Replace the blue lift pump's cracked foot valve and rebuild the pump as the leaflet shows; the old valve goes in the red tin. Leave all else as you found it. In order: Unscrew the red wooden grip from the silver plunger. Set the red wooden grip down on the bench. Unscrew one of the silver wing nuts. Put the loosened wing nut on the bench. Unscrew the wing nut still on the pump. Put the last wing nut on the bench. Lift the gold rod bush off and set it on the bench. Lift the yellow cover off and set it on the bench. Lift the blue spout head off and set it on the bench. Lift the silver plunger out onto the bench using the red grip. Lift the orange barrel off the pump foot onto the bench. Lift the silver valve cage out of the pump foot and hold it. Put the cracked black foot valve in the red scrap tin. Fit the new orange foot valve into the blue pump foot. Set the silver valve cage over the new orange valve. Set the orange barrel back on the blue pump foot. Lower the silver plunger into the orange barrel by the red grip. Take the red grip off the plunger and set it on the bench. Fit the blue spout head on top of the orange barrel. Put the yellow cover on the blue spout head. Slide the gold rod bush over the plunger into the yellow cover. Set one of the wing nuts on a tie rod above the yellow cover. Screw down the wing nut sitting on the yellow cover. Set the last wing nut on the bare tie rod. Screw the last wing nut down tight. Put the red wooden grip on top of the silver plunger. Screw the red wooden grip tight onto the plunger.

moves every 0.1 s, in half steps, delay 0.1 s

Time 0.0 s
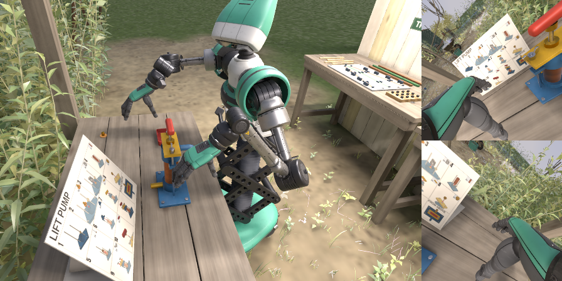C534 R436633484501600501403501477096t515488623i521606624m504606625r487607622l472604602e456606572 L496632397500600499597501523096t515512623i521394624m504394625r487393622l472396602e576644415

hold
R502494501e499488502 L500494500
R502482501e502462507 L502484501e498488501
R502468501e506438508 L502470501499500502500e499476504
R502456501499500502500e510426509 L502458501e499462502
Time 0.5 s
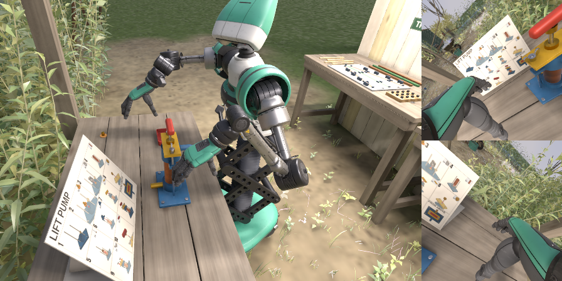C534 R436631484501600501403501477096t515488623i521606624m504606625r487607622l472604602e456603573 L496630397499600499597501523096t515512623i521394624m504394625r487393622l472396602e576643415

R502450501e510424507 L502450501e499454498
R500444500e511424505 L502444501e495450495
R500452500e511432505 L500452500e499454498
R500460500e511442505 L500460500e502458501
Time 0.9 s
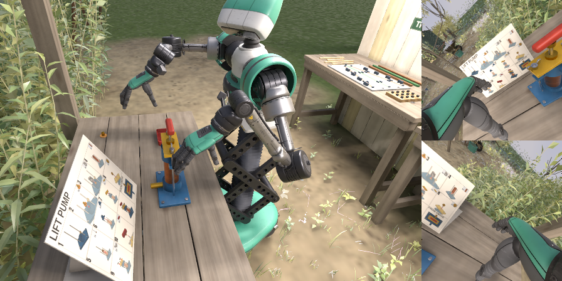C534 R437619484500600501403500477096t515488623i521606624m504606625r487607622l472604602e458586574 L496618397499600499597502523096t515512623i521394624m504394625r487393622l472396602e575634415

R500462500e510446503 L499462502e502458501
R499462502e510448503 L499462502e502460501
R500462500e510450503 L500462500e502460501
R500462500e510450503 L500462500e502460501
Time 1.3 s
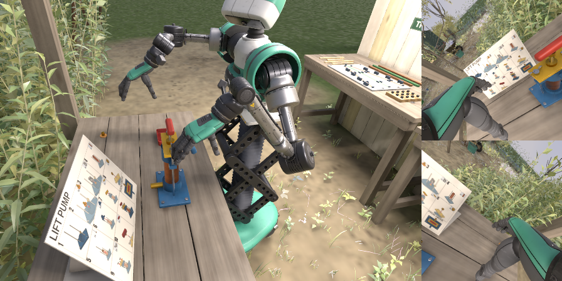C534 R437611484500600501403500477096t515488623i521606624m504606625r487607622l472604602e461574575 L496610397499600499597501523096t515512623i521394624m504394625r487393622l472396602e575625414

R500462500e508450502 L500462500e501460502
R500462500e508450502 L500462500e501460502
R500464500e508450502 L500462500e501460502
R500464500e508450502 L500462500e499460502
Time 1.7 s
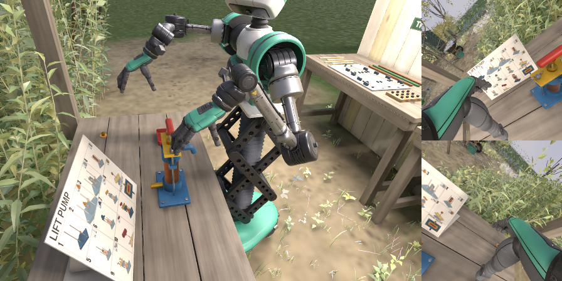C534 R437603484500600501403500477096t515488623i521606624m504606625r487607622l472604602e463563575 L496602397499600499597501523096t515512623i521394624m504394625r487393622l472396602e576616415

R500466500e508450502 L498466499e499462504
R500474500501500498500e506454502 L498474499501500498500e504466507
R498486499e504466501 L500486500e504478507
Re502484501
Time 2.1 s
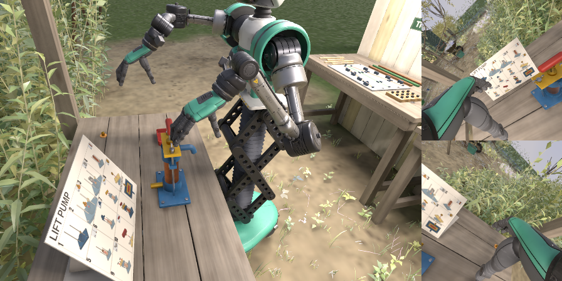C534 R436596484501600501403501477096t515488623i521606624m504606625r487607622l472604602e464552575 L496595397500600499597501523096t515512623i521394624m504394625r487393622l472396602e576608415

hold
hold
hold
hold
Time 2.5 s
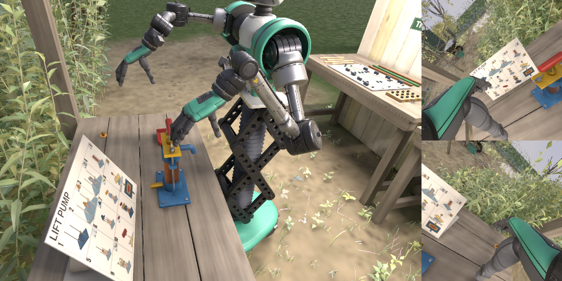C534 R436597484501600501403501477096t515488623i521606624m504606625r487607622l472604602e464551575 L496595397500600500597500523096t515512623i521394624m504394625r487393622l472396602e576607416

L499496502
R499498502 B500501500
R497498503 L497498503 B499502500
R496498505 L496500505 B498503500
R496498505 L496500505 B498503500
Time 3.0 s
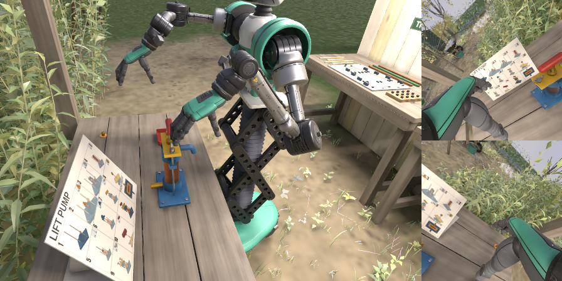C534 R436596484501600501403501477096t515488623i521606624m504606625r487607622l472604602e464551575 L496595397500600499597500523096t515512623i521394624m504394625r487393622l472396602e576607416

R496498507 L496498507 B498504500
R493498510 L491498510 B497505500
R490498512 L488498511 B497506500
R488498511 L491498510 B496507500
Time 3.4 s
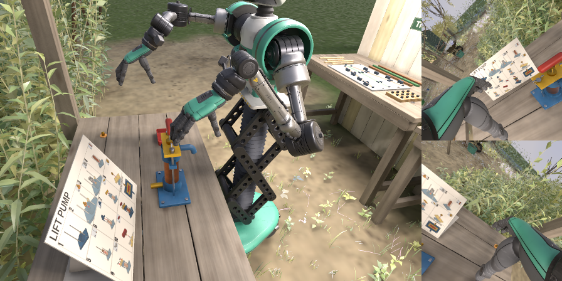C534 R436596484501600501403501477096t515488623i521606624m504606625r487607622l472604602e466551575 L496595397500600500597500523096t515512623i521394624m504394625r487393622l472396602e577606414

R488498511 L490500512 B496508500
R488500513 L488500513 B495508500
R487498515 L487498515 B495509500
R484498518 L486498519 B495510500
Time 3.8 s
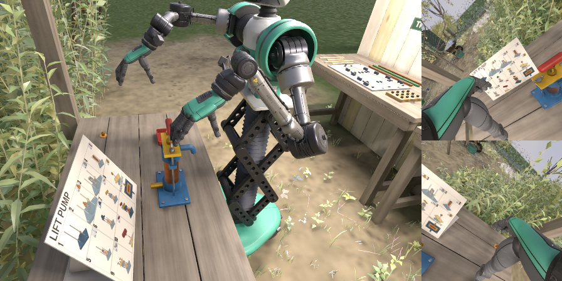C534 R436596484501600501403501477096t515488623i521606624m504606625r487607622l472604602e468551575 L496595397500600499597500523096t515512623i521394624m504394625r487393622l472396602e579606410

R484498518 L484498518 B495510500
R484500518 L482500518 B494510500
R482500520 L482498520 B493512500
R483498522 L483498522 B493513500
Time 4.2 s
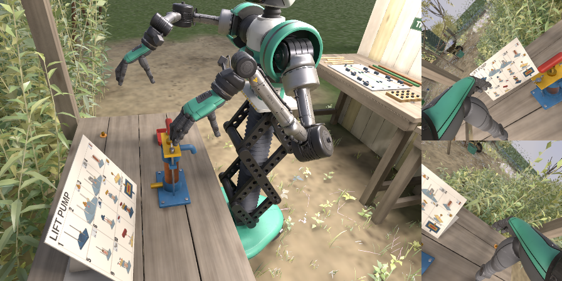C534 R436596484501600501403501477096t515488623i521606624m504606625r487607622l472604602e472551575 L495595398500600500597500523096t515512623i521394624m504394625r487393622l472396602e580605405

R484498520 L484500520 B493513500
R481498522 L481500522 B493513500
R477500523 L478498525 B493513500
R476500524 L476498524 B493514500
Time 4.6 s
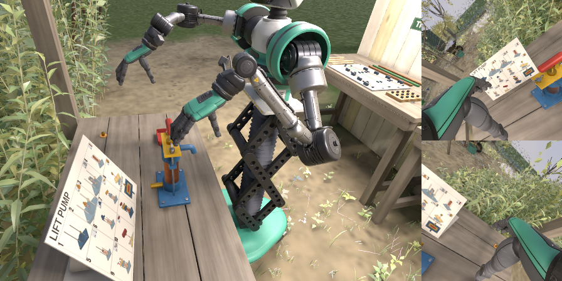C534 R436596484501600501403501477096t515488623i521606624m504606625r487607622l472604602e477551574 L496595397500600500597500523096t515512623i521394624m504394625r487393622l472396602e582603399

R478500527 L476498524 B492514500
R478498525 L479500523 B492514500
R480498526 L480498526 B492515500
R478498527 L478498527 B492515500
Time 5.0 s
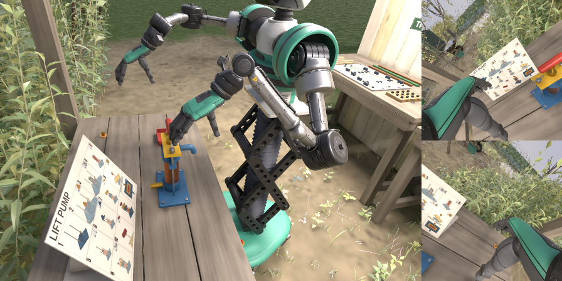C534 R436596484501600501403501477096t515488623i521606624m504606625r487607622l472604602e482552573 L495595398500600499597500523096t515512623i521394624m504394625r487393622l472396602e583601392

R476500526 L476500526 B492515499
R476500524 L476500526 B492515500
R476500526 L476498526 B492516500
R478498527 L478500525 B491515500
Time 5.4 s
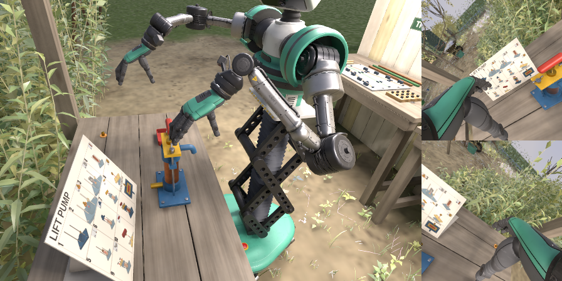C534 R436596485501600501403501477096t515488623i521606624m504606625r487607622l472604602e488552571 L495595398500600499597500523096t515512623i521394624m504394625r487393622l472396602e583599384

R478498525 L478500525 B491515500
R478498527 L478498527 B492515500
R478498527 L478498527 B492515500
R476500524 L476500524 B492515500
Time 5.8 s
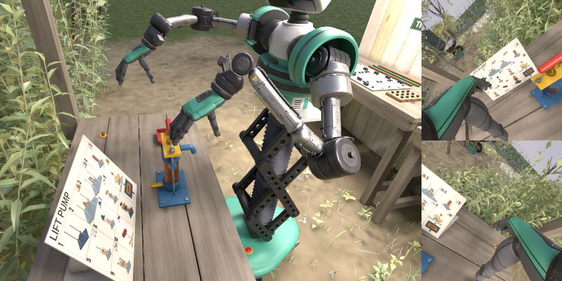C534 R436596485501600501403501477096t515488623i521606624m504606625r487607622l472604602e494553569 L495595398500600500597500523096t515512623i521394624m504394625r487393622l472396602e582597378

R476500524 L478500525 B492515500
R478498525 L480500526 B493514500
R481498524 L481500524 B493514500
R481498524 L479498523 B493513500
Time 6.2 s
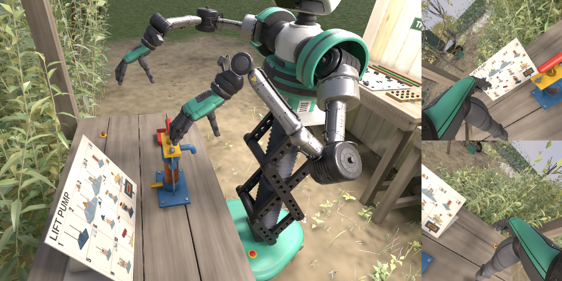C534 R436596485501600501403501477096t515488623i521606624m504606625r487607622l472604602e499553566 L495595398500600500597501523096t515512623i521394624m504394625r487393622l472396602e581597374

R479500523 L479498523 B492513499
R481500522 L481498524 B493512500
R483498522 L483500522 B494512500
R482498520 L484500518 B494511500
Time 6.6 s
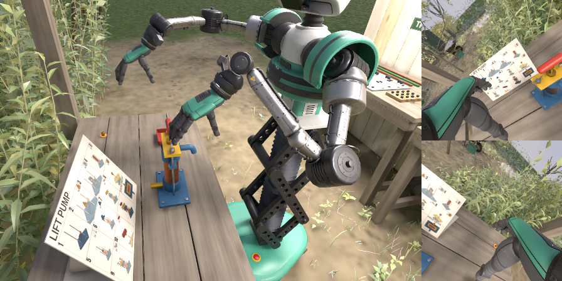C534 R436596485501600501403501477096t515488623i521606624m504606625r487607622l472604602e505553563 L495595398500600500597500523096t515512623i521394624m504394625r487393622l472396602e579598371

R482500518 L482500518 B494511500
R485500516 L484498518 B494510500
R487500517 L487498517 B495510500
R487500515 L487500515 B495509500
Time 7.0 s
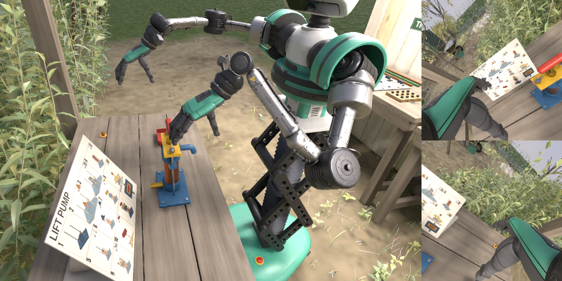C534 R436596485501600501403501477096t515488623i521606624m504606625r487607622l472604602e509554560 L495595398500600500597500523096t515512623i521394624m504394625r487393622l472396602e578598369

R488500513 L487500515 B496508500
R488500513 L488500513 B496507500
R490500514 L490498512 B497506500
R493500510 L493500510 B497506500
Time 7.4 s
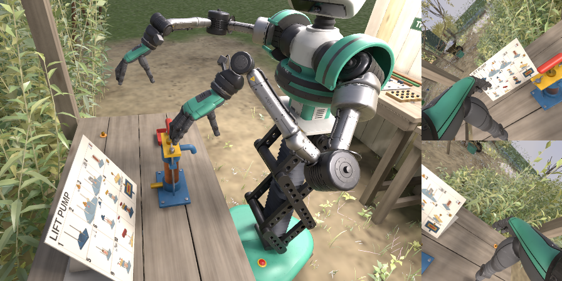C534 R436596485501600501403501477096t515488623i521606624m504606625r487607622l472604602e511554558 L495595398499600500597501523096t515512623i521394624m504394625r487393622l472396602e577598368

R493498509 L493498509 B497505500
R494498507 L494498507 B498504500
R496498505 L496500505 B498503500
R496500505 L496500505
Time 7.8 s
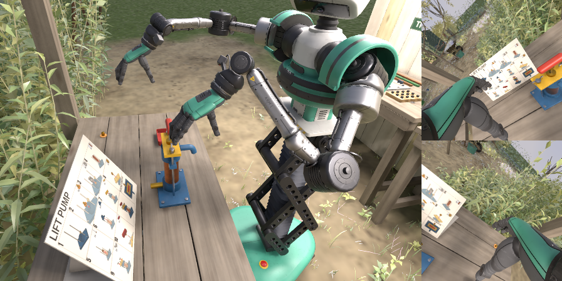C534 R436596485501600501403501477096t515488623i521606624m504606625r487607622l472604602e513554557 L495595398499600500597501523096t515512623i521394624m504394625r487393622l472396602e576598367

L497500503 B499501500
R499500502
hold
R500500500
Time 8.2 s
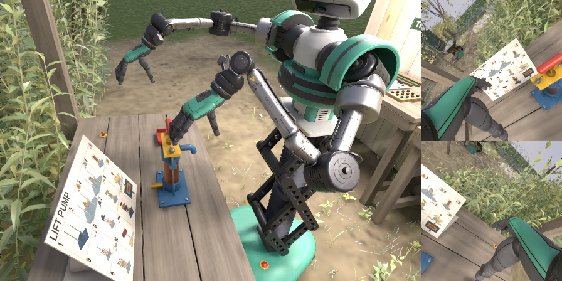C534 R436596485501600501403501477096t515488623i521606624m504606625r487607622l472604602e514554556 L495595398499600500597501523096t515512623i521394624m504394625r487393622l472396602e576598367

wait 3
Lr500502501
Li501500500m501500500r500525500l501510505
Li502500500m502500500r501555484l504540505
Lr502560458l507562484
Li502500500r502540445l506553457
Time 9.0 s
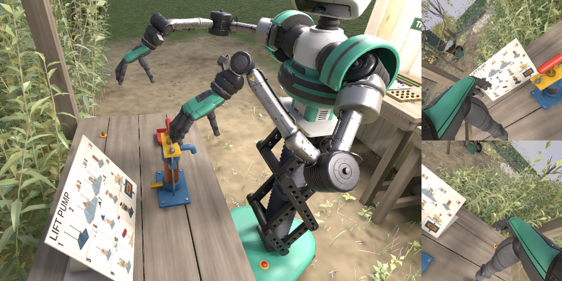C534 R436596485501600501403501477096t515488623i521606624m504606625r487607622l472604602e514554556 L495595398499600500597501523096t515512623i522395624m505394625r488420621l473409608e576598367

Lr501514460l503527455
Lr501502483l500504471
Lr501500496l500499490
hold
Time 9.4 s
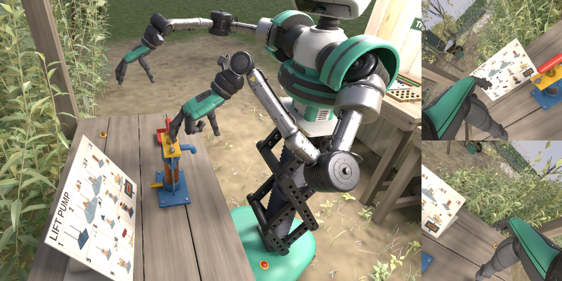C534 R436596485501600501403501477096t515488623i521606624m504606625r487607622l472604602e514554556 L495595398499600500597501523096t515512623i524395624m506394625r490460567l478462564e576598367

R501500496498500499500 Lr500500499
R505500491492502498500 Ll501500499
R509502484487506494500
R511504476479510492500
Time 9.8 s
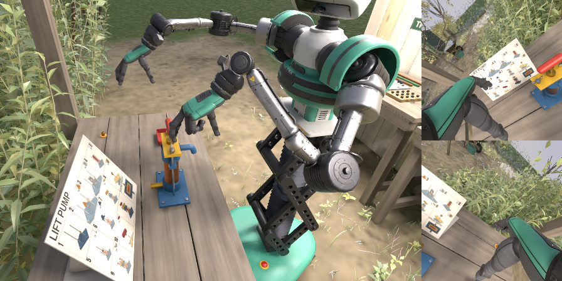C534 R436596484502600498403501478096t515488623i521606624m504606625r487607622l472604602e514554556 L495595398499600500597501523096t515512623i524395624m506394625r490460566l479461560e576598367

R513504468472512488500
R517502461467516484500
R521500454462520481500
R523498448455522477500
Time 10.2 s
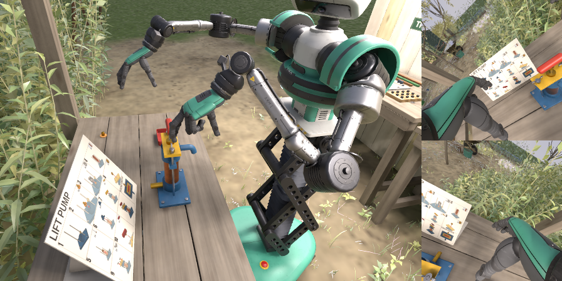C534 R439597477509597479401506486096t515488623i521606624m504606625r487607622l472604602e514557556 L495595398499600500597501523096t515512623i524395624m506394625r490460566l479461560e576598367

R526494447448526471500
R526488445445530466500e503518505
R527480443441532460500
R527472443439536453500
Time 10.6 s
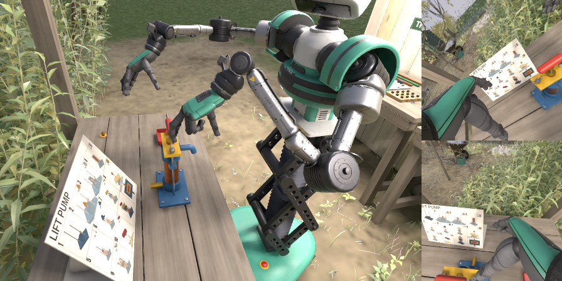C534 R445595464520580443403525501096t515488623i521606624m504606625r487607622l472604602e514561557 L495595398499600500597501523096t515512623i524395624m506394625r490460566l479461560e576598367

R523466448434538446500
R519460456432540439500
R512454464432540431500
R508450473430540424500
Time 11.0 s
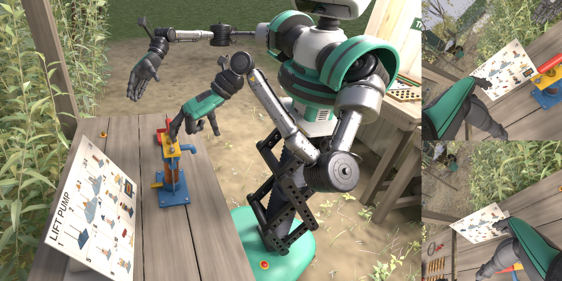C534 R450587451521534408422562506096t515488623i521606624m504606625r487607622l472604602e515567558 L495595398499600500597501523096t515512623i524395624m506394625r490460566l479461560e576598367

R501450482430540418500
R493450494430538411500
R488452505428536404500
R483456516427532398500
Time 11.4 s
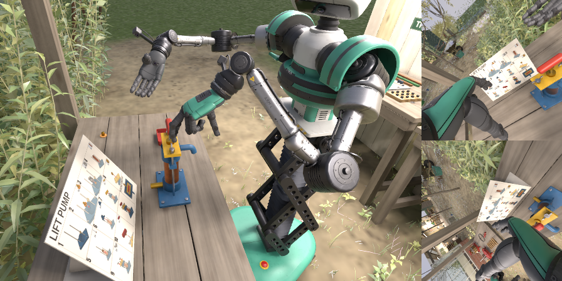C534 R449573446493478403470593481096t515488623i521606624m504606625r487607622l472604602e517574559 L495595398499600500597501523096t515512623i524395624m506394625r490460566l479461560e576598367

R477452523420530396500
R474444526411530397500
R472444532407530405500
R466448546406530415500
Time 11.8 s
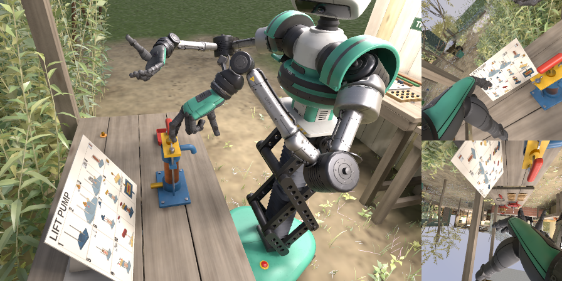C534 R442562451442452434526566429096t515488623i521606624m504606625r487607622l472604602e521580561 L495595398499600500597501523096t515512623i524395624m506394625r490460566l479461560e576598367

R455452570408534422500
R449460591413536425500
R451478605419536427500e514506516
R459504605425536427500e515510515
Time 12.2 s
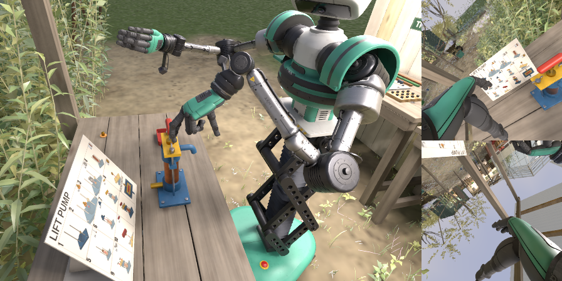C534 R432552468405472483520488403096t515488623i521606624m504606625r487607622l472604602e524585564 L495595398499600500597501523096t515512623i524395624m506394625r490460566l479461560e576598367

R472530596432534426500
R488550584438532426500
R504562572444532426500
R521568558450530427500
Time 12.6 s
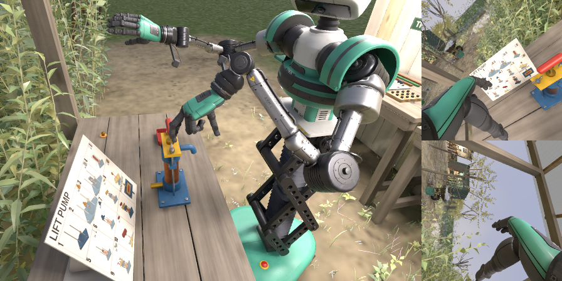C534 R425560490404527510476441423096t515488623i521606624m504606625r487607622l472604602e527586567 L495595398499600500597501523096t515512623i524395624m506394625r490460566l479461560e576598367

R535572545457526432500
R548570537464522436500
R556564529470520437500
R562558522477518441500
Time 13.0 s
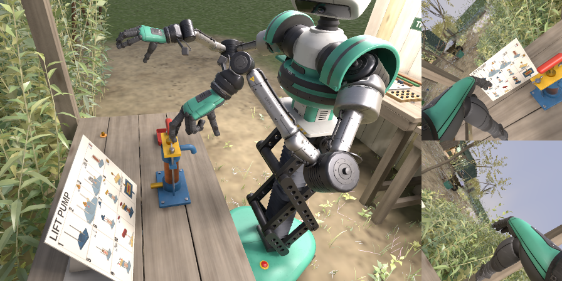C534 R433577500433574510432444452096t515488623i521606624m504606625r487607622l472604602e530587570 L495595398499600500597501523096t515512623i524395624m506394625r490460566l479461560e576598367

R566552517482516445500
R566544515487514451500
R563534512489512457500
R557526510494510463500
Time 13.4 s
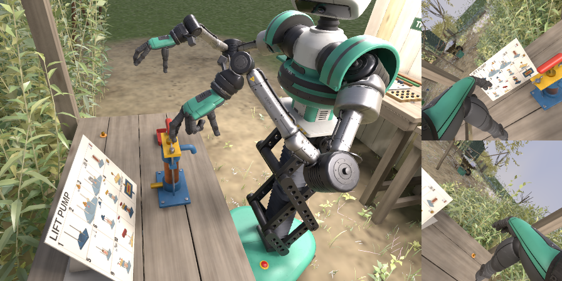C534 R449590504469595503409471469096t515488623i521606624m504606625r487607622l472604602e532587573 L495595398499600500597501523096t515512623i524395624m506394625r490460566l479461560e576598367

R552522509497506468500
R543514508497504474500
R535510508498504479500
R524506505500502485500
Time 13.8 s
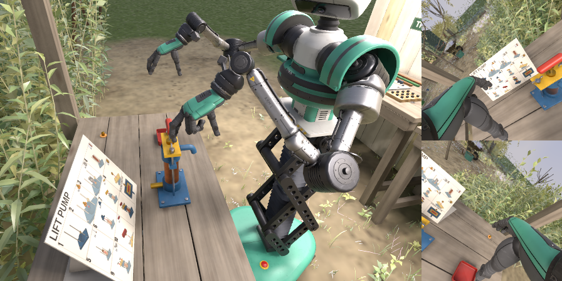C534 R461595506493600500403493475096t515488623i521606624m504606625r487607622l472604602e533587574 L495595398499600500597501523096t515512623i524395624m506394625r490460566l479461560e576598367

R514504502500502492500
hold
hold
hold
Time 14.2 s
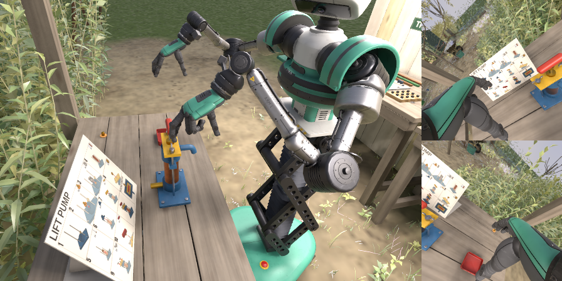C534 R465596507500600500403500477096t515488623i521606624m504606625r487607622l472604602e533586574 L495595398499600500597501523096t515512623i524395624m506394625r490460566l479461560e576598367

hold
Ri501500500r500494501l500499501
Ri502500500m501500500r500467498l502482507
Rm502500500r502438474l505451500
Ri502500500m502500500r502443453l507437474
Rr503467451l505454452
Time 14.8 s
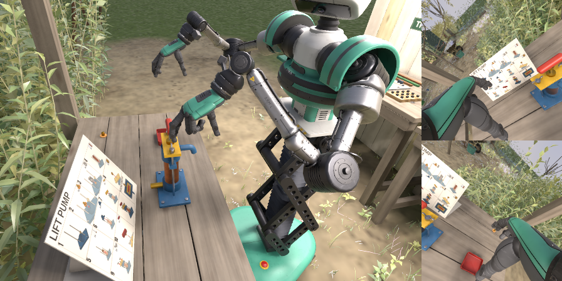C534 R465596507500600500403500477096t515488623i523605624m505606625r486572619l474584609e533586574 L495595398499600500597501523096t515512623i524395624m506394625r490460566l479461560e576598367

Rr502492471l503482460
Rl500499479
Rl501500497
R501504502r500501496l501501497 L496502505t500495501i500508501m500505500
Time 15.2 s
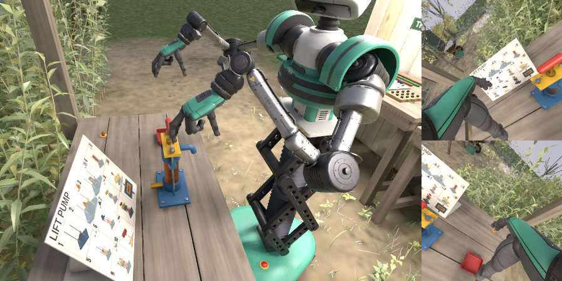C534 R465596507500600500403500477096t515488623i524605624m506606625r490539571l478538563e533586574 L495595398499600500597501523096t515512623i524395624m506394625r490460566l479461560e576598367

R503514505 L489504516t500490501m500511500
R506530508r500500498l500500498 L479510531t500492501i500507501m500512500
R508548515r500500499l500500499 L467516549t500494500i500505500m500505500
R511564520r500500499 L459520563t500496501i500502500m500501500
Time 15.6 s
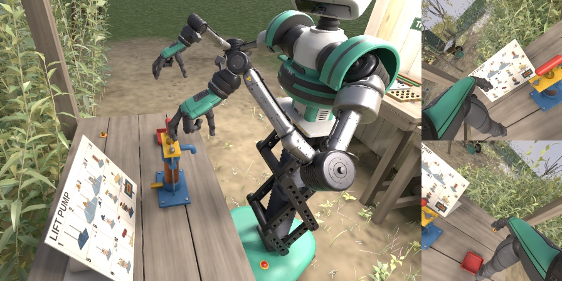C534 R466599508500600500403500477096t515488623i524605624m506606625r490540567l479539560e535587576 L493596401500600500597500523086t515504624i524403625m506403625r490460566l479461560e574599369

R512574522 L453522570t500481501i499509501m500508500r500500498l500499498
R512576522 L450526573t500498500i500499500m500501500r500499500l500499500
R512570518500498500500 L449526575t500486500i500507501m500507500r500500499l500500499
R510558515 L451524575t500508499i500498499m500497500r500500501l500500501
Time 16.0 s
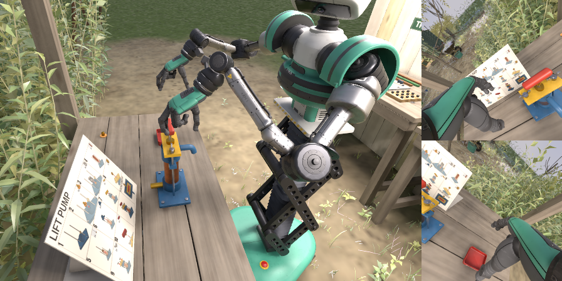C534 R468614512500600500403500477096t515488623i524605624m506606625r490540566l479539560e544588582 L483601416500600500597500523068t515492625i523409626m506409625r490460565l479461559e564600378

R507542510 L451526575i500499499
R506524508 L450524573l500500501
R503510503 L453522568500500500500
L463518556e472486538
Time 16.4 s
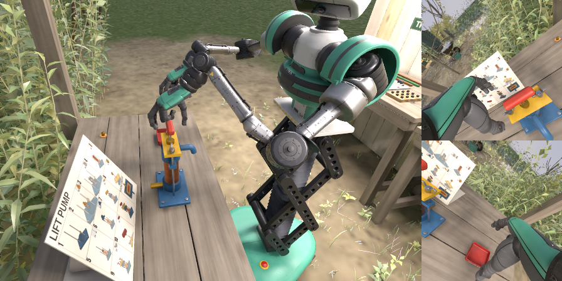C534 R470624515500600500403500476096t515488623i524605624m506606625r490540566l479539560e549588585 L472607432500600500597500523076t515498625i523407625m506407625r490460566l479461560e554599391

L474514540e479480517
L483508522e487480502
L493504509e494490498
hold
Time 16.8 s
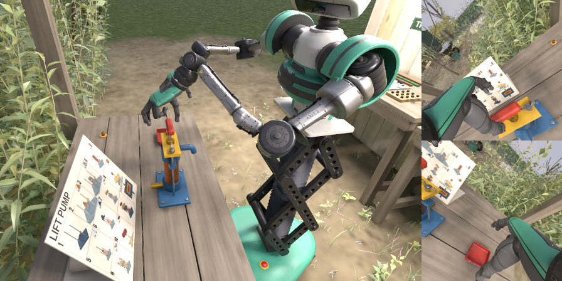C534 R470624515500600500403500476096t515488623i524605624m506606625r490540566l479539560e549588585 L465610442501600500597500523078t515500624i524407625m506406625r490460566l479461560e549595396

hold
hold
L502512501
L502526501
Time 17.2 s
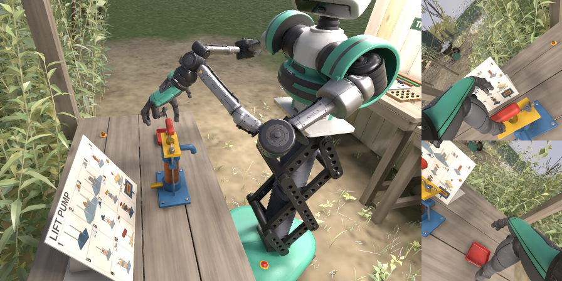C534 R470624515500600500403500476096t515488623i524605624m506606625r490540566l479539560e549588585 L465610442500600500597500523078t515500624i524407625m506406625r490460566l479461560e549595396

L502534499
L501530502
L491518523
L476504541
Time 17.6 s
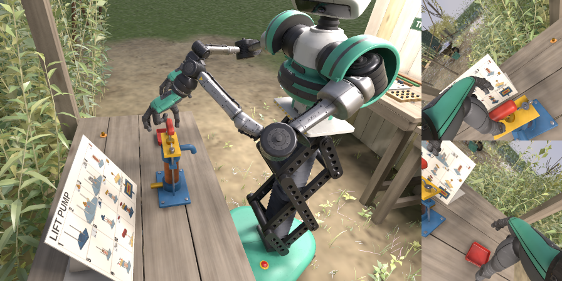C534 R470624515500600500403500476096t515488623i524605624m506606625r490540566l479539560e549588585 L466617442500600500597500523078t515500624i524407625m506406625r490460566l479461560e551598396

R499500502 L455498533
L441498510
L442498479
L455500454t501494501
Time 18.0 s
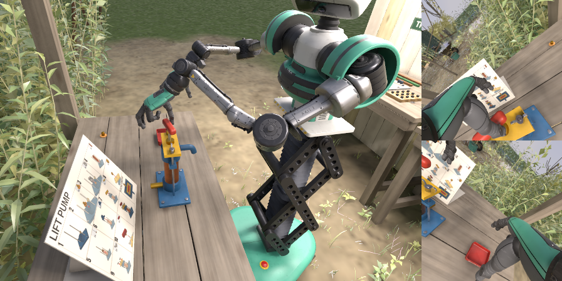C534 R470624515500600500403500476096t515488623i524605624m506606625r490540566l479539560e549588585 L457617448501600500597499523083t515505624i524407625m506406625r490460566l479461560e546594403

L482500439
L508498436
L534498447t499499500
L553500467t499500500e533522449
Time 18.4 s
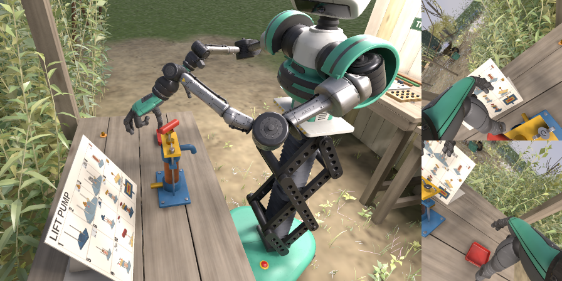C534 R470624515500600500403500476096t515488623i524605624m506606625r490540566l479539560e549588585 L452617436500600500597500523077t516499625i524407625m506406625r490460566l479461560e546593399

L562500495t499501500
L558500521500500500500
L542498543
L521498558t500501500
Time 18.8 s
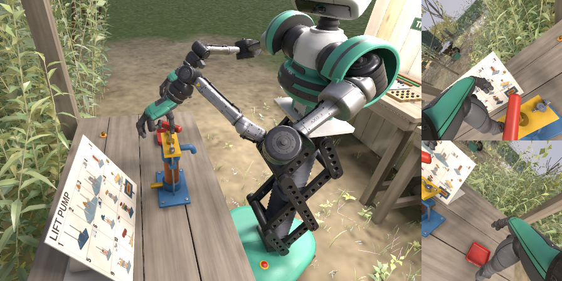C534 R470624515500600500403500476096t515488623i524605624m506606625r490540566l479539560e549588585 L464617434499600500597501523077t515499625i524407625m506406625r490460566l479461560e553598391

L494498563
L469500556
L449500533
L440498508t501500499
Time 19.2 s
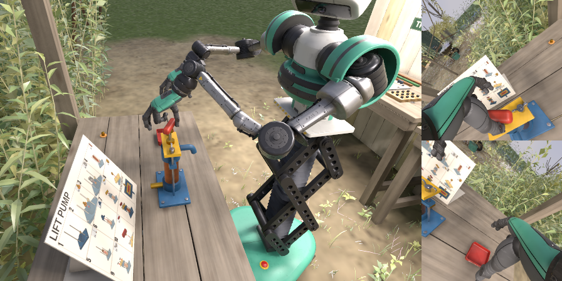C534 R470624515500600500403500476096t515488623i524605624m506606625r490540566l479539560e549588585 L464617446500600500597500523078t514500625i524407625m506406625r490460566l479461560e549597399

L443498480
L456498458
L479498442
L504498437
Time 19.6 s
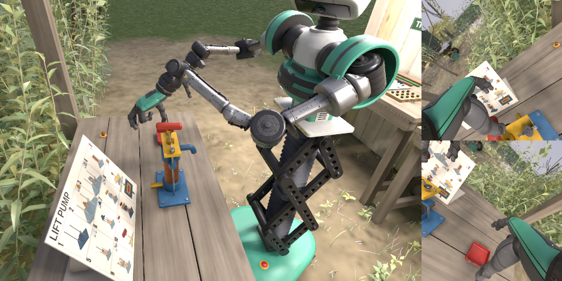C534 R470624515500600500403500476096t515488623i524605624m506606625r490540566l479539560e549588585 L452617444500600500597500523079t516500624i524407625m506406625r490460566l479461560e544592403

L531500444t499500501e528514448
L550500462e534518447
L561500490
L560500517
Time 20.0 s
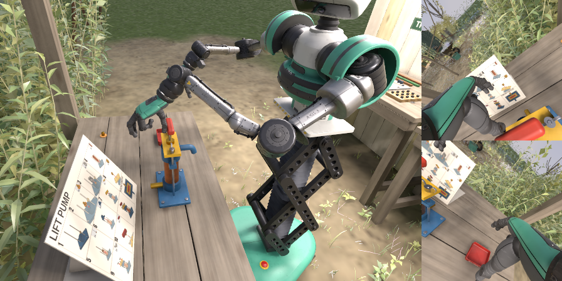C534 R470624515500600500403500476096t515488623i524605624m506606625r490540566l479539560e549588585 L457617433499600500597501523078t515500624i524407625m506406625r490460566l479461560e550595394

L544500542
L525498559
L496498563
L471498556
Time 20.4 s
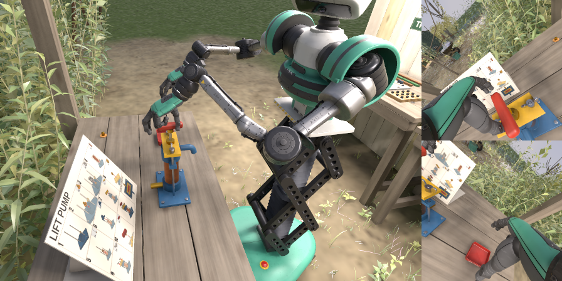C534 R470624515500600500403500476096t515488623i524605624m506606625r490540566l479539560e549588585 L467617440499600500597501523078t514500625i524407625m506406625r490460566l479461560e552598394

L451498534
L438498511
L442500483t501499499
L453500460
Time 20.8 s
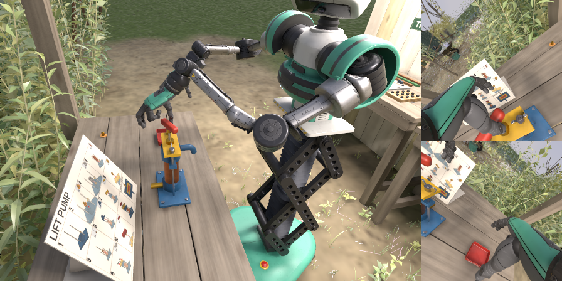C534 R470624515500600500403500476096t515488623i524605624m506606625r490540566l479539560e549588585 L457617448500600500597500523079t515501625i524407625m506406625r490460566l479461560e546594403

L477498441
L502498436t499499500
L531500444
L549498460e532520447
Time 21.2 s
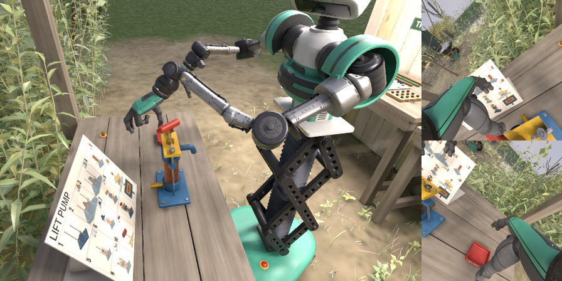C534 R470624515500600500403500476096t515488623i524605624m506606625r490540566l479539560e549588585 L452617437500600500597500523078t516499624i524407625m506406625r490460566l479461560e546593400

L560498488e531520459
L560500515e524520480
L547500540t500501500e510514503
L527500558
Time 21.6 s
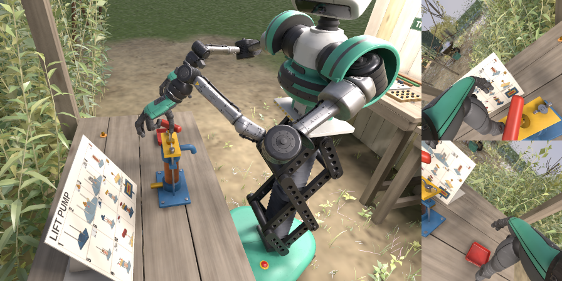C534 R470624515500600500403500476096t515488623i524605624m506606625r490540566l479539560e549588585 L463616434499600500597501523077t515498624i524407625m506406625r490460566l479461560e552597391

L499500562
L473498557t501501500
L452498536500496500500t501501501
L440498512500492500500
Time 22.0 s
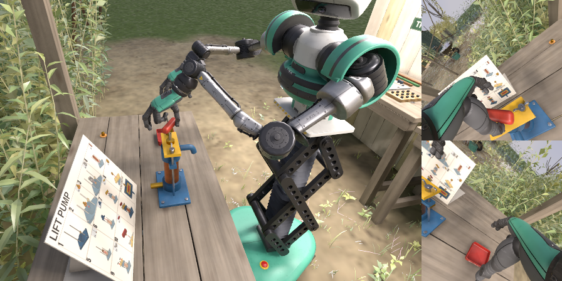C534 R470624515500600500403500476096t515488623i524605624m506606625r490540566l479539560e549588585 L464616446500600500597500523078t514500624i524407625m506406625r490460566l479461560e549597398

L443498482500490500500
L454498458500488500500
L476500439499486502500t500498500
L501498432501486502500
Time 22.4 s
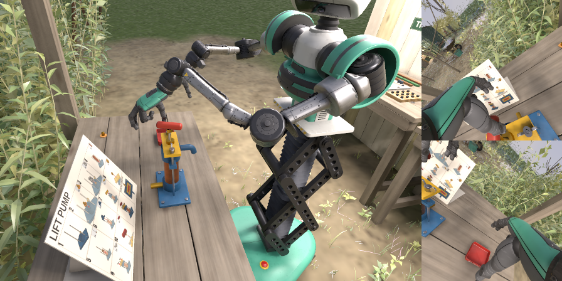C534 R470624515500600500403500476096t515488623i524605624m506606625r490540566l479539560e549588585 L453616444501600500595499530080t516501625i524407625m506406625r490460566l479461560e544592404

L530500438502486501500
L551498452500486500500
L562500480498486499500t499500499e529522465
L562500507498486499500t498501499e522518481
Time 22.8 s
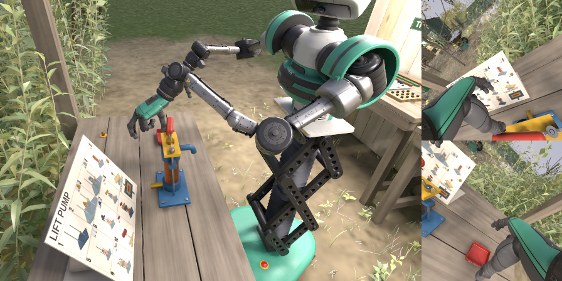C534 R470624515500600500403500476096t515488623i524605624m506606625r490540566l479539560e549588585 L457616431500600501592500540077t516499625i524407625m506406625r490460566l479461560e549595396

L550498535500486500500e509514507
L531498551501486498500e491498518
L503500555499486498500e473480530
L479500550498486499500t501501500e467476543
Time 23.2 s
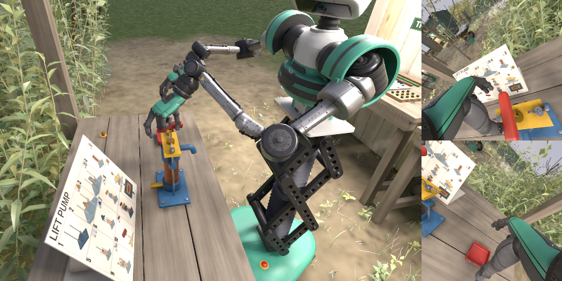C534 R470624515500600500403500476096t515488623i524605624m506606625r490540566l479539560e549588585 L468616436499600501587500550078t514499624i524407625m506406625r490460566l479461560e551597396

L470498533500490500500
L475498514500492500500t502500501
L500500500
L526500497
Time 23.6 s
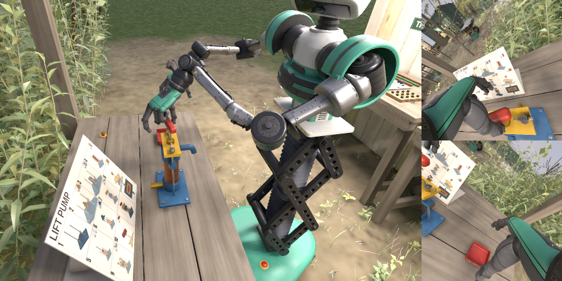C534 R470624515500600500403500476096t515488623i524605624m506606625r490540566l479539560e549588585 L463616444500600500582500557079t515501624i524407625m506406625r490460566l479461560e545593403

L538500498e512506474
L538500498e509496469
L523502498e504496478
hold
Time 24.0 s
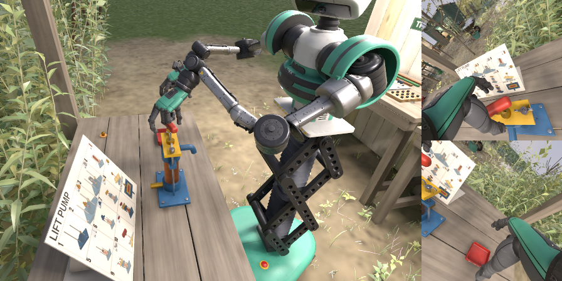C534 R470624515500600500403500476096t515488623i524605624m506606625r490540566l479539560e549588585 L469616443499600500582501557078t515500625i524407625m506406625r490460566l479461560e547594399

hold
hold
Lt500499500i500504500m500503500
Lt500497500i500506500m500505500
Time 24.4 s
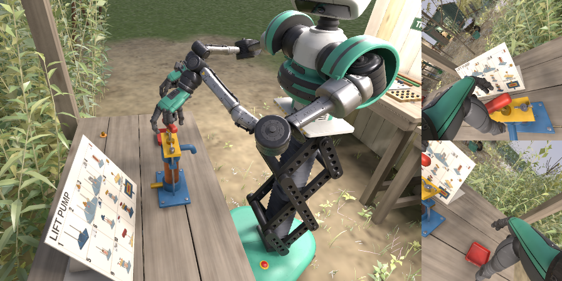C534 R470624515500600500403500476096t515488623i524605624m506606625r490540566l479539560e549588585 L470616443499600500582501557078t515500625i524407625m506406625r490460566l479461560e547594398

Li500506500
Lt500497500i500506500m500505500
Lt500497500i500506500m501505500
Li500506500m501505500
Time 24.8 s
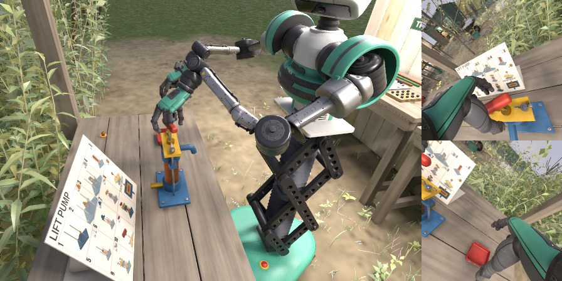C534 R470624515500600500403500476096t515488623i524605624m506606625r490540566l479539560e549588585 L470616443499600500582501557070t515497625i523413625m506411625r490460566l479461560e547594398

Lt500497500i500505500m500505500
Lt500497500i500505500m500505500
Li500505500m500505500
Lt500497500i500505500m500505500
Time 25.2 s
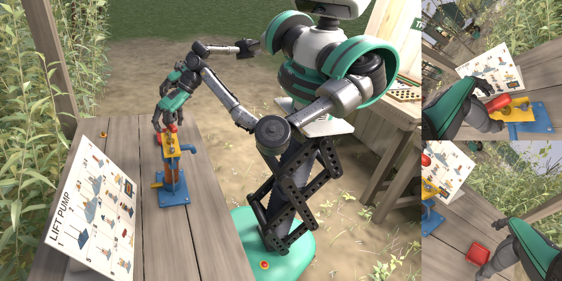C534 R470624515500600500403500476096t515488623i524605624m506606625r490540566l479539560e549588585 L470616443500600500582501557060t515494625i523420625m506418625r490460566l479461560e547594398

Lt500497500i500505500m500505500
Lt500496500i500504500m500505500
Li500504500m500505500
Lt500496500i500504500m500505500
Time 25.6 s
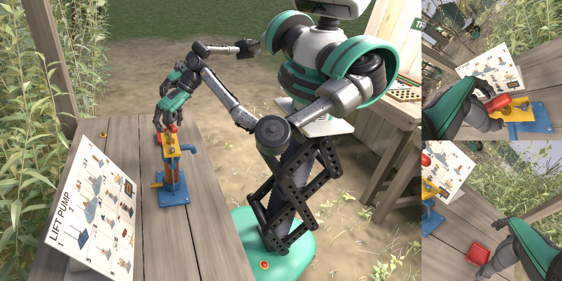C534 R470624515500600500403500476096t515488623i524605624m506606625r490540566l479539560e549588585 L470616443500600500582501557050t515491625i523426625m506424625r490460566l479461560e547594398

Lt500495500i500504500m500505500
Li500504500m500505500
Lt500495500i500504500m500505500
Lt500494500i500504500m500505500
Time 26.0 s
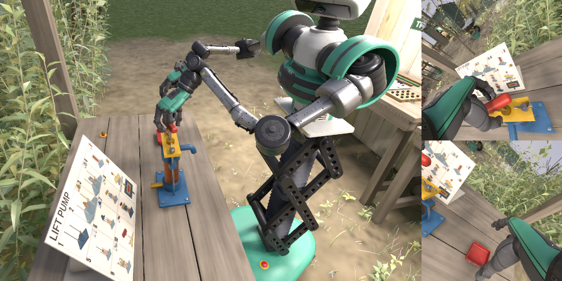C534 R470624515500600500403500476096t515488623i524605624m506606625r490540566l479539560e549588585 L470616443500600500582501557040t515486625i523431625m506430625r490460566l479461560e547594398

Lt500494500i500504500m500505500
Lt500494500i500504500m500505500
Lt500494500i500504500m500505500
Lt500493500i500504500m500505500
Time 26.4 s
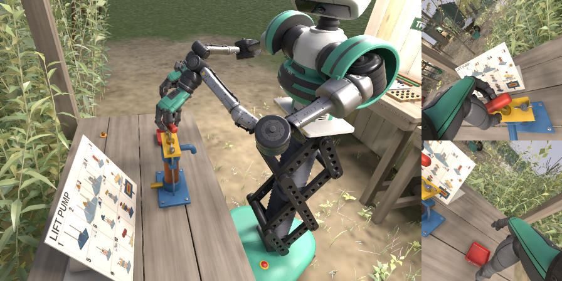C534 R470624515500600500403500476096t515488623i524605624m506606625r490540566l479539560e549588585 L470616443500600500582501557028t515479625i523436625m506436625r490460566l479461560e547594398

Lt500493499i500504500m500506499
Lt500498499i500504500m500500499
Lt500496499i500501500m500502499
Lt500490498i500503499m500505498r500500499l500500499
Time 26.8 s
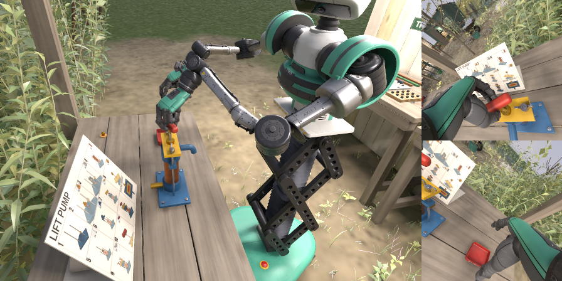C534 R470624515500600500403500476096t515488623i524605624m506606625r490540566l479539560e549588585 L470616443500600500582501557021t515475625i524439626m507439626r490460566l479461560e547594398

Lt501483496i499505498m499509497r500500497l501500497
Lt501480495i499508497m499510496
Lr500500497
L500498500r500500497l501500498
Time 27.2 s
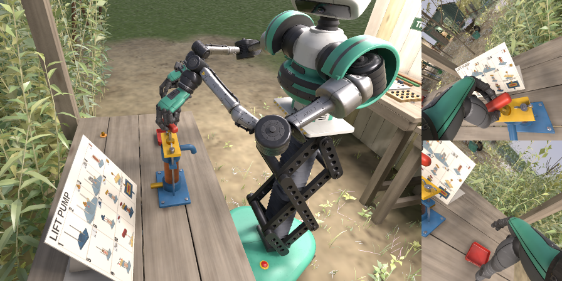C534 R470624515500600500403500476096t515488623i524605624m506606625r490540566l479539560e549588585 L470616443500600500582501557019t515474624i524440625m506439626r490460564l479461557e547594398

Ll501500498
Li498508497r500500497l500500498
Lr500500497l500500498
hold
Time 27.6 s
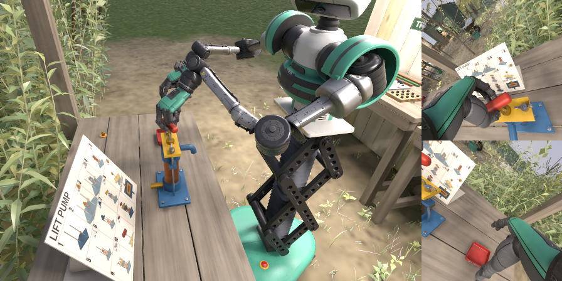C534 R470624515500600500403500476096t515488623i524605624m506606625r490540566l479539560e549588585 L470616443500600500582501557019t515474625i524440625m506439626r490460561l479461555e547594398

Lr500499497l500499498
hold
hold
Lr499499499l500499498
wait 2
Lr500498499
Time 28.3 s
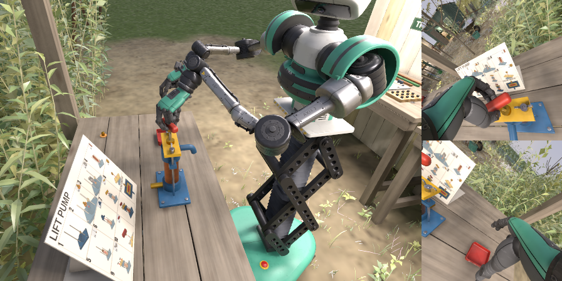C534 R470624515500600500403500476096t515488623i524605624m506606625r490540566l479539560e549588585 L470616443500600500582501557019t515474625i523440625m506439626r490459557l478459551e547594398

hold
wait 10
L500500500500492500500
L502500501501456498500e476468520
L502496501501424498500e458440536
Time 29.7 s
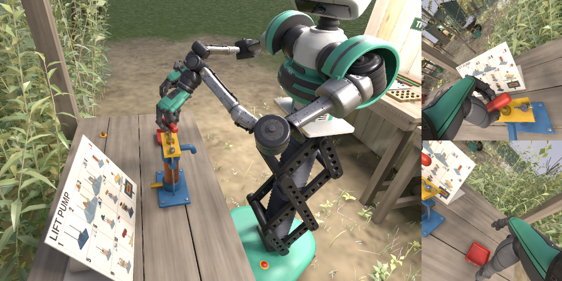C534 R470624515500600500403500476096t515488623i524605624m506606625r490540566l479539560e549588585 L470617443500600500578500562019t515474625i523440625m506439625r490457556l478459551e547594399

L500486500499440502500e467448528
L498476501e483468510
L501472498e488472497
L501470498e490468491
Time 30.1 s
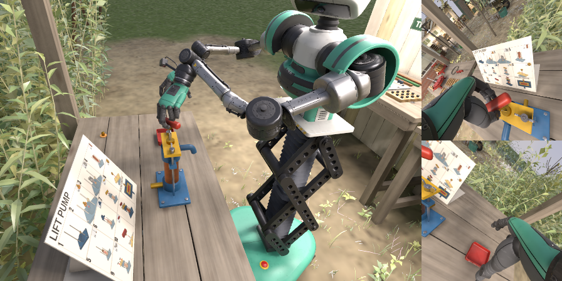C534 R470624515500600500403500476096t515488623i524605624m506606625r490540566l479539560e549588585 L470613443499600500553500585019t515474625i523440625m506439626r490457556l478459551e541584403

L501480498e493476494
L500494500501500498500
hold
hold
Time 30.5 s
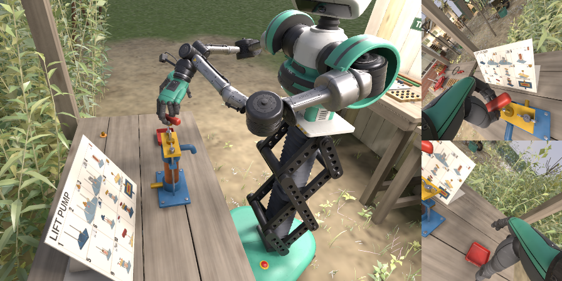C534 R470624515500600500403500476096t515488623i524605624m506606625r490540566l479539560e549588585 L470610443500600500553500585019t515474625i523440625m506439626r490457556l478459551e539580402

Rt500503501i500494501m500497500 L502502484500504500500e502492480
R501498496t500508501i500489501m500492500 L506504466500508500500e508488457
R499498483t500512501i500486501m500488500 L506506441500512500500e520494437
R497500466t500511501i500488500m500488500 L509508424500516500500e532502424
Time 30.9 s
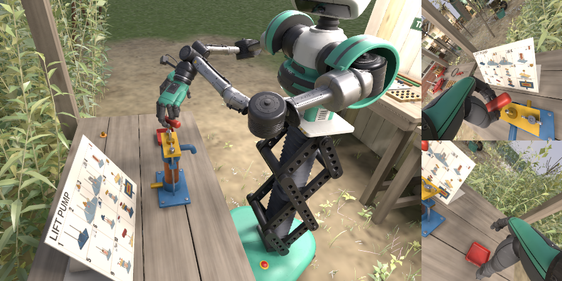C534 R470624514500600500403500476091t515493624i524597626m506601625r490540566l479539560e549588585 L471611439500600500557500582019t515474625i523440625m506439626r490457556l478459551e540578398

R495502445t500512500i500489500m500488500 L511518410500520500500e545508415
R494504426t500512500i500489500m500488500 L510526407500522500500e553510415
R492502410t500511500i500490500m500488500 L508542413500522500500e557512425
R492504404t500510500i500495500m500489500 L509558424500524500500e558516436
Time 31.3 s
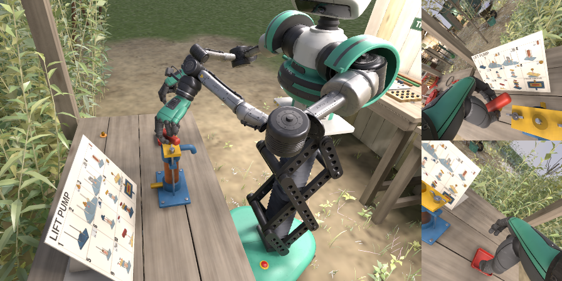C534 R469625501500600500403500476061t515508625i524582626m506586625r490540566l479539560e543595577 L473616420500600500568500573019t515474625i523440625m506439626r490457556l478459551e549580380

R491502402t500503500i500496500m500495500 L508572436500524500500e558526450
R493504402t500503500m500497500 L507582446500522500500
R493504402500500500500t500498500i500499500 L505586454500522500500
R493504402t500508499i500496499m500495499r500500499l500500499 L506588458500520500500
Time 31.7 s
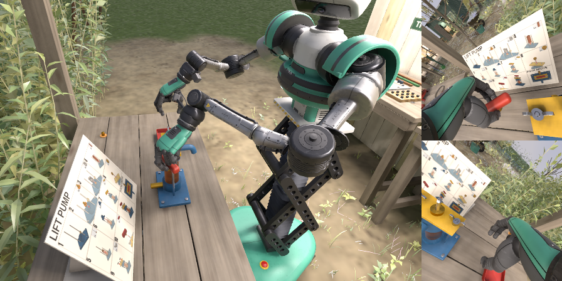C534 R467626480500600500403500476049t515514625i524577626m506578625r490540566l479539560e533602559 L474632406500600500580500560019t515474625i523440625m506439626r490457556l478459551e561584369

R493502409t500501500i500500499m500499500r499500500l500501500 L505590460502520501500
R495502417t500507499i500497499m500497499r500500499 L505590460501522502500
R495502436t500499500i500502500m500502500r500500501l500500501 L506588458499522502500
R498502458 L505590460500520500500e523512494
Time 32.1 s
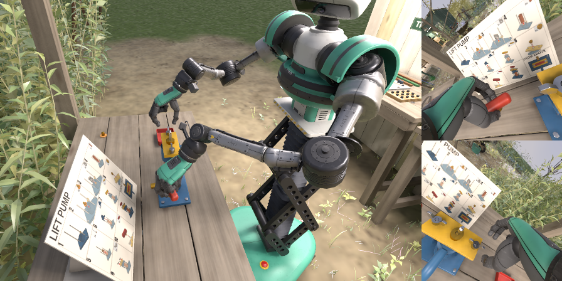C534 R466627461500600501403501476042t515518624i524575625m506575625r490540566l479540559e526604541 L475652397500600500589500546019t515474625i523440625m506439626r490457556l478459551e569589365

R499500481i500502501 L505590462500520500500e515512498
L505588462499520502500e512514501
Rr500500499 L506586464499518502500
L504576470499516502500
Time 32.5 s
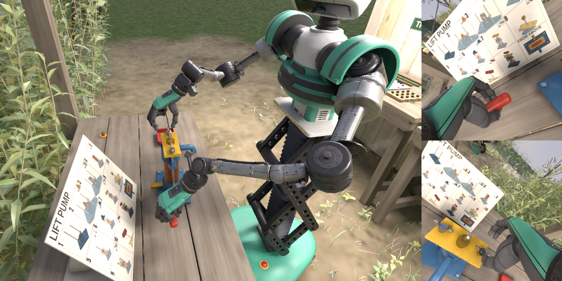C534 R465627457500600500403500476046t515517624i524577625m506577625r490540567l479539560e525604536 L476671389500600499595500532019t515474625i523440625m506439626r490457556l478459551e573592365

L501560484
L499540496500502500500
L500520500
hold
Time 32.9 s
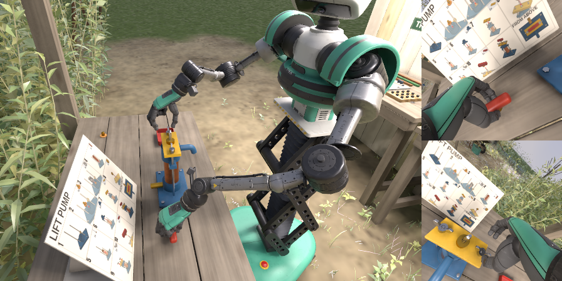C534 R465627457500600500403500476046t515517624i524577626m506577625r490540566l479539560e525604536 L477683385500600499596500527019t515474625i523440625m506439626r490457556l478459551e573596368

hold
hold
hold
R500510500 L500508500
R498522499 L500514500
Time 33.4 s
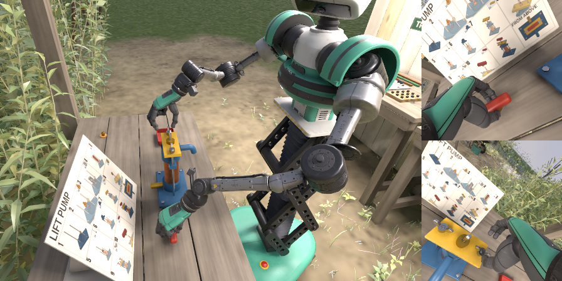C534 R465627457500600500403500476046t515517624i524577626m506577625r490540566l479539560e525604536 L477683385500600499596500527019t515474625i523440625m506439626r490457556l478459551e573597368

R499528498501502498500 L499514502
R498526501 L499510502
R491516518
R479504531499500502500
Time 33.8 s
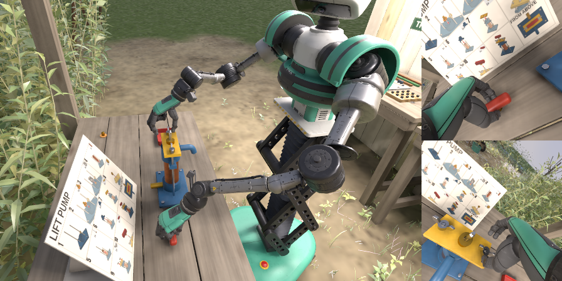C534 R465633458501600501403501477046t515516624i524577626m506577625r490540566l479539560e526605536 L476686386500600499596500527019t515474625i523440625m506439625r490457556l478459551e572598370

R463498519
R455500497
R461500470t499502500
R478498454500500500500t499504500 L501502498
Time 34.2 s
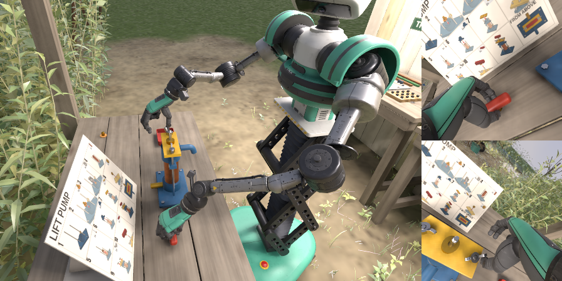C534 R457633460500600500403500477049t515513624i524577626m506577625r490540566l479539560e525604537 L477686386500600499596500527019t515474625i523440625m506439625r490457556l478459551e572598370

R504498451
R529498458t502504500e500500479
R545498480t504503500e506508502
R552500500t506501501e513514520
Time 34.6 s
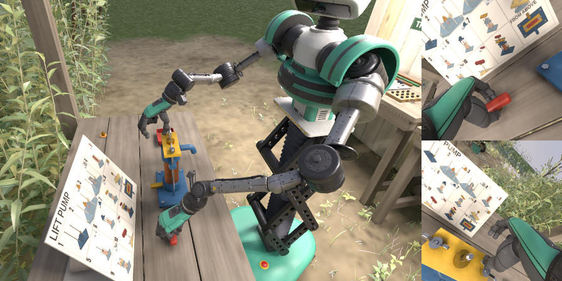C534 R459632451500600500403500477043t511519624i524577626m506577625r490540566l479539560e524602529 L476686386500600499596500527019t515474625i523440625m506439625r490457556l478459551e572598370

R542502527
R525502545t503495501
R496500549t500494500
R471498542
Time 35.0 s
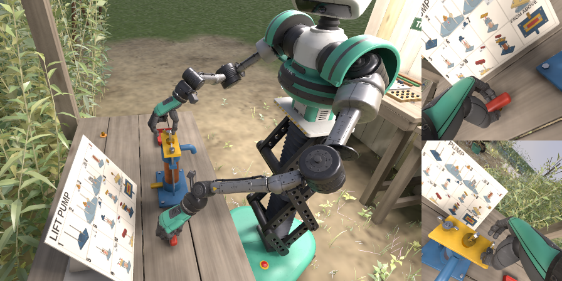C534 R466633457500600500403500477043t520520625i524577626m506577625r490540566l479539560e526605536 L477686385500600499596500527019t515474625i523440625m506439625r490457556l478459551e572598370

R456500523t496496500
R448500500t494499500
R458498473
R477498456t496505499
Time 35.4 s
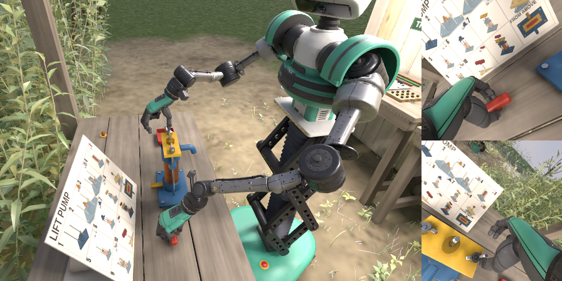C534 R457633460501600500403501477051t515511625i524577626m506577625r490540566l479539560e525603537 L477686386500600499596500527019t515474625i523440625m506439625r490457556l478459551e572598370

R504498451t499506499
R527498458t501506499
R542498477t504505500
R551500498t506502501
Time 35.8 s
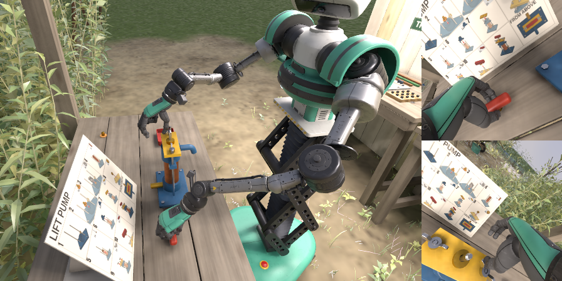C534 R458632451500600500403500477044t509518623i524577626m506577625r490540566l479539560e524602529 L476686386500600499596500527019t515474625i523440625m506439625r490457556l478459551e572598370

R545502523t507497501
R529502544t505492501
R500502550t501492501e506498545
R475500545t498493501
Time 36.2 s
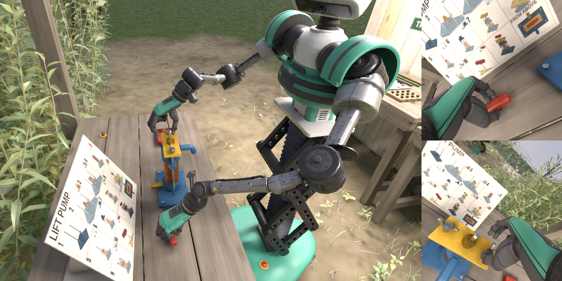C534 R466632456500600500403500477043t520520624i524577626m506577625r490540566l479539560e527605535 L477686385500600499596500527019t515474625i523440625m506439625r490457556l478459551e572598370

R457500525t495495501
R449500502t494498500
R457498475t494502499
R475498457t496505499
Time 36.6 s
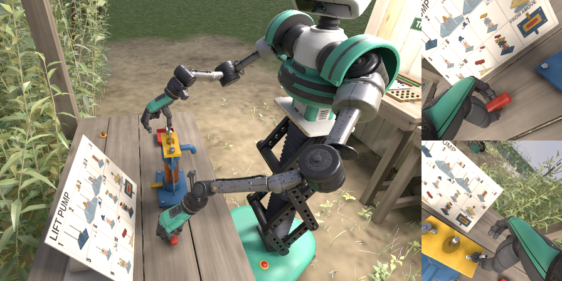C534 R457632460501600500403501477053t516510625i524577626m506577625r490540566l479539560e525603537 L477686386500600499596500527019t515474625i523440625m506439625r490457556l478459551e572598370

R502498451t499507499
R527498456t502507500
R545500475t504506500
R552502498t506504501
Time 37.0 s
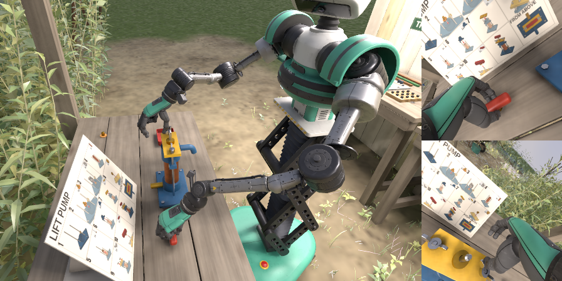C534 R458632451500600500403500477045t509517624i524577626m506577625r490540566l479539560e523602529 L476686386500600499596500527019t515474625i523440625m506439625r490457556l478459551e572598370

R545502523t506499501
R529502544t505494501
R500502550t501493501
R474500547t498493500
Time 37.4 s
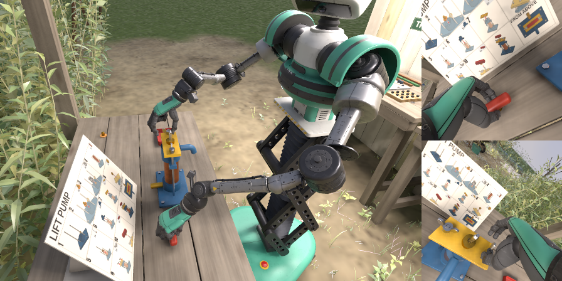C534 R466632456500600500403500477042t520520624i524577626m506577625r490540566l479539560e526605535 L477686385500600499596500527019t515474625i523440625m506439625r490457556l478459551e572598370

R457500527501502498500t495496500
R449500504500504500500t494499500
R459500478500506500500t494502500
R474500459500508500500t496505500e482486455
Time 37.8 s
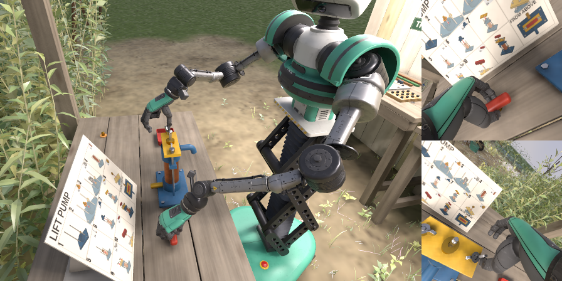C534 R457632460501600500402501479052t515511625i524577626m506577625r490540566l479539560e525604536 L477686386500600499596500527019t515474625i523440625m506439625r490457556l478459551e572598370

R501498454500510500500t499506500e489492459
R524498459499510502500t502507500e500502471
R542498477499510502500t505505500
R552500498500510500500t507503500
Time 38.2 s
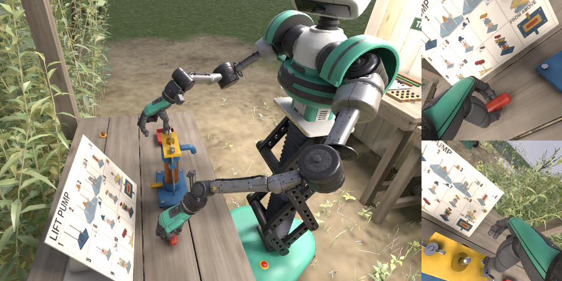C534 R458631452500600500401500486044t509518624i524577626m506577625r490540566l479539560e523602529 L476686386500600499596500527019t515474625i523440625m506439625r490457556l478459551e572598370

R545502525500510500500t506498500
R529504544500510500500t504495500
R500502550501510498500t501494500
R477500545501508498500t498495500
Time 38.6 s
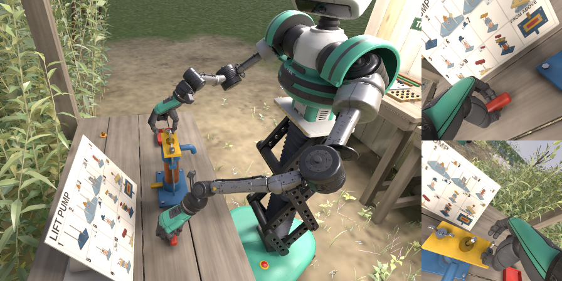C534 R466632457500600500400500493042t519520624i524577626m506577625r490540566l479539560e526605533 L477686385500600499596500527019t515474625i523440625m506439625r490457556l478459551e572598370

R469500529502506501500t495496500
R474500511502504501500t494500500
R492498498500502500500t495502500
R509498490t496504500
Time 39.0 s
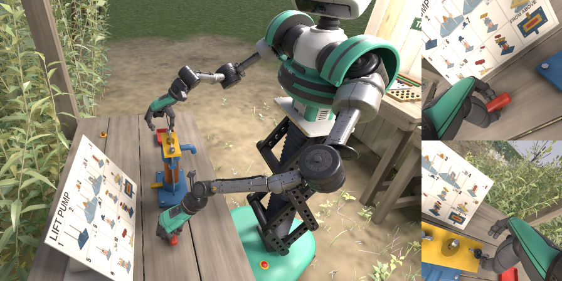C534 R461632462500600500400500497050t516512624i524577626m506577625r490540566l479539560e526605535 L477686386500600499596500527019t515474625i523440625m506439625r490457556l478459551e572598370

R526502482t499503500
R533502478
R530500482t501501500
R522500488
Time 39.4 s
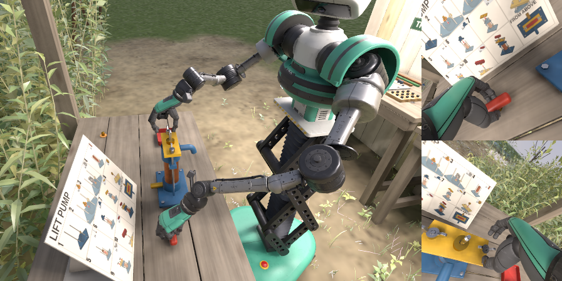C534 R466632458500600500400500497047t514516624i524577626m506577625r490540566l479539560e527606534 L477686386500600499596500527019t515474625i523440625m506439625r490457556l478459551e572598370

R512502495
hold
hold
hold
R499498498500496500500t501505500i500495500m500496500 Lt501490498i500504499m500504499
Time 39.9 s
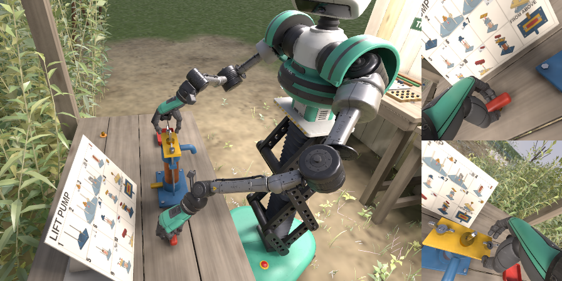C534 R468632457500600500400500497046t514516624i524577626m506577625r490540566l479539560e528607533 L477686386500600499596500527019t515474625i523440625m506439625r490457556l478459551e572598370

R499498498500492500500 Lt499500500i500501500m500501500
R500500500500486500500i500494500m500496500 Lt500501500i500499500m500499500
R499500502500478500500t500504500i500494500m500496500 Lt500502500i500498500m500498500
R499500502500474500500i500494500m500496501e497492526 Lt500501500i500497500m500497500
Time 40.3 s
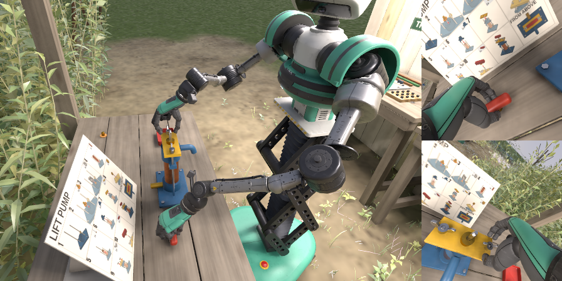C534 R468632457500600500400500491038t515520624i524572626m506573625r490540566l479539560e528607534 L477686386500600499596500527021t515476625i523439625m506439626r490457556l478459551e572598370

R500498500500472500500t500503500i500494499m500496500 Lt500502500i500497500m500497500
R502498501500474500500t500504500i500494500m500496500 Lt500507500i500490500m500490500r500502504l500500502
R502500501500476500500i500495500m500495500 Lt500510499i500486500m500486499r500501503l500501503
R500500500500482500500t500504500i500496500m500495500 Lt500506499r500502507l501502506
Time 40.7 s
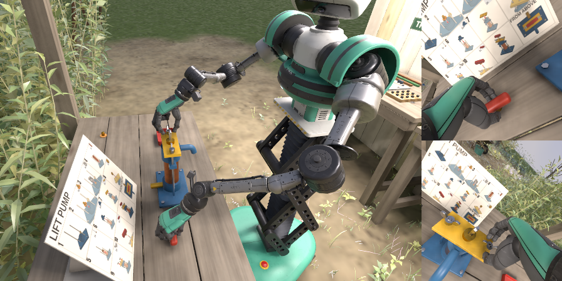C534 R468632457500600500404500472028t515524624i524565625m506569625r490540566l479539560e527605539 L477687386500600499596500527029t515478625i523435625m506434626r490457556l478459551e572598370

R500500500500488500500t500504500i500495500m500495500 L500496500t500502500l500501504
Rt500504500i500495500m500495500 L500484500m500498500r500500504
Rt500504500i500495500m500495500 L500466500r500500502l500500502
Rt500504500i500494500m500495500 L498446506r500500502
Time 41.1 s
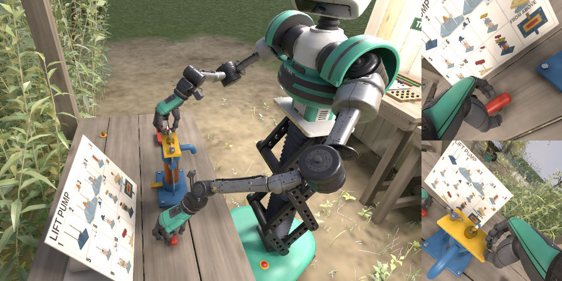C534 R468632457500600501407501462018t515528624i524559626m506563625r490540566l479539560e527605541 L477685386500600499596500527046t515484624i523423625m506422625r490459563l478460556e573598369

Rt500499500i500499500m500495500 L498430514500502500500
Rt500499500m500495500 L496420528r500500502l501500502e500468477
Rm500495500 L495416538r500501501
Rt500504499i499496499m500499499 L494416544
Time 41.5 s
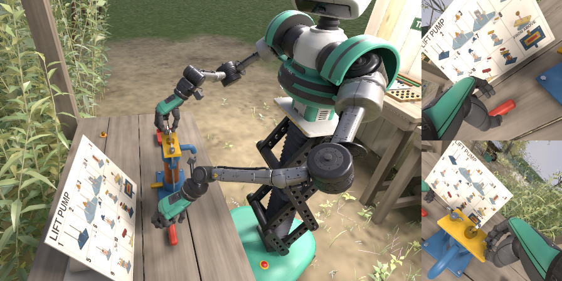C534 R468632457500600500407500463014t515528625i524558626m506557626r490540566l479539560e527605541 L476671389499600499597501526046t515484625i523423625m506422625r490459565l478461558e574592365

R500498500500492500500t501511498i499493498m500497498r500500498l500500498 L495414546
R502500501500456500500t501514497i498492498m500496497r500500497l501500497 L495414546502502501500
R502500501500420500500m500495497 L496414544
R499500502500402500500t502513496i498492497m500493497r500500497l501501497 L494414544501502498500e477472502
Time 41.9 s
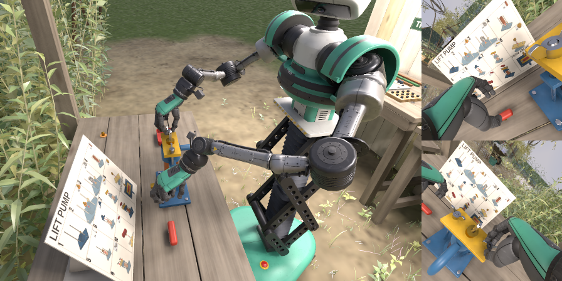C534 R468632457501600501413501450011t515530624i524556626m506556625r490540564l479539558e527604543 L475653398499600500597501526046t515484625i523423625m506422625r490460566l479461559e572588363

R499500502500396500500t502514496i498490497r500500497 L493414546
R499500502498396501500t502516495i498489496m500492496l500500498 L493414546
R499498502498404501500t502516495m499491496r500500497l500500498 L495416546
R499486502498438499500l500500498 L493420552500502500500
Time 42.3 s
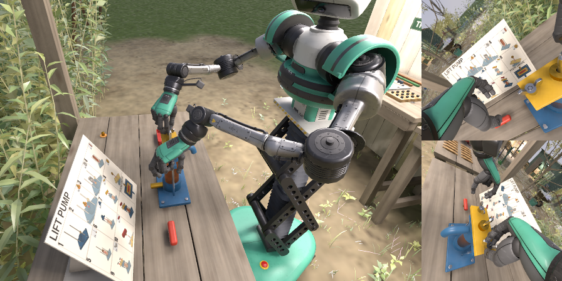C534 R468632457500600501470501405010t515531624i524557626m506556625r490540561l479540555e523598546 L474634408500600500597501525046t515484625i523423625m506422625r490460566l479461559e567583364

R499476502r500501497l500501498 L493430560
R499466502500496500500t502514496i498491496m500494497l500501498 L491466566e460490530
R501462504t502511497i498492497m500495498l500501498 L491500568
R505462510500506500500r499501499l500501498 L493518552500502500500
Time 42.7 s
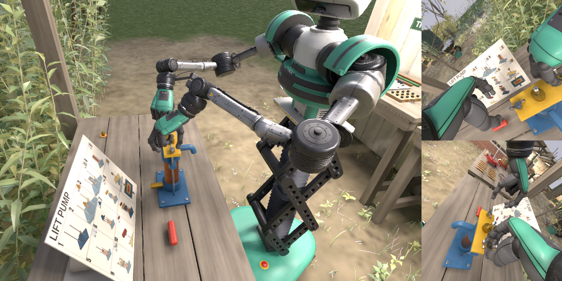C534 R468628457500600500497500400010t515531624i524556626m505555625r490540558l479541553e520594543 L472621421499600500597501524046t515484625i523423625m506422625r490460566l479461559e560580368

R513472520500514500500t502512497 L497520532
R525500536500522500500m500495498r500501499 L500514515
R531526551500528500500i498491497r500501499 L501504504
R533540557498532499500t502515495i498490496m500494497
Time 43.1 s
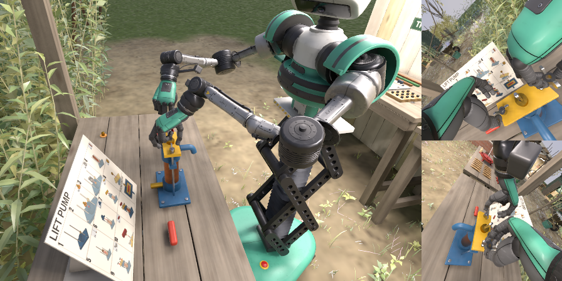C534 R471623462500600500487500401010t515531624i524556626m506556625r490541557l478542551e522594549 L471624429500600500597500523046t515484625i523423625m506422625r490460566l479461559e556582373

R532544557498534499500t503517495r500501499
R529548552500532500500i497490496m500493497r500501499
R527552545501532498500
R522556538501532498500
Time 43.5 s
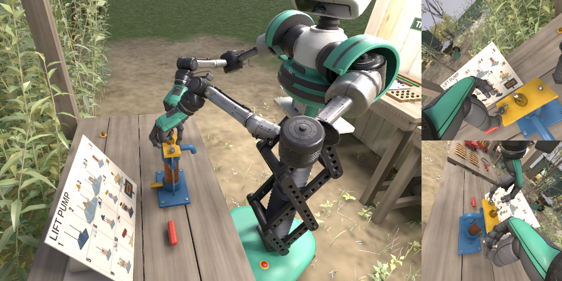C534 R478632474499600499464499407010t515531624i524555626m506556625r490542556l478542551e533598564 L471624429499600500597501523046t515484625i523423625m506422625r490460566l479461559e556582373

R520560533500532500500
R516564530500532500500t503515495m500494497
R516568525500532500500t502512497i499492497m500496498
R511572520500532500500
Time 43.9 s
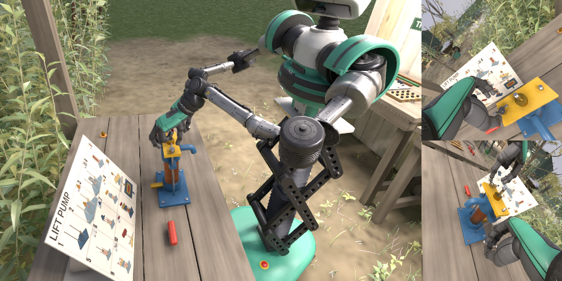C534 R482645481500600499442499418010t515531624i524556626m506555625r490543556l478542551e542600572 L471624429499600500597501523046t515484625i523423625m506422625r490460566l479461559e556582373

R508576515500532500500
R509576513500532500500t503513496 L500500500
R509576513500532500500
R508576515500532500500t503515495i497491497m500494497
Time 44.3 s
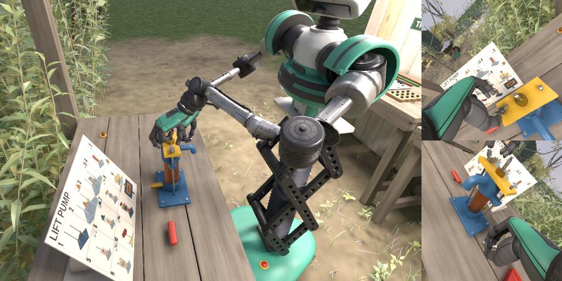C534 R484662485500600499424500435010t515530624i525555626m506556625r490543556l478542551e550606572 L471624429499600500597501523046t515484625i523423625m506422625r490460566l479461559e556582373

R506576514500532500500t503513496i497492497m500495497
R507576512502530501500t503515496i497491497m499494497
R507572510502526501500t503516495i497490496m499493497
R505558505t503517495i497489496
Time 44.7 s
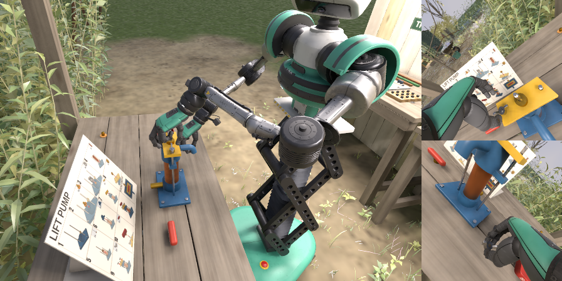C534 R486678488500600499411500454010t515531624i524556626m506556625r490543556l478542551e557614567 L471624429499600500597501523046t515484625i523423625m506422625r490460566l479461559e556582373

R502540501499504502500t502514496i498490496m500494498
R500520500t502513496i498491496m500496498
Rt502512497i498491497
hold
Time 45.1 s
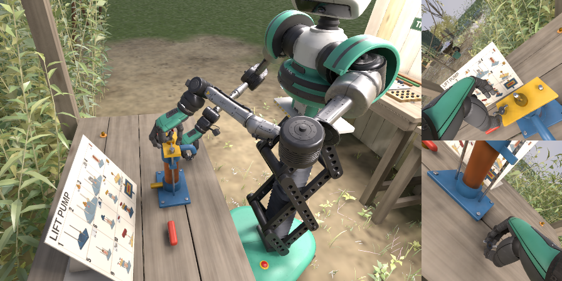C534 R487687489500600499408499460010t515531624i524556626m506556625r490543556l478542551e560617564 L471624429499600500597501523046t515484625i523423625m506422625r490460566l479461559e556582373

hold
hold
R500508500 L500512500
R500516500e497500497 L498526501501498498500
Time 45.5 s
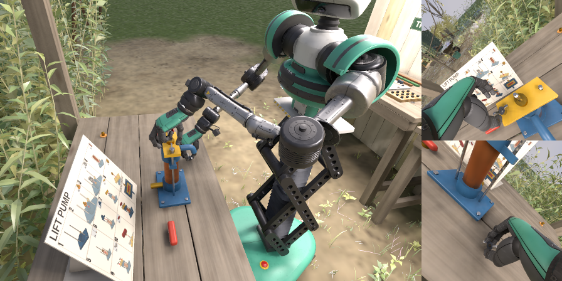C534 R487687489499600499408499460010t515531624i524556626m506556625r490543556l478542551e560617564 L471624429499600500597501523046t515484625i523423625m506422625r490460566l479461559e556582373

R500514500e497500497 L498532501
R498510501e499502498 L495528505
Re501502498 L486516519
Rt503515495i498491496 L477506531
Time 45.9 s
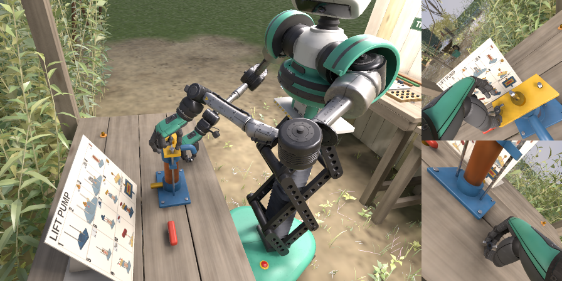C534 R487690489499600499409499460010t515530624i524556626m506556625r490543556l478542551e560617563 L471630429500600500597500524046t515484625i523423625m506422625r490460566l479461559e556584375

Rt503516495i498490496m500495498 L462500518
Rt503518495i498489496m500494498 L454500495
Rt503518495 L461498470
L478498454t501495499
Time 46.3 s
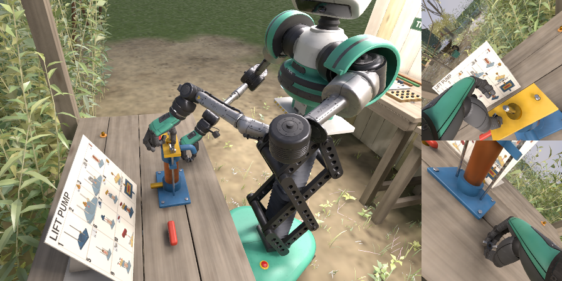C534 R487690489500600499409499460010t515531624i524556626m506556625r490543556l478542551e560617563 L464631433501600500597499524050t515487625i523423625m506422625r490460566l479461559e551584381

L504500451
L527500456t498495499e529494458
L545502475t496497499
L550502500t495500500
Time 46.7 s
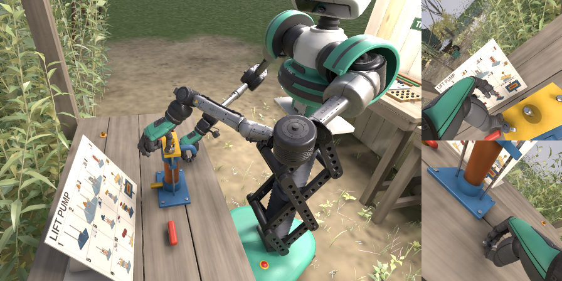C534 R487690489500600499409499460010t515531624i524555626m506555625r490543556l478542551e560617563 L463631424500600500597500524044t519481624i523423625m506422625r490460566l479461559e554583376

L540502526t496503500
L521500543t498505501
L496500551t500505501
L473500544t501505501
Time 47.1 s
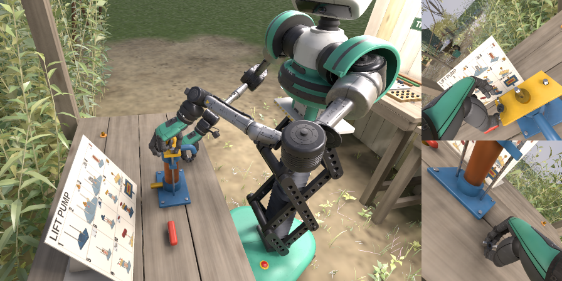C534 R487690489500600500409499460010t514531624i524555626m506556626r490543556l478542551e560618563 L471631427500600500597500524042t512480624i523423625m506422625r490460566l479461559e557584373

L456500523t503504501
L449498498t505501500
L458498473t506497500
L475498455t504493500e504488487
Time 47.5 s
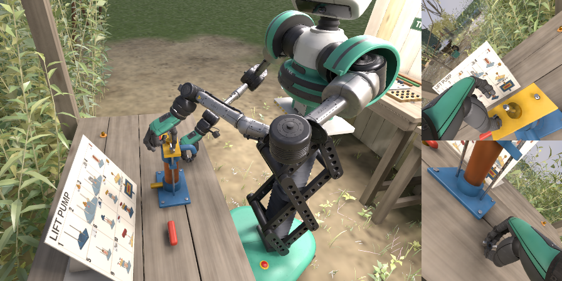C534 R487690489499600499409499460010t515531624i524555626m506556626r490543556l478542551e560618563 L464631433501600500597499524053t513490625i523423625m506422625r490460566l479461559e551584380

L502500449t501492500e519490470
L524500453t498492500
L543500473t495494499
L551502496t494498499
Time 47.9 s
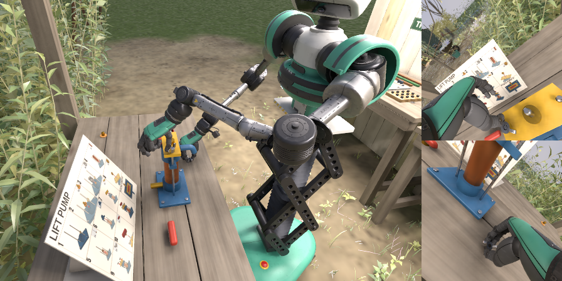C534 R486690489500600499409499460010t515531624i524555626m506556626r490543556l478542551e560617563 L463630424500600500597500524045t521483625i523423625m506422625r490460566l479461559e554583376

L541502524t494502500
L523502544t497505500
L498502551t499506500
L473500544t501506500
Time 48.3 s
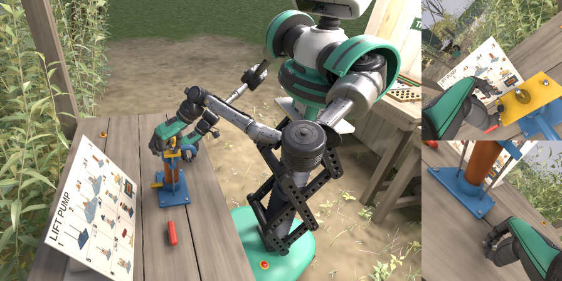C534 R487690489500600500409499460010t515531624i524555626m506556626r490543556l478542551e560617563 L471630427500600500597500524041t512479624i523423625m506422625r490460566l479461559e557584373

L455498525t503504501
Rt505518494i497489495 L450498500t505501501e476488524
L458498473t505497501
L473498455t504494500
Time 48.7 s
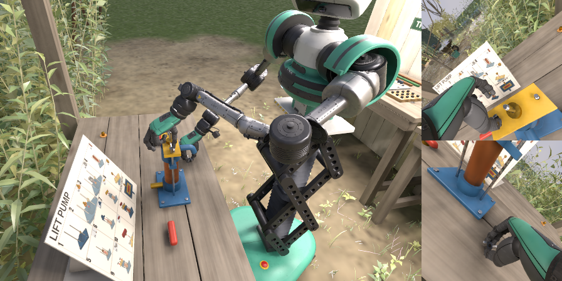C534 R487690489499600499409499460009t515531624i524555626m506556626r490543556l478542551e560617563 L464631433501600500597499524052t512490624i523423625m506422625r490460566l479461559e551584380

L500500448t501492500
L524500453t498492499
L541502472t496494500
L549504495t494498500
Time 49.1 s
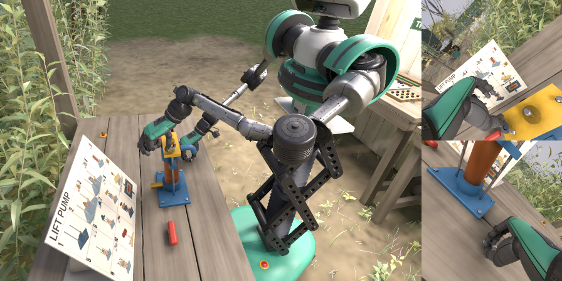C534 R486690489500600499409499460010t516531624i524555626m506556626r490543556l478542551e560617563 L463630424500600500597500524045t520483624i523423625m506422625r490460566l479461559e554583376

L541502522t494502500
L525502543t496505500
L498500549t499506500
L475500545t501506500e467496534
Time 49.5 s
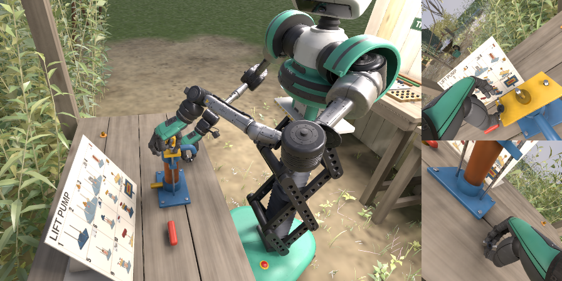C534 R486690489500600500409499460010t515531624i524555626m506556626r490543556l478542551e560617563 L471630427500600500597500524041t512479624i523423625m506422625r490460566l479461559e557584374

L457498525500502500500
L449498502500506500500t505501500
L457498477500508500500t506497501
L472498459500508500500t504494500
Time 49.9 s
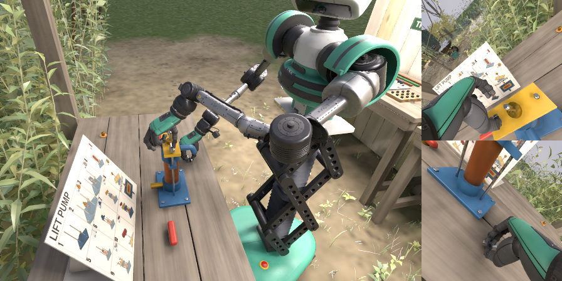C534 R486690489499600499409499460009t515531624i524555626m506556626r490543556l478542551e560618563 L464630433501600500598499522052t513490624i523423625m506422625r490460566l479461559e551583380

L498498449501508502500t501492500
L522500452501508502500t498493500
L541502472500508500500t496494500
Rt503517495 L551502498499510498500t494498500
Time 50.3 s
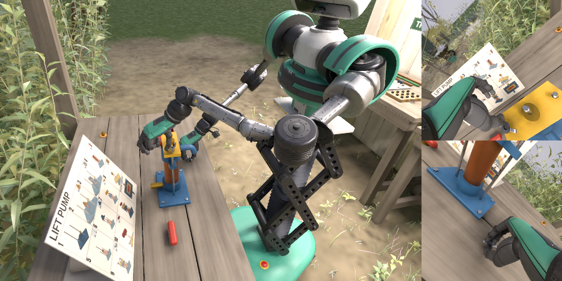C534 R486690489500600499409499460009t516531624i524556626m506555626r490543556l478542551e560617563 L463630425500600501599500516045t521482624i523423625m506422625r490460566l479461559e555583375

L543502525500510500500t495502500
L525502545500510500500t497504500e497500503
L498500549500510500500t499505500
L475498543500510500500t501505500
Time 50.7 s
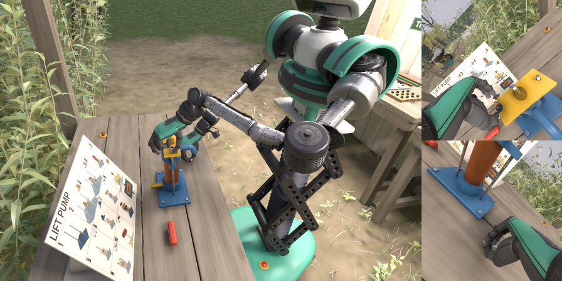C534 R486690489500600500409499460010t515531624i524555626m506556626r490543556l478542551e560617563 L471630428500600500600500509041t513479624i523423625m506422625r490460566l479461559e558583372

L469498527t503504500
L474498509500504500500t505499500
L490498497t505497500
L509500490t505494500
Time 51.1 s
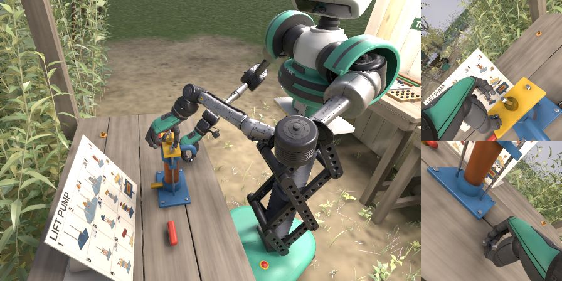C534 R486690489499600499409499460010t515531624i524555626m506556626r490543556l478542551e560617563 L467630434501600500600499504051t512489624i523423625m506422625r490460566l479461559e554583377

L523502484
L530502482t502495500
L528500483t500498500
L522500490t499500500
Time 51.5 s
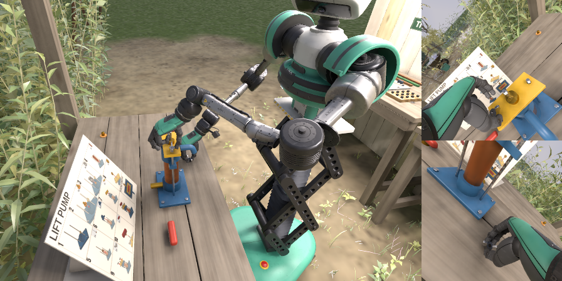C534 R486690489500600499409499460010t515531624i524555626m506555626r490543556l478542551e560617563 L471630432500600500600500503046t517483624i523423625m506422625r490460566l479461559e557583373

L512502495t498501500
hold
hold
hold
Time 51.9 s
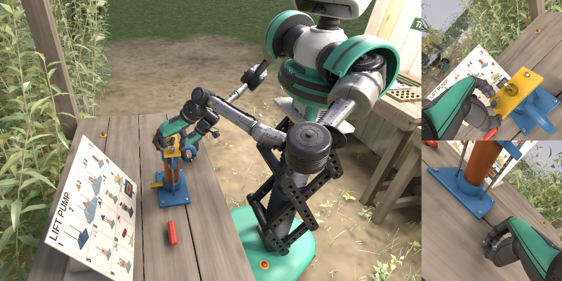C534 R486690489500600499409499460010t515531624i524555626m506555626r490543556l478542551e560617563 L474630430500600500600500503045t515483624i523423625m506422625r490460566l479461559e559584370

R500500500
hold
hold
hold
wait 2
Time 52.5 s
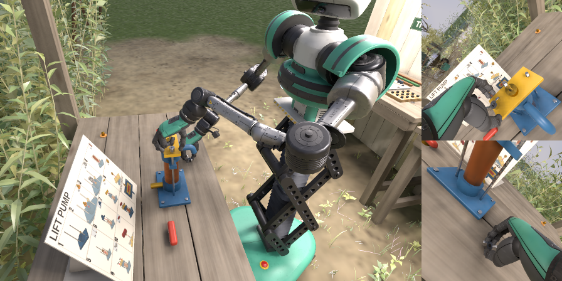C534 R486690489500600499409499460010t515531624i524555626m506555626r490543556l478542551e560617563 L474630430500600500600500503045t515483624i523423625m506422625r490460566l479461559e559583371

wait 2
Rt502512496i498492497m500497498 L500498500500496500500t500497500i500503500m500503500
Rt501504499i499498499m500499499 L500498500500492500500t500495500i500505500m500505500
Rt500499500i500501500m500501500 L499500502500488500500
Rt500498500i500501500m500501500 L498500501500484500500t500496500i500504500m500505500
Rt500498500i500501500m500502500 L498498499500486500500t500497500i500504500m500505500
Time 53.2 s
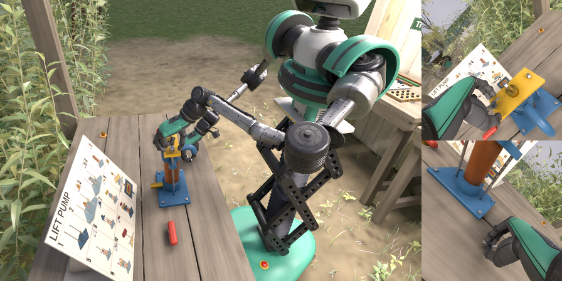C534 R486690489499600499409499460012t515530624i524557626m506557626r490543556l478542551e560617563 L474630430500600500600500509037t515479624i523427625m506427625r490460566l479461559e559584371

R500496500t500497500i500502500m500502500 L500498500500490500500t500497500i500504500
R502484501t500494500i500508499m500509500r500499502l500499501 L500500500500494500500t500497500i500504500m500505500
R502470501t500491500i499513499m500513500r500499504l500499504 Lt500497500i500504500m500504500
R501464502t500494500m500511500r500497504l500499503 Lt500496500i500504500m500505500
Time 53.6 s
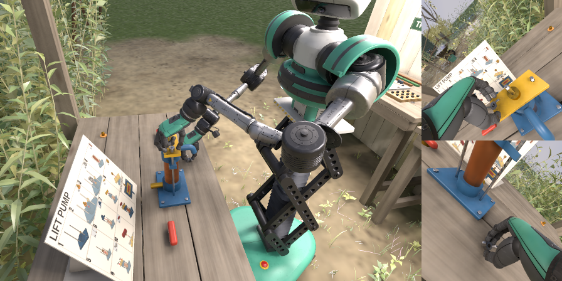C534 R486689489499600499408499460018t515527624i524560626m506560626r490542556l478541551e560617563 L473630430500600500599500517029t515476624i523432625m506432625r490460566l479461559e558584373

R500464500t500499500i499506500r500499506l501499505 Li500504500m500505500
R501478498m500501500r500499503l500500503 Lt499496500i500504500m500505500
R500492500t500502500r500500503l500500503 Lt499496500i500504500m500505500
Rr500500502l500500502 Lt500496500i500505500m500505500
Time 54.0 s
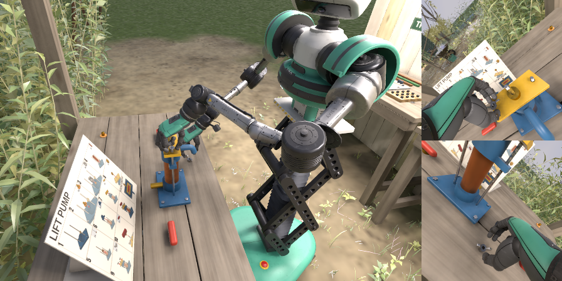C534 R487682489499600499408499460033t515522624i523570625m506571626r490540562l478540556e559616566 L473630430500600500599500517020t515472624i523436625m506438625r490460566l479461559e558584373

Lt500501500i500505500m500505500
Rr500500502 Li500505500m500505500
Rr500500502l501500501 Li500505500m500500499
Li500505500m500499500
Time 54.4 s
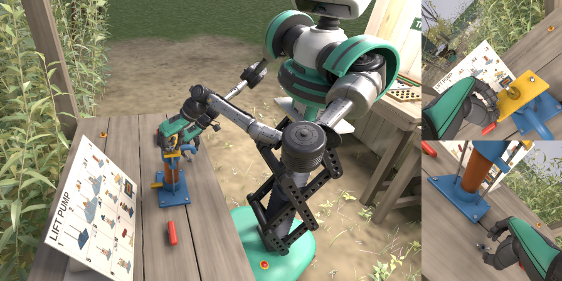C534 R487682489499600499408499460032t515523624i523570625m506570626r490540564l478540558e559616566 L473630430500600500599500517015t515472624i524442625m506443626r490460566l479461559e558584373

L502500501500492500500t500498500i500502500m500501500
Rl500499501 L502500501500458500500t500492498i499503498m500504499l500500499
L502500501500420500500t501488498i499504498m500506498r500500497l500500497
L499500502498400499500t501491498e452514574
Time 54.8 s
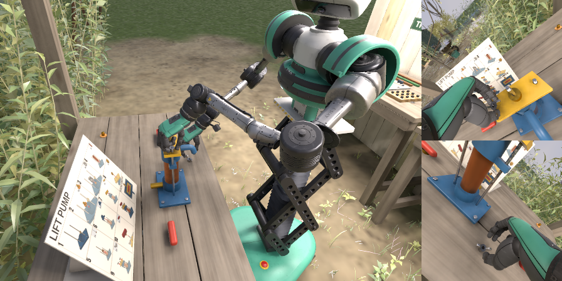C534 R487682489499600500408499460032t515523624i523570625m506570626r490540566l479540559e559616566 L473630430500600501596500529013t515472624i524444626m506443626r490460566l479461559e556585375

L499498502498396499500t502491497m499506497r500500497
L499498502498396499500t503489497i499505498m499507497r500500497l501499498
L501496502498404499500t503487497m499508497r500500497l501499498e455488583
L501488502498438499500t503486496i498506497m500508496l501499498
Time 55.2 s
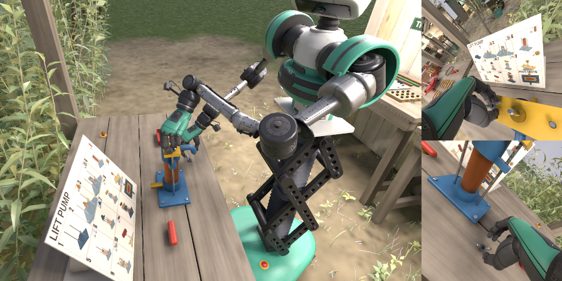C534 R487682489499600499408499460032t515523624i523570625m506570626r490540566l479539560e559616566 L473630430500600501550499587010t514470624i524445625m506444625r490460562l479460556e547589392

L499474502t503485495i498508497m500510495r500500497l500500498e481472515
L499466502l500500498e487464496
L502460501r500499497l500500498e487456488
L512466493500506500500t501490498i499505498m499507497l500499498e498464472
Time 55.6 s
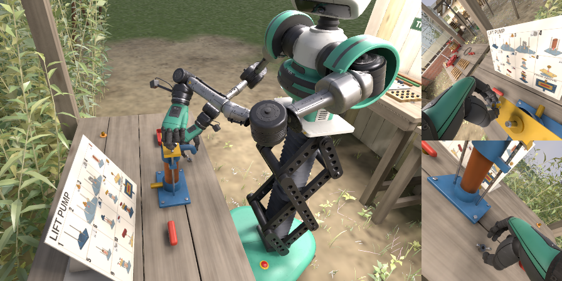C534 R487682489499600499408499460032t515523624i523570625m506570626r490540566l479539560e559616566 L473626430500600501525499597010t515469624i524445625m506444625r490460559l479460553e542583397

L526478482500514500500e509474455
L543508473501524498500r499499499e526478431
L558540465501530498500m500506497l500499499e538478417
L562562464501532498500e548492420
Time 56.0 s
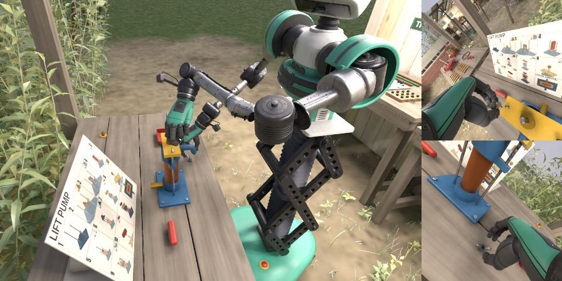C534 R487682489500600499408499460032t515523624i523570625m506570626r490540566l479539560e559616566 L479622427500600500534500594010t515470624i524445625m506444625r490459557l479459552e544576387

L557570468501532498500t502487496m500507497r500498499e550510435
L549576475501534498500t502485495i498506498e551518446
L540580476500534500500t502484495m500508496e548520456
L535586479500534500500t501490497i499505499m500506497e548526464
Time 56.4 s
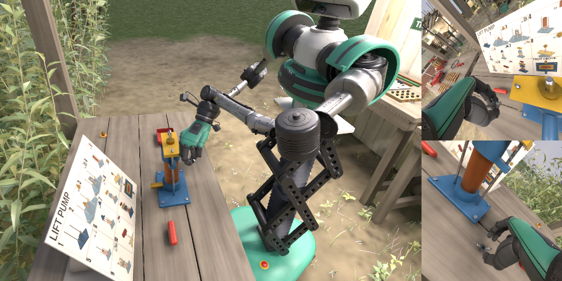C534 R487682489499600499408499460032t515523624i523570625m506570626r490540566l479539560e559616566 L491637420501600500556499583010t515469624i524445625m506444625r490458556l478458551e554577372

L533590480502534501500i499505498e548530470
L532588482502534501500t501489497i499506498m499508496
L532588482500532500500t501486496i498507497
L532590482500532500500t501484495m499509495
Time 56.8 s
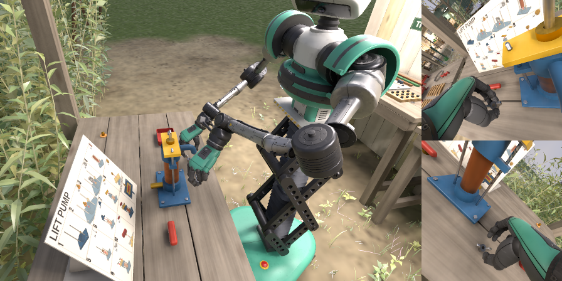C534 R487682489499600499408499460032t515523624i523570625m506570626r490540566l479539560e559615566 L498656416501600501575499566010t515469624i524445625m506444625r490457556l478458551e565582366

L530590482500532500500e531516486
L527586485502530501500e523514492
L522578488502526501500e517518499
L513562491e509518505
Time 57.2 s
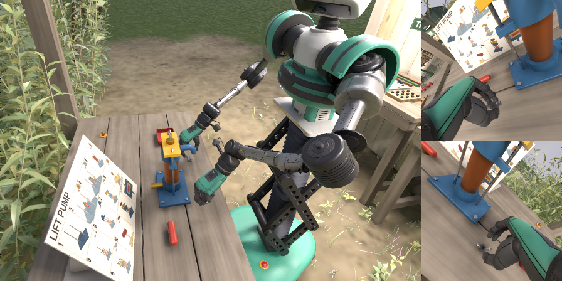C534 R487682489499600499408499460032t515523624i523570625m506570626r490540566l479539560e559616566 L505676412501600500589499546010t515469624i523445625m505444625r490457556l478458551e571586363

L505542495500504500500
L500520500
Lt501490497i499504498m500506497
hold
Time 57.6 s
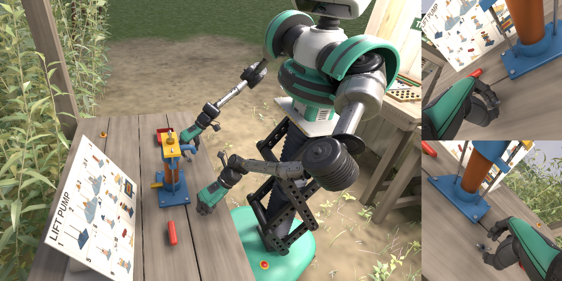C534 R487682489499600499408499460032t515523624i523570625m506570626r490540566l479539560e559615566 L506686411501600501592498540010t515469624i523445625m505444625r490457556l478458551e572590364

hold
hold
hold
Rt500497501i500505502m500496498
Rt500486502i498517503m499483486
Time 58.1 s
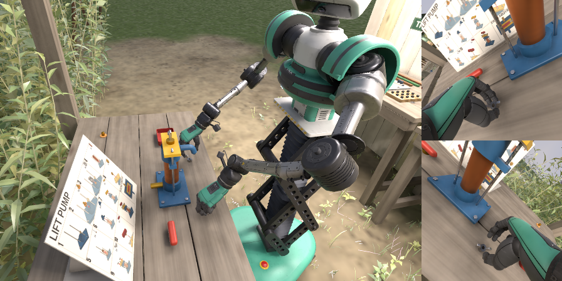C534 R487682489499600499408499460032t515523624i523570625m506570626r490540566l479539560e559615566 L506686411501600501592499540010t515469624i523444625m506444625r490457556l478458551e572590364

Rt500474501i496528501m499476469
Rt500470498i495529497m500478456
Rt500477497i493519496
hold
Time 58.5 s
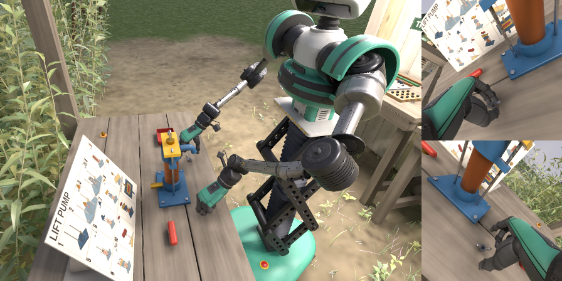C534 R487682489499600499408499460056t515500626i520597627m505546595r490540566l479539560e559615566 L506686411501600501592499540010t515469624i523444625m506444625r490457556l478458551e572590364

Rm501499494
Rm500501496
R500496500t500502501i500497501 L500500500t500490497i499504499
R500484500500502500500t500508501i500492501m500501498 L500508500
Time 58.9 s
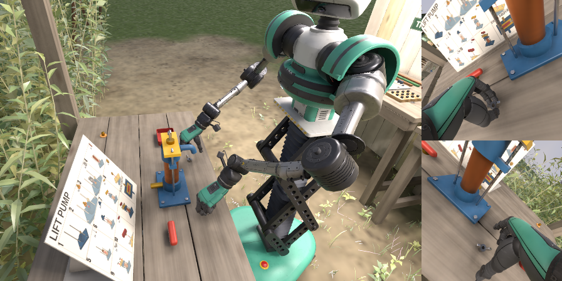C534 R487682489499600499408499460070t515488623i515604624m506542576r490540566l479539560e559615566 L506686411501600501592499540010t515469624i523444625m506444625r490457556l478458551e572590364

R500468500t500513501i500488501 L500516500
R502444501498502499500t500513501i500490500 L502516501
R500424500498502499500t500510501 L499510502
R500410500498504499500i500494491
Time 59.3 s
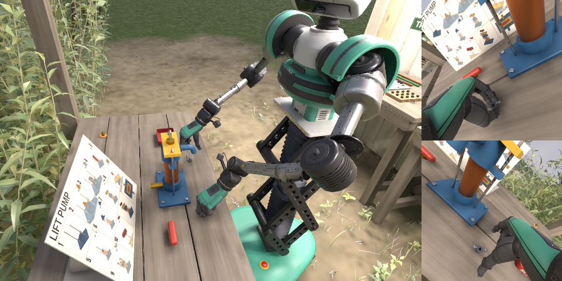C534 R487675489499600499408499461054t515499625i515591626m506544575r490540566l479539560e559614567 L506688411501600500592499540010t515469624i523444625m506444625r490457556l478458551e572591365

R500404500497504497500t500501498i500490484
R502402501497504497500t501504494i501489483 Lt500488497i499504499m500507497
R502402501t500508487i501492489e475478514
R500402500498502499500t501511483i501497496e472478511 Lt500487496i499505498m500508496
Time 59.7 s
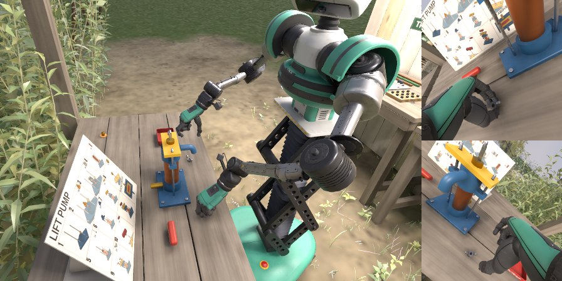C534 R487655489500600497407499464041t515505624i515579612m506543575r490540566l479539560e556610571 L506689411501600501592499540010t514470624i523445625m506444625r490457556l478458551e572591365

R500402500496504499500t500509486i500498499 Lt501485496m500509496
R500402500497504497500t500502500i501497500 Lt501484495i499506498
R497404495497504497500t500501503i501494499m500500498r500500498l500500498 Lt501487496i500504498m500508496
R493408479497504497500t500502498i500499500m500500499r500500501l501500500 Lt501485495i499505498m499509495
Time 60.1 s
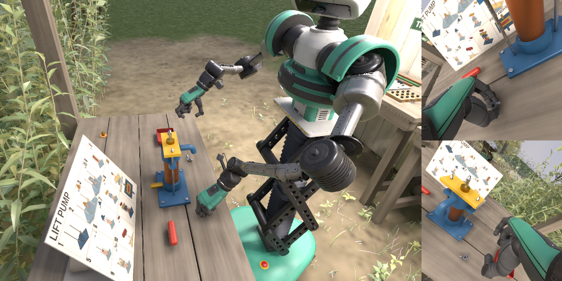C534 R487634489501600495406499466028t516517608i516575608m506543575r490540566l479539560e550606572 L506689411501600500592499540010t514469624i523445625m506444625r490457556l478458551e572591365

R488416461496504499500t500503496i500499499r499500500
R480436440498504499500t499498497i499503501m500500501r500500501l500500501 Lt501490497i499503499m500507496
R473460421499504498500t500501498
R467480412497504497500 Lm500507497
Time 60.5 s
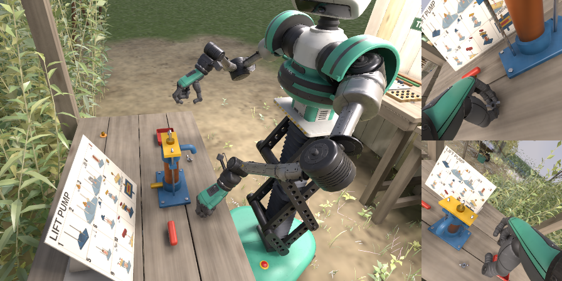C534 R484616481501600492405499469025t516518608i517573607m506543574r490540566l479539559e539606562 L506689412501600500592499540010t514469624i523445625m506444625r490457556l478458551e572592365

R468494408496504499500i500501500
R468500408496504501500 Lt501488497i499504499m499508497
R468506410496504501500 Lt502486496m500509496
R469520412496504499500 Lt502484495i499505498m500510495
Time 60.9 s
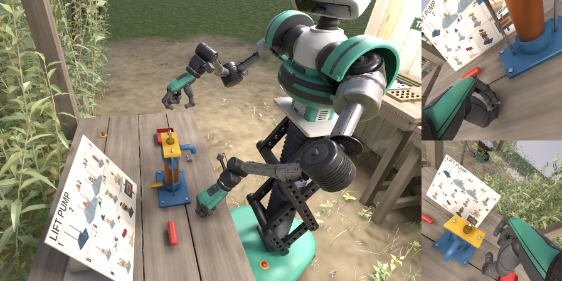C534 R477614461503599490404500472025t516519606i516575608m506544574r490540566l478539560e529606542 L506689412501600501592499540010t514469624i524445625m506444625r490457556l478458551e572591365

R473536421496506499500
R481558449496506501500
R490574476496504501500 Lt501486496i499504499m499509496
R495566495 Lt502484495m499509495
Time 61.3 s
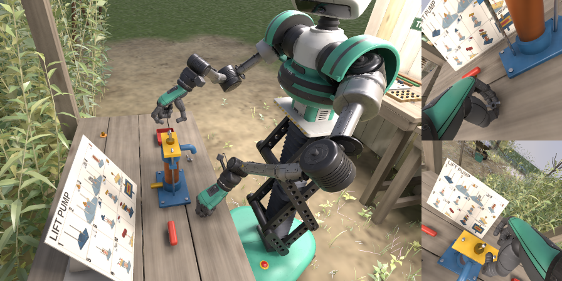C534 R472621445503599488403500475025t516519606i516575608m506544574r490540566l478539560e527606529 L506689411501600501592499540010t514469624i524445625m507444625r490457556l478458551e572591365

R499546502
R499522502e505504510 Li499505498m499510495
Re500498506
hold
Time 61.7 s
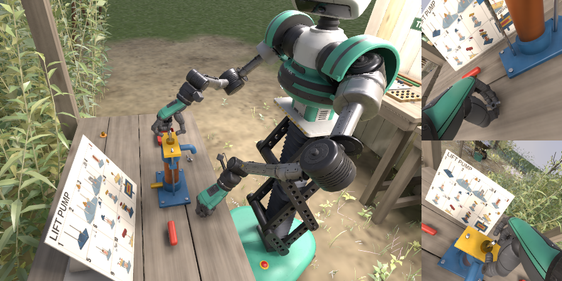C534 R471631444503599487403500476025t516519606i516575608m506544574r490540566l478539560e530609530 L506689411501600500592499540010t515469624i524445625m506444625r490457556l478458551e572591365

Lt501490497i499502499m500507496
R500502500500502500500
R500506500 Lt501488497i499503499m500508496
R502508501 Lt501489498i499503500m499507497
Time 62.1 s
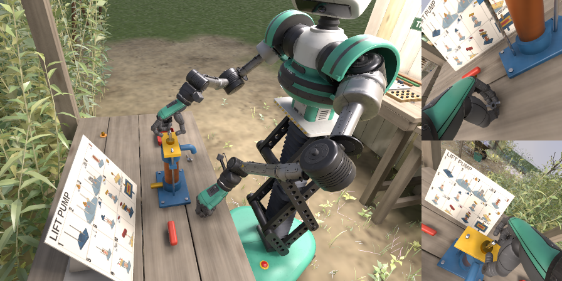C534 R471631444503599487403500477025t516519606i516575608m506544574r490540566l478539560e530609530 L506689411501600501592499540010t515470624i524445625m506444625r490457556l478458551e572591365

R502510501
R500512500 Lt502487496i499503499m499508496
R500512500498500499500 Lt502485495i499504498m500509496
R500512500 Lt502483495i499505498
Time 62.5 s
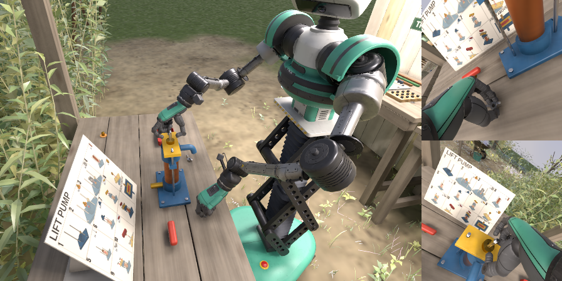C534 R471633444503599487403500477025t516519606i516575608m506544574r490540566l478539560e530610530 L506688412501600501592499540010t515470624i523445625m506444625r490457556l478458551e572591365

R500510500
R500510500 Lt502484495m499510495
R500510500
R500512500
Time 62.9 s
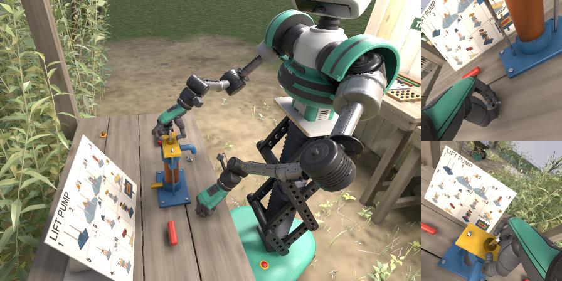C534 R472636444503599486403500477025t516519606i516575608m506544574r490540566l478539560e531610531 L506688411501600501592499540010t515469624i524445625m507444625r490457556l478458551e572591365

R500512500
R500512500
R500510500
R500500500 L500500500
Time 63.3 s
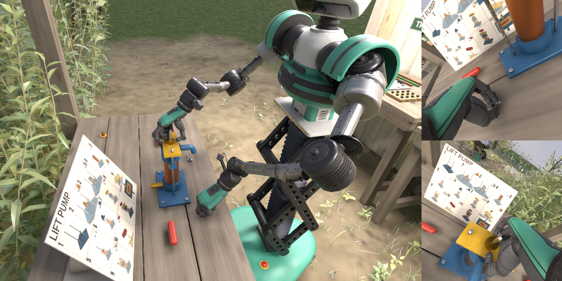C534 R472638444503599486403500477025t516519606i516575608m506544574r490540566l478539560e532611531 L506688411501600501592499540010t515469624i524445625m506444625r490457556l478458551e572591365

hold
R498500499
hold
hold
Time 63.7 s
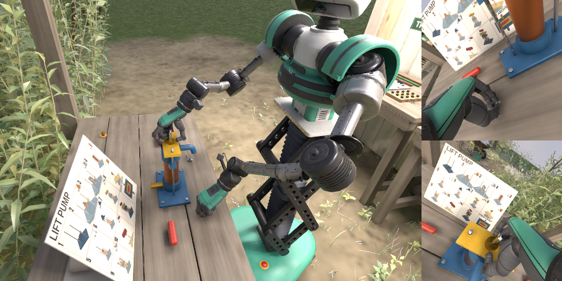C534 R472638444503599486403500477025t516519606i516575608m506544574r490540566l478539560e532611531 L506688411501600501592499540010t515469624i524445625m506444625r490457556l478458551e572591365

Rt500499501
Rt501504500i501495500 Lt500491498i499503499m500506497
Lt500499500i500501500m500501500
Ri501495500 Lt500501500i500499500m500499500
Ri500495500 Lt500501500i500498500m500498500
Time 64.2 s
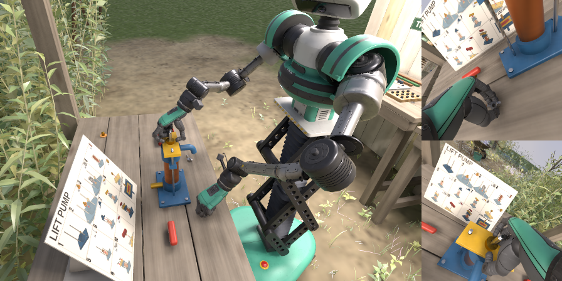C534 R472638444503599486403500477021t517521606i517572608m506544574r490540566l478539560e532611531 L506688411501600501592499540011t515470624i524445625m506444625r490457556l478458551e572591365

Ri500495500 Lt500501500i500497500m500497500
Rt500502500i500495500 Lt500502500i500496500m500497500
Rt500503500i500497500 Lt501508500i501487500m500488500r500501502l500501501
Rt500504501i500501500 Lt500512500i500479500m500481500r500502506l501502505
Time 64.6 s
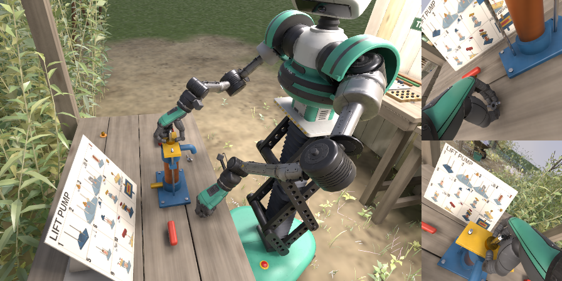C534 R471638444503599486403500477017t517524606i517567608m506544574r490540566l478539560e532611531 L506688411501600501592499540015t515472624i524443625m506441625r490457556l478458551e572591365

Rt500501500i500499499 Lt500516500i500473499m500478500r500501505l500502503
Rt500502499i501496498m500500499r500500499l500500499 Lt500517500i499470497m500476499r500501503l501502506
Rt500504498i501492497m500500497r500500497l501500497 Lt500516500i498474497m500476498r500500502
Rt500505498 Lt500509500i500493500m500480497r500500502l501501504
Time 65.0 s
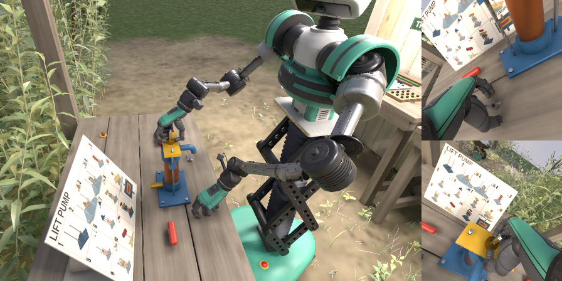C534 R472638444503599486403500477015t517525606i517567608m506544574r490540566l478539559e532611531 L506688411501600500592499540056t515488625i524415624m506419625r490459561l478460555e572591365

Rt500505499i501493498m500500497r500500497l501501497 Lt500503500i500504502m500492499r500500502l500500502
Ri501493498m500500497r500500497l501501497 Li501509503m500505502r500500502
R500492500t500505498m500500497 Lm500509503r500500502l500500501
R500478500m500500497r500500497l500500498 Lm500508502r500500502
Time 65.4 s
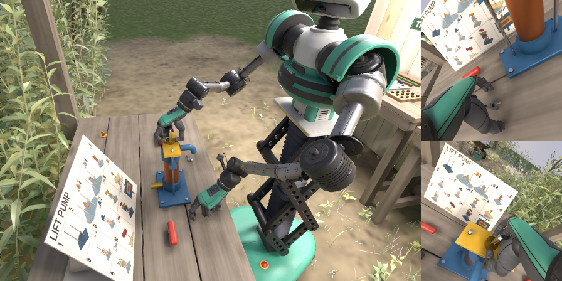C534 R472638444503599486403500477014t517526607i517566608m506544570r490540562l479540556e532611531 L506689411501600501592499540076t515496625i523408625m506403624r490459563l479461559e572591365

R500456500m500500497r500500497l500500498 L500494500
R500436500 L502480501m500505500r500501501
R500424500m500500497r499501498l500501498 L498456501m500502500
R502422501 L496434501
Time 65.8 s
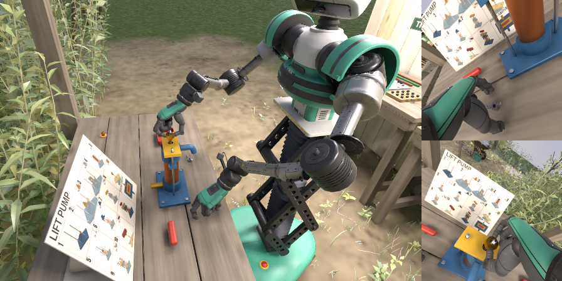C534 R471630444503599486403500477013t517526607i517566608m506544567r491540559l479540553e530609530 L506687411501600500592499540071t515496625i524411626m506410626r490459565l479461560e572591365

R497436510 L491418504500502500500m500499500e502460478
R488464528m500501498r500501499l500501499 L484408506500504500500e497456480
R478500548 L477402508500506500500e497456482
R472534561 L476402510500506500500e498458485
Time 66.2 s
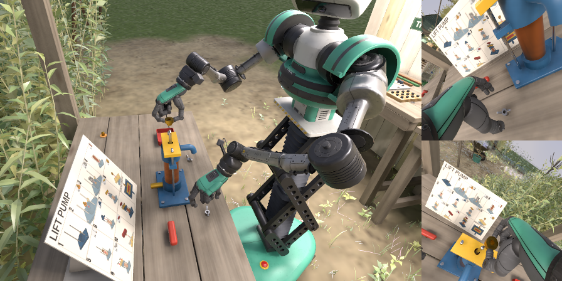C534 R470617447503599486403500477014t517526607i517566608m506544564r490541557l479541552e526605529 L504670412501600501592499539070t515496625i524411626m506411625r490460566l479461560e573583360

R469554566r500501499 L478400510500506500500
R468562568 L477400508
R471566566 L477402508500504500500
R474568561499500502500 L476402510500506500500e488458497
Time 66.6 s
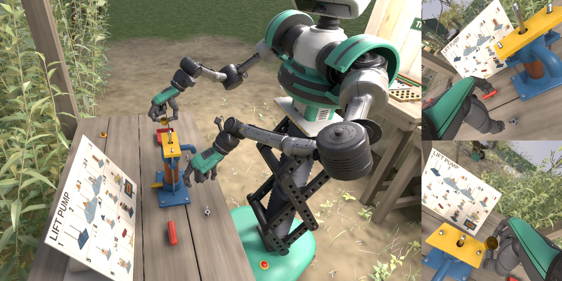C534 R464627461504599486403500477014t517526607i517566608m506545563r490542556l478542551e530608540 L499648414500600500594500535070t515496625i524411626m506411625r490460566l479461560e572574357

R480572557 L471406515500506500500
R485578552e526508541 L459412526500506500500
R491584545 L450426538498506499500
R498588537 L438448551498506499500
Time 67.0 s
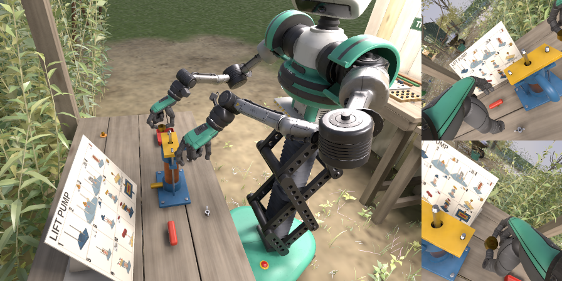C534 R459643473503599486403500477014t517526607i517566608m506545563r490542556l478542551e536610550 L493628417500600501595500531070t515496625i524411626m506411625r490460566l479461560e569567358

R502590530 L429472561500506500500
R505592526 L426494568502506501500e432498562
R507592525 L434512571501506502500
R507592525 L452530567499504502500
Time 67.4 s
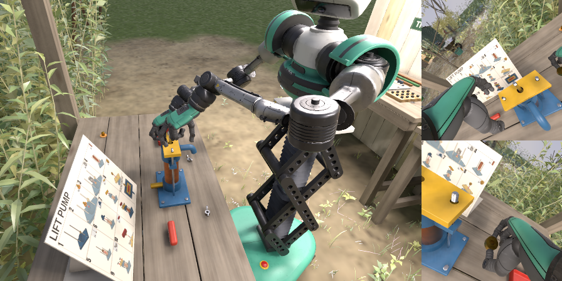C534 R459662480503599486403500477014t517526607i517566608m506545563r490542556l478542551e542613553 L478621430501600500596499527070t515496625i524411626m506411625r490460566l479461560e554565369

R508590523 L471540558499504502500
R507582519499500502500 L486536542
R505568512 L495524524
R503552505 L500512508
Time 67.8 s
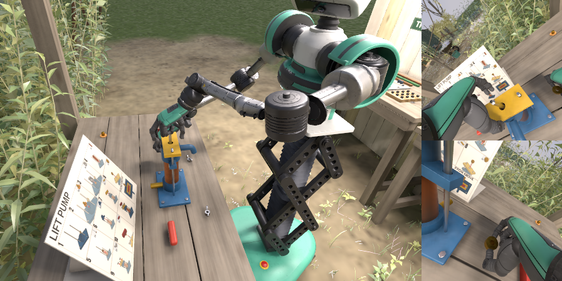C534 R461682485503599485403499477014t517526607i517566608m506545563r490542556l478542551e546616552 L470628442500600500597500524070t515496625i524411626m506411625r490460566l479461560e546569380

R499530502 L500504500
R500512500
hold
hold
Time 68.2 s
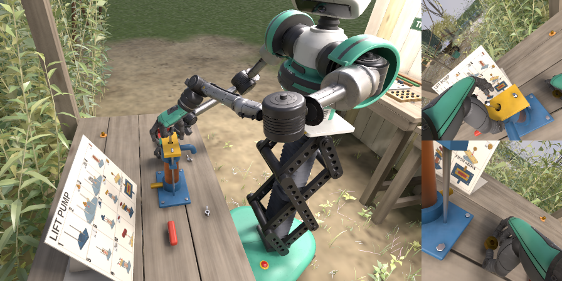C534 R461690486502599485403499477014t517526607i517566608m506545563r490542556l478542551e547618550 L470630444500600500597500524070t515496625i524411626m506411625r490460566l479461560e546570381

hold
hold
R500504500 L502510499500502500500
R500512500 L502518499
R501512498 L502522501
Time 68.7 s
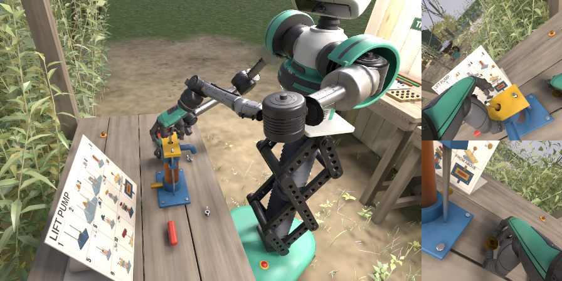C534 R461690486502599485403499477014t517526607i517566608m506545563r490542556l478542551e547618550 L470630444500600500597500524070t515496625i524411626m506411625r490460566l479461560e546570381

R500508500 L502522501
R500504500 L502514501
hold
hold
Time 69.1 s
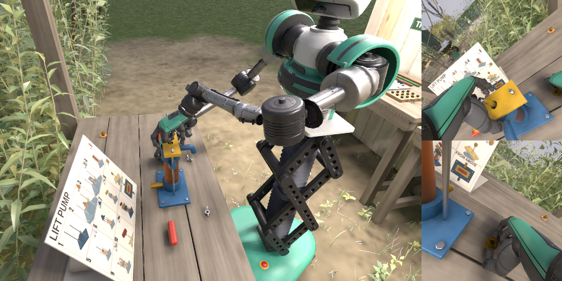C534 R461692486502599485403499477014t517526607i517566608m506545563r490542556l478542551e547618549 L471635443500600500597500523070t515496625i524411626m506411625r490460566l479461560e546572382

hold
hold
Rt500503499i501496499 Lt500496500i500503500m500505500
Rt500499500i500499500
Ri500501500 Lm500505500
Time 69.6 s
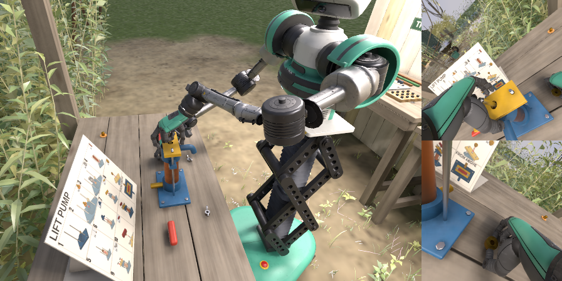C534 R461692486502599485403499477014t518526607i517566608m506545563r490542556l478542551e547618549 L471635444500600500597500523067t515494625i524412626m506413625r490460566l479461560e546572382

Rt500498500i500502500 Lt500497500i500503500m500505500
Rt500498500i500502500 Lt500497500i500503500m500505500
Rt499497500i499503500 Lt500497500i500503500m500505500
R500500500t499493500i499508499m500499504r500500503l500499501 Lt500496500i500503500m500505500
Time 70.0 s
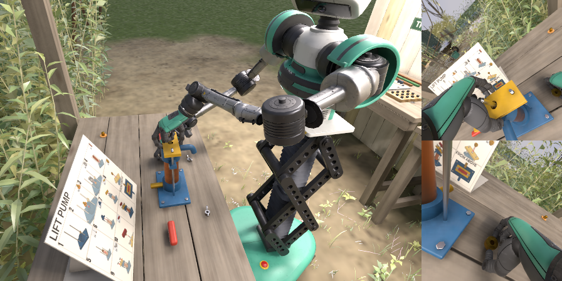C534 R461692486502599485403499477017t517524607i517568609m506545563r490542556l478542551e547618549 L471635444500600500597500523059t515491625i524416626m506419625r490460566l479461560e546572382

Rt499495500i499507499m500499507r500499504l500498505 Lt500501500i500504500m500501500
Rm500498507r500497505l500499504
Ri500501500m500500506r500499506l500499503 Li500504500
Rm500500505l500500502 Li500505500
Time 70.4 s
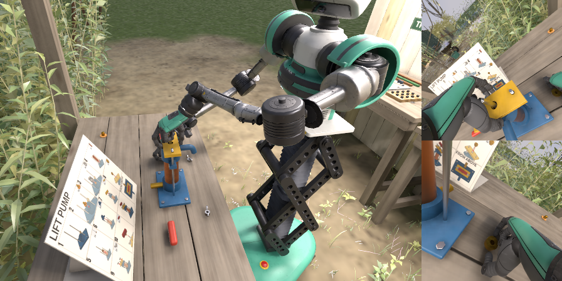C534 R461692486502599485403499477026t516519607i516575608m506543570r490540561l478540555e547618549 L471635443500600500597500523057t515491625i524419626m506419626r490460566l479461560e546572382

Rr500501503
Rr500500502l501500502 Lt500493500i500503499m500504499
Rr500500502 Lt501485499i499507499m500508498r500500497l500500498
Rl500500502 Lt501478497i499510498m500511497l501500497
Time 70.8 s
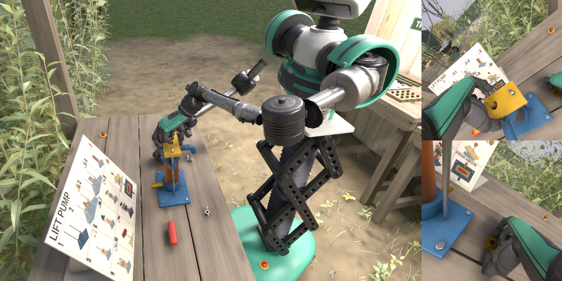C534 R461692486502599485403499477026t516519607i516575608m506543574r490540565l478540557e547618549 L470635443500600500597500523055t515491625i524421626m506420626r490460566l479461559e546572382

Rl500500502 Lt501481498r500500497
R502492501 L502492501t501480497i499513498m500513497r500500497l501499497
R502478501 L502476501r500500497e496482499
R508458502500498500500l501499501 L500454500l500500498
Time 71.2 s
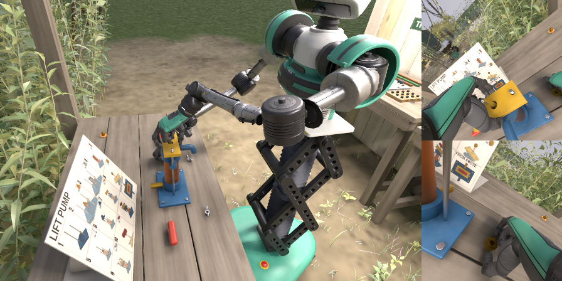C534 R461691486502599485403499477026t516519607i516575608m506543574r490541566l478540559e547618549 L471634443500600500597500523053t515489624i524421625m506421625r490460562l479461556e546572382

R517438505502494501500e503484540 L500438500m499511498r500500497l500500498
R531426507502490501500e507480554 L502426501
R543420510502488501500e512476560 L500422500r500499497l500499498
R549418512502486501500 L510432493
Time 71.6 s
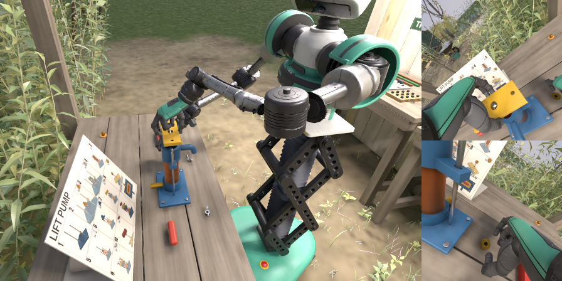C534 R466678487502599486404498472026t516519607i516575608m506543574r490541566l479539560e548615557 L471621444500600500597500523053t515490624i524422625m506422625r490460559l479460553e546566380

R549416512502486501500 L529446479
R549418510502486501500 L550470462501500498500r499499499l500499499
R549416510504486501500 L567498448
R549416510504486501500 L571524439
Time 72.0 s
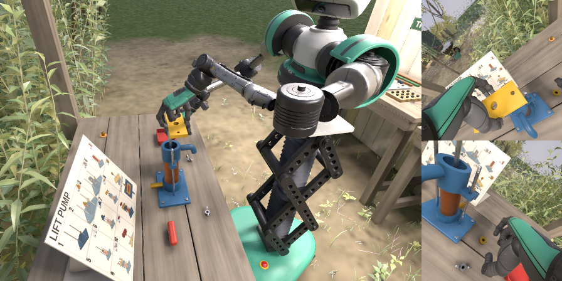C534 R476660489502599488407498463026t516519607i516575608m506543574r490541566l479539560e551609569 L478612438500600500597500523053t515490624i524422625m506422625r490459557l478459552e550562374

R549416510502484499500 L566540436r500498499l500499499e565510440
R550418508502484499500 L554550434e565510448
R550418506504484501500 L542558435e563514456
R550422493504484501500 L533566437e558518465
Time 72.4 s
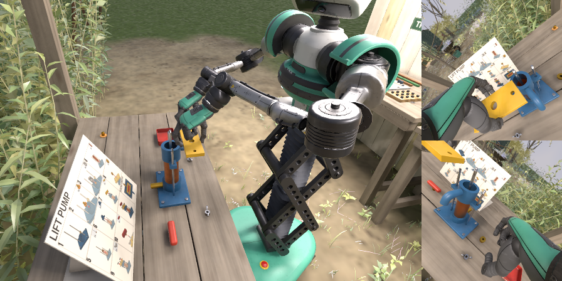C534 R487642491502600491412498453026t516519607i516575608m506543574r490541566l479539560e552600579 L491621424500600500597500523053t515490624i524422625m506422625r490457556l478458551e563564361

R550428471502482501500 L526570437e554520472
R546442447502482501500 L521572435e550518477
R540464426504482499500 L521574435e547516480
R531482413504484501500 L520572437e544514484
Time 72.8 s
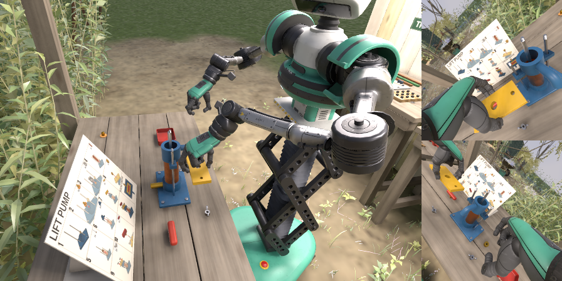C534 R497628484502600493419498442026t516519607i516575608m506543574r490541566l479539560e549597580 L497637410500600500597500523053t515490624i524422625m506422625r490457556l478458551e576568354

R526494408502486501500 L520572437e541514487
R518498407502486501500 L520572437e536512490
R506500406502484501500 L520572437
R482500412503482503500 L520570437
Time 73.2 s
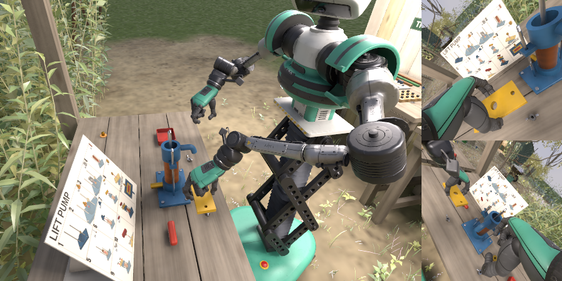C534 R502627464502600496426499433026t516519607i516575608m506543574r490541566l479539560e540606563 L501653397501600500597499523053t515490624i524422625m506422625r490457556l478458551e584571351

R456500423503482503500 L520572437
R432500441501482502500 L520572437501498498500
R416502459501484502500 L520572437
R412502475501486502500 L519570441
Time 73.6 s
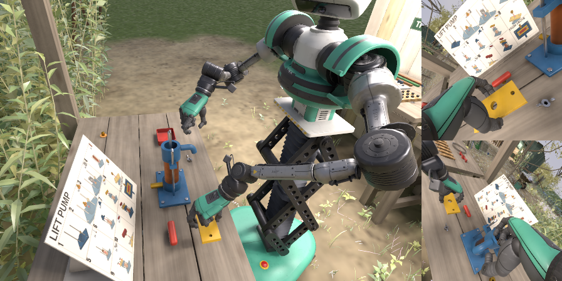C534 R491627448501600499436500423026t516519607i516575608m506543574r490541566l479539560e531607546 L505669383502600501597498524053t515490624i524422625m506422625r490457556l478458551e590574351

R414500481499488502500 L519568449e503518505
R427500485499490502500 L512558464e494518507
R446500491499494502500 L507544483e487518509
R468500497 L501528496
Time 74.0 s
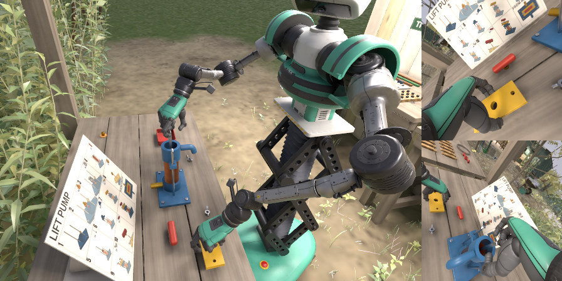C534 R475628444501600501443501418026t516519607i516575608m506543574r490541566l479539560e524602537 L508683373502600501597498524053t515490624i524422625m506422625r490457556l478458551e590578352

R487498501
hold
hold
hold
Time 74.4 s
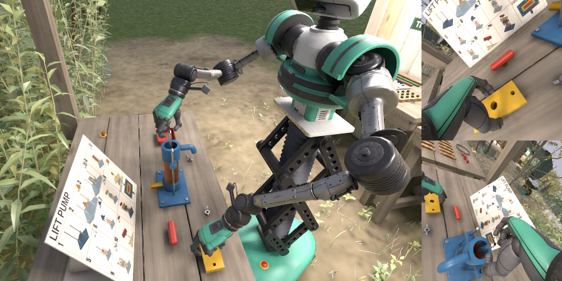C534 R472628444500600500443500418026t516519607i516575608m506543574r490541566l479539560e523601535 L508686373502600500597498524053t515490624i524422625m506422625r490457556l478458551e589580353

R500500500500498500500
hold
R499498502500500500500
L500496500
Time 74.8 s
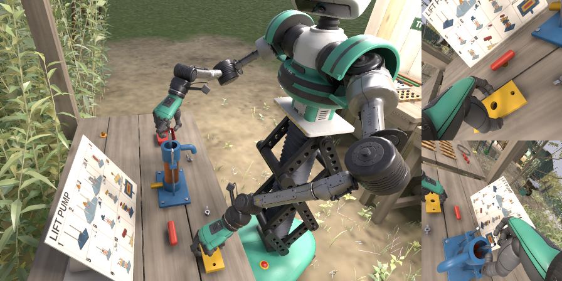C534 R472628444500600500444500417026t516519607i516575608m506543574r490541566l479539560e523601536 L508686373502600500597498524053t515490624i524422625m506422625r490457556l478458551e589580353

hold
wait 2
Rt500500501i500501502m500500501
Rt501496508i500507510m499501512
Rt503486515i502519516m498513533
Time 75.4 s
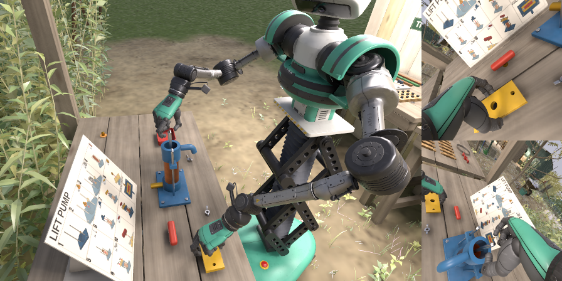C534 R472628444500600500444500417026t516518607i516576609m506543575r490541566l479539560e523601536 L508686373502600500597498524053t515490624i524422625m506422625r490457556l478458551e589580353

Rt500475515i504526513m499542547
Rt500474509i506521506m501555539
Rt499482502i506511501m502545520
Rt498492499i504504500m502529503
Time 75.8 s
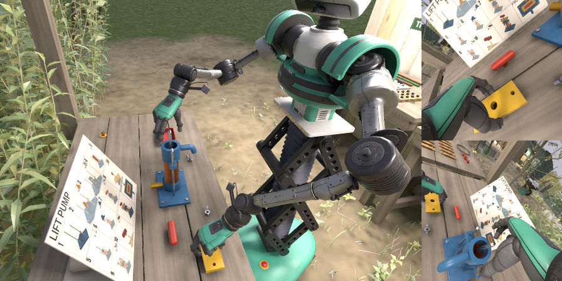C534 R472628444500600500444500417088t517492624i521604624m505587625r490541566l479539560e523601536 L508686373502600500597498524053t515490624i524422625m506422625r490457556l478458551e589580353

hold
hold
R500512500t499508501i500497501m500498499 L499508502498500501500
R500528500t499510501i500491501m500491499 L501516502496500501500t500479497m501510497
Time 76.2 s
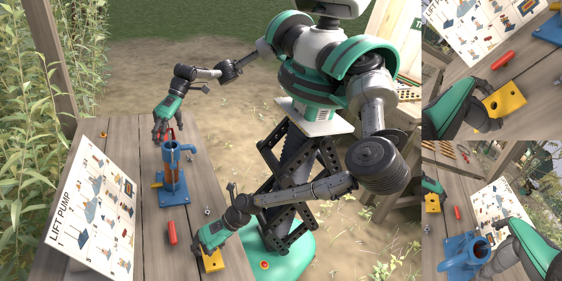C534 R472628444500600500444500417096t516488623i524606624m507606626r490541566l479539560e523601536 L508686373501600500597499524053t515490624i524422625m506422625r490457556l478458551e589580353

R502540501i500490501m500490500 L501516502496500501500
R502546501t500508501i500498500m500498500r500500499l500500499 L500510500
R500542500t500501500i500500499m500498500r500499500 Li499510499
R500532500i500499500m500498500 L502504501
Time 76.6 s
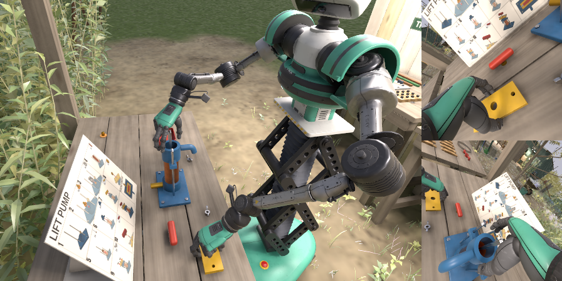C534 R472637444500600500444500417084t515499624i524598625m507598625r490540566l479539560e525603536 L508689373500600498597500524052t514490624i524423625m507422625r490457556l478458551e588582354

R500518500i500497500m500497500
R500506500499500502500
Rr500501500
hold
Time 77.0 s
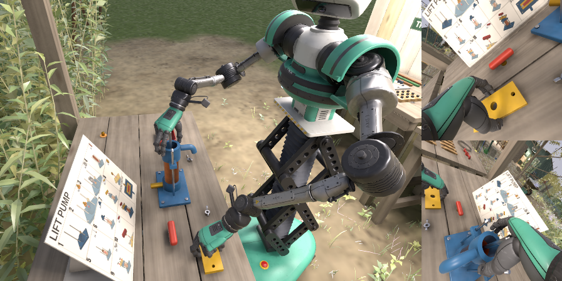C534 R472640444500600500444500417082t515498624i524596625m506595625r490540566l479539559e527605536 L508688373500600498597501524052t514490624i524423625m507422625r490457556l478458551e588582354

L500498500500500500500t503478497m499509498
hold
hold
hold
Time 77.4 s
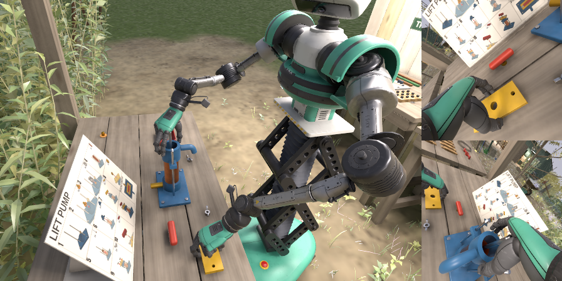C534 R472640444500600500444500417082t515498624i524596625m506595625r490540566l479539559e527605536 L508688373500600498597501524053t515490624i524422625m506422625r490457556l478458551e589582354

hold
Rt500505500i500496500m500496500 L500500500t501486499i500507499m500506499
Rt500506500i500495500m500495500 Lt500497500i500502500m500502500
Rt500506500i500495500m500495500 Lt500501500i500499500m500499500
Rt500506500i500495500m500495500 Lt500501500i500498500m500498500
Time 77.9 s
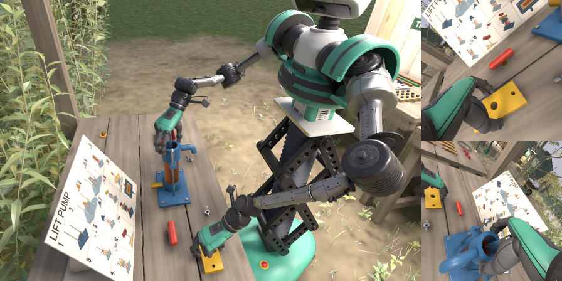C534 R472640444500600500444500417074t515503624i523592625m506592625r490540566l479539559e527605536 L508688373500600498597501524054t515491624i524422625m506422625r490457556l478458551e588582354

Rt500506500i500495500m500495500 Lt500501500i500497500m500498500
Rt500501500i500495500m500495500 Lt500502500i500497500m500497500
Ri500495500m500495500 Lt500506500i500490500m500492500r500501502l500501501
Ri500499500m499500500 Li500490500m500491500r500503503l501502505
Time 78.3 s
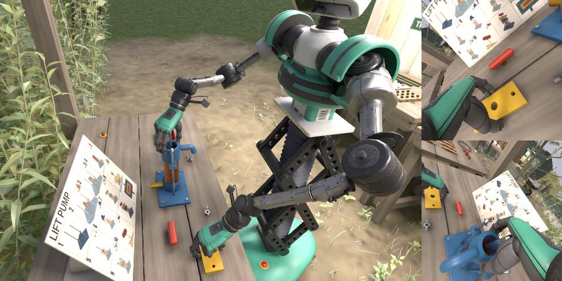C534 R472640444500600500444500417066t515505624i523587625m506587625r490540566l479539559e527605536 L508688373500600498597501524059t515494624i524419625m506419625r490457556l478458551e588582354

Rt500515500i500495500m500495499r500500499 Lt500503500r500501505l500501503
Rt502533496i499487499m500488498r500500497l500501498 Lt500499500r500501503l501502506
Rt503547489i499479497m500479495l501500497 Lm500498500r500500502
Rt503546489i498478497m499478495r500500497l501500497 Li500501500r500499504
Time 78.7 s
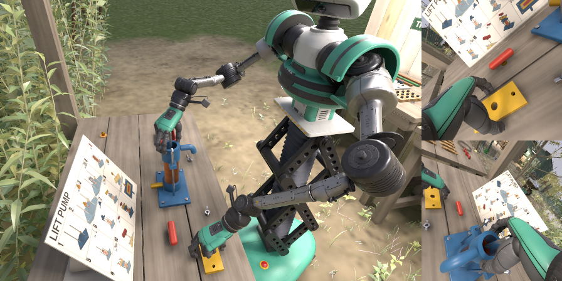C534 R472640444500600500444500417063t515508624i524585625m506586625r490540564l479539558e527605536 L508688373500600498597501524072t515497624i524410625m506411625r490459561l478460556e588582354

Rt503546488i498476497m499476495r500500497l501500498 Lr500500504l500500502
Rl500500498
R498496499m500476494r500500497l500500498 L500496500
R500484500l500500498 L502484501501500498500m500501500r500501501
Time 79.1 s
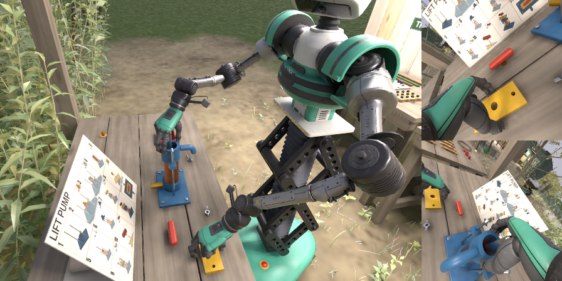C534 R472640444500600500444500417061t515509625i524585625m505585625r491540561l479539555e527605536 L508688373500600498597501524071t515496624i524411625m507410625r490459564l478461559e588582354

R500466500r500500497l500501498 L497470503r500501501l501500501
R500444500 L478460510
R500434500 L460456518r500500501
R500428500t503546487m500477494r499501498l500501498 L439458524
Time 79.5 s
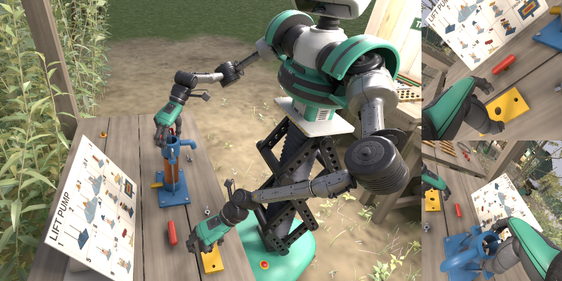C534 R472633444500600500444500417061t515508625i524585625m506585625r491540558l479540553e525603536 L505682374501600498597500524070t515496624i524411625m506411625r490460566l479461560e588580353

R500426500 L427464531502500499500
R500428500 L420470533e440496522
R500430500 L422478534e438500528
R502428501r500502499l500501500 L429496530e440510535
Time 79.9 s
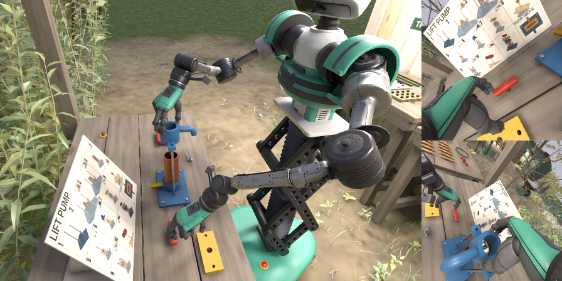C534 R472618444499600500443499418061t515509625i524585625m506585625r490541557l478541551e521599535 L489675381501600499597499524070t515496624i524411625m506411625r490460566l479461560e578579356

R505432505500502500500 L441512525502498501500e448516537
R516444523501506498500 L460518518
R527460543501512498500 L478516510
R538486563500518500500 L490508505
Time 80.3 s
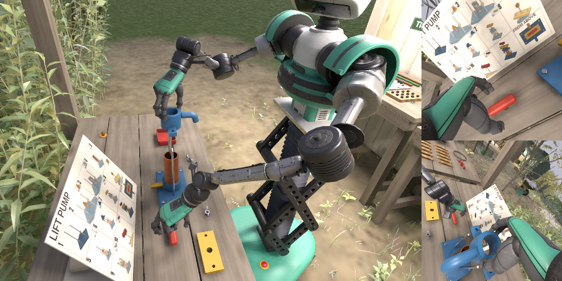C534 R474605447500600500441500419061t515509625i524585625m506585625r490543556l478542551e519594535 L478677385502600500597498525070t515496624i524411625m506411625r490460566l479461560e567581363

R545514575500522500500
R539532580500522500500
R530544577501524498500 L502498501
R517556571501524498500
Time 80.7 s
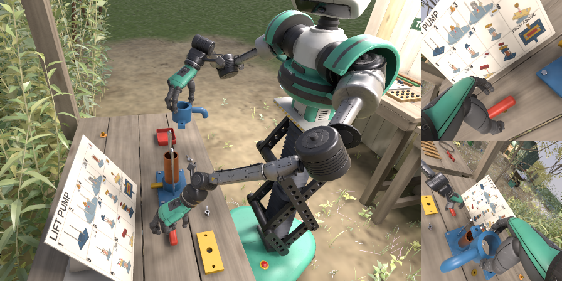C534 R482609463499600499429499430061t515509625i524585625m506585625r490543556l478542551e525599549 L477678386501600500597499525070t515496624i524411625m506411625r490460566l479461560e566582364

R508564567501524498500
R501568563501522498500
R496570559500522500500
R494572559502522501500
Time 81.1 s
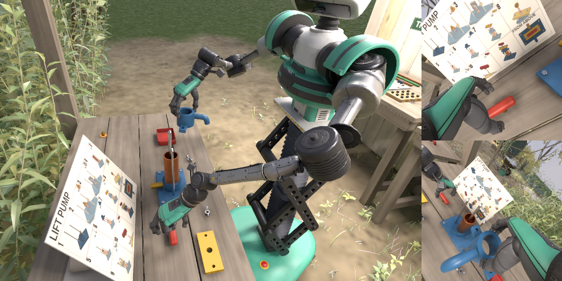C534 R483623477500600499418499443061t515509625i524585625m506585625r490543556l478542551e536602563 L477678386501600500597499525070t515496624i524411625m506411625r490460566l479461560e566582364

R496572559502522499500e544498544
R496572559501522498500e542494541
R494570559500522500500e540496536
R494572559500522500500e537498529
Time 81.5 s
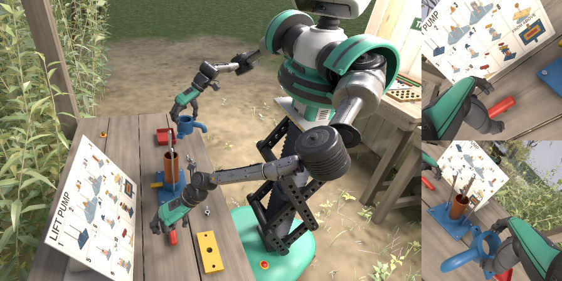C534 R482640490500600500409500458061t515509625i524585625m506585625r490543556l478542551e546602573 L477678386501600500597499525070t515496624i524411625m506411625r490460566l479461560e566582364

R494572557500522500500e537500525
R494570557500522500500e534500520
R496570557500522500500e531502515
R496570559500524500500e528504510
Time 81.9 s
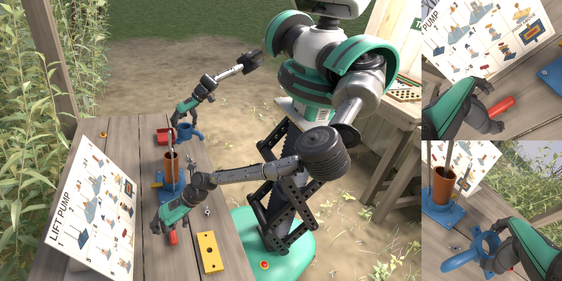C534 R481656502500600500404500473061t515509625i524585625m506585625r490543556l478542551e554602578 L477678386501600500597499525070t515496624i524411625m506411625r490460566l479461560e566582364

R494570557500522500500e526506505
R494568548500518500500e521510500
R498560537500514500500e516512494
R501546519e510514493
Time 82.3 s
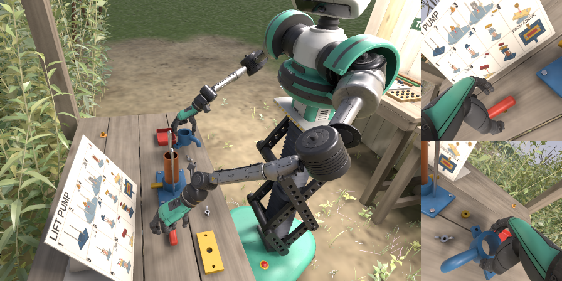C534 R480671514500600500401500488061t515509625i524585625m506585625r490543556l478542551e559604579 L477678386501600500597499525070t515496624i524411625m506411625r490460566l479461560e566582364

R501530504e505512491
R500514500e500506494
Re499500498
R501496498500502500500
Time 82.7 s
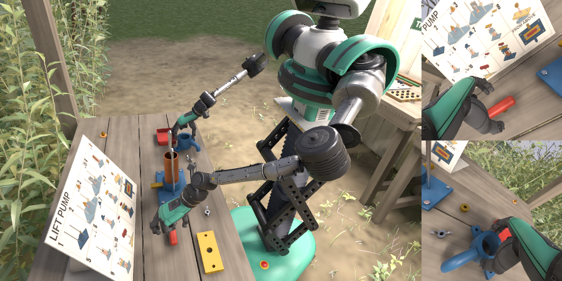C534 R480678515500600500401500490061t515509625i524585625m506585625r490543556l478542551e561606578 L477678386501600500597499525070t515496624i524411625m506411625r490460566l479461560e566582364

R502496499
hold
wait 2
L502500499
R500494500
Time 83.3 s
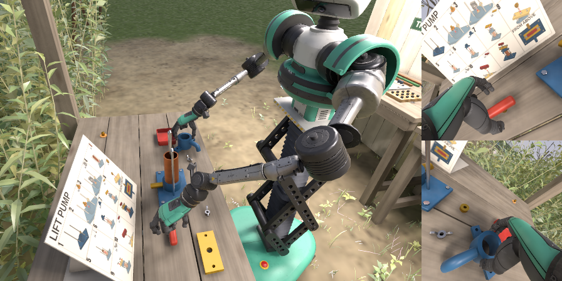C534 R480677515500600500400500491061t515509625i524585625m506585625r490543556l478542551e561606577 L477678386501600500597499525070t515496624i524411625m506411625r490460566l479461560e566582365

hold
hold
hold
R500504500496500499500 L502514501499500502500t500496500i500504500m500504500
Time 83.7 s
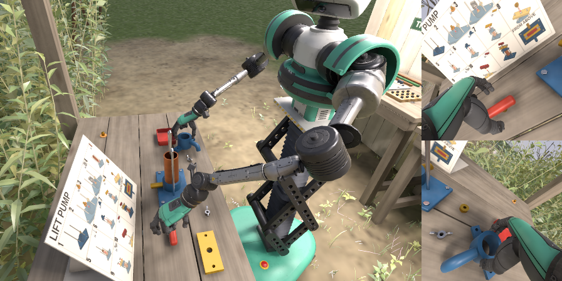C534 R480677515500600500400500491061t515509625i524585625m506585625r490543556l478542551e561606578 L477678386501600500597499525070t515496624i524411625m506411625r490460566l479461560e566582364

R500510500494500498500 L502530501t500490500i500509500m500510500
R502512501 L500536500t500488500i500512500m500512500
R500508500498500499500 L499532502499500502500t500488500i500512500m500512500
R500506500 L499520502t500491500i500505500m500505500
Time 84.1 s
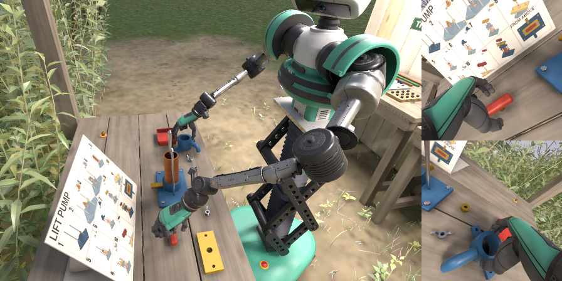C534 R480679515500600497400500491061t515509625i524585625m506585625r490543556l478542551e562607577 L477683386501600500597499525054t515488624i524419625m506419625r490460566l479461560e566586366

R500504500 Lt500497500i500505500m500504500
Lt500498500
L500498500t500498499m500503499l500500499
Lt501486498i499507499m500508498r500500498l500500498
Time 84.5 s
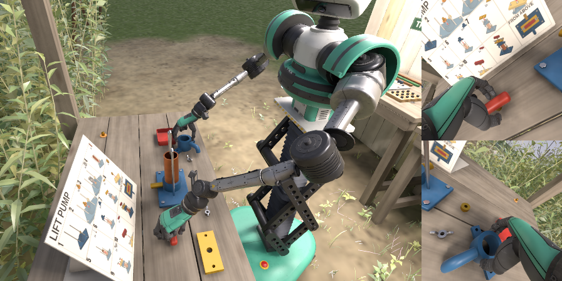C534 R479680515500600497400500491061t515509624i524585625m506585625r490543556l478542551e561607577 L477686386500600500597500525039t515481624i524427625m506426625r490460566l479461560e565587368

Lt500498500i500501500m500501500r499500500l500500499
R500498500 Lt500502501i500499500m500498501r500500501l500500501
Lr500500501l500500501
R500498500
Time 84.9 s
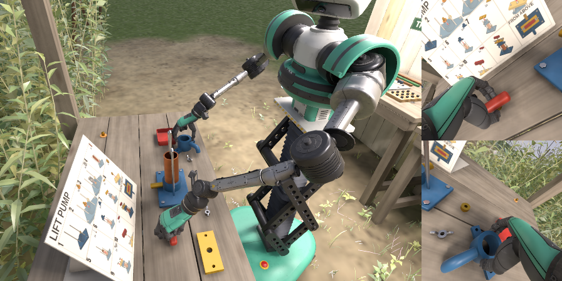C534 R479680515501600497400500491061t515509624i524585625m506585625r490543556l478542551e561607577 L477686386500600500597500525032t515476624i524429625m506429625r490460566l479461559e565587368

Lt500501500
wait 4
Rt502543489i498477497m500478495 Lt500499500m500501500
Rt500522497i499489499m500489498 Lt500494500i500505500m500505500
Rt500499500i500501500m500500501
Rm500501500 Lt500495500i500505500m500505500
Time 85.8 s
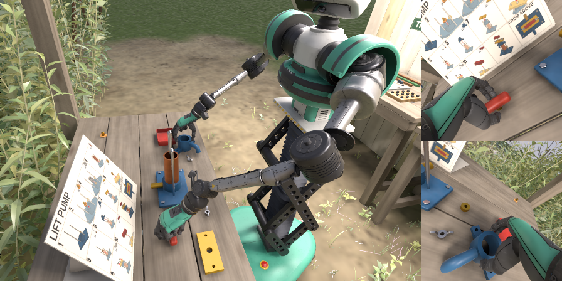C534 R479680515500600497400500491062t515508624i524585625m506585625r490543556l478542551e561607577 L477686386500600500597500525031t515476625i524430625m506430625r490460566l479461560e565587368

Rt500499500i500502500m500502500 Lt500495500i500505500m500505500
Rt500499500i500502500m500502500 Lt500496500i500505500m500505500
R500500500t500498500i500503500m500503500 Lt500495500i500505500m500506500
Rt500491499i500508500m500508500r500498503l500500502 Lt500499500i500501500m500501500
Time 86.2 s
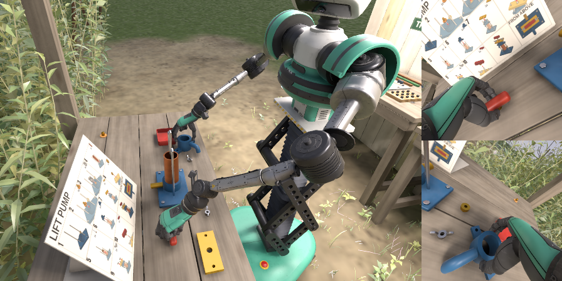C534 R479680515500600497400500491068t515505624i524588625m506588626r490543556l478542551e561607577 L477686386500600500597500525022t515472625i524435626m506435626r490460566l479461560e565587368

Rt500490500i500512500m500512500r500498506l501498505 Lt501492498i499503499m500503498r500500499l500500499
Rt500493500i500509500m500508500r500499504l500499503 Lt501485495i499506498m499505497r500500497l501500497
Ri500502500m500503500r500500503l501498505 Lt502482494i499508497m499508496
R502492501t500501500i500497500m500498500r500500502l500499504 L500490500r500500497
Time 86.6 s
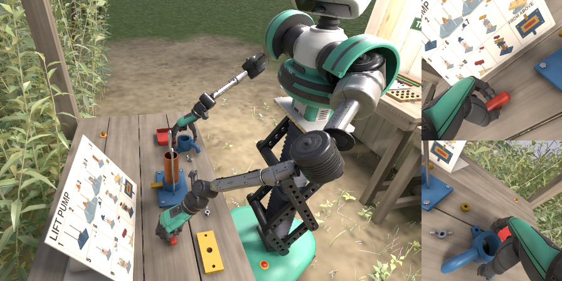C534 R479680515500600497400500491088t515496624i524599625m506599626r490541561l478540555e561607577 L477686386500600500597500525019t515470624i524436625m506436625r490460564l479461558e565587368

R504478501 L500474500t501483495i499509497m500509497r500500497l501500497
R500466494494498500500r500500502 L500452506500498500500
R492462483487494496500r500500502l501500501 L499432516500492500500r500500497
R485466473481492493500r500500502 L496418530500486500500r500500497l500500498
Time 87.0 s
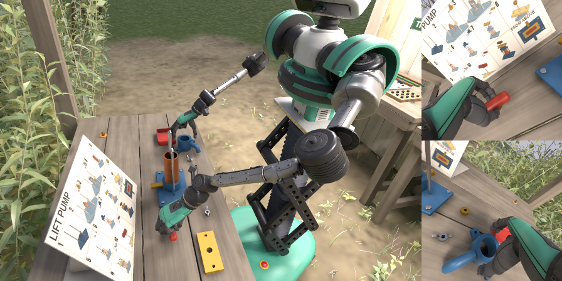C534 R479675514501600494401500490084t515497624i524596626m506597626r490541563l478539559e561605579 L477679387500600500597500526019t515470624i524436625m506436625r490460561l479461555e566585365

R481476463474490490500r500500502 L494414542501480498500e492468491
R480486461471490492500 L494412548501478498500e484468498
R478488460471490492500r500499501 L494410548500476500500r500499498l500499498e483470501
R479486458469490491500 L494410548500476500500
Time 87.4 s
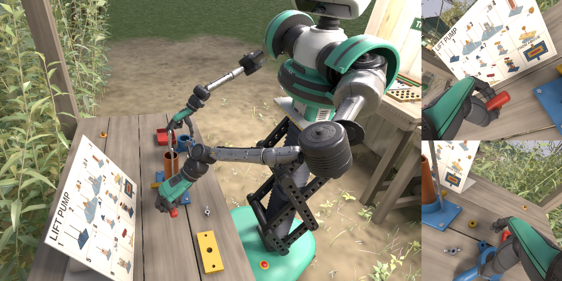C534 R475670505508597476402504482084t515497624i524596626m506597626r490541565l479539559e557604578 L476660396500600500592500540019t515470624i524436625m506436625r490460559l479461553e566578363

R479484458469490491500 L494410548501478498500
R480488461471490492500 L494412550501478498500r499499499l500499499
R478488460471490492500 L494412550501476498500
R479488458470490489500 L493414554500476500500e458472530
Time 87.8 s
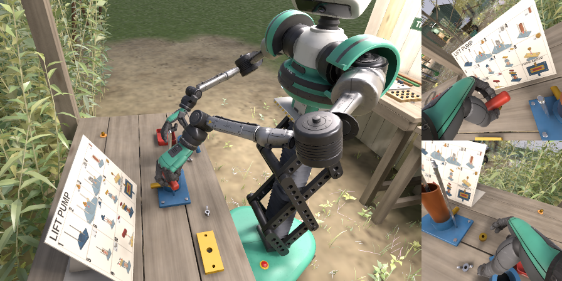C534 R471667496517588456404505474084t515497624i524596626m506597626r490540566l479539559e552604575 L475641406499600500583500555019t515470624i524436625m506436625r490459557l479459551e561574365

R479486458470490489500 L491418560498476499500r500498499l500499500
R479486458471490492500 L491422566499476498500
R478488460471490492500 L492428573501476498500
R479490458471490492500 L491434576500478500500
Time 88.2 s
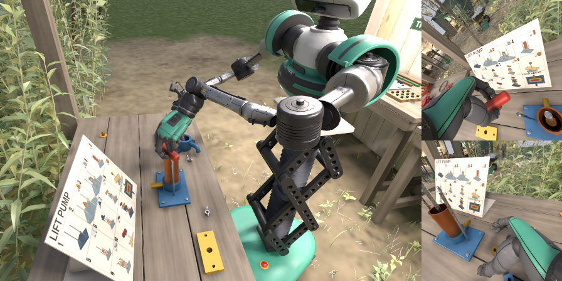C534 R467664486527575440407506465084t515497624i524596626m506597626r490540566l479539559e546607568 L473624419500600500572500569019t515470624i524436625m506436625r490457556l478458551e552568373

R479490457471490492500 L489440580500478500500e450478573
R479488457471490492500 L489444580500478500500e452476580
R479488458471490492500 L492450579500478500500e461478578
R484490454472490490500 L495470561500484500500
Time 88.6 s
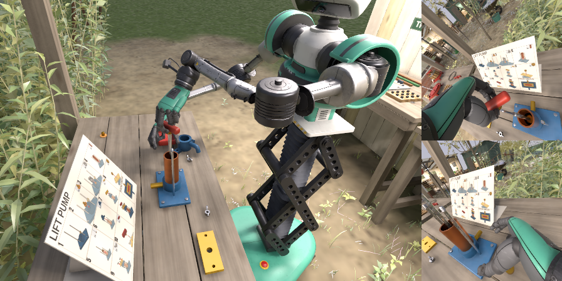C534 R462661476537559428410503457084t515497624i524596626m506597626r490540566l479539559e541612555 L471611436500600500559500581019t515470624i524436625m506436625r490457556l478458551e541564388

R488490447474490490500 L496494536500490500500
R498492443479492494500 L498508514
R510494443487496496500
R521498448492498498500
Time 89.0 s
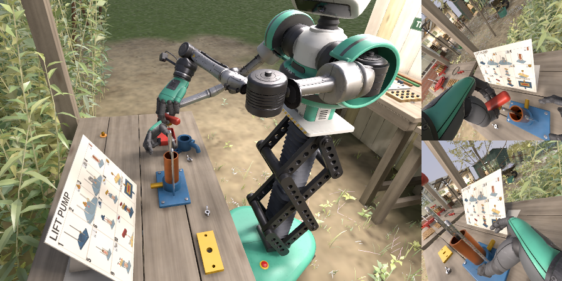C534 R461659465545542421413500451084t515497624i524596626m506597626r490540566l479539559e535612540 L470610443500600500554500584019t515470624i524436625m506436625r490457556l478458551e537563398

R526498453 L502498501
R525500457
R524500459
R524500461
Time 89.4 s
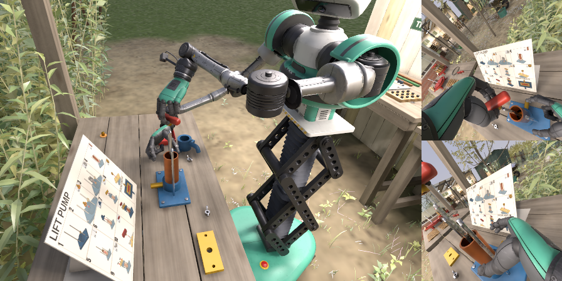C534 R466658454545540421413499450084t515497624i524596626m506597626r490540566l479539559e537614537 L471610444500600500554500584019t515470624i524436625m506436625r490457556l478458551e537563398

R520500466
R512498479
R505498491
hold
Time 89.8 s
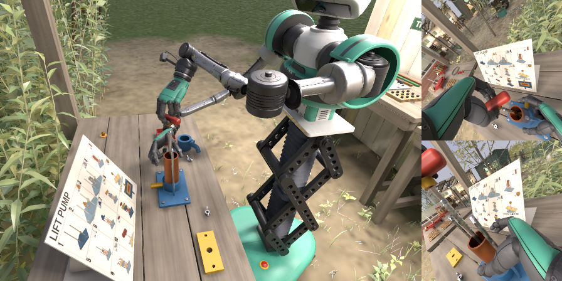C534 R469658448545540421413499450084t515497624i524596626m506597626r490540566l479539559e539616535 L471610443500600500554500584019t515470624i524436625m506436625r490457556l478458551e537563398

hold
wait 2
L502498501
L503498503
L503502503
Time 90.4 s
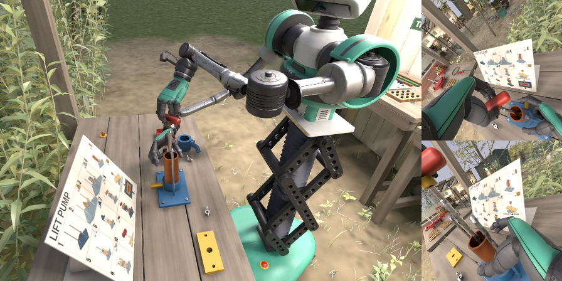C534 R469658448545540421413500450084t515497624i524596626m506597626r490540566l479539559e539616535 L471610444500600500554500584019t515470624i524436625m506436625r490457556l478458551e537563398

L502508501
L500510500
L500510500
L502512501
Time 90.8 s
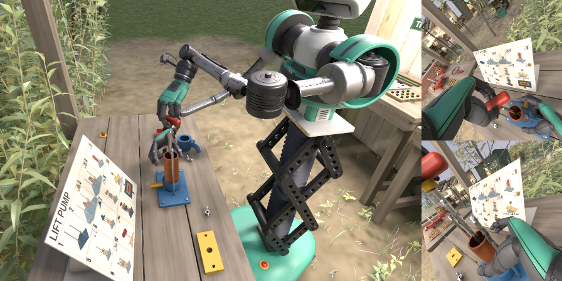C534 R469658448545540421413500450084t515497624i524596626m506597626r490540566l479539559e539616535 L471611444500600500554500584019t515470624i524436625m506436625r490457556l478458551e537564398

L502512501
L500510500
L500510500
L500510500
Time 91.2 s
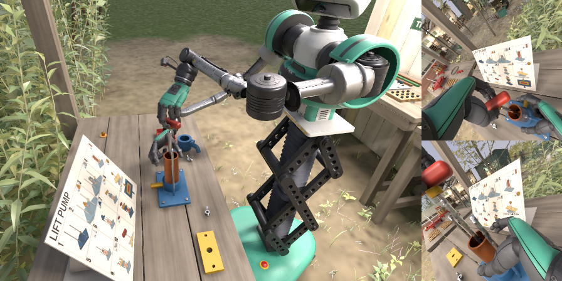C534 R469658448545540421413500450084t515497624i524596626m506597626r490540566l479539559e539616535 L471614444500600500554500584019t515470624i524436625m506436625r490457556l478458551e537565398

L500510500
L500510500
L502510501
hold
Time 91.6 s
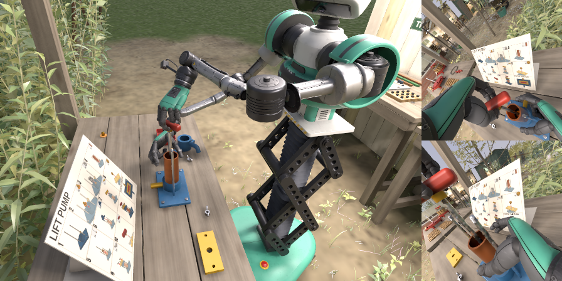C534 R469658448545540421413500450084t515497624i524596626m506597626r490540566l479539559e539616535 L471616444500600500554500584019t515470624i524436625m506436625r490457556l478458551e538566398

hold
hold
R504502495t500505500i500497500m500497500e496498505 L500502500500546500500t503480494i498510498m499511496
R505502489t500506500i500496500m500496500e499498504 L498502499500592500500t503476491i498513496m499513494
R506502487i500495500m500496500e501502498 L501502496501610498500t503475491
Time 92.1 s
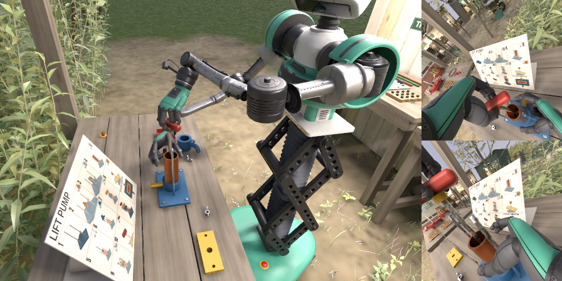C534 R470659448546540421413500450083t515498624i524595626m506596626r490540566l479539559e539616536 L471617444500600500564500577019t515470624i524436625m506436625r490457556l478458551e539566395

R506502485502500499500t500505500i500495500m500496500e504502495 L503502497502612499500m500512495e548490414
Rt500505500i500495500m501495500e502502499 L502502499502612501500
Rt500505500i500495500 L502502501502610501500
Rt500505500i500495500m500495500 L499502502502602501500e530494461
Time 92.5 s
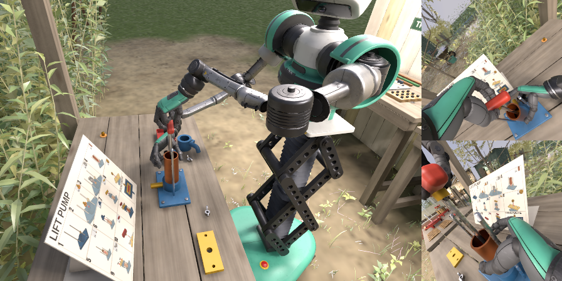C534 R471659445546541421413501450070t515505624i524589625m506591626r490540566l479539559e539616535 L471617444500600500600500506018t515470624i524437625m507437625r490457556l478458551e548564377

Rt500505500i500495500m500495500 L500502500502594501500
Rt500505500i500495500m500495500 L500502500502592501500
Rt500505500i500495500m500495500 L500502500502590501500
Rt500504500i500495500m500495500 L498500499502584501500
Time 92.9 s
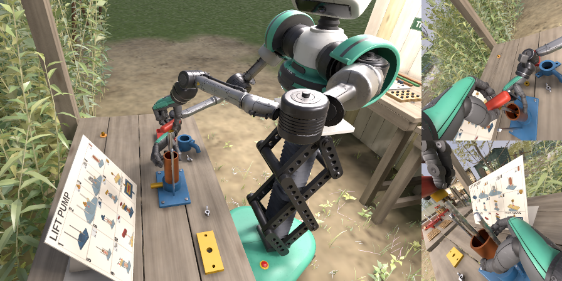C534 R471659446546541421413501450058t515511624i524583625m506585626r490540566l479539559e539616535 L471617444500600499579499439018t515470624i524437625m507437625r490457556l478458551e552564372

Rt500499500i500495500m500495500 L500500500502554501500e489508516
R500500500i500499500m500494500
Rm500494500
Rt500501500i500499500m500499500
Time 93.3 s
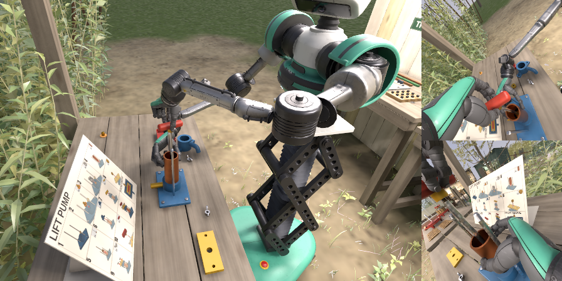C534 R471659446546541421413501450053t515511624i524579626m506579626r490540566l479539559e539616535 L471617444500600500549500413018t515470624i524437625m507437625r490457556l478458551e550566375

Rt501511499i499494499m500495498r500501499l500500499 L501492498
Rt501521498i499490499m500491497r500500497l500500497 L502484494
Rt502527495i499486498m499487496 L502472494
Rr500500497 L501460496
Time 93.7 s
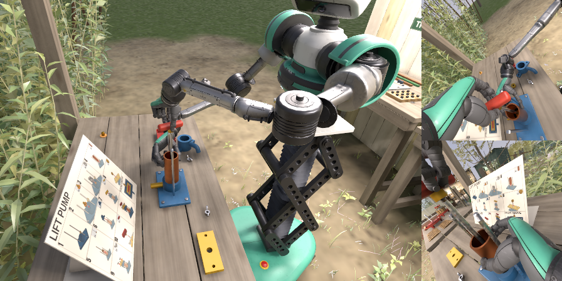C534 R471659446546541421413501450050t515512624i524578625m507577625r490540565l479539558e539616535 L471616443500600500549500413018t515470624i524437625m507437625r490457556l478458551e550566374

Rt501527495i499486498m499486497r500500497l501501498 L502456499
Rl501501498 L502454501
Rr500500497l501501498 L501454502
Rr500500497l500500498 L501456502
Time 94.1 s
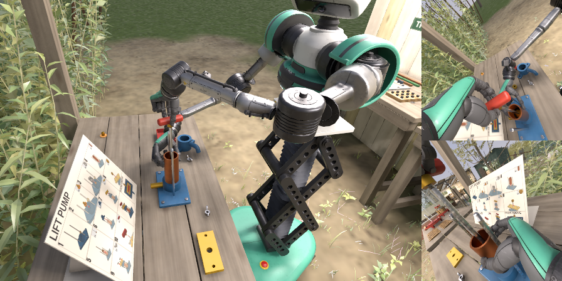C534 R471659446546541421413501450049t515513624i524577625m506577625r490540561l479540555e539616535 L471609442500600500549500413018t515470624i524437625m507437625r490457556l478458551e550564373

L502456501
Rm500487496r500501498l500500498 L502456501
L502456501
L502456501
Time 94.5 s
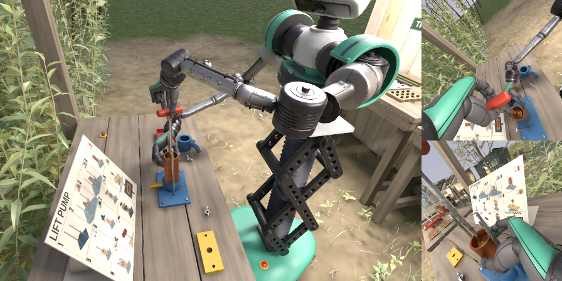C534 R471659446546541421413501450049t515513624i524577625m506576625r490540558l479540553e539616535 L471601443500600500549500413018t515470624i524437625m507437625r490457556l478458551e550561374

Rr499501499l500501499 L502456501
L502456501
L502460501e497478503
Rr500501499l500501499 L502466501e497478503
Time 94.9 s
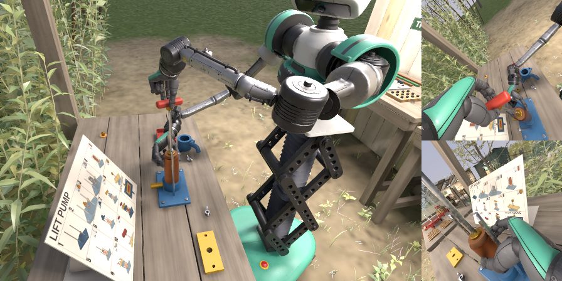C534 R471659446546541421413501450049t515513624i524577625m506576625r490541557l478541552e539616535 L471593443500600500549500413018t515470624i524437625m507437625r490457556l478458551e550558374

L502484501
hold
hold
L502498501
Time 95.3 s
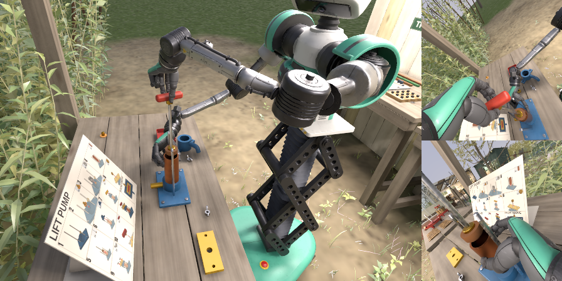C534 R471659446546541421413501450049t515513624i524577625m506577625r490542556l478542551e539616535 L471589443500600500549500413018t515470624i524437625m507437625r490457556l478458551e549555374

Rt500514498i499493499m500493498 L504498499
Rt500499500i500499500m500499500 L506498500
Ri500501500m500501500 L515498498
Rt500498500i500502500m500501500 L528496498500498500500
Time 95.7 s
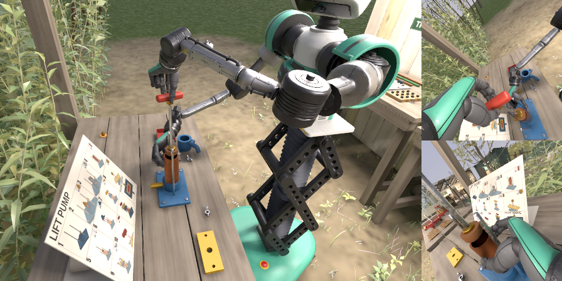C534 R471659446546541421413501450050t515512624i524578625m507577625r490542556l478542551e539616535 L472589443500600500549500413018t515470624i524437625m507437625r490457556l478458551e550555374

Rt500499500i500502500m500502500 L543496496500496500500
Rt500498500i500503500m500503500 L560496492501494498500
Rt500493500i500508500m500510500r500500503l500498503 L572498487501492498500
Rt500495500m500508500r500499504l500499503 L580502481500492500500
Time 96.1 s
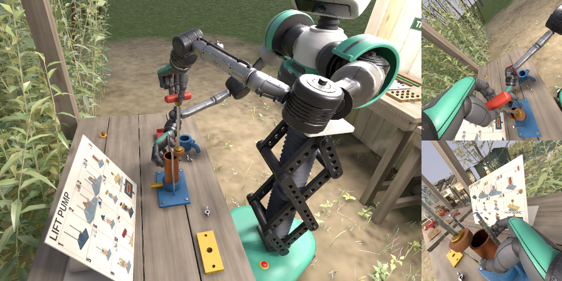C534 R471659446546541421413501450055t515510624i524580626m507580626r490542556l478542551e539616535 L481589442500600500552500414018t515470624i524437625m507437625r490457556l478458551e555555368

R499498504t500497500r500497505l501498506 L574512473499490498500t502474490i498512496m499511495e562496451
R492498512r500499506l500500504 L561522461499488498500
R485498525t500501500 L539532451501488498500
R479500536r500501503l500500502 L513544441501490498500
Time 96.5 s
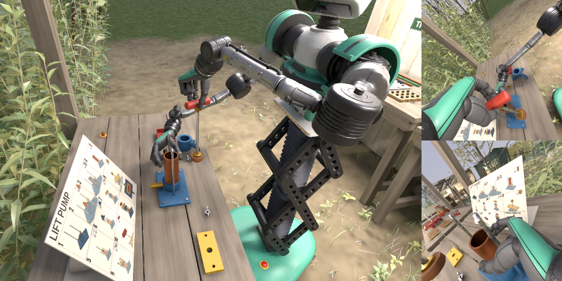C534 R470659447546541421413501450067t515505624i524588626m507587626r490540562l478540556e539616535 L496591436500600500558500419018t515470624i523437625m507437625r490457556l478458551e568555358

R475500545r500500502 L487550438499490498500
R471500552 L471552435498490499500
R470490554503502503500l501500501 L460552436500490500500
R471468550511504505500r500500501 L456552435500490500500
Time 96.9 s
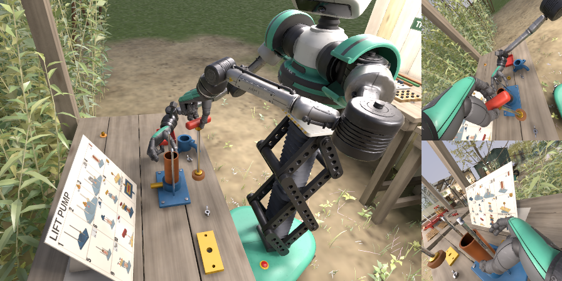C534 R465659456546541421413501450066t515506624i524588626m507587626r490540565l478540558e536614537 L495602423501600500564499423018t515470624i523437625m507437625r490457556l478458551e576559354

R479448538521504508500l500499501 L456550435498492499500
R493432519526504510500l500499501 L458550436498492499500
R501426502530506513500e490466570 L457552438500492500500e490512505
R505424495530506513500 L459552440499492502500
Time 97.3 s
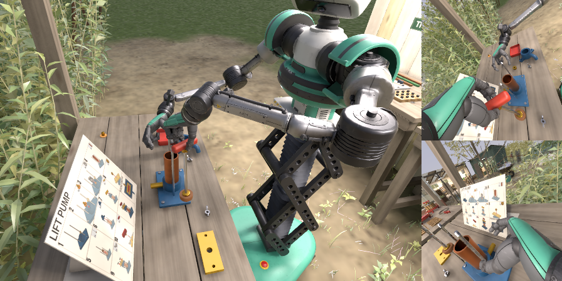C534 R460650464541554426412502453066t515506624i524588626m507587626r490540566l478539559e536610548 L485614408502600499569498428018t515470624i523437625m507437625r490457556l478458551e575564354

R505426495528506512500 L462550445498492501500
R506428493528506510500 L470548454498492499500
R508434488530504511500 L478542467
R511440482530504511500 L485534479499498502500
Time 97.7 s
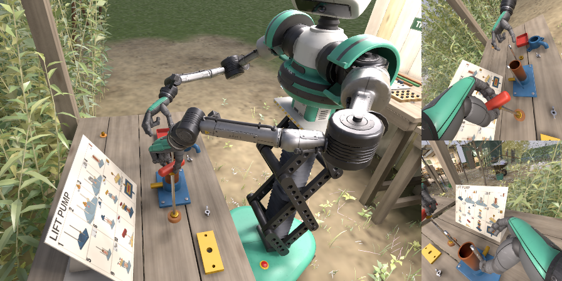C534 R461635464531572439409504458066t515506624i524588626m507588626r490540566l479539560e532601559 L477626397502600499573498432018t515470624i523437625m507437625r490457556l478458551e572567356

R515448475530506511500 L493524490499498502500
R520458468530506511500 L499514496
R524468459530506513500
R529480450530506513500 L500500500
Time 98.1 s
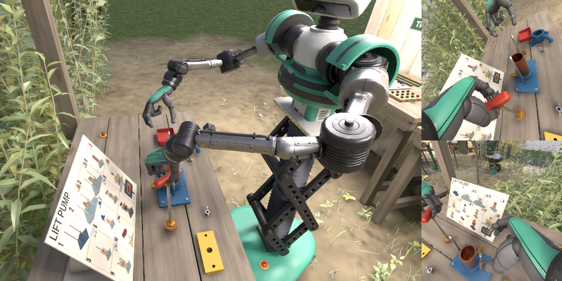C534 R463625459523587456407505463066t515506624i524588626m507588626r490540566l479539560e526595557 L475632393502600499574498433018t515470624i523437625m507437625r490457556l478458551e571570357

R531496444530506513500
R528508446530506511500
R525522455530506511500
R521534464530506513500
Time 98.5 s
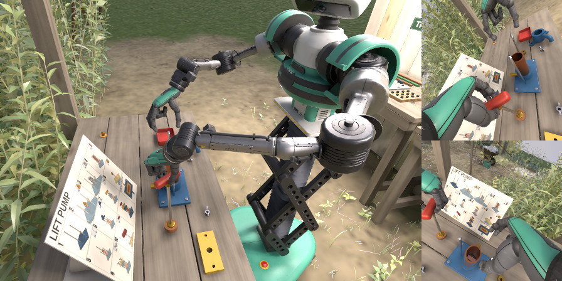C534 R469624449513596476405504468066t515506624i524588626m507588626r490540566l479539560e520594545 L475632393502600499574498433018t515470624i523437625m507437625r490457556l478458551e571570357

R515544475530506513500
R508554486530506513500e493498452 L501496502
R505562491530506511500
R502562494528504510500
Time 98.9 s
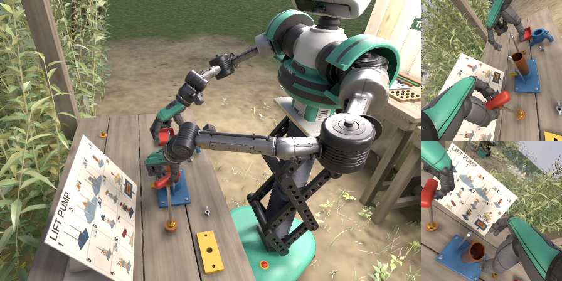C534 R471633444503600498404502473066t515506624i524588626m507588626r490540566l479539560e518594534 L475632393501600499574498433018t515470624i523437625m507437625r490457556l478458551e571570357

R504554495523504509500
R503538497517504507500
R502520501509502505500
R500506500503500503500
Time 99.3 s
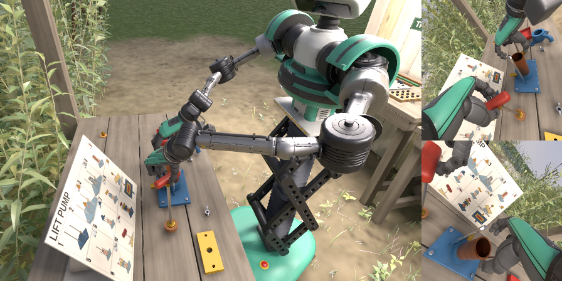C534 R471645444497599515403500477066t515506624i524588626m507588626r490540566l479539560e519595525 L475632393502600499574498433018t515470624i523437625m507437625r490457556l478458551e571570357

hold
hold
hold
hold
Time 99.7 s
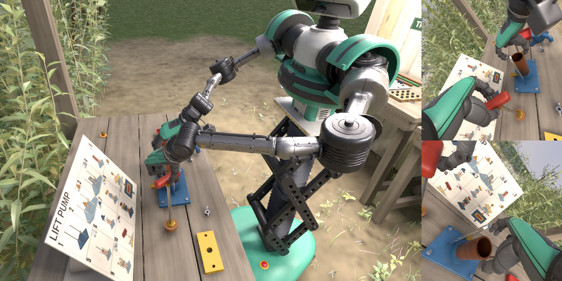C534 R471646444495598517403499477066t515506624i524588626m507588626r490540566l479539560e519595525 L475632394501600499574498433018t515470624i523437625m507437625r490457556l478458551e571570357

R501508502 L500508500502500501500
R503518505501500498500 L500516500
R501528504 L502516501502500501500
R499534502 L502510501
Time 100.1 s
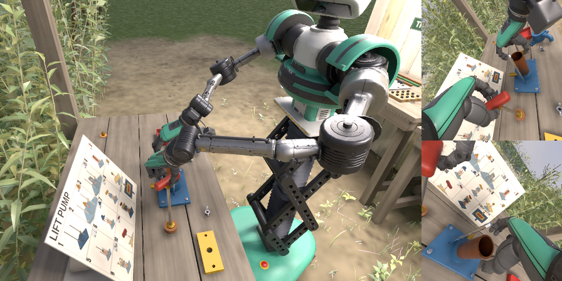C534 R472648444496598517403500477066t515506624i524588626m507588626r490540566l479539560e520596525 L475634393501600500574499433018t515470624i523437625m507437625r490457556l478458551e570571358

R502530501
R502522501
R500512500
hold
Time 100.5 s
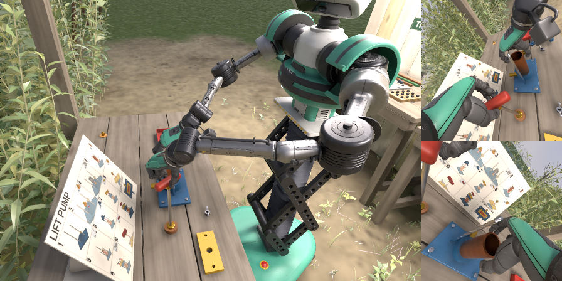C534 R472654444496598517403500477066t515506624i524588626m507588626r490540566l479539560e521598524 L475635393501600500574500433018t515470624i523437625m507437625r490457556l478458551e571572358

hold
hold
L500498500
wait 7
Rt500503500i499497500m500497500 Lt501482494i499509497m499508497
Rt500505500i499495500m500495500 Lt500495498i500503499m500502499
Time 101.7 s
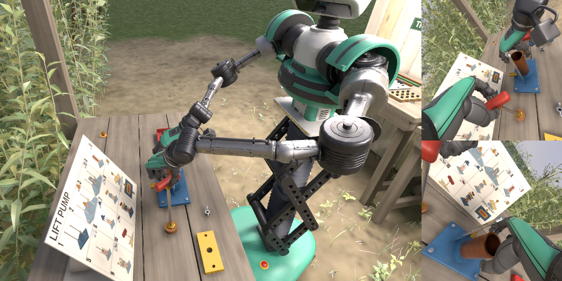C534 R472654444496598517403500477066t515506624i524588626m507587626r490540566l479539560e521598525 L475635393501600500574499433018t515470624i523437625m507436625r490457556l478458551e571572358

Lt500501500i500499500m500499500
Rt500504500i500495500m500495500 Lt500501500i500498500m500499500
Rt500504500i500495500m500495500 Lt500501500i500498500m500498500
Rt500504500i500495500m500494500 Lt500502500i500498500m500498500
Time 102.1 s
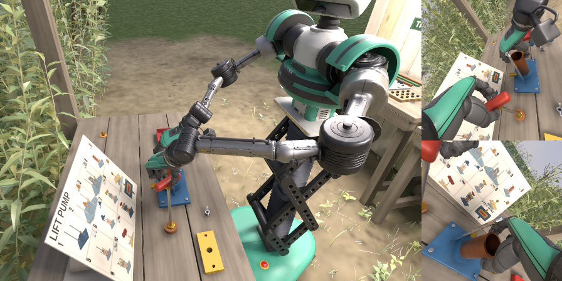C534 R472654444496598517403500477056t515511624i523582626m507582626r490540566l479539560e521598524 L475635393501600500574499433023t515472624i524435625m507435625r490457556l478458551e571572358

Rt500499500i500495500m500494500 Lt500506500i500494500m500494500r500501502l500501501
Ri501500500m500494500 Lt500507500i500493500m500493500r500502504l501502503
Rt500507500i500497500m500497499 Lt500505500r500501503l501503504
Rt501520498i499492499m499493498r500500497l500500498 Lr500501506l501501505
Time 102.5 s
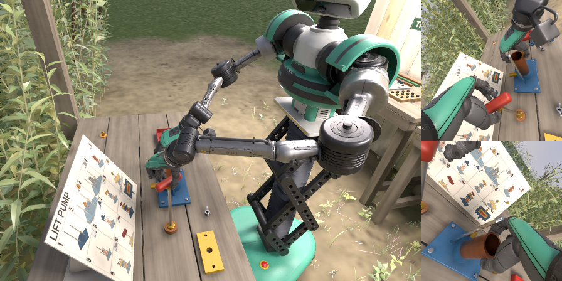C534 R471654444496598517403500477052t515511624i524579626m507577626r490540566l479539560e521598524 L475635393501600500574499433034t515478624i524429625m507429625r490459559l478460553e571572358

Rt502529495i499486498m499487496l501500497 Lr500501505
Rt502529493i499486497m499486495r500500497 Lr500500504l500500502
R500498500t503530493i499484497m500483495r500500497l501501497 Lr500500502l500500502
R500494500r500500497 Lr500500502
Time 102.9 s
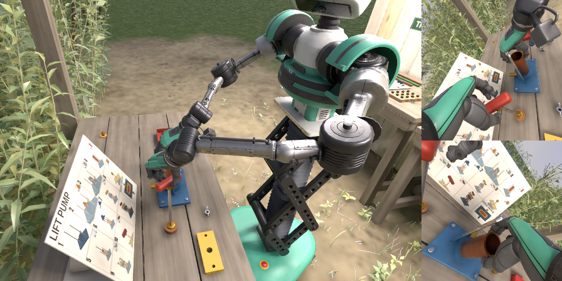C534 R472654444496598517403500477048t515514624i524578625m506577625r490540563l479539557e521598525 L475635393501600500574499433037t515479624i524427625m507427625r490459564l479460557e571572358

R501488498i498484497l501500498 Ll500500502
R501478498r500500497l500500498
R502464499 Lr500500501
R510452503t501530493m499485495r500501497l500500498
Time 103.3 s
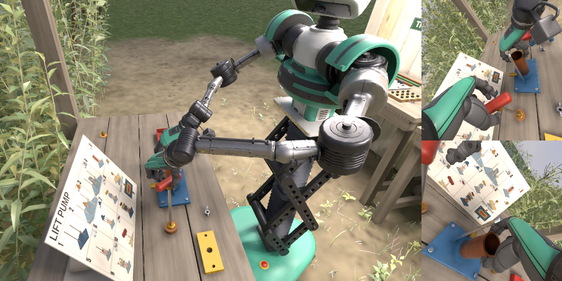C534 R472652444497598517403501477048t516514625i524577625m507576625r490540560l479540554e521598525 L475635393501600500574499433037t515479624i524427625m507427625r490460566l478461559e571572358

R521446506
R538452511r500501498l500501498
R555464520 L502496501
R563480533e505506541 L502484501
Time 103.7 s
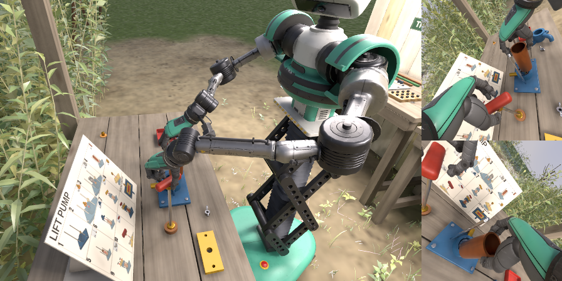C534 R478643446496599517403500476048t516514625i524577625m506576625r490541557l479540552e520597528 L475635393501600500574499433037t515479624i524427625m507427625r490460566l478461559e571572358

R560490546500500500500t500530493r499501499l500501499e508506552 L503466503
R542500564e512504566 L507450510500496500500
R518506576e514498575 L516446525498490501500
R491510583e517490580 L531466551496480501500
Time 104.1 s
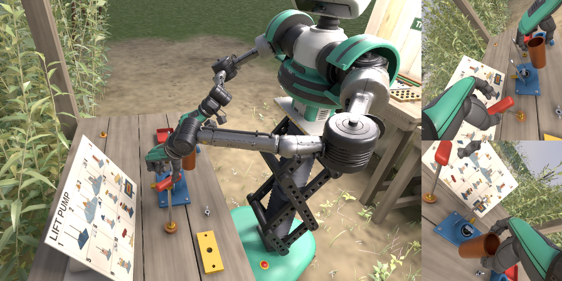C534 R488643457496599516403500476048t516514625i524577625m506576625r490542556l478541551e522598539 L475627395501600500576500435037t515479624i524427625m507427625r490460566l478461559e572569357

R472512583e517486578 L547490574494472500500
R457512579e516480569 L552500586493468502500
R446516572500500500500e513480556 L550506585493466502500
R430512561e507480540 L543514581494466500500
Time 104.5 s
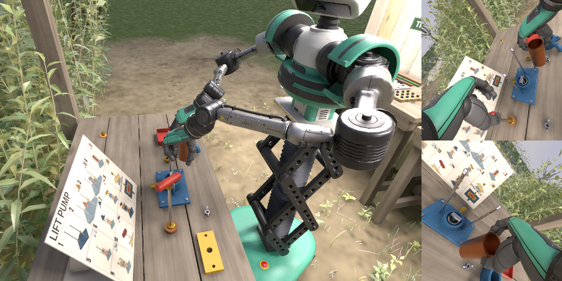C534 R481647475496599516403500476048t515514625i524577625m506576625r490542556l478542551e526596555 L485625411500600495588498452037t515479624i524427625m507427625r490460566l478461559e576565354

R422512553e501482525 L534526576494466500500
R415510542e497486512 L525538572493466502500
R412508537499500502500e494488500 L516550567495466503500
R413508533e490490491 L508566560495466503500
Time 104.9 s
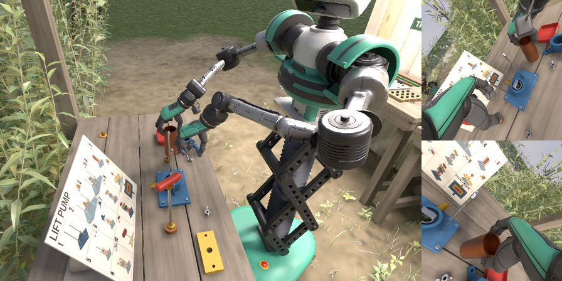C534 R464651485496599516403500476048t515514625i524577625m506576625r490542556l478542551e526592561 L492631427501600491597497475037t515479624i524427625m507427625r490460566l478461559e570568358

R412508531e486492484 L502580557493466502500
R413510529e483494479 L499584556493468502500
R417512528e484496475 L495584553493468502500
R429514523e485498471 L493582552493468502500
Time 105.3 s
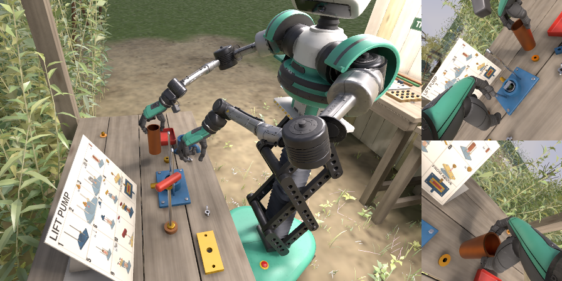C534 R445654493496599516403500476048t515514625i524577625m506576625r490542556l478542551e524591557 L492648439502599487600498500037t515479624i524427625m507427625r490460566l478461559e558579370

R444516519t500530493m500485496r500501500e487500471 L486580548493468504500
R463516512e492502477 L463570533495474503500
R479516507e497504482 L439554516497482503500
R492510500499500502500e499504489 L424532497499490502500
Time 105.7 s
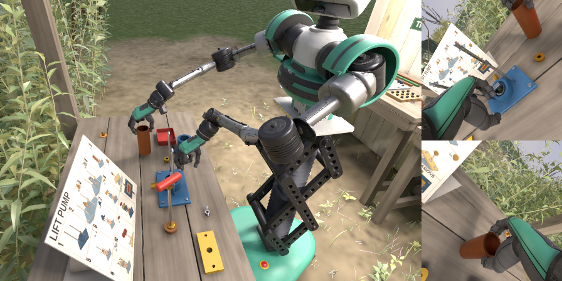C534 R434659497496599516403500477048t514514624i524577625m506576626r490543556l478542551e521591551 L485665447504598483598499521037t515479624i524427625m507427625r490460566l478461559e550590388

R499504498e499502496 L425516485
L440506483
R502494499 L460502488
L481500493
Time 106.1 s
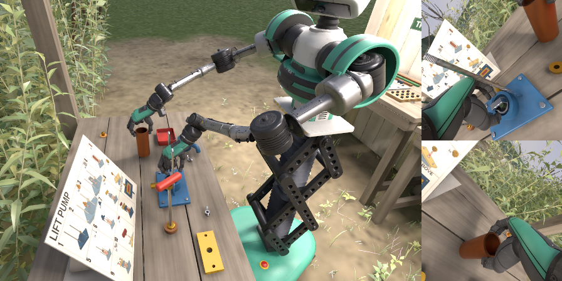C534 R433661497496599516403499476048t514514624i524577625m506576626r490543556l478542551e521592549 L471669445505598483597499524037t515479624i524427625m507427625r490460566l478461559e546591398

hold
hold
hold
hold
R502494499
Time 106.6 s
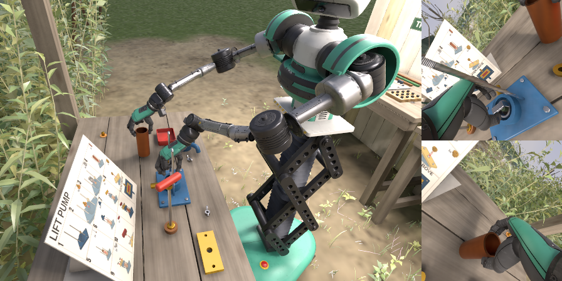C534 R433661497495599516403499476048t514514624i524577625m506576626r490543556l478542551e521592550 L470669445504598483597500524037t515479624i524427625m507427625r490460566l478461559e546591399

R502502501
R502512499
R502512499
R501504498
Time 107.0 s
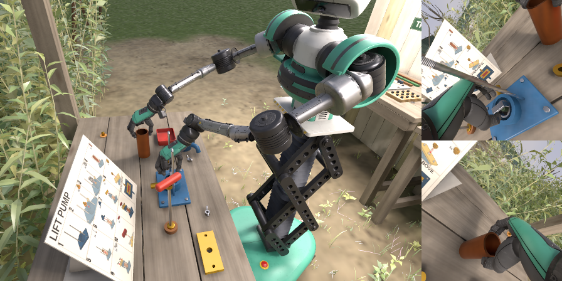C534 R433664497496599516403499476048t514514624i524577625m506576626r490543556l478542551e521592549 L470669445504598483597500524037t515479624i524427625m507427625r490460566l478461559e546591398

R502500501
hold
L500498500
hold
R500494500t504530493
hold
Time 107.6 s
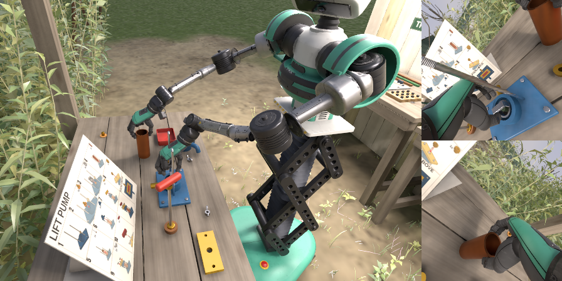C534 R433664497495599516403499476048t513514624i524577625m506577626r490543556l478542551e521593548 L470669445504598483597500524037t515479624i524427625m507427625r490460566l478461559e546591399

hold
hold
hold
hold
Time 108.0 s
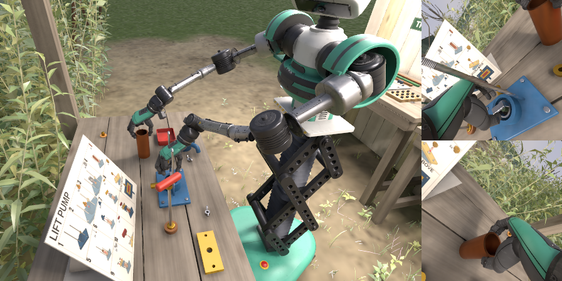C534 R433664497495599516403499476048t514514624i524577625m506576626r490543556l478542551e521593548 L470669445504598483597500524037t515479624i524427625m507427625r490460566l478461559e546591399

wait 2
Rt502528494m500485496 L502500499
R502498501t501514498i499493499m500493498 L505506495500498500500t500495500i500505500m500505500
Rt500499500i500501500m500500501 L508512494
Rm500501500 L506518493499498502500t500495500i500505500m500505500
Rt500499500i500502500m500502500 L503518497t500496499
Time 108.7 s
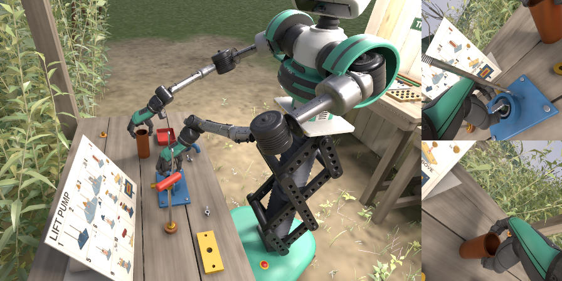C534 R433664497495599516403499476050t514513624i524578625m506577626r490543556l478542551e521593548 L470670444505598483597500524031t515476624i524431625m507430625r490460566l478461559e546592398

Rt500498500i500502500m500502499 L502512501t501488497i499506499m499506498r500500498l501500498
Rt500497500i500503500m500502500 Lt500498500i500501500m500502500r500501500l501500500
Rt501493500i500508500m500508499r500499504l500499501 Lt500502501i500499500m500499500
Ri500509500m500509499l501498505 Lt500506502r500500501
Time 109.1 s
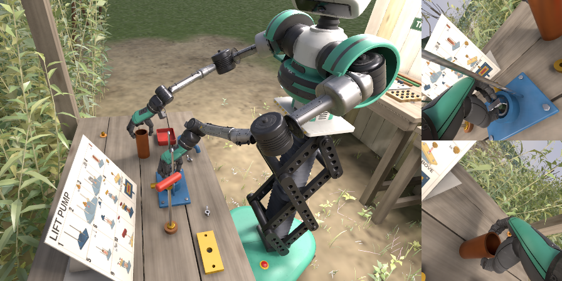C534 R433664497495599516403499476055t514511624i524582625m506581626r490543556l478542551e521593548 L471673444504599483597500525017t515468623i523436625m506436624r490460565l479461558e547593399

R502492499t501496500i500505500r500497504l500499504
R502484499t500499500i500500499m500502500r500499505l500499503
R500468500i500498500m500499500r500499505l501498503
R500458500t500501500m500498500l501498503
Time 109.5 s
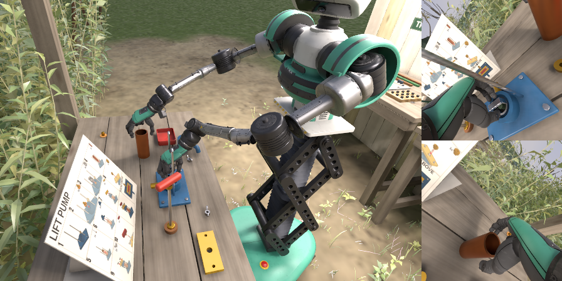C534 R433662497495599516403499476068t515505625i524588625m506589625r490540561l478540555e521592549 L471673443504599483597501525026t515474625i524433625m506433625r490460566l479461559e547593399

R500460500
R502472501r500500501
Rr500500501l500501501
R500496500
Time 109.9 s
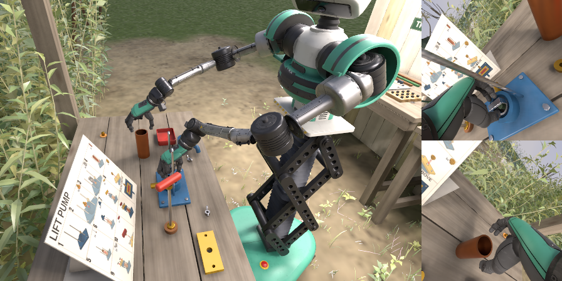C534 R433655497495599516403499476066t515506624i524587625m506588625r490540565l479538558e521590552 L471673443504599483597501525026t515474625i524433625m506432625r490460566l479461559e547593399

Rl500501501
Rl500500501
hold
Rt500498500i499503500m500495499
Rt500492500i496509500m499478490
Rt500486500i493515500m499460469
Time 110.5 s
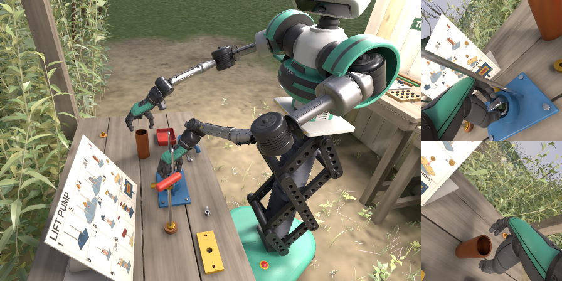C534 R433654497495599516403499476066t515506624i524588626m506587625r490540566l478539559e521590552 L471673443504598483597501525026t515474625i524433625m506432625r490460566l479461559e547593399

Rt500484498i493515498m500463460
Rt500489498m501479461
hold
hold
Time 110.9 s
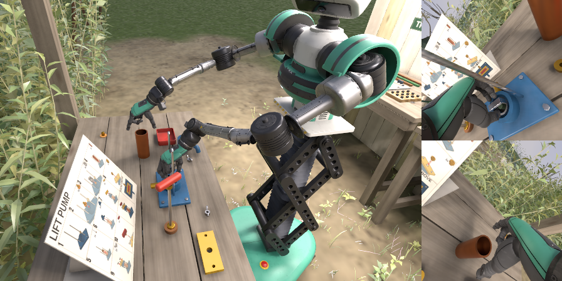C534 R433654497495599516403499476070t515490623i516605624m506545585r490540566l478539559e521590552 L471673443504598483597501525026t515474625i524433625m506432625r490460566l479461559e547593399

Rm500500497
R500498500
Rm500500499
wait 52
Rt500510502i499489502 Lt500493499i500504500m500504500
Rt500516502i499484502
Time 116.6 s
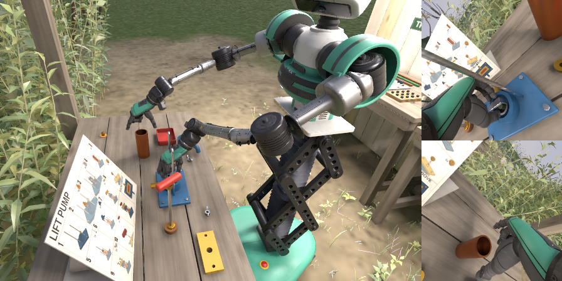C534 R433654497495599516403499476072t515488623i516606624m506544574r490540566l478539559e521590552 L471673443504598483597501525026t515474625i524433625m506432625r490460566l479461559e547593399

Rt500516501i499484501 Lt500494500i500504500m500504500
Rt500511500i500489500 Lt500497500i500505500m500504500
Rt500510500i500490500 Lt500497500m500504500
Rt500512500i500488500 Lt500496500i500505500m500504500
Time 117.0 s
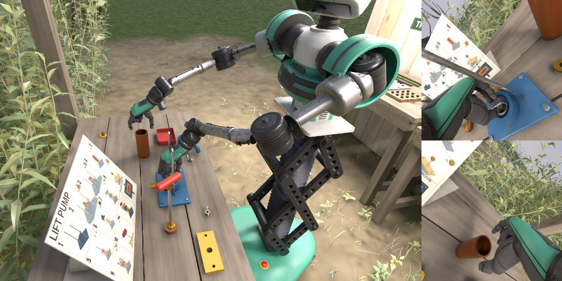C534 R433654497495599516403499476046t515505625i515588625m506544574r490540566l478539559e521590552 L471673443504598483597501525015t515467624i524437625m506437625r490460566l479461559e547593399

Rt500513500i500489500 Lt500498500i500505500m500505500
Rt500510500i500488500 Li500501500m500501500
Rt500509500i500487500 Lt500494498i499502499m500502499r500500499
Rt500509500i500489500 Lt501489496i499503498m499503498r500500497l500500497
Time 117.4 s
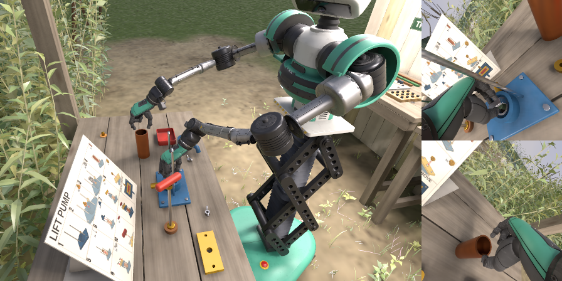C534 R433654497495599516403499476026t515518625i515575626m506544574r490540566l478539559e521590552 L471673443504599483597501525011t515467625i524441626m507440626r490460566l479461559e547593399

Rt500510500 Lt501488496i499505498m499504498
Rt501502499i501495499 Li499506498m499506497r500500497
Rt500506498i501491498m500500498r500500498l501501499 Lm500506498r500500497l501500498
Rt500502500i500499500m500500501r500500501l501500500 Lr500500497l501499498
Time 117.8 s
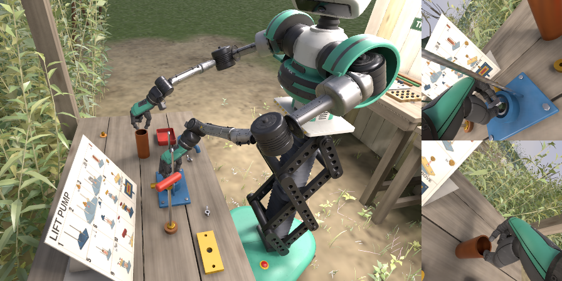C534 R433654497495599516403499476011t515528625i515564626m506544574r490540566l478539559e521590552 L471673443504598483597501525010t515465624i524440625m506440625r490460563l479460556e547593399

Rt500504500i500498500m500500499r500500499 L500496500m500505498r500500497l501499498
Rt501506499i501496499m500500498r500500498l500500499 L500488500r500500497l500500498
Rt500499500i500502500m500500501r500500501l500500501 L500476500
Rt499499501m500500501r500500501 L500464500r500499497l500500498
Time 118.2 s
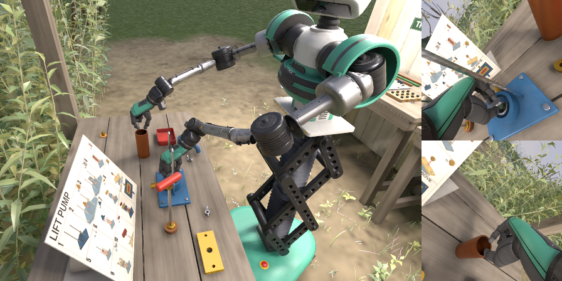C534 R433654497495599516403499476005t515531624i516559625m506544573r490540565l479539559e521590552 L471672443504598483597501525010t515465624i523440625m506441625r491460560l479460554e547593399

Rt499497501l500500501 L515460504
L549468512
L577476516r499499499l500499499e512494464
L591478509499500498500e516494459
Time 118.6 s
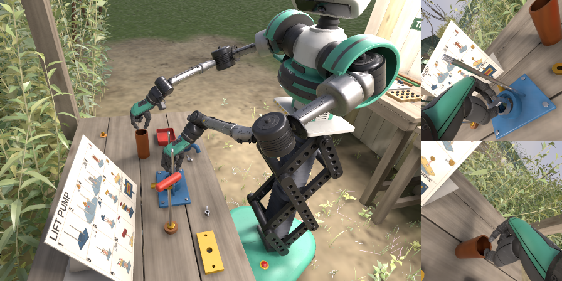C534 R433654497495599516403499476008t515530624i516562625m506544574r490540566l479539560e521590552 L475665445503599483597501525010t515465624i523440625m506441625r491459557l479460552e548591394

L584466491e521490450
L559452461t500489497r500498499l500499499e526478437
R507496496 L533436437e528464431
R519494491 L519430426e533458428
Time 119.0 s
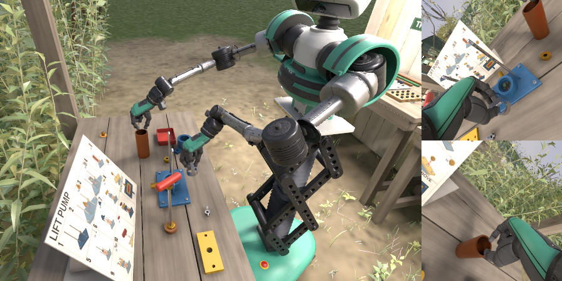C534 R433654497495599516403499476008t515530624i516562625m506544574r490540566l479539560e521590552 L492658442504598483597501525010t515465624i523440625m506441625r490458556l478459551e552589383

R538492484 L516432423e538458432
R559484475 L514430423e543456435
R578480466 L513428425501502498500e546454440
R586478462498500499500 L513430425e551456444
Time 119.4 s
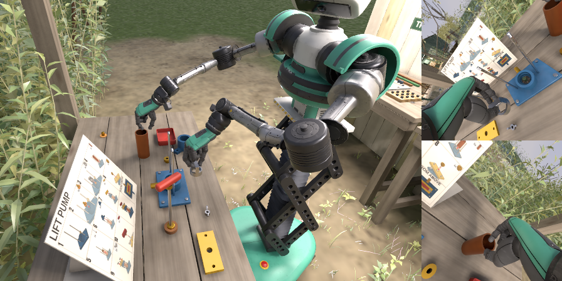C534 R441652493495599516403499476008t515530624i516562625m506544574r490540566l479539560e522590555 L495643426504598483597500525010t515465624i523441625m506440625r490457556l478458551e561579368

R591478459 L513432425e554458451
R591476459 L513430425
R591476459 L513432427499500498500
R591478459e502504499 L514436431
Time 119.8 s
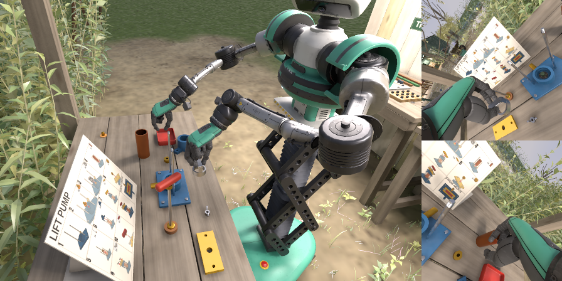C534 R460647484495599515403498476008t515530624i516562625m506544574r490540566l479539560e525591559 L498628410504598483597500524010t515465624i523441625m506440625r490457556l478458551e573570356

R591476459e498504493 L511444441
R591476459 L508458457
R589482457 L506476473
R587490452499500498500 L501488488
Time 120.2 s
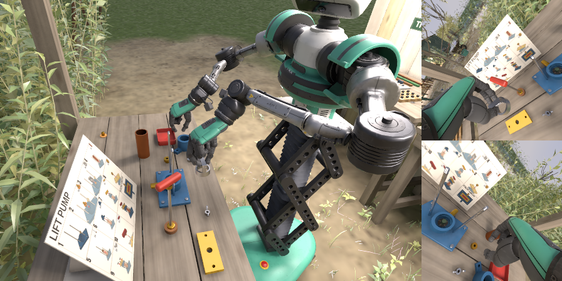C534 R479642476495599515403498476008t515530624i516562625m506544574r490540566l479539560e526593558 L501617397505598483597499524010t515465624i523441625m506440625r490457556l478458551e583564351

R576512447
R554542443
R527566441501500498500e501530444
R502580449
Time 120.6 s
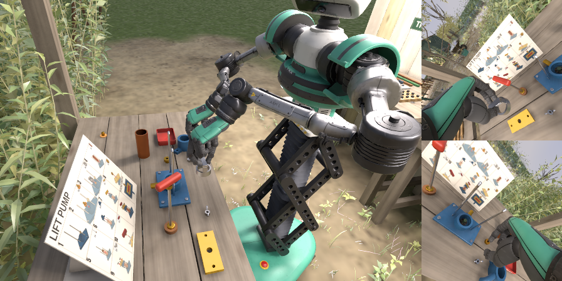C534 R495645465496599514403499476008t515530624i516562625m506544574r490540566l479539560e526600550 L501615396505598482597499524010t515465624i523441625m506440625r490457556l478458551e584564350

R486586454498500499500
R481590457
R470582458
R449566460
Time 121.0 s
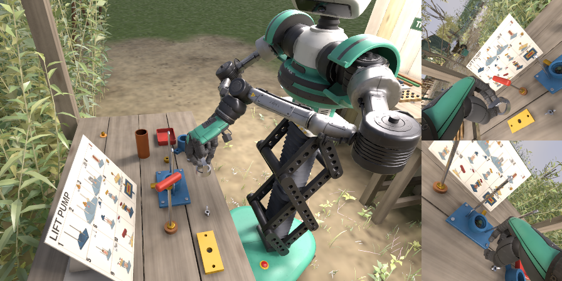C534 R494663454497599514403500477008t515530624i516562625m506544574r490540566l479539560e528606538 L501615396505598482597499524010t515465624i523441625m506440625r490457556l478458551e584564350

R429548465e492496448
R416528474e485486452
R422512482498500499500
R441504487
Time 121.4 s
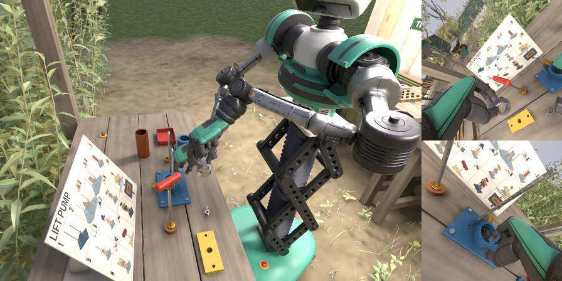C534 R480674446497599514403500477008t515530624i516562625m506544574r490540566l479539560e527606527 L501615396505598482597499524010t515465624i523441625m506440625r490457556l478458551e584564350

R462500493
R484500498
hold
hold
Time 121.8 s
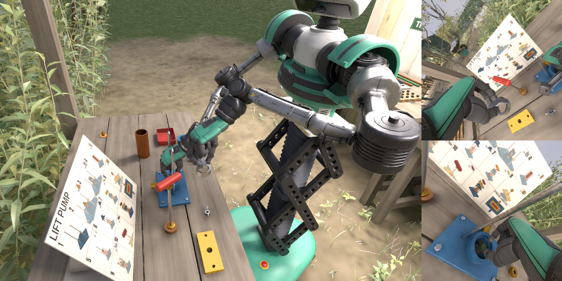C534 R471675445497599514403500477008t515530624i516562625m506544574r490540566l479539560e526604522 L501615396505598482597499524010t515465624i523441625m506440625r490457556l478458551e584564350

hold
hold
R499512502
R499524502
R502528501
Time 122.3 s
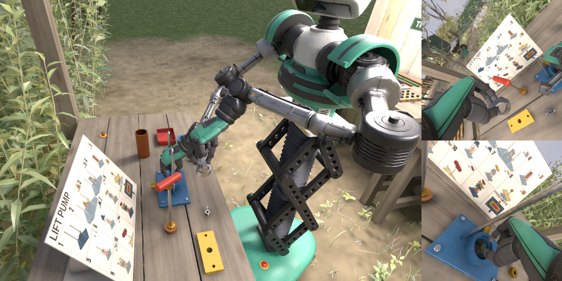C534 R471676445497599513403500477008t515530624i516562625m506544574r490540566l479539560e526604522 L501615396505598482597499524010t515465624i523441625m506440625r490457556l478458551e584564350

R502526501
R501516502
hold
R500500500i499501500
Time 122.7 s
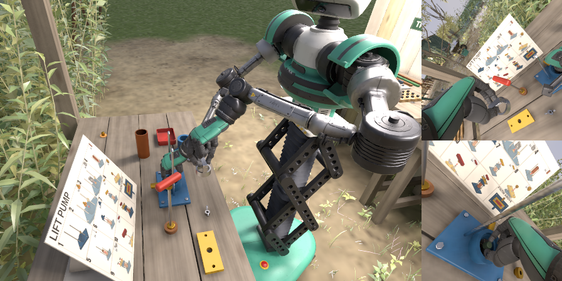C534 R471681445497599513403500477008t515530624i516562625m506544574r490540566l479539560e527606520 L501615396505598482597499524010t515465624i523441625m506440625r490457556l478458551e584564350

hold
Rt500503500i500499500
Rt500505500i500497500
Ri500497501
Rt500499500i500497501
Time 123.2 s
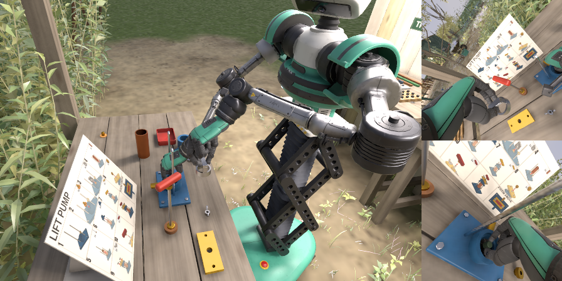C534 R471681445497599513403500477005t515532625i516561625m506544574r490540566l479539560e527606520 L501615396505598482597499524010t515465624i523441625m506440625r490457556l478458551e584564350

Rt500502500i500499500
Rt501506498i501495498m500500499r500500499l500500499
R500498500t501511497i501493497m500500497r500500497l501500497
R500490500
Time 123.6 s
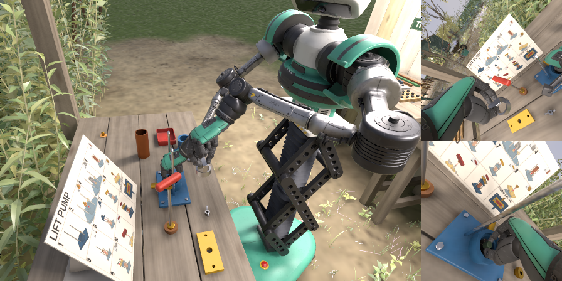C534 R471681445497599513403500477004t515533624i516559625m506544574r490540566l478539559e527606520 L501615396505598482597499524010t515465624i523441625m506440625r490457556l478458551e584564350

R500478500i501492497m500500497r500500497
R500464500m500500497r500500497l501501497
R506456502m500500497
R533460507i501492498m500500497r500500497e493494531
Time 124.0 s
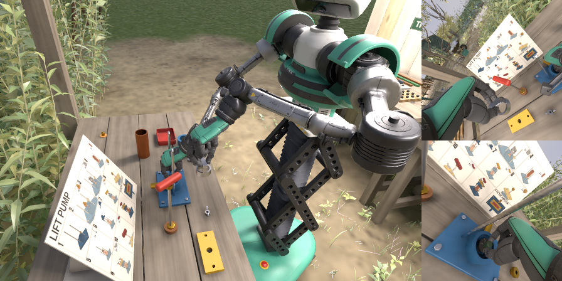C534 R471676445497599513403500477003t515534624i516559625m506544570r490540562l479539555e526605521 L501615396505598482597499524010t515465624i523441625m506440625r490457556l478458551e584564350

R562474516m500500497r500500497l500500498e501502542
R577486520e509510542
R577494520m500500497r500501497l500500498e514514537
R562496516e511510526
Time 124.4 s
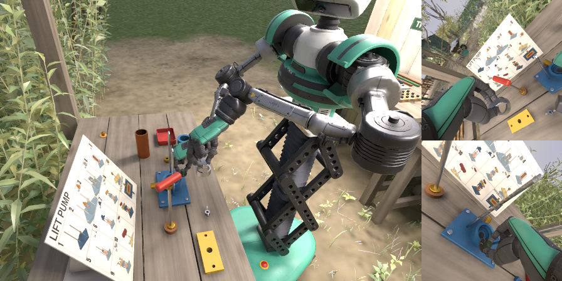C534 R484671448496599513403500476003t515534624i516559625m507544567r490540559l479540553e526605529 L501615396505598482597499524010t515465624i523441625m506440625r490457556l478458551e584564350

R543498510
R522500504m500501497r499501499l500501499
hold
hold
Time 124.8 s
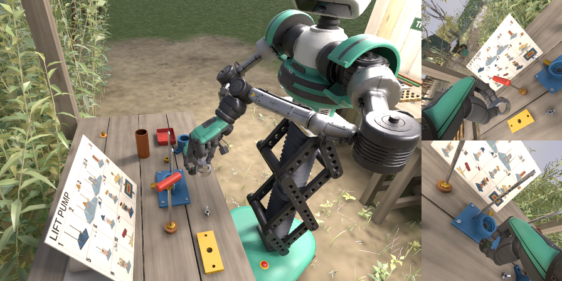C534 R492670450497599513403500477003t515534624i516559625m507545564r490541557l479540552e528607534 L501615396505598482597499524010t515465624i523441625m506440625r490457556l478458551e584564350

Rr500502499l500501499
B500499501
B500495507
B501486518
L499498504 B501476532
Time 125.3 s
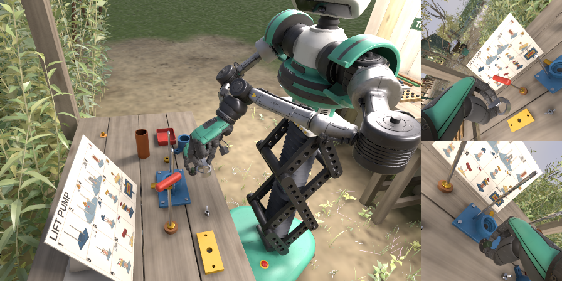C534 R492670449497599514403500475003t515534624i516559625m507545563r490543556l478542551e528607534 L502615395505598483597499525010t515465624i523441625m506440625r490457556l478458551e585564351

B502467544
B503459555
B504452564
B504447570
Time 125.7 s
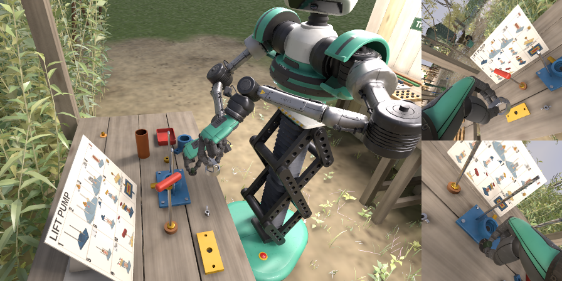C534 R492670449495599513408500462003t515534624i516559625m507545563r490543556l478542551e517607537 L509615397508598484592499539010t515465624i523441625m506440625r490457556l478458551e596564363

B505445574
B505444575
B505445574
B505448571
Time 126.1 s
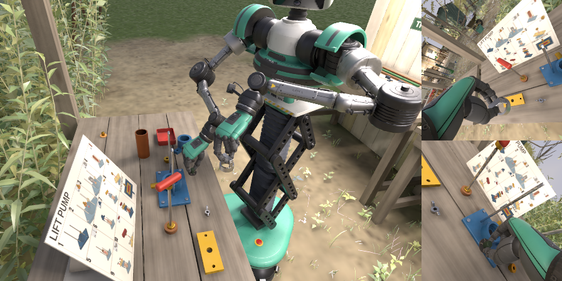C534 R491670449492599511418500442003t515534624i516559625m507545563r490543556l478542551e497607540 L520615402511598486581499558010t515465624i523441625m506440625r490457556l478458551e612564387

B504452565
B503458556
B502466546
B502475534
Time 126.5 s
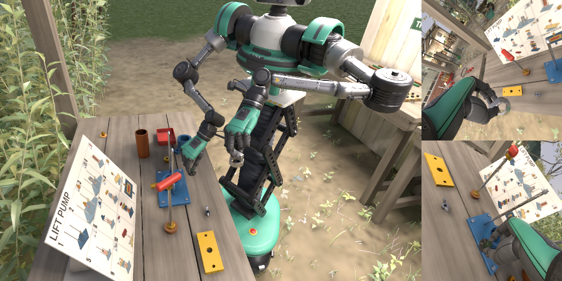C534 R491670449490599509430500428003t515534624i516559625m507545563r490543556l478542551e479607539 L527615408514598488569499572010t515465624i523441625m506440625r490457556l478458551e622564412

B501485521
hold
hold
hold
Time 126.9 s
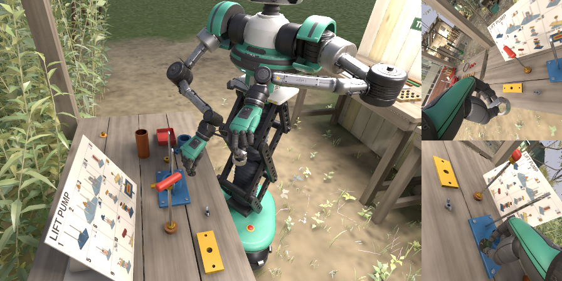C534 R491671448490599509434500425003t515534624i516559625m507545563r490543556l478542551e472607537 L529615410515598489565499576010t515465624i523441625m506440625r490457556l478458551e624564421

hold
hold
hold
hold
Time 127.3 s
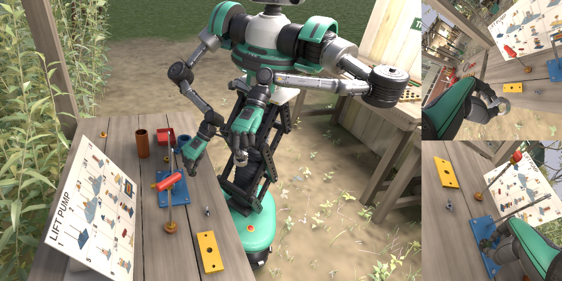C534 R491670448490599509434500425003t515534624i516559625m507545563r490543556l478542551e472607537 L530615409514598489565499576010t515465624i523441625m506440625r490457556l478458551e624564420

hold
hold
hold
R496498515500502500500
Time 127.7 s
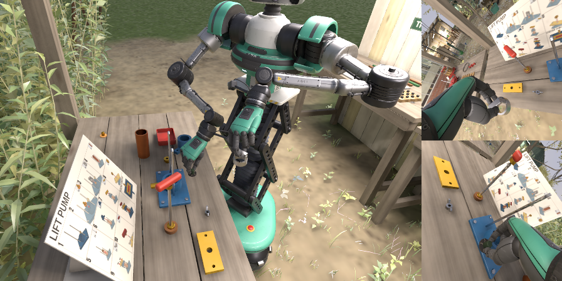C534 R491670448490599509434500425003t515534624i516559625m507545563r490543556l478542551e472607537 L530615409514598489565499576010t515465624i523441625m506440625r490457556l478458551e624564420

R491496533500504500500
R485496554500506500500
R482494572498506499500
R478494585498508499500
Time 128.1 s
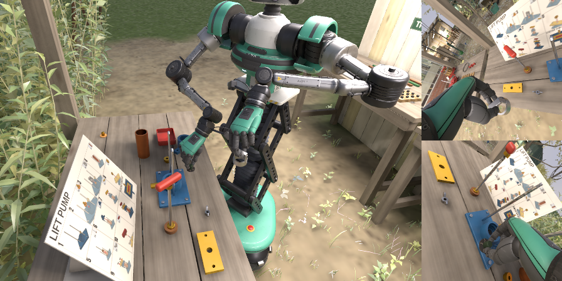C534 R489670456490599509432500427003t515534624i516559625m507545563r490543556l478542551e470607543 L530615409514598489565499576010t515465624i523441625m506440625r490457556l478458551e624564420

R476492591500510500500e470484575
R475494595500512500500e470480575
R475494595500510500500e475476578
R475494595500510500500e479474579
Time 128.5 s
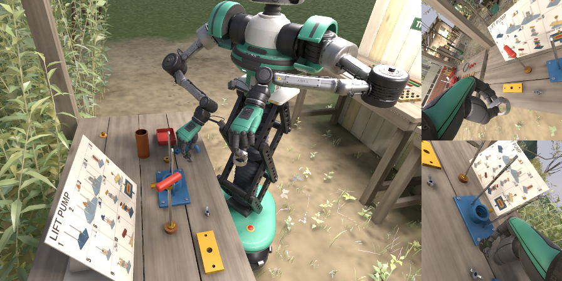C534 R484668476491599508427499432003t515534624i516559625m507545563r490543556l478542551e463604559 L530615409514598489565499576010t515465624i523441625m506440625r490457556l478458551e624564420

R474490592500510500500
R475494593502510501500t501508498i501491497 Lt502489496m500506497
R474494592500510500500
R470498591500510500500
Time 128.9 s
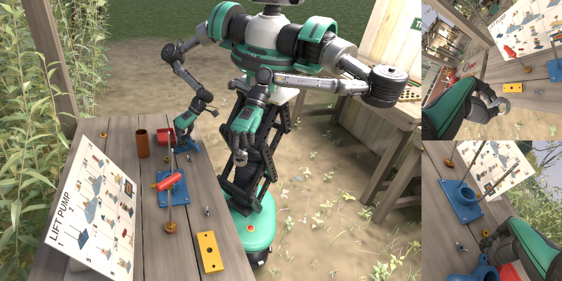C534 R478667496491599509422499438003t515534624i516559625m507545563r490543556l478542551e460598577 L530615409514598489565499576009t515465624i523441625m506441625r490457556l478458551e624564420

R466502590500510500500
R461510586500512500500
R453516582500512500500
R446524574500510500500
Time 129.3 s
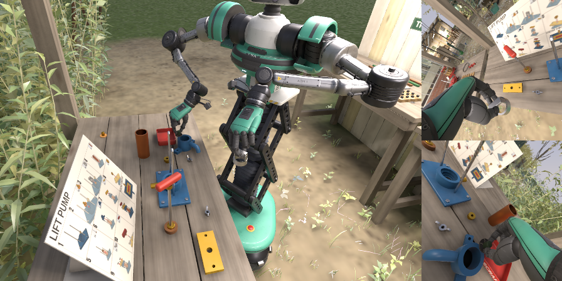C534 R470668516492599509417498444003t515534624i516559625m507545563r490543556l478542551e459586593 L530615409514598489565499576009t516465624i523441625m507441625r490457556l478458551e624564420

R439530566500510500500
R439534560500510500500
R443532552500508500500
R457524540500506500500
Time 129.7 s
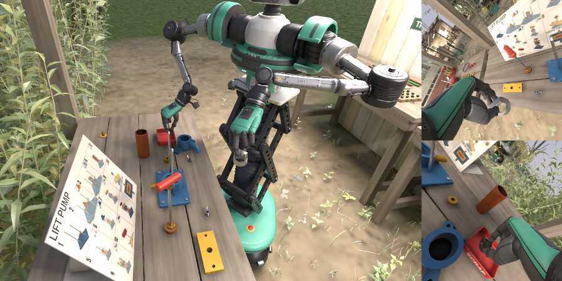C534 R458675530493599509413498450003t515534624i516559625m507545563r490543556l478542551e460576602 L530615409514598489565499576009t516465624i523441625m507441625r490457556l478458551e624564420

R472514525500506500500
R488506513
R497502503 Lt500489497m499505498
R500500500
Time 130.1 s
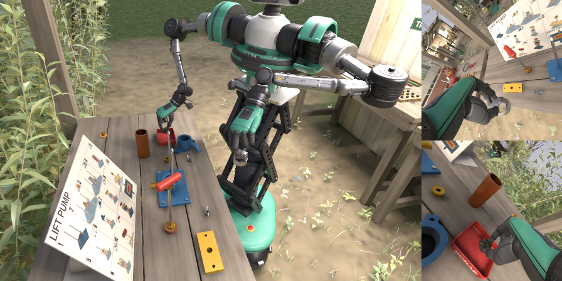C534 R453677535493599509412498453003t515534624i516559625m507545563r490543556l478542551e460573604 L530615409514598489565499576009t516465624i523441625m507441625r490457556l478458551e624564420

hold
R500500500
R501510498
R501522498
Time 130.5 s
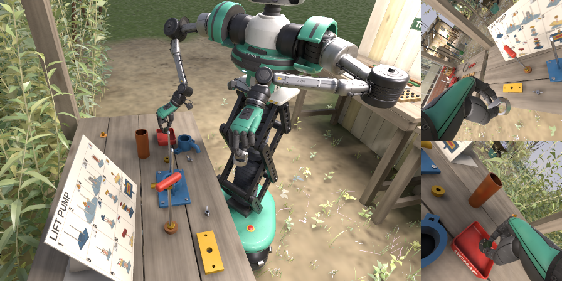C534 R452678535493599509412498453003t515534624i516559625m507545563r490543556l478542551e460573604 L530615409514598489565499576010t515465624i523441625m506441625r490457556l478458551e624564420

R499532496
R497536495e497524482
R499530496
R499520498
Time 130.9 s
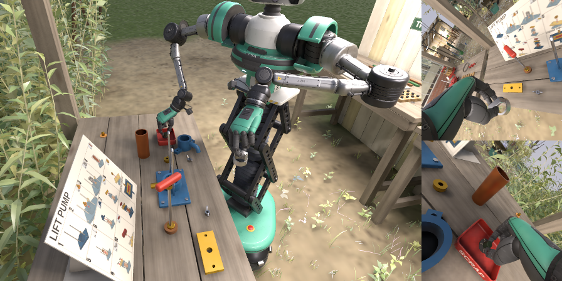C534 R452685534493599509412498453003t515534624i516559625m507545563r490543556l478542551e460578601 L530615409514598489565499576010t515465624i523441625m506441625r490457556l478458551e624564420

R500514500
R500508500
hold
hold
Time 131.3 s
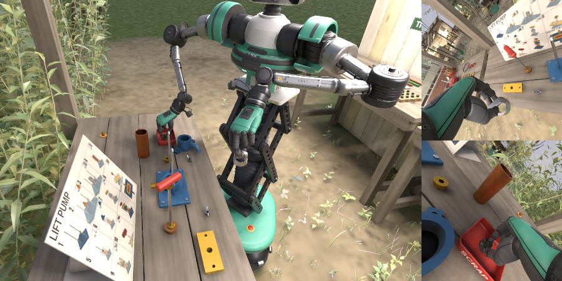C534 R452687534493599509412498453003t514534624i516559625m507545563r490543556l478542551e460580600 L530615409514598489565499576010t515465624i523441625m506441625r490457556l478458551e624564420

hold
R500500500
hold
hold
hold
R500500500
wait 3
Rt502506499i501494498
Rt500502500i500498500
Rt500499500i500501500 Lt499489496m500505498
Rt500499500i500502500
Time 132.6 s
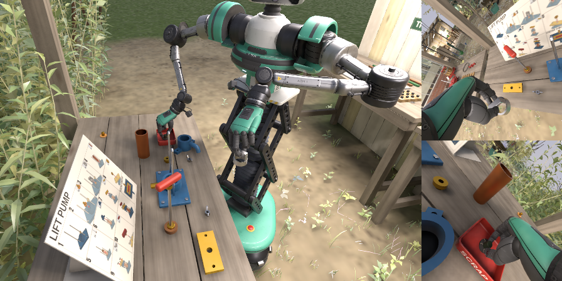C534 R452687534493599509412498453004t514533625i516559625m507545563r490543556l478542551e460580600 L530615409514598489565499576010t515465624i523441625m506441625r490457556l478458551e624564420

Rt500498500i500502500
Rt500498500i499503500
Rt500495500i499505500m500500502r500499502l500499501
Rt501496500m500499505r500498504l500499503
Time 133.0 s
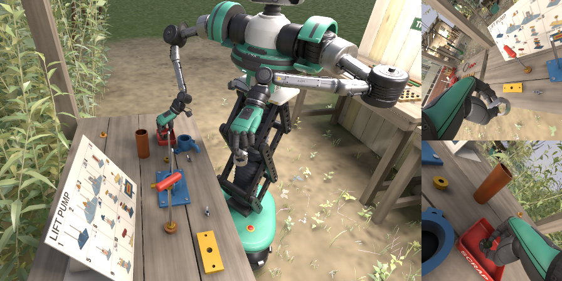C534 R452687534493599509412498453008t514531625i515562625m507545563r490543556l478542551e460580600 L530615409514598489565499576009t514465624i523441625m506441625r490457556l478458551e624564420

Ri500503500m500497506r500497505l501498506
Rm500500505r500499506
R500496500m500500502l500499502
R502482501m500500502r500501503l500500502
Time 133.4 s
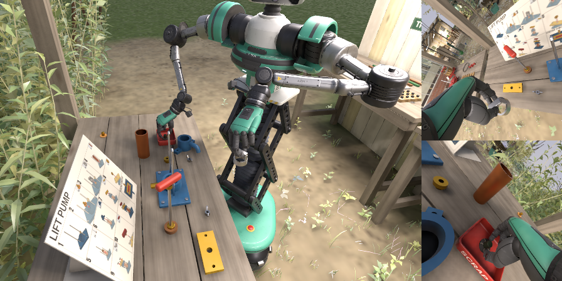C534 R452687534493599509412498453012t515527625i515566625m507544569r490540562l479539556e460580600 L530615409514598489565499576009t514465624i523441625m506441625r490457556l478458551e624564420

R498468501m500500502r500500502l501499502
R481458501500502500500r500500502
R458456501500504500500m500500502l500500502
R432466499500506500500m499500502r500499501l500500501 Lt501489497
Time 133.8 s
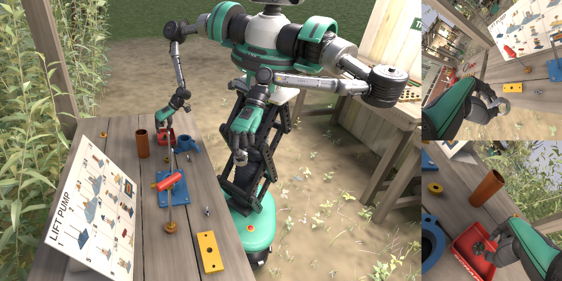C534 R449680534493599509411498454013t515527625i515566625m507544571r490541565l479538558e460576602 L530615409514598489565499576009t514465624i523441625m506441625r490457556l478458551e624564420

R411478499500508500500m499500502
R402486501502510501500m500500502l500500501
R402488501502510501500m500500502
R402488499500510500500
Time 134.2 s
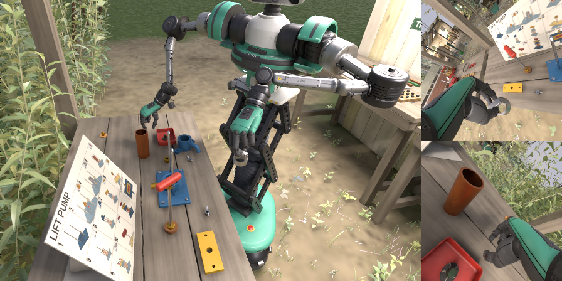C534 R430676534494599511408499460013t515527625i515566625m506543573r490540566l479539559e459571603 L530615409514598489565499576010t515465624i523441625m506441625r490457556l478458551e624564420

R402492501500510500500
R402498501500510500500
R402504499500510500500
R402508499502510501500
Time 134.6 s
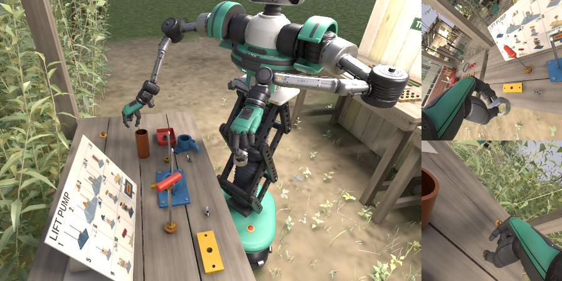C534 R409675534495599511406499467013t515527625i515566625m506543574r490540566l478539560e458573600 L530615409514598489565499576010t515465624i523441625m506441625r490457556l478458551e624564420

R404512500502512501500
R404516502500512500500
R406520502500510500500e486532442
R411520499502508501500
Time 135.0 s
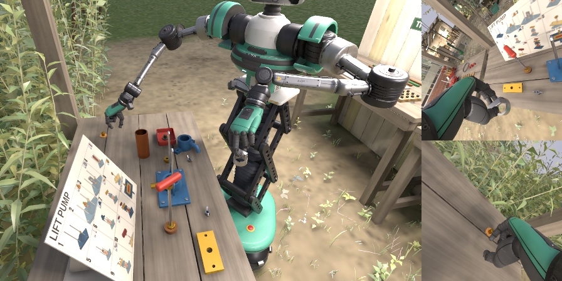C534 R388678534497599512403500475013t515527625i515566625m506543574r490540566l478539560e455580591 L530615409514598489565499576010t515465624i523441625m506441625r490457556l478458551e624564420

R419516500501508502500
R440512499501508502500
R462508502
R483504501
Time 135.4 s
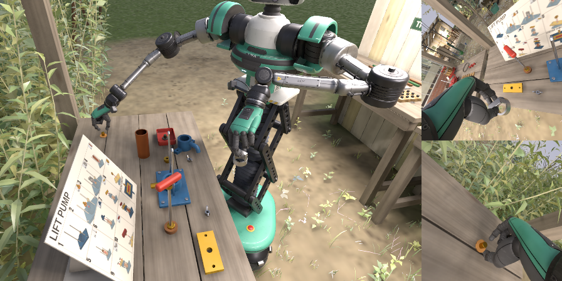C534 R373681534498599513402500480013t515527625i515566625m506543574r490540566l478539560e453586578 L530615409514598489565499576010t515465624i523441625m506441625r490457556l478458551e624564420

hold
hold
Lt502489497
R500500500
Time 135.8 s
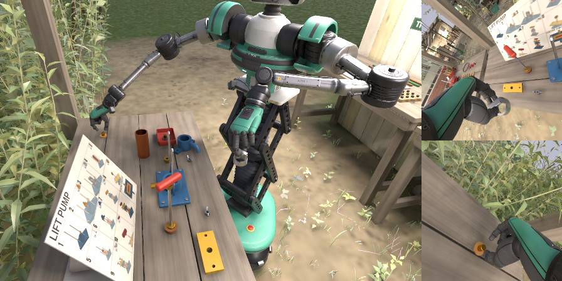C534 R371682534497599514402500480013t515527625i515566625m506543574r490540566l478539560e453587575 L530615409514598489565499576010t515465624i523441625m506441625r490457556l478458551e624564420

hold
R502506501t500499500i500501500
R505518504500502500500
R505526504
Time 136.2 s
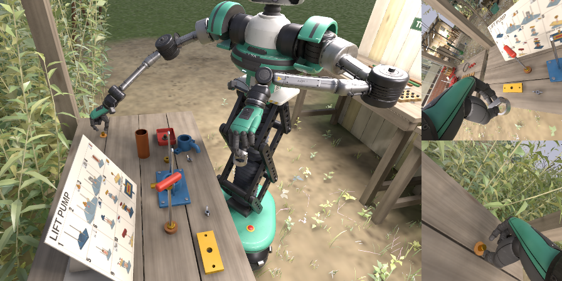C534 R372683534497599514402500480013t515527625i515567625m506543574r490540566l478539560e453587575 L530615409514598489565499576010t515465624i523441625m506441625r490457556l478458551e624564420

R502526501
R500520500
hold
hold
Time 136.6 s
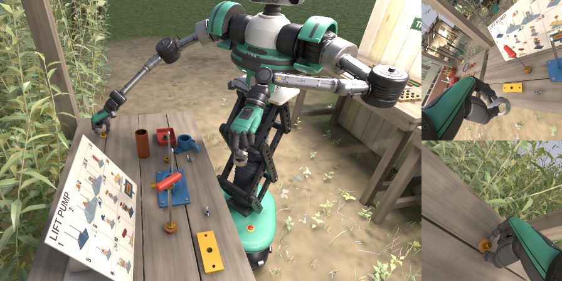C534 R372688534497599514402500481014t515526625i515567625m506543574r490540566l478539560e454591572 L530615409514598489565499576010t515465624i523441625m506441625r490457556l478458551e624564420

hold
Rt500505500i499497500
Rt500507500i500495500
Ri500495500
Rt500506500i500494500
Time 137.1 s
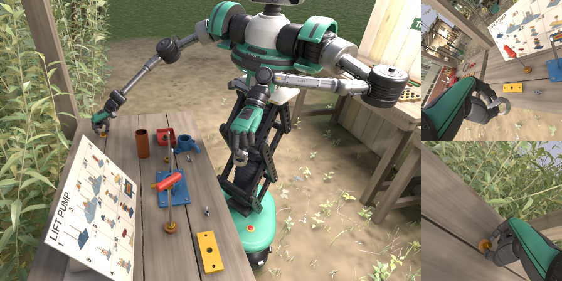C534 R372688534497599514402500481008t515531625i515564626m506543574r490540566l478539560e455591572 L530615409514598489565499576010t515465624i523441625m506441625r490457556l478458551e624564420

Rt500506500i500495500
Rt500506500i501494500
Rt501504499i501496499
Rt501508497i501492497m500500498r500501498l501501498
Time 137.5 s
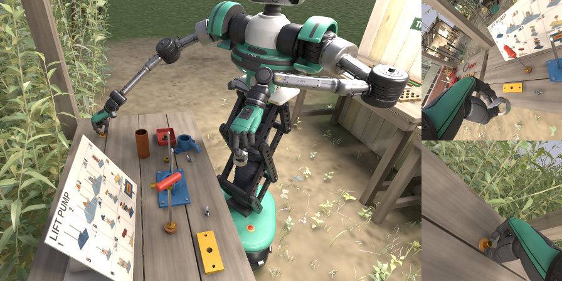C534 R372688534497599514402500481003t515534626i515561626m506543574r490540566l478539560e455591572 L530615409514598489565499576010t515465624i523441625m506441625r490457556l478458551e624564420

R500496500m500500497r500500497
R500484500t501511497i502490497l501501497
R505466497m500500497r500500497
R523450494500496500500m500500497r500500497l500500498
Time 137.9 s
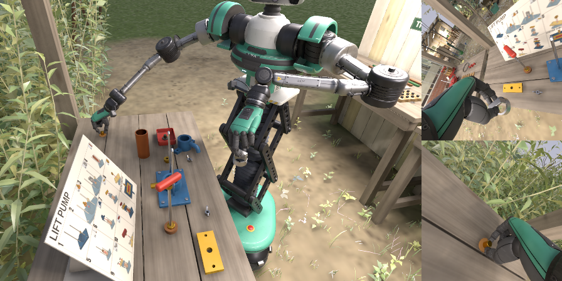C534 R372686534497599514402500481002t515535625i516560626m506544571r490540563l479540557e454590573 L530615409515598489565499576010t515465624i523441625m506441625r490457556l478458551e624564420

R543438489500494500500i501489497m500500497l500500498
R563438485500492500500t501511497m500500497r500500497l500500498
R576442480499490498500m500500497l500501498
R583446478499488498500m500500497r500501497l500501498
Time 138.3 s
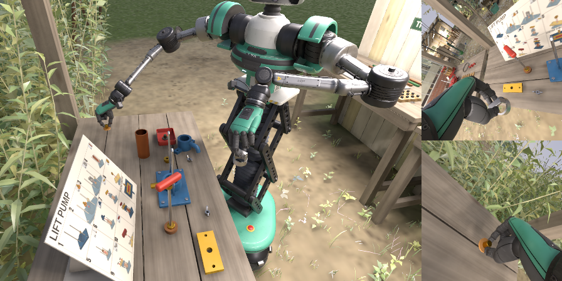C534 R382673532496599514403499477001t515535625i516560626m506544568r490540560l479540555e454581586 L530615409514598489565499576010t515465624i523441625m506441625r490457556l478458551e624564420

R583446478501488498500
R583446478501488498500m500500497r500501498l500501498
R583448478501490498500
R584450476501490498500
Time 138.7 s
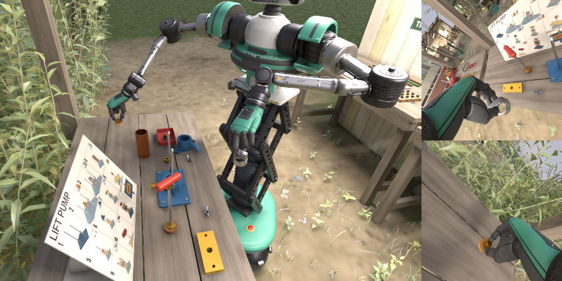C534 R400661527495599513405500469002t515535625i516560626m506544564r490541557l478541552e455572596 L530615409515598489565499576010t515465624i523441625m506441625r490457556l478458551e624564420

R585454472501488498500m500501499r499501499l500500499
R587462467500488500500
R587470458500488500500
R585478451501488498500
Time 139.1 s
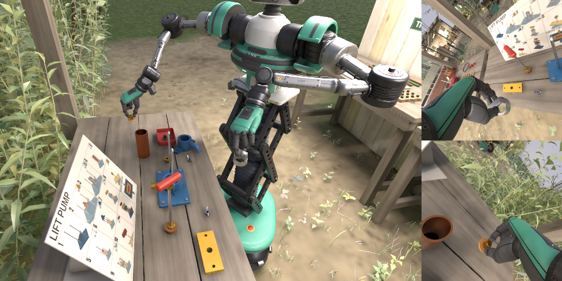C534 R418652520494599513408499461002t515535625i516560626m506545563r490542556l478542551e457568600 L530615409514598489565499576010t515465624i523441625m506441625r490457556l478458551e624564420

R584486447501488498500e490514478 Lt500489497
R582494445501490498500
R581498444500490500500
R583500443500488500500
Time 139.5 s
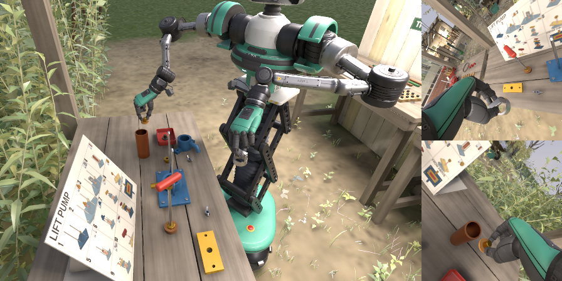C534 R436650509493599512412500453002t515535625i516560626m506545563r490542556l478542551e455571596 L530615409514598489565499576010t515465624i523441625m506441625r490457556l478458551e624564420

R583500443500488500500
R581500442501490498500
R581500442501490498500
R581498442498488499500e500542435
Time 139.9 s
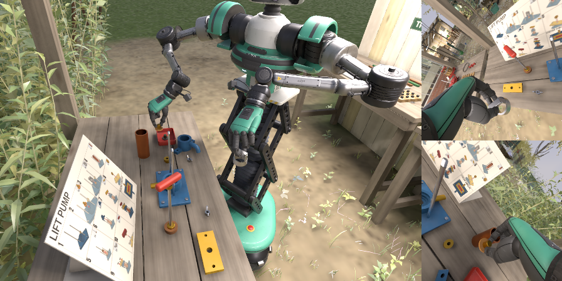C534 R454650496493599512416500446002t515535625i516560626m506545563r490542556l478542551e453581586 L530615409514598489565499576010t515465624i523441625m506441625r490457556l478458551e624564420

R581500444500488500500e501540432
R581498442500490500500e506540427
R581500442500490500500e514542423
R578502439498490499500e518538422
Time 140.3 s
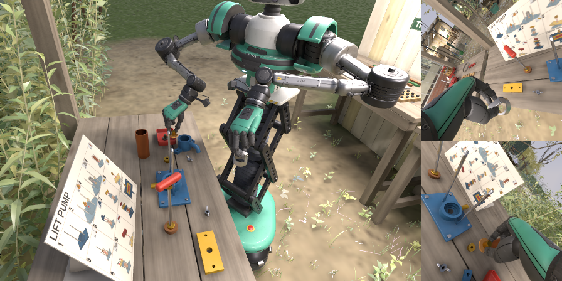C534 R471650484492599511420500439002t515535625i516560626m506545563r490542556l478542551e454590571 L530615409515598489565499576010t515465624i523441625m506441625r490457556l478458551e624564420

R576510439501488498500
R565518431500488500500
R554530428500488500500
R538544426498488499500
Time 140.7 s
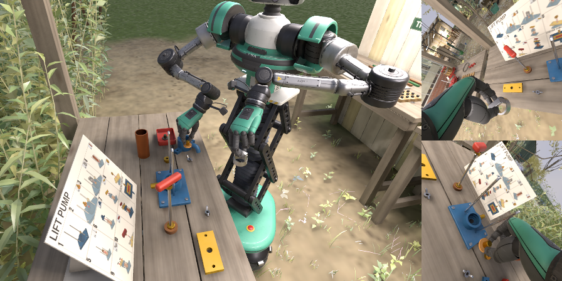C534 R486653469491599510426500433002t515535625i516560626m506545563r490542556l478542551e459598553 L530615409515598489565499576010t515465624i523441625m506441625r490457556l478458551e624564420

R525554426498488499500e531516442
R514558431498488499500
R506554437498490499500
R503542455498494499500
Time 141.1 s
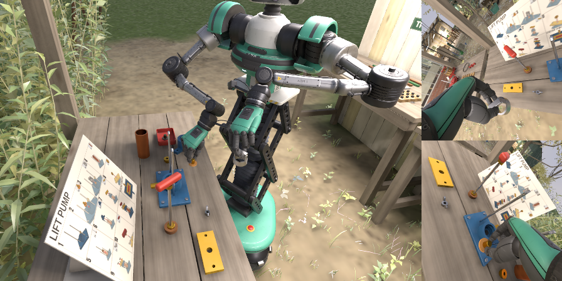C534 R491664454490599510432500427002t515535625i516560626m506545563r490542556l478542551e466602540 L530615409514598489565499576010t515465624i523441625m506441625r490457556l478458551e624564420

R502526471498496499500
R499512487
R499504498
hold
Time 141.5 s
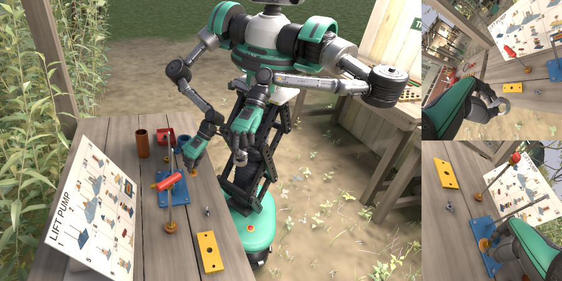C534 R492670448490599509434500425002t515535625i516560626m506545563r490542556l478542551e470604535 L530615409514598489565499576010t515465624i523441625m506441625r490457556l478458551e624564420

hold
hold
hold
B500502497
B500509488
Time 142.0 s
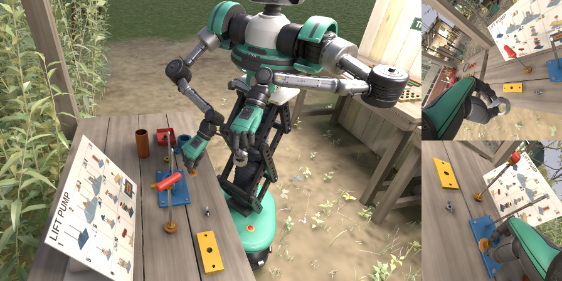C534 R492670448490599509434500425002t515535625i516560626m506545563r490542556l478542551e470604536 L530615409514598489565499576010t515465624i523441625m506441625r490457556l478458551e624564420

Lt501488496 B500517477
B500526465
B501533455
B502540446
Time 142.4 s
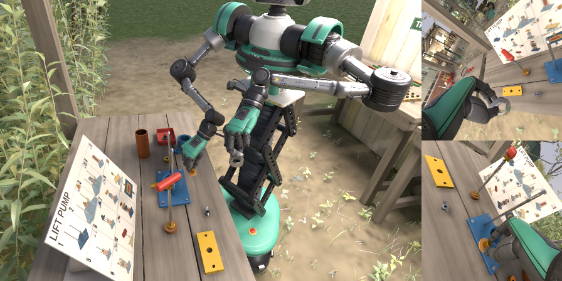C534 R491670449491599509428500431002t515535625i516560626m506545563r490542556l478542551e476604537 L526615407514598487571499570009t515465624i523441625m506441625r490457556l478458551e622564412

B502545440
B502549434
B503551430
B503552429
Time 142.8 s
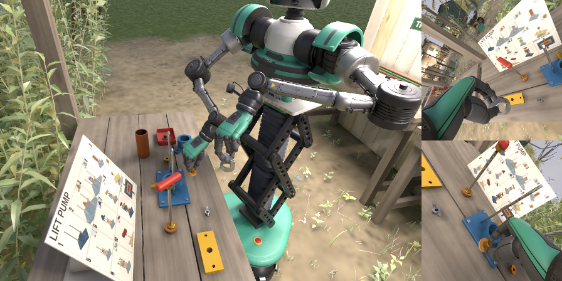C534 R492670449493599511416500445002t515535625i516560626m506545563r490542556l478542551e492604539 L518615401511598485583499556009t515465624i523441625m506441625r490457556l478458551e613564390

B503552430
B503550432
B502547436
B501542443
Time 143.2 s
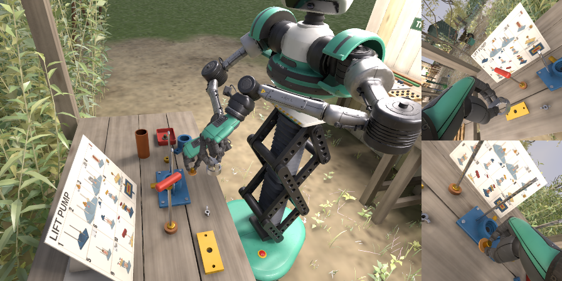C534 R492670449495599512407500464002t515535625i516560626m506545563r490542556l478542551e511604537 L508615397508598483593499537009t515465624i523441625m506441625r490457556l478458551e598564366

B501536452
B501528461
B501521471
B500512483
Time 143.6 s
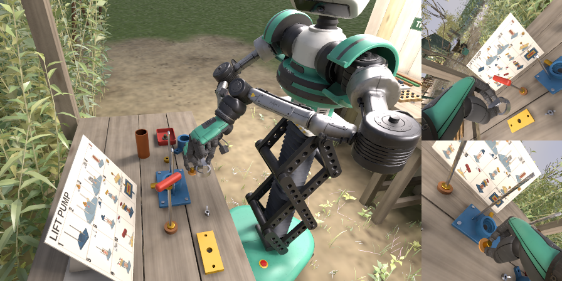C534 R492670449497599513403500477002t515535625i516560626m506545563r490542556l478542551e524604534 L500615395505598483597499524009t515465624i523441625m506441625r490457556l478458551e584564352

hold
hold
R496500505498498501500 B500500500
R485502502497496503500
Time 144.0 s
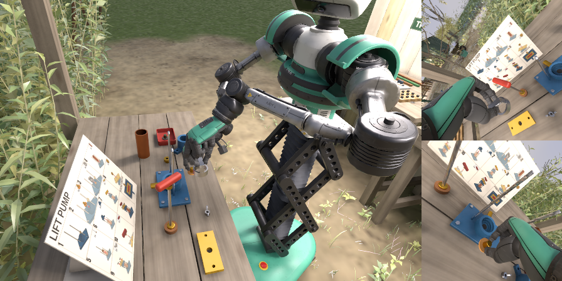C534 R491670450497599512402500479002t515535625i516560626m506545563r490542556l478542551e526604533 L499615396505598482597499522009t515465624i523441625m506441625r490457556l478458551e582564349

R457504492
R428502482499498502500
R419506479
R426514483
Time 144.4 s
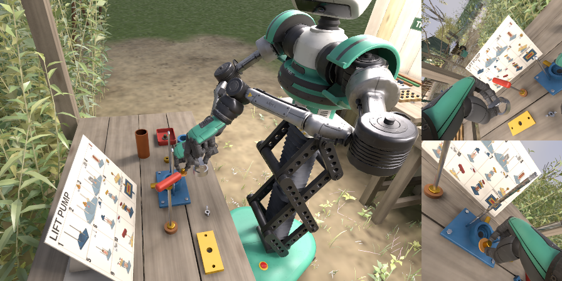C534 R480671448495599512403498477002t515535625i516560626m506545563r490542556l478542551e525603531 L499615396505598482598499522009t515465624i523441625m506441625r490457556l478458551e581564349

R455524489e494494469
R484528498
R498518499
R502506501
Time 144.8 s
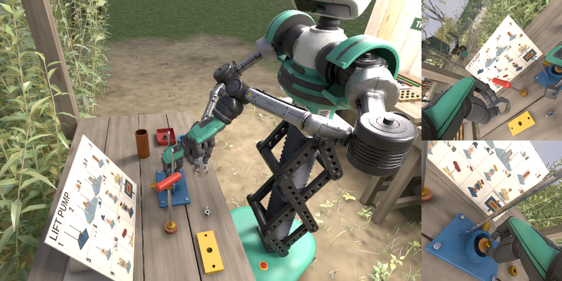C534 R472676446495599512403498477002t515535625i516560626m506545563r490542556l478542551e524602524 L499615396505598482598499522009t515465624i523441625m506441625r490457556l478458551e581564349

hold
hold
hold
R499500498
R499500496
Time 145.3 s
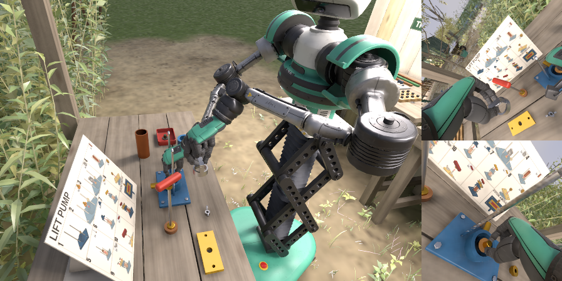C534 R472676446495599511403498477002t515535625i516560626m506545563r490542556l478542551e524603524 L499615396505598482598499522009t515465624i523441625m506441625r490457556l478458551e581564349

R499502496
R500508500
R500512500
R502512501
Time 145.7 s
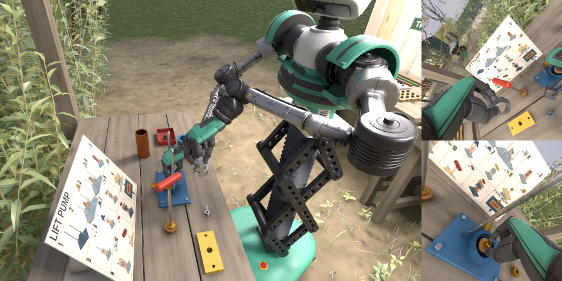C534 R472678445495599511403498477002t515535625i516560626m506545563r490542556l478542551e525603523 L499615396505598482598499522009t515465624i523441625m506441625r490457556l478458551e581564349

R502510501
R502510501
R500510500
R500512500
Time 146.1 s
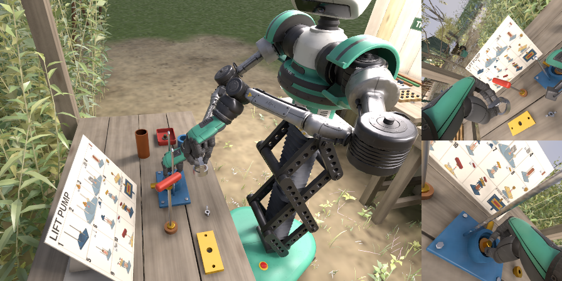C534 R472680445495599511403498477002t515535625i516560626m506545563r490542556l478542551e525604522 L499615396505598482598499522009t515465624i523441625m506441625r490457556l478458551e581564349

R500510500
R500506500
hold
hold
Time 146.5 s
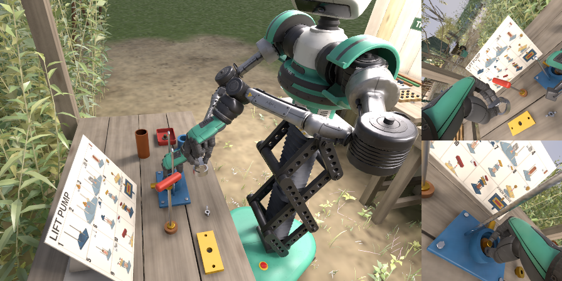C534 R472681445495599511403498477002t515535625i516560626m506545563r490542556l478542551e526604521 L499615396505598482598499522009t515465624i523441625m506441625r490457556l478458551e581564349

hold
Rt501506498i501494498
Rt500501500i500499500
Rt500499500i500501500
Rt500498500i500502500
Rt500498500i500502500
Rt500497500i499503500
R502500501t500494500i499504500m500500502r500499502l501499502
Ri500502499m500500504r500499506l500499503
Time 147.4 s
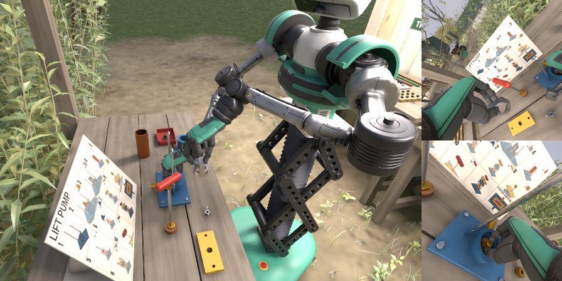C534 R472682445495599511403498477005t514534625i515563626m506545563r490542556l478542551e526604521 L499615396505598482598499522009t515465624i523441625m506441625r490457556l478458551e581564349

Rt501493500m500499504l501497504
Rm500499507l501499505
Rt501492500m500500505r500500502l500500503
Rr500500502l500500503
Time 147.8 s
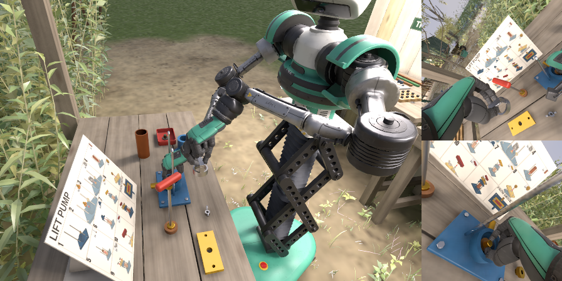C534 R472682445495599511403498477005t515533623i516563625m507544568r490541562l479539556e526604521 L499615396505598482598499522009t515465624i523441625m506441625r490457556l478458551e581564349

Rt500496501m500500504r500499504l500500503
Rt500502500i500496499m500499502r500500502l501500501
R502494501t500506499i501493498m500500498r500500498l501501498
R499478502t500505499m500500497
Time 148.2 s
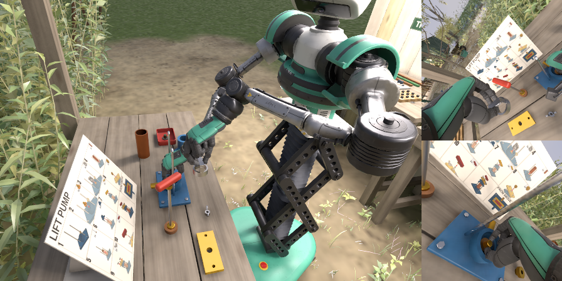C534 R472682445495599511403498477005t516533623i516563625m507544573r490540565l478539559e526604521 L499615396505598482598499522009t515465624i523441625m506441625r490457556l478458551e581564349

R510464503t500503500i501496499m500500497
R535462510t500500501i499500500m500500497r500500497l500500498
R560470517m500500497l500500498e501500542
R576480524t500502500i500499500r500501498l500500498e506504545
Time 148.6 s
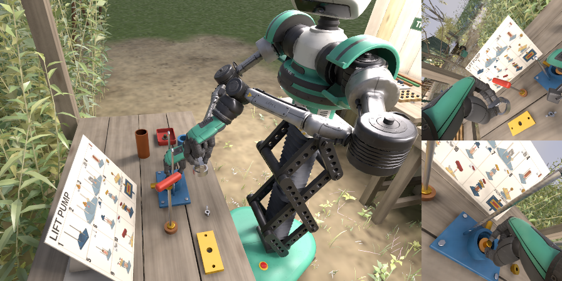C534 R475676446495599511403498477003t515534623i516561624m507544569r490541562l479540556e525604526 L499615396505598482598499522009t515465624i523441625m506441625r490457556l478458551e581564349

R570482539t500496501i500503501m499500506r500500505l500499504e507502554
R536474562
R499466577502500499500
R474462582m500500502
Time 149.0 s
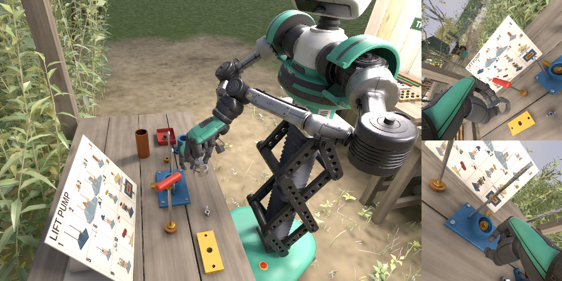C534 R488671455494599511403497477006t515532624i516563625m506543572r490540564l478539558e526603538 L499615396505598482598499522009t515465624i523441625m506441625r490457556l478458551e581564349

R464462581502500499500 L498504506
R462462581502500499500e499458568 L498512516
R462462581 L497526532
R460460580502500499500 L494542550
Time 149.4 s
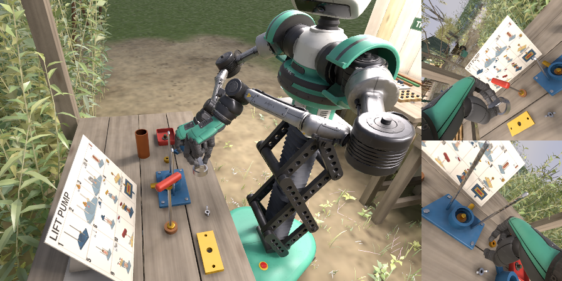C534 R482663472495599512403498477008t515531625i516564625m506543574r490540566l478539559e527596554 L499617397505598482597499522009t515465624i523441625m506441625r490457556l478458551e580564350

R460462580 L490554564
R460462580502500501500 L488562569
R455464579 L487564573
R445468569502500499500e507462533 L489566574e443536548
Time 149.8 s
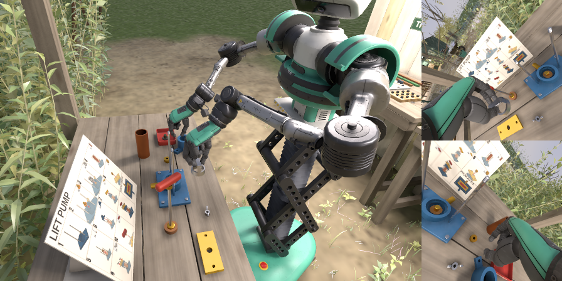C534 R473654490495599514403499477008t515531625i516564625m506543574r490540566l478539559e530588567 L497628410505598482597499522009t515465624i523441625m506441625r490457556l478458551e570571356

R430478555e496470513 L491564574500498500500e446536551
R417492535502500501500 L489564574e450540557
R409504513502500501500 L489566574e456542558
R407512492 L489566574e461540562
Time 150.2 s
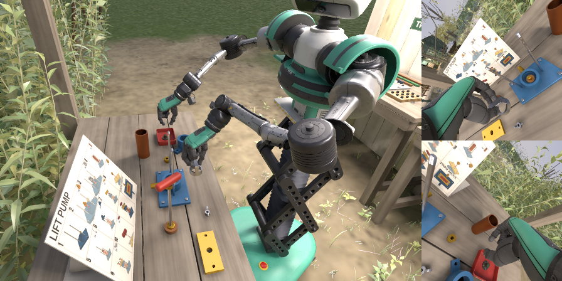C534 R459650502496599515403500477008t515531625i516564625m506543574r490540566l478539559e529582571 L494642426506598482597498523009t515465624i523441625m506441625r490457556l478458551e558579367

R411518483502500501500 L487566573e467540565
R419520479 L483562572501500502500e469538570
R431518480502500501500 L468556560e472530567
R450514486 L441540533
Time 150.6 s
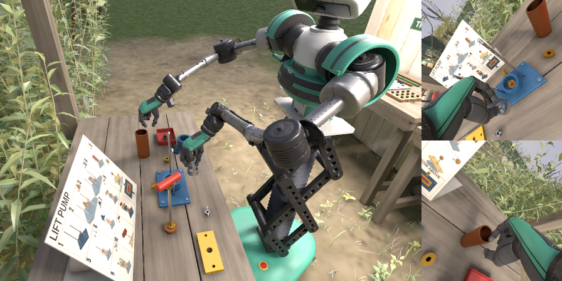C534 R439653499497599516403501476008t515531625i516564625m506543574r490540566l478539559e522584558 L491657442506598483597498523009t515465624i523441625m506441625r490457556l478458551e550588382

R469508491 L419524506
L413512490
R499500498 L428508483
L458514488
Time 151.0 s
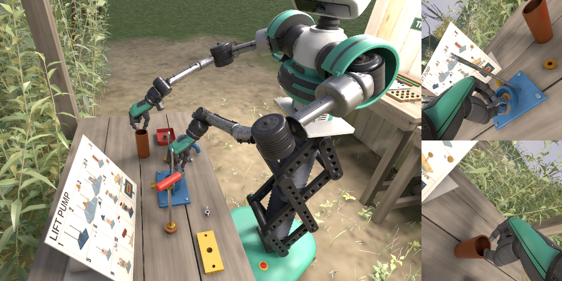C534 R431655498497599517403501476008t515531625i516564625m506543574r490540566l478539559e519585550 L476664446506598483597498523009t515465624i523441625m506441625r490457556l478458551e545591393

L483516493
L495510496
hold
hold
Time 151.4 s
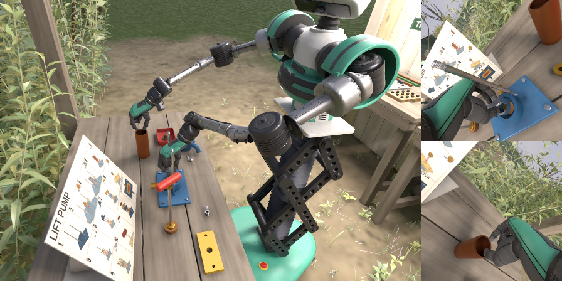C534 R432656497496599517403500476008t515531625i516564625m506543574r490540566l478539559e519585550 L470667444506598483597499523009t515465624i523441625m506441625r490457556l478458551e545591396

hold
Rt499496501i500504501m500500503
Rt499484502i500514502m499503518
Rt500472502i503531502m498524542
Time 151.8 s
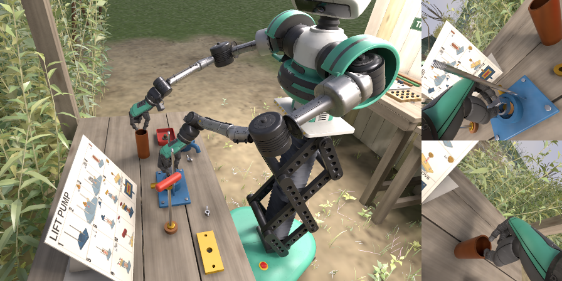C534 R432656497496599517403500476011t515529625i516566626m506543576r490540566l478539559e519585550 L470667444505598483597499523009t515465624i523441625m506441625r490457556l478458551e545591396

Rt501466499i504531500m499547547
Rt501475497i505521498m500559531
Rt500483496i506514497m502543511
Rm502521500
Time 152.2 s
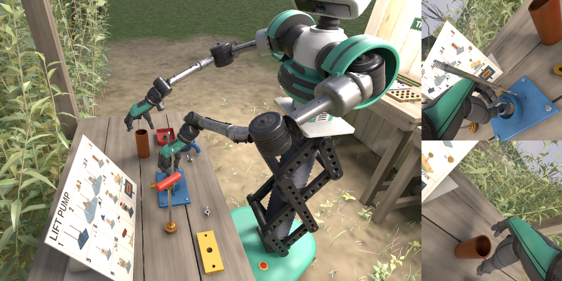C534 R432656497496599517403500476086t516495625i520597627m505594626r490540566l478539559e519585550 L470667444505598483597499523009t515465624i523441625m506441625r490457556l478458551e545591396

Rm501507499
hold
Rm500501500
Ri500502499
hold
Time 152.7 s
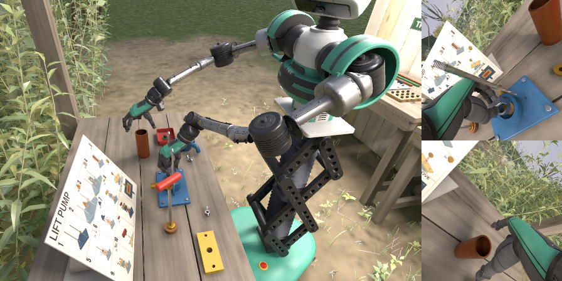C534 R432656497496599517403500476096t515488623i524604625m506606625r490540566l478539559e519585550 L470667444505598483597499523009t515465624i523441625m506441625r490457556l478458551e545591396

hold
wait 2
L502498499
hold
L504498499
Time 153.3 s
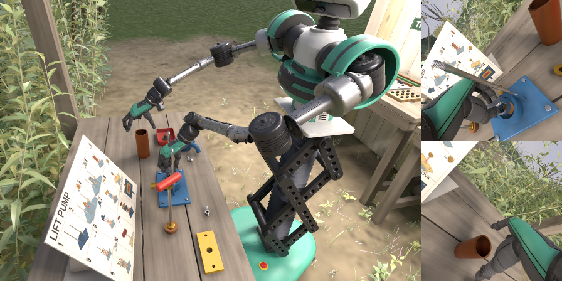C534 R432656497496599517403500476096t515488623i523602626m506606625r490540566l478539559e519585550 L470667444505598483597499523009t515465624i523441625m506441625r490457556l478458551e545591396

L504500499
L502506499e498496501
L500510500
L500510500
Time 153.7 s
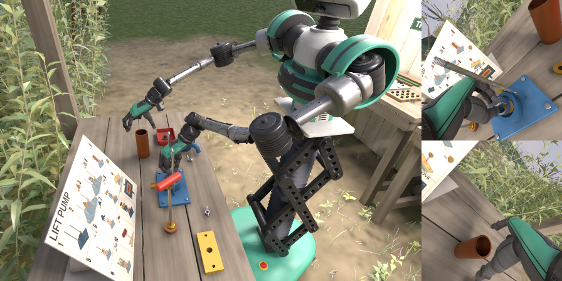C534 R432656497496599517403500476096t515488623i523602626m506606625r490540566l478539559e519585550 L471667444505598483597499523009t515465624i523441625m506441625r490457556l478458551e545591395

L502510501
L500510500
L500510500
L500510500
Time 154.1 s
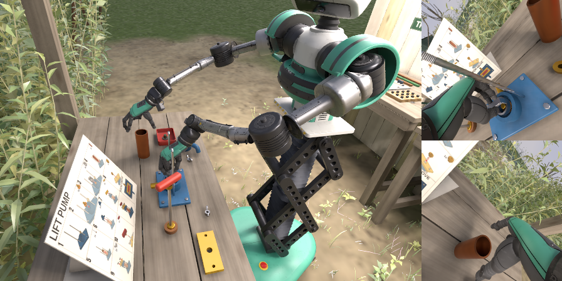C534 R432656497496599517403500476096t515488623i523602626m506606625r490540566l478539559e519585550 L471670444505598483597499523009t515465624i523441625m506441625r490457556l478458551e545592396

L500510500
L500510500
L500510500
L502508501
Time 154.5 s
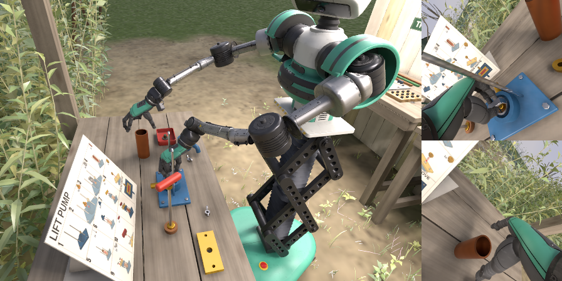C534 R432656497496599517403500476096t515488623i523602626m506606625r490540566l478539559e519585550 L471672444505598483597499523009t515465624i523441625m506441625r490457556l478458551e545593397

hold
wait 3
L500500500
hold
hold
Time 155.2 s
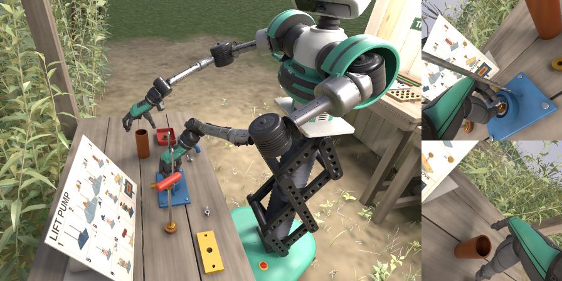C534 R432656497496599517403500476096t515488623i523602626m506606625r490540566l478539559e519585550 L471673444505598483597499523009t515465624i523441625m506441625r490457556l478458551e545593398

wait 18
R500502500t500502501i500502500 Li499505499m500505498
R501508498t500511501i500496500m500494500 Lt501494498i500502499m500502499
R501518498t500516501i500490500m500488500 L500502500t500501500i500500499m499500500
R501528498t500512501i500488500m500488500 Li500499500m500499500
R500534500t500508500i500490499m500488500 Lt500502500i500498500m500498500
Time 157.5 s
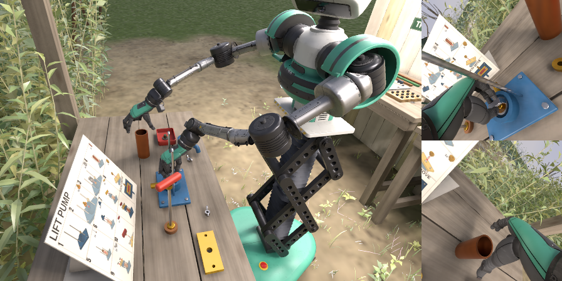C534 R432657497496599517403500476089t515495624i523597626m506601625r490540566l478539559e519586549 L471673444505598483597499523011t515466624i524440625m506440625r490457556l478458551e545594398

R501530498t500502499i500496500m500495500 Lt500502500i500498500m500497500
R501522498t500501498i500497500m500495500 L500498500t500503500i500497500m500497500
R500510500t500497500i500498500m500497500 L500488500t500506500i500494500m500495500r500501502l500501501
Rt500503501i500495500m500494500r500500498l501500499 L500480500r500502506l501502505
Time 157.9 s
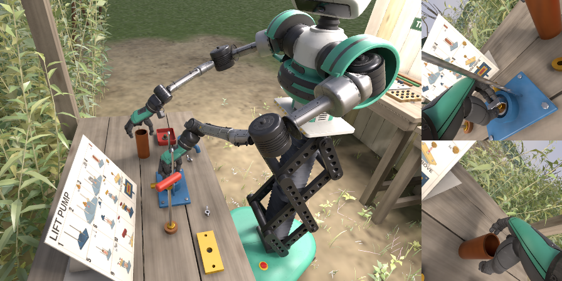C534 R432664497496599517403500476071t515504625i523588625m506590625r490540566l478539559e519589547 L471674444505598483597499523016t515468624i524438625m506437625r490457556l478458551e545594398

R502500501t500500499i501500500m500499500r500500501l501500500 L500476500r500501505l500502504
Rt500505500i500499500m500499500r500500499 L501478498r500501503l501502506
Rt500508500i500498500m500498500r500500497l500500498 L500486500m500499500r500502504l500501504
Rt500501500i500501500m500501500r500500501l500500501 Ll500501504
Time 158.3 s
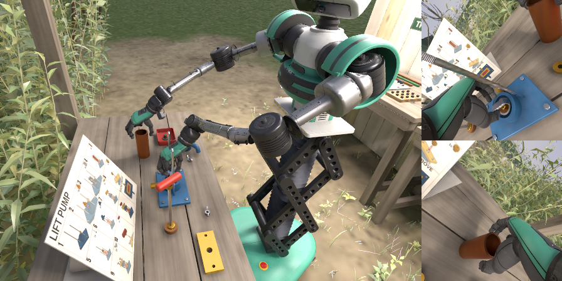C534 R432664497496599517403500476066t515505625i524586625m506587625r490540565l479539559e519589547 L471669444505598483597499523025t515473624i524433625m506433625r490459561l478460555e545592396

Rm500501500l500500501 Ll500500502
Rr500500502 Lr500500502
Rt500501500i500497500m500497500r500500501 Lt500503500i500497500m500497500
Rt500504500i500495500m500495500 Lt500506500i500495500m500494500r500499501
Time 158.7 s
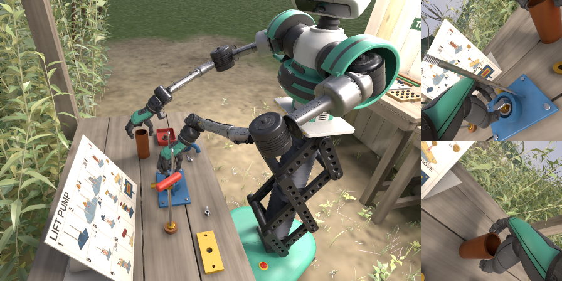C534 R432664497496599517403500476065t515507625i524587625m506587625r490540566l479539560e519589547 L471669444505598483597499523026t515474624i524433625m506433625r490461565l478461559e545592396

Rm500495500 Li500495500r500499501
Rt500504500i500495500m500495500
Rt500504500i500495500m500495500
Ri500495500m500495500
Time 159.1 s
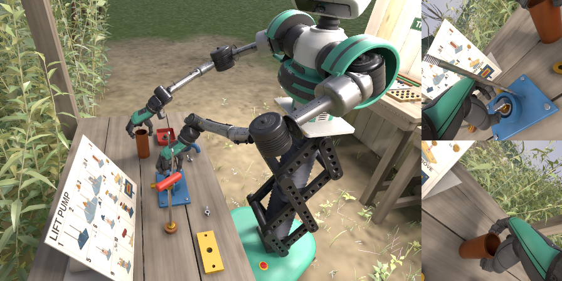C534 R432664497496599517403500476056t515510625i524581625m506582625r490540566l479539560e519589547 L471669444505598483597499523037t514479624i524428625m506427625r490460566l478461559e545592396

Rt500499500i500495500m500495500
Ri500500499m500495500
Rt500506499i500497499m500498499r500500499
Rt501519498i499493499m500494498r500500497l500500498
Rt502528495i499487498m500488496l501500497
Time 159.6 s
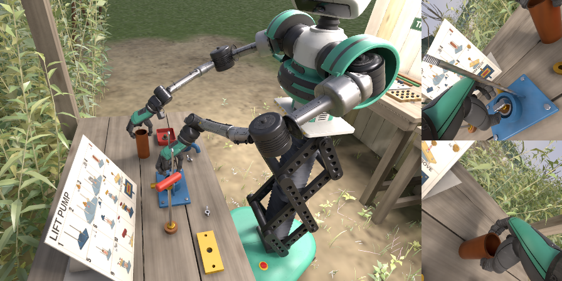C534 R432664497496599517403500476051t515512624i524578625m506577625r490540566l479539560e519589547 L470669444505598483597499523037t514479624i524427625m506427625r490460566l478461559e545592396

Rt502529494i499486498m500486496r500500497
Rt502529494i499484498m500484496r500500497l501501497 L504498499
R499494498r500500497 L516496502
R501490498r500500497l500500498 L531494507
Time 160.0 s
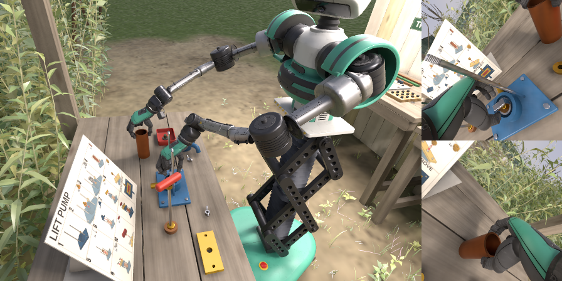C534 R432664497496599517403500476048t515514624i524577625m506576625r490540562l479540556e519589547 L471668444505598483597499523037t514479624i524427625m506427625r490460566l478461559e545592396

R507480498r500500497l500500498 L557490510e510498474
R516468496499500502500 L578484512e513496462
R531456494r500501497l500501498 L582466497502508499500e520488443
R548454491499500502500 L572450475502516499500e530476423
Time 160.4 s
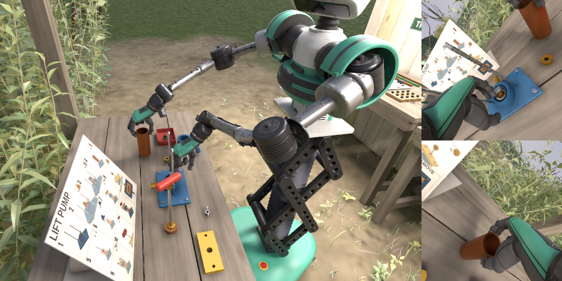C534 R434661497496599517403500476048t515513625i525577626m507576625r490540559l479540554e520588549 L484666446505598483597499522037t514479624i524427625m506427625r490460566l479461559e547592390

R566452486499500504500 L546436449504524499500e538458411
R582460482i498485497r500501499l500501498 L524434432505530497500e546448405
R589470480499500502500 L512430422507532496500e556442408
R592476476499500502500 L510428422507532496500e564440416
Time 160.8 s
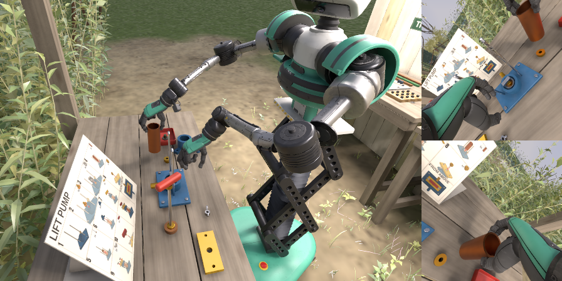C534 R449653494493598516403497476048t515513625i524577626m507576625r490541557l478541552e523586559 L492653435502599486600498504037t514479624i524427625m506427625r490460566l479461559e555584372

R590474468499500502500r499501499 L508426423507532498500e569440426
R589476459499500502500 L508428423506530500500e575444434
R579476448499500504500 L508430423507530498500e574448446
R573478440 L507430425507532498500e573452456
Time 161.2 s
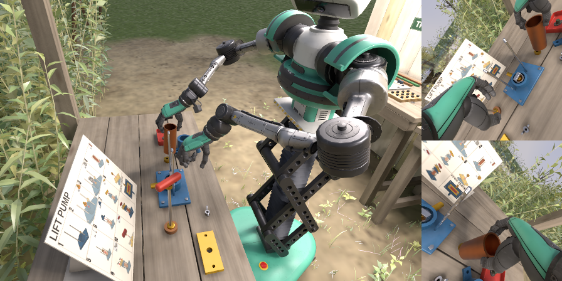C534 R468649486491598515403495476048t515513625i524577626m507576626r490542556l478541551e527587564 L494637418501599490598497480037t514479624i524427625m506427625r490460566l479461559e570571356

R566478429498500501500r500501500 L498436427507534498500e563460468
R561480424498500501500t503530494 L487446428507534498500e545468480
R556478420499500504500 L468462437507534498500
R550480419499500504500e480518432 L450480448507534498500
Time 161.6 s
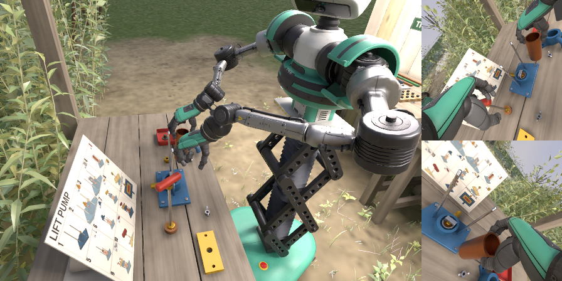C534 R481645471489598514403492477048t516513625i524577626m507576626r490543556l478542551e524591557 L492624403500600495590498457037t514479624i524427625m506427625r490460566l479461559e583563348

R538480419e481512428 L432500462506532500500
R522482423499500502500e485510429 L424514474506528500500
R497486432498500501500e487506436 L437518486504522499500
R470488444t501531493m499487496e488498447 L459512492502516501500
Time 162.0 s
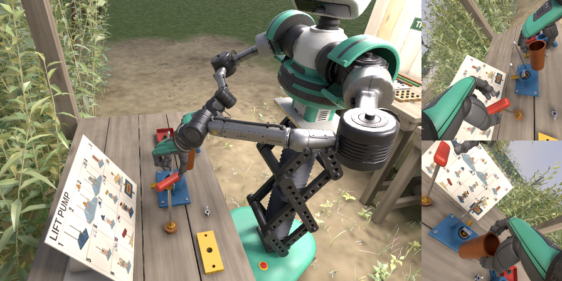C534 R488642454487598513403490477048t517513625i524576626m507575625r490543556l478542551e521595541 L478625395501600500578499438037t514479624i524427625m506427625r490460566l479461559e575563352

R453492460e489492459 L482504497
R448496472499498502500e492490471 L496500499
R454502485e495494480
R467504493e497496489
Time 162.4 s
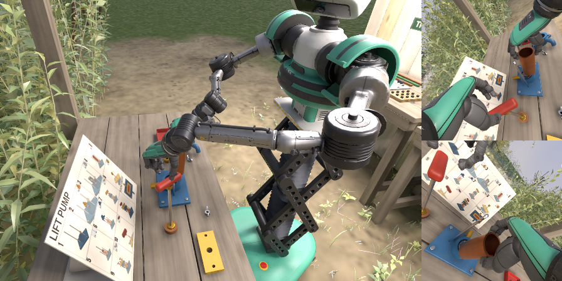C534 R478643446486598513403490476048t517513625i524577626m506575626r490543556l478542551e519594532 L474626394500600500575500434037t514479624i524427625m506427625r490460566l479461559e570565355

R482504497t500530493e497498495
R492500498
R498498499
hold
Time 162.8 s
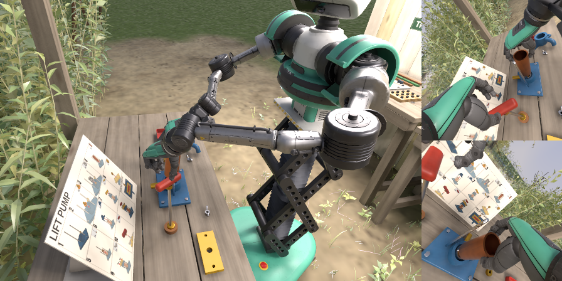C534 R474645445486598513403490476048t516513625i524577626m506576626r490543556l478542551e518594530 L474626394500600500575500434037t514479624i524427625m506427625r490460566l479461559e570565355

hold
hold
hold
hold
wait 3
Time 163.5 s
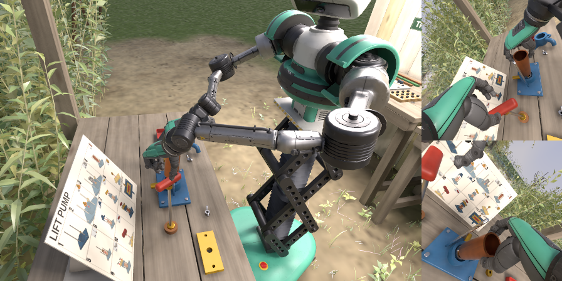C534 R474645445486598513403489476048t516513625i524577626m506576626r490543556l478542551e518594530 L474626394500600500575500434037t514479624i524427625m506427625r490460566l479461559e570565355

R500496500
R501500498
R501502498
R502502501
R502504501
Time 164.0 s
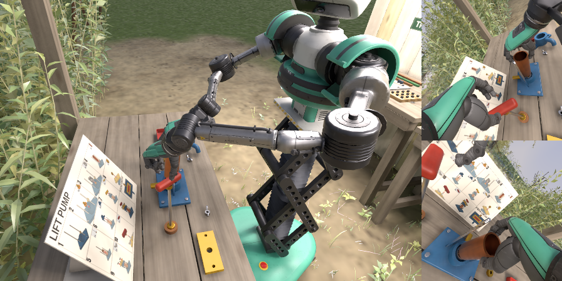C534 R474646445486598513403489476048t516513625i524577626m506576626r490543556l478542551e519594529 L474626394500600500575500434037t514479624i524427625m506427625r490460566l479461559e570565355

R502506501
R500504500
R500504500
R502504499t500530494i498484497
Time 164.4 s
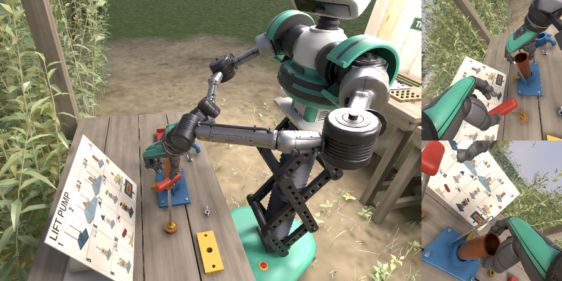C534 R473648445486598513403489476048t516513625i524577626m506576626r490543556l478542551e519595529 L474626394500600500575500434037t514479624i524427625m506427625r490460566l479461559e570565355

R504506499
R502504501
R502504501
R502502501
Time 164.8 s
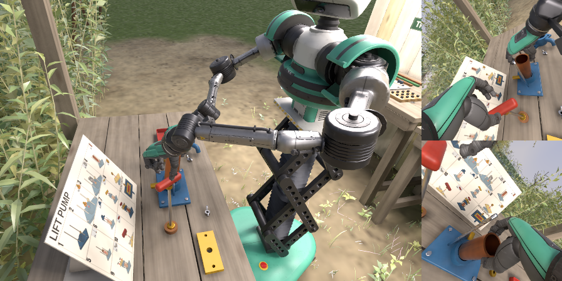C534 R474651445486598513403489476048t514513625i524576626m506576626r490543556l478542551e520596529 L474626394500600500575500434037t514479624i524427625m506427625r490460566l479461559e570565355

R504500499
R506496500
R506496502
hold
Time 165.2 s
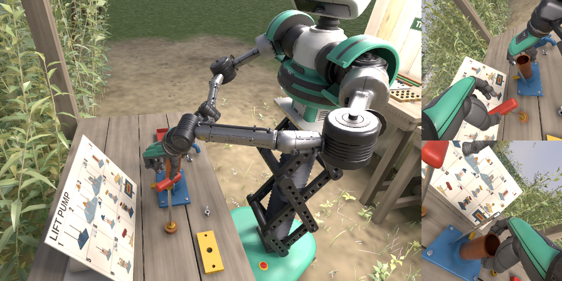C534 R474652445486598513404489476048t514513625i524576626m506576626r490543556l478542551e520596529 L474626394500600500575500434037t514479624i524427625m506427625r490460566l479461559e570565355

R500496500501502496500
R496496499500502494500
R492494498500500492500
R492496498500498492500
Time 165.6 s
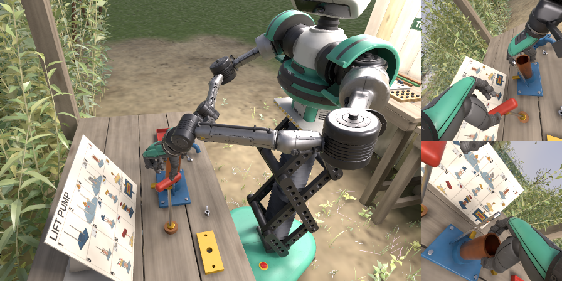C534 R474652445489599513403492477048t514513625i524576626m506576626r490543556l478542551e520596528 L474626394500600500575500434037t514479624i524427625m506427625r490460566l479461559e570565355

R492496500500500494500
R494498500502500494500
R496498499501500496500
R498500499501500498500
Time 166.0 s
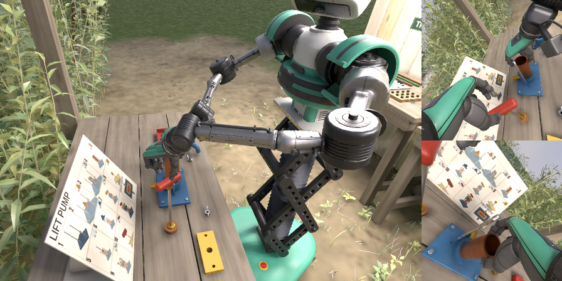C534 R472653445494599514403498476048t514513625i524576626m506576626r490543556l478542551e520596527 L474626394500600500575500434037t514479624i524427625m506427625r490460566l479461559e570565355

R498502499
R500500500
R502500501t503530493
hold
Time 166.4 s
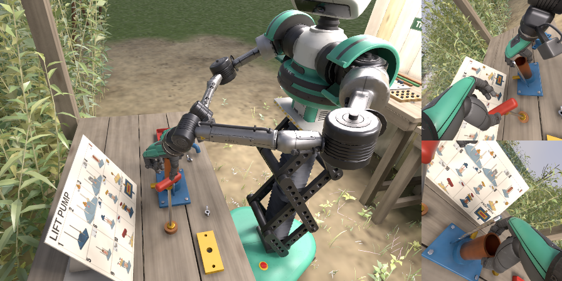C534 R471654444495599514403498477048t514513625i524576626m506576626r490543556l478542551e520596526 L474626394500600500575500434037t514479624i524427625m506427625r490460566l479461559e570565355

hold
hold
R500494500
L502498501
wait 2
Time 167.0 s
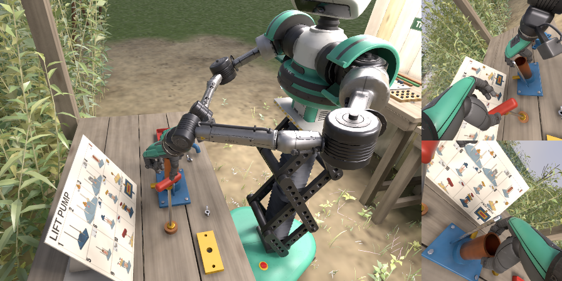C534 R471654445495599514403498477048t515513624i524577626m506576626r490543556l478542551e520596526 L474626394500600500575500434037t514479624i524427625m506427625r490460566l479461559e570565355

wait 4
R502494501
R502498501t501515498i499492498m500493498 L504502499500502500500
Rt499500500i500499500m500499500 L509510496
Rt500499500i500501500m500501500 L509520496500502500500
Rt500499500i500502500m500502500 L507530498
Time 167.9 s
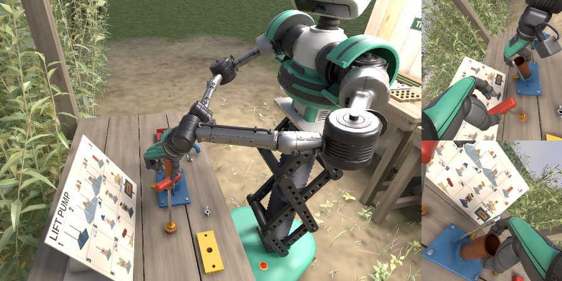C534 R471654445495599514403498477049t515512624i524577625m506577626r490543556l478542551e520596526 L475627394500600500575500434037t514479624i524427625m506427625r490460566l479461559e570566354

Rt500499500i500502500m500502500 L504532499
Rt500497500i500502500m500502500 L502526501
Rt500493500i500507500m500509500r500498503l500499503 L499516502
Rt500494500i500508500r500497504 L500508500
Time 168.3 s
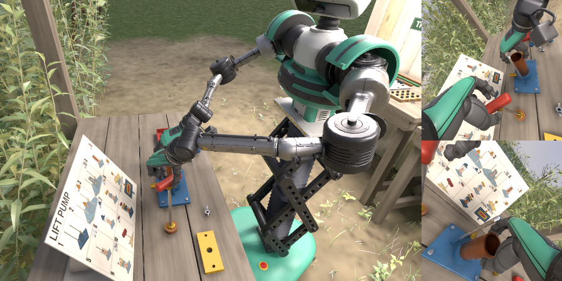C534 R471654444495599514403498477054t515510624i524580626m506579626r490543556l478542551e520596526 L475633394500600500574500433037t514479624i524427625m506427625r490460566l479461559e571568355

R502496501t500497500i500506500r500498507l501498506
R502490501m500502499l500499504
R502478501r500500504l500500502
R501464502l500500502
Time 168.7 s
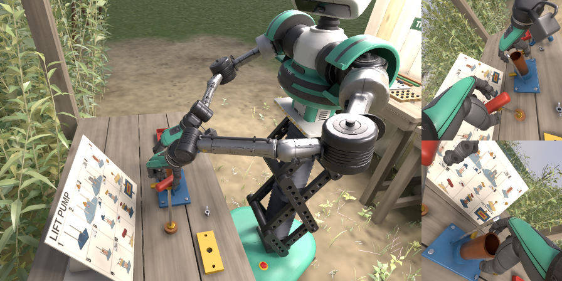C534 R472653444495599514403498477067t514505624i524587626m506588626r490540563l478539556e520596527 L475635394500600500574500433037t514479624i524427625m506427625r490460566l479461559e570569355

R499458502r500500502
R500466500t501501500r500500502
R500478500l501500502
hold
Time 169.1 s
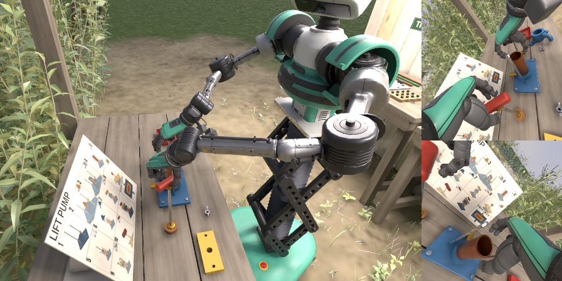C534 R472645445495599514403498477067t515506624i524587626m506588625r490540565l478539558e518594527 L475635394500600500574500433037t514479624i524427625m506427625r490460566l479461559e570569355

hold
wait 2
Rt500497500i500503500m500503500 Lt501496500i500502500m500503500
Rt500492500i500508500m500508500 Lt501494500i500504500m500505500
hold
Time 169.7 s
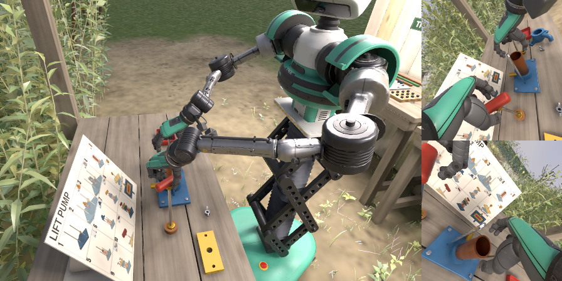C534 R472644445495599514403498477067t515506624i524588626m506588625r490540566l479539559e518593528 L475635394500600500574500433036t515479624i524427625m506427625r490460566l479461559e570569355

Lt500495500i500504500m500505500
Lt500496500i500504500m500505500
Lt500496500i500504500m500505500
Lt500496500i500504500m500505500
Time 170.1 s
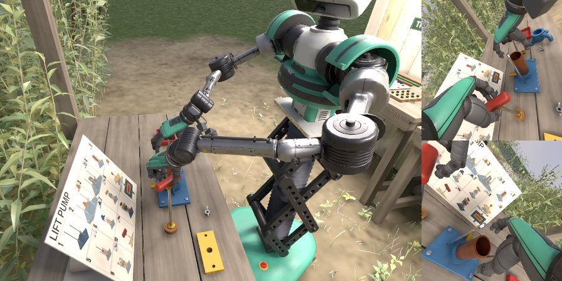C534 R472644445495599514403498477082t515498624i524595626m506595625r490540566l479539559e518593528 L475635394500600500574500433024t515472624i524433625m506434625r490460566l479461559e570569355

Lt500501500i500504500m501500500
Li500504500m500499500
Lt500495499i500501500m500503499
Lt501483495i499504498m500508497r500500498l500500499
Lt502474492i499509497m500512496r500500497l501500497
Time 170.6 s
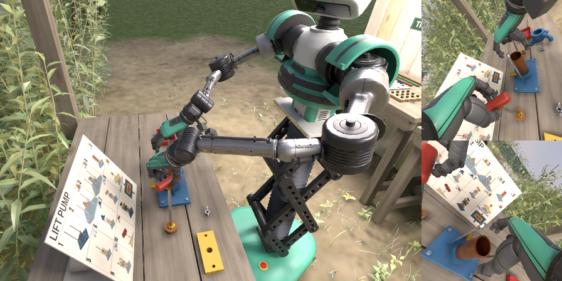C534 R472644445495599514403498477082t515498624i524595626m506595625r490540566l479539559e518593528 L475635394500600500574500433021t515472625i524436626m506436625r490460566l479461559e570569355

R500496500 Lt503473490i498511496m499513495
R494484498 L500494500t502475491i498512496r500500497
R488468499498502499500 L501490502500502500500m499513494r500500497l501499498
R481450509497504497500 L501478504l501499498
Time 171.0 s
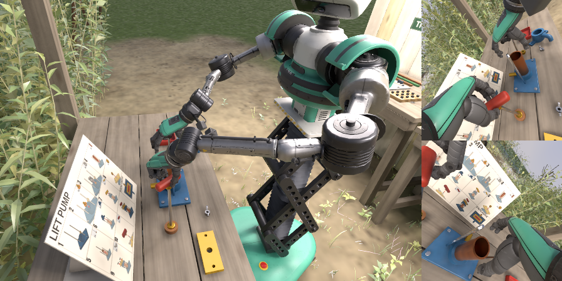C534 R471642444495599514403498477082t515498624i524595626m506595625r490540566l479539559e518593527 L475634394500600500574500433018t515470624i523436625m506436625r490460562l479461556e570569355

R478444525494504498500e487476523 L504466509500502500500r500500497l500500498
R488476555494504498500e497488553 L508452521500504500500l500500498
R502518582494504498500e515506579 L515442534500508500500r499500497l500500498
R511544593494504498500e527516589 L520434547500510500500
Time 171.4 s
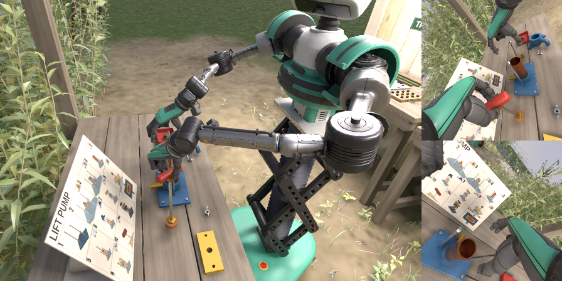C534 R468636452497599510402499480082t515498624i524595626m506595625r490540566l479539559e516589533 L477627397500600500572500431018t515470624i523436625m506437625r491460559l479460554e571567354

R515552592496504499500e531514586 L525434557500514500500
R516554588496504499500e535512581 L527436564501516498500r500499498l500499499
R515552585496504499500e536504577 L529436567501516498500
R515554585497504497500 L528438568501516498500
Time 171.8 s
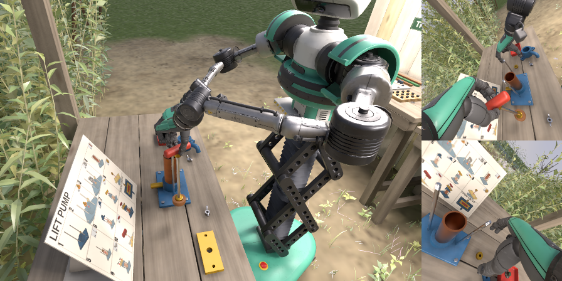C534 R471646472498600507401499483082t515498624i524595626m506595625r490540566l479539559e523592552 L482613409500600500565499424018t515470624i523436625m506437625r490460557l479460552e571562353

R517554586497504497500 L528436568501516498500r500498499l500499499
R516552588496504499500 L526436570500518500500e478474512
R516552588496504499500 L519436570500518500500e470472518
R514554587496504499500 L503440568501518498500e456476529
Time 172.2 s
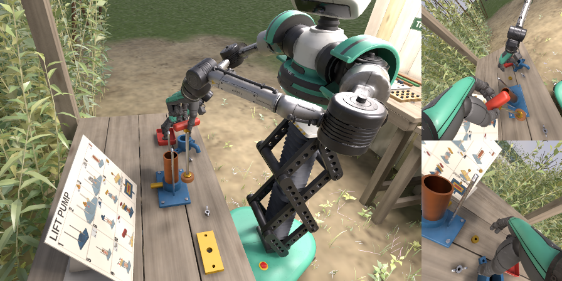C534 R474658490499600504401500486082t515498624i524595626m506595625r490540566l479539559e532592567 L488600424501600499554499416018t515470624i523436625m506437625r490458556l478458551e568557355

R515554585496504499500 L488446565501520498500e450480536
R514550581496504499500 L465456557501520498500
R512546574496504499500 L446466549500518500500
R509534557 L439478539500514500500
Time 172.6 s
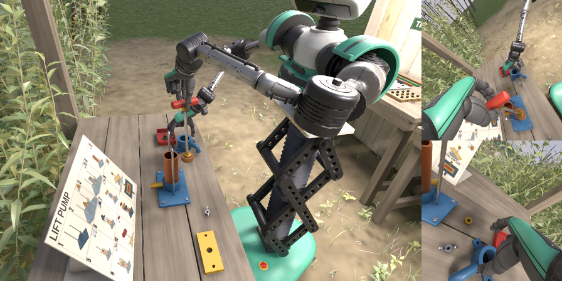C534 R478669508500600501401500489082t515498624i524595626m506595625r490540566l479539559e541589578 L483589437502600499542498409018t515470624i523436625m506437625r490458556l478458551e557553363

R507524540 L442490527500512500500
R505512520 L456500516500510500500
L470506510
L484506504499502502500
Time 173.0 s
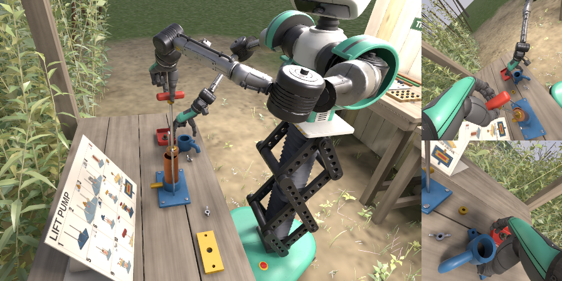C534 R479674515500600500401500489082t515498624i524595626m506595625r490540566l479539559e545587582 L472588443502600499534498406018t515470624i523436625m506437625r490458556l478458551e546553375

L494504500
hold
hold
hold
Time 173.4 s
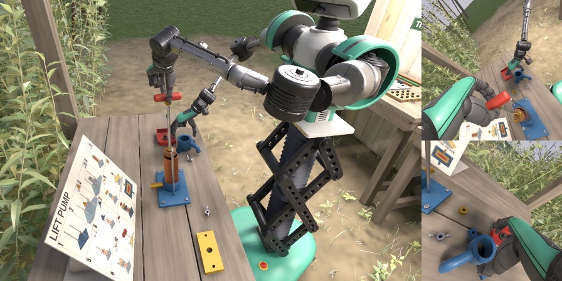C534 R479674515500600500401500490082t515498624i524595626m506595625r490540566l479539559e545587582 L470589443502600498533498406018t515470624i523436625m506437625r490458556l478458551e545553377

hold
hold
hold
hold
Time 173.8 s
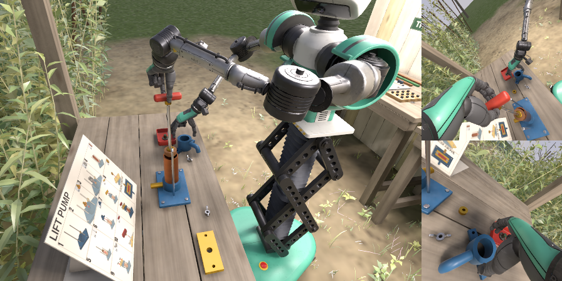C534 R479674515500600500401500490082t515498624i524595626m506595625r490540566l479539559e545587582 L470589443502600498534498406018t515470624i523436625m506437625r490458556l478458551e545553377

hold
hold
hold
hold
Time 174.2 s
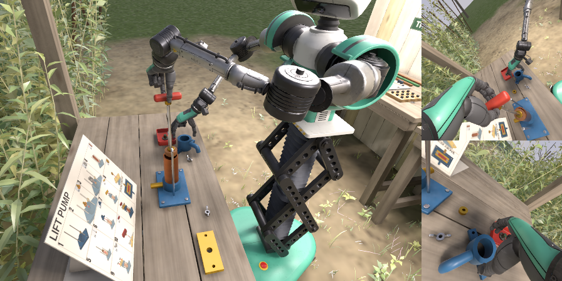C534 R479674515500600500401500490082t515498624i524595626m506595625r490540566l479539559e545587582 L470589443502600498534498406018t515470624i523436625m506437625r490458556l478458551e545553377

hold
hold
hold
hold
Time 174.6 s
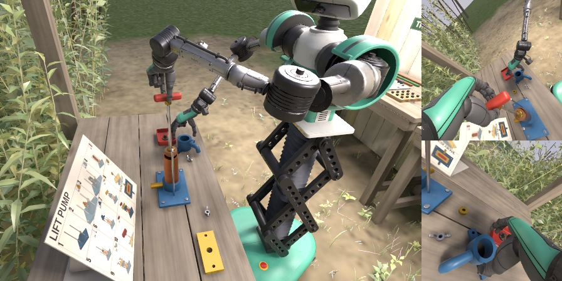C534 R479674515500600500401500490082t515498624i524595626m506595625r490540566l479539559e545587582 L470589443502600498534498406018t515470624i523436625m506437625r490458556l478458551e545553377

hold
hold
hold
hold
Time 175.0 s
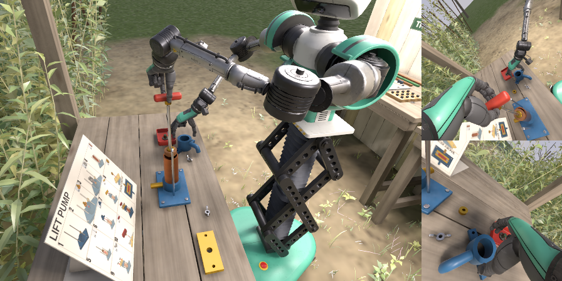C534 R479674515500600500401500490082t515498624i524595626m506595625r490540566l479539559e545587582 L470589443502600498534498406018t515470624i523436625m506437625r490458556l478458551e545553377

hold
hold
L499498502t501476491
hold
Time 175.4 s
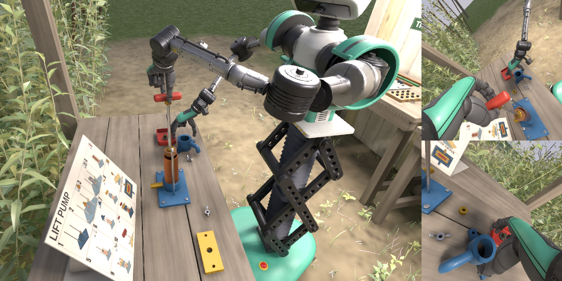C534 R479674515500600500401500490082t515498624i524595626m506595625r490540566l479539559e545587582 L470589443502600498534498406018t515470624i523436625m506437625r490458556l478458551e545553377

L499498502
L501498504
L501498504
L499496504
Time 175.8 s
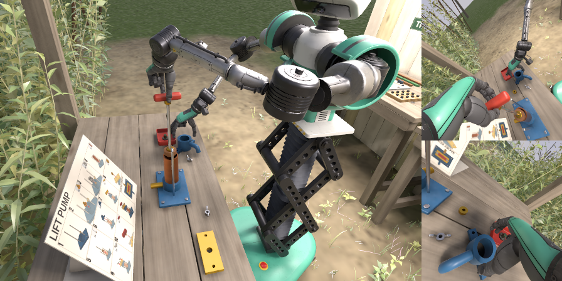C534 R479674515500600500401500490082t515498624i524595626m506595625r490540566l479539559e545587582 L470589444502600498534498406018t515470624i523436625m506437625r490458556l478458551e545553377

L499496504
L498498506
L499502504
L501506502
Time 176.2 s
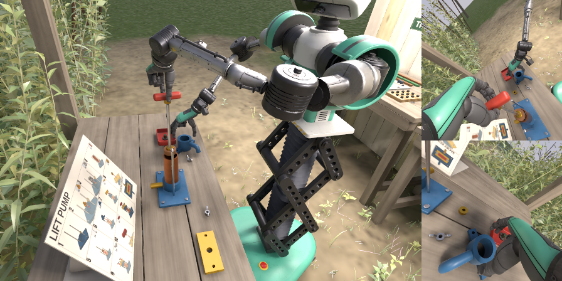C534 R479674515500600500401500490082t515498624i524595626m506595625r490540566l479539559e545587582 L470589445502600498533498406018t515470624i523436625m506437625r490458556l478458551e544553378

L502508501
L500508500
L500508500
L502510501
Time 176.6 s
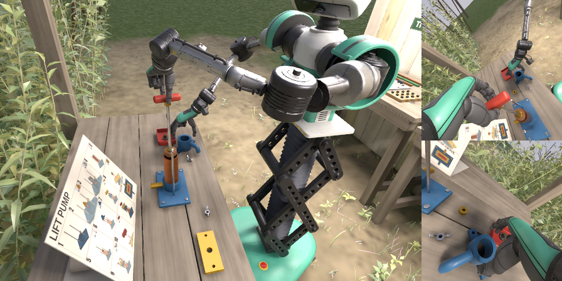C534 R479674515500600500401500490082t515498624i524595626m506595625r490540566l479539559e545587582 L470592445502600498534498406018t515470624i523436625m506437625r490458556l478458551e544554378

L502510501
L502510501
L500508500e500498500
L500508500e500498500
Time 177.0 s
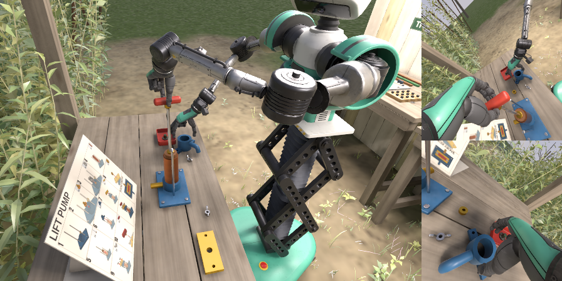C534 R479674515500600500401500490082t515498624i524595626m506595625r490540566l479539559e545587582 L470594445501600499534498406018t515470624i523436625m506437625r490458556l478458551e544555378

L500510500e500502500
Le500504500
L498498499
L501498498
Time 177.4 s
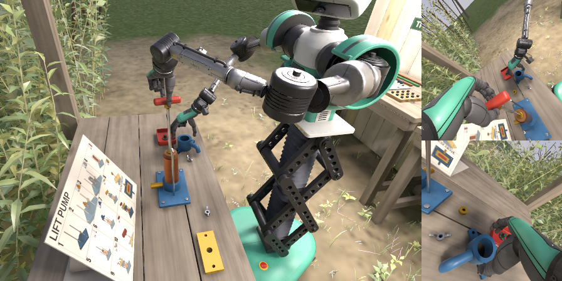C534 R479674515500600500401500490082t515498624i524595626m506595625r490540566l479539559e545587582 L470594445501600499534498406018t515470624i523436625m506437625r490458556l478458551e544555378

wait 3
L500500500
L500500500
hold
L502502499
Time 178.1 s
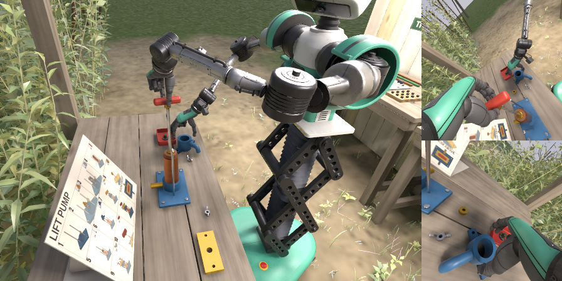C534 R479674515500600500401500490082t515498624i524595626m506595625r490540566l479539559e545587582 L470594445502600498534498406018t515470624i523436625m506437625r490458556l478458551e544555378

L502506499
L502512499
L502522499
L502536499
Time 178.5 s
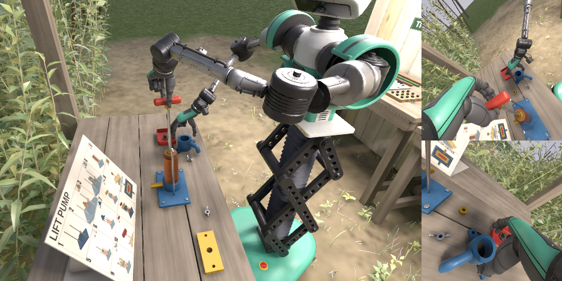C534 R479674515500600500401500490082t515498624i524595626m506595625r490540566l479539559e545587582 L470595445501600499534498406018t515470624i523436625m506437625r490458556l478458551e544555378

L501544498
L501552496
L501558496
L503560497
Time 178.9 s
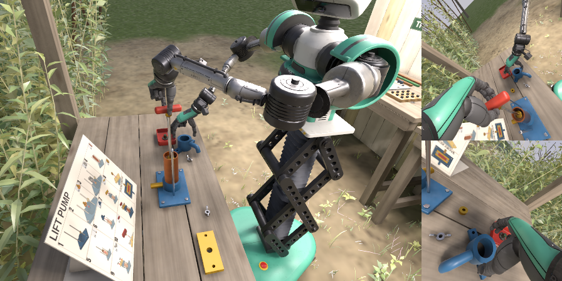C534 R479674515500600500401500490082t515498624i524595626m506595625r490540566l479539559e545587582 L470603445501600499534498406018t515470624i523437625m506437625r490458556l478458551e545559377

L503558497
L501556496e502518499
L501548498t501476492i500511497m499513495e502512499
L501540498
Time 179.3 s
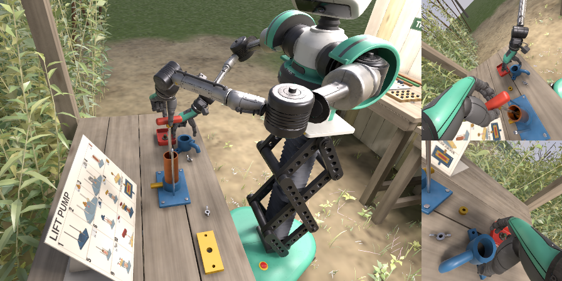C534 R479674515500600500401500490082t515498624i524595626m506595625r490540566l479539559e545587582 L471613444501600499534498406018t515470624i523437625m506437625r490458556l478458551e545563377

L501528498
L501520496
hold
hold
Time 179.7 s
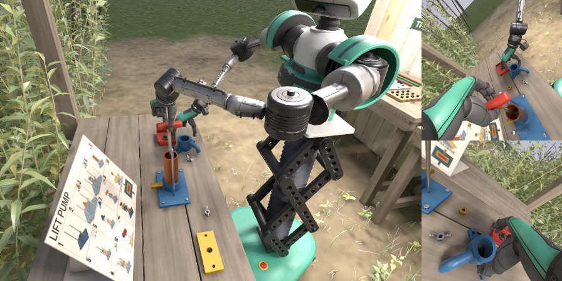C534 R479674515500600500401500490082t515498624i524595626m506595625r490540566l479539559e545587582 L471617444501600499534498406018t515470624i525437625m506437625r490458556l478458551e545565377

hold
L499508504
L498504508501496498500
L498504506498466499500
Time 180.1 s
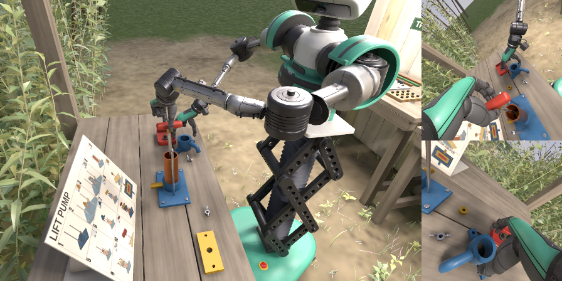C534 R479674515500600500401500490082t515498624i524595626m506595625r490540566l479539559e545587582 L470617445501600499534498406018t515471624i525438625m506437625r490458556l478458551e545565377

L499504504498432501500
L500504500498416501500t503475491i498509497
L502506501499414502500
L500506500499414502500
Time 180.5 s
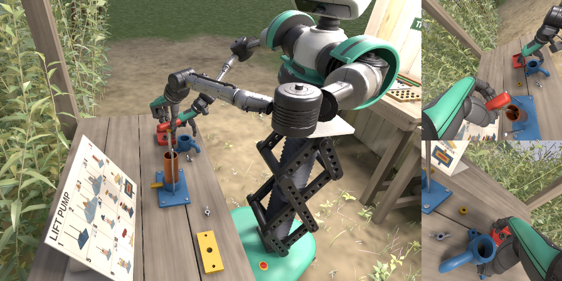C534 R479674515500600500401500490082t515498624i524595626m506595625r490540566l479539559e545587582 L470616445502600498574497433018t514471624i524438625m506437625r490458556l478458551e548561373

L500506500498410501500
L499506502498402501500
L499506502498396501500
L499504502498392501500
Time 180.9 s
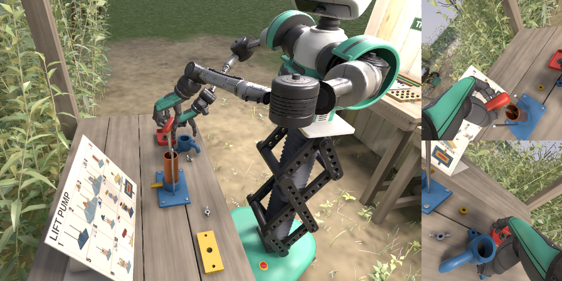C534 R479674515500600500401500490082t515498624i524595626m506595625r490540566l479539559e545587582 L470616445502600499600498495018t514470624i524438625m506437625r490458556l478458551e546557375

L499504502496388501500e456504581
L499504502496388501500
L501504502496388501500t504475491e461512601
L501504502496388501500
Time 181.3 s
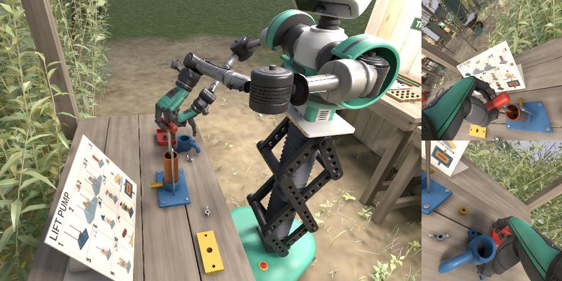C534 R479674515500600500401500490082t515498624i524595626m506595625r490540566l479539559e545586582 L470616445502600499572499569018t514470624i524437625m506437625r490458556l478458551e537558391

L501496502496416501500
L503482503498460499500
L502470501e497478512
L501464498e499470502
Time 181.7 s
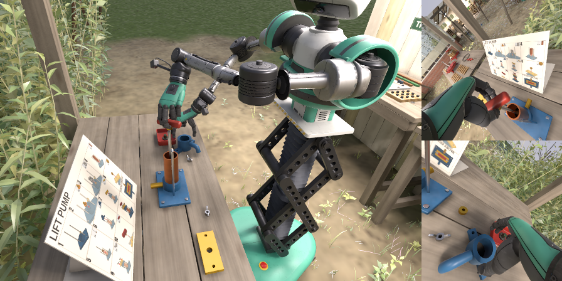C534 R479674515500600500401500490082t515498624i524595626m506595625r490540566l479539559e545587582 L470614446502600499532500595018t515470624i524437625m506437625r490458556l478458551e533560406

L501472498e500480500
hold
hold
hold
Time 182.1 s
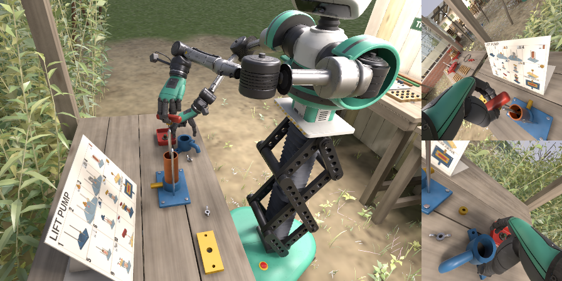C534 R479674515500600500401500490082t515498624i524595626m506595625r490540566l479539559e545587582 L470610445502600499532501595018t515470624i524437625m506437625r490458556l478458551e533556406

L501500498i498511496
L498502487500504500500
L494506471500510500500
L488514449500518500500
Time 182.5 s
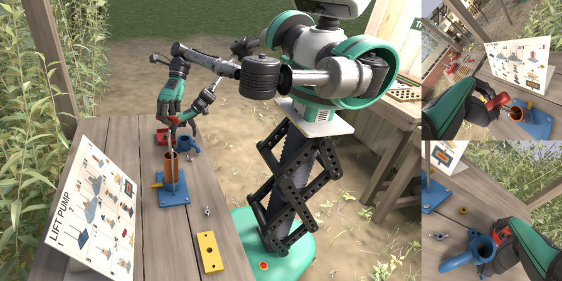C534 R479674515500600500401500490082t515498624i524595626m506595625r490540566l479539559e545587582 L470610443502600499534501594018t515470624i524437625m506437625r490458556l478458551e533556405

L487522430500524500500
L491540423502528501500
L498554427502530501500e530512423
L505566433502530501500e532514430
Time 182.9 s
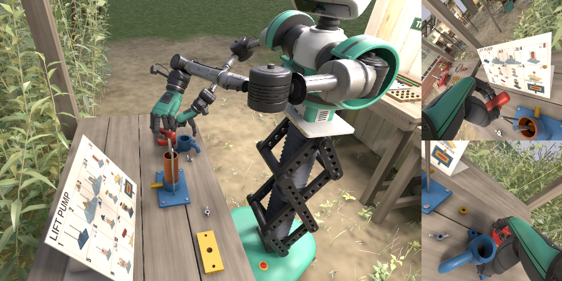C534 R479674515500600500401500490082t515498624i524595626m506595625r490540566l479539559e545587582 L467617429502600499550500586018t515470624i524437625m506437625r490457556l478458551e537558392

L509572440500530500500e535520437
L514576444500530500500e535522443
L515578446501530502500
L515578446501530502500
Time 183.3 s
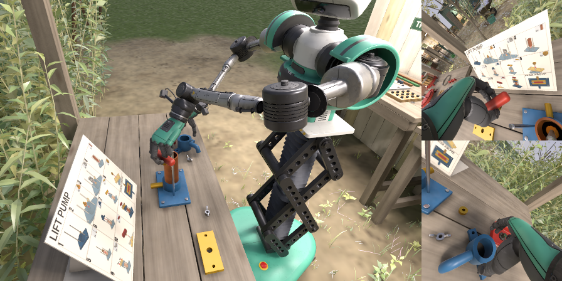C534 R479674515500600500401500490082t515498624i524595626m506595625r490540566l479539559e545587582 L469633416501600499569500573018t515470624i524437625m506437625r490457556l478458551e544562378

L515578446500530500500
L515578446500528500500
L515578448502528501500e534520468
L515578446502530501500e533518472
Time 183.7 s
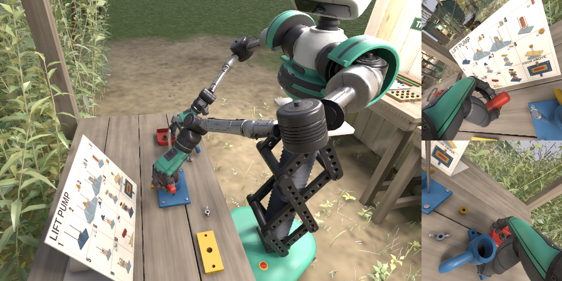C534 R479674515500600500401500490082t515498624i524595626m506595625r490540566l479539559e545587582 L472651404501600499583500556018t515470624i524437625m506437625r490457556l478458551e552568369

L515578446502530501500e532522476
L515578446499528502500e528524481
L513576448499528502500e522526488
L512574451502526501500e516526494
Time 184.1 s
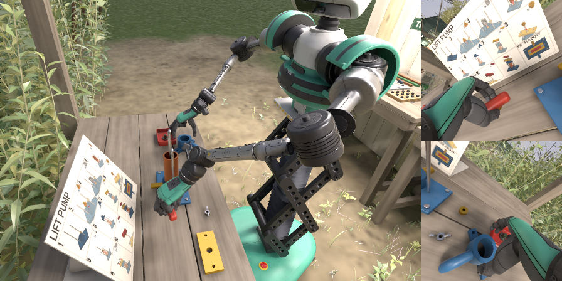C534 R479674515500600500401500489082t515498624i524595626m506595625r490540566l479539559e545587582 L476668393501600499593500536018t515470624i524437625m506437625r490457556l478458551e558572364

L511570462502520501500e510528503
L506554479499510502500
L502538494499504502500
L500518500
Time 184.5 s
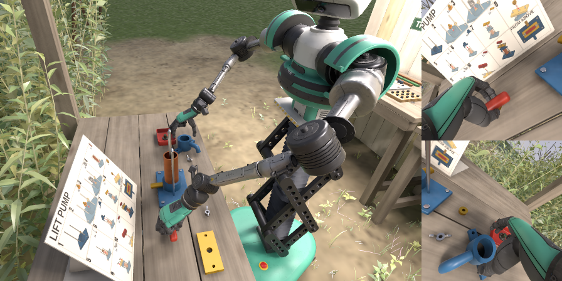C534 R479674515500600500401500490082t515498624i524595626m506595625r490540566l479539559e545587582 L477681386500600499597500524018t515470624i524437625m506437625r490457556l478458551e561578364

L500504500
hold
hold
R500512500 L500506500
R499524502 L500514500
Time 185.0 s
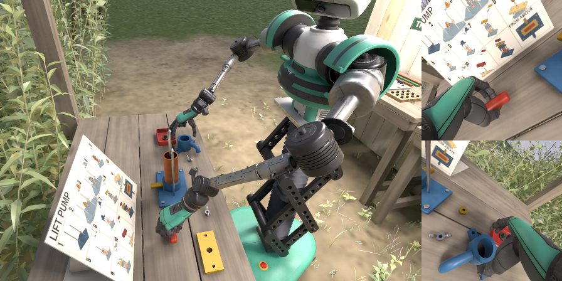C534 R479674515500600500401500490082t515498624i524595626m506595625r490540566l479539559e545587582 L477683386500600499597500524018t515470624i524437625m506437625r490457556l478458551e560580365

R501528502 L500514500
R502526501 L500510500
R502516501 L499504502
hold
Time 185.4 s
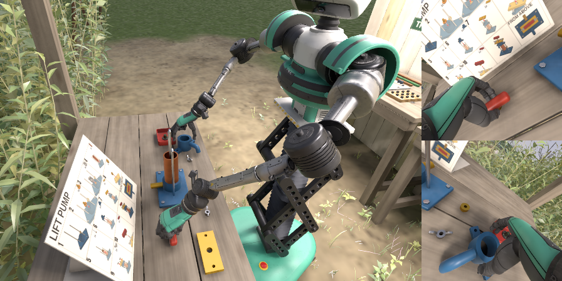C534 R479679516500600500401500489082t515498624i524595626m506595625r490540566l479539559e545589581 L477686386500600499597500524018t515470624i524437625m506437625r490457556l478458551e560582366

R500500500
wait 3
Rt500505500i500497500m500495500 Lt502487496i499506498m500507497
Lt499500500i500501500m500501500
Rt500505500i500497500m500495500 Lt500501500i500499500m500499500
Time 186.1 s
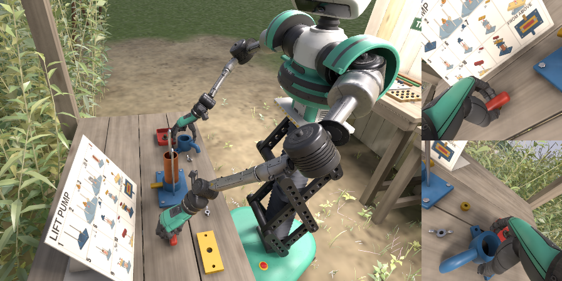C534 R479680516500600500401500489081t515499624i524595626m506595625r490540566l479539559e545590580 L477686386500600499597500524019t515470624i524437625m506437625r490457556l478458551e560582366

Rt500505500i500497500m500495500 Lt500501500i500498500m500498500
Rt500505500i500497500m500495500 Lt500501500i500497500m500498500
Ri500497500m500495500 Lt500502500i500497500m500497500
Rt500499500i500496500m500495500 Lt500508500i500492500m500492500r500500503l500501503
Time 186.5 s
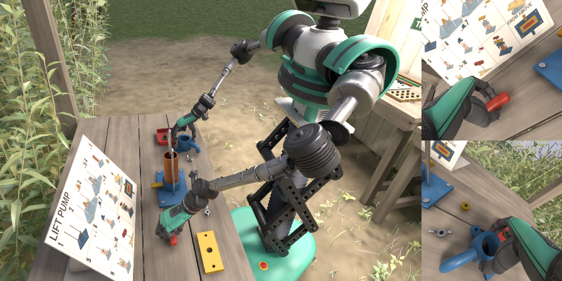C534 R479680516500600500401500489069t515505624i524591626m506588625r490540566l479539559e545590580 L477686386500600499597500524023t515473625i524434625m506435625r490457556l478458551e560582366

Rm500499500 Lt500513500i500487500m500487500r500501504
Ri500496500 Lt500517500i500483500m500483500r500503504l501502506
Ri500496500m500501500 L500500500t500517500i500483500m500483500r500502505
Ri500496500 Lt500511500i500489500r500500504l500500503
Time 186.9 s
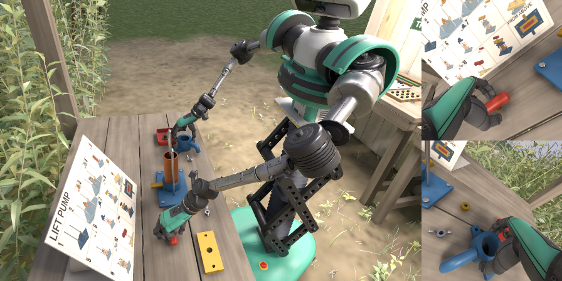C534 R479680516500600500401500489067t515504624i524587626m506586625r490540566l479539559e545590580 L477686386500600499597500524048t515485625i524422625m506422626r490459560l478460554e560582366

Rt500501500i500501500 Lr500500504l500500502
Rt500517500i499493500m500492499r500500499l500500499 Ll500500502
Rt502534496i498485499m500484497r500500497l500500497 Lr500500502
Rt503546490i498477497m500478495
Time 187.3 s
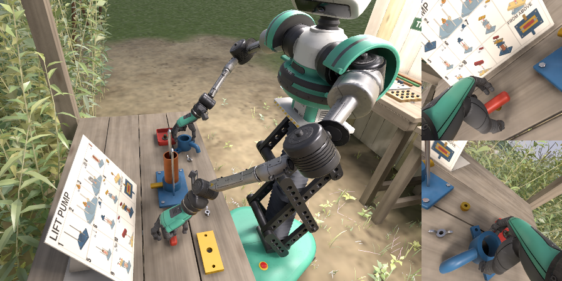C534 R479680516500600500401500490065t515505625i524585626m506586625r490540566l479539559e545590580 L477686386500600499597500524069t515495625i524411625m506411625r490460565l478460558e560582366

Rm500478495r500500497 Lr500500501
Rt503545489i498476496m500476494r500500497l501501498
Rt503544489l501501498
R500492500r500500497l501501498 L500492500
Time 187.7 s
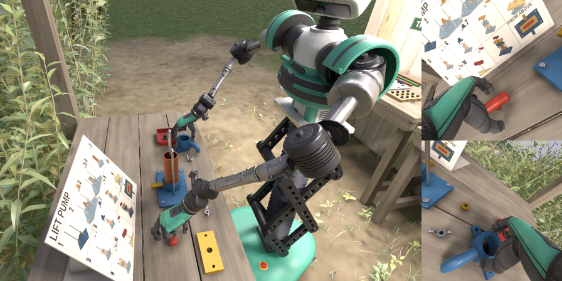C534 R479680516500600500401500489061t515508625i524584626m506585625r490540562l479540556e545590580 L477686386500600499597500524070t515496625i524411625m506411625r490460566l478461559e560582366

R500478500r500500497l500500498 L500480500
R502456494499496502500 L507464498
R503436482499492502500r500501497l500500498 L517452492
R506422466500488500500 L538456482e534466462
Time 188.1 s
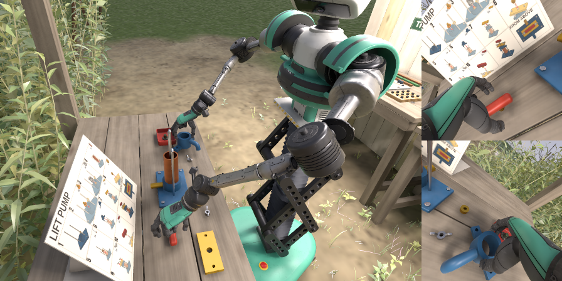C534 R479674515500600500401500488061t515508625i524584626m506585625r490540559l479540553e545588582 L478681386500600499597501524070t515496625i524411625m506411625r490460566l478460559e561580364

R507416452501482498500 L564472473e550468456
R508416444498478499500r500501499l500501499 L579492464502500499500
R508418442498478499500 L584508462
R508420444500478500500 L578520466
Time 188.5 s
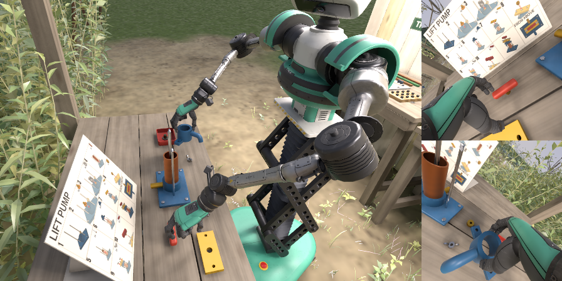C534 R480657504500600499403500475061t515508625i524584626m506585625r490541557l478541552e543583583 L492676380500600500597500524070t515496625i524411625m506411625r490460566l478460559e572574355

R508420444499478498500r500501499l500501499 L570530472
R508420444499478498500 L555530476
R508420442498478499500e470484483 L538522484
R506420443500478500500 L522512490
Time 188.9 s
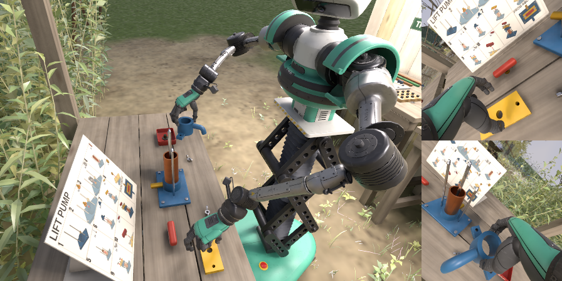C534 R482641492501600499409500459061t515508625i524584626m506585625r490542556l478542551e539581581 L505682374500600500597500524070t515496625i524411625m506411625r490460566l478460559e583575351

R506420443500478500500
R508420442498478499500
R510420443498478499500
R506422443498478499500
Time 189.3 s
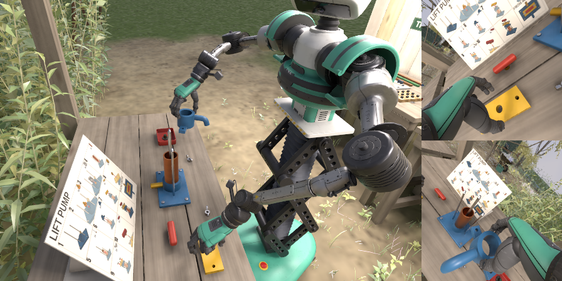C534 R483624480501600499417500444061t515508625i524584626m506585625r490542556l478542551e532578576 L507683373500600500597500524070t515496625i524411625m506411625r490460566l478460559e585575350

R503424440499478498500
R496430434499478498500
R488438426498476499500
R475454422500476500500
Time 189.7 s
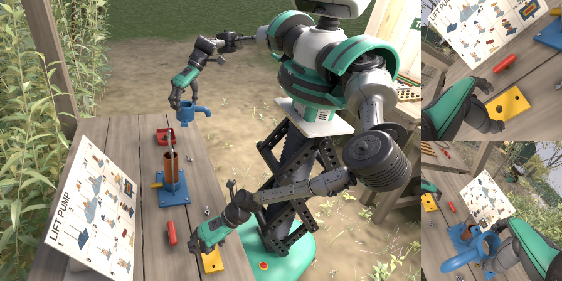C534 R483609466502600498427500431061t515508625i524584626m506584625r490542556l478542551e523576566 L507683373500600500597500524070t515496625i524411625m506411625r490460566l478460559e585575350

R463474419500476500500e459490424
R458494423498478499500e468494429 L502500501
R461512435498482499500e478502438
R471530454498488501500
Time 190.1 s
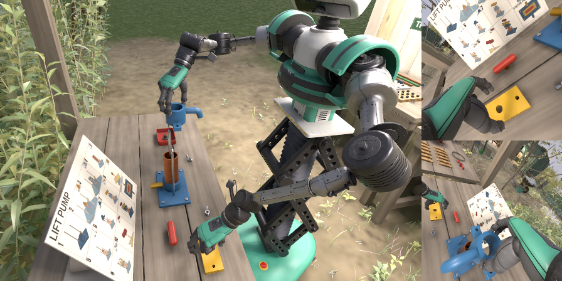C534 R475605449503600498441500420061t515508625i524584626m506584625r490542556l478542551e515574550 L507683373500600500597500524070t515496625i524411625m506411625r490460566l478460559e585575350

R487548480
R496552499 L500498500500498500500
R501542504
R501524502 L501498502500500500500
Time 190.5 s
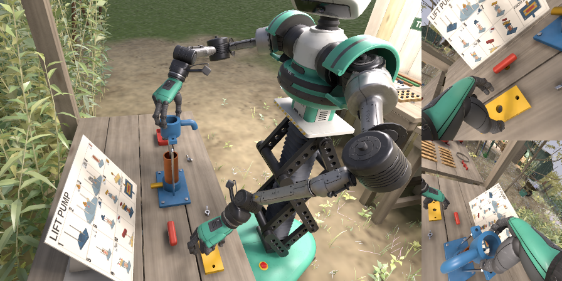C534 R472615445502600498444500417061t515508625i524584626m506584625r490542556l478542551e514578544 L507683373500600500597500525070t515496625i524411625m506411625r490460566l478460559e585575350

hold
R500500500
hold
hold
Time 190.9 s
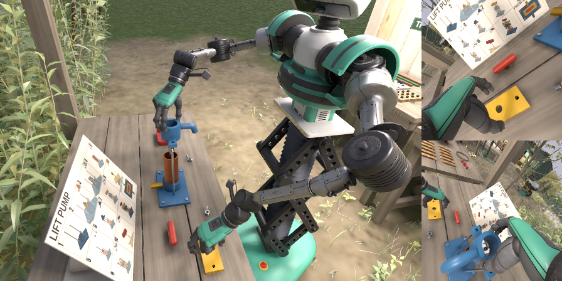C534 R472617445502600498444499417061t515508625i524584626m506584625r490542556l478542551e515580545 L507683373500600500597500524070t515496625i524411625m506411625r490460566l478460559e585575350

hold
R502496501501500498500
R500496500
R499496498501502498500
R497496497502502499500
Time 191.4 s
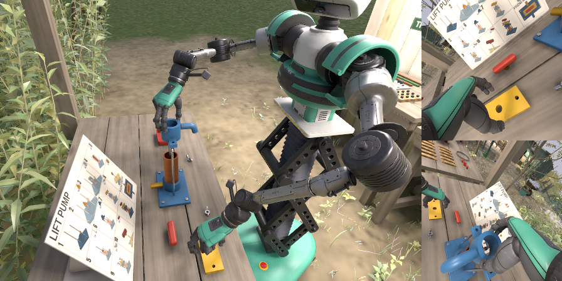C534 R472617445503600498444500417061t515508625i524584626m506584625r490542556l478542551e514580544 L507683373500600500597500524070t515496625i524411625m506411625r490460566l478460559e585575350

R497496497502502499500
R499500498
R502506499501500498500
R502508501
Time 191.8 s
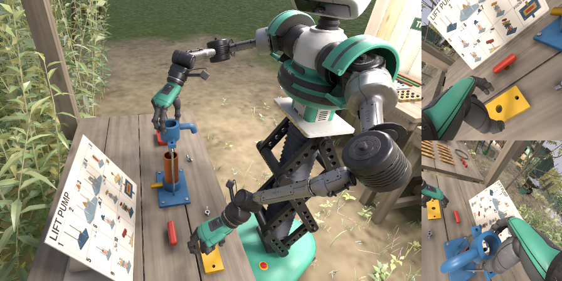C534 R471618444504600499442501418061t515508625i524584626m506584625r490542556l478542551e514579543 L507683373500600500597500524070t515496625i524411625m506411625r490460566l478460559e585575350

R502508501
R502508501
R502508501
R500506500
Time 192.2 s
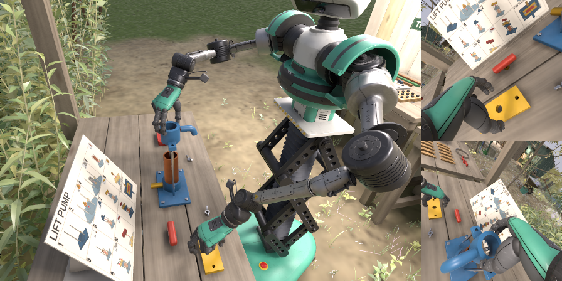C534 R472620444504600499443502418061t515508625i524584626m506584625r490542556l478542551e514580543 L507683373500600500597500524070t515496625i524411625m506411625r490460566l478460559e585575350

R500504500
Rt504545488r499501500
hold
hold
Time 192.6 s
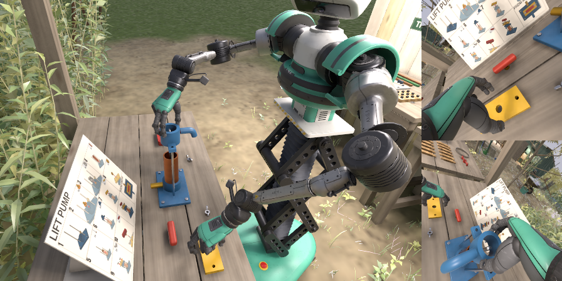C534 R472622444504600499442502418061t515508625i524584626m506585625r490543556l478542551e515581543 L507683373500600500597500524070t515496625i524411625m506411625r490460566l478460559e585575350

R502498501
R500502500
R500514500
R500526500
R502540501
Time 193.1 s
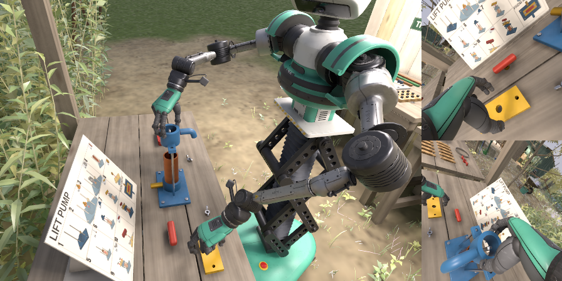C534 R472623444504600499443502418061t515508625i524584626m506585625r490543556l478542551e515582543 L507683373500600500597500524070t515496625i524411625m506411625r490460566l478460559e585575350

R502548501
R500546500e506514502
R500536500e504508501
R500518500
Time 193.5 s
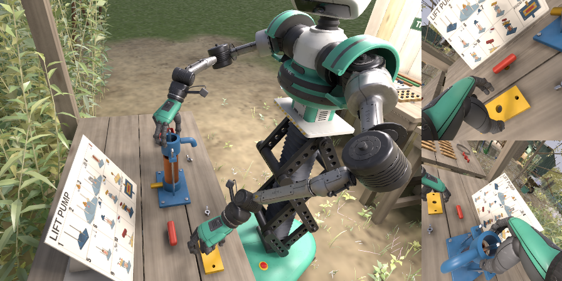C534 R472633444505600499443502418061t515508625i524584626m506585625r490543556l478542551e516586543 L507683373500600500597500524070t515496625i524411625m506411625r490460566l478460559e585575350

hold
hold
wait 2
R501498502
R501502502
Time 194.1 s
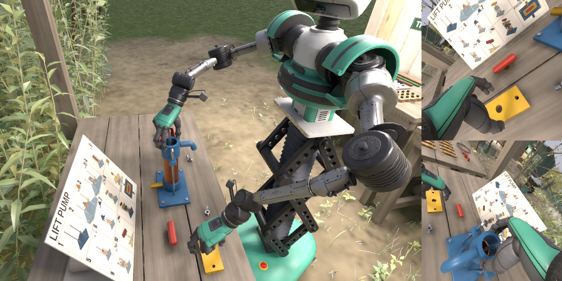C534 R472636444504600499443502418061t515508625i524584626m506584625r490543556l478542551e516586542 L507683373500600500597500524070t515496625i524411625m506411625r490460566l478460559e585575350

R500506500
R500508500
R502508501
R502508501
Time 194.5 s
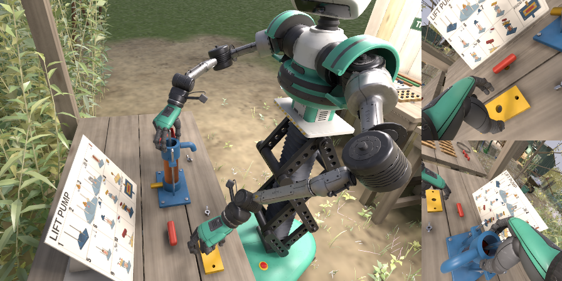C534 R472638444504600499443502418061t515508625i524584626m506585625r490543556l478542551e517587542 L507683373500600500597500524070t515496625i524411625m506411625r490460566l478460559e585575350

R500508500
R500508500
R502506501
hold
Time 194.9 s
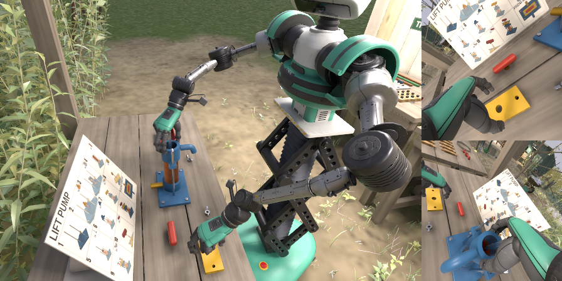C534 R472640444504600499443502418061t515508625i524584626m506584625r490543556l478542551e517588542 L507683373500600500597500524070t515496625i524411625m506411625r490460566l478460559e585575350

hold
R500498500500500500500
hold
hold
hold
R500496500
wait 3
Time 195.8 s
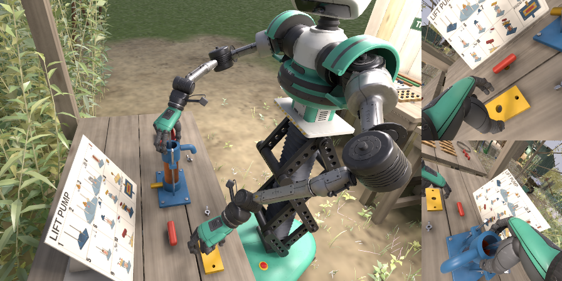C534 R472640444504600499443501418061t515508625i524584626m506584625r490543556l478542551e517588542 L507683373500600500597500524070t515496625i524411625m506411625r490460566l478460559e585575350

Rt504542490i498478496m499478495 L500500500
R502500501t501521498i499489499m500489499 L504510499
Rt499500500i500501500m501500500 L508520500500502500500
Rt500499500m501501500 L508526500
Rt500499500i500502500m500502500 L504526501
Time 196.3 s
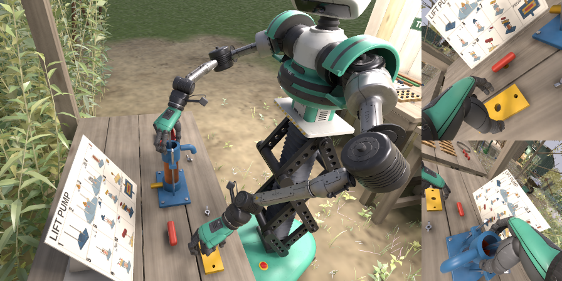C534 R472640444504600499443501418063t515506625i524584626m506585625r490543556l478542551e517588542 L508685373500600500597500524070t515496625i524411625m506411625r490460566l478460559e585577350

R500500500t500499500i500502500m500502500 L502518501
Rt500498500i500503500m500503500
Rt500492499i500508500m500508500r500500503l500500502
Rt500491499i500511500m500511500r500498506l501498505
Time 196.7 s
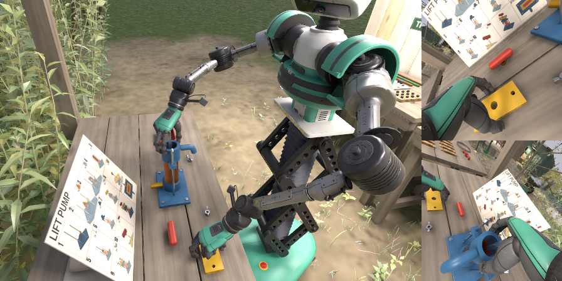C534 R472640444504600499443501418068t515504625i524587626m506588625r490543556l478542551e517588542 L508688373500600500597500523069t515496625i524411625m506411625r490460566l478460559e584579351

Rt500495500i500507500m500507500r500499504l501497506
R500498500i499502500m500502500r500498505l500499503
R500490500r500499504l500500502 Lm501499500
R500482500t500501500r500498503l500500502
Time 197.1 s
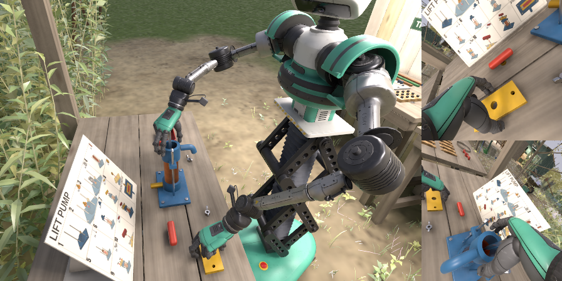C534 R472640444504600499443501418085t515497624i524596626m506597625r490542561l478540556e517588542 L508688373500600500597500524070t515496625i524411625m506411625r490460566l478460559e584579351

R500476500t500501500m500499500r500500502
R500474500r500500502
R500482500l501500501
Lm500499501
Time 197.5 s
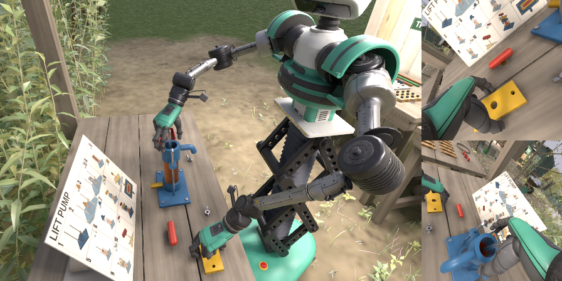C534 R472636444504600499443501418083t515498624i523596626m506596625r490540565l478540558e517586543 L509689373500600500597500524070t515496625i524411625m506411625r490460566l478460559e584579351

hold
Rl500499501
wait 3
R498502499
hold
R500500500
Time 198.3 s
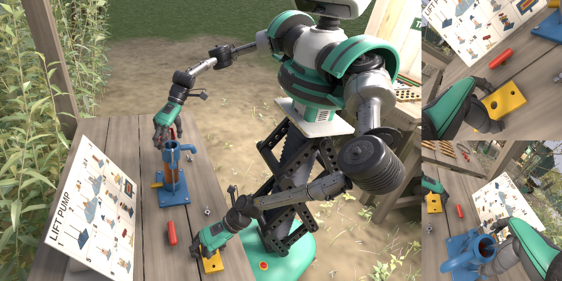C534 R472635444504600499443501418083t515498624i523596626m506595625r490540566l478539559e517586543 L508688373500600500597500524070t515496625i524411625m506411625r490460566l478460559e584579351

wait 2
Rt500506500i500496500m500494500 Lt500496500i500506500m500505500
Rt500512500i500490500m500489500
Rt500512500i500490500m500488500 Li500506500
Rt500512500i500490500m500488500 Lt500496500i500506500m500505500
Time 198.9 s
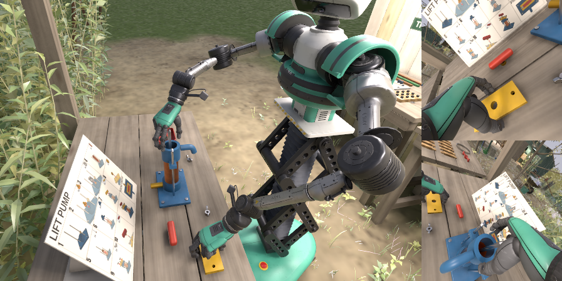C534 R472635444504600499443501418073t515503624i523592626m506590625r490540566l478539559e517586543 L508688373500600500597500523064t515493625i524415625m506413625r490460566l478460559e584579351

Rt500511500i500490500m500489500 Li500505500m500505500
Rt500504500i500490500m500495500 Lt500497500i500505500m500505500
Rt500502500i500496500m500496500 Lt500502500i499500500m500505500
Rt500502500i500496500m500498500 Lm500505500
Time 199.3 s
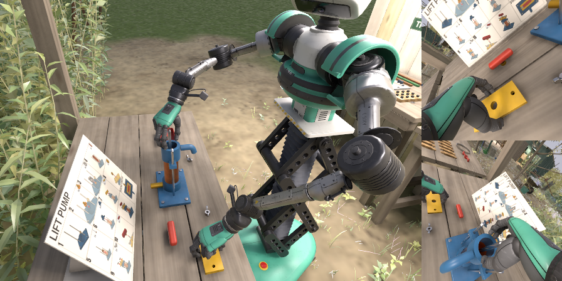C534 R472635444504600499443501418047t515516624i523578626m506577625r490540566l478539559e517586543 L508688373500600500597500523057t515491625i524420625m506417625r490460566l478460559e584579351

Rt500499500i500499500m500499500 Lm500505500
Rt500505499i500495499m500497499r500500499l501500499 Lm500505500
Rt500502500i500499500m500499500r501500500l501500500 Lt500495500i500502500m500502500
Rt500506499i500497499m500497499 Lt500487499i500506500m500505499r500500498l501500498
Rt500500501i500501500m500501500 Lt501479498i500510499m500508498r500500497
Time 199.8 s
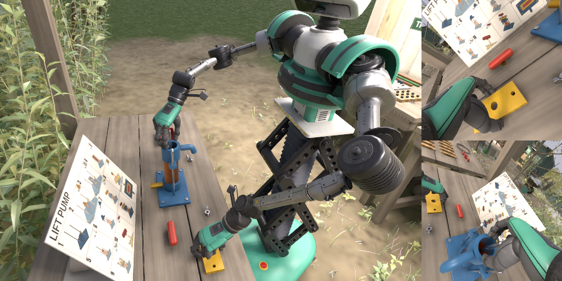C534 R472635444504600499443501418040t515519624i523574625m506574625r490540566l479539559e517586543 L508688373500600500597500523056t515492625i523420625m506421625r490460566l478460559e584579351

Lt501480498m500509498l501500497
R497492503500502500500m500502501r499500500 L500492500t501479497i499512498m500512497r500500497
R491480508500506500500 L500478500i499513498m500513497r500500497l500500498
R485460516500510500500 L495454509l500500498
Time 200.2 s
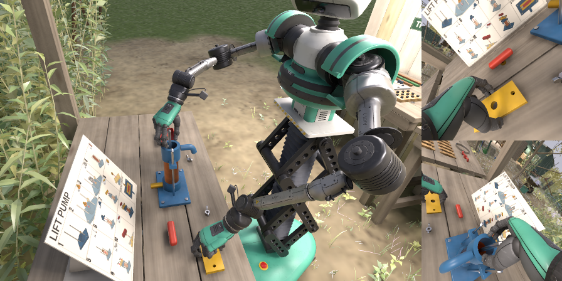C534 R471634444504600499442501419041t515519625i523574625m506575625r490540566l479539559e516586543 L509688373500600500597500523053t515489624i523421625m507421625r491460562l479460556e584579351

R478440527500514500500 L491434523m499512497r500500497l500500498
R472438538502520501500 L486420540
R469460551502526501500 L483418553i499510499m499511498r500499497l500499498e495468495
R471500556501528502500 L480420561e486472498
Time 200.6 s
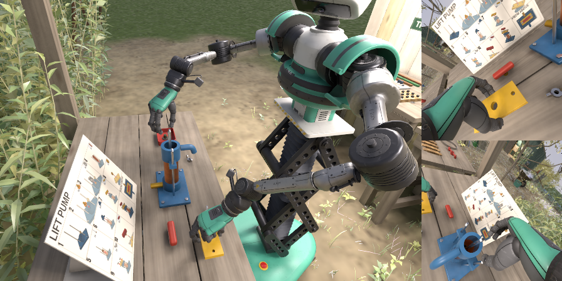C534 R466623451504600499432502427041t515518625i523574625m506575625r490540566l479539559e516582546 L507674379500600500597500524053t515490624i523422625m506422625r491460559l479460554e587573349

R480546557501528502500 L480422563e483478501
R491580552502526501500 L479422565i499511498m500511497r499499498l500499498e480482503
R495588546500522500500 L479420565e476482505
R498592543500520500500 L480422563e471484508
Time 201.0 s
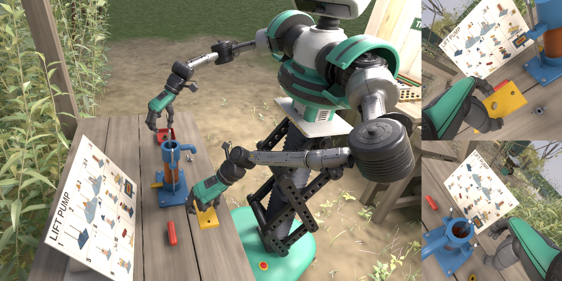C534 R462634463503600499418502442041t515519625i523574625m506575625r490540566l479539559e519584553 L502657393500600500597500523053t515490624i523422625m506422625r490459557l478459552e584568349

R498590543501520502500 L480422561r500498499e466480511
R498590543501522502500 L480420563
R498590543501522502500 L480420563
R498590543502520501500e519526506 L480422563
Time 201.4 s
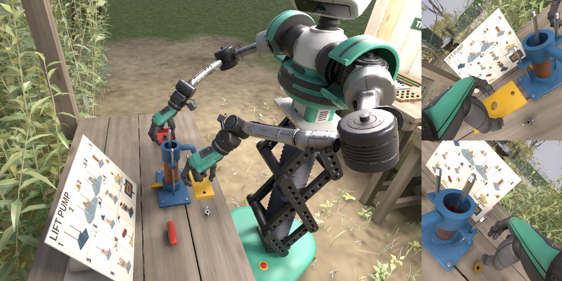C534 R462654472501600499410501456041t515519625i523574625m506575625r490540566l479539559e524591556 L498640406500600500597500524053t515490624i523422625m506422625r490457556l478459551e577564351

R498590543500520500500e518524501 L480422563
R496588543499520502500e519528499 L477422564
R497582539501520502500 L473424565
R499568533502516501500 L464434567e440474541
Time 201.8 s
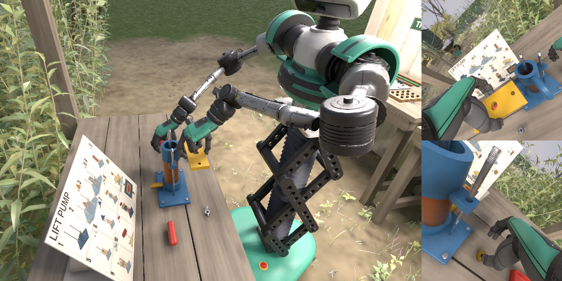C534 R461673481501600500405501469041t515519625i523574625m506575625r490540566l479539559e528597557 L493624420500600500597500523053t515490624i523422625m506422625r490457556l478459551e567559356

R500548523500512500500 L451444569e435474552
R500530515 L441462568e435482558
R498510506499502502500 L429480565e435490569
L430496557
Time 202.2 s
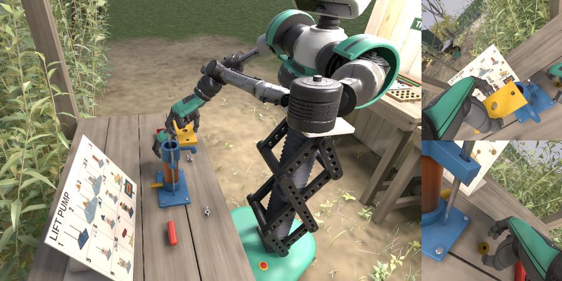C534 R461682486501600500403501477041t515519625i523574625m506575625r490540566l479539559e531601555 L482613435501600500597499524053t515490624i523422625m506422625r490457556l478459551e553554366

L439506547
L460512530
L482514512
L498510499
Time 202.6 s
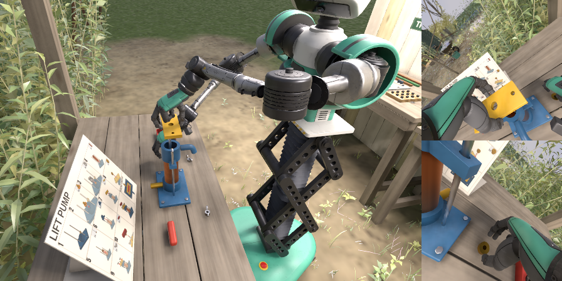C534 R461683486500600500403500477041t515519625i523574625m506575625r490540566l479539559e531601555 L471615444501600500597499523053t515490624i523422625m506422625r490457556l478459551e544555379

hold
hold
hold
hold
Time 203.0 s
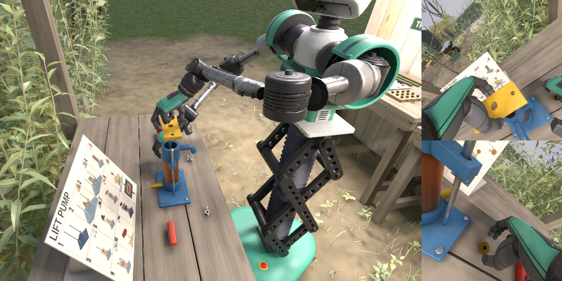C534 R461682486500600500403500477041t515519625i523574625m506575625r490540566l479539559e531601555 L471616443500600500597500523053t515490624i523422625m506422625r490457556l478459551e543556379

L498498501
L497498503
L499498504498500501500
L498498506498502501500
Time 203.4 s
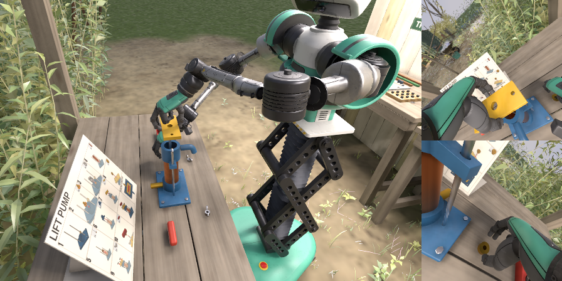C534 R461682486500600500403500477041t515519625i523574625m506575625r490540566l479539559e531601555 L470616444500600500597500524053t515490624i523422625m506422625r490457556l478459551e543556379

L496498505
L497498503
L499508502498500499500
L502518501
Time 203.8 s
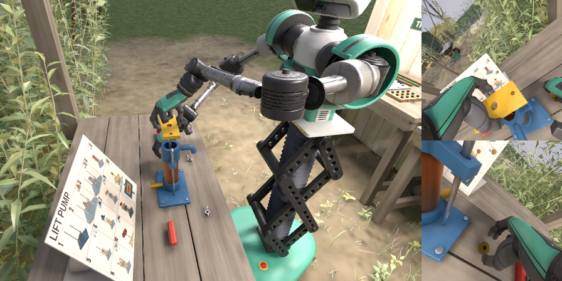C534 R461682486500600500403500477041t515519625i523574625m506575625r490540566l479539559e531601555 L470617445500600499597501523053t515490624i523422625m506422625r490457556l478459551e542556380

L502530499500500500500
L501534496
L501532496
L503524497
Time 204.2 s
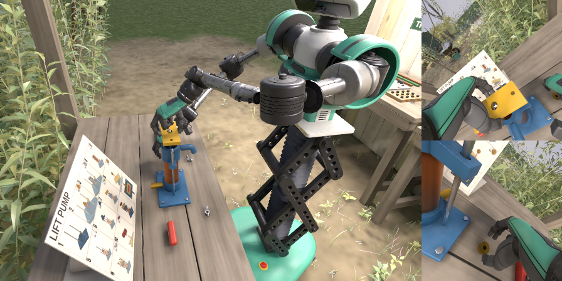C534 R461682486500600500403500477041t515519625i523574625m506575625r490540566l479539559e531601555 L470624444500600498597500523053t515490624i523422625m506422625r490457556l478459551e542559381

L502510499e501498498
hold
L502498501
hold
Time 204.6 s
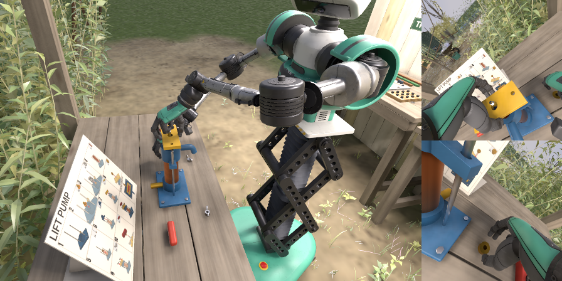C534 R461682486500600500403500477041t515519625i523574625m506575625r490540566l479539559e531601555 L470626444500600499597500523053t515490624i523422625m506422625r490457556l478459551e542560381

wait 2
L502502501
L502506501
L500508500
L500508500
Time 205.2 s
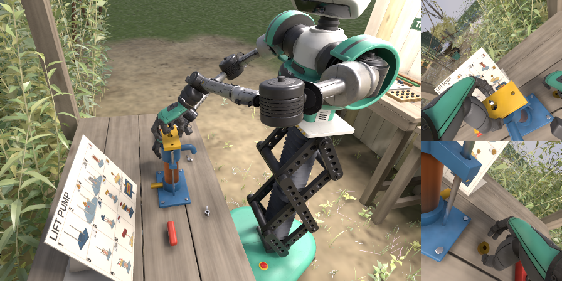C534 R461682486500600500403500477041t515519625i523574625m506575625r490540566l479539559e531601555 L470627444500600498597500523053t515490624i523422625m506422625r490457556l478459551e542561381

L502510501
L502510501
L500510500
L500510500
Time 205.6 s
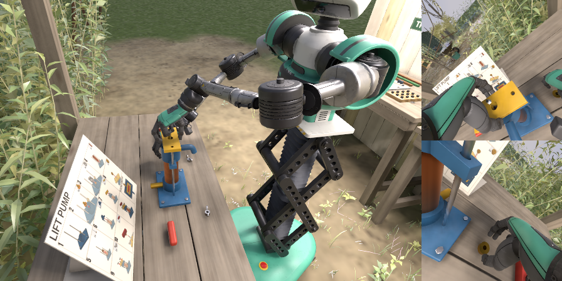C534 R461682486500600500403500477041t515519625i523574625m506575625r490540566l479539559e531601555 L470630444500600498597500523053t515490624i523422625m506422625r490457556l478459551e542562381

L500508500
L500508500
L502510501
L502510501
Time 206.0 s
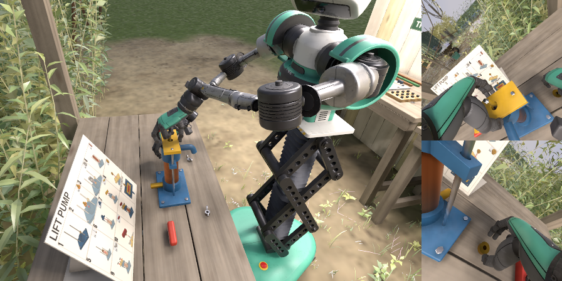C534 R461682486500600500403500477041t515519625i523574625m506575625r490540566l479539559e531601555 L470632444500600498597500523053t515490624i523422625m506422625r490457556l478459551e542563382

L500508500
L500508500
hold
hold
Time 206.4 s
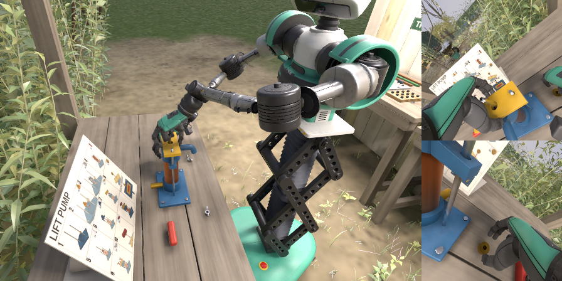C534 R461682486500600500403500477041t515519625i523574625m506575625r490540566l479539559e531601555 L470635444500600498597500523052t515490624i523423625m506423625r490457556l478459551e542564382

R504510501 L502502501t501483498i500508499m500508498
R504522501 Lt500494500i500503500m500503500
R504528499 Lt500501500i500499500m500499500
R502524501 Lt500501500i500499500m500499500
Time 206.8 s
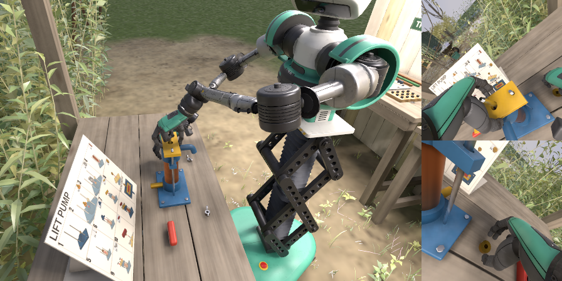C534 R461685486500600500403500477041t515519625i523574625m506575625r490540566l479539559e532602555 L470635444500600498597501523053t515491624i523422625m506422625r490457556l478459551e542564382

R500514500 Lt500502500i500498500m500498500
Lt500502500i500498500m500497500
Lt500505500i500493500m500492500r500501501l500501501
L501500498t500505500i500491500m500487500r500501502l501502503
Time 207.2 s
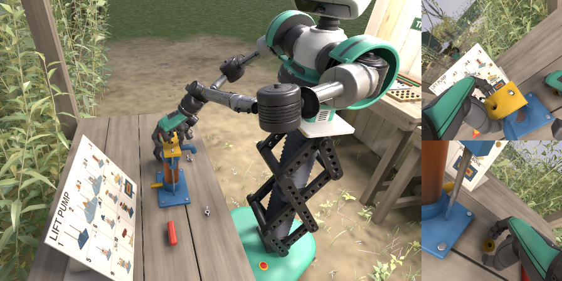C534 R461688486500600500403500477041t515519625i523574625m506575625r490540566l479539559e532603553 L470635444500600498597501523058t515493624i523420625m506421625r490457556l478459551e542565382

L498490499t500502500m500491500r500502506l500502505
L500480500m500496500r500501504
L500474500r500503504
L500476500t500499500m500501500r500502503l501500502
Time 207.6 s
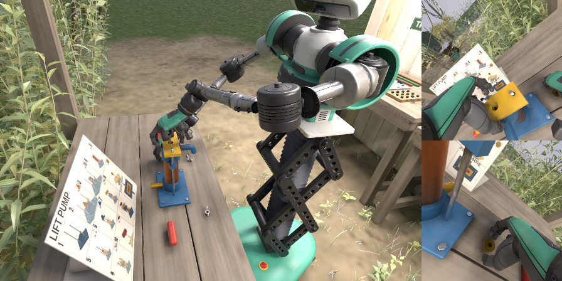C534 R461688486500600500403500477041t515519625i523574625m506575625r490540566l479539559e532603553 L470633444500600499597500523071t515497624i523412625m506410625r490459560l478461555e542564382

L500486500r500501503e498484501
Lr500500502l501500502e497490503
Lr500500502l500500502
Lr500500502
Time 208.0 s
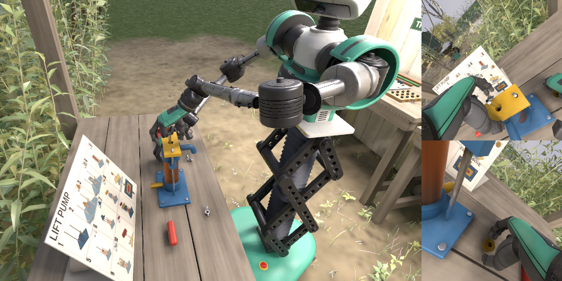C534 R461688486500600500403500477041t515519625i523574625m506575625r490540566l479539559e532604553 L470630444500600498597500523070t515496624i523411625m506410625r490461564l479461557e542561381

R500500500t500505499i500498500m500497500 Lt500497500i500503500m500503500r500499502l500500502
Rt500507499i500496500m500495500 Lt500491500i500509500m500508500
Ri500496500m500495500 Lt500488500i500512500m500512500
Rt500504500i500496500m500495500 Lt500488500i500512500m500512500
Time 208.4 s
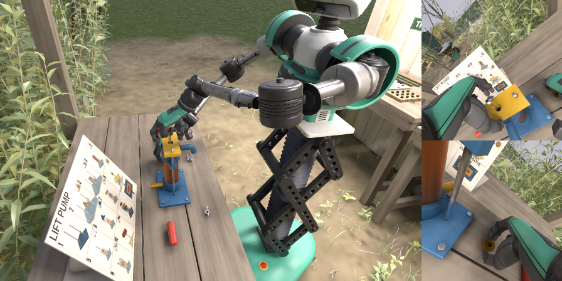C534 R461688486500600500403500477033t515523624i523572625m506572625r490540566l479539559e532603553 L470630444500600498597500523060t515491624i523417625m506415625r490460566l479461560e542561381

Rt500503500i500496500m500495500 Lt500489500i500511500m500512500
Rt500503500i500496500m500495500 Lt500492500i500505500m500505500
Rt500503500i500496500m500495500 Lt500498500i500504500m500505500
Rt500504500i500496500m500495500 Lt500497500
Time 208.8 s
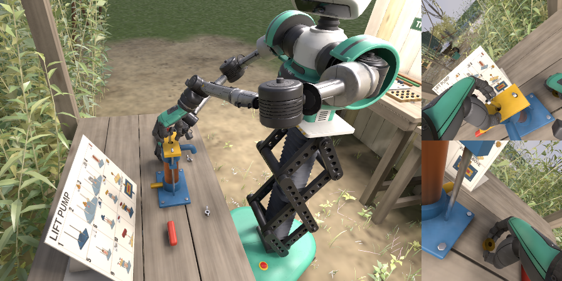C534 R461688486500600500403500477025t515526624i523567625m506566626r490540566l479539559e532603553 L470630444500600498597500523036t515479624i523428625m506427625r490460566l479461560e542561381

Rt500499500i501500500m500499500 Li500502500l500500499
Rt500504499i500499500m500498499r500500499 Lt500499500l501500500
Rt500509498i500497499m500497498r500500497l500500498 Lt500498500i500501500m500501500
Rt501512497i499495499m500495498l501500497 Lt500499500i501500500m500500501
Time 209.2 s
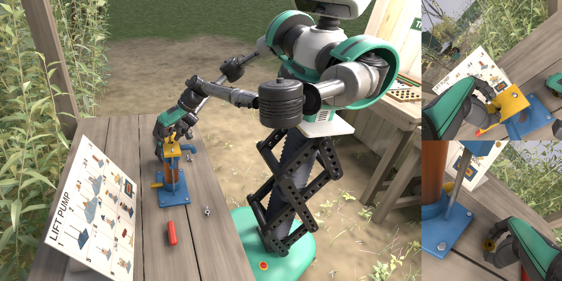C534 R461688486500600500403500477024t515527624i524566626m506564626r490540566l479539559e532603553 L470630444500600498597500523032t515477624i523430625m506430625r490460566l479461559e542561381

R500498500r500500497 L501496498i500499500m500499500
R500486500t501511497i499494498m500494498r500500497l501501497 L502488492
R500468500r500500497 L504478480
R501446496r500500497l500500498 L512468464
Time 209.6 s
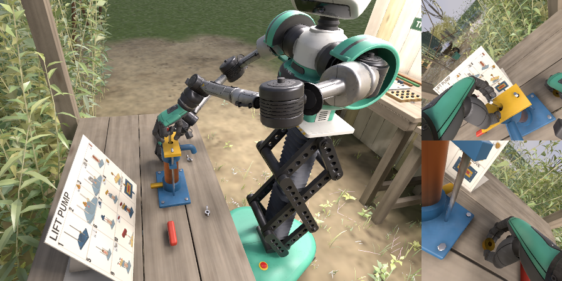C534 R461686486500600500403500477021t515528624i524566625m506564625r490540562l479539556e532603554 L470628443500600498597500522032t515476624i523430625m506429625r490460566l479461560e542561381

R502426492r500500497l500500498 L524462446500502500500m500501500
R504412487 L541468437
R505408483r500501497l500501498e485468516 L557482433
R506406481e482468512 L567496434500502500500
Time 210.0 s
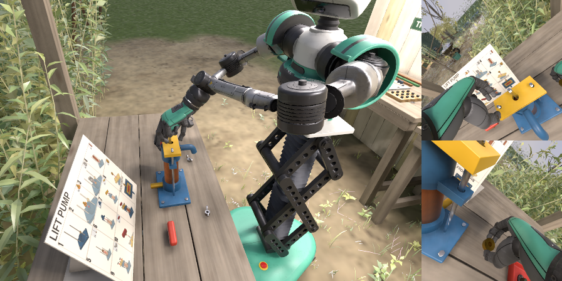C534 R462670484500600500403500477021t515528624i524566625m506564625r490540559l479540553e531599558 L477622431499600499598501522032t515476624i523429625m506430625r490460566l479461560e550558370

R506406481e483470508 L568512438
R506406481r500501499l500501499e484474506 L563534447501502498500
R506404481e483474501 L556554458
R507408477e481476494 L544572469501502498500
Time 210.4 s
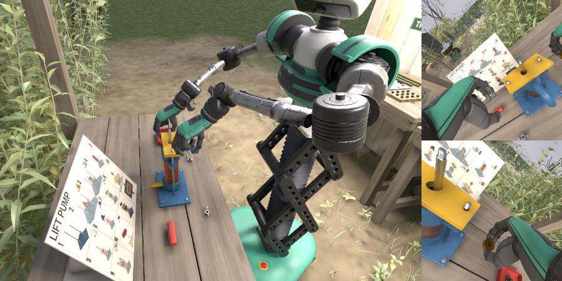C534 R463650479500600500403500477021t515528624i524566625m506564625r490541557l478541552e527592561 L491626418499600499598501520032t515476624i523429625m506430625r490460566l479461560e564558358

R506408471r500501499l500501499e479476486 L533582478
R510416459e476480474 L525590486500502500500
R512420449e471482463 L522590490500502500500
R515432440e470486452 L521592492
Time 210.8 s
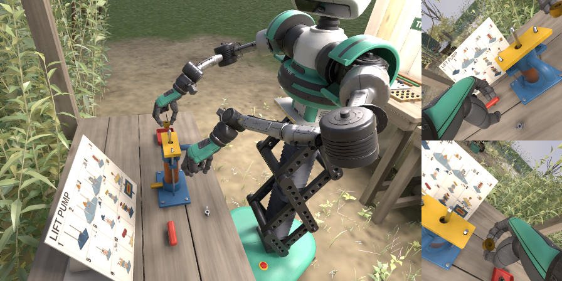C534 R465631472500600500403500477021t515528624i524566625m506564625r490542556l478542551e523587558 L498644414500600499598500519032t515476624i523429625m506430625r490460566l479461560e570565355

R518440430 L521592492502502501500
R520446423 L521590493e500536508
R521452421 L521588493e497536512
R520458424 L519582493500502500500e499536512
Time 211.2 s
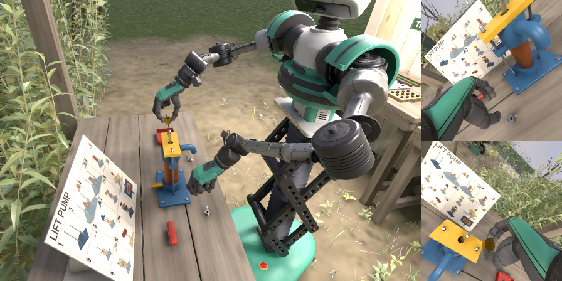C534 R468618457500600500403500477021t515528624i524566625m506564625r490542556l478542551e517585546 L502664413500600500598500518032t515476624i523429625m506430625r490460566l479461560e570573356

R517464432 L519574493e501534511
R511486453 L514558496e499528510
R507506477 L509538496e500520506
R502510492 L504516499
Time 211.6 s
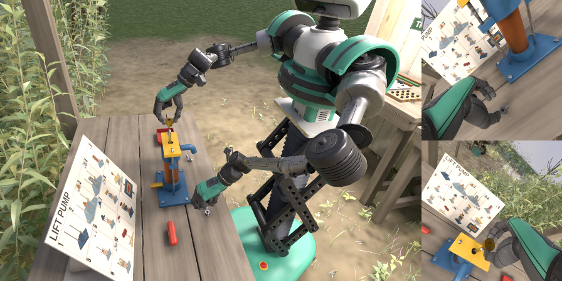C534 R471613444500600500403500477021t515528624i524566625m506564625r490542556l478542551e513583533 L505679411500600500599500517032t515476624i523429625m506430625r490460566l479461560e570580358

hold
L499498502
hold
hold
hold
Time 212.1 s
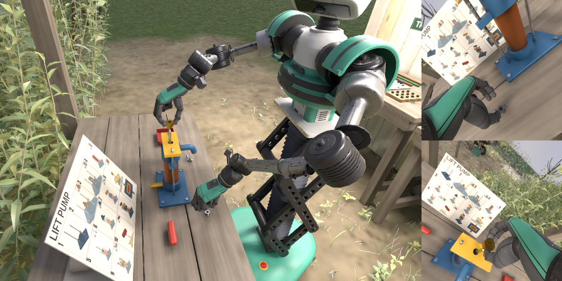C534 R472614444500600500403500477021t515528624i524566625m506564625r490542556l478542551e513583532 L506680411500600500599500517032t515476624i523429625m506430625r490460566l479461560e570581359

R499498502
R501498504
R501498504
R501500504
R499498504
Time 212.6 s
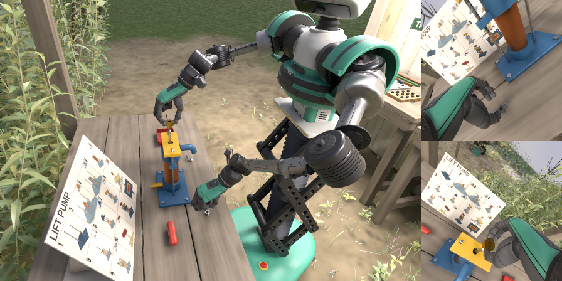C534 R471614444500600500403500477021t515528624i524566625m506564625r490542556l478542551e513583532 L506680411500600500599500517032t515476624i523429625m506430625r490460566l479461560e570581359

R499498504
R498498506
R500500506
R501500504
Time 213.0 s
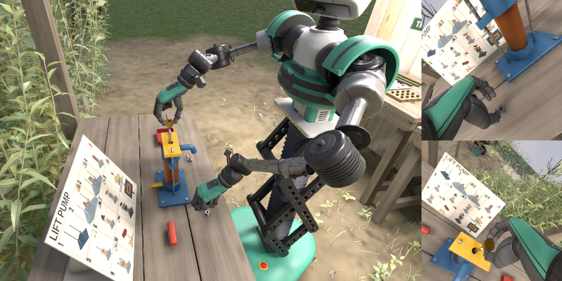C534 R471614445500600500403500477021t515528624i524566625m506564625r490542556l478542551e514583533 L506680411500600500599500517032t515476624i523429625m506430625r490460566l479461560e570581359

R501498504
R499500504
R499506502
R500510500
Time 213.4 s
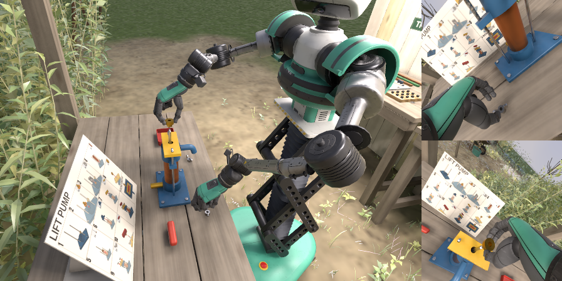C534 R471614446500600500403500477021t515528624i524566625m506564625r490542556l478542551e514583534 L506680411500600500599500517032t515476624i523429625m506430625r490460566l479461560e570581359

R500512500
R502510501
R502510501
R500510500
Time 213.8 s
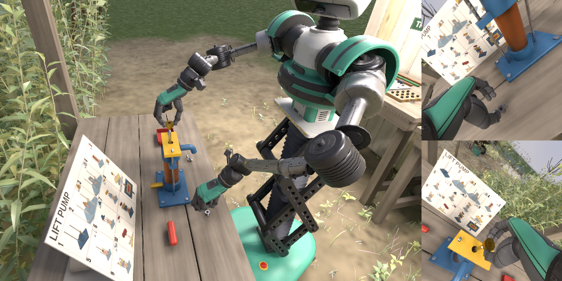C534 R471617446500600500403500477021t515528624i524566625m506564625r490542556l478542551e514585534 L506680411500600500599500517032t515476624i523429625m506430625r490460566l479461560e570581359

R500510500
R500510500
R500512500
R500512500
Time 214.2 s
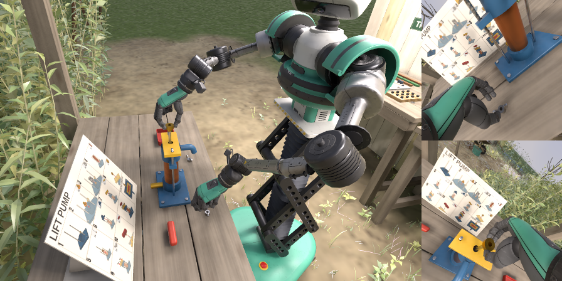C534 R471619446500600500403500477021t515528624i524566625m506564625r490542556l478542551e515586534 L506680411500600500599500517032t515476624i523429625m506430625r490460566l479461560e570581359

R502510501
R502510501
R502510501
R500510500
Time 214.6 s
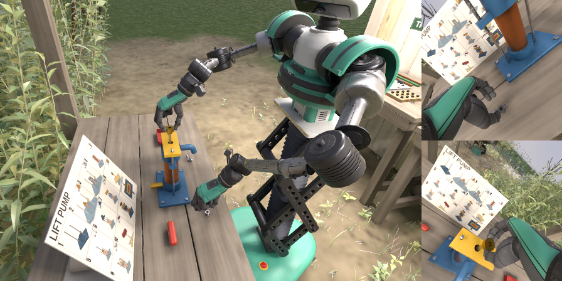C534 R471622446500600500403500477021t515528624i524566625m506564625r490542556l478542551e515587535 L506680411500600500599500517032t515476624i523429625m506430625r490460566l479461560e570581359

R501510498
R502510499
R502510499
R501510498
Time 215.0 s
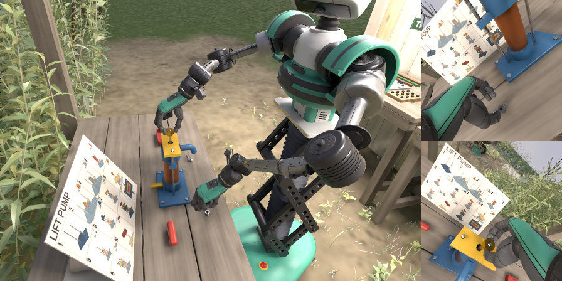C534 R471624446500600500403500477021t515528624i524566625m506564625r490542556l478542551e516588535 L506680411500600500599500517032t515476624i523429625m506430625r490460566l479461560e570581359

R501510498
R501510498
R501510496
R503510497
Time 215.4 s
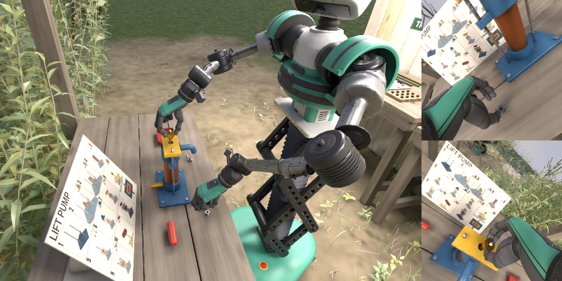C534 R472627446500600500403500477021t515528624i524566625m506564625r490542556l478542551e516589534 L506680411500600500599500517032t515476624i523429625m506430625r490460566l479461560e570581359

R502510499
R502510501
R500508500
R500504500
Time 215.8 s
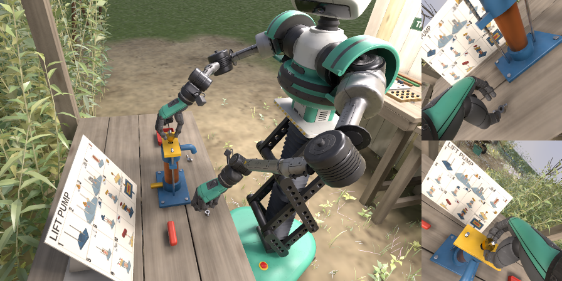C534 R472629445500600500403500477021t515528624i524566625m506564625r490542556l478542551e516590534 L506680411500600500599500517032t515476624i523429625m506430625r490460566l479461560e570581359

Rt500511497i500495499r499501500
hold
hold
hold
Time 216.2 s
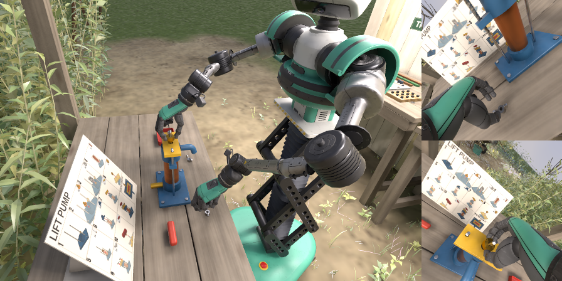C534 R472630445500600500403500477021t515528624i524566625m506564625r490543556l478542551e517590534 L506680411500600500599500517032t515476624i523429625m506430625r490460566l479461560e570581359

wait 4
R501498498
Re496492499
R501500498
R500502500
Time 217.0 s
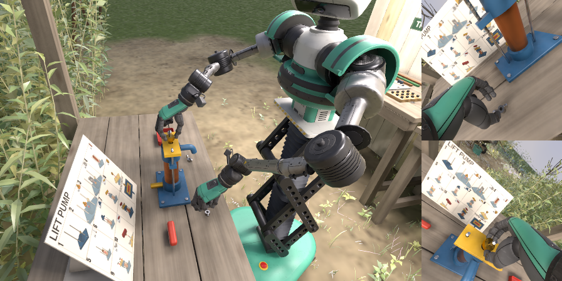C534 R472630445500600500403500477021t515528624i524566625m506564625r490543556l478542551e516589534 L506680411500600500599500517032t515476624i523429625m506430625r490460566l479461560e570581359

R500504500
R500504500
R500504500
hold
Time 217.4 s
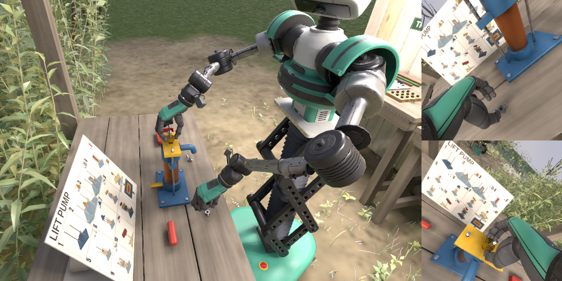C534 R472631445500600500403500477021t515528624i524566625m506564625r490543556l478542551e516589534 L506680411500600500599500517032t515476624i523429625m506430625r490460566l479461560e570581359

R500504500
R502506501
R502508501
R500510500
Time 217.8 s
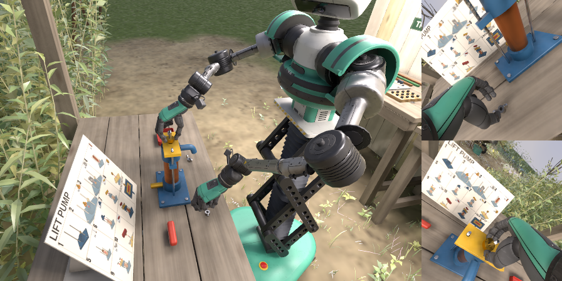C534 R472632445500600500403500477021t515528624i524566625m506564625r490543556l478542551e517590534 L506680411500600500599500517032t515476624i523429625m506430625r490460566l479461560e570581359

R500508500t502511498
R500504500
hold
hold
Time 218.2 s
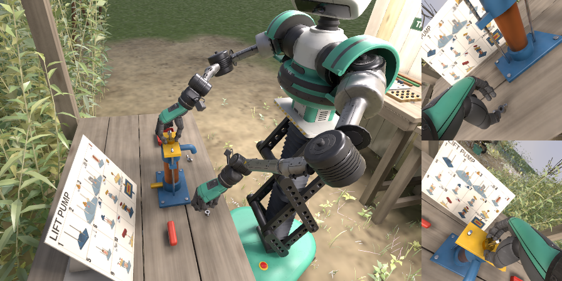C534 R472633445500600500403500477021t515529624i524566625m506564625r490543556l478542551e517590534 L506680411500600500599500517032t515476624i523429625m506430625r490460566l479461560e570581359

R500500500
hold
hold
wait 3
Rt500505499i499497500m500497499 L504506501500504500500
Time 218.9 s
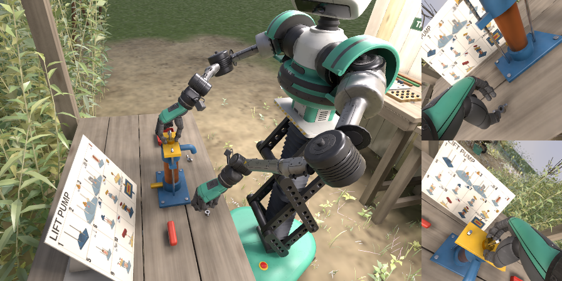C534 R472633445500600500403500477021t516529624i524566625m506564625r490543556l478542551e517590534 L506680411500600500599500517032t515476624i523429625m506430625r490460566l479461560e570581359

Rt499500500i500499500m500499500 L506512502500506500500
Rt500499500i500501500m500501500 L506524502500506500500
Rt500498500i500502500m500502500 L504534501
Rt500498500i500503500m500503500 L502532501
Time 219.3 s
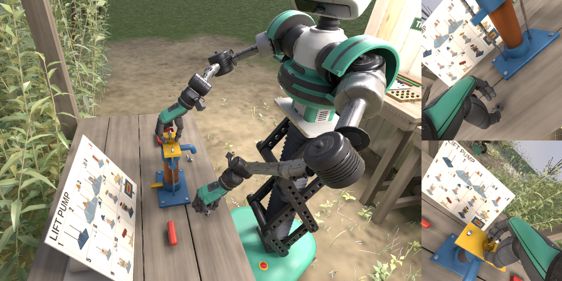C534 R472633445500600500403500477024t516527625i525567626m506565626r490543556l478542551e517590534 L507684412500600500599500513032t515476624i523429625m506430625r490460566l479461560e570583359

R502498501t500497500i500503500m500503500 L500524500
R502490501t500491500i500508500m500509500r500498503l500498503 L500512500
R500480500i500505500r501497504l500499503
R500474500t500495500i499504500r500500505l501498506
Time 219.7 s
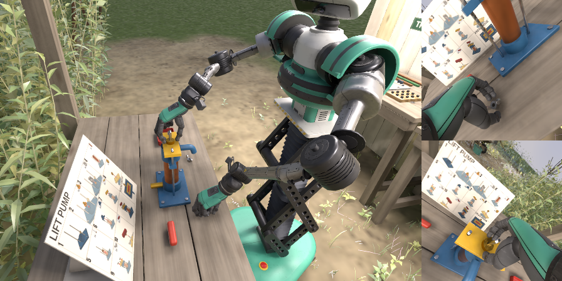C534 R472632445500600500403500477035t516522625i524573626m506571626r490542558l478541552e517590534 L507688412500600500599500513032t515476624i523429625m506430625r490460566l479461560e569586361

R500476500r500500503l501500504
R500484500t499500500r500500502
Rr500500502l500500502
Rr500500502
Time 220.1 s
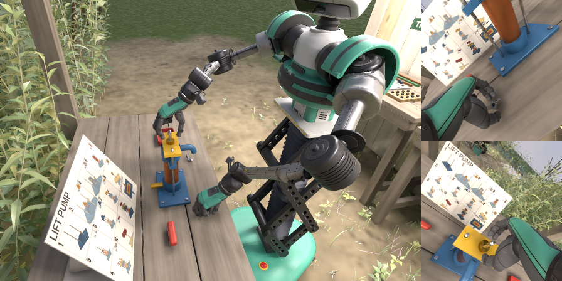C534 R472628445500600500403500477041t515519624i524575626m506575626r490541562l478540557e516589534 L507688412500600500599500513032t515476624i523429625m506430625r490460566l479461560e569586361

Rr500500502
Rt500503500i500496500m500496500r500499503l501499502 Lt500497500i500502500m500502500
Ri500497499m500498499 Lt500495500i500505500m500505500
Rt501508499i500495499m500496499r500499500l501500500 Lt500495500
Rt500501500i500499500m500499500r500500501l500500501 Lt500495500i500505500m500505500
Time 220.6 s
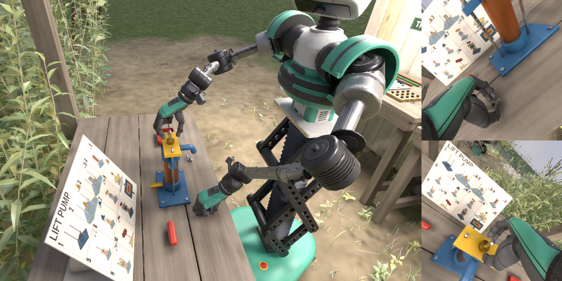C534 R472628445500600500403500477036t515521624i523572625m506572625r490540565l479539559e516589534 L507688412500600500599500513025t515473624i523432625m506433625r490460566l479461560e569586361

Rt500503499i500498500m500498500r500501500l500500499 Lt500496500i500505500m500505500
Rt500499500i500500501r500500501l500500501 Lt500496500i500505500m500505500
Rt500503500i500499500 Lt500496500i500505500m500505500
Rt500499500 Lt500496500i500505500m500505500
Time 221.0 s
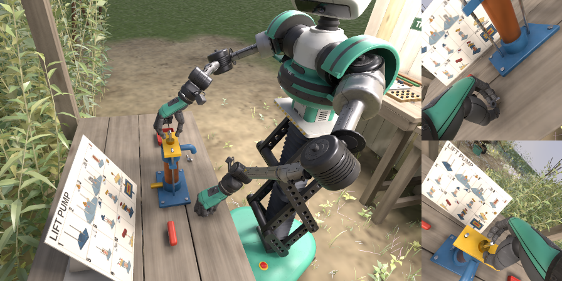C534 R472628445500600500403500477031t515524624i524570626m506570625r490540566l479539559e516589534 L507688412500600500599500513015t515469625i523438625m506439625r490460566l479461560e569586361

Lt499500500i500505500m500501500
Rt500498500 Lt500495498i500501499m500501499
Ri500501500 Lt501490497i499502498m500503498r500500498l500500498
Lt502486496i499503498m500505498r500500497
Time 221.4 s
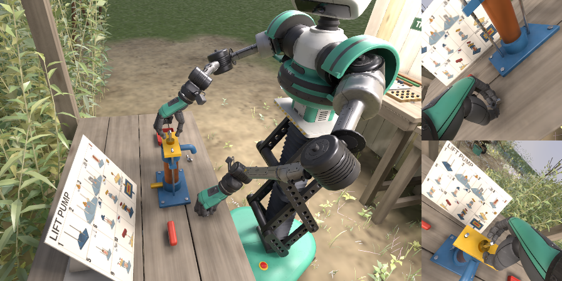C534 R472628445500600500403500477032t515523624i523570625m506570625r490540566l479539560e516589534 L507688412500600500599500513013t515468625i524440626m506440625r490460566l479461560e569586361

R499498502 L500498500t501488497i499505499m500505498l500500497
R494494513500498500500 L499484502i499506499m500506498r500500497
R490488528500496500500 L498464501t501490497i499507498r500500497l501500497
R494484550500494500500 L491440502t501494498i499505498m500504498e501464484
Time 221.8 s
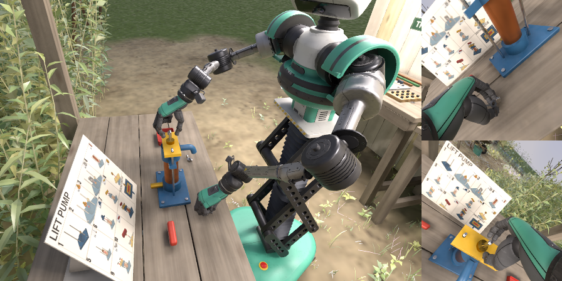C534 R471627447500600500403500476032t515523624i524571625m506570625r490540566l479539560e516589535 L507686412500600500599500513011t515466624i523439626m507440625r491460563l479461557e570585361

R500486573500492500500 L484422504500498500500r500500497l500500498e499454481
R510490588500488500500 L477408506500496500500t501492498l500500498e501456484
R521498593500488500500 L473404509t501490497r499500497l500500498e498454487
R528514589500488500500 L471402508501496498500t501489497m499504499l500499498e495454490
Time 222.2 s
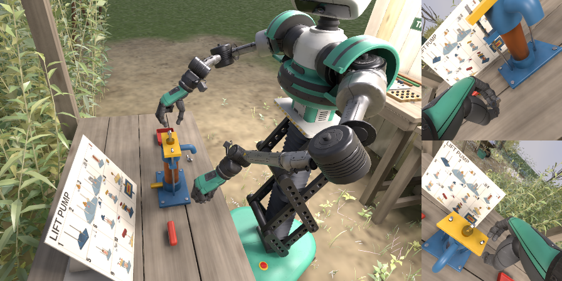C534 R472625463500600500405500469032t515523624i524571625m506570625r490540566l479539560e519587549 L503669412500600500599500515012t516467624i523440625m507441625r491460560l479461554e570577357

R531534582502486501500 L469402506501496498500i500505498m499505498r500499498e493456494
R527556566502486501500 L466404509500496500500t501489497l500499499e490458497
R523574550501488498500 L463404512500496500500l500499499e484462504
R519588535501488498500 L458410521500496500500r499499499e474464511
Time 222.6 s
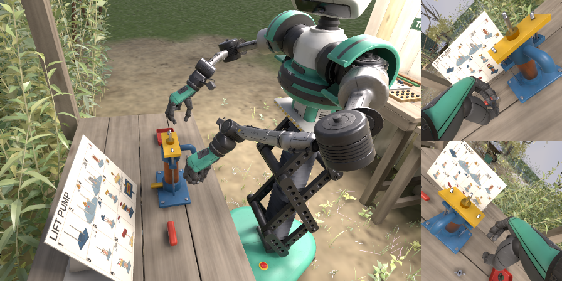C534 R478634479499600500408499460032t515523624i524571625m506570625r490540566l479539560e529585568 L496648414500600500598500518011t516467624i524440625m506441625r491459557l479460552e569567355

R514592523500488500500 L452416528500496500500
R513596518500488500500 L443424538501494498500t500493498i499504499m500503499r499499499l500499499
R513594518500490500500 L437432546r500498499
R513596518500490500500e516516502 L438444551500496500500
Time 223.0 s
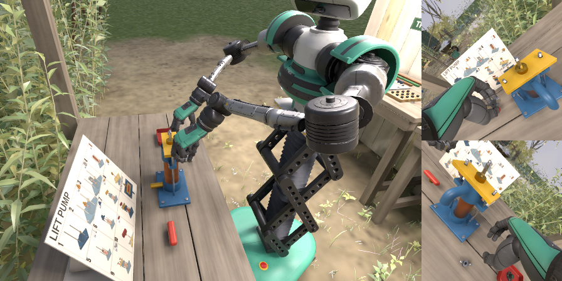C534 R482654484500600501412500452032t515523624i524571625m506570625r490540566l479539560e535589573 L485630421500600501598499521011t516466624i524439625m506441625r490459556l478458551e562561359

R514594516500490500500 L443454548
R514588516500490500500 L459478534499498502500
R513580514500490500500 L478502519499498502500
R510560509499492502500 L492508506
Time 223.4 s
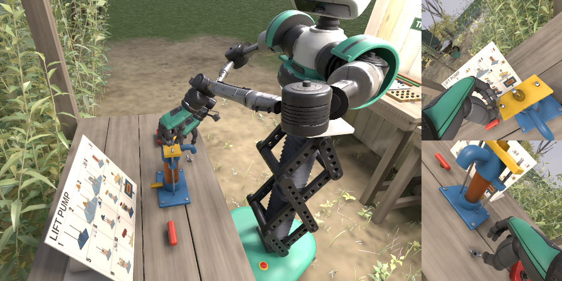C534 R485674488500600501416501445032t515523624i524571625m506570625r490540566l479539560e539593573 L474623430500600500597500523011t516466624i524439625m506441625r490457556l478458551e551558369

R509540507
R503520505500498500500
L502500501
hold
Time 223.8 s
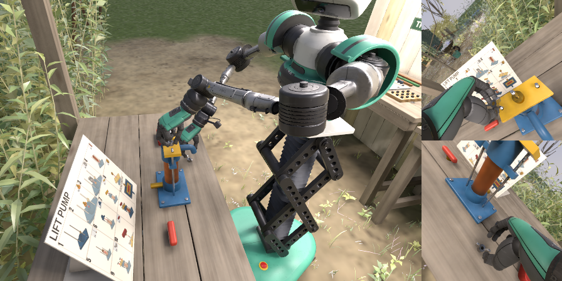C534 R486681489500600501418500442032t515523624i524571625m506570625r490540566l479539560e540596572 L474624430500600500597500524011t516466624i524439625m506441625r490457556l478458551e550558370

R500498500
hold
L502500499
hold
L504500499
hold
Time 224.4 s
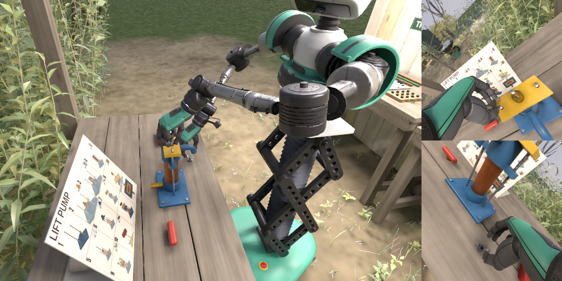C534 R486681489500600500418500442032t515523624i524571625m506570625r490540566l479539560e540596572 L474624430500600500597500524011t516466624i524439625m506441625r490457556l478458551e550559370

L502504501
L500508500
L500510500
L500512500
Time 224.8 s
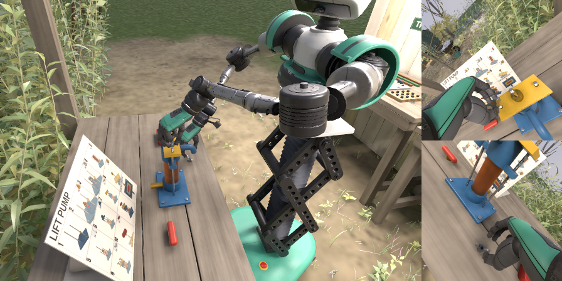C534 R486681489500600500418500442032t515523624i524571625m506570625r490540566l479539560e540596572 L474625430500600500597500524011t516466624i524439625m506441625r490457556l478458551e550559369

L502512501
L502510501
L500510500e497498503
L500510500
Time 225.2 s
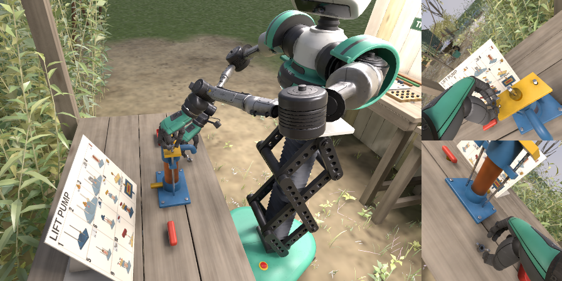C534 R486681489500600500418500442032t515523624i524571625m506570625r490540566l479539560e540596572 L475628430500600500597500524011t516466624i524439625m506441625r490457556l478458551e550560370

L500510500
L500512500
L500510500
hold
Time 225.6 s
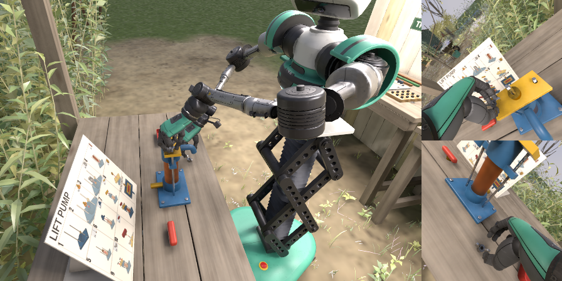C534 R486681489500600500418500442032t515523624i524571625m506570625r490540566l479539560e540596572 L474630430500600500597500524011t515467624i524440625m506441625r490457556l478458551e550561370

L500504500t501492498i498505499
Lt501490497i498506498m500503498
Lt501489497m500504498
L500500500
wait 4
L500500500
hold
hold
Lt501490497
R502506499500498500500 Lt501495499i500503500m500502500
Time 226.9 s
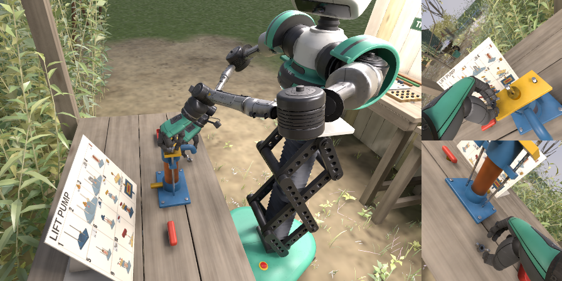C534 R486681489500600500418500442032t515523624i524571625m506570625r490540566l479539560e540596572 L474630430500600500597500524011t515467624i523440625m506441624r490457556l478458551e550561370

R502514499498494499500 Lt500501500i500499500m500499500
R502526499498494499500
R502534499 Lt500502500i500498500m500498500
R502532499 Lt500502500i500498500m500498500
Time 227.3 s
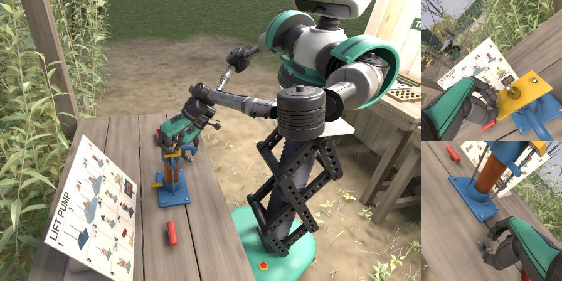C534 R486685489500600500420500440032t515523624i524571625m506570625r490540566l479539560e540597571 L474630430500600500597500524014t515468624i523439625m506440625r490457556l478458551e550561370

R502524501 Lt500503500i500497500m500496500
R502512501 Lt500509500i500491500m500490500r500501502l500501501
R500504500 Lt500513500i500486500m500485500r500502506l501502505
Lt500512500r500501505l500502504
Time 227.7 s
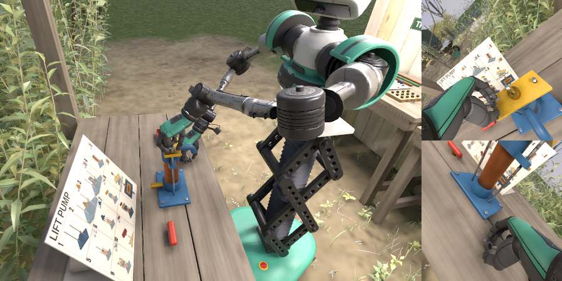C534 R487690489500600500420500440032t515523624i524571625m506570625r490540566l479539560e541600569 L474630430500600500597500524026t515474624i524433625m506433625r490458557l478459551e550561370

Lr500501503l501502506
Lr500502503
Lr500502504l501501504
L496500499m501499501
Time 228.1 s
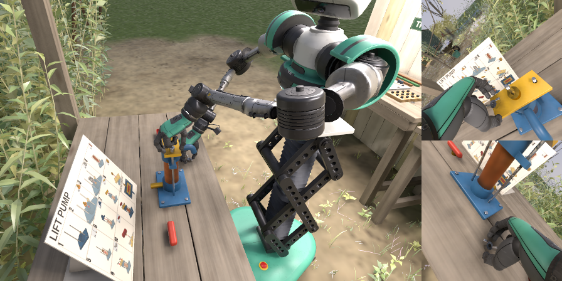C534 R487690489500600500420500440032t515523624i524571625m506570625r490540566l479539560e541600569 L474630430500600500597500524045t515484624i524423625m506423625r490460562l479461558e550561370

L491500495
L485500494r500499501
L483500493r500499501
L485500485
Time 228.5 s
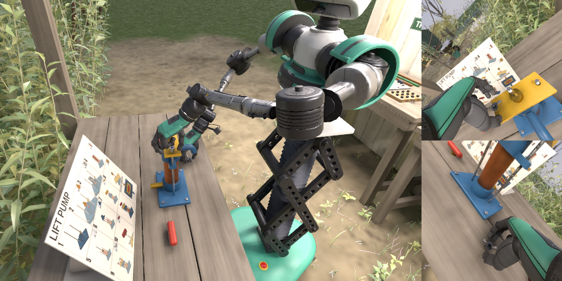C534 R487690489500600500420500440032t515523624i524571625m506570625r490540566l479539560e541600569 L472631429500600500597500524046t515484624i524423625m507422626r490460565l479461559e550561371

L490498468498500499500
L486498463
L468500474
L456500494
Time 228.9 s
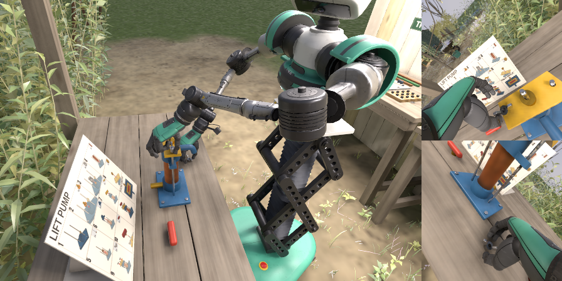C534 R487690489500600500420500440032t515523624i524571625m506570625r490540566l479539560e541600569 L469630423500600500597500524048t515486625i524423625m507422626r490460566l479461559e551561369

L455500518t500497500
L469500537t501496500e473498536
L491500547t502496500e479496529
L515498544t503496500e489498516
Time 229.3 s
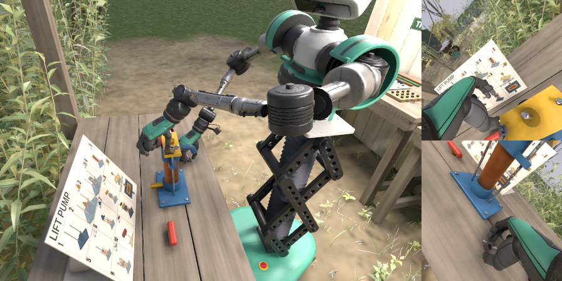C534 R486690489500600500420500440032t515523624i524571625m506570625r490540566l479539560e541600569 L461631427501600499597500523047t512485624i524423625m507422626r490460566l479461559e546562375

R502500501 L538500536t504497500
L548502516t505499500
L550504492t505504500
L538504469t503506500
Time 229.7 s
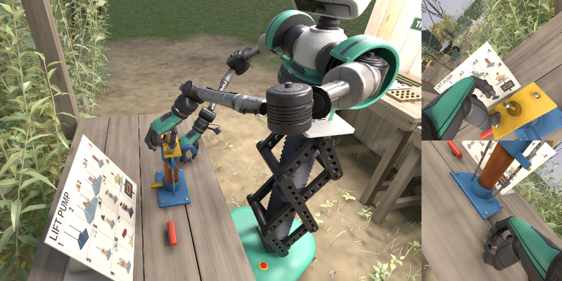C534 R487690489500600500420500440032t515523624i524571625m506570625r490540566l479539560e541600569 L468630433500600500597500523040t517478624i524423625m507422626r490460566l479461559e546561376

L518502453t499506500
L493502450t497505500e516492480
L470502460t495503500
L456500481t494500500
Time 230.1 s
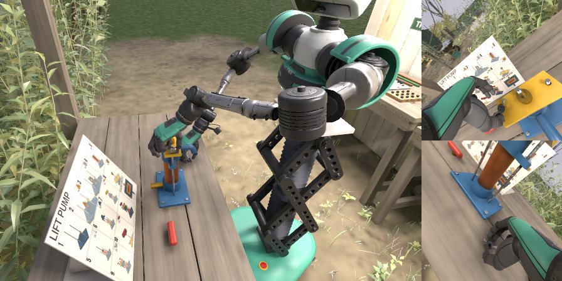C534 R487690489500600500420500440032t515523624i524571625m506570625r490540566l479539560e541600569 L470631424500600500597500524049t520487624i524423625m507422626r490460566l479461559e550561370

L452498507t495497500
L463498529t496495500
L481500544t499494500
L505500547t502494500
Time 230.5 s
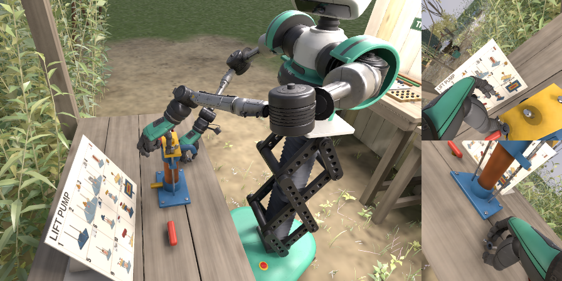C534 R487690489500600500420500440032t515523624i524571625m506570625r490540566l479539560e541600569 L461631427501600499597500523050t511487624i524423625m507422626r490460566l479461559e547562375

L528500541t505495501
L543500525t506498501e507496490
L551502502t507503501e518490474
L545504480t505507501
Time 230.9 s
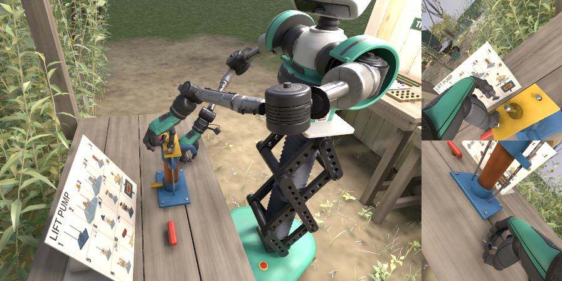C534 R486690489500600500420500440032t515523624i524571625m506570625r490540566l479539560e541600569 L466630433500600500597500523038t515476624i524423625m507422626r490460566l479461559e545562376

L531504459t501508501
L504502449t498507500
L480502453t495505500
L461500470t494503499
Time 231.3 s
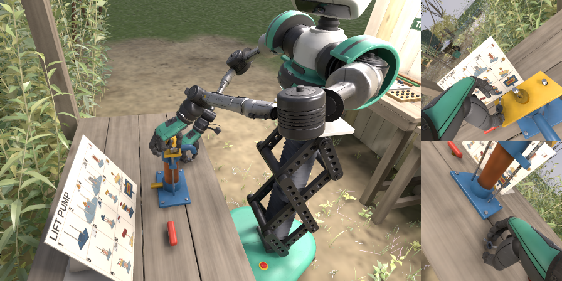C534 R487690489500600500420500440032t515523624i524571625m506570625r490540566l479539560e541600570 L470631425500600500597500524048t520486625i524423625m507422626r490460566l479461559e550561370

L452500494t494499499
L457500519t496496499
L472500538t498494500e473498536
L495500546t501493500
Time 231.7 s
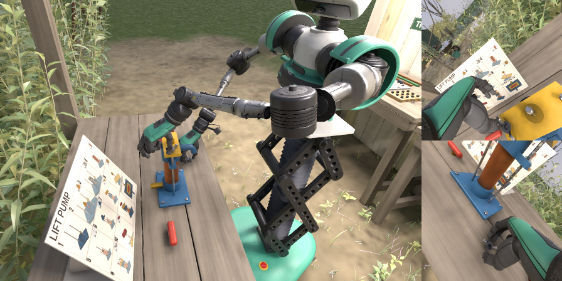C534 R487690489500600500420500440032t515523624i524571625m506570625r490540566l479539560e541600569 L462631425501600499597500524051t512489624i524423625m507422626r490460566l479461559e547562374

L518498547t503493500
L538500534t506496500
L550502514t507501501
L549504489t506506502
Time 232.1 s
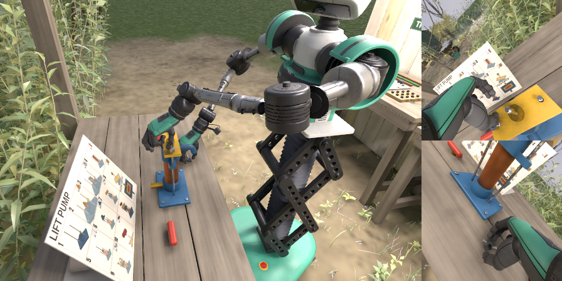C534 R486690489500600500420500440032t515523624i524571625m506570625r490540566l479539560e541600569 L465631433500600500597500523037t513475623i524423625m507422626r490460566l479461559e545562377

L539504465t503509502
L518502453t499508501e526492468
L492502450t496506500
L469502462t494504500
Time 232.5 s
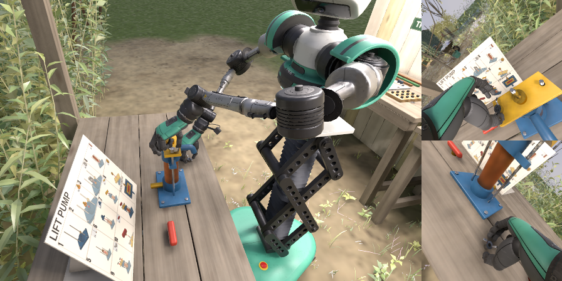C534 R487690489500600500420500440032t515523624i524571625m506570625r490540566l479539560e541600569 L471631427500600500597500523047t521485625i524423625m507422626r490460566l479461559e550561371

L456502481t494500500
L454500508t495497499
L464500531500500500500t497494499
L485500546t500493499
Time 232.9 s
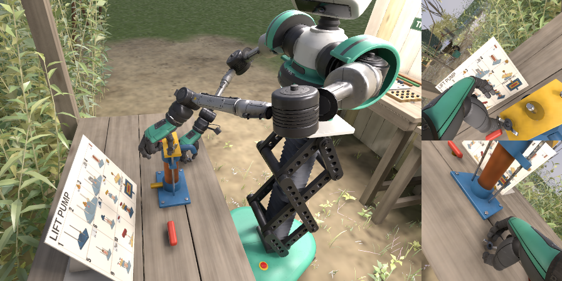C534 R487690489500600500420500440032t515523624i524571625m506570625r490540566l479539560e541600569 L462632424501600499597500524052t512490624i524423625m507422626r490460566l479461559e548561373

L509500548t503493500e486496521
L529500537t505495500
L545500523t507499501
L550502500t507503501
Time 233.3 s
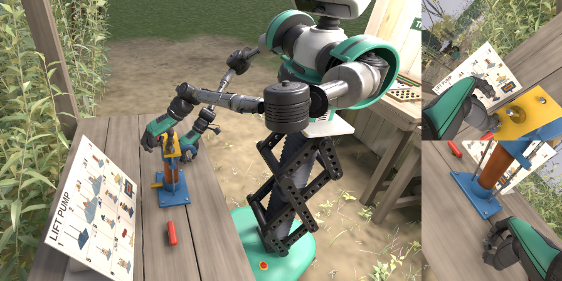C534 R486690489500600500420500440032t515523624i524571625m506570625r490540566l479539560e541600569 L464631432500600500597500523039t511477623i524423625m507422626r490460566l479461559e545561377

L546504476t505509502
L527504458t501509501
L502502451t498507500
L483502458t495505500
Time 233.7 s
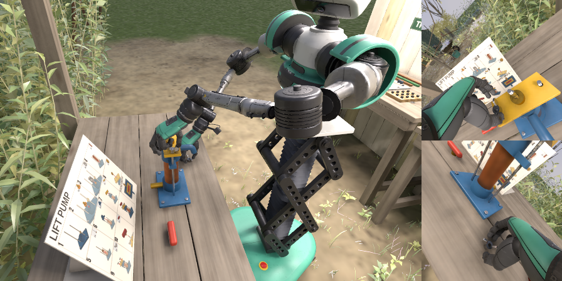C534 R487690489500600500420500440032t515523624i524571625m506570625r490540566l479539560e541600569 L471631428500600500597500523046t521483625i524423625m507422626r490460566l479461559e549561371

L472502473t494502500e498494501
L474502490t493498500
L479502500t494495500
L489496501t496493500
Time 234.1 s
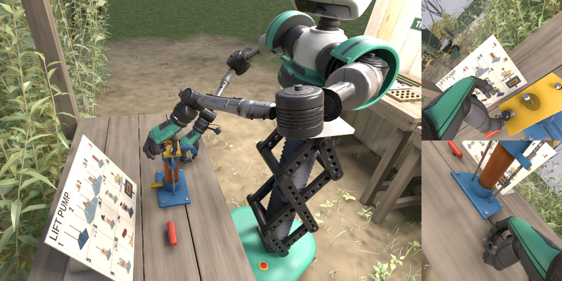C534 R487690489500600500420500440032t515523624i524571625m506570625r490540566l479539560e541600570 L466632423501600500597499523053t515491625i524423625m507422626r490460566l479461559e549561371

L502492501t499492499
L507492498t501492499
Lt502493499
L502498501t502494500
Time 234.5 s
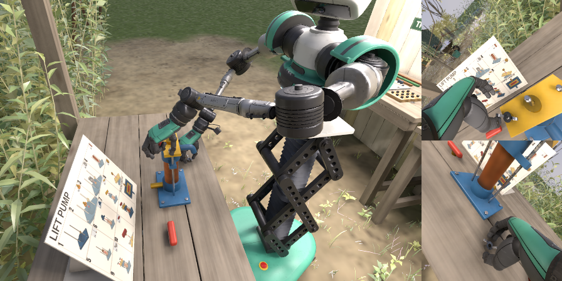C534 R487690489500600500420500440032t515523624i524571625m506570625r490540566l479539560e541600570 L466631423500600500597500523047t512485624i524423625m507422626r490460566l479461559e549560371

Lt502495500
Lt503496500
hold
Lt503497500m500501500
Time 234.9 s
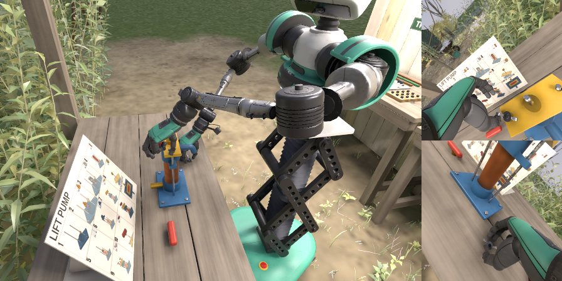C534 R487690489500600500420500440032t515523624i524571625m506570625r490540566l479539560e541600570 L467631423500600500597500523045t513483624i524423625m507422626r490460566l479461559e549560371

Rt500504500i500495500m500496500 Lt502498500
Lt502495500i500502500m500503499
Ri500495500m500496500 Lt502491499i500505500m499505499r500500497l500499498
Rt500503500i500495500m500496500 Lt502488498i500506499m499505498l501500497
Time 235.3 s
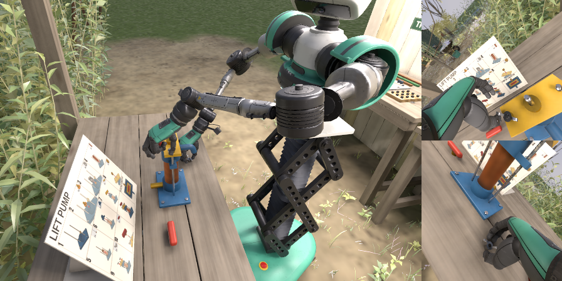C534 R487690489500600500420500440025t515526624i524566625m506567625r490540566l479539560e541600570 L467631423500600500597500523043t514482624i524424625m507424625r490460566l479461559e549560371

Rt500503500i500495500m500496500 Lr500500497l501500497
Ri500495500m500496500 Lt502490498i500504499m500505499r500500497l501499497
Rt500503500i500495500m500496500 Lt501505501i500499501m501499501r500500502l500500502
Rt500503500i500495500m500496500 Lt501507502i500498501r500500502l500500502
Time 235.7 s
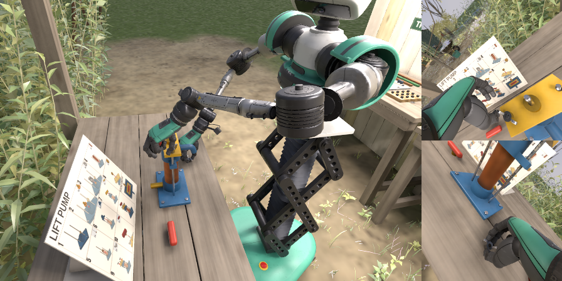C534 R487690489500600500420500440018t516529624i524561625m506562625r490540566l479539560e541600570 L467631423500600500597500523028t514473623i524430624m506430624r490460562l479461556e549560371

Rt499503500i500495500m500496500 Lt501509502l500501503
Rt500499500i500499500m500495500 Lt501505501r500500502l500500502
Rt500499500m500495500 Lt500501500
Rt501505499i499497499m500499499l500500499 Lt500498500
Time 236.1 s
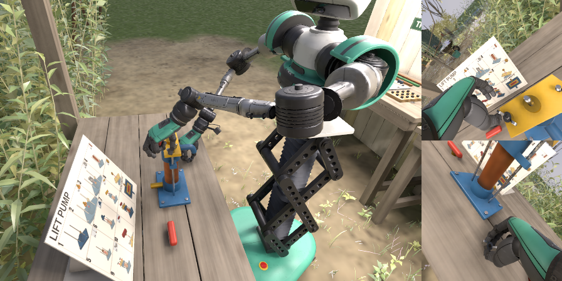C534 R487690489500600500420500440014t515529624i524558626m506558626r490540566l479539560e541600570 L466631424500600500597500523039t515481625i524427625m507427625r490460565l479461559e549560371

Rt501511497i499495498m500499498r500500498l500500498
Rt500510498m500500499r500500497l501500497
R500490500m500498499 L500490500
R500474500r500500497l501500497 L500476500
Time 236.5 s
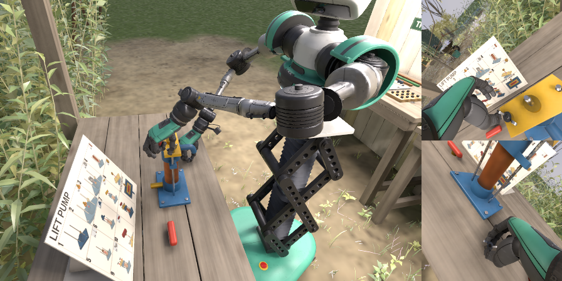C534 R487690489500600500420500440012t515531624i524557625m507559625r490540564l479539558e541600570 L466631423500600500597500523037t515479625i524427625m507427625r490460566l479461560e549560371

R497450497500502500500t502508498m499496498r500500497 L504466487
R492428491500504500500l500500498 L509462467
R487414488500510500500r500500497l500500498 L514486450
R482406482500514500500i499495499l500500498e484472506 L518530437e535506466
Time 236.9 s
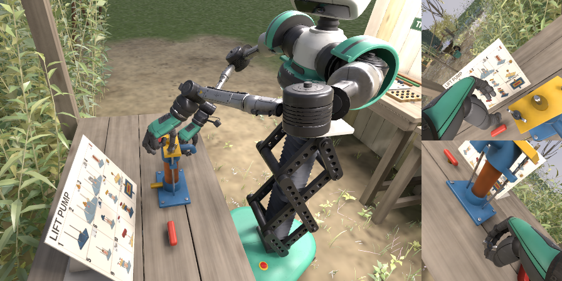C534 R485678488500600500419500442012t515531624i524557625m506559625r490540561l479540555e540596572 L467624419500600500597500524037t515479625i524427625m507427625r490460566l479461560e552558368

R479404479500516500500t501509498r500501497l500501498e479474500 L518566438e531518473
R477402479500516500500t501510497i499494498m500496498l500501498e479478494 L515578446
R479404479501516498500t502511497m500495498e476482489 L514584452
R478404475501516498500i499493498r500501498l500501498e472484482 L513584456
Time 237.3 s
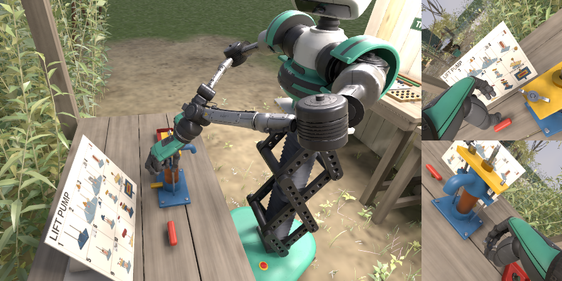C534 R481657484500600499412499452011t514532624i524557625m506559625r490541558l479541552e536591573 L471638406501600500597499524037t515479625i524427625m507427625r490460566l479461560e558561362

R476408466500516500500t502511497e467490472 L514586458500498500500
R475412457500518500500e460492459 L513584456
R474420447500518500500r499502499 L513584454
R471430433500516500500 L513584456
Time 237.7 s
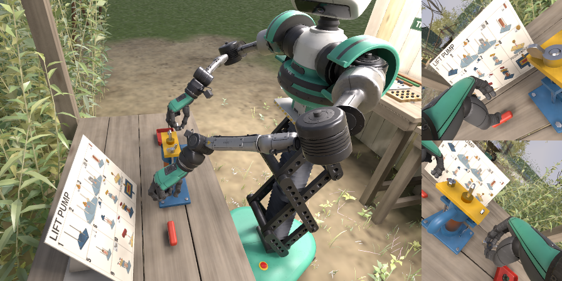C534 R475637476500600499407500464011t515532624i524556626m506558625r490541556l478541551e529588567 L474656397501600500597499524037t515479625i524427625m507427625r490460566l479461560e561568361

R473440428500516500500 L512580458
R475448426500516500500 L511576462
R481468443500512500500 L509560469e502526509
R489494466500506500500 L506542479e500516506
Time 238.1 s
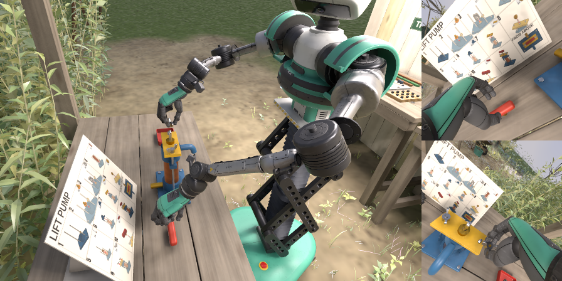C534 R469625460500600499403500475011t515532624i524556626m506558625r490543556l478541551e520588550 L476674388501600500597499524037t515479625i524427625m507427625r490460566l479461560e563577362

R496508486 L503522488e501510504
Le499504502
R500500500
hold
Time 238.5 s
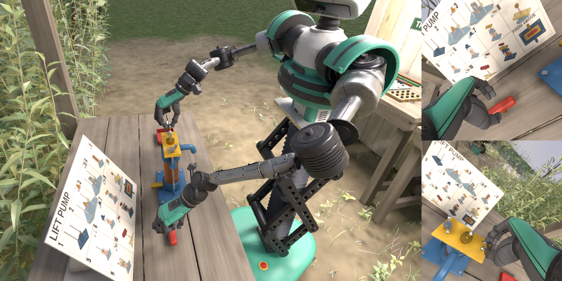C534 R468626457500600500403500477011t515532624i524556626m506558625r490543556l478541551e518588545 L477678386501600500597499524037t515479625i524427625m507427625r490460566l479461560e563579363

R500500500500502500500 L500500500
hold
hold
R500498500498500501500i498493497m500496499
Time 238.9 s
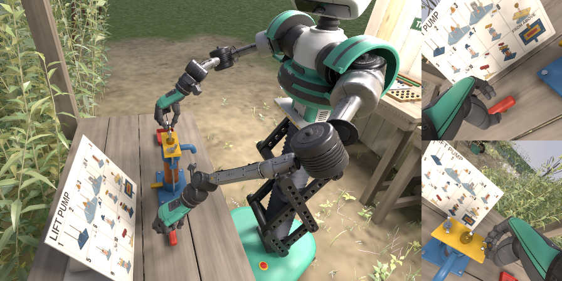C534 R468626457500600500403500477011t515532624i524556626m506558625r490543556l478541551e518588545 L477678386501600500597499524037t515479625i524427625m507427625r490460566l479461560e562579363

R500498500494500500500
R501498502492500500500
R501500502494500500500
R499506502496500501500
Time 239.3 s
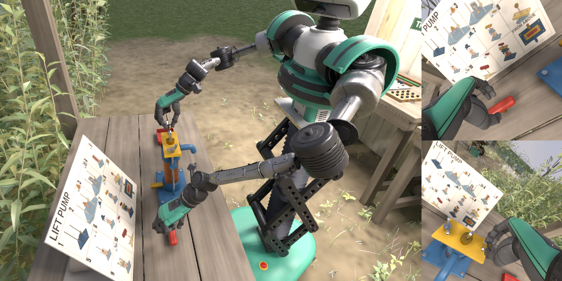C534 R468626457500600495403499478011t514532624i524556625m506558625r490543556l478541551e519589546 L477678386501600500597499524037t515479625i524427625m507427625r490460566l479461560e562579363

R500510500
R500510500
R500510500
R500510500
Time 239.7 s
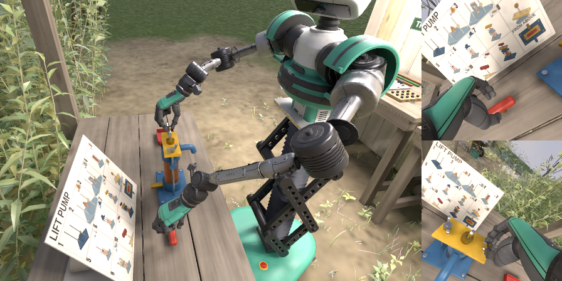C534 R468628457500600494403498478011t514532624i524556625m506558625r490543556l478541551e520590547 L477678386501600500597499524037t515479625i524427625m507427625r490460566l479461560e562579363

R500512500
R502512501
R502512501
R500510500
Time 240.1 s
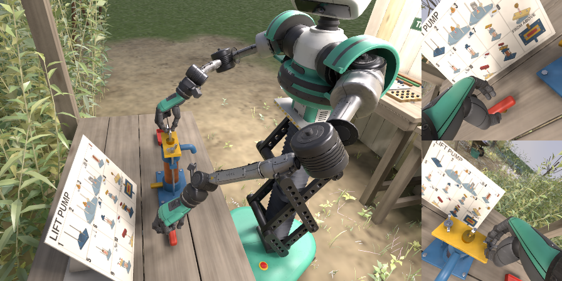C534 R468631457500600494403498478011t514532624i524556625m506558625r490543556l478541551e520591547 L477678386501600500597499524037t515479625i524427625m507427625r490460566l479461560e562579363

R500508500t503511497m500495498
R500504500
hold
hold
Rt502508498i499495498m500497499 L500514500
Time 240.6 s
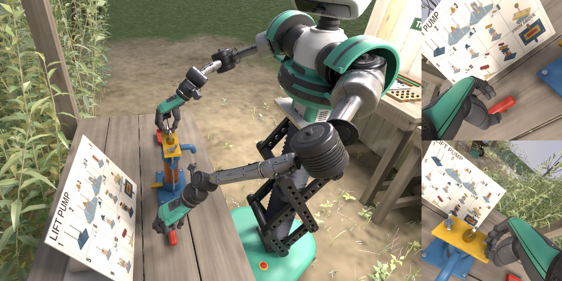C534 R468632457499600494403498478010t515532624i524556625m506558625r490543556l478541551e520591547 L477678386501600500597500524037t515479625i524427625m507427625r490460566l479461560e562579363

Rt501502500i500498500m500499500 L500530500501498502500
Rt500499500i500501500m500501500 L500538500
Rt500499500i500501500m500502500 L500536500
Rt500498500i500502500m500502500 L500520500
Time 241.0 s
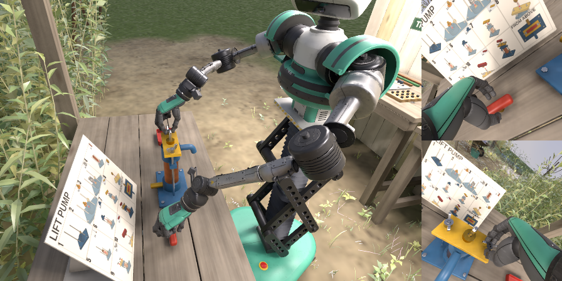C534 R468632457499600494403498478012t515530624i524557626m506558625r490543556l478541551e520591547 L477683386500600500597500525037t515479625i524427625m507427625r490460566l479461560e562583365

Rt500498500i500503500m500503500 L500506500
Rt500494500i500509500m500507500r500499502l500499501
Rt500489500i500515500m500513500r500499504l500499503
Rt500487500i500517500m500515500l501498504
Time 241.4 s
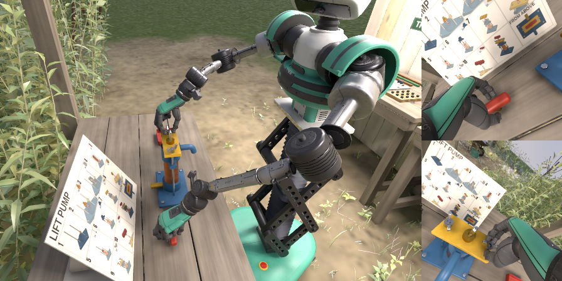C534 R468632457500600494403498478019t515528624i524561626m506562625r490543556l478541551e520592547 L477686386500600500597500525037t515479625i524427625m507427625r490460566l479461560e562584366

Rt500491500r500499506l501499505
R500500500t500496500l500499503
Rr500500504l500500502
Rr500500502l500500502
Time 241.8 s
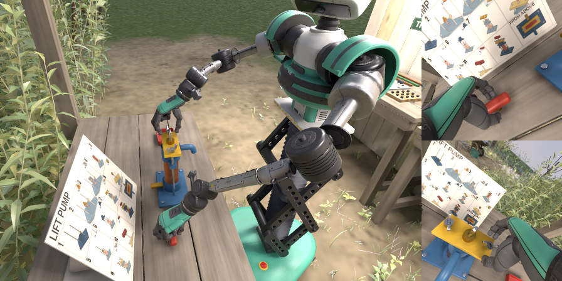C534 R468632457500600494403498478046t515516624i524577626m506577625r490541562l478539556e520592547 L477686386500600500597500525037t515479625i524427625m507427625r490460566l479461560e562584366

R496498501502498501500r500500502
R489498501506498500500
R485496500508500500500l501500502
R484496499508500500500r500499501
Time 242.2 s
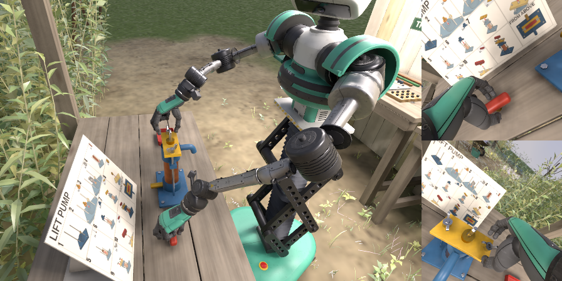C534 R467632458500600496403499477047t515516624i524578626m506577625r490541565l478539558e520591546 L477686386500600500597500525037t515479625i524427625m507427625r490460566l479461560e562584366

R492498485
R500500465
R488500461e488492461
R467498470
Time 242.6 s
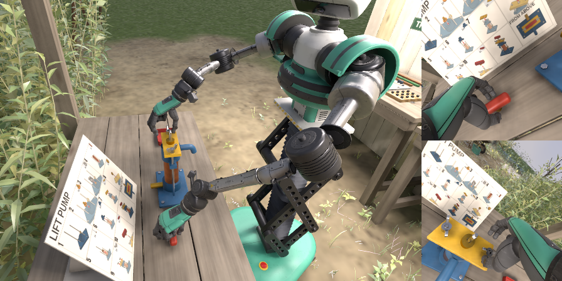C534 R465632454500600500403500477047t515516624i524578626m506577625r490540566l479539560e518591541 L477686386500600500597500525037t515479625i524427625m507427625r490460566l479461560e562584366

R454498493500500500500t501502500
R454500516t502505500
R468500539
R488500551t499506499
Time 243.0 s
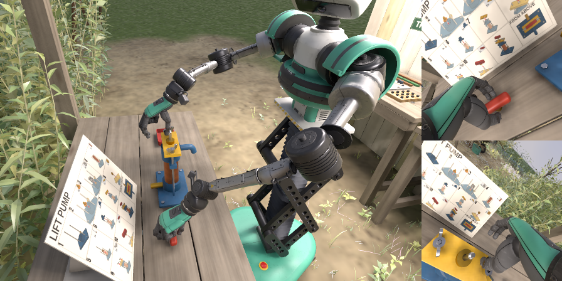C534 R457632452500600500403500477050t517512625i524578626m506577625r490540566l479539560e516588536 L477686386499600500597500525037t515479625i524427625m507427625r490460566l479461560e562584366

R515500548t497505499
R537502538t495503499
R548504514t495499500 L502498501
R549502487t496497501
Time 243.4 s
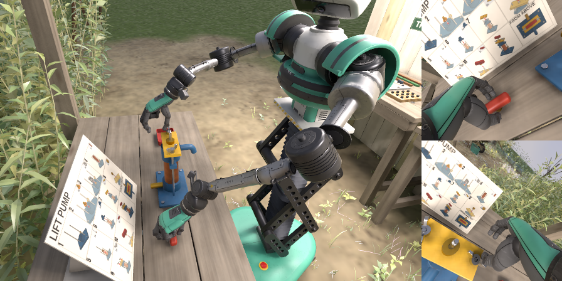C534 R459632461500600500403500477041t517522624i524578626m506577625r490540566l479539560e518589545 L477686386500600500597500525037t515479625i524427625m507427625r490460566l479461560e562584366

R533500464t498495501
R512500449t500495501
R487500452t502495500e485494456
R467500463t505497500
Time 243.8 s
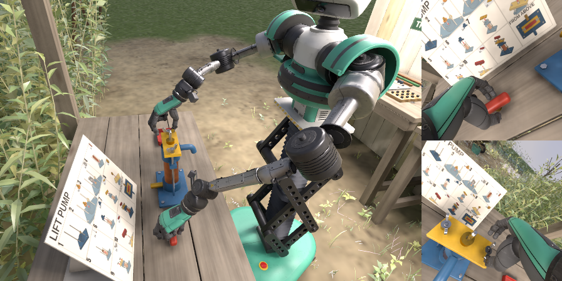C534 R466632455500600500403500477045t510518624i524578626m506577625r490540566l479539560e519591542 L477686386499600500597500525037t515479625i524427625m507427625r490460566l479461560e562584366

R454498487t507500500
R451498513t506504500
R465498536t503507500
R484500549t500508500
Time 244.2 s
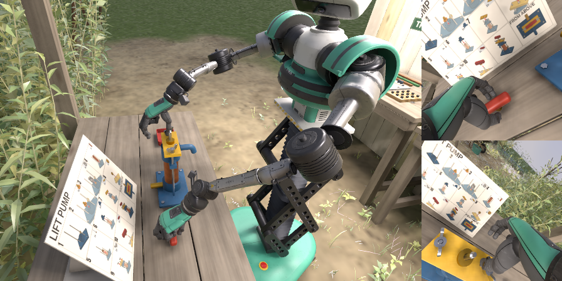C534 R458632452500600500403500476053t517510624i524578626m506577625r490540566l479539560e516589536 L477686386499600500597500525037t515479625i524427625m507427625r490460566l479461560e562584366

R511500549t497507500
R532502542t495505500
R546504520t494501500
R550504493t494498500
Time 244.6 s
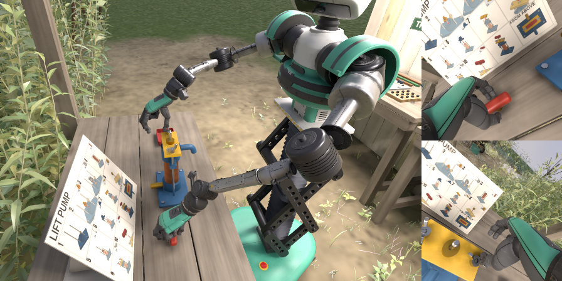C534 R458632460499600500403499477041t519521624i524578626m506577625r490540566l479539560e518589544 L477686386500600500597500525037t515479625i524427625m507427625r490460566l479461560e562584366

R537502467t497496500e496502484
R518500451t499495500
R493498452t501494500
R470498460t504497500
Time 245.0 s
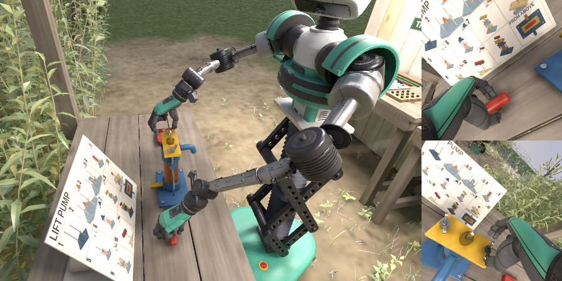C534 R466632456500600500403500477044t510518624i524578626m506577625r490540566l479539560e518590542 L477686386500600500597500525037t515479625i524427625m507427625r490460566l479461560e562584366

R455498483t506500500
R450498508t506504500
R462500533t504506500
R480500548t501507500
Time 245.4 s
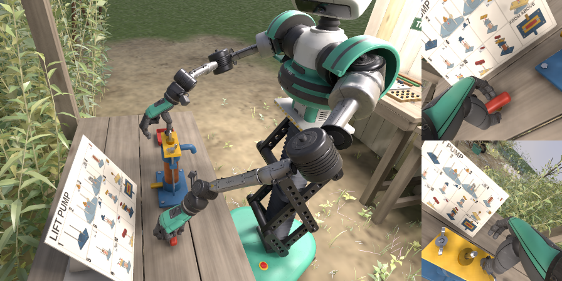C534 R458632451500600500403500476052t516510624i524578626m506577625r490540566l479539560e516589536 L477686386499600500597500525037t515479625i524427625m507427625r490460566l479461560e562584366

R507500550t498507500
R529502544t495505500
R545504523t494502500
R552504498t494498500e506502516
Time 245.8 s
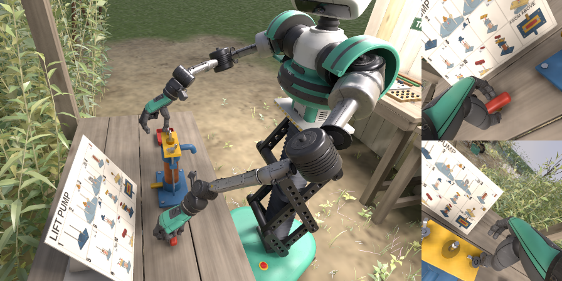C534 R458632460499600500403499477041t520521624i524578626m506577625r490540566l479539560e518589544 L477686386500600500597500525037t515479625i524427625m507427625r490460566l479461560e562584366

R540502470t496496500
R520500454t499495500
R495500451t501494501
R473500457t504496501
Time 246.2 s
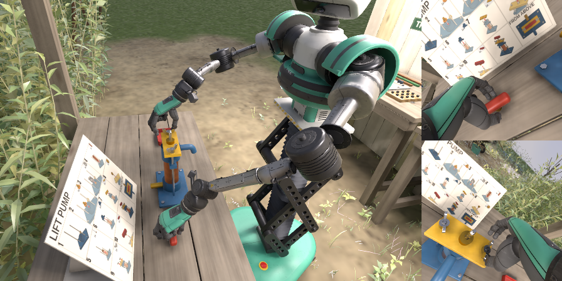C534 R466633456500600500403500477044t510519624i524578626m506577625r490540566l479539560e518590543 L477686386500600500597500525037t515479625i524427625m507427625r490460566l479461560e562584366

R458498480t506500501
R451498505t506504500
R459498528t504506500
R477500545t501508499
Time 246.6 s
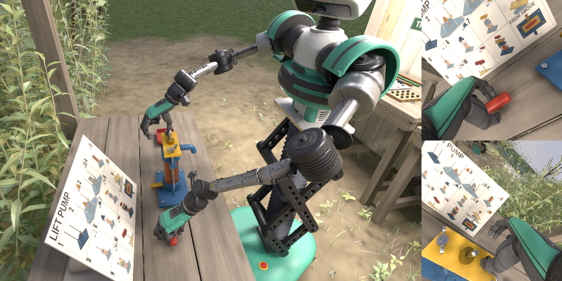C534 R458633451500600500403500476052t516510625i524578626m506577625r490540566l479539560e517589536 L477686386499600500597500525037t515479625i524427625m507427625r490460566l479461560e562584366

R502500552t498507499
R526502547t496505499
R543502525t494502500
R551504502t494498500e507502519
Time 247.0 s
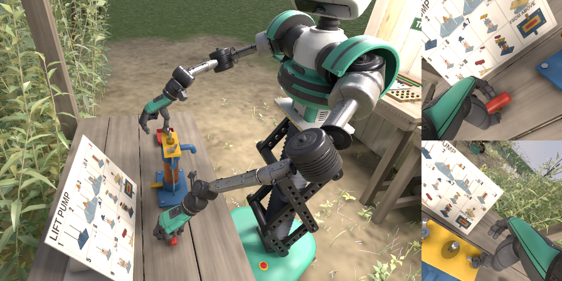C534 R458632460499600500403499477042t520521624i524578626m506577625r490540566l479539560e518589544 L477686386500600500597500525037t515479625i524427625m507427625r490460566l479461560e562584366

R541502474t496496500
R523500457t498494501
R504500457t500494501
R490500470t504496501
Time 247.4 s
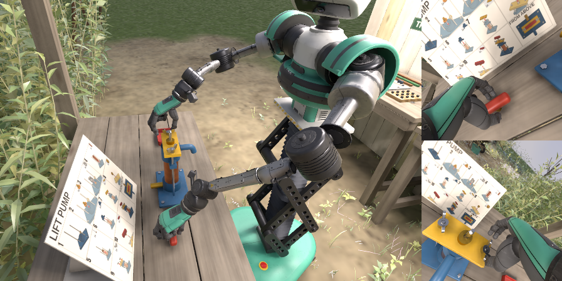C534 R465633457500600500403500477043t510519624i524578626m506577625r490540566l479539560e519590543 L477686386500600500597500525037t515479625i524427625m507427625r490460566l479461560e562584366

R490500485t506499500
R496498493t507502500
Rt507504500
R499498498500500500500t506505500
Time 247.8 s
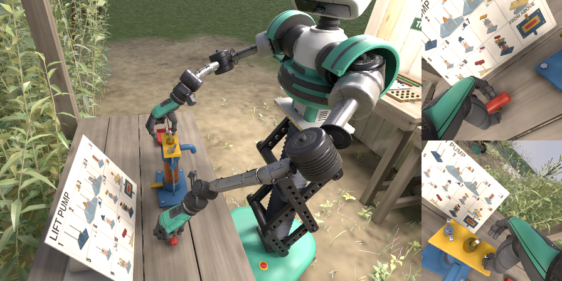C534 R464633453500600500403500476051t512512624i524578626m506577625r490540566l479539560e518590539 L477686386500600500597500525037t515479625i524427625m507427625r490460566l479461560e562584366

R498500499t505506500
Rt504506500
R494498498t504506500
R490498497t503506500
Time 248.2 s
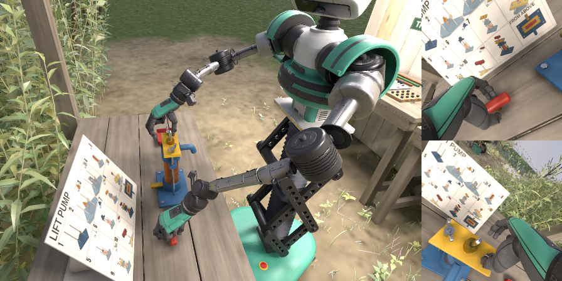C534 R464633453500600500403500476049t516514624i524578626m506577625r490540566l479539560e518590539 L477686386499600500597500525037t515479625i524427625m507427625r490460566l479461560e562584366

R487498496
R487498494t501506500
R487498494t501507499
R487498496t500507499
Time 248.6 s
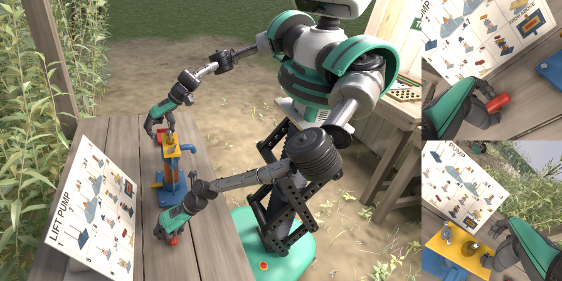C534 R462633452500600500403500476048t517514625i524578626m506577625r490540566l479539560e517590538 L477686386499600500597500525037t515479625i524427625m507427625r490460566l479461560e562584366

R486498498t500508499
R485498500
R487498502t499508499
R486498506t498508499
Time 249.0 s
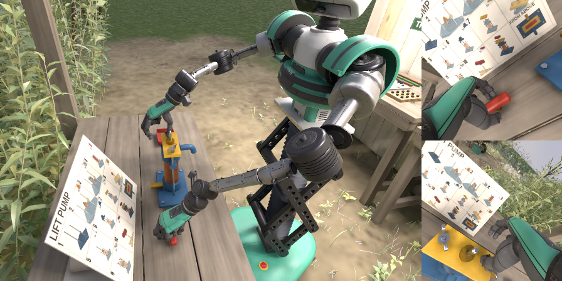C534 R460633451500600500403500476048t518515624i524578626m506577625r490540566l479539560e517590536 L477686386499600500597500525037t515479625i524427625m507427625r490460566l479461560e562584366

R485498508t497508499
R485498508t497508499
R501500498t496509499
hold
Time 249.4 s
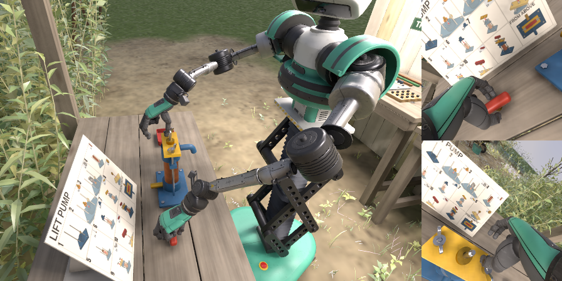C534 R459633452500600500403500476047t518515624i524578626m506577625r490540566l479539560e517589536 L477686386499600500597500525037t515479625i524427625m507427625r490460566l479461560e562584366

Rt496507499
R497498503
Rt497503500
Rt497502500
R495498503 Lt500494500i500504500m500504501
Rt496501500 Li500505500
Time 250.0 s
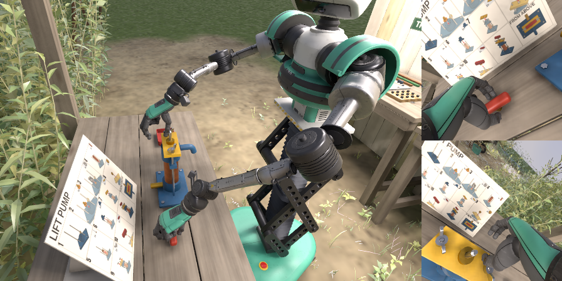C534 R459633451500600500403500476043t516519624i524578626m506577625r490540566l479539560e517590536 L477686386499600500597500525036t515479625i524427625m507427625r490460566l479461560e562584366

Lt500494499i500505500m500505500
Rt496501499 Lt500494500i500505500m500506500
Li500505500m500506500
Rt497501499 Lt500496500i500505500m500505500
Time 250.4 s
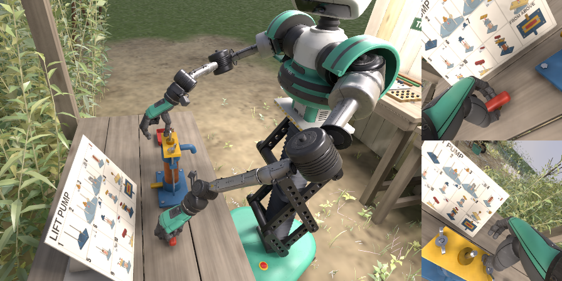C534 R459633451500600500403500476044t515518624i524578626m506577625r490540566l479539560e517590536 L477686386499600500597500525023t515472625i524434625m507434626r490460566l479461560e562584366

Rt497500500 Lt500499500i500501500m500501500
Lt500493498i500502499m499503498l500500499
Lt501486496i499505498m499506497r500500497l500500498
Rt496500500 Lt502481494i499508497m499509496l501500497
R499494504 L500494500r500500497
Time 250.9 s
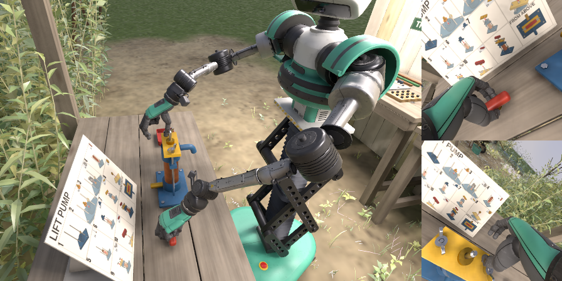C534 R459633451500600500403500476045t515518624i524578626m506577625r490540566l479539560e517590536 L477686386500600500597500525020t515470625i524435625m506435625r490460565l479461559e562584366

R499482504 L499480502i499509498m500509497r500500497l501499497
R499468510t497500499 L499460502t501483495r500500497
R502454523 L500438508l500500498
R504450545 L498422514500498500500r500500497l500500498
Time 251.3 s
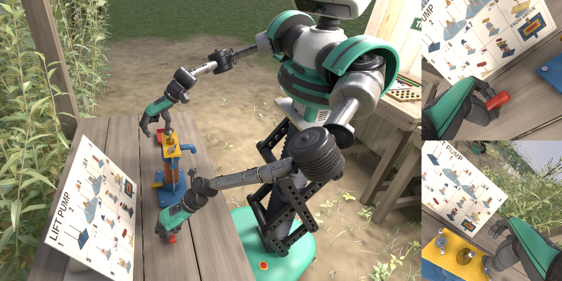C534 R459630451500600500403500476047t515516625i524578626m506577625r490540566l479539560e516589536 L477682386499600500597500525019t515470624i524436625m507436625r491460561l479460555e563582364

R512460568t500501500 L498412520e506454479
R513472585t502499501 L499408525501496498500e506452481
R515478592t503499501 L499404527501496498500r499499498l500499498e504456485
R516482590 L497406526500496500500e503462488
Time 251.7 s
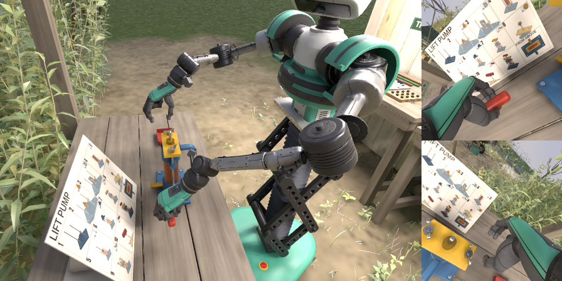C534 R461621465500600500403500477045t513517624i524578626m506577625r490540566l479539560e518586549 L476664390499600500596501527019t515470624i524436625m507436625r491460558l479460553e565573359

R514484589t501500500 L495406526500496500500e503460490
R516494590 L496406528r500498499l500499499
R515500592 L497406530501496498500
R515508592e551470575 L495410538
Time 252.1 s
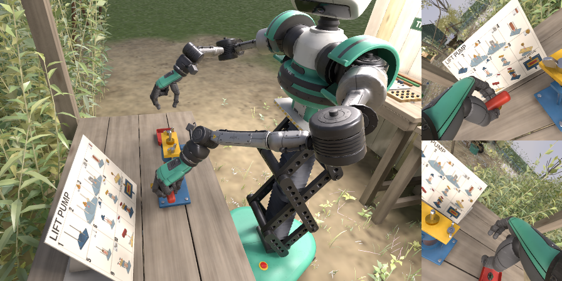C534 R464618484500600500403500477046t515516625i524578626m506577625r490540566l479539560e526583566 L476644395499600500595501530019t515470624i524436625m507436625r490459557l478459552e566565357

R514514589 L494418550500496500500
R513516587 L493426560500496500500
R512518581 L492436571498496499500
R512516568 L490444578500496500500e454476537
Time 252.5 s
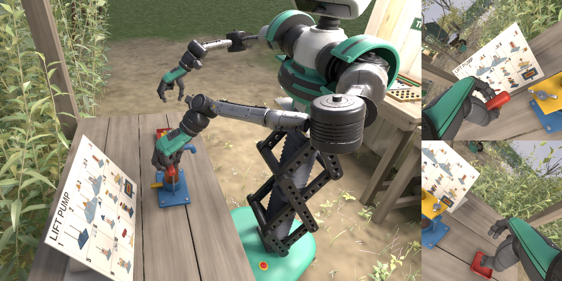C534 R467621503500600500403500476046t515516625i524578626m506577625r490540566l479539560e538577581 L475626406499600501594501533019t515470624i524436625m507436625r490458556l478458551e562559359

R508512550 L490454585500496500500e450476544
R504506530 L490460587e448480552
R502504513 L489462588501496498500
L490462587
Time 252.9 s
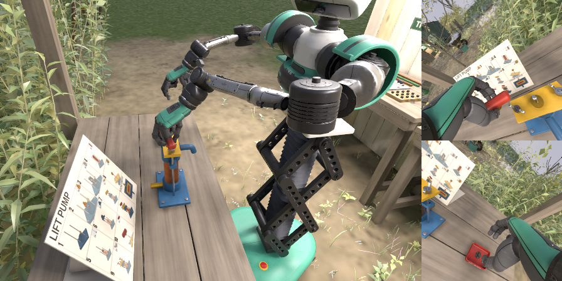C534 R469624515500600500403500477046t515516625i524578626m506577625r490540566l479539560e546572588 L473615424499600500594501535019t515470624i524436625m507436625r490458556l478458551e552554368

L493466583500498500500
L493474569499498502500
L496496543
L498512520
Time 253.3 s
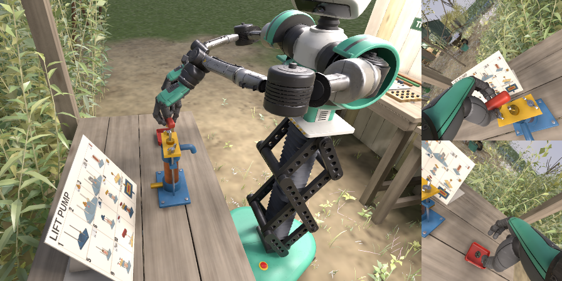C534 R469624515500600500403500477046t515516625i524578626m506577625r490540566l479539560e546571589 L471608441499600500593500537019t515470624i524436625m507436625r490458556l478458551e543552380

hold
hold
hold
hold
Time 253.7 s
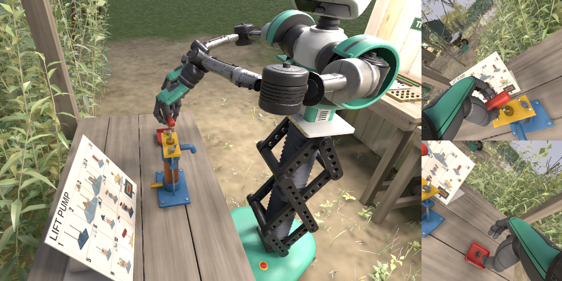C534 R469624515500600500403500477046t515516625i524578626m506577625r490540566l479539560e546571589 L471610444499600500593501538019t515470624i524436625m507436625r490458556l478458551e542553382

hold
L502500501500498500500
hold
L504498499
L504500499e500494500
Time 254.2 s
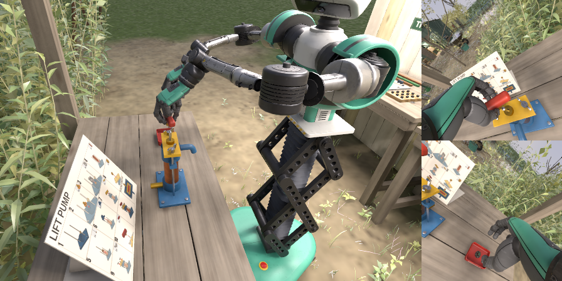C534 R469624515500600500403500477046t515516625i524578626m506577625r490540566l479539560e546571589 L471610444499600500592501538019t515470624i524436625m507436625r490458556l478458551e542553382

L502504501e500496500
L502510501e500502500
L500510500
L500510500
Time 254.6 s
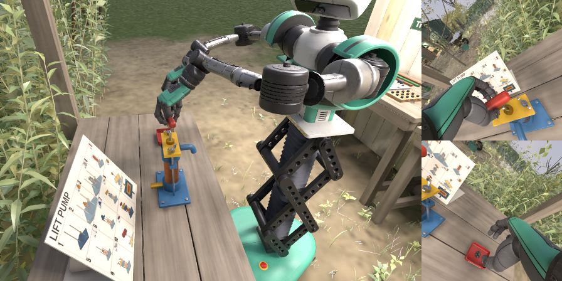C534 R469624515500600500403500477046t515516625i524578626m506577625r490540566l479539560e546571589 L471611444499600500592501538019t515470624i524436625m507436625r490458556l478458551e542553382

L500512500
L500510500
L500510500
L502510501
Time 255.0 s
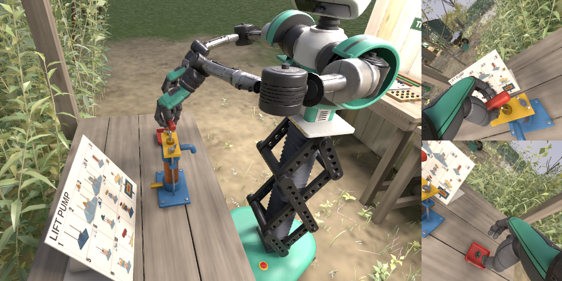C534 R469624515500600500403500477046t515516625i524578626m506577625r490540566l479539560e546571589 L471614444499600500592501538019t515470624i524436625m507436625r490458556l478458551e542554382

L502512501
L500512500
L501510498
L501506498
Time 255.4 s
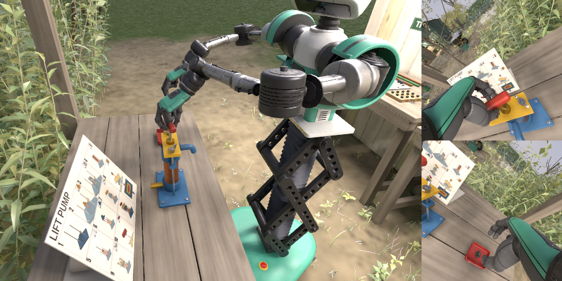C534 R469624515500600500403500477046t515516625i524578626m506577625r490540566l479539560e546571589 L471616444499600500592500538019t515470624i524436625m507436625r490458556l478458551e541556382

hold
L500504500
hold
L500500500500500500500
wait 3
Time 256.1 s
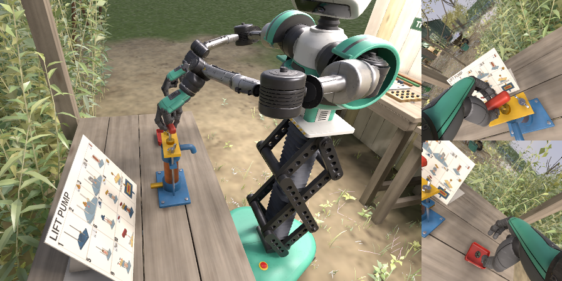C534 R469624515500600500403500477046t515516625i524578626m506577625r490540566l479539560e546571589 L471617444499600500592501538020t515470625i524436625m507435626r490458556l478458551e542556382

hold
Lt501490497i499505498m500505498
Lt500499500i500501500m500501500
Lt500501500i500499500m500499500
Lt500501500i500498500m500498500
Lt500502500i500498500m500498500
Lt500502500i500497500m500497500
Lt500508500i500493500m500493500r500501502l500501502
Lt500512500i500488500m500488500r500502506l500501503
Lt500516500i500484500m500484500l501503504
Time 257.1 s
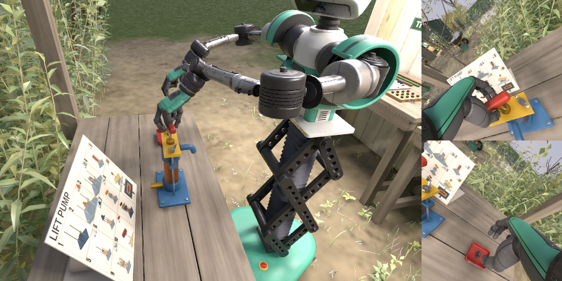C534 R469624515500600500403500477046t515516625i524578626m506577625r490540566l479539560e546571589 L471617444499600500592501538032t515476625i524430626m507429626r490458557l478459552e542556382

Lt500518500i500483500m499483500l501501505
Lt500517500i500485500m499485500r500500502l500500503
Lr500500502l500500503
Lr500500502
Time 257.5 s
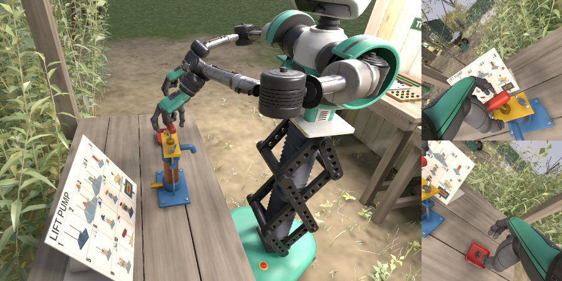C534 R469624515500600500403500477046t515516625i524578626m506577625r490540566l479539560e546571589 L471617444499600500592501538072t515497625i524410626m506410626r490460563l478460557e542556382

Lr500500502l500500502
Lr500500502
Lr500500502
Ll501500501
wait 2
L496500499500504500500
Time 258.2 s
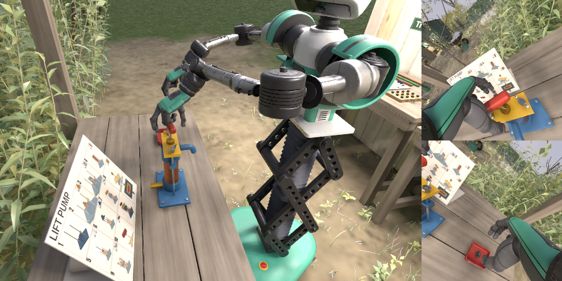C534 R469624515500600500403500477046t515516625i524578626m506577625r490540566l479539560e546571589 L471617444499600500592501538078t515500625i524407626m506407626r490460566l479461560e542556382

L490502499501510498500
L482502499501516498500
L478498498501518498500
L482498499500516500500
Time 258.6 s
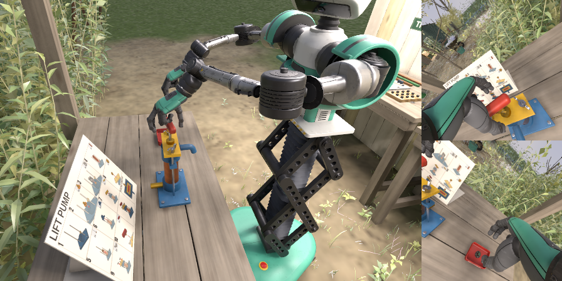C534 R469624515500600500403500477046t515516625i524578626m506577625r490540566l479539560e546571589 L468617443500600500595500530078t515500625i524407626m506407626r490460566l479461560e542556382

L487498494500512500500
L497498474500508500500
L499498452
L482500447
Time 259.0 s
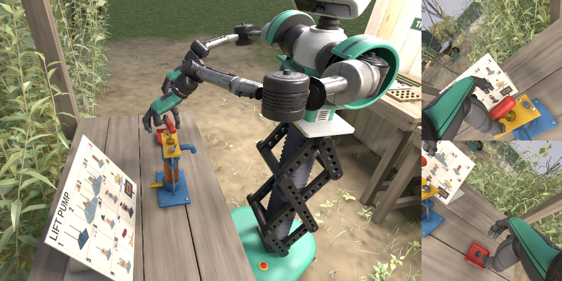C534 R469624515500600500403500477046t515516625i524578626m506577625r490540566l479539560e546571589 L466617440500600500597500523078t515500625i524407626m506407626r490460566l479461560e543556380

L460502457e500496500
L442500483t500498500
L438500511
L452502538
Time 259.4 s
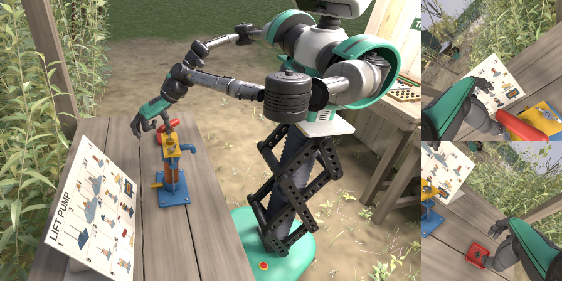C534 R469623515500600500403500477046t515516625i524578626m506577625r490540566l479539560e546571589 L457617433501600500597499523078t515500625i524407626m506407626r490460566l479461560e543556379

L469498556
L497498562
L523500557
L547500540e501492498
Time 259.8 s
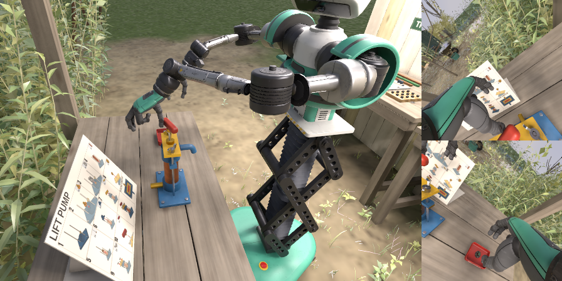C534 R469624515500600500403500477046t515516625i524578626m506577625r490540566l479539560e546571589 L453617444501600500597499523077t515499625i524407626m506407626r490460566l479461560e538558390

L559498519e508486479
L560498488
L552500465
L530500446
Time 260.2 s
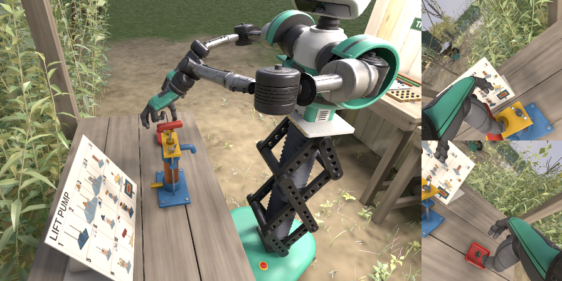C534 R469624515500600500403500477046t515516625i524578626m506577625r490540566l479539560e546571589 L464617446500600500597500523077t516499625i524407626m506407626r490460566l479461560e540556386

L507500438
L479500444t499501500
L456502456
L443502482
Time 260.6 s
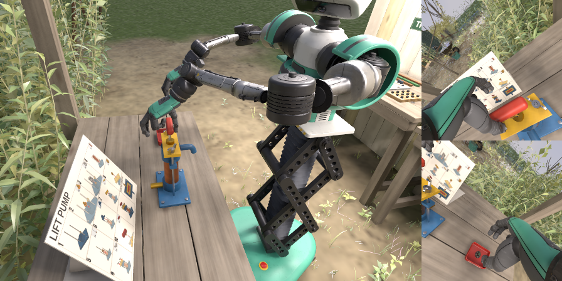C534 R470624515500600500403500477046t515516625i524578626m506577625r490540566l479539560e546571589 L464617434500600500597500523078t516500625i524407626m506407626r490460566l479461560e545556377

L440500508e473500542
L449498533t500499500
L466498553
L495500561t500499500
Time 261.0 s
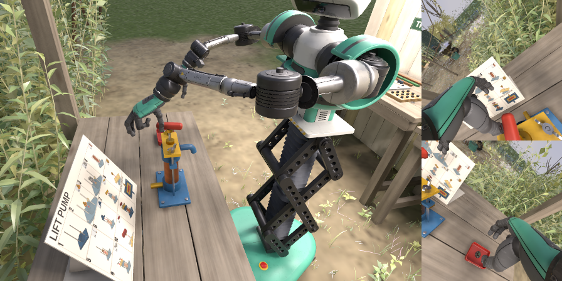C534 R469624515500600500403500477046t515516625i524578626m506577625r490540566l479539560e546571589 L452617437501600500597499523078t514500625i524407626m506407626r490460566l479461560e540557384

L521498558
L544498542
L558500523t501500500e507488483
L560500492
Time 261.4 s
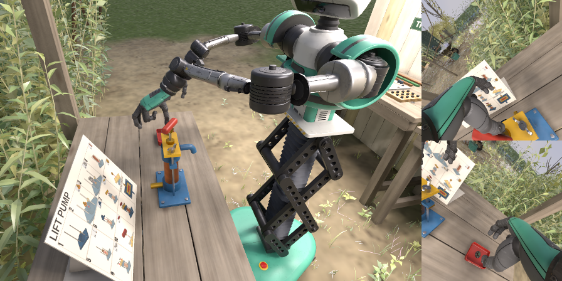C534 R469624515500600500403500477046t515516625i524578626m506577625r490540566l479539560e546571589 L458617448500600500597500523077t514499625i524407626m506407626r490460566l479461560e538558390

L553500467
L534500447
L509500438
L481500443
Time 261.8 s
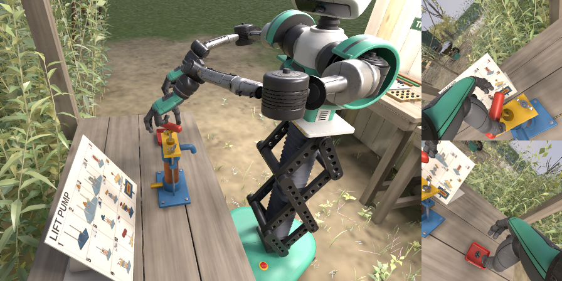C534 R469624515500600500403500477046t515516625i524578626m506577625r490540566l479539560e546571589 L467617441500600500597500523077t516500625i524407626m506407626r490460566l479461560e543556380

L459502455
L444502478
L439500503t499500500e474502540
L447500531e471498552
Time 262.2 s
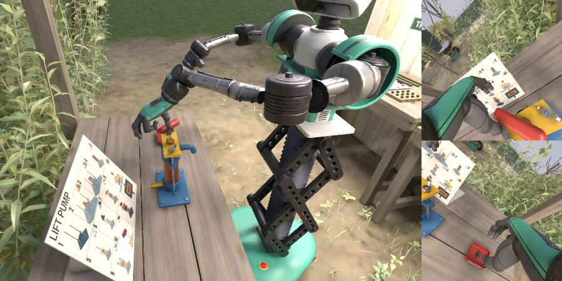C534 R469624515500600500403500477046t515516625i524578626m506577625r490540566l479539560e546571589 L458618433501600500597499523078t515500625i524407626m506407626r490460566l479461560e544557378

L465498550
L491498562
L516500561
L541500545
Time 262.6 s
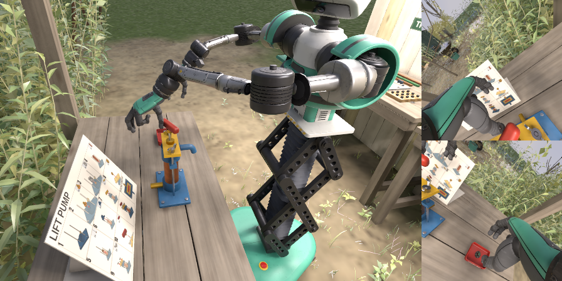C534 R469624515500600500403500477046t515516625i524578626m506577625r490540566l479539560e546571589 L452618444501600500597499523078t514500625i524407626m506407626r490460566l479461560e538557389

L557500525t501499500
L560498494e517490461
L554498472e525488451
L537500450t500501500e527494449
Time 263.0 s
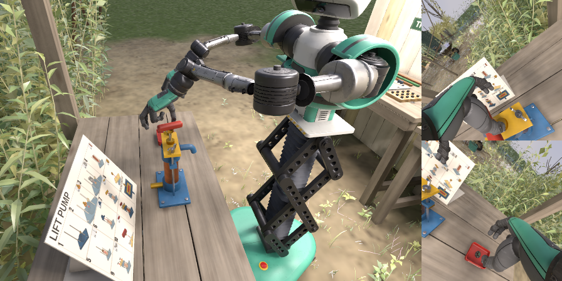C534 R469624515500600500403500477046t515516625i524578626m506577625r490540566l479539560e546571589 L464618447500600500597500523076t516499625i524407626m506407626r490460566l479461560e539557386

L515502440e528496454
L486500440
L462500452
L445502474
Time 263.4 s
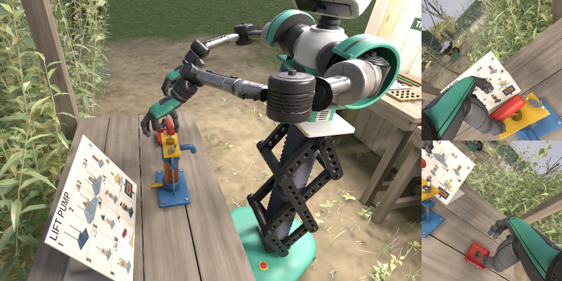C534 R469623515500600500403500477046t515516625i524578626m506577625r490540566l479539560e546571589 L465618435500600500597500523078t516500625i524407626m506407626r490460566l479461560e545555377

L437500501t499500500
L446500530
L461500549t499499500
L487498559e475496549
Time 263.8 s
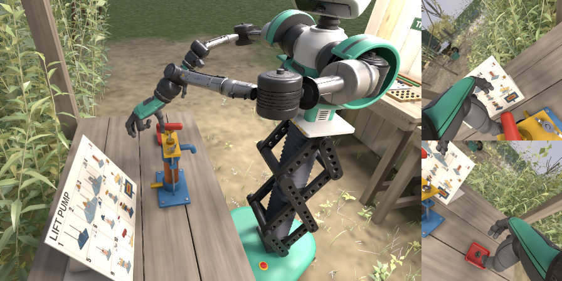C534 R469624515500600500403500477046t515516625i524578626m506577625r490540566l479539560e546571589 L453618437501600500597499523078t514501624i524407626m506407626r490460566l479461560e541557384

L514498560t501499499
L539500546
L554500528
L559500498t501501500
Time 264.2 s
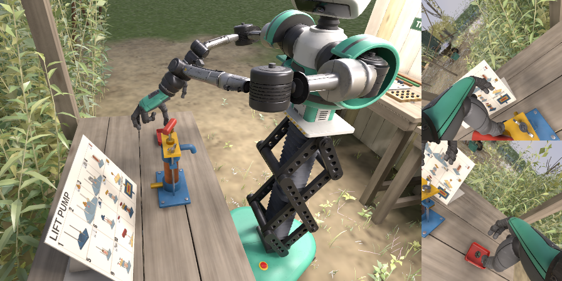C534 R469624515500600500403500477046t515516625i524578626m506577625r490540566l479539560e546571589 L457618448500600500597500523076t515499624i524407626m506407626r490460566l479461560e537557390

L553500476
L535500464t500501501
L516500465e517492470
L504500478
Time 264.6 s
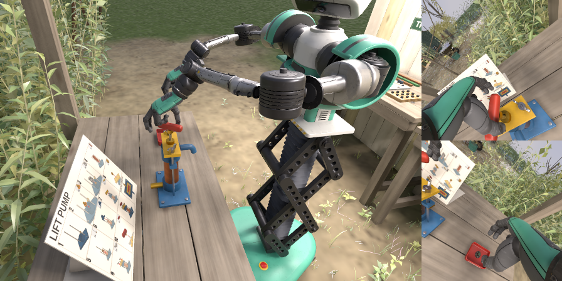C534 R469624515500600500403500477046t515516625i524578626m506577625r490540566l479539560e546571589 L466618443500600500597500523078t516500624i524407626m506407626r490460566l479461560e542556382

Lt499500500
hold
L500498500
L501498498
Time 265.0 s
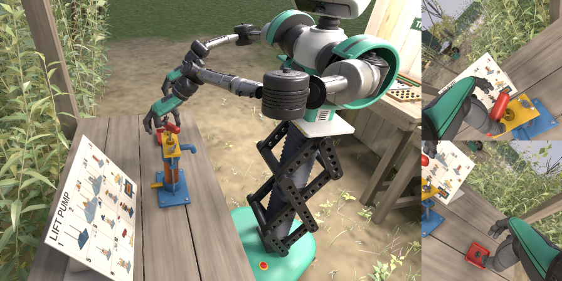C534 R469624515500600500403500477046t515516625i524578626m506577625r490540566l479539560e546571589 L466618441500600500597500523078t515500624i524407626m506407626r490460566l479461560e543555380

L500496494
L498494491
L496494491t500499500
L496496491
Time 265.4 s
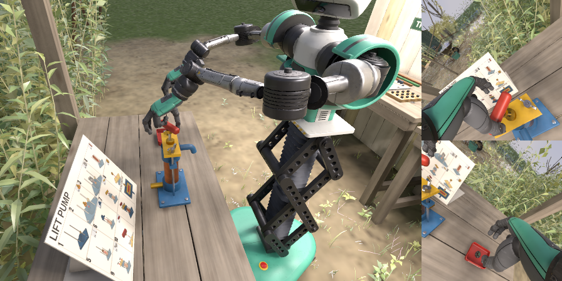C534 R469624515500600500403500477046t515516625i524578626m506577625r490540566l479539560e546571589 L466617440500600500597500523079t515501624i524407626m506407626r490460566l479461560e543555379

L497496489500498500500
L497498489t499498500
L495498488t498497500
L493500488t498496500
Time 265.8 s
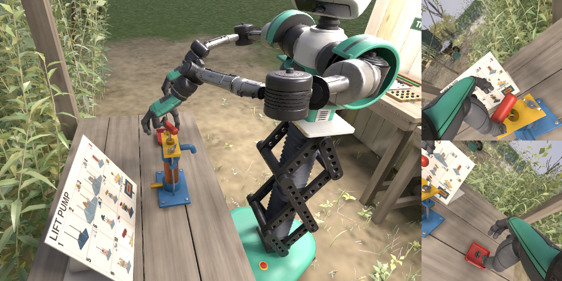C534 R469624515500600500403500477046t515516625i524578626m506577625r490540566l479539560e546571589 L466617438500600500597500524080t517502624i524407626m506407626r490460566l479461560e544555378

L493500488
L491498487t497495501
L491498487t497494501
L502500501t496493501
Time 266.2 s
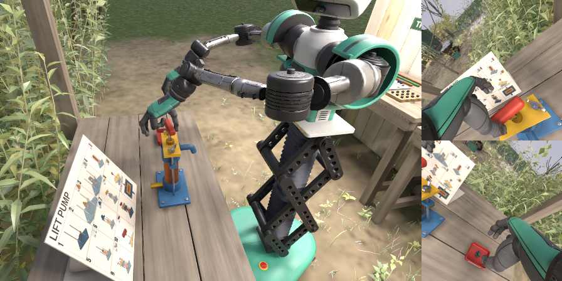C534 R469624515500600500403500477046t515516625i524578626m506577625r490540566l479539560e546571589 L464617436500600500597500524081t517504624i524407626m506407626r490460566l479461560e544555378

Lt496491501
hold
Lt498493501
Lt499493500
hold
L499496498
L499484498
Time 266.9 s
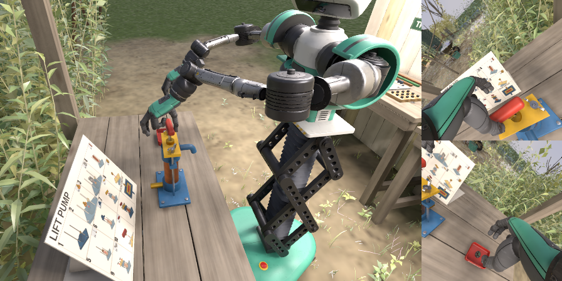C534 R470624515500600500403500477046t515516625i524578626m506577625r490540566l479539560e546571589 L465617437500600500597499524077t514499624i524407626m506407626r490460566l479461560e544555378

L502468494
L514458481t500495501
L531460463
L550474443t501501500
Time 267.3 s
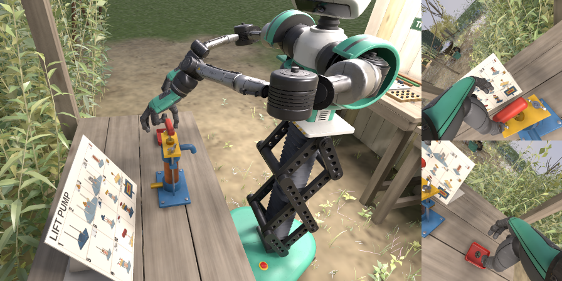C534 R469624515500600500403500477046t515516625i524578626m506577625r490540566l479539560e546571589 L466611435500600500597500524074t514496624i524407626m506407626r490460566l479461560e546553375

L561486432t501504500e563486433
L567492426t501505500
L569492426
L568494428498502499500
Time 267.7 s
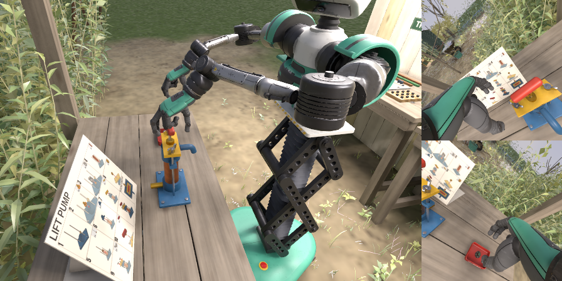C534 R469624515500600500403500477046t515516625i524578626m506577625r490540566l479539560e546571589 L478607421500600500597500524076t514498625i524407626m506407626r490460566l479461560e558551362

L564494429
L561494432
L557494439501500498500
L543496452
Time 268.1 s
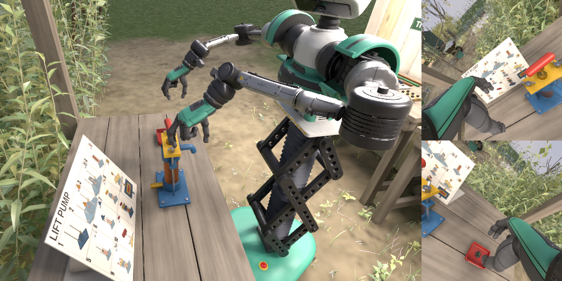C534 R469624515500600500403500477046t515516625i524578626m506577625r490540566l479539560e546571589 L492606406499600500597501523078t515500625i524407626m506407626r490460566l479461560e577552351

L528498468
L512498487
hold
hold
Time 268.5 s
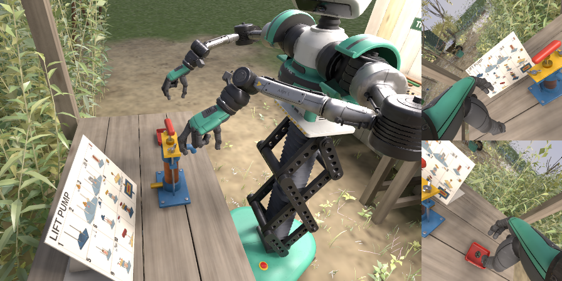C534 R470624515500600500403500477046t515516625i524578626m506577625r490540566l479539560e546571589 L499606398499600500597501523078t515500625i524407626m506407626r490460566l479461560e588553347

hold
hold
hold
hold
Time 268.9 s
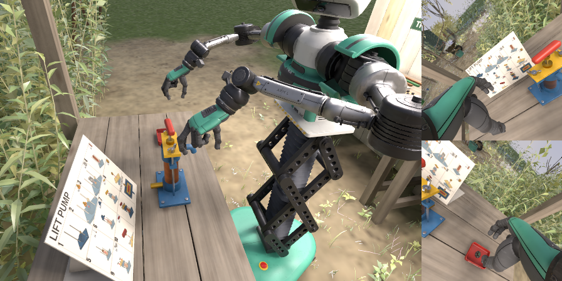C534 R469624515500600500403500477046t515516625i524578626m506577625r490540566l479539560e546571589 L499605399500600500597500523078t515500625i524407626m506407626r490460566l479461560e587553347

L500500500
hold
hold
hold
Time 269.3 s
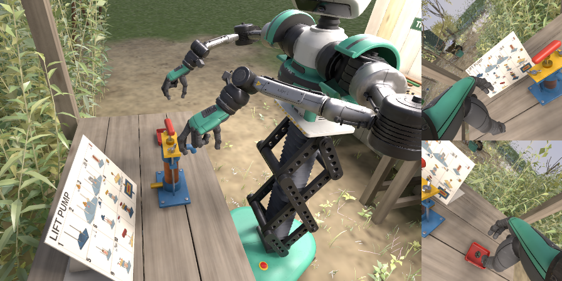C534 R469624515500600500403500477046t515516625i524578626m506577625r490540566l479539560e546571589 L499606399500600500597500523078t515500625i524407626m506407626r490460566l479461560e587553347

hold
hold
hold
hold
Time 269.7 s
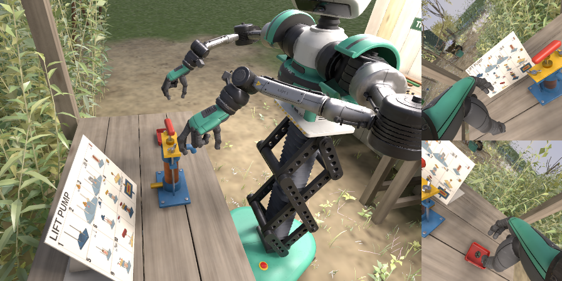C534 R469624515500600500403500477046t515516625i524578626m506577625r490540566l479539560e546571589 L499606399500600500597500523078t515500625i524407626m506407626r490460566l479461560e587553347

done
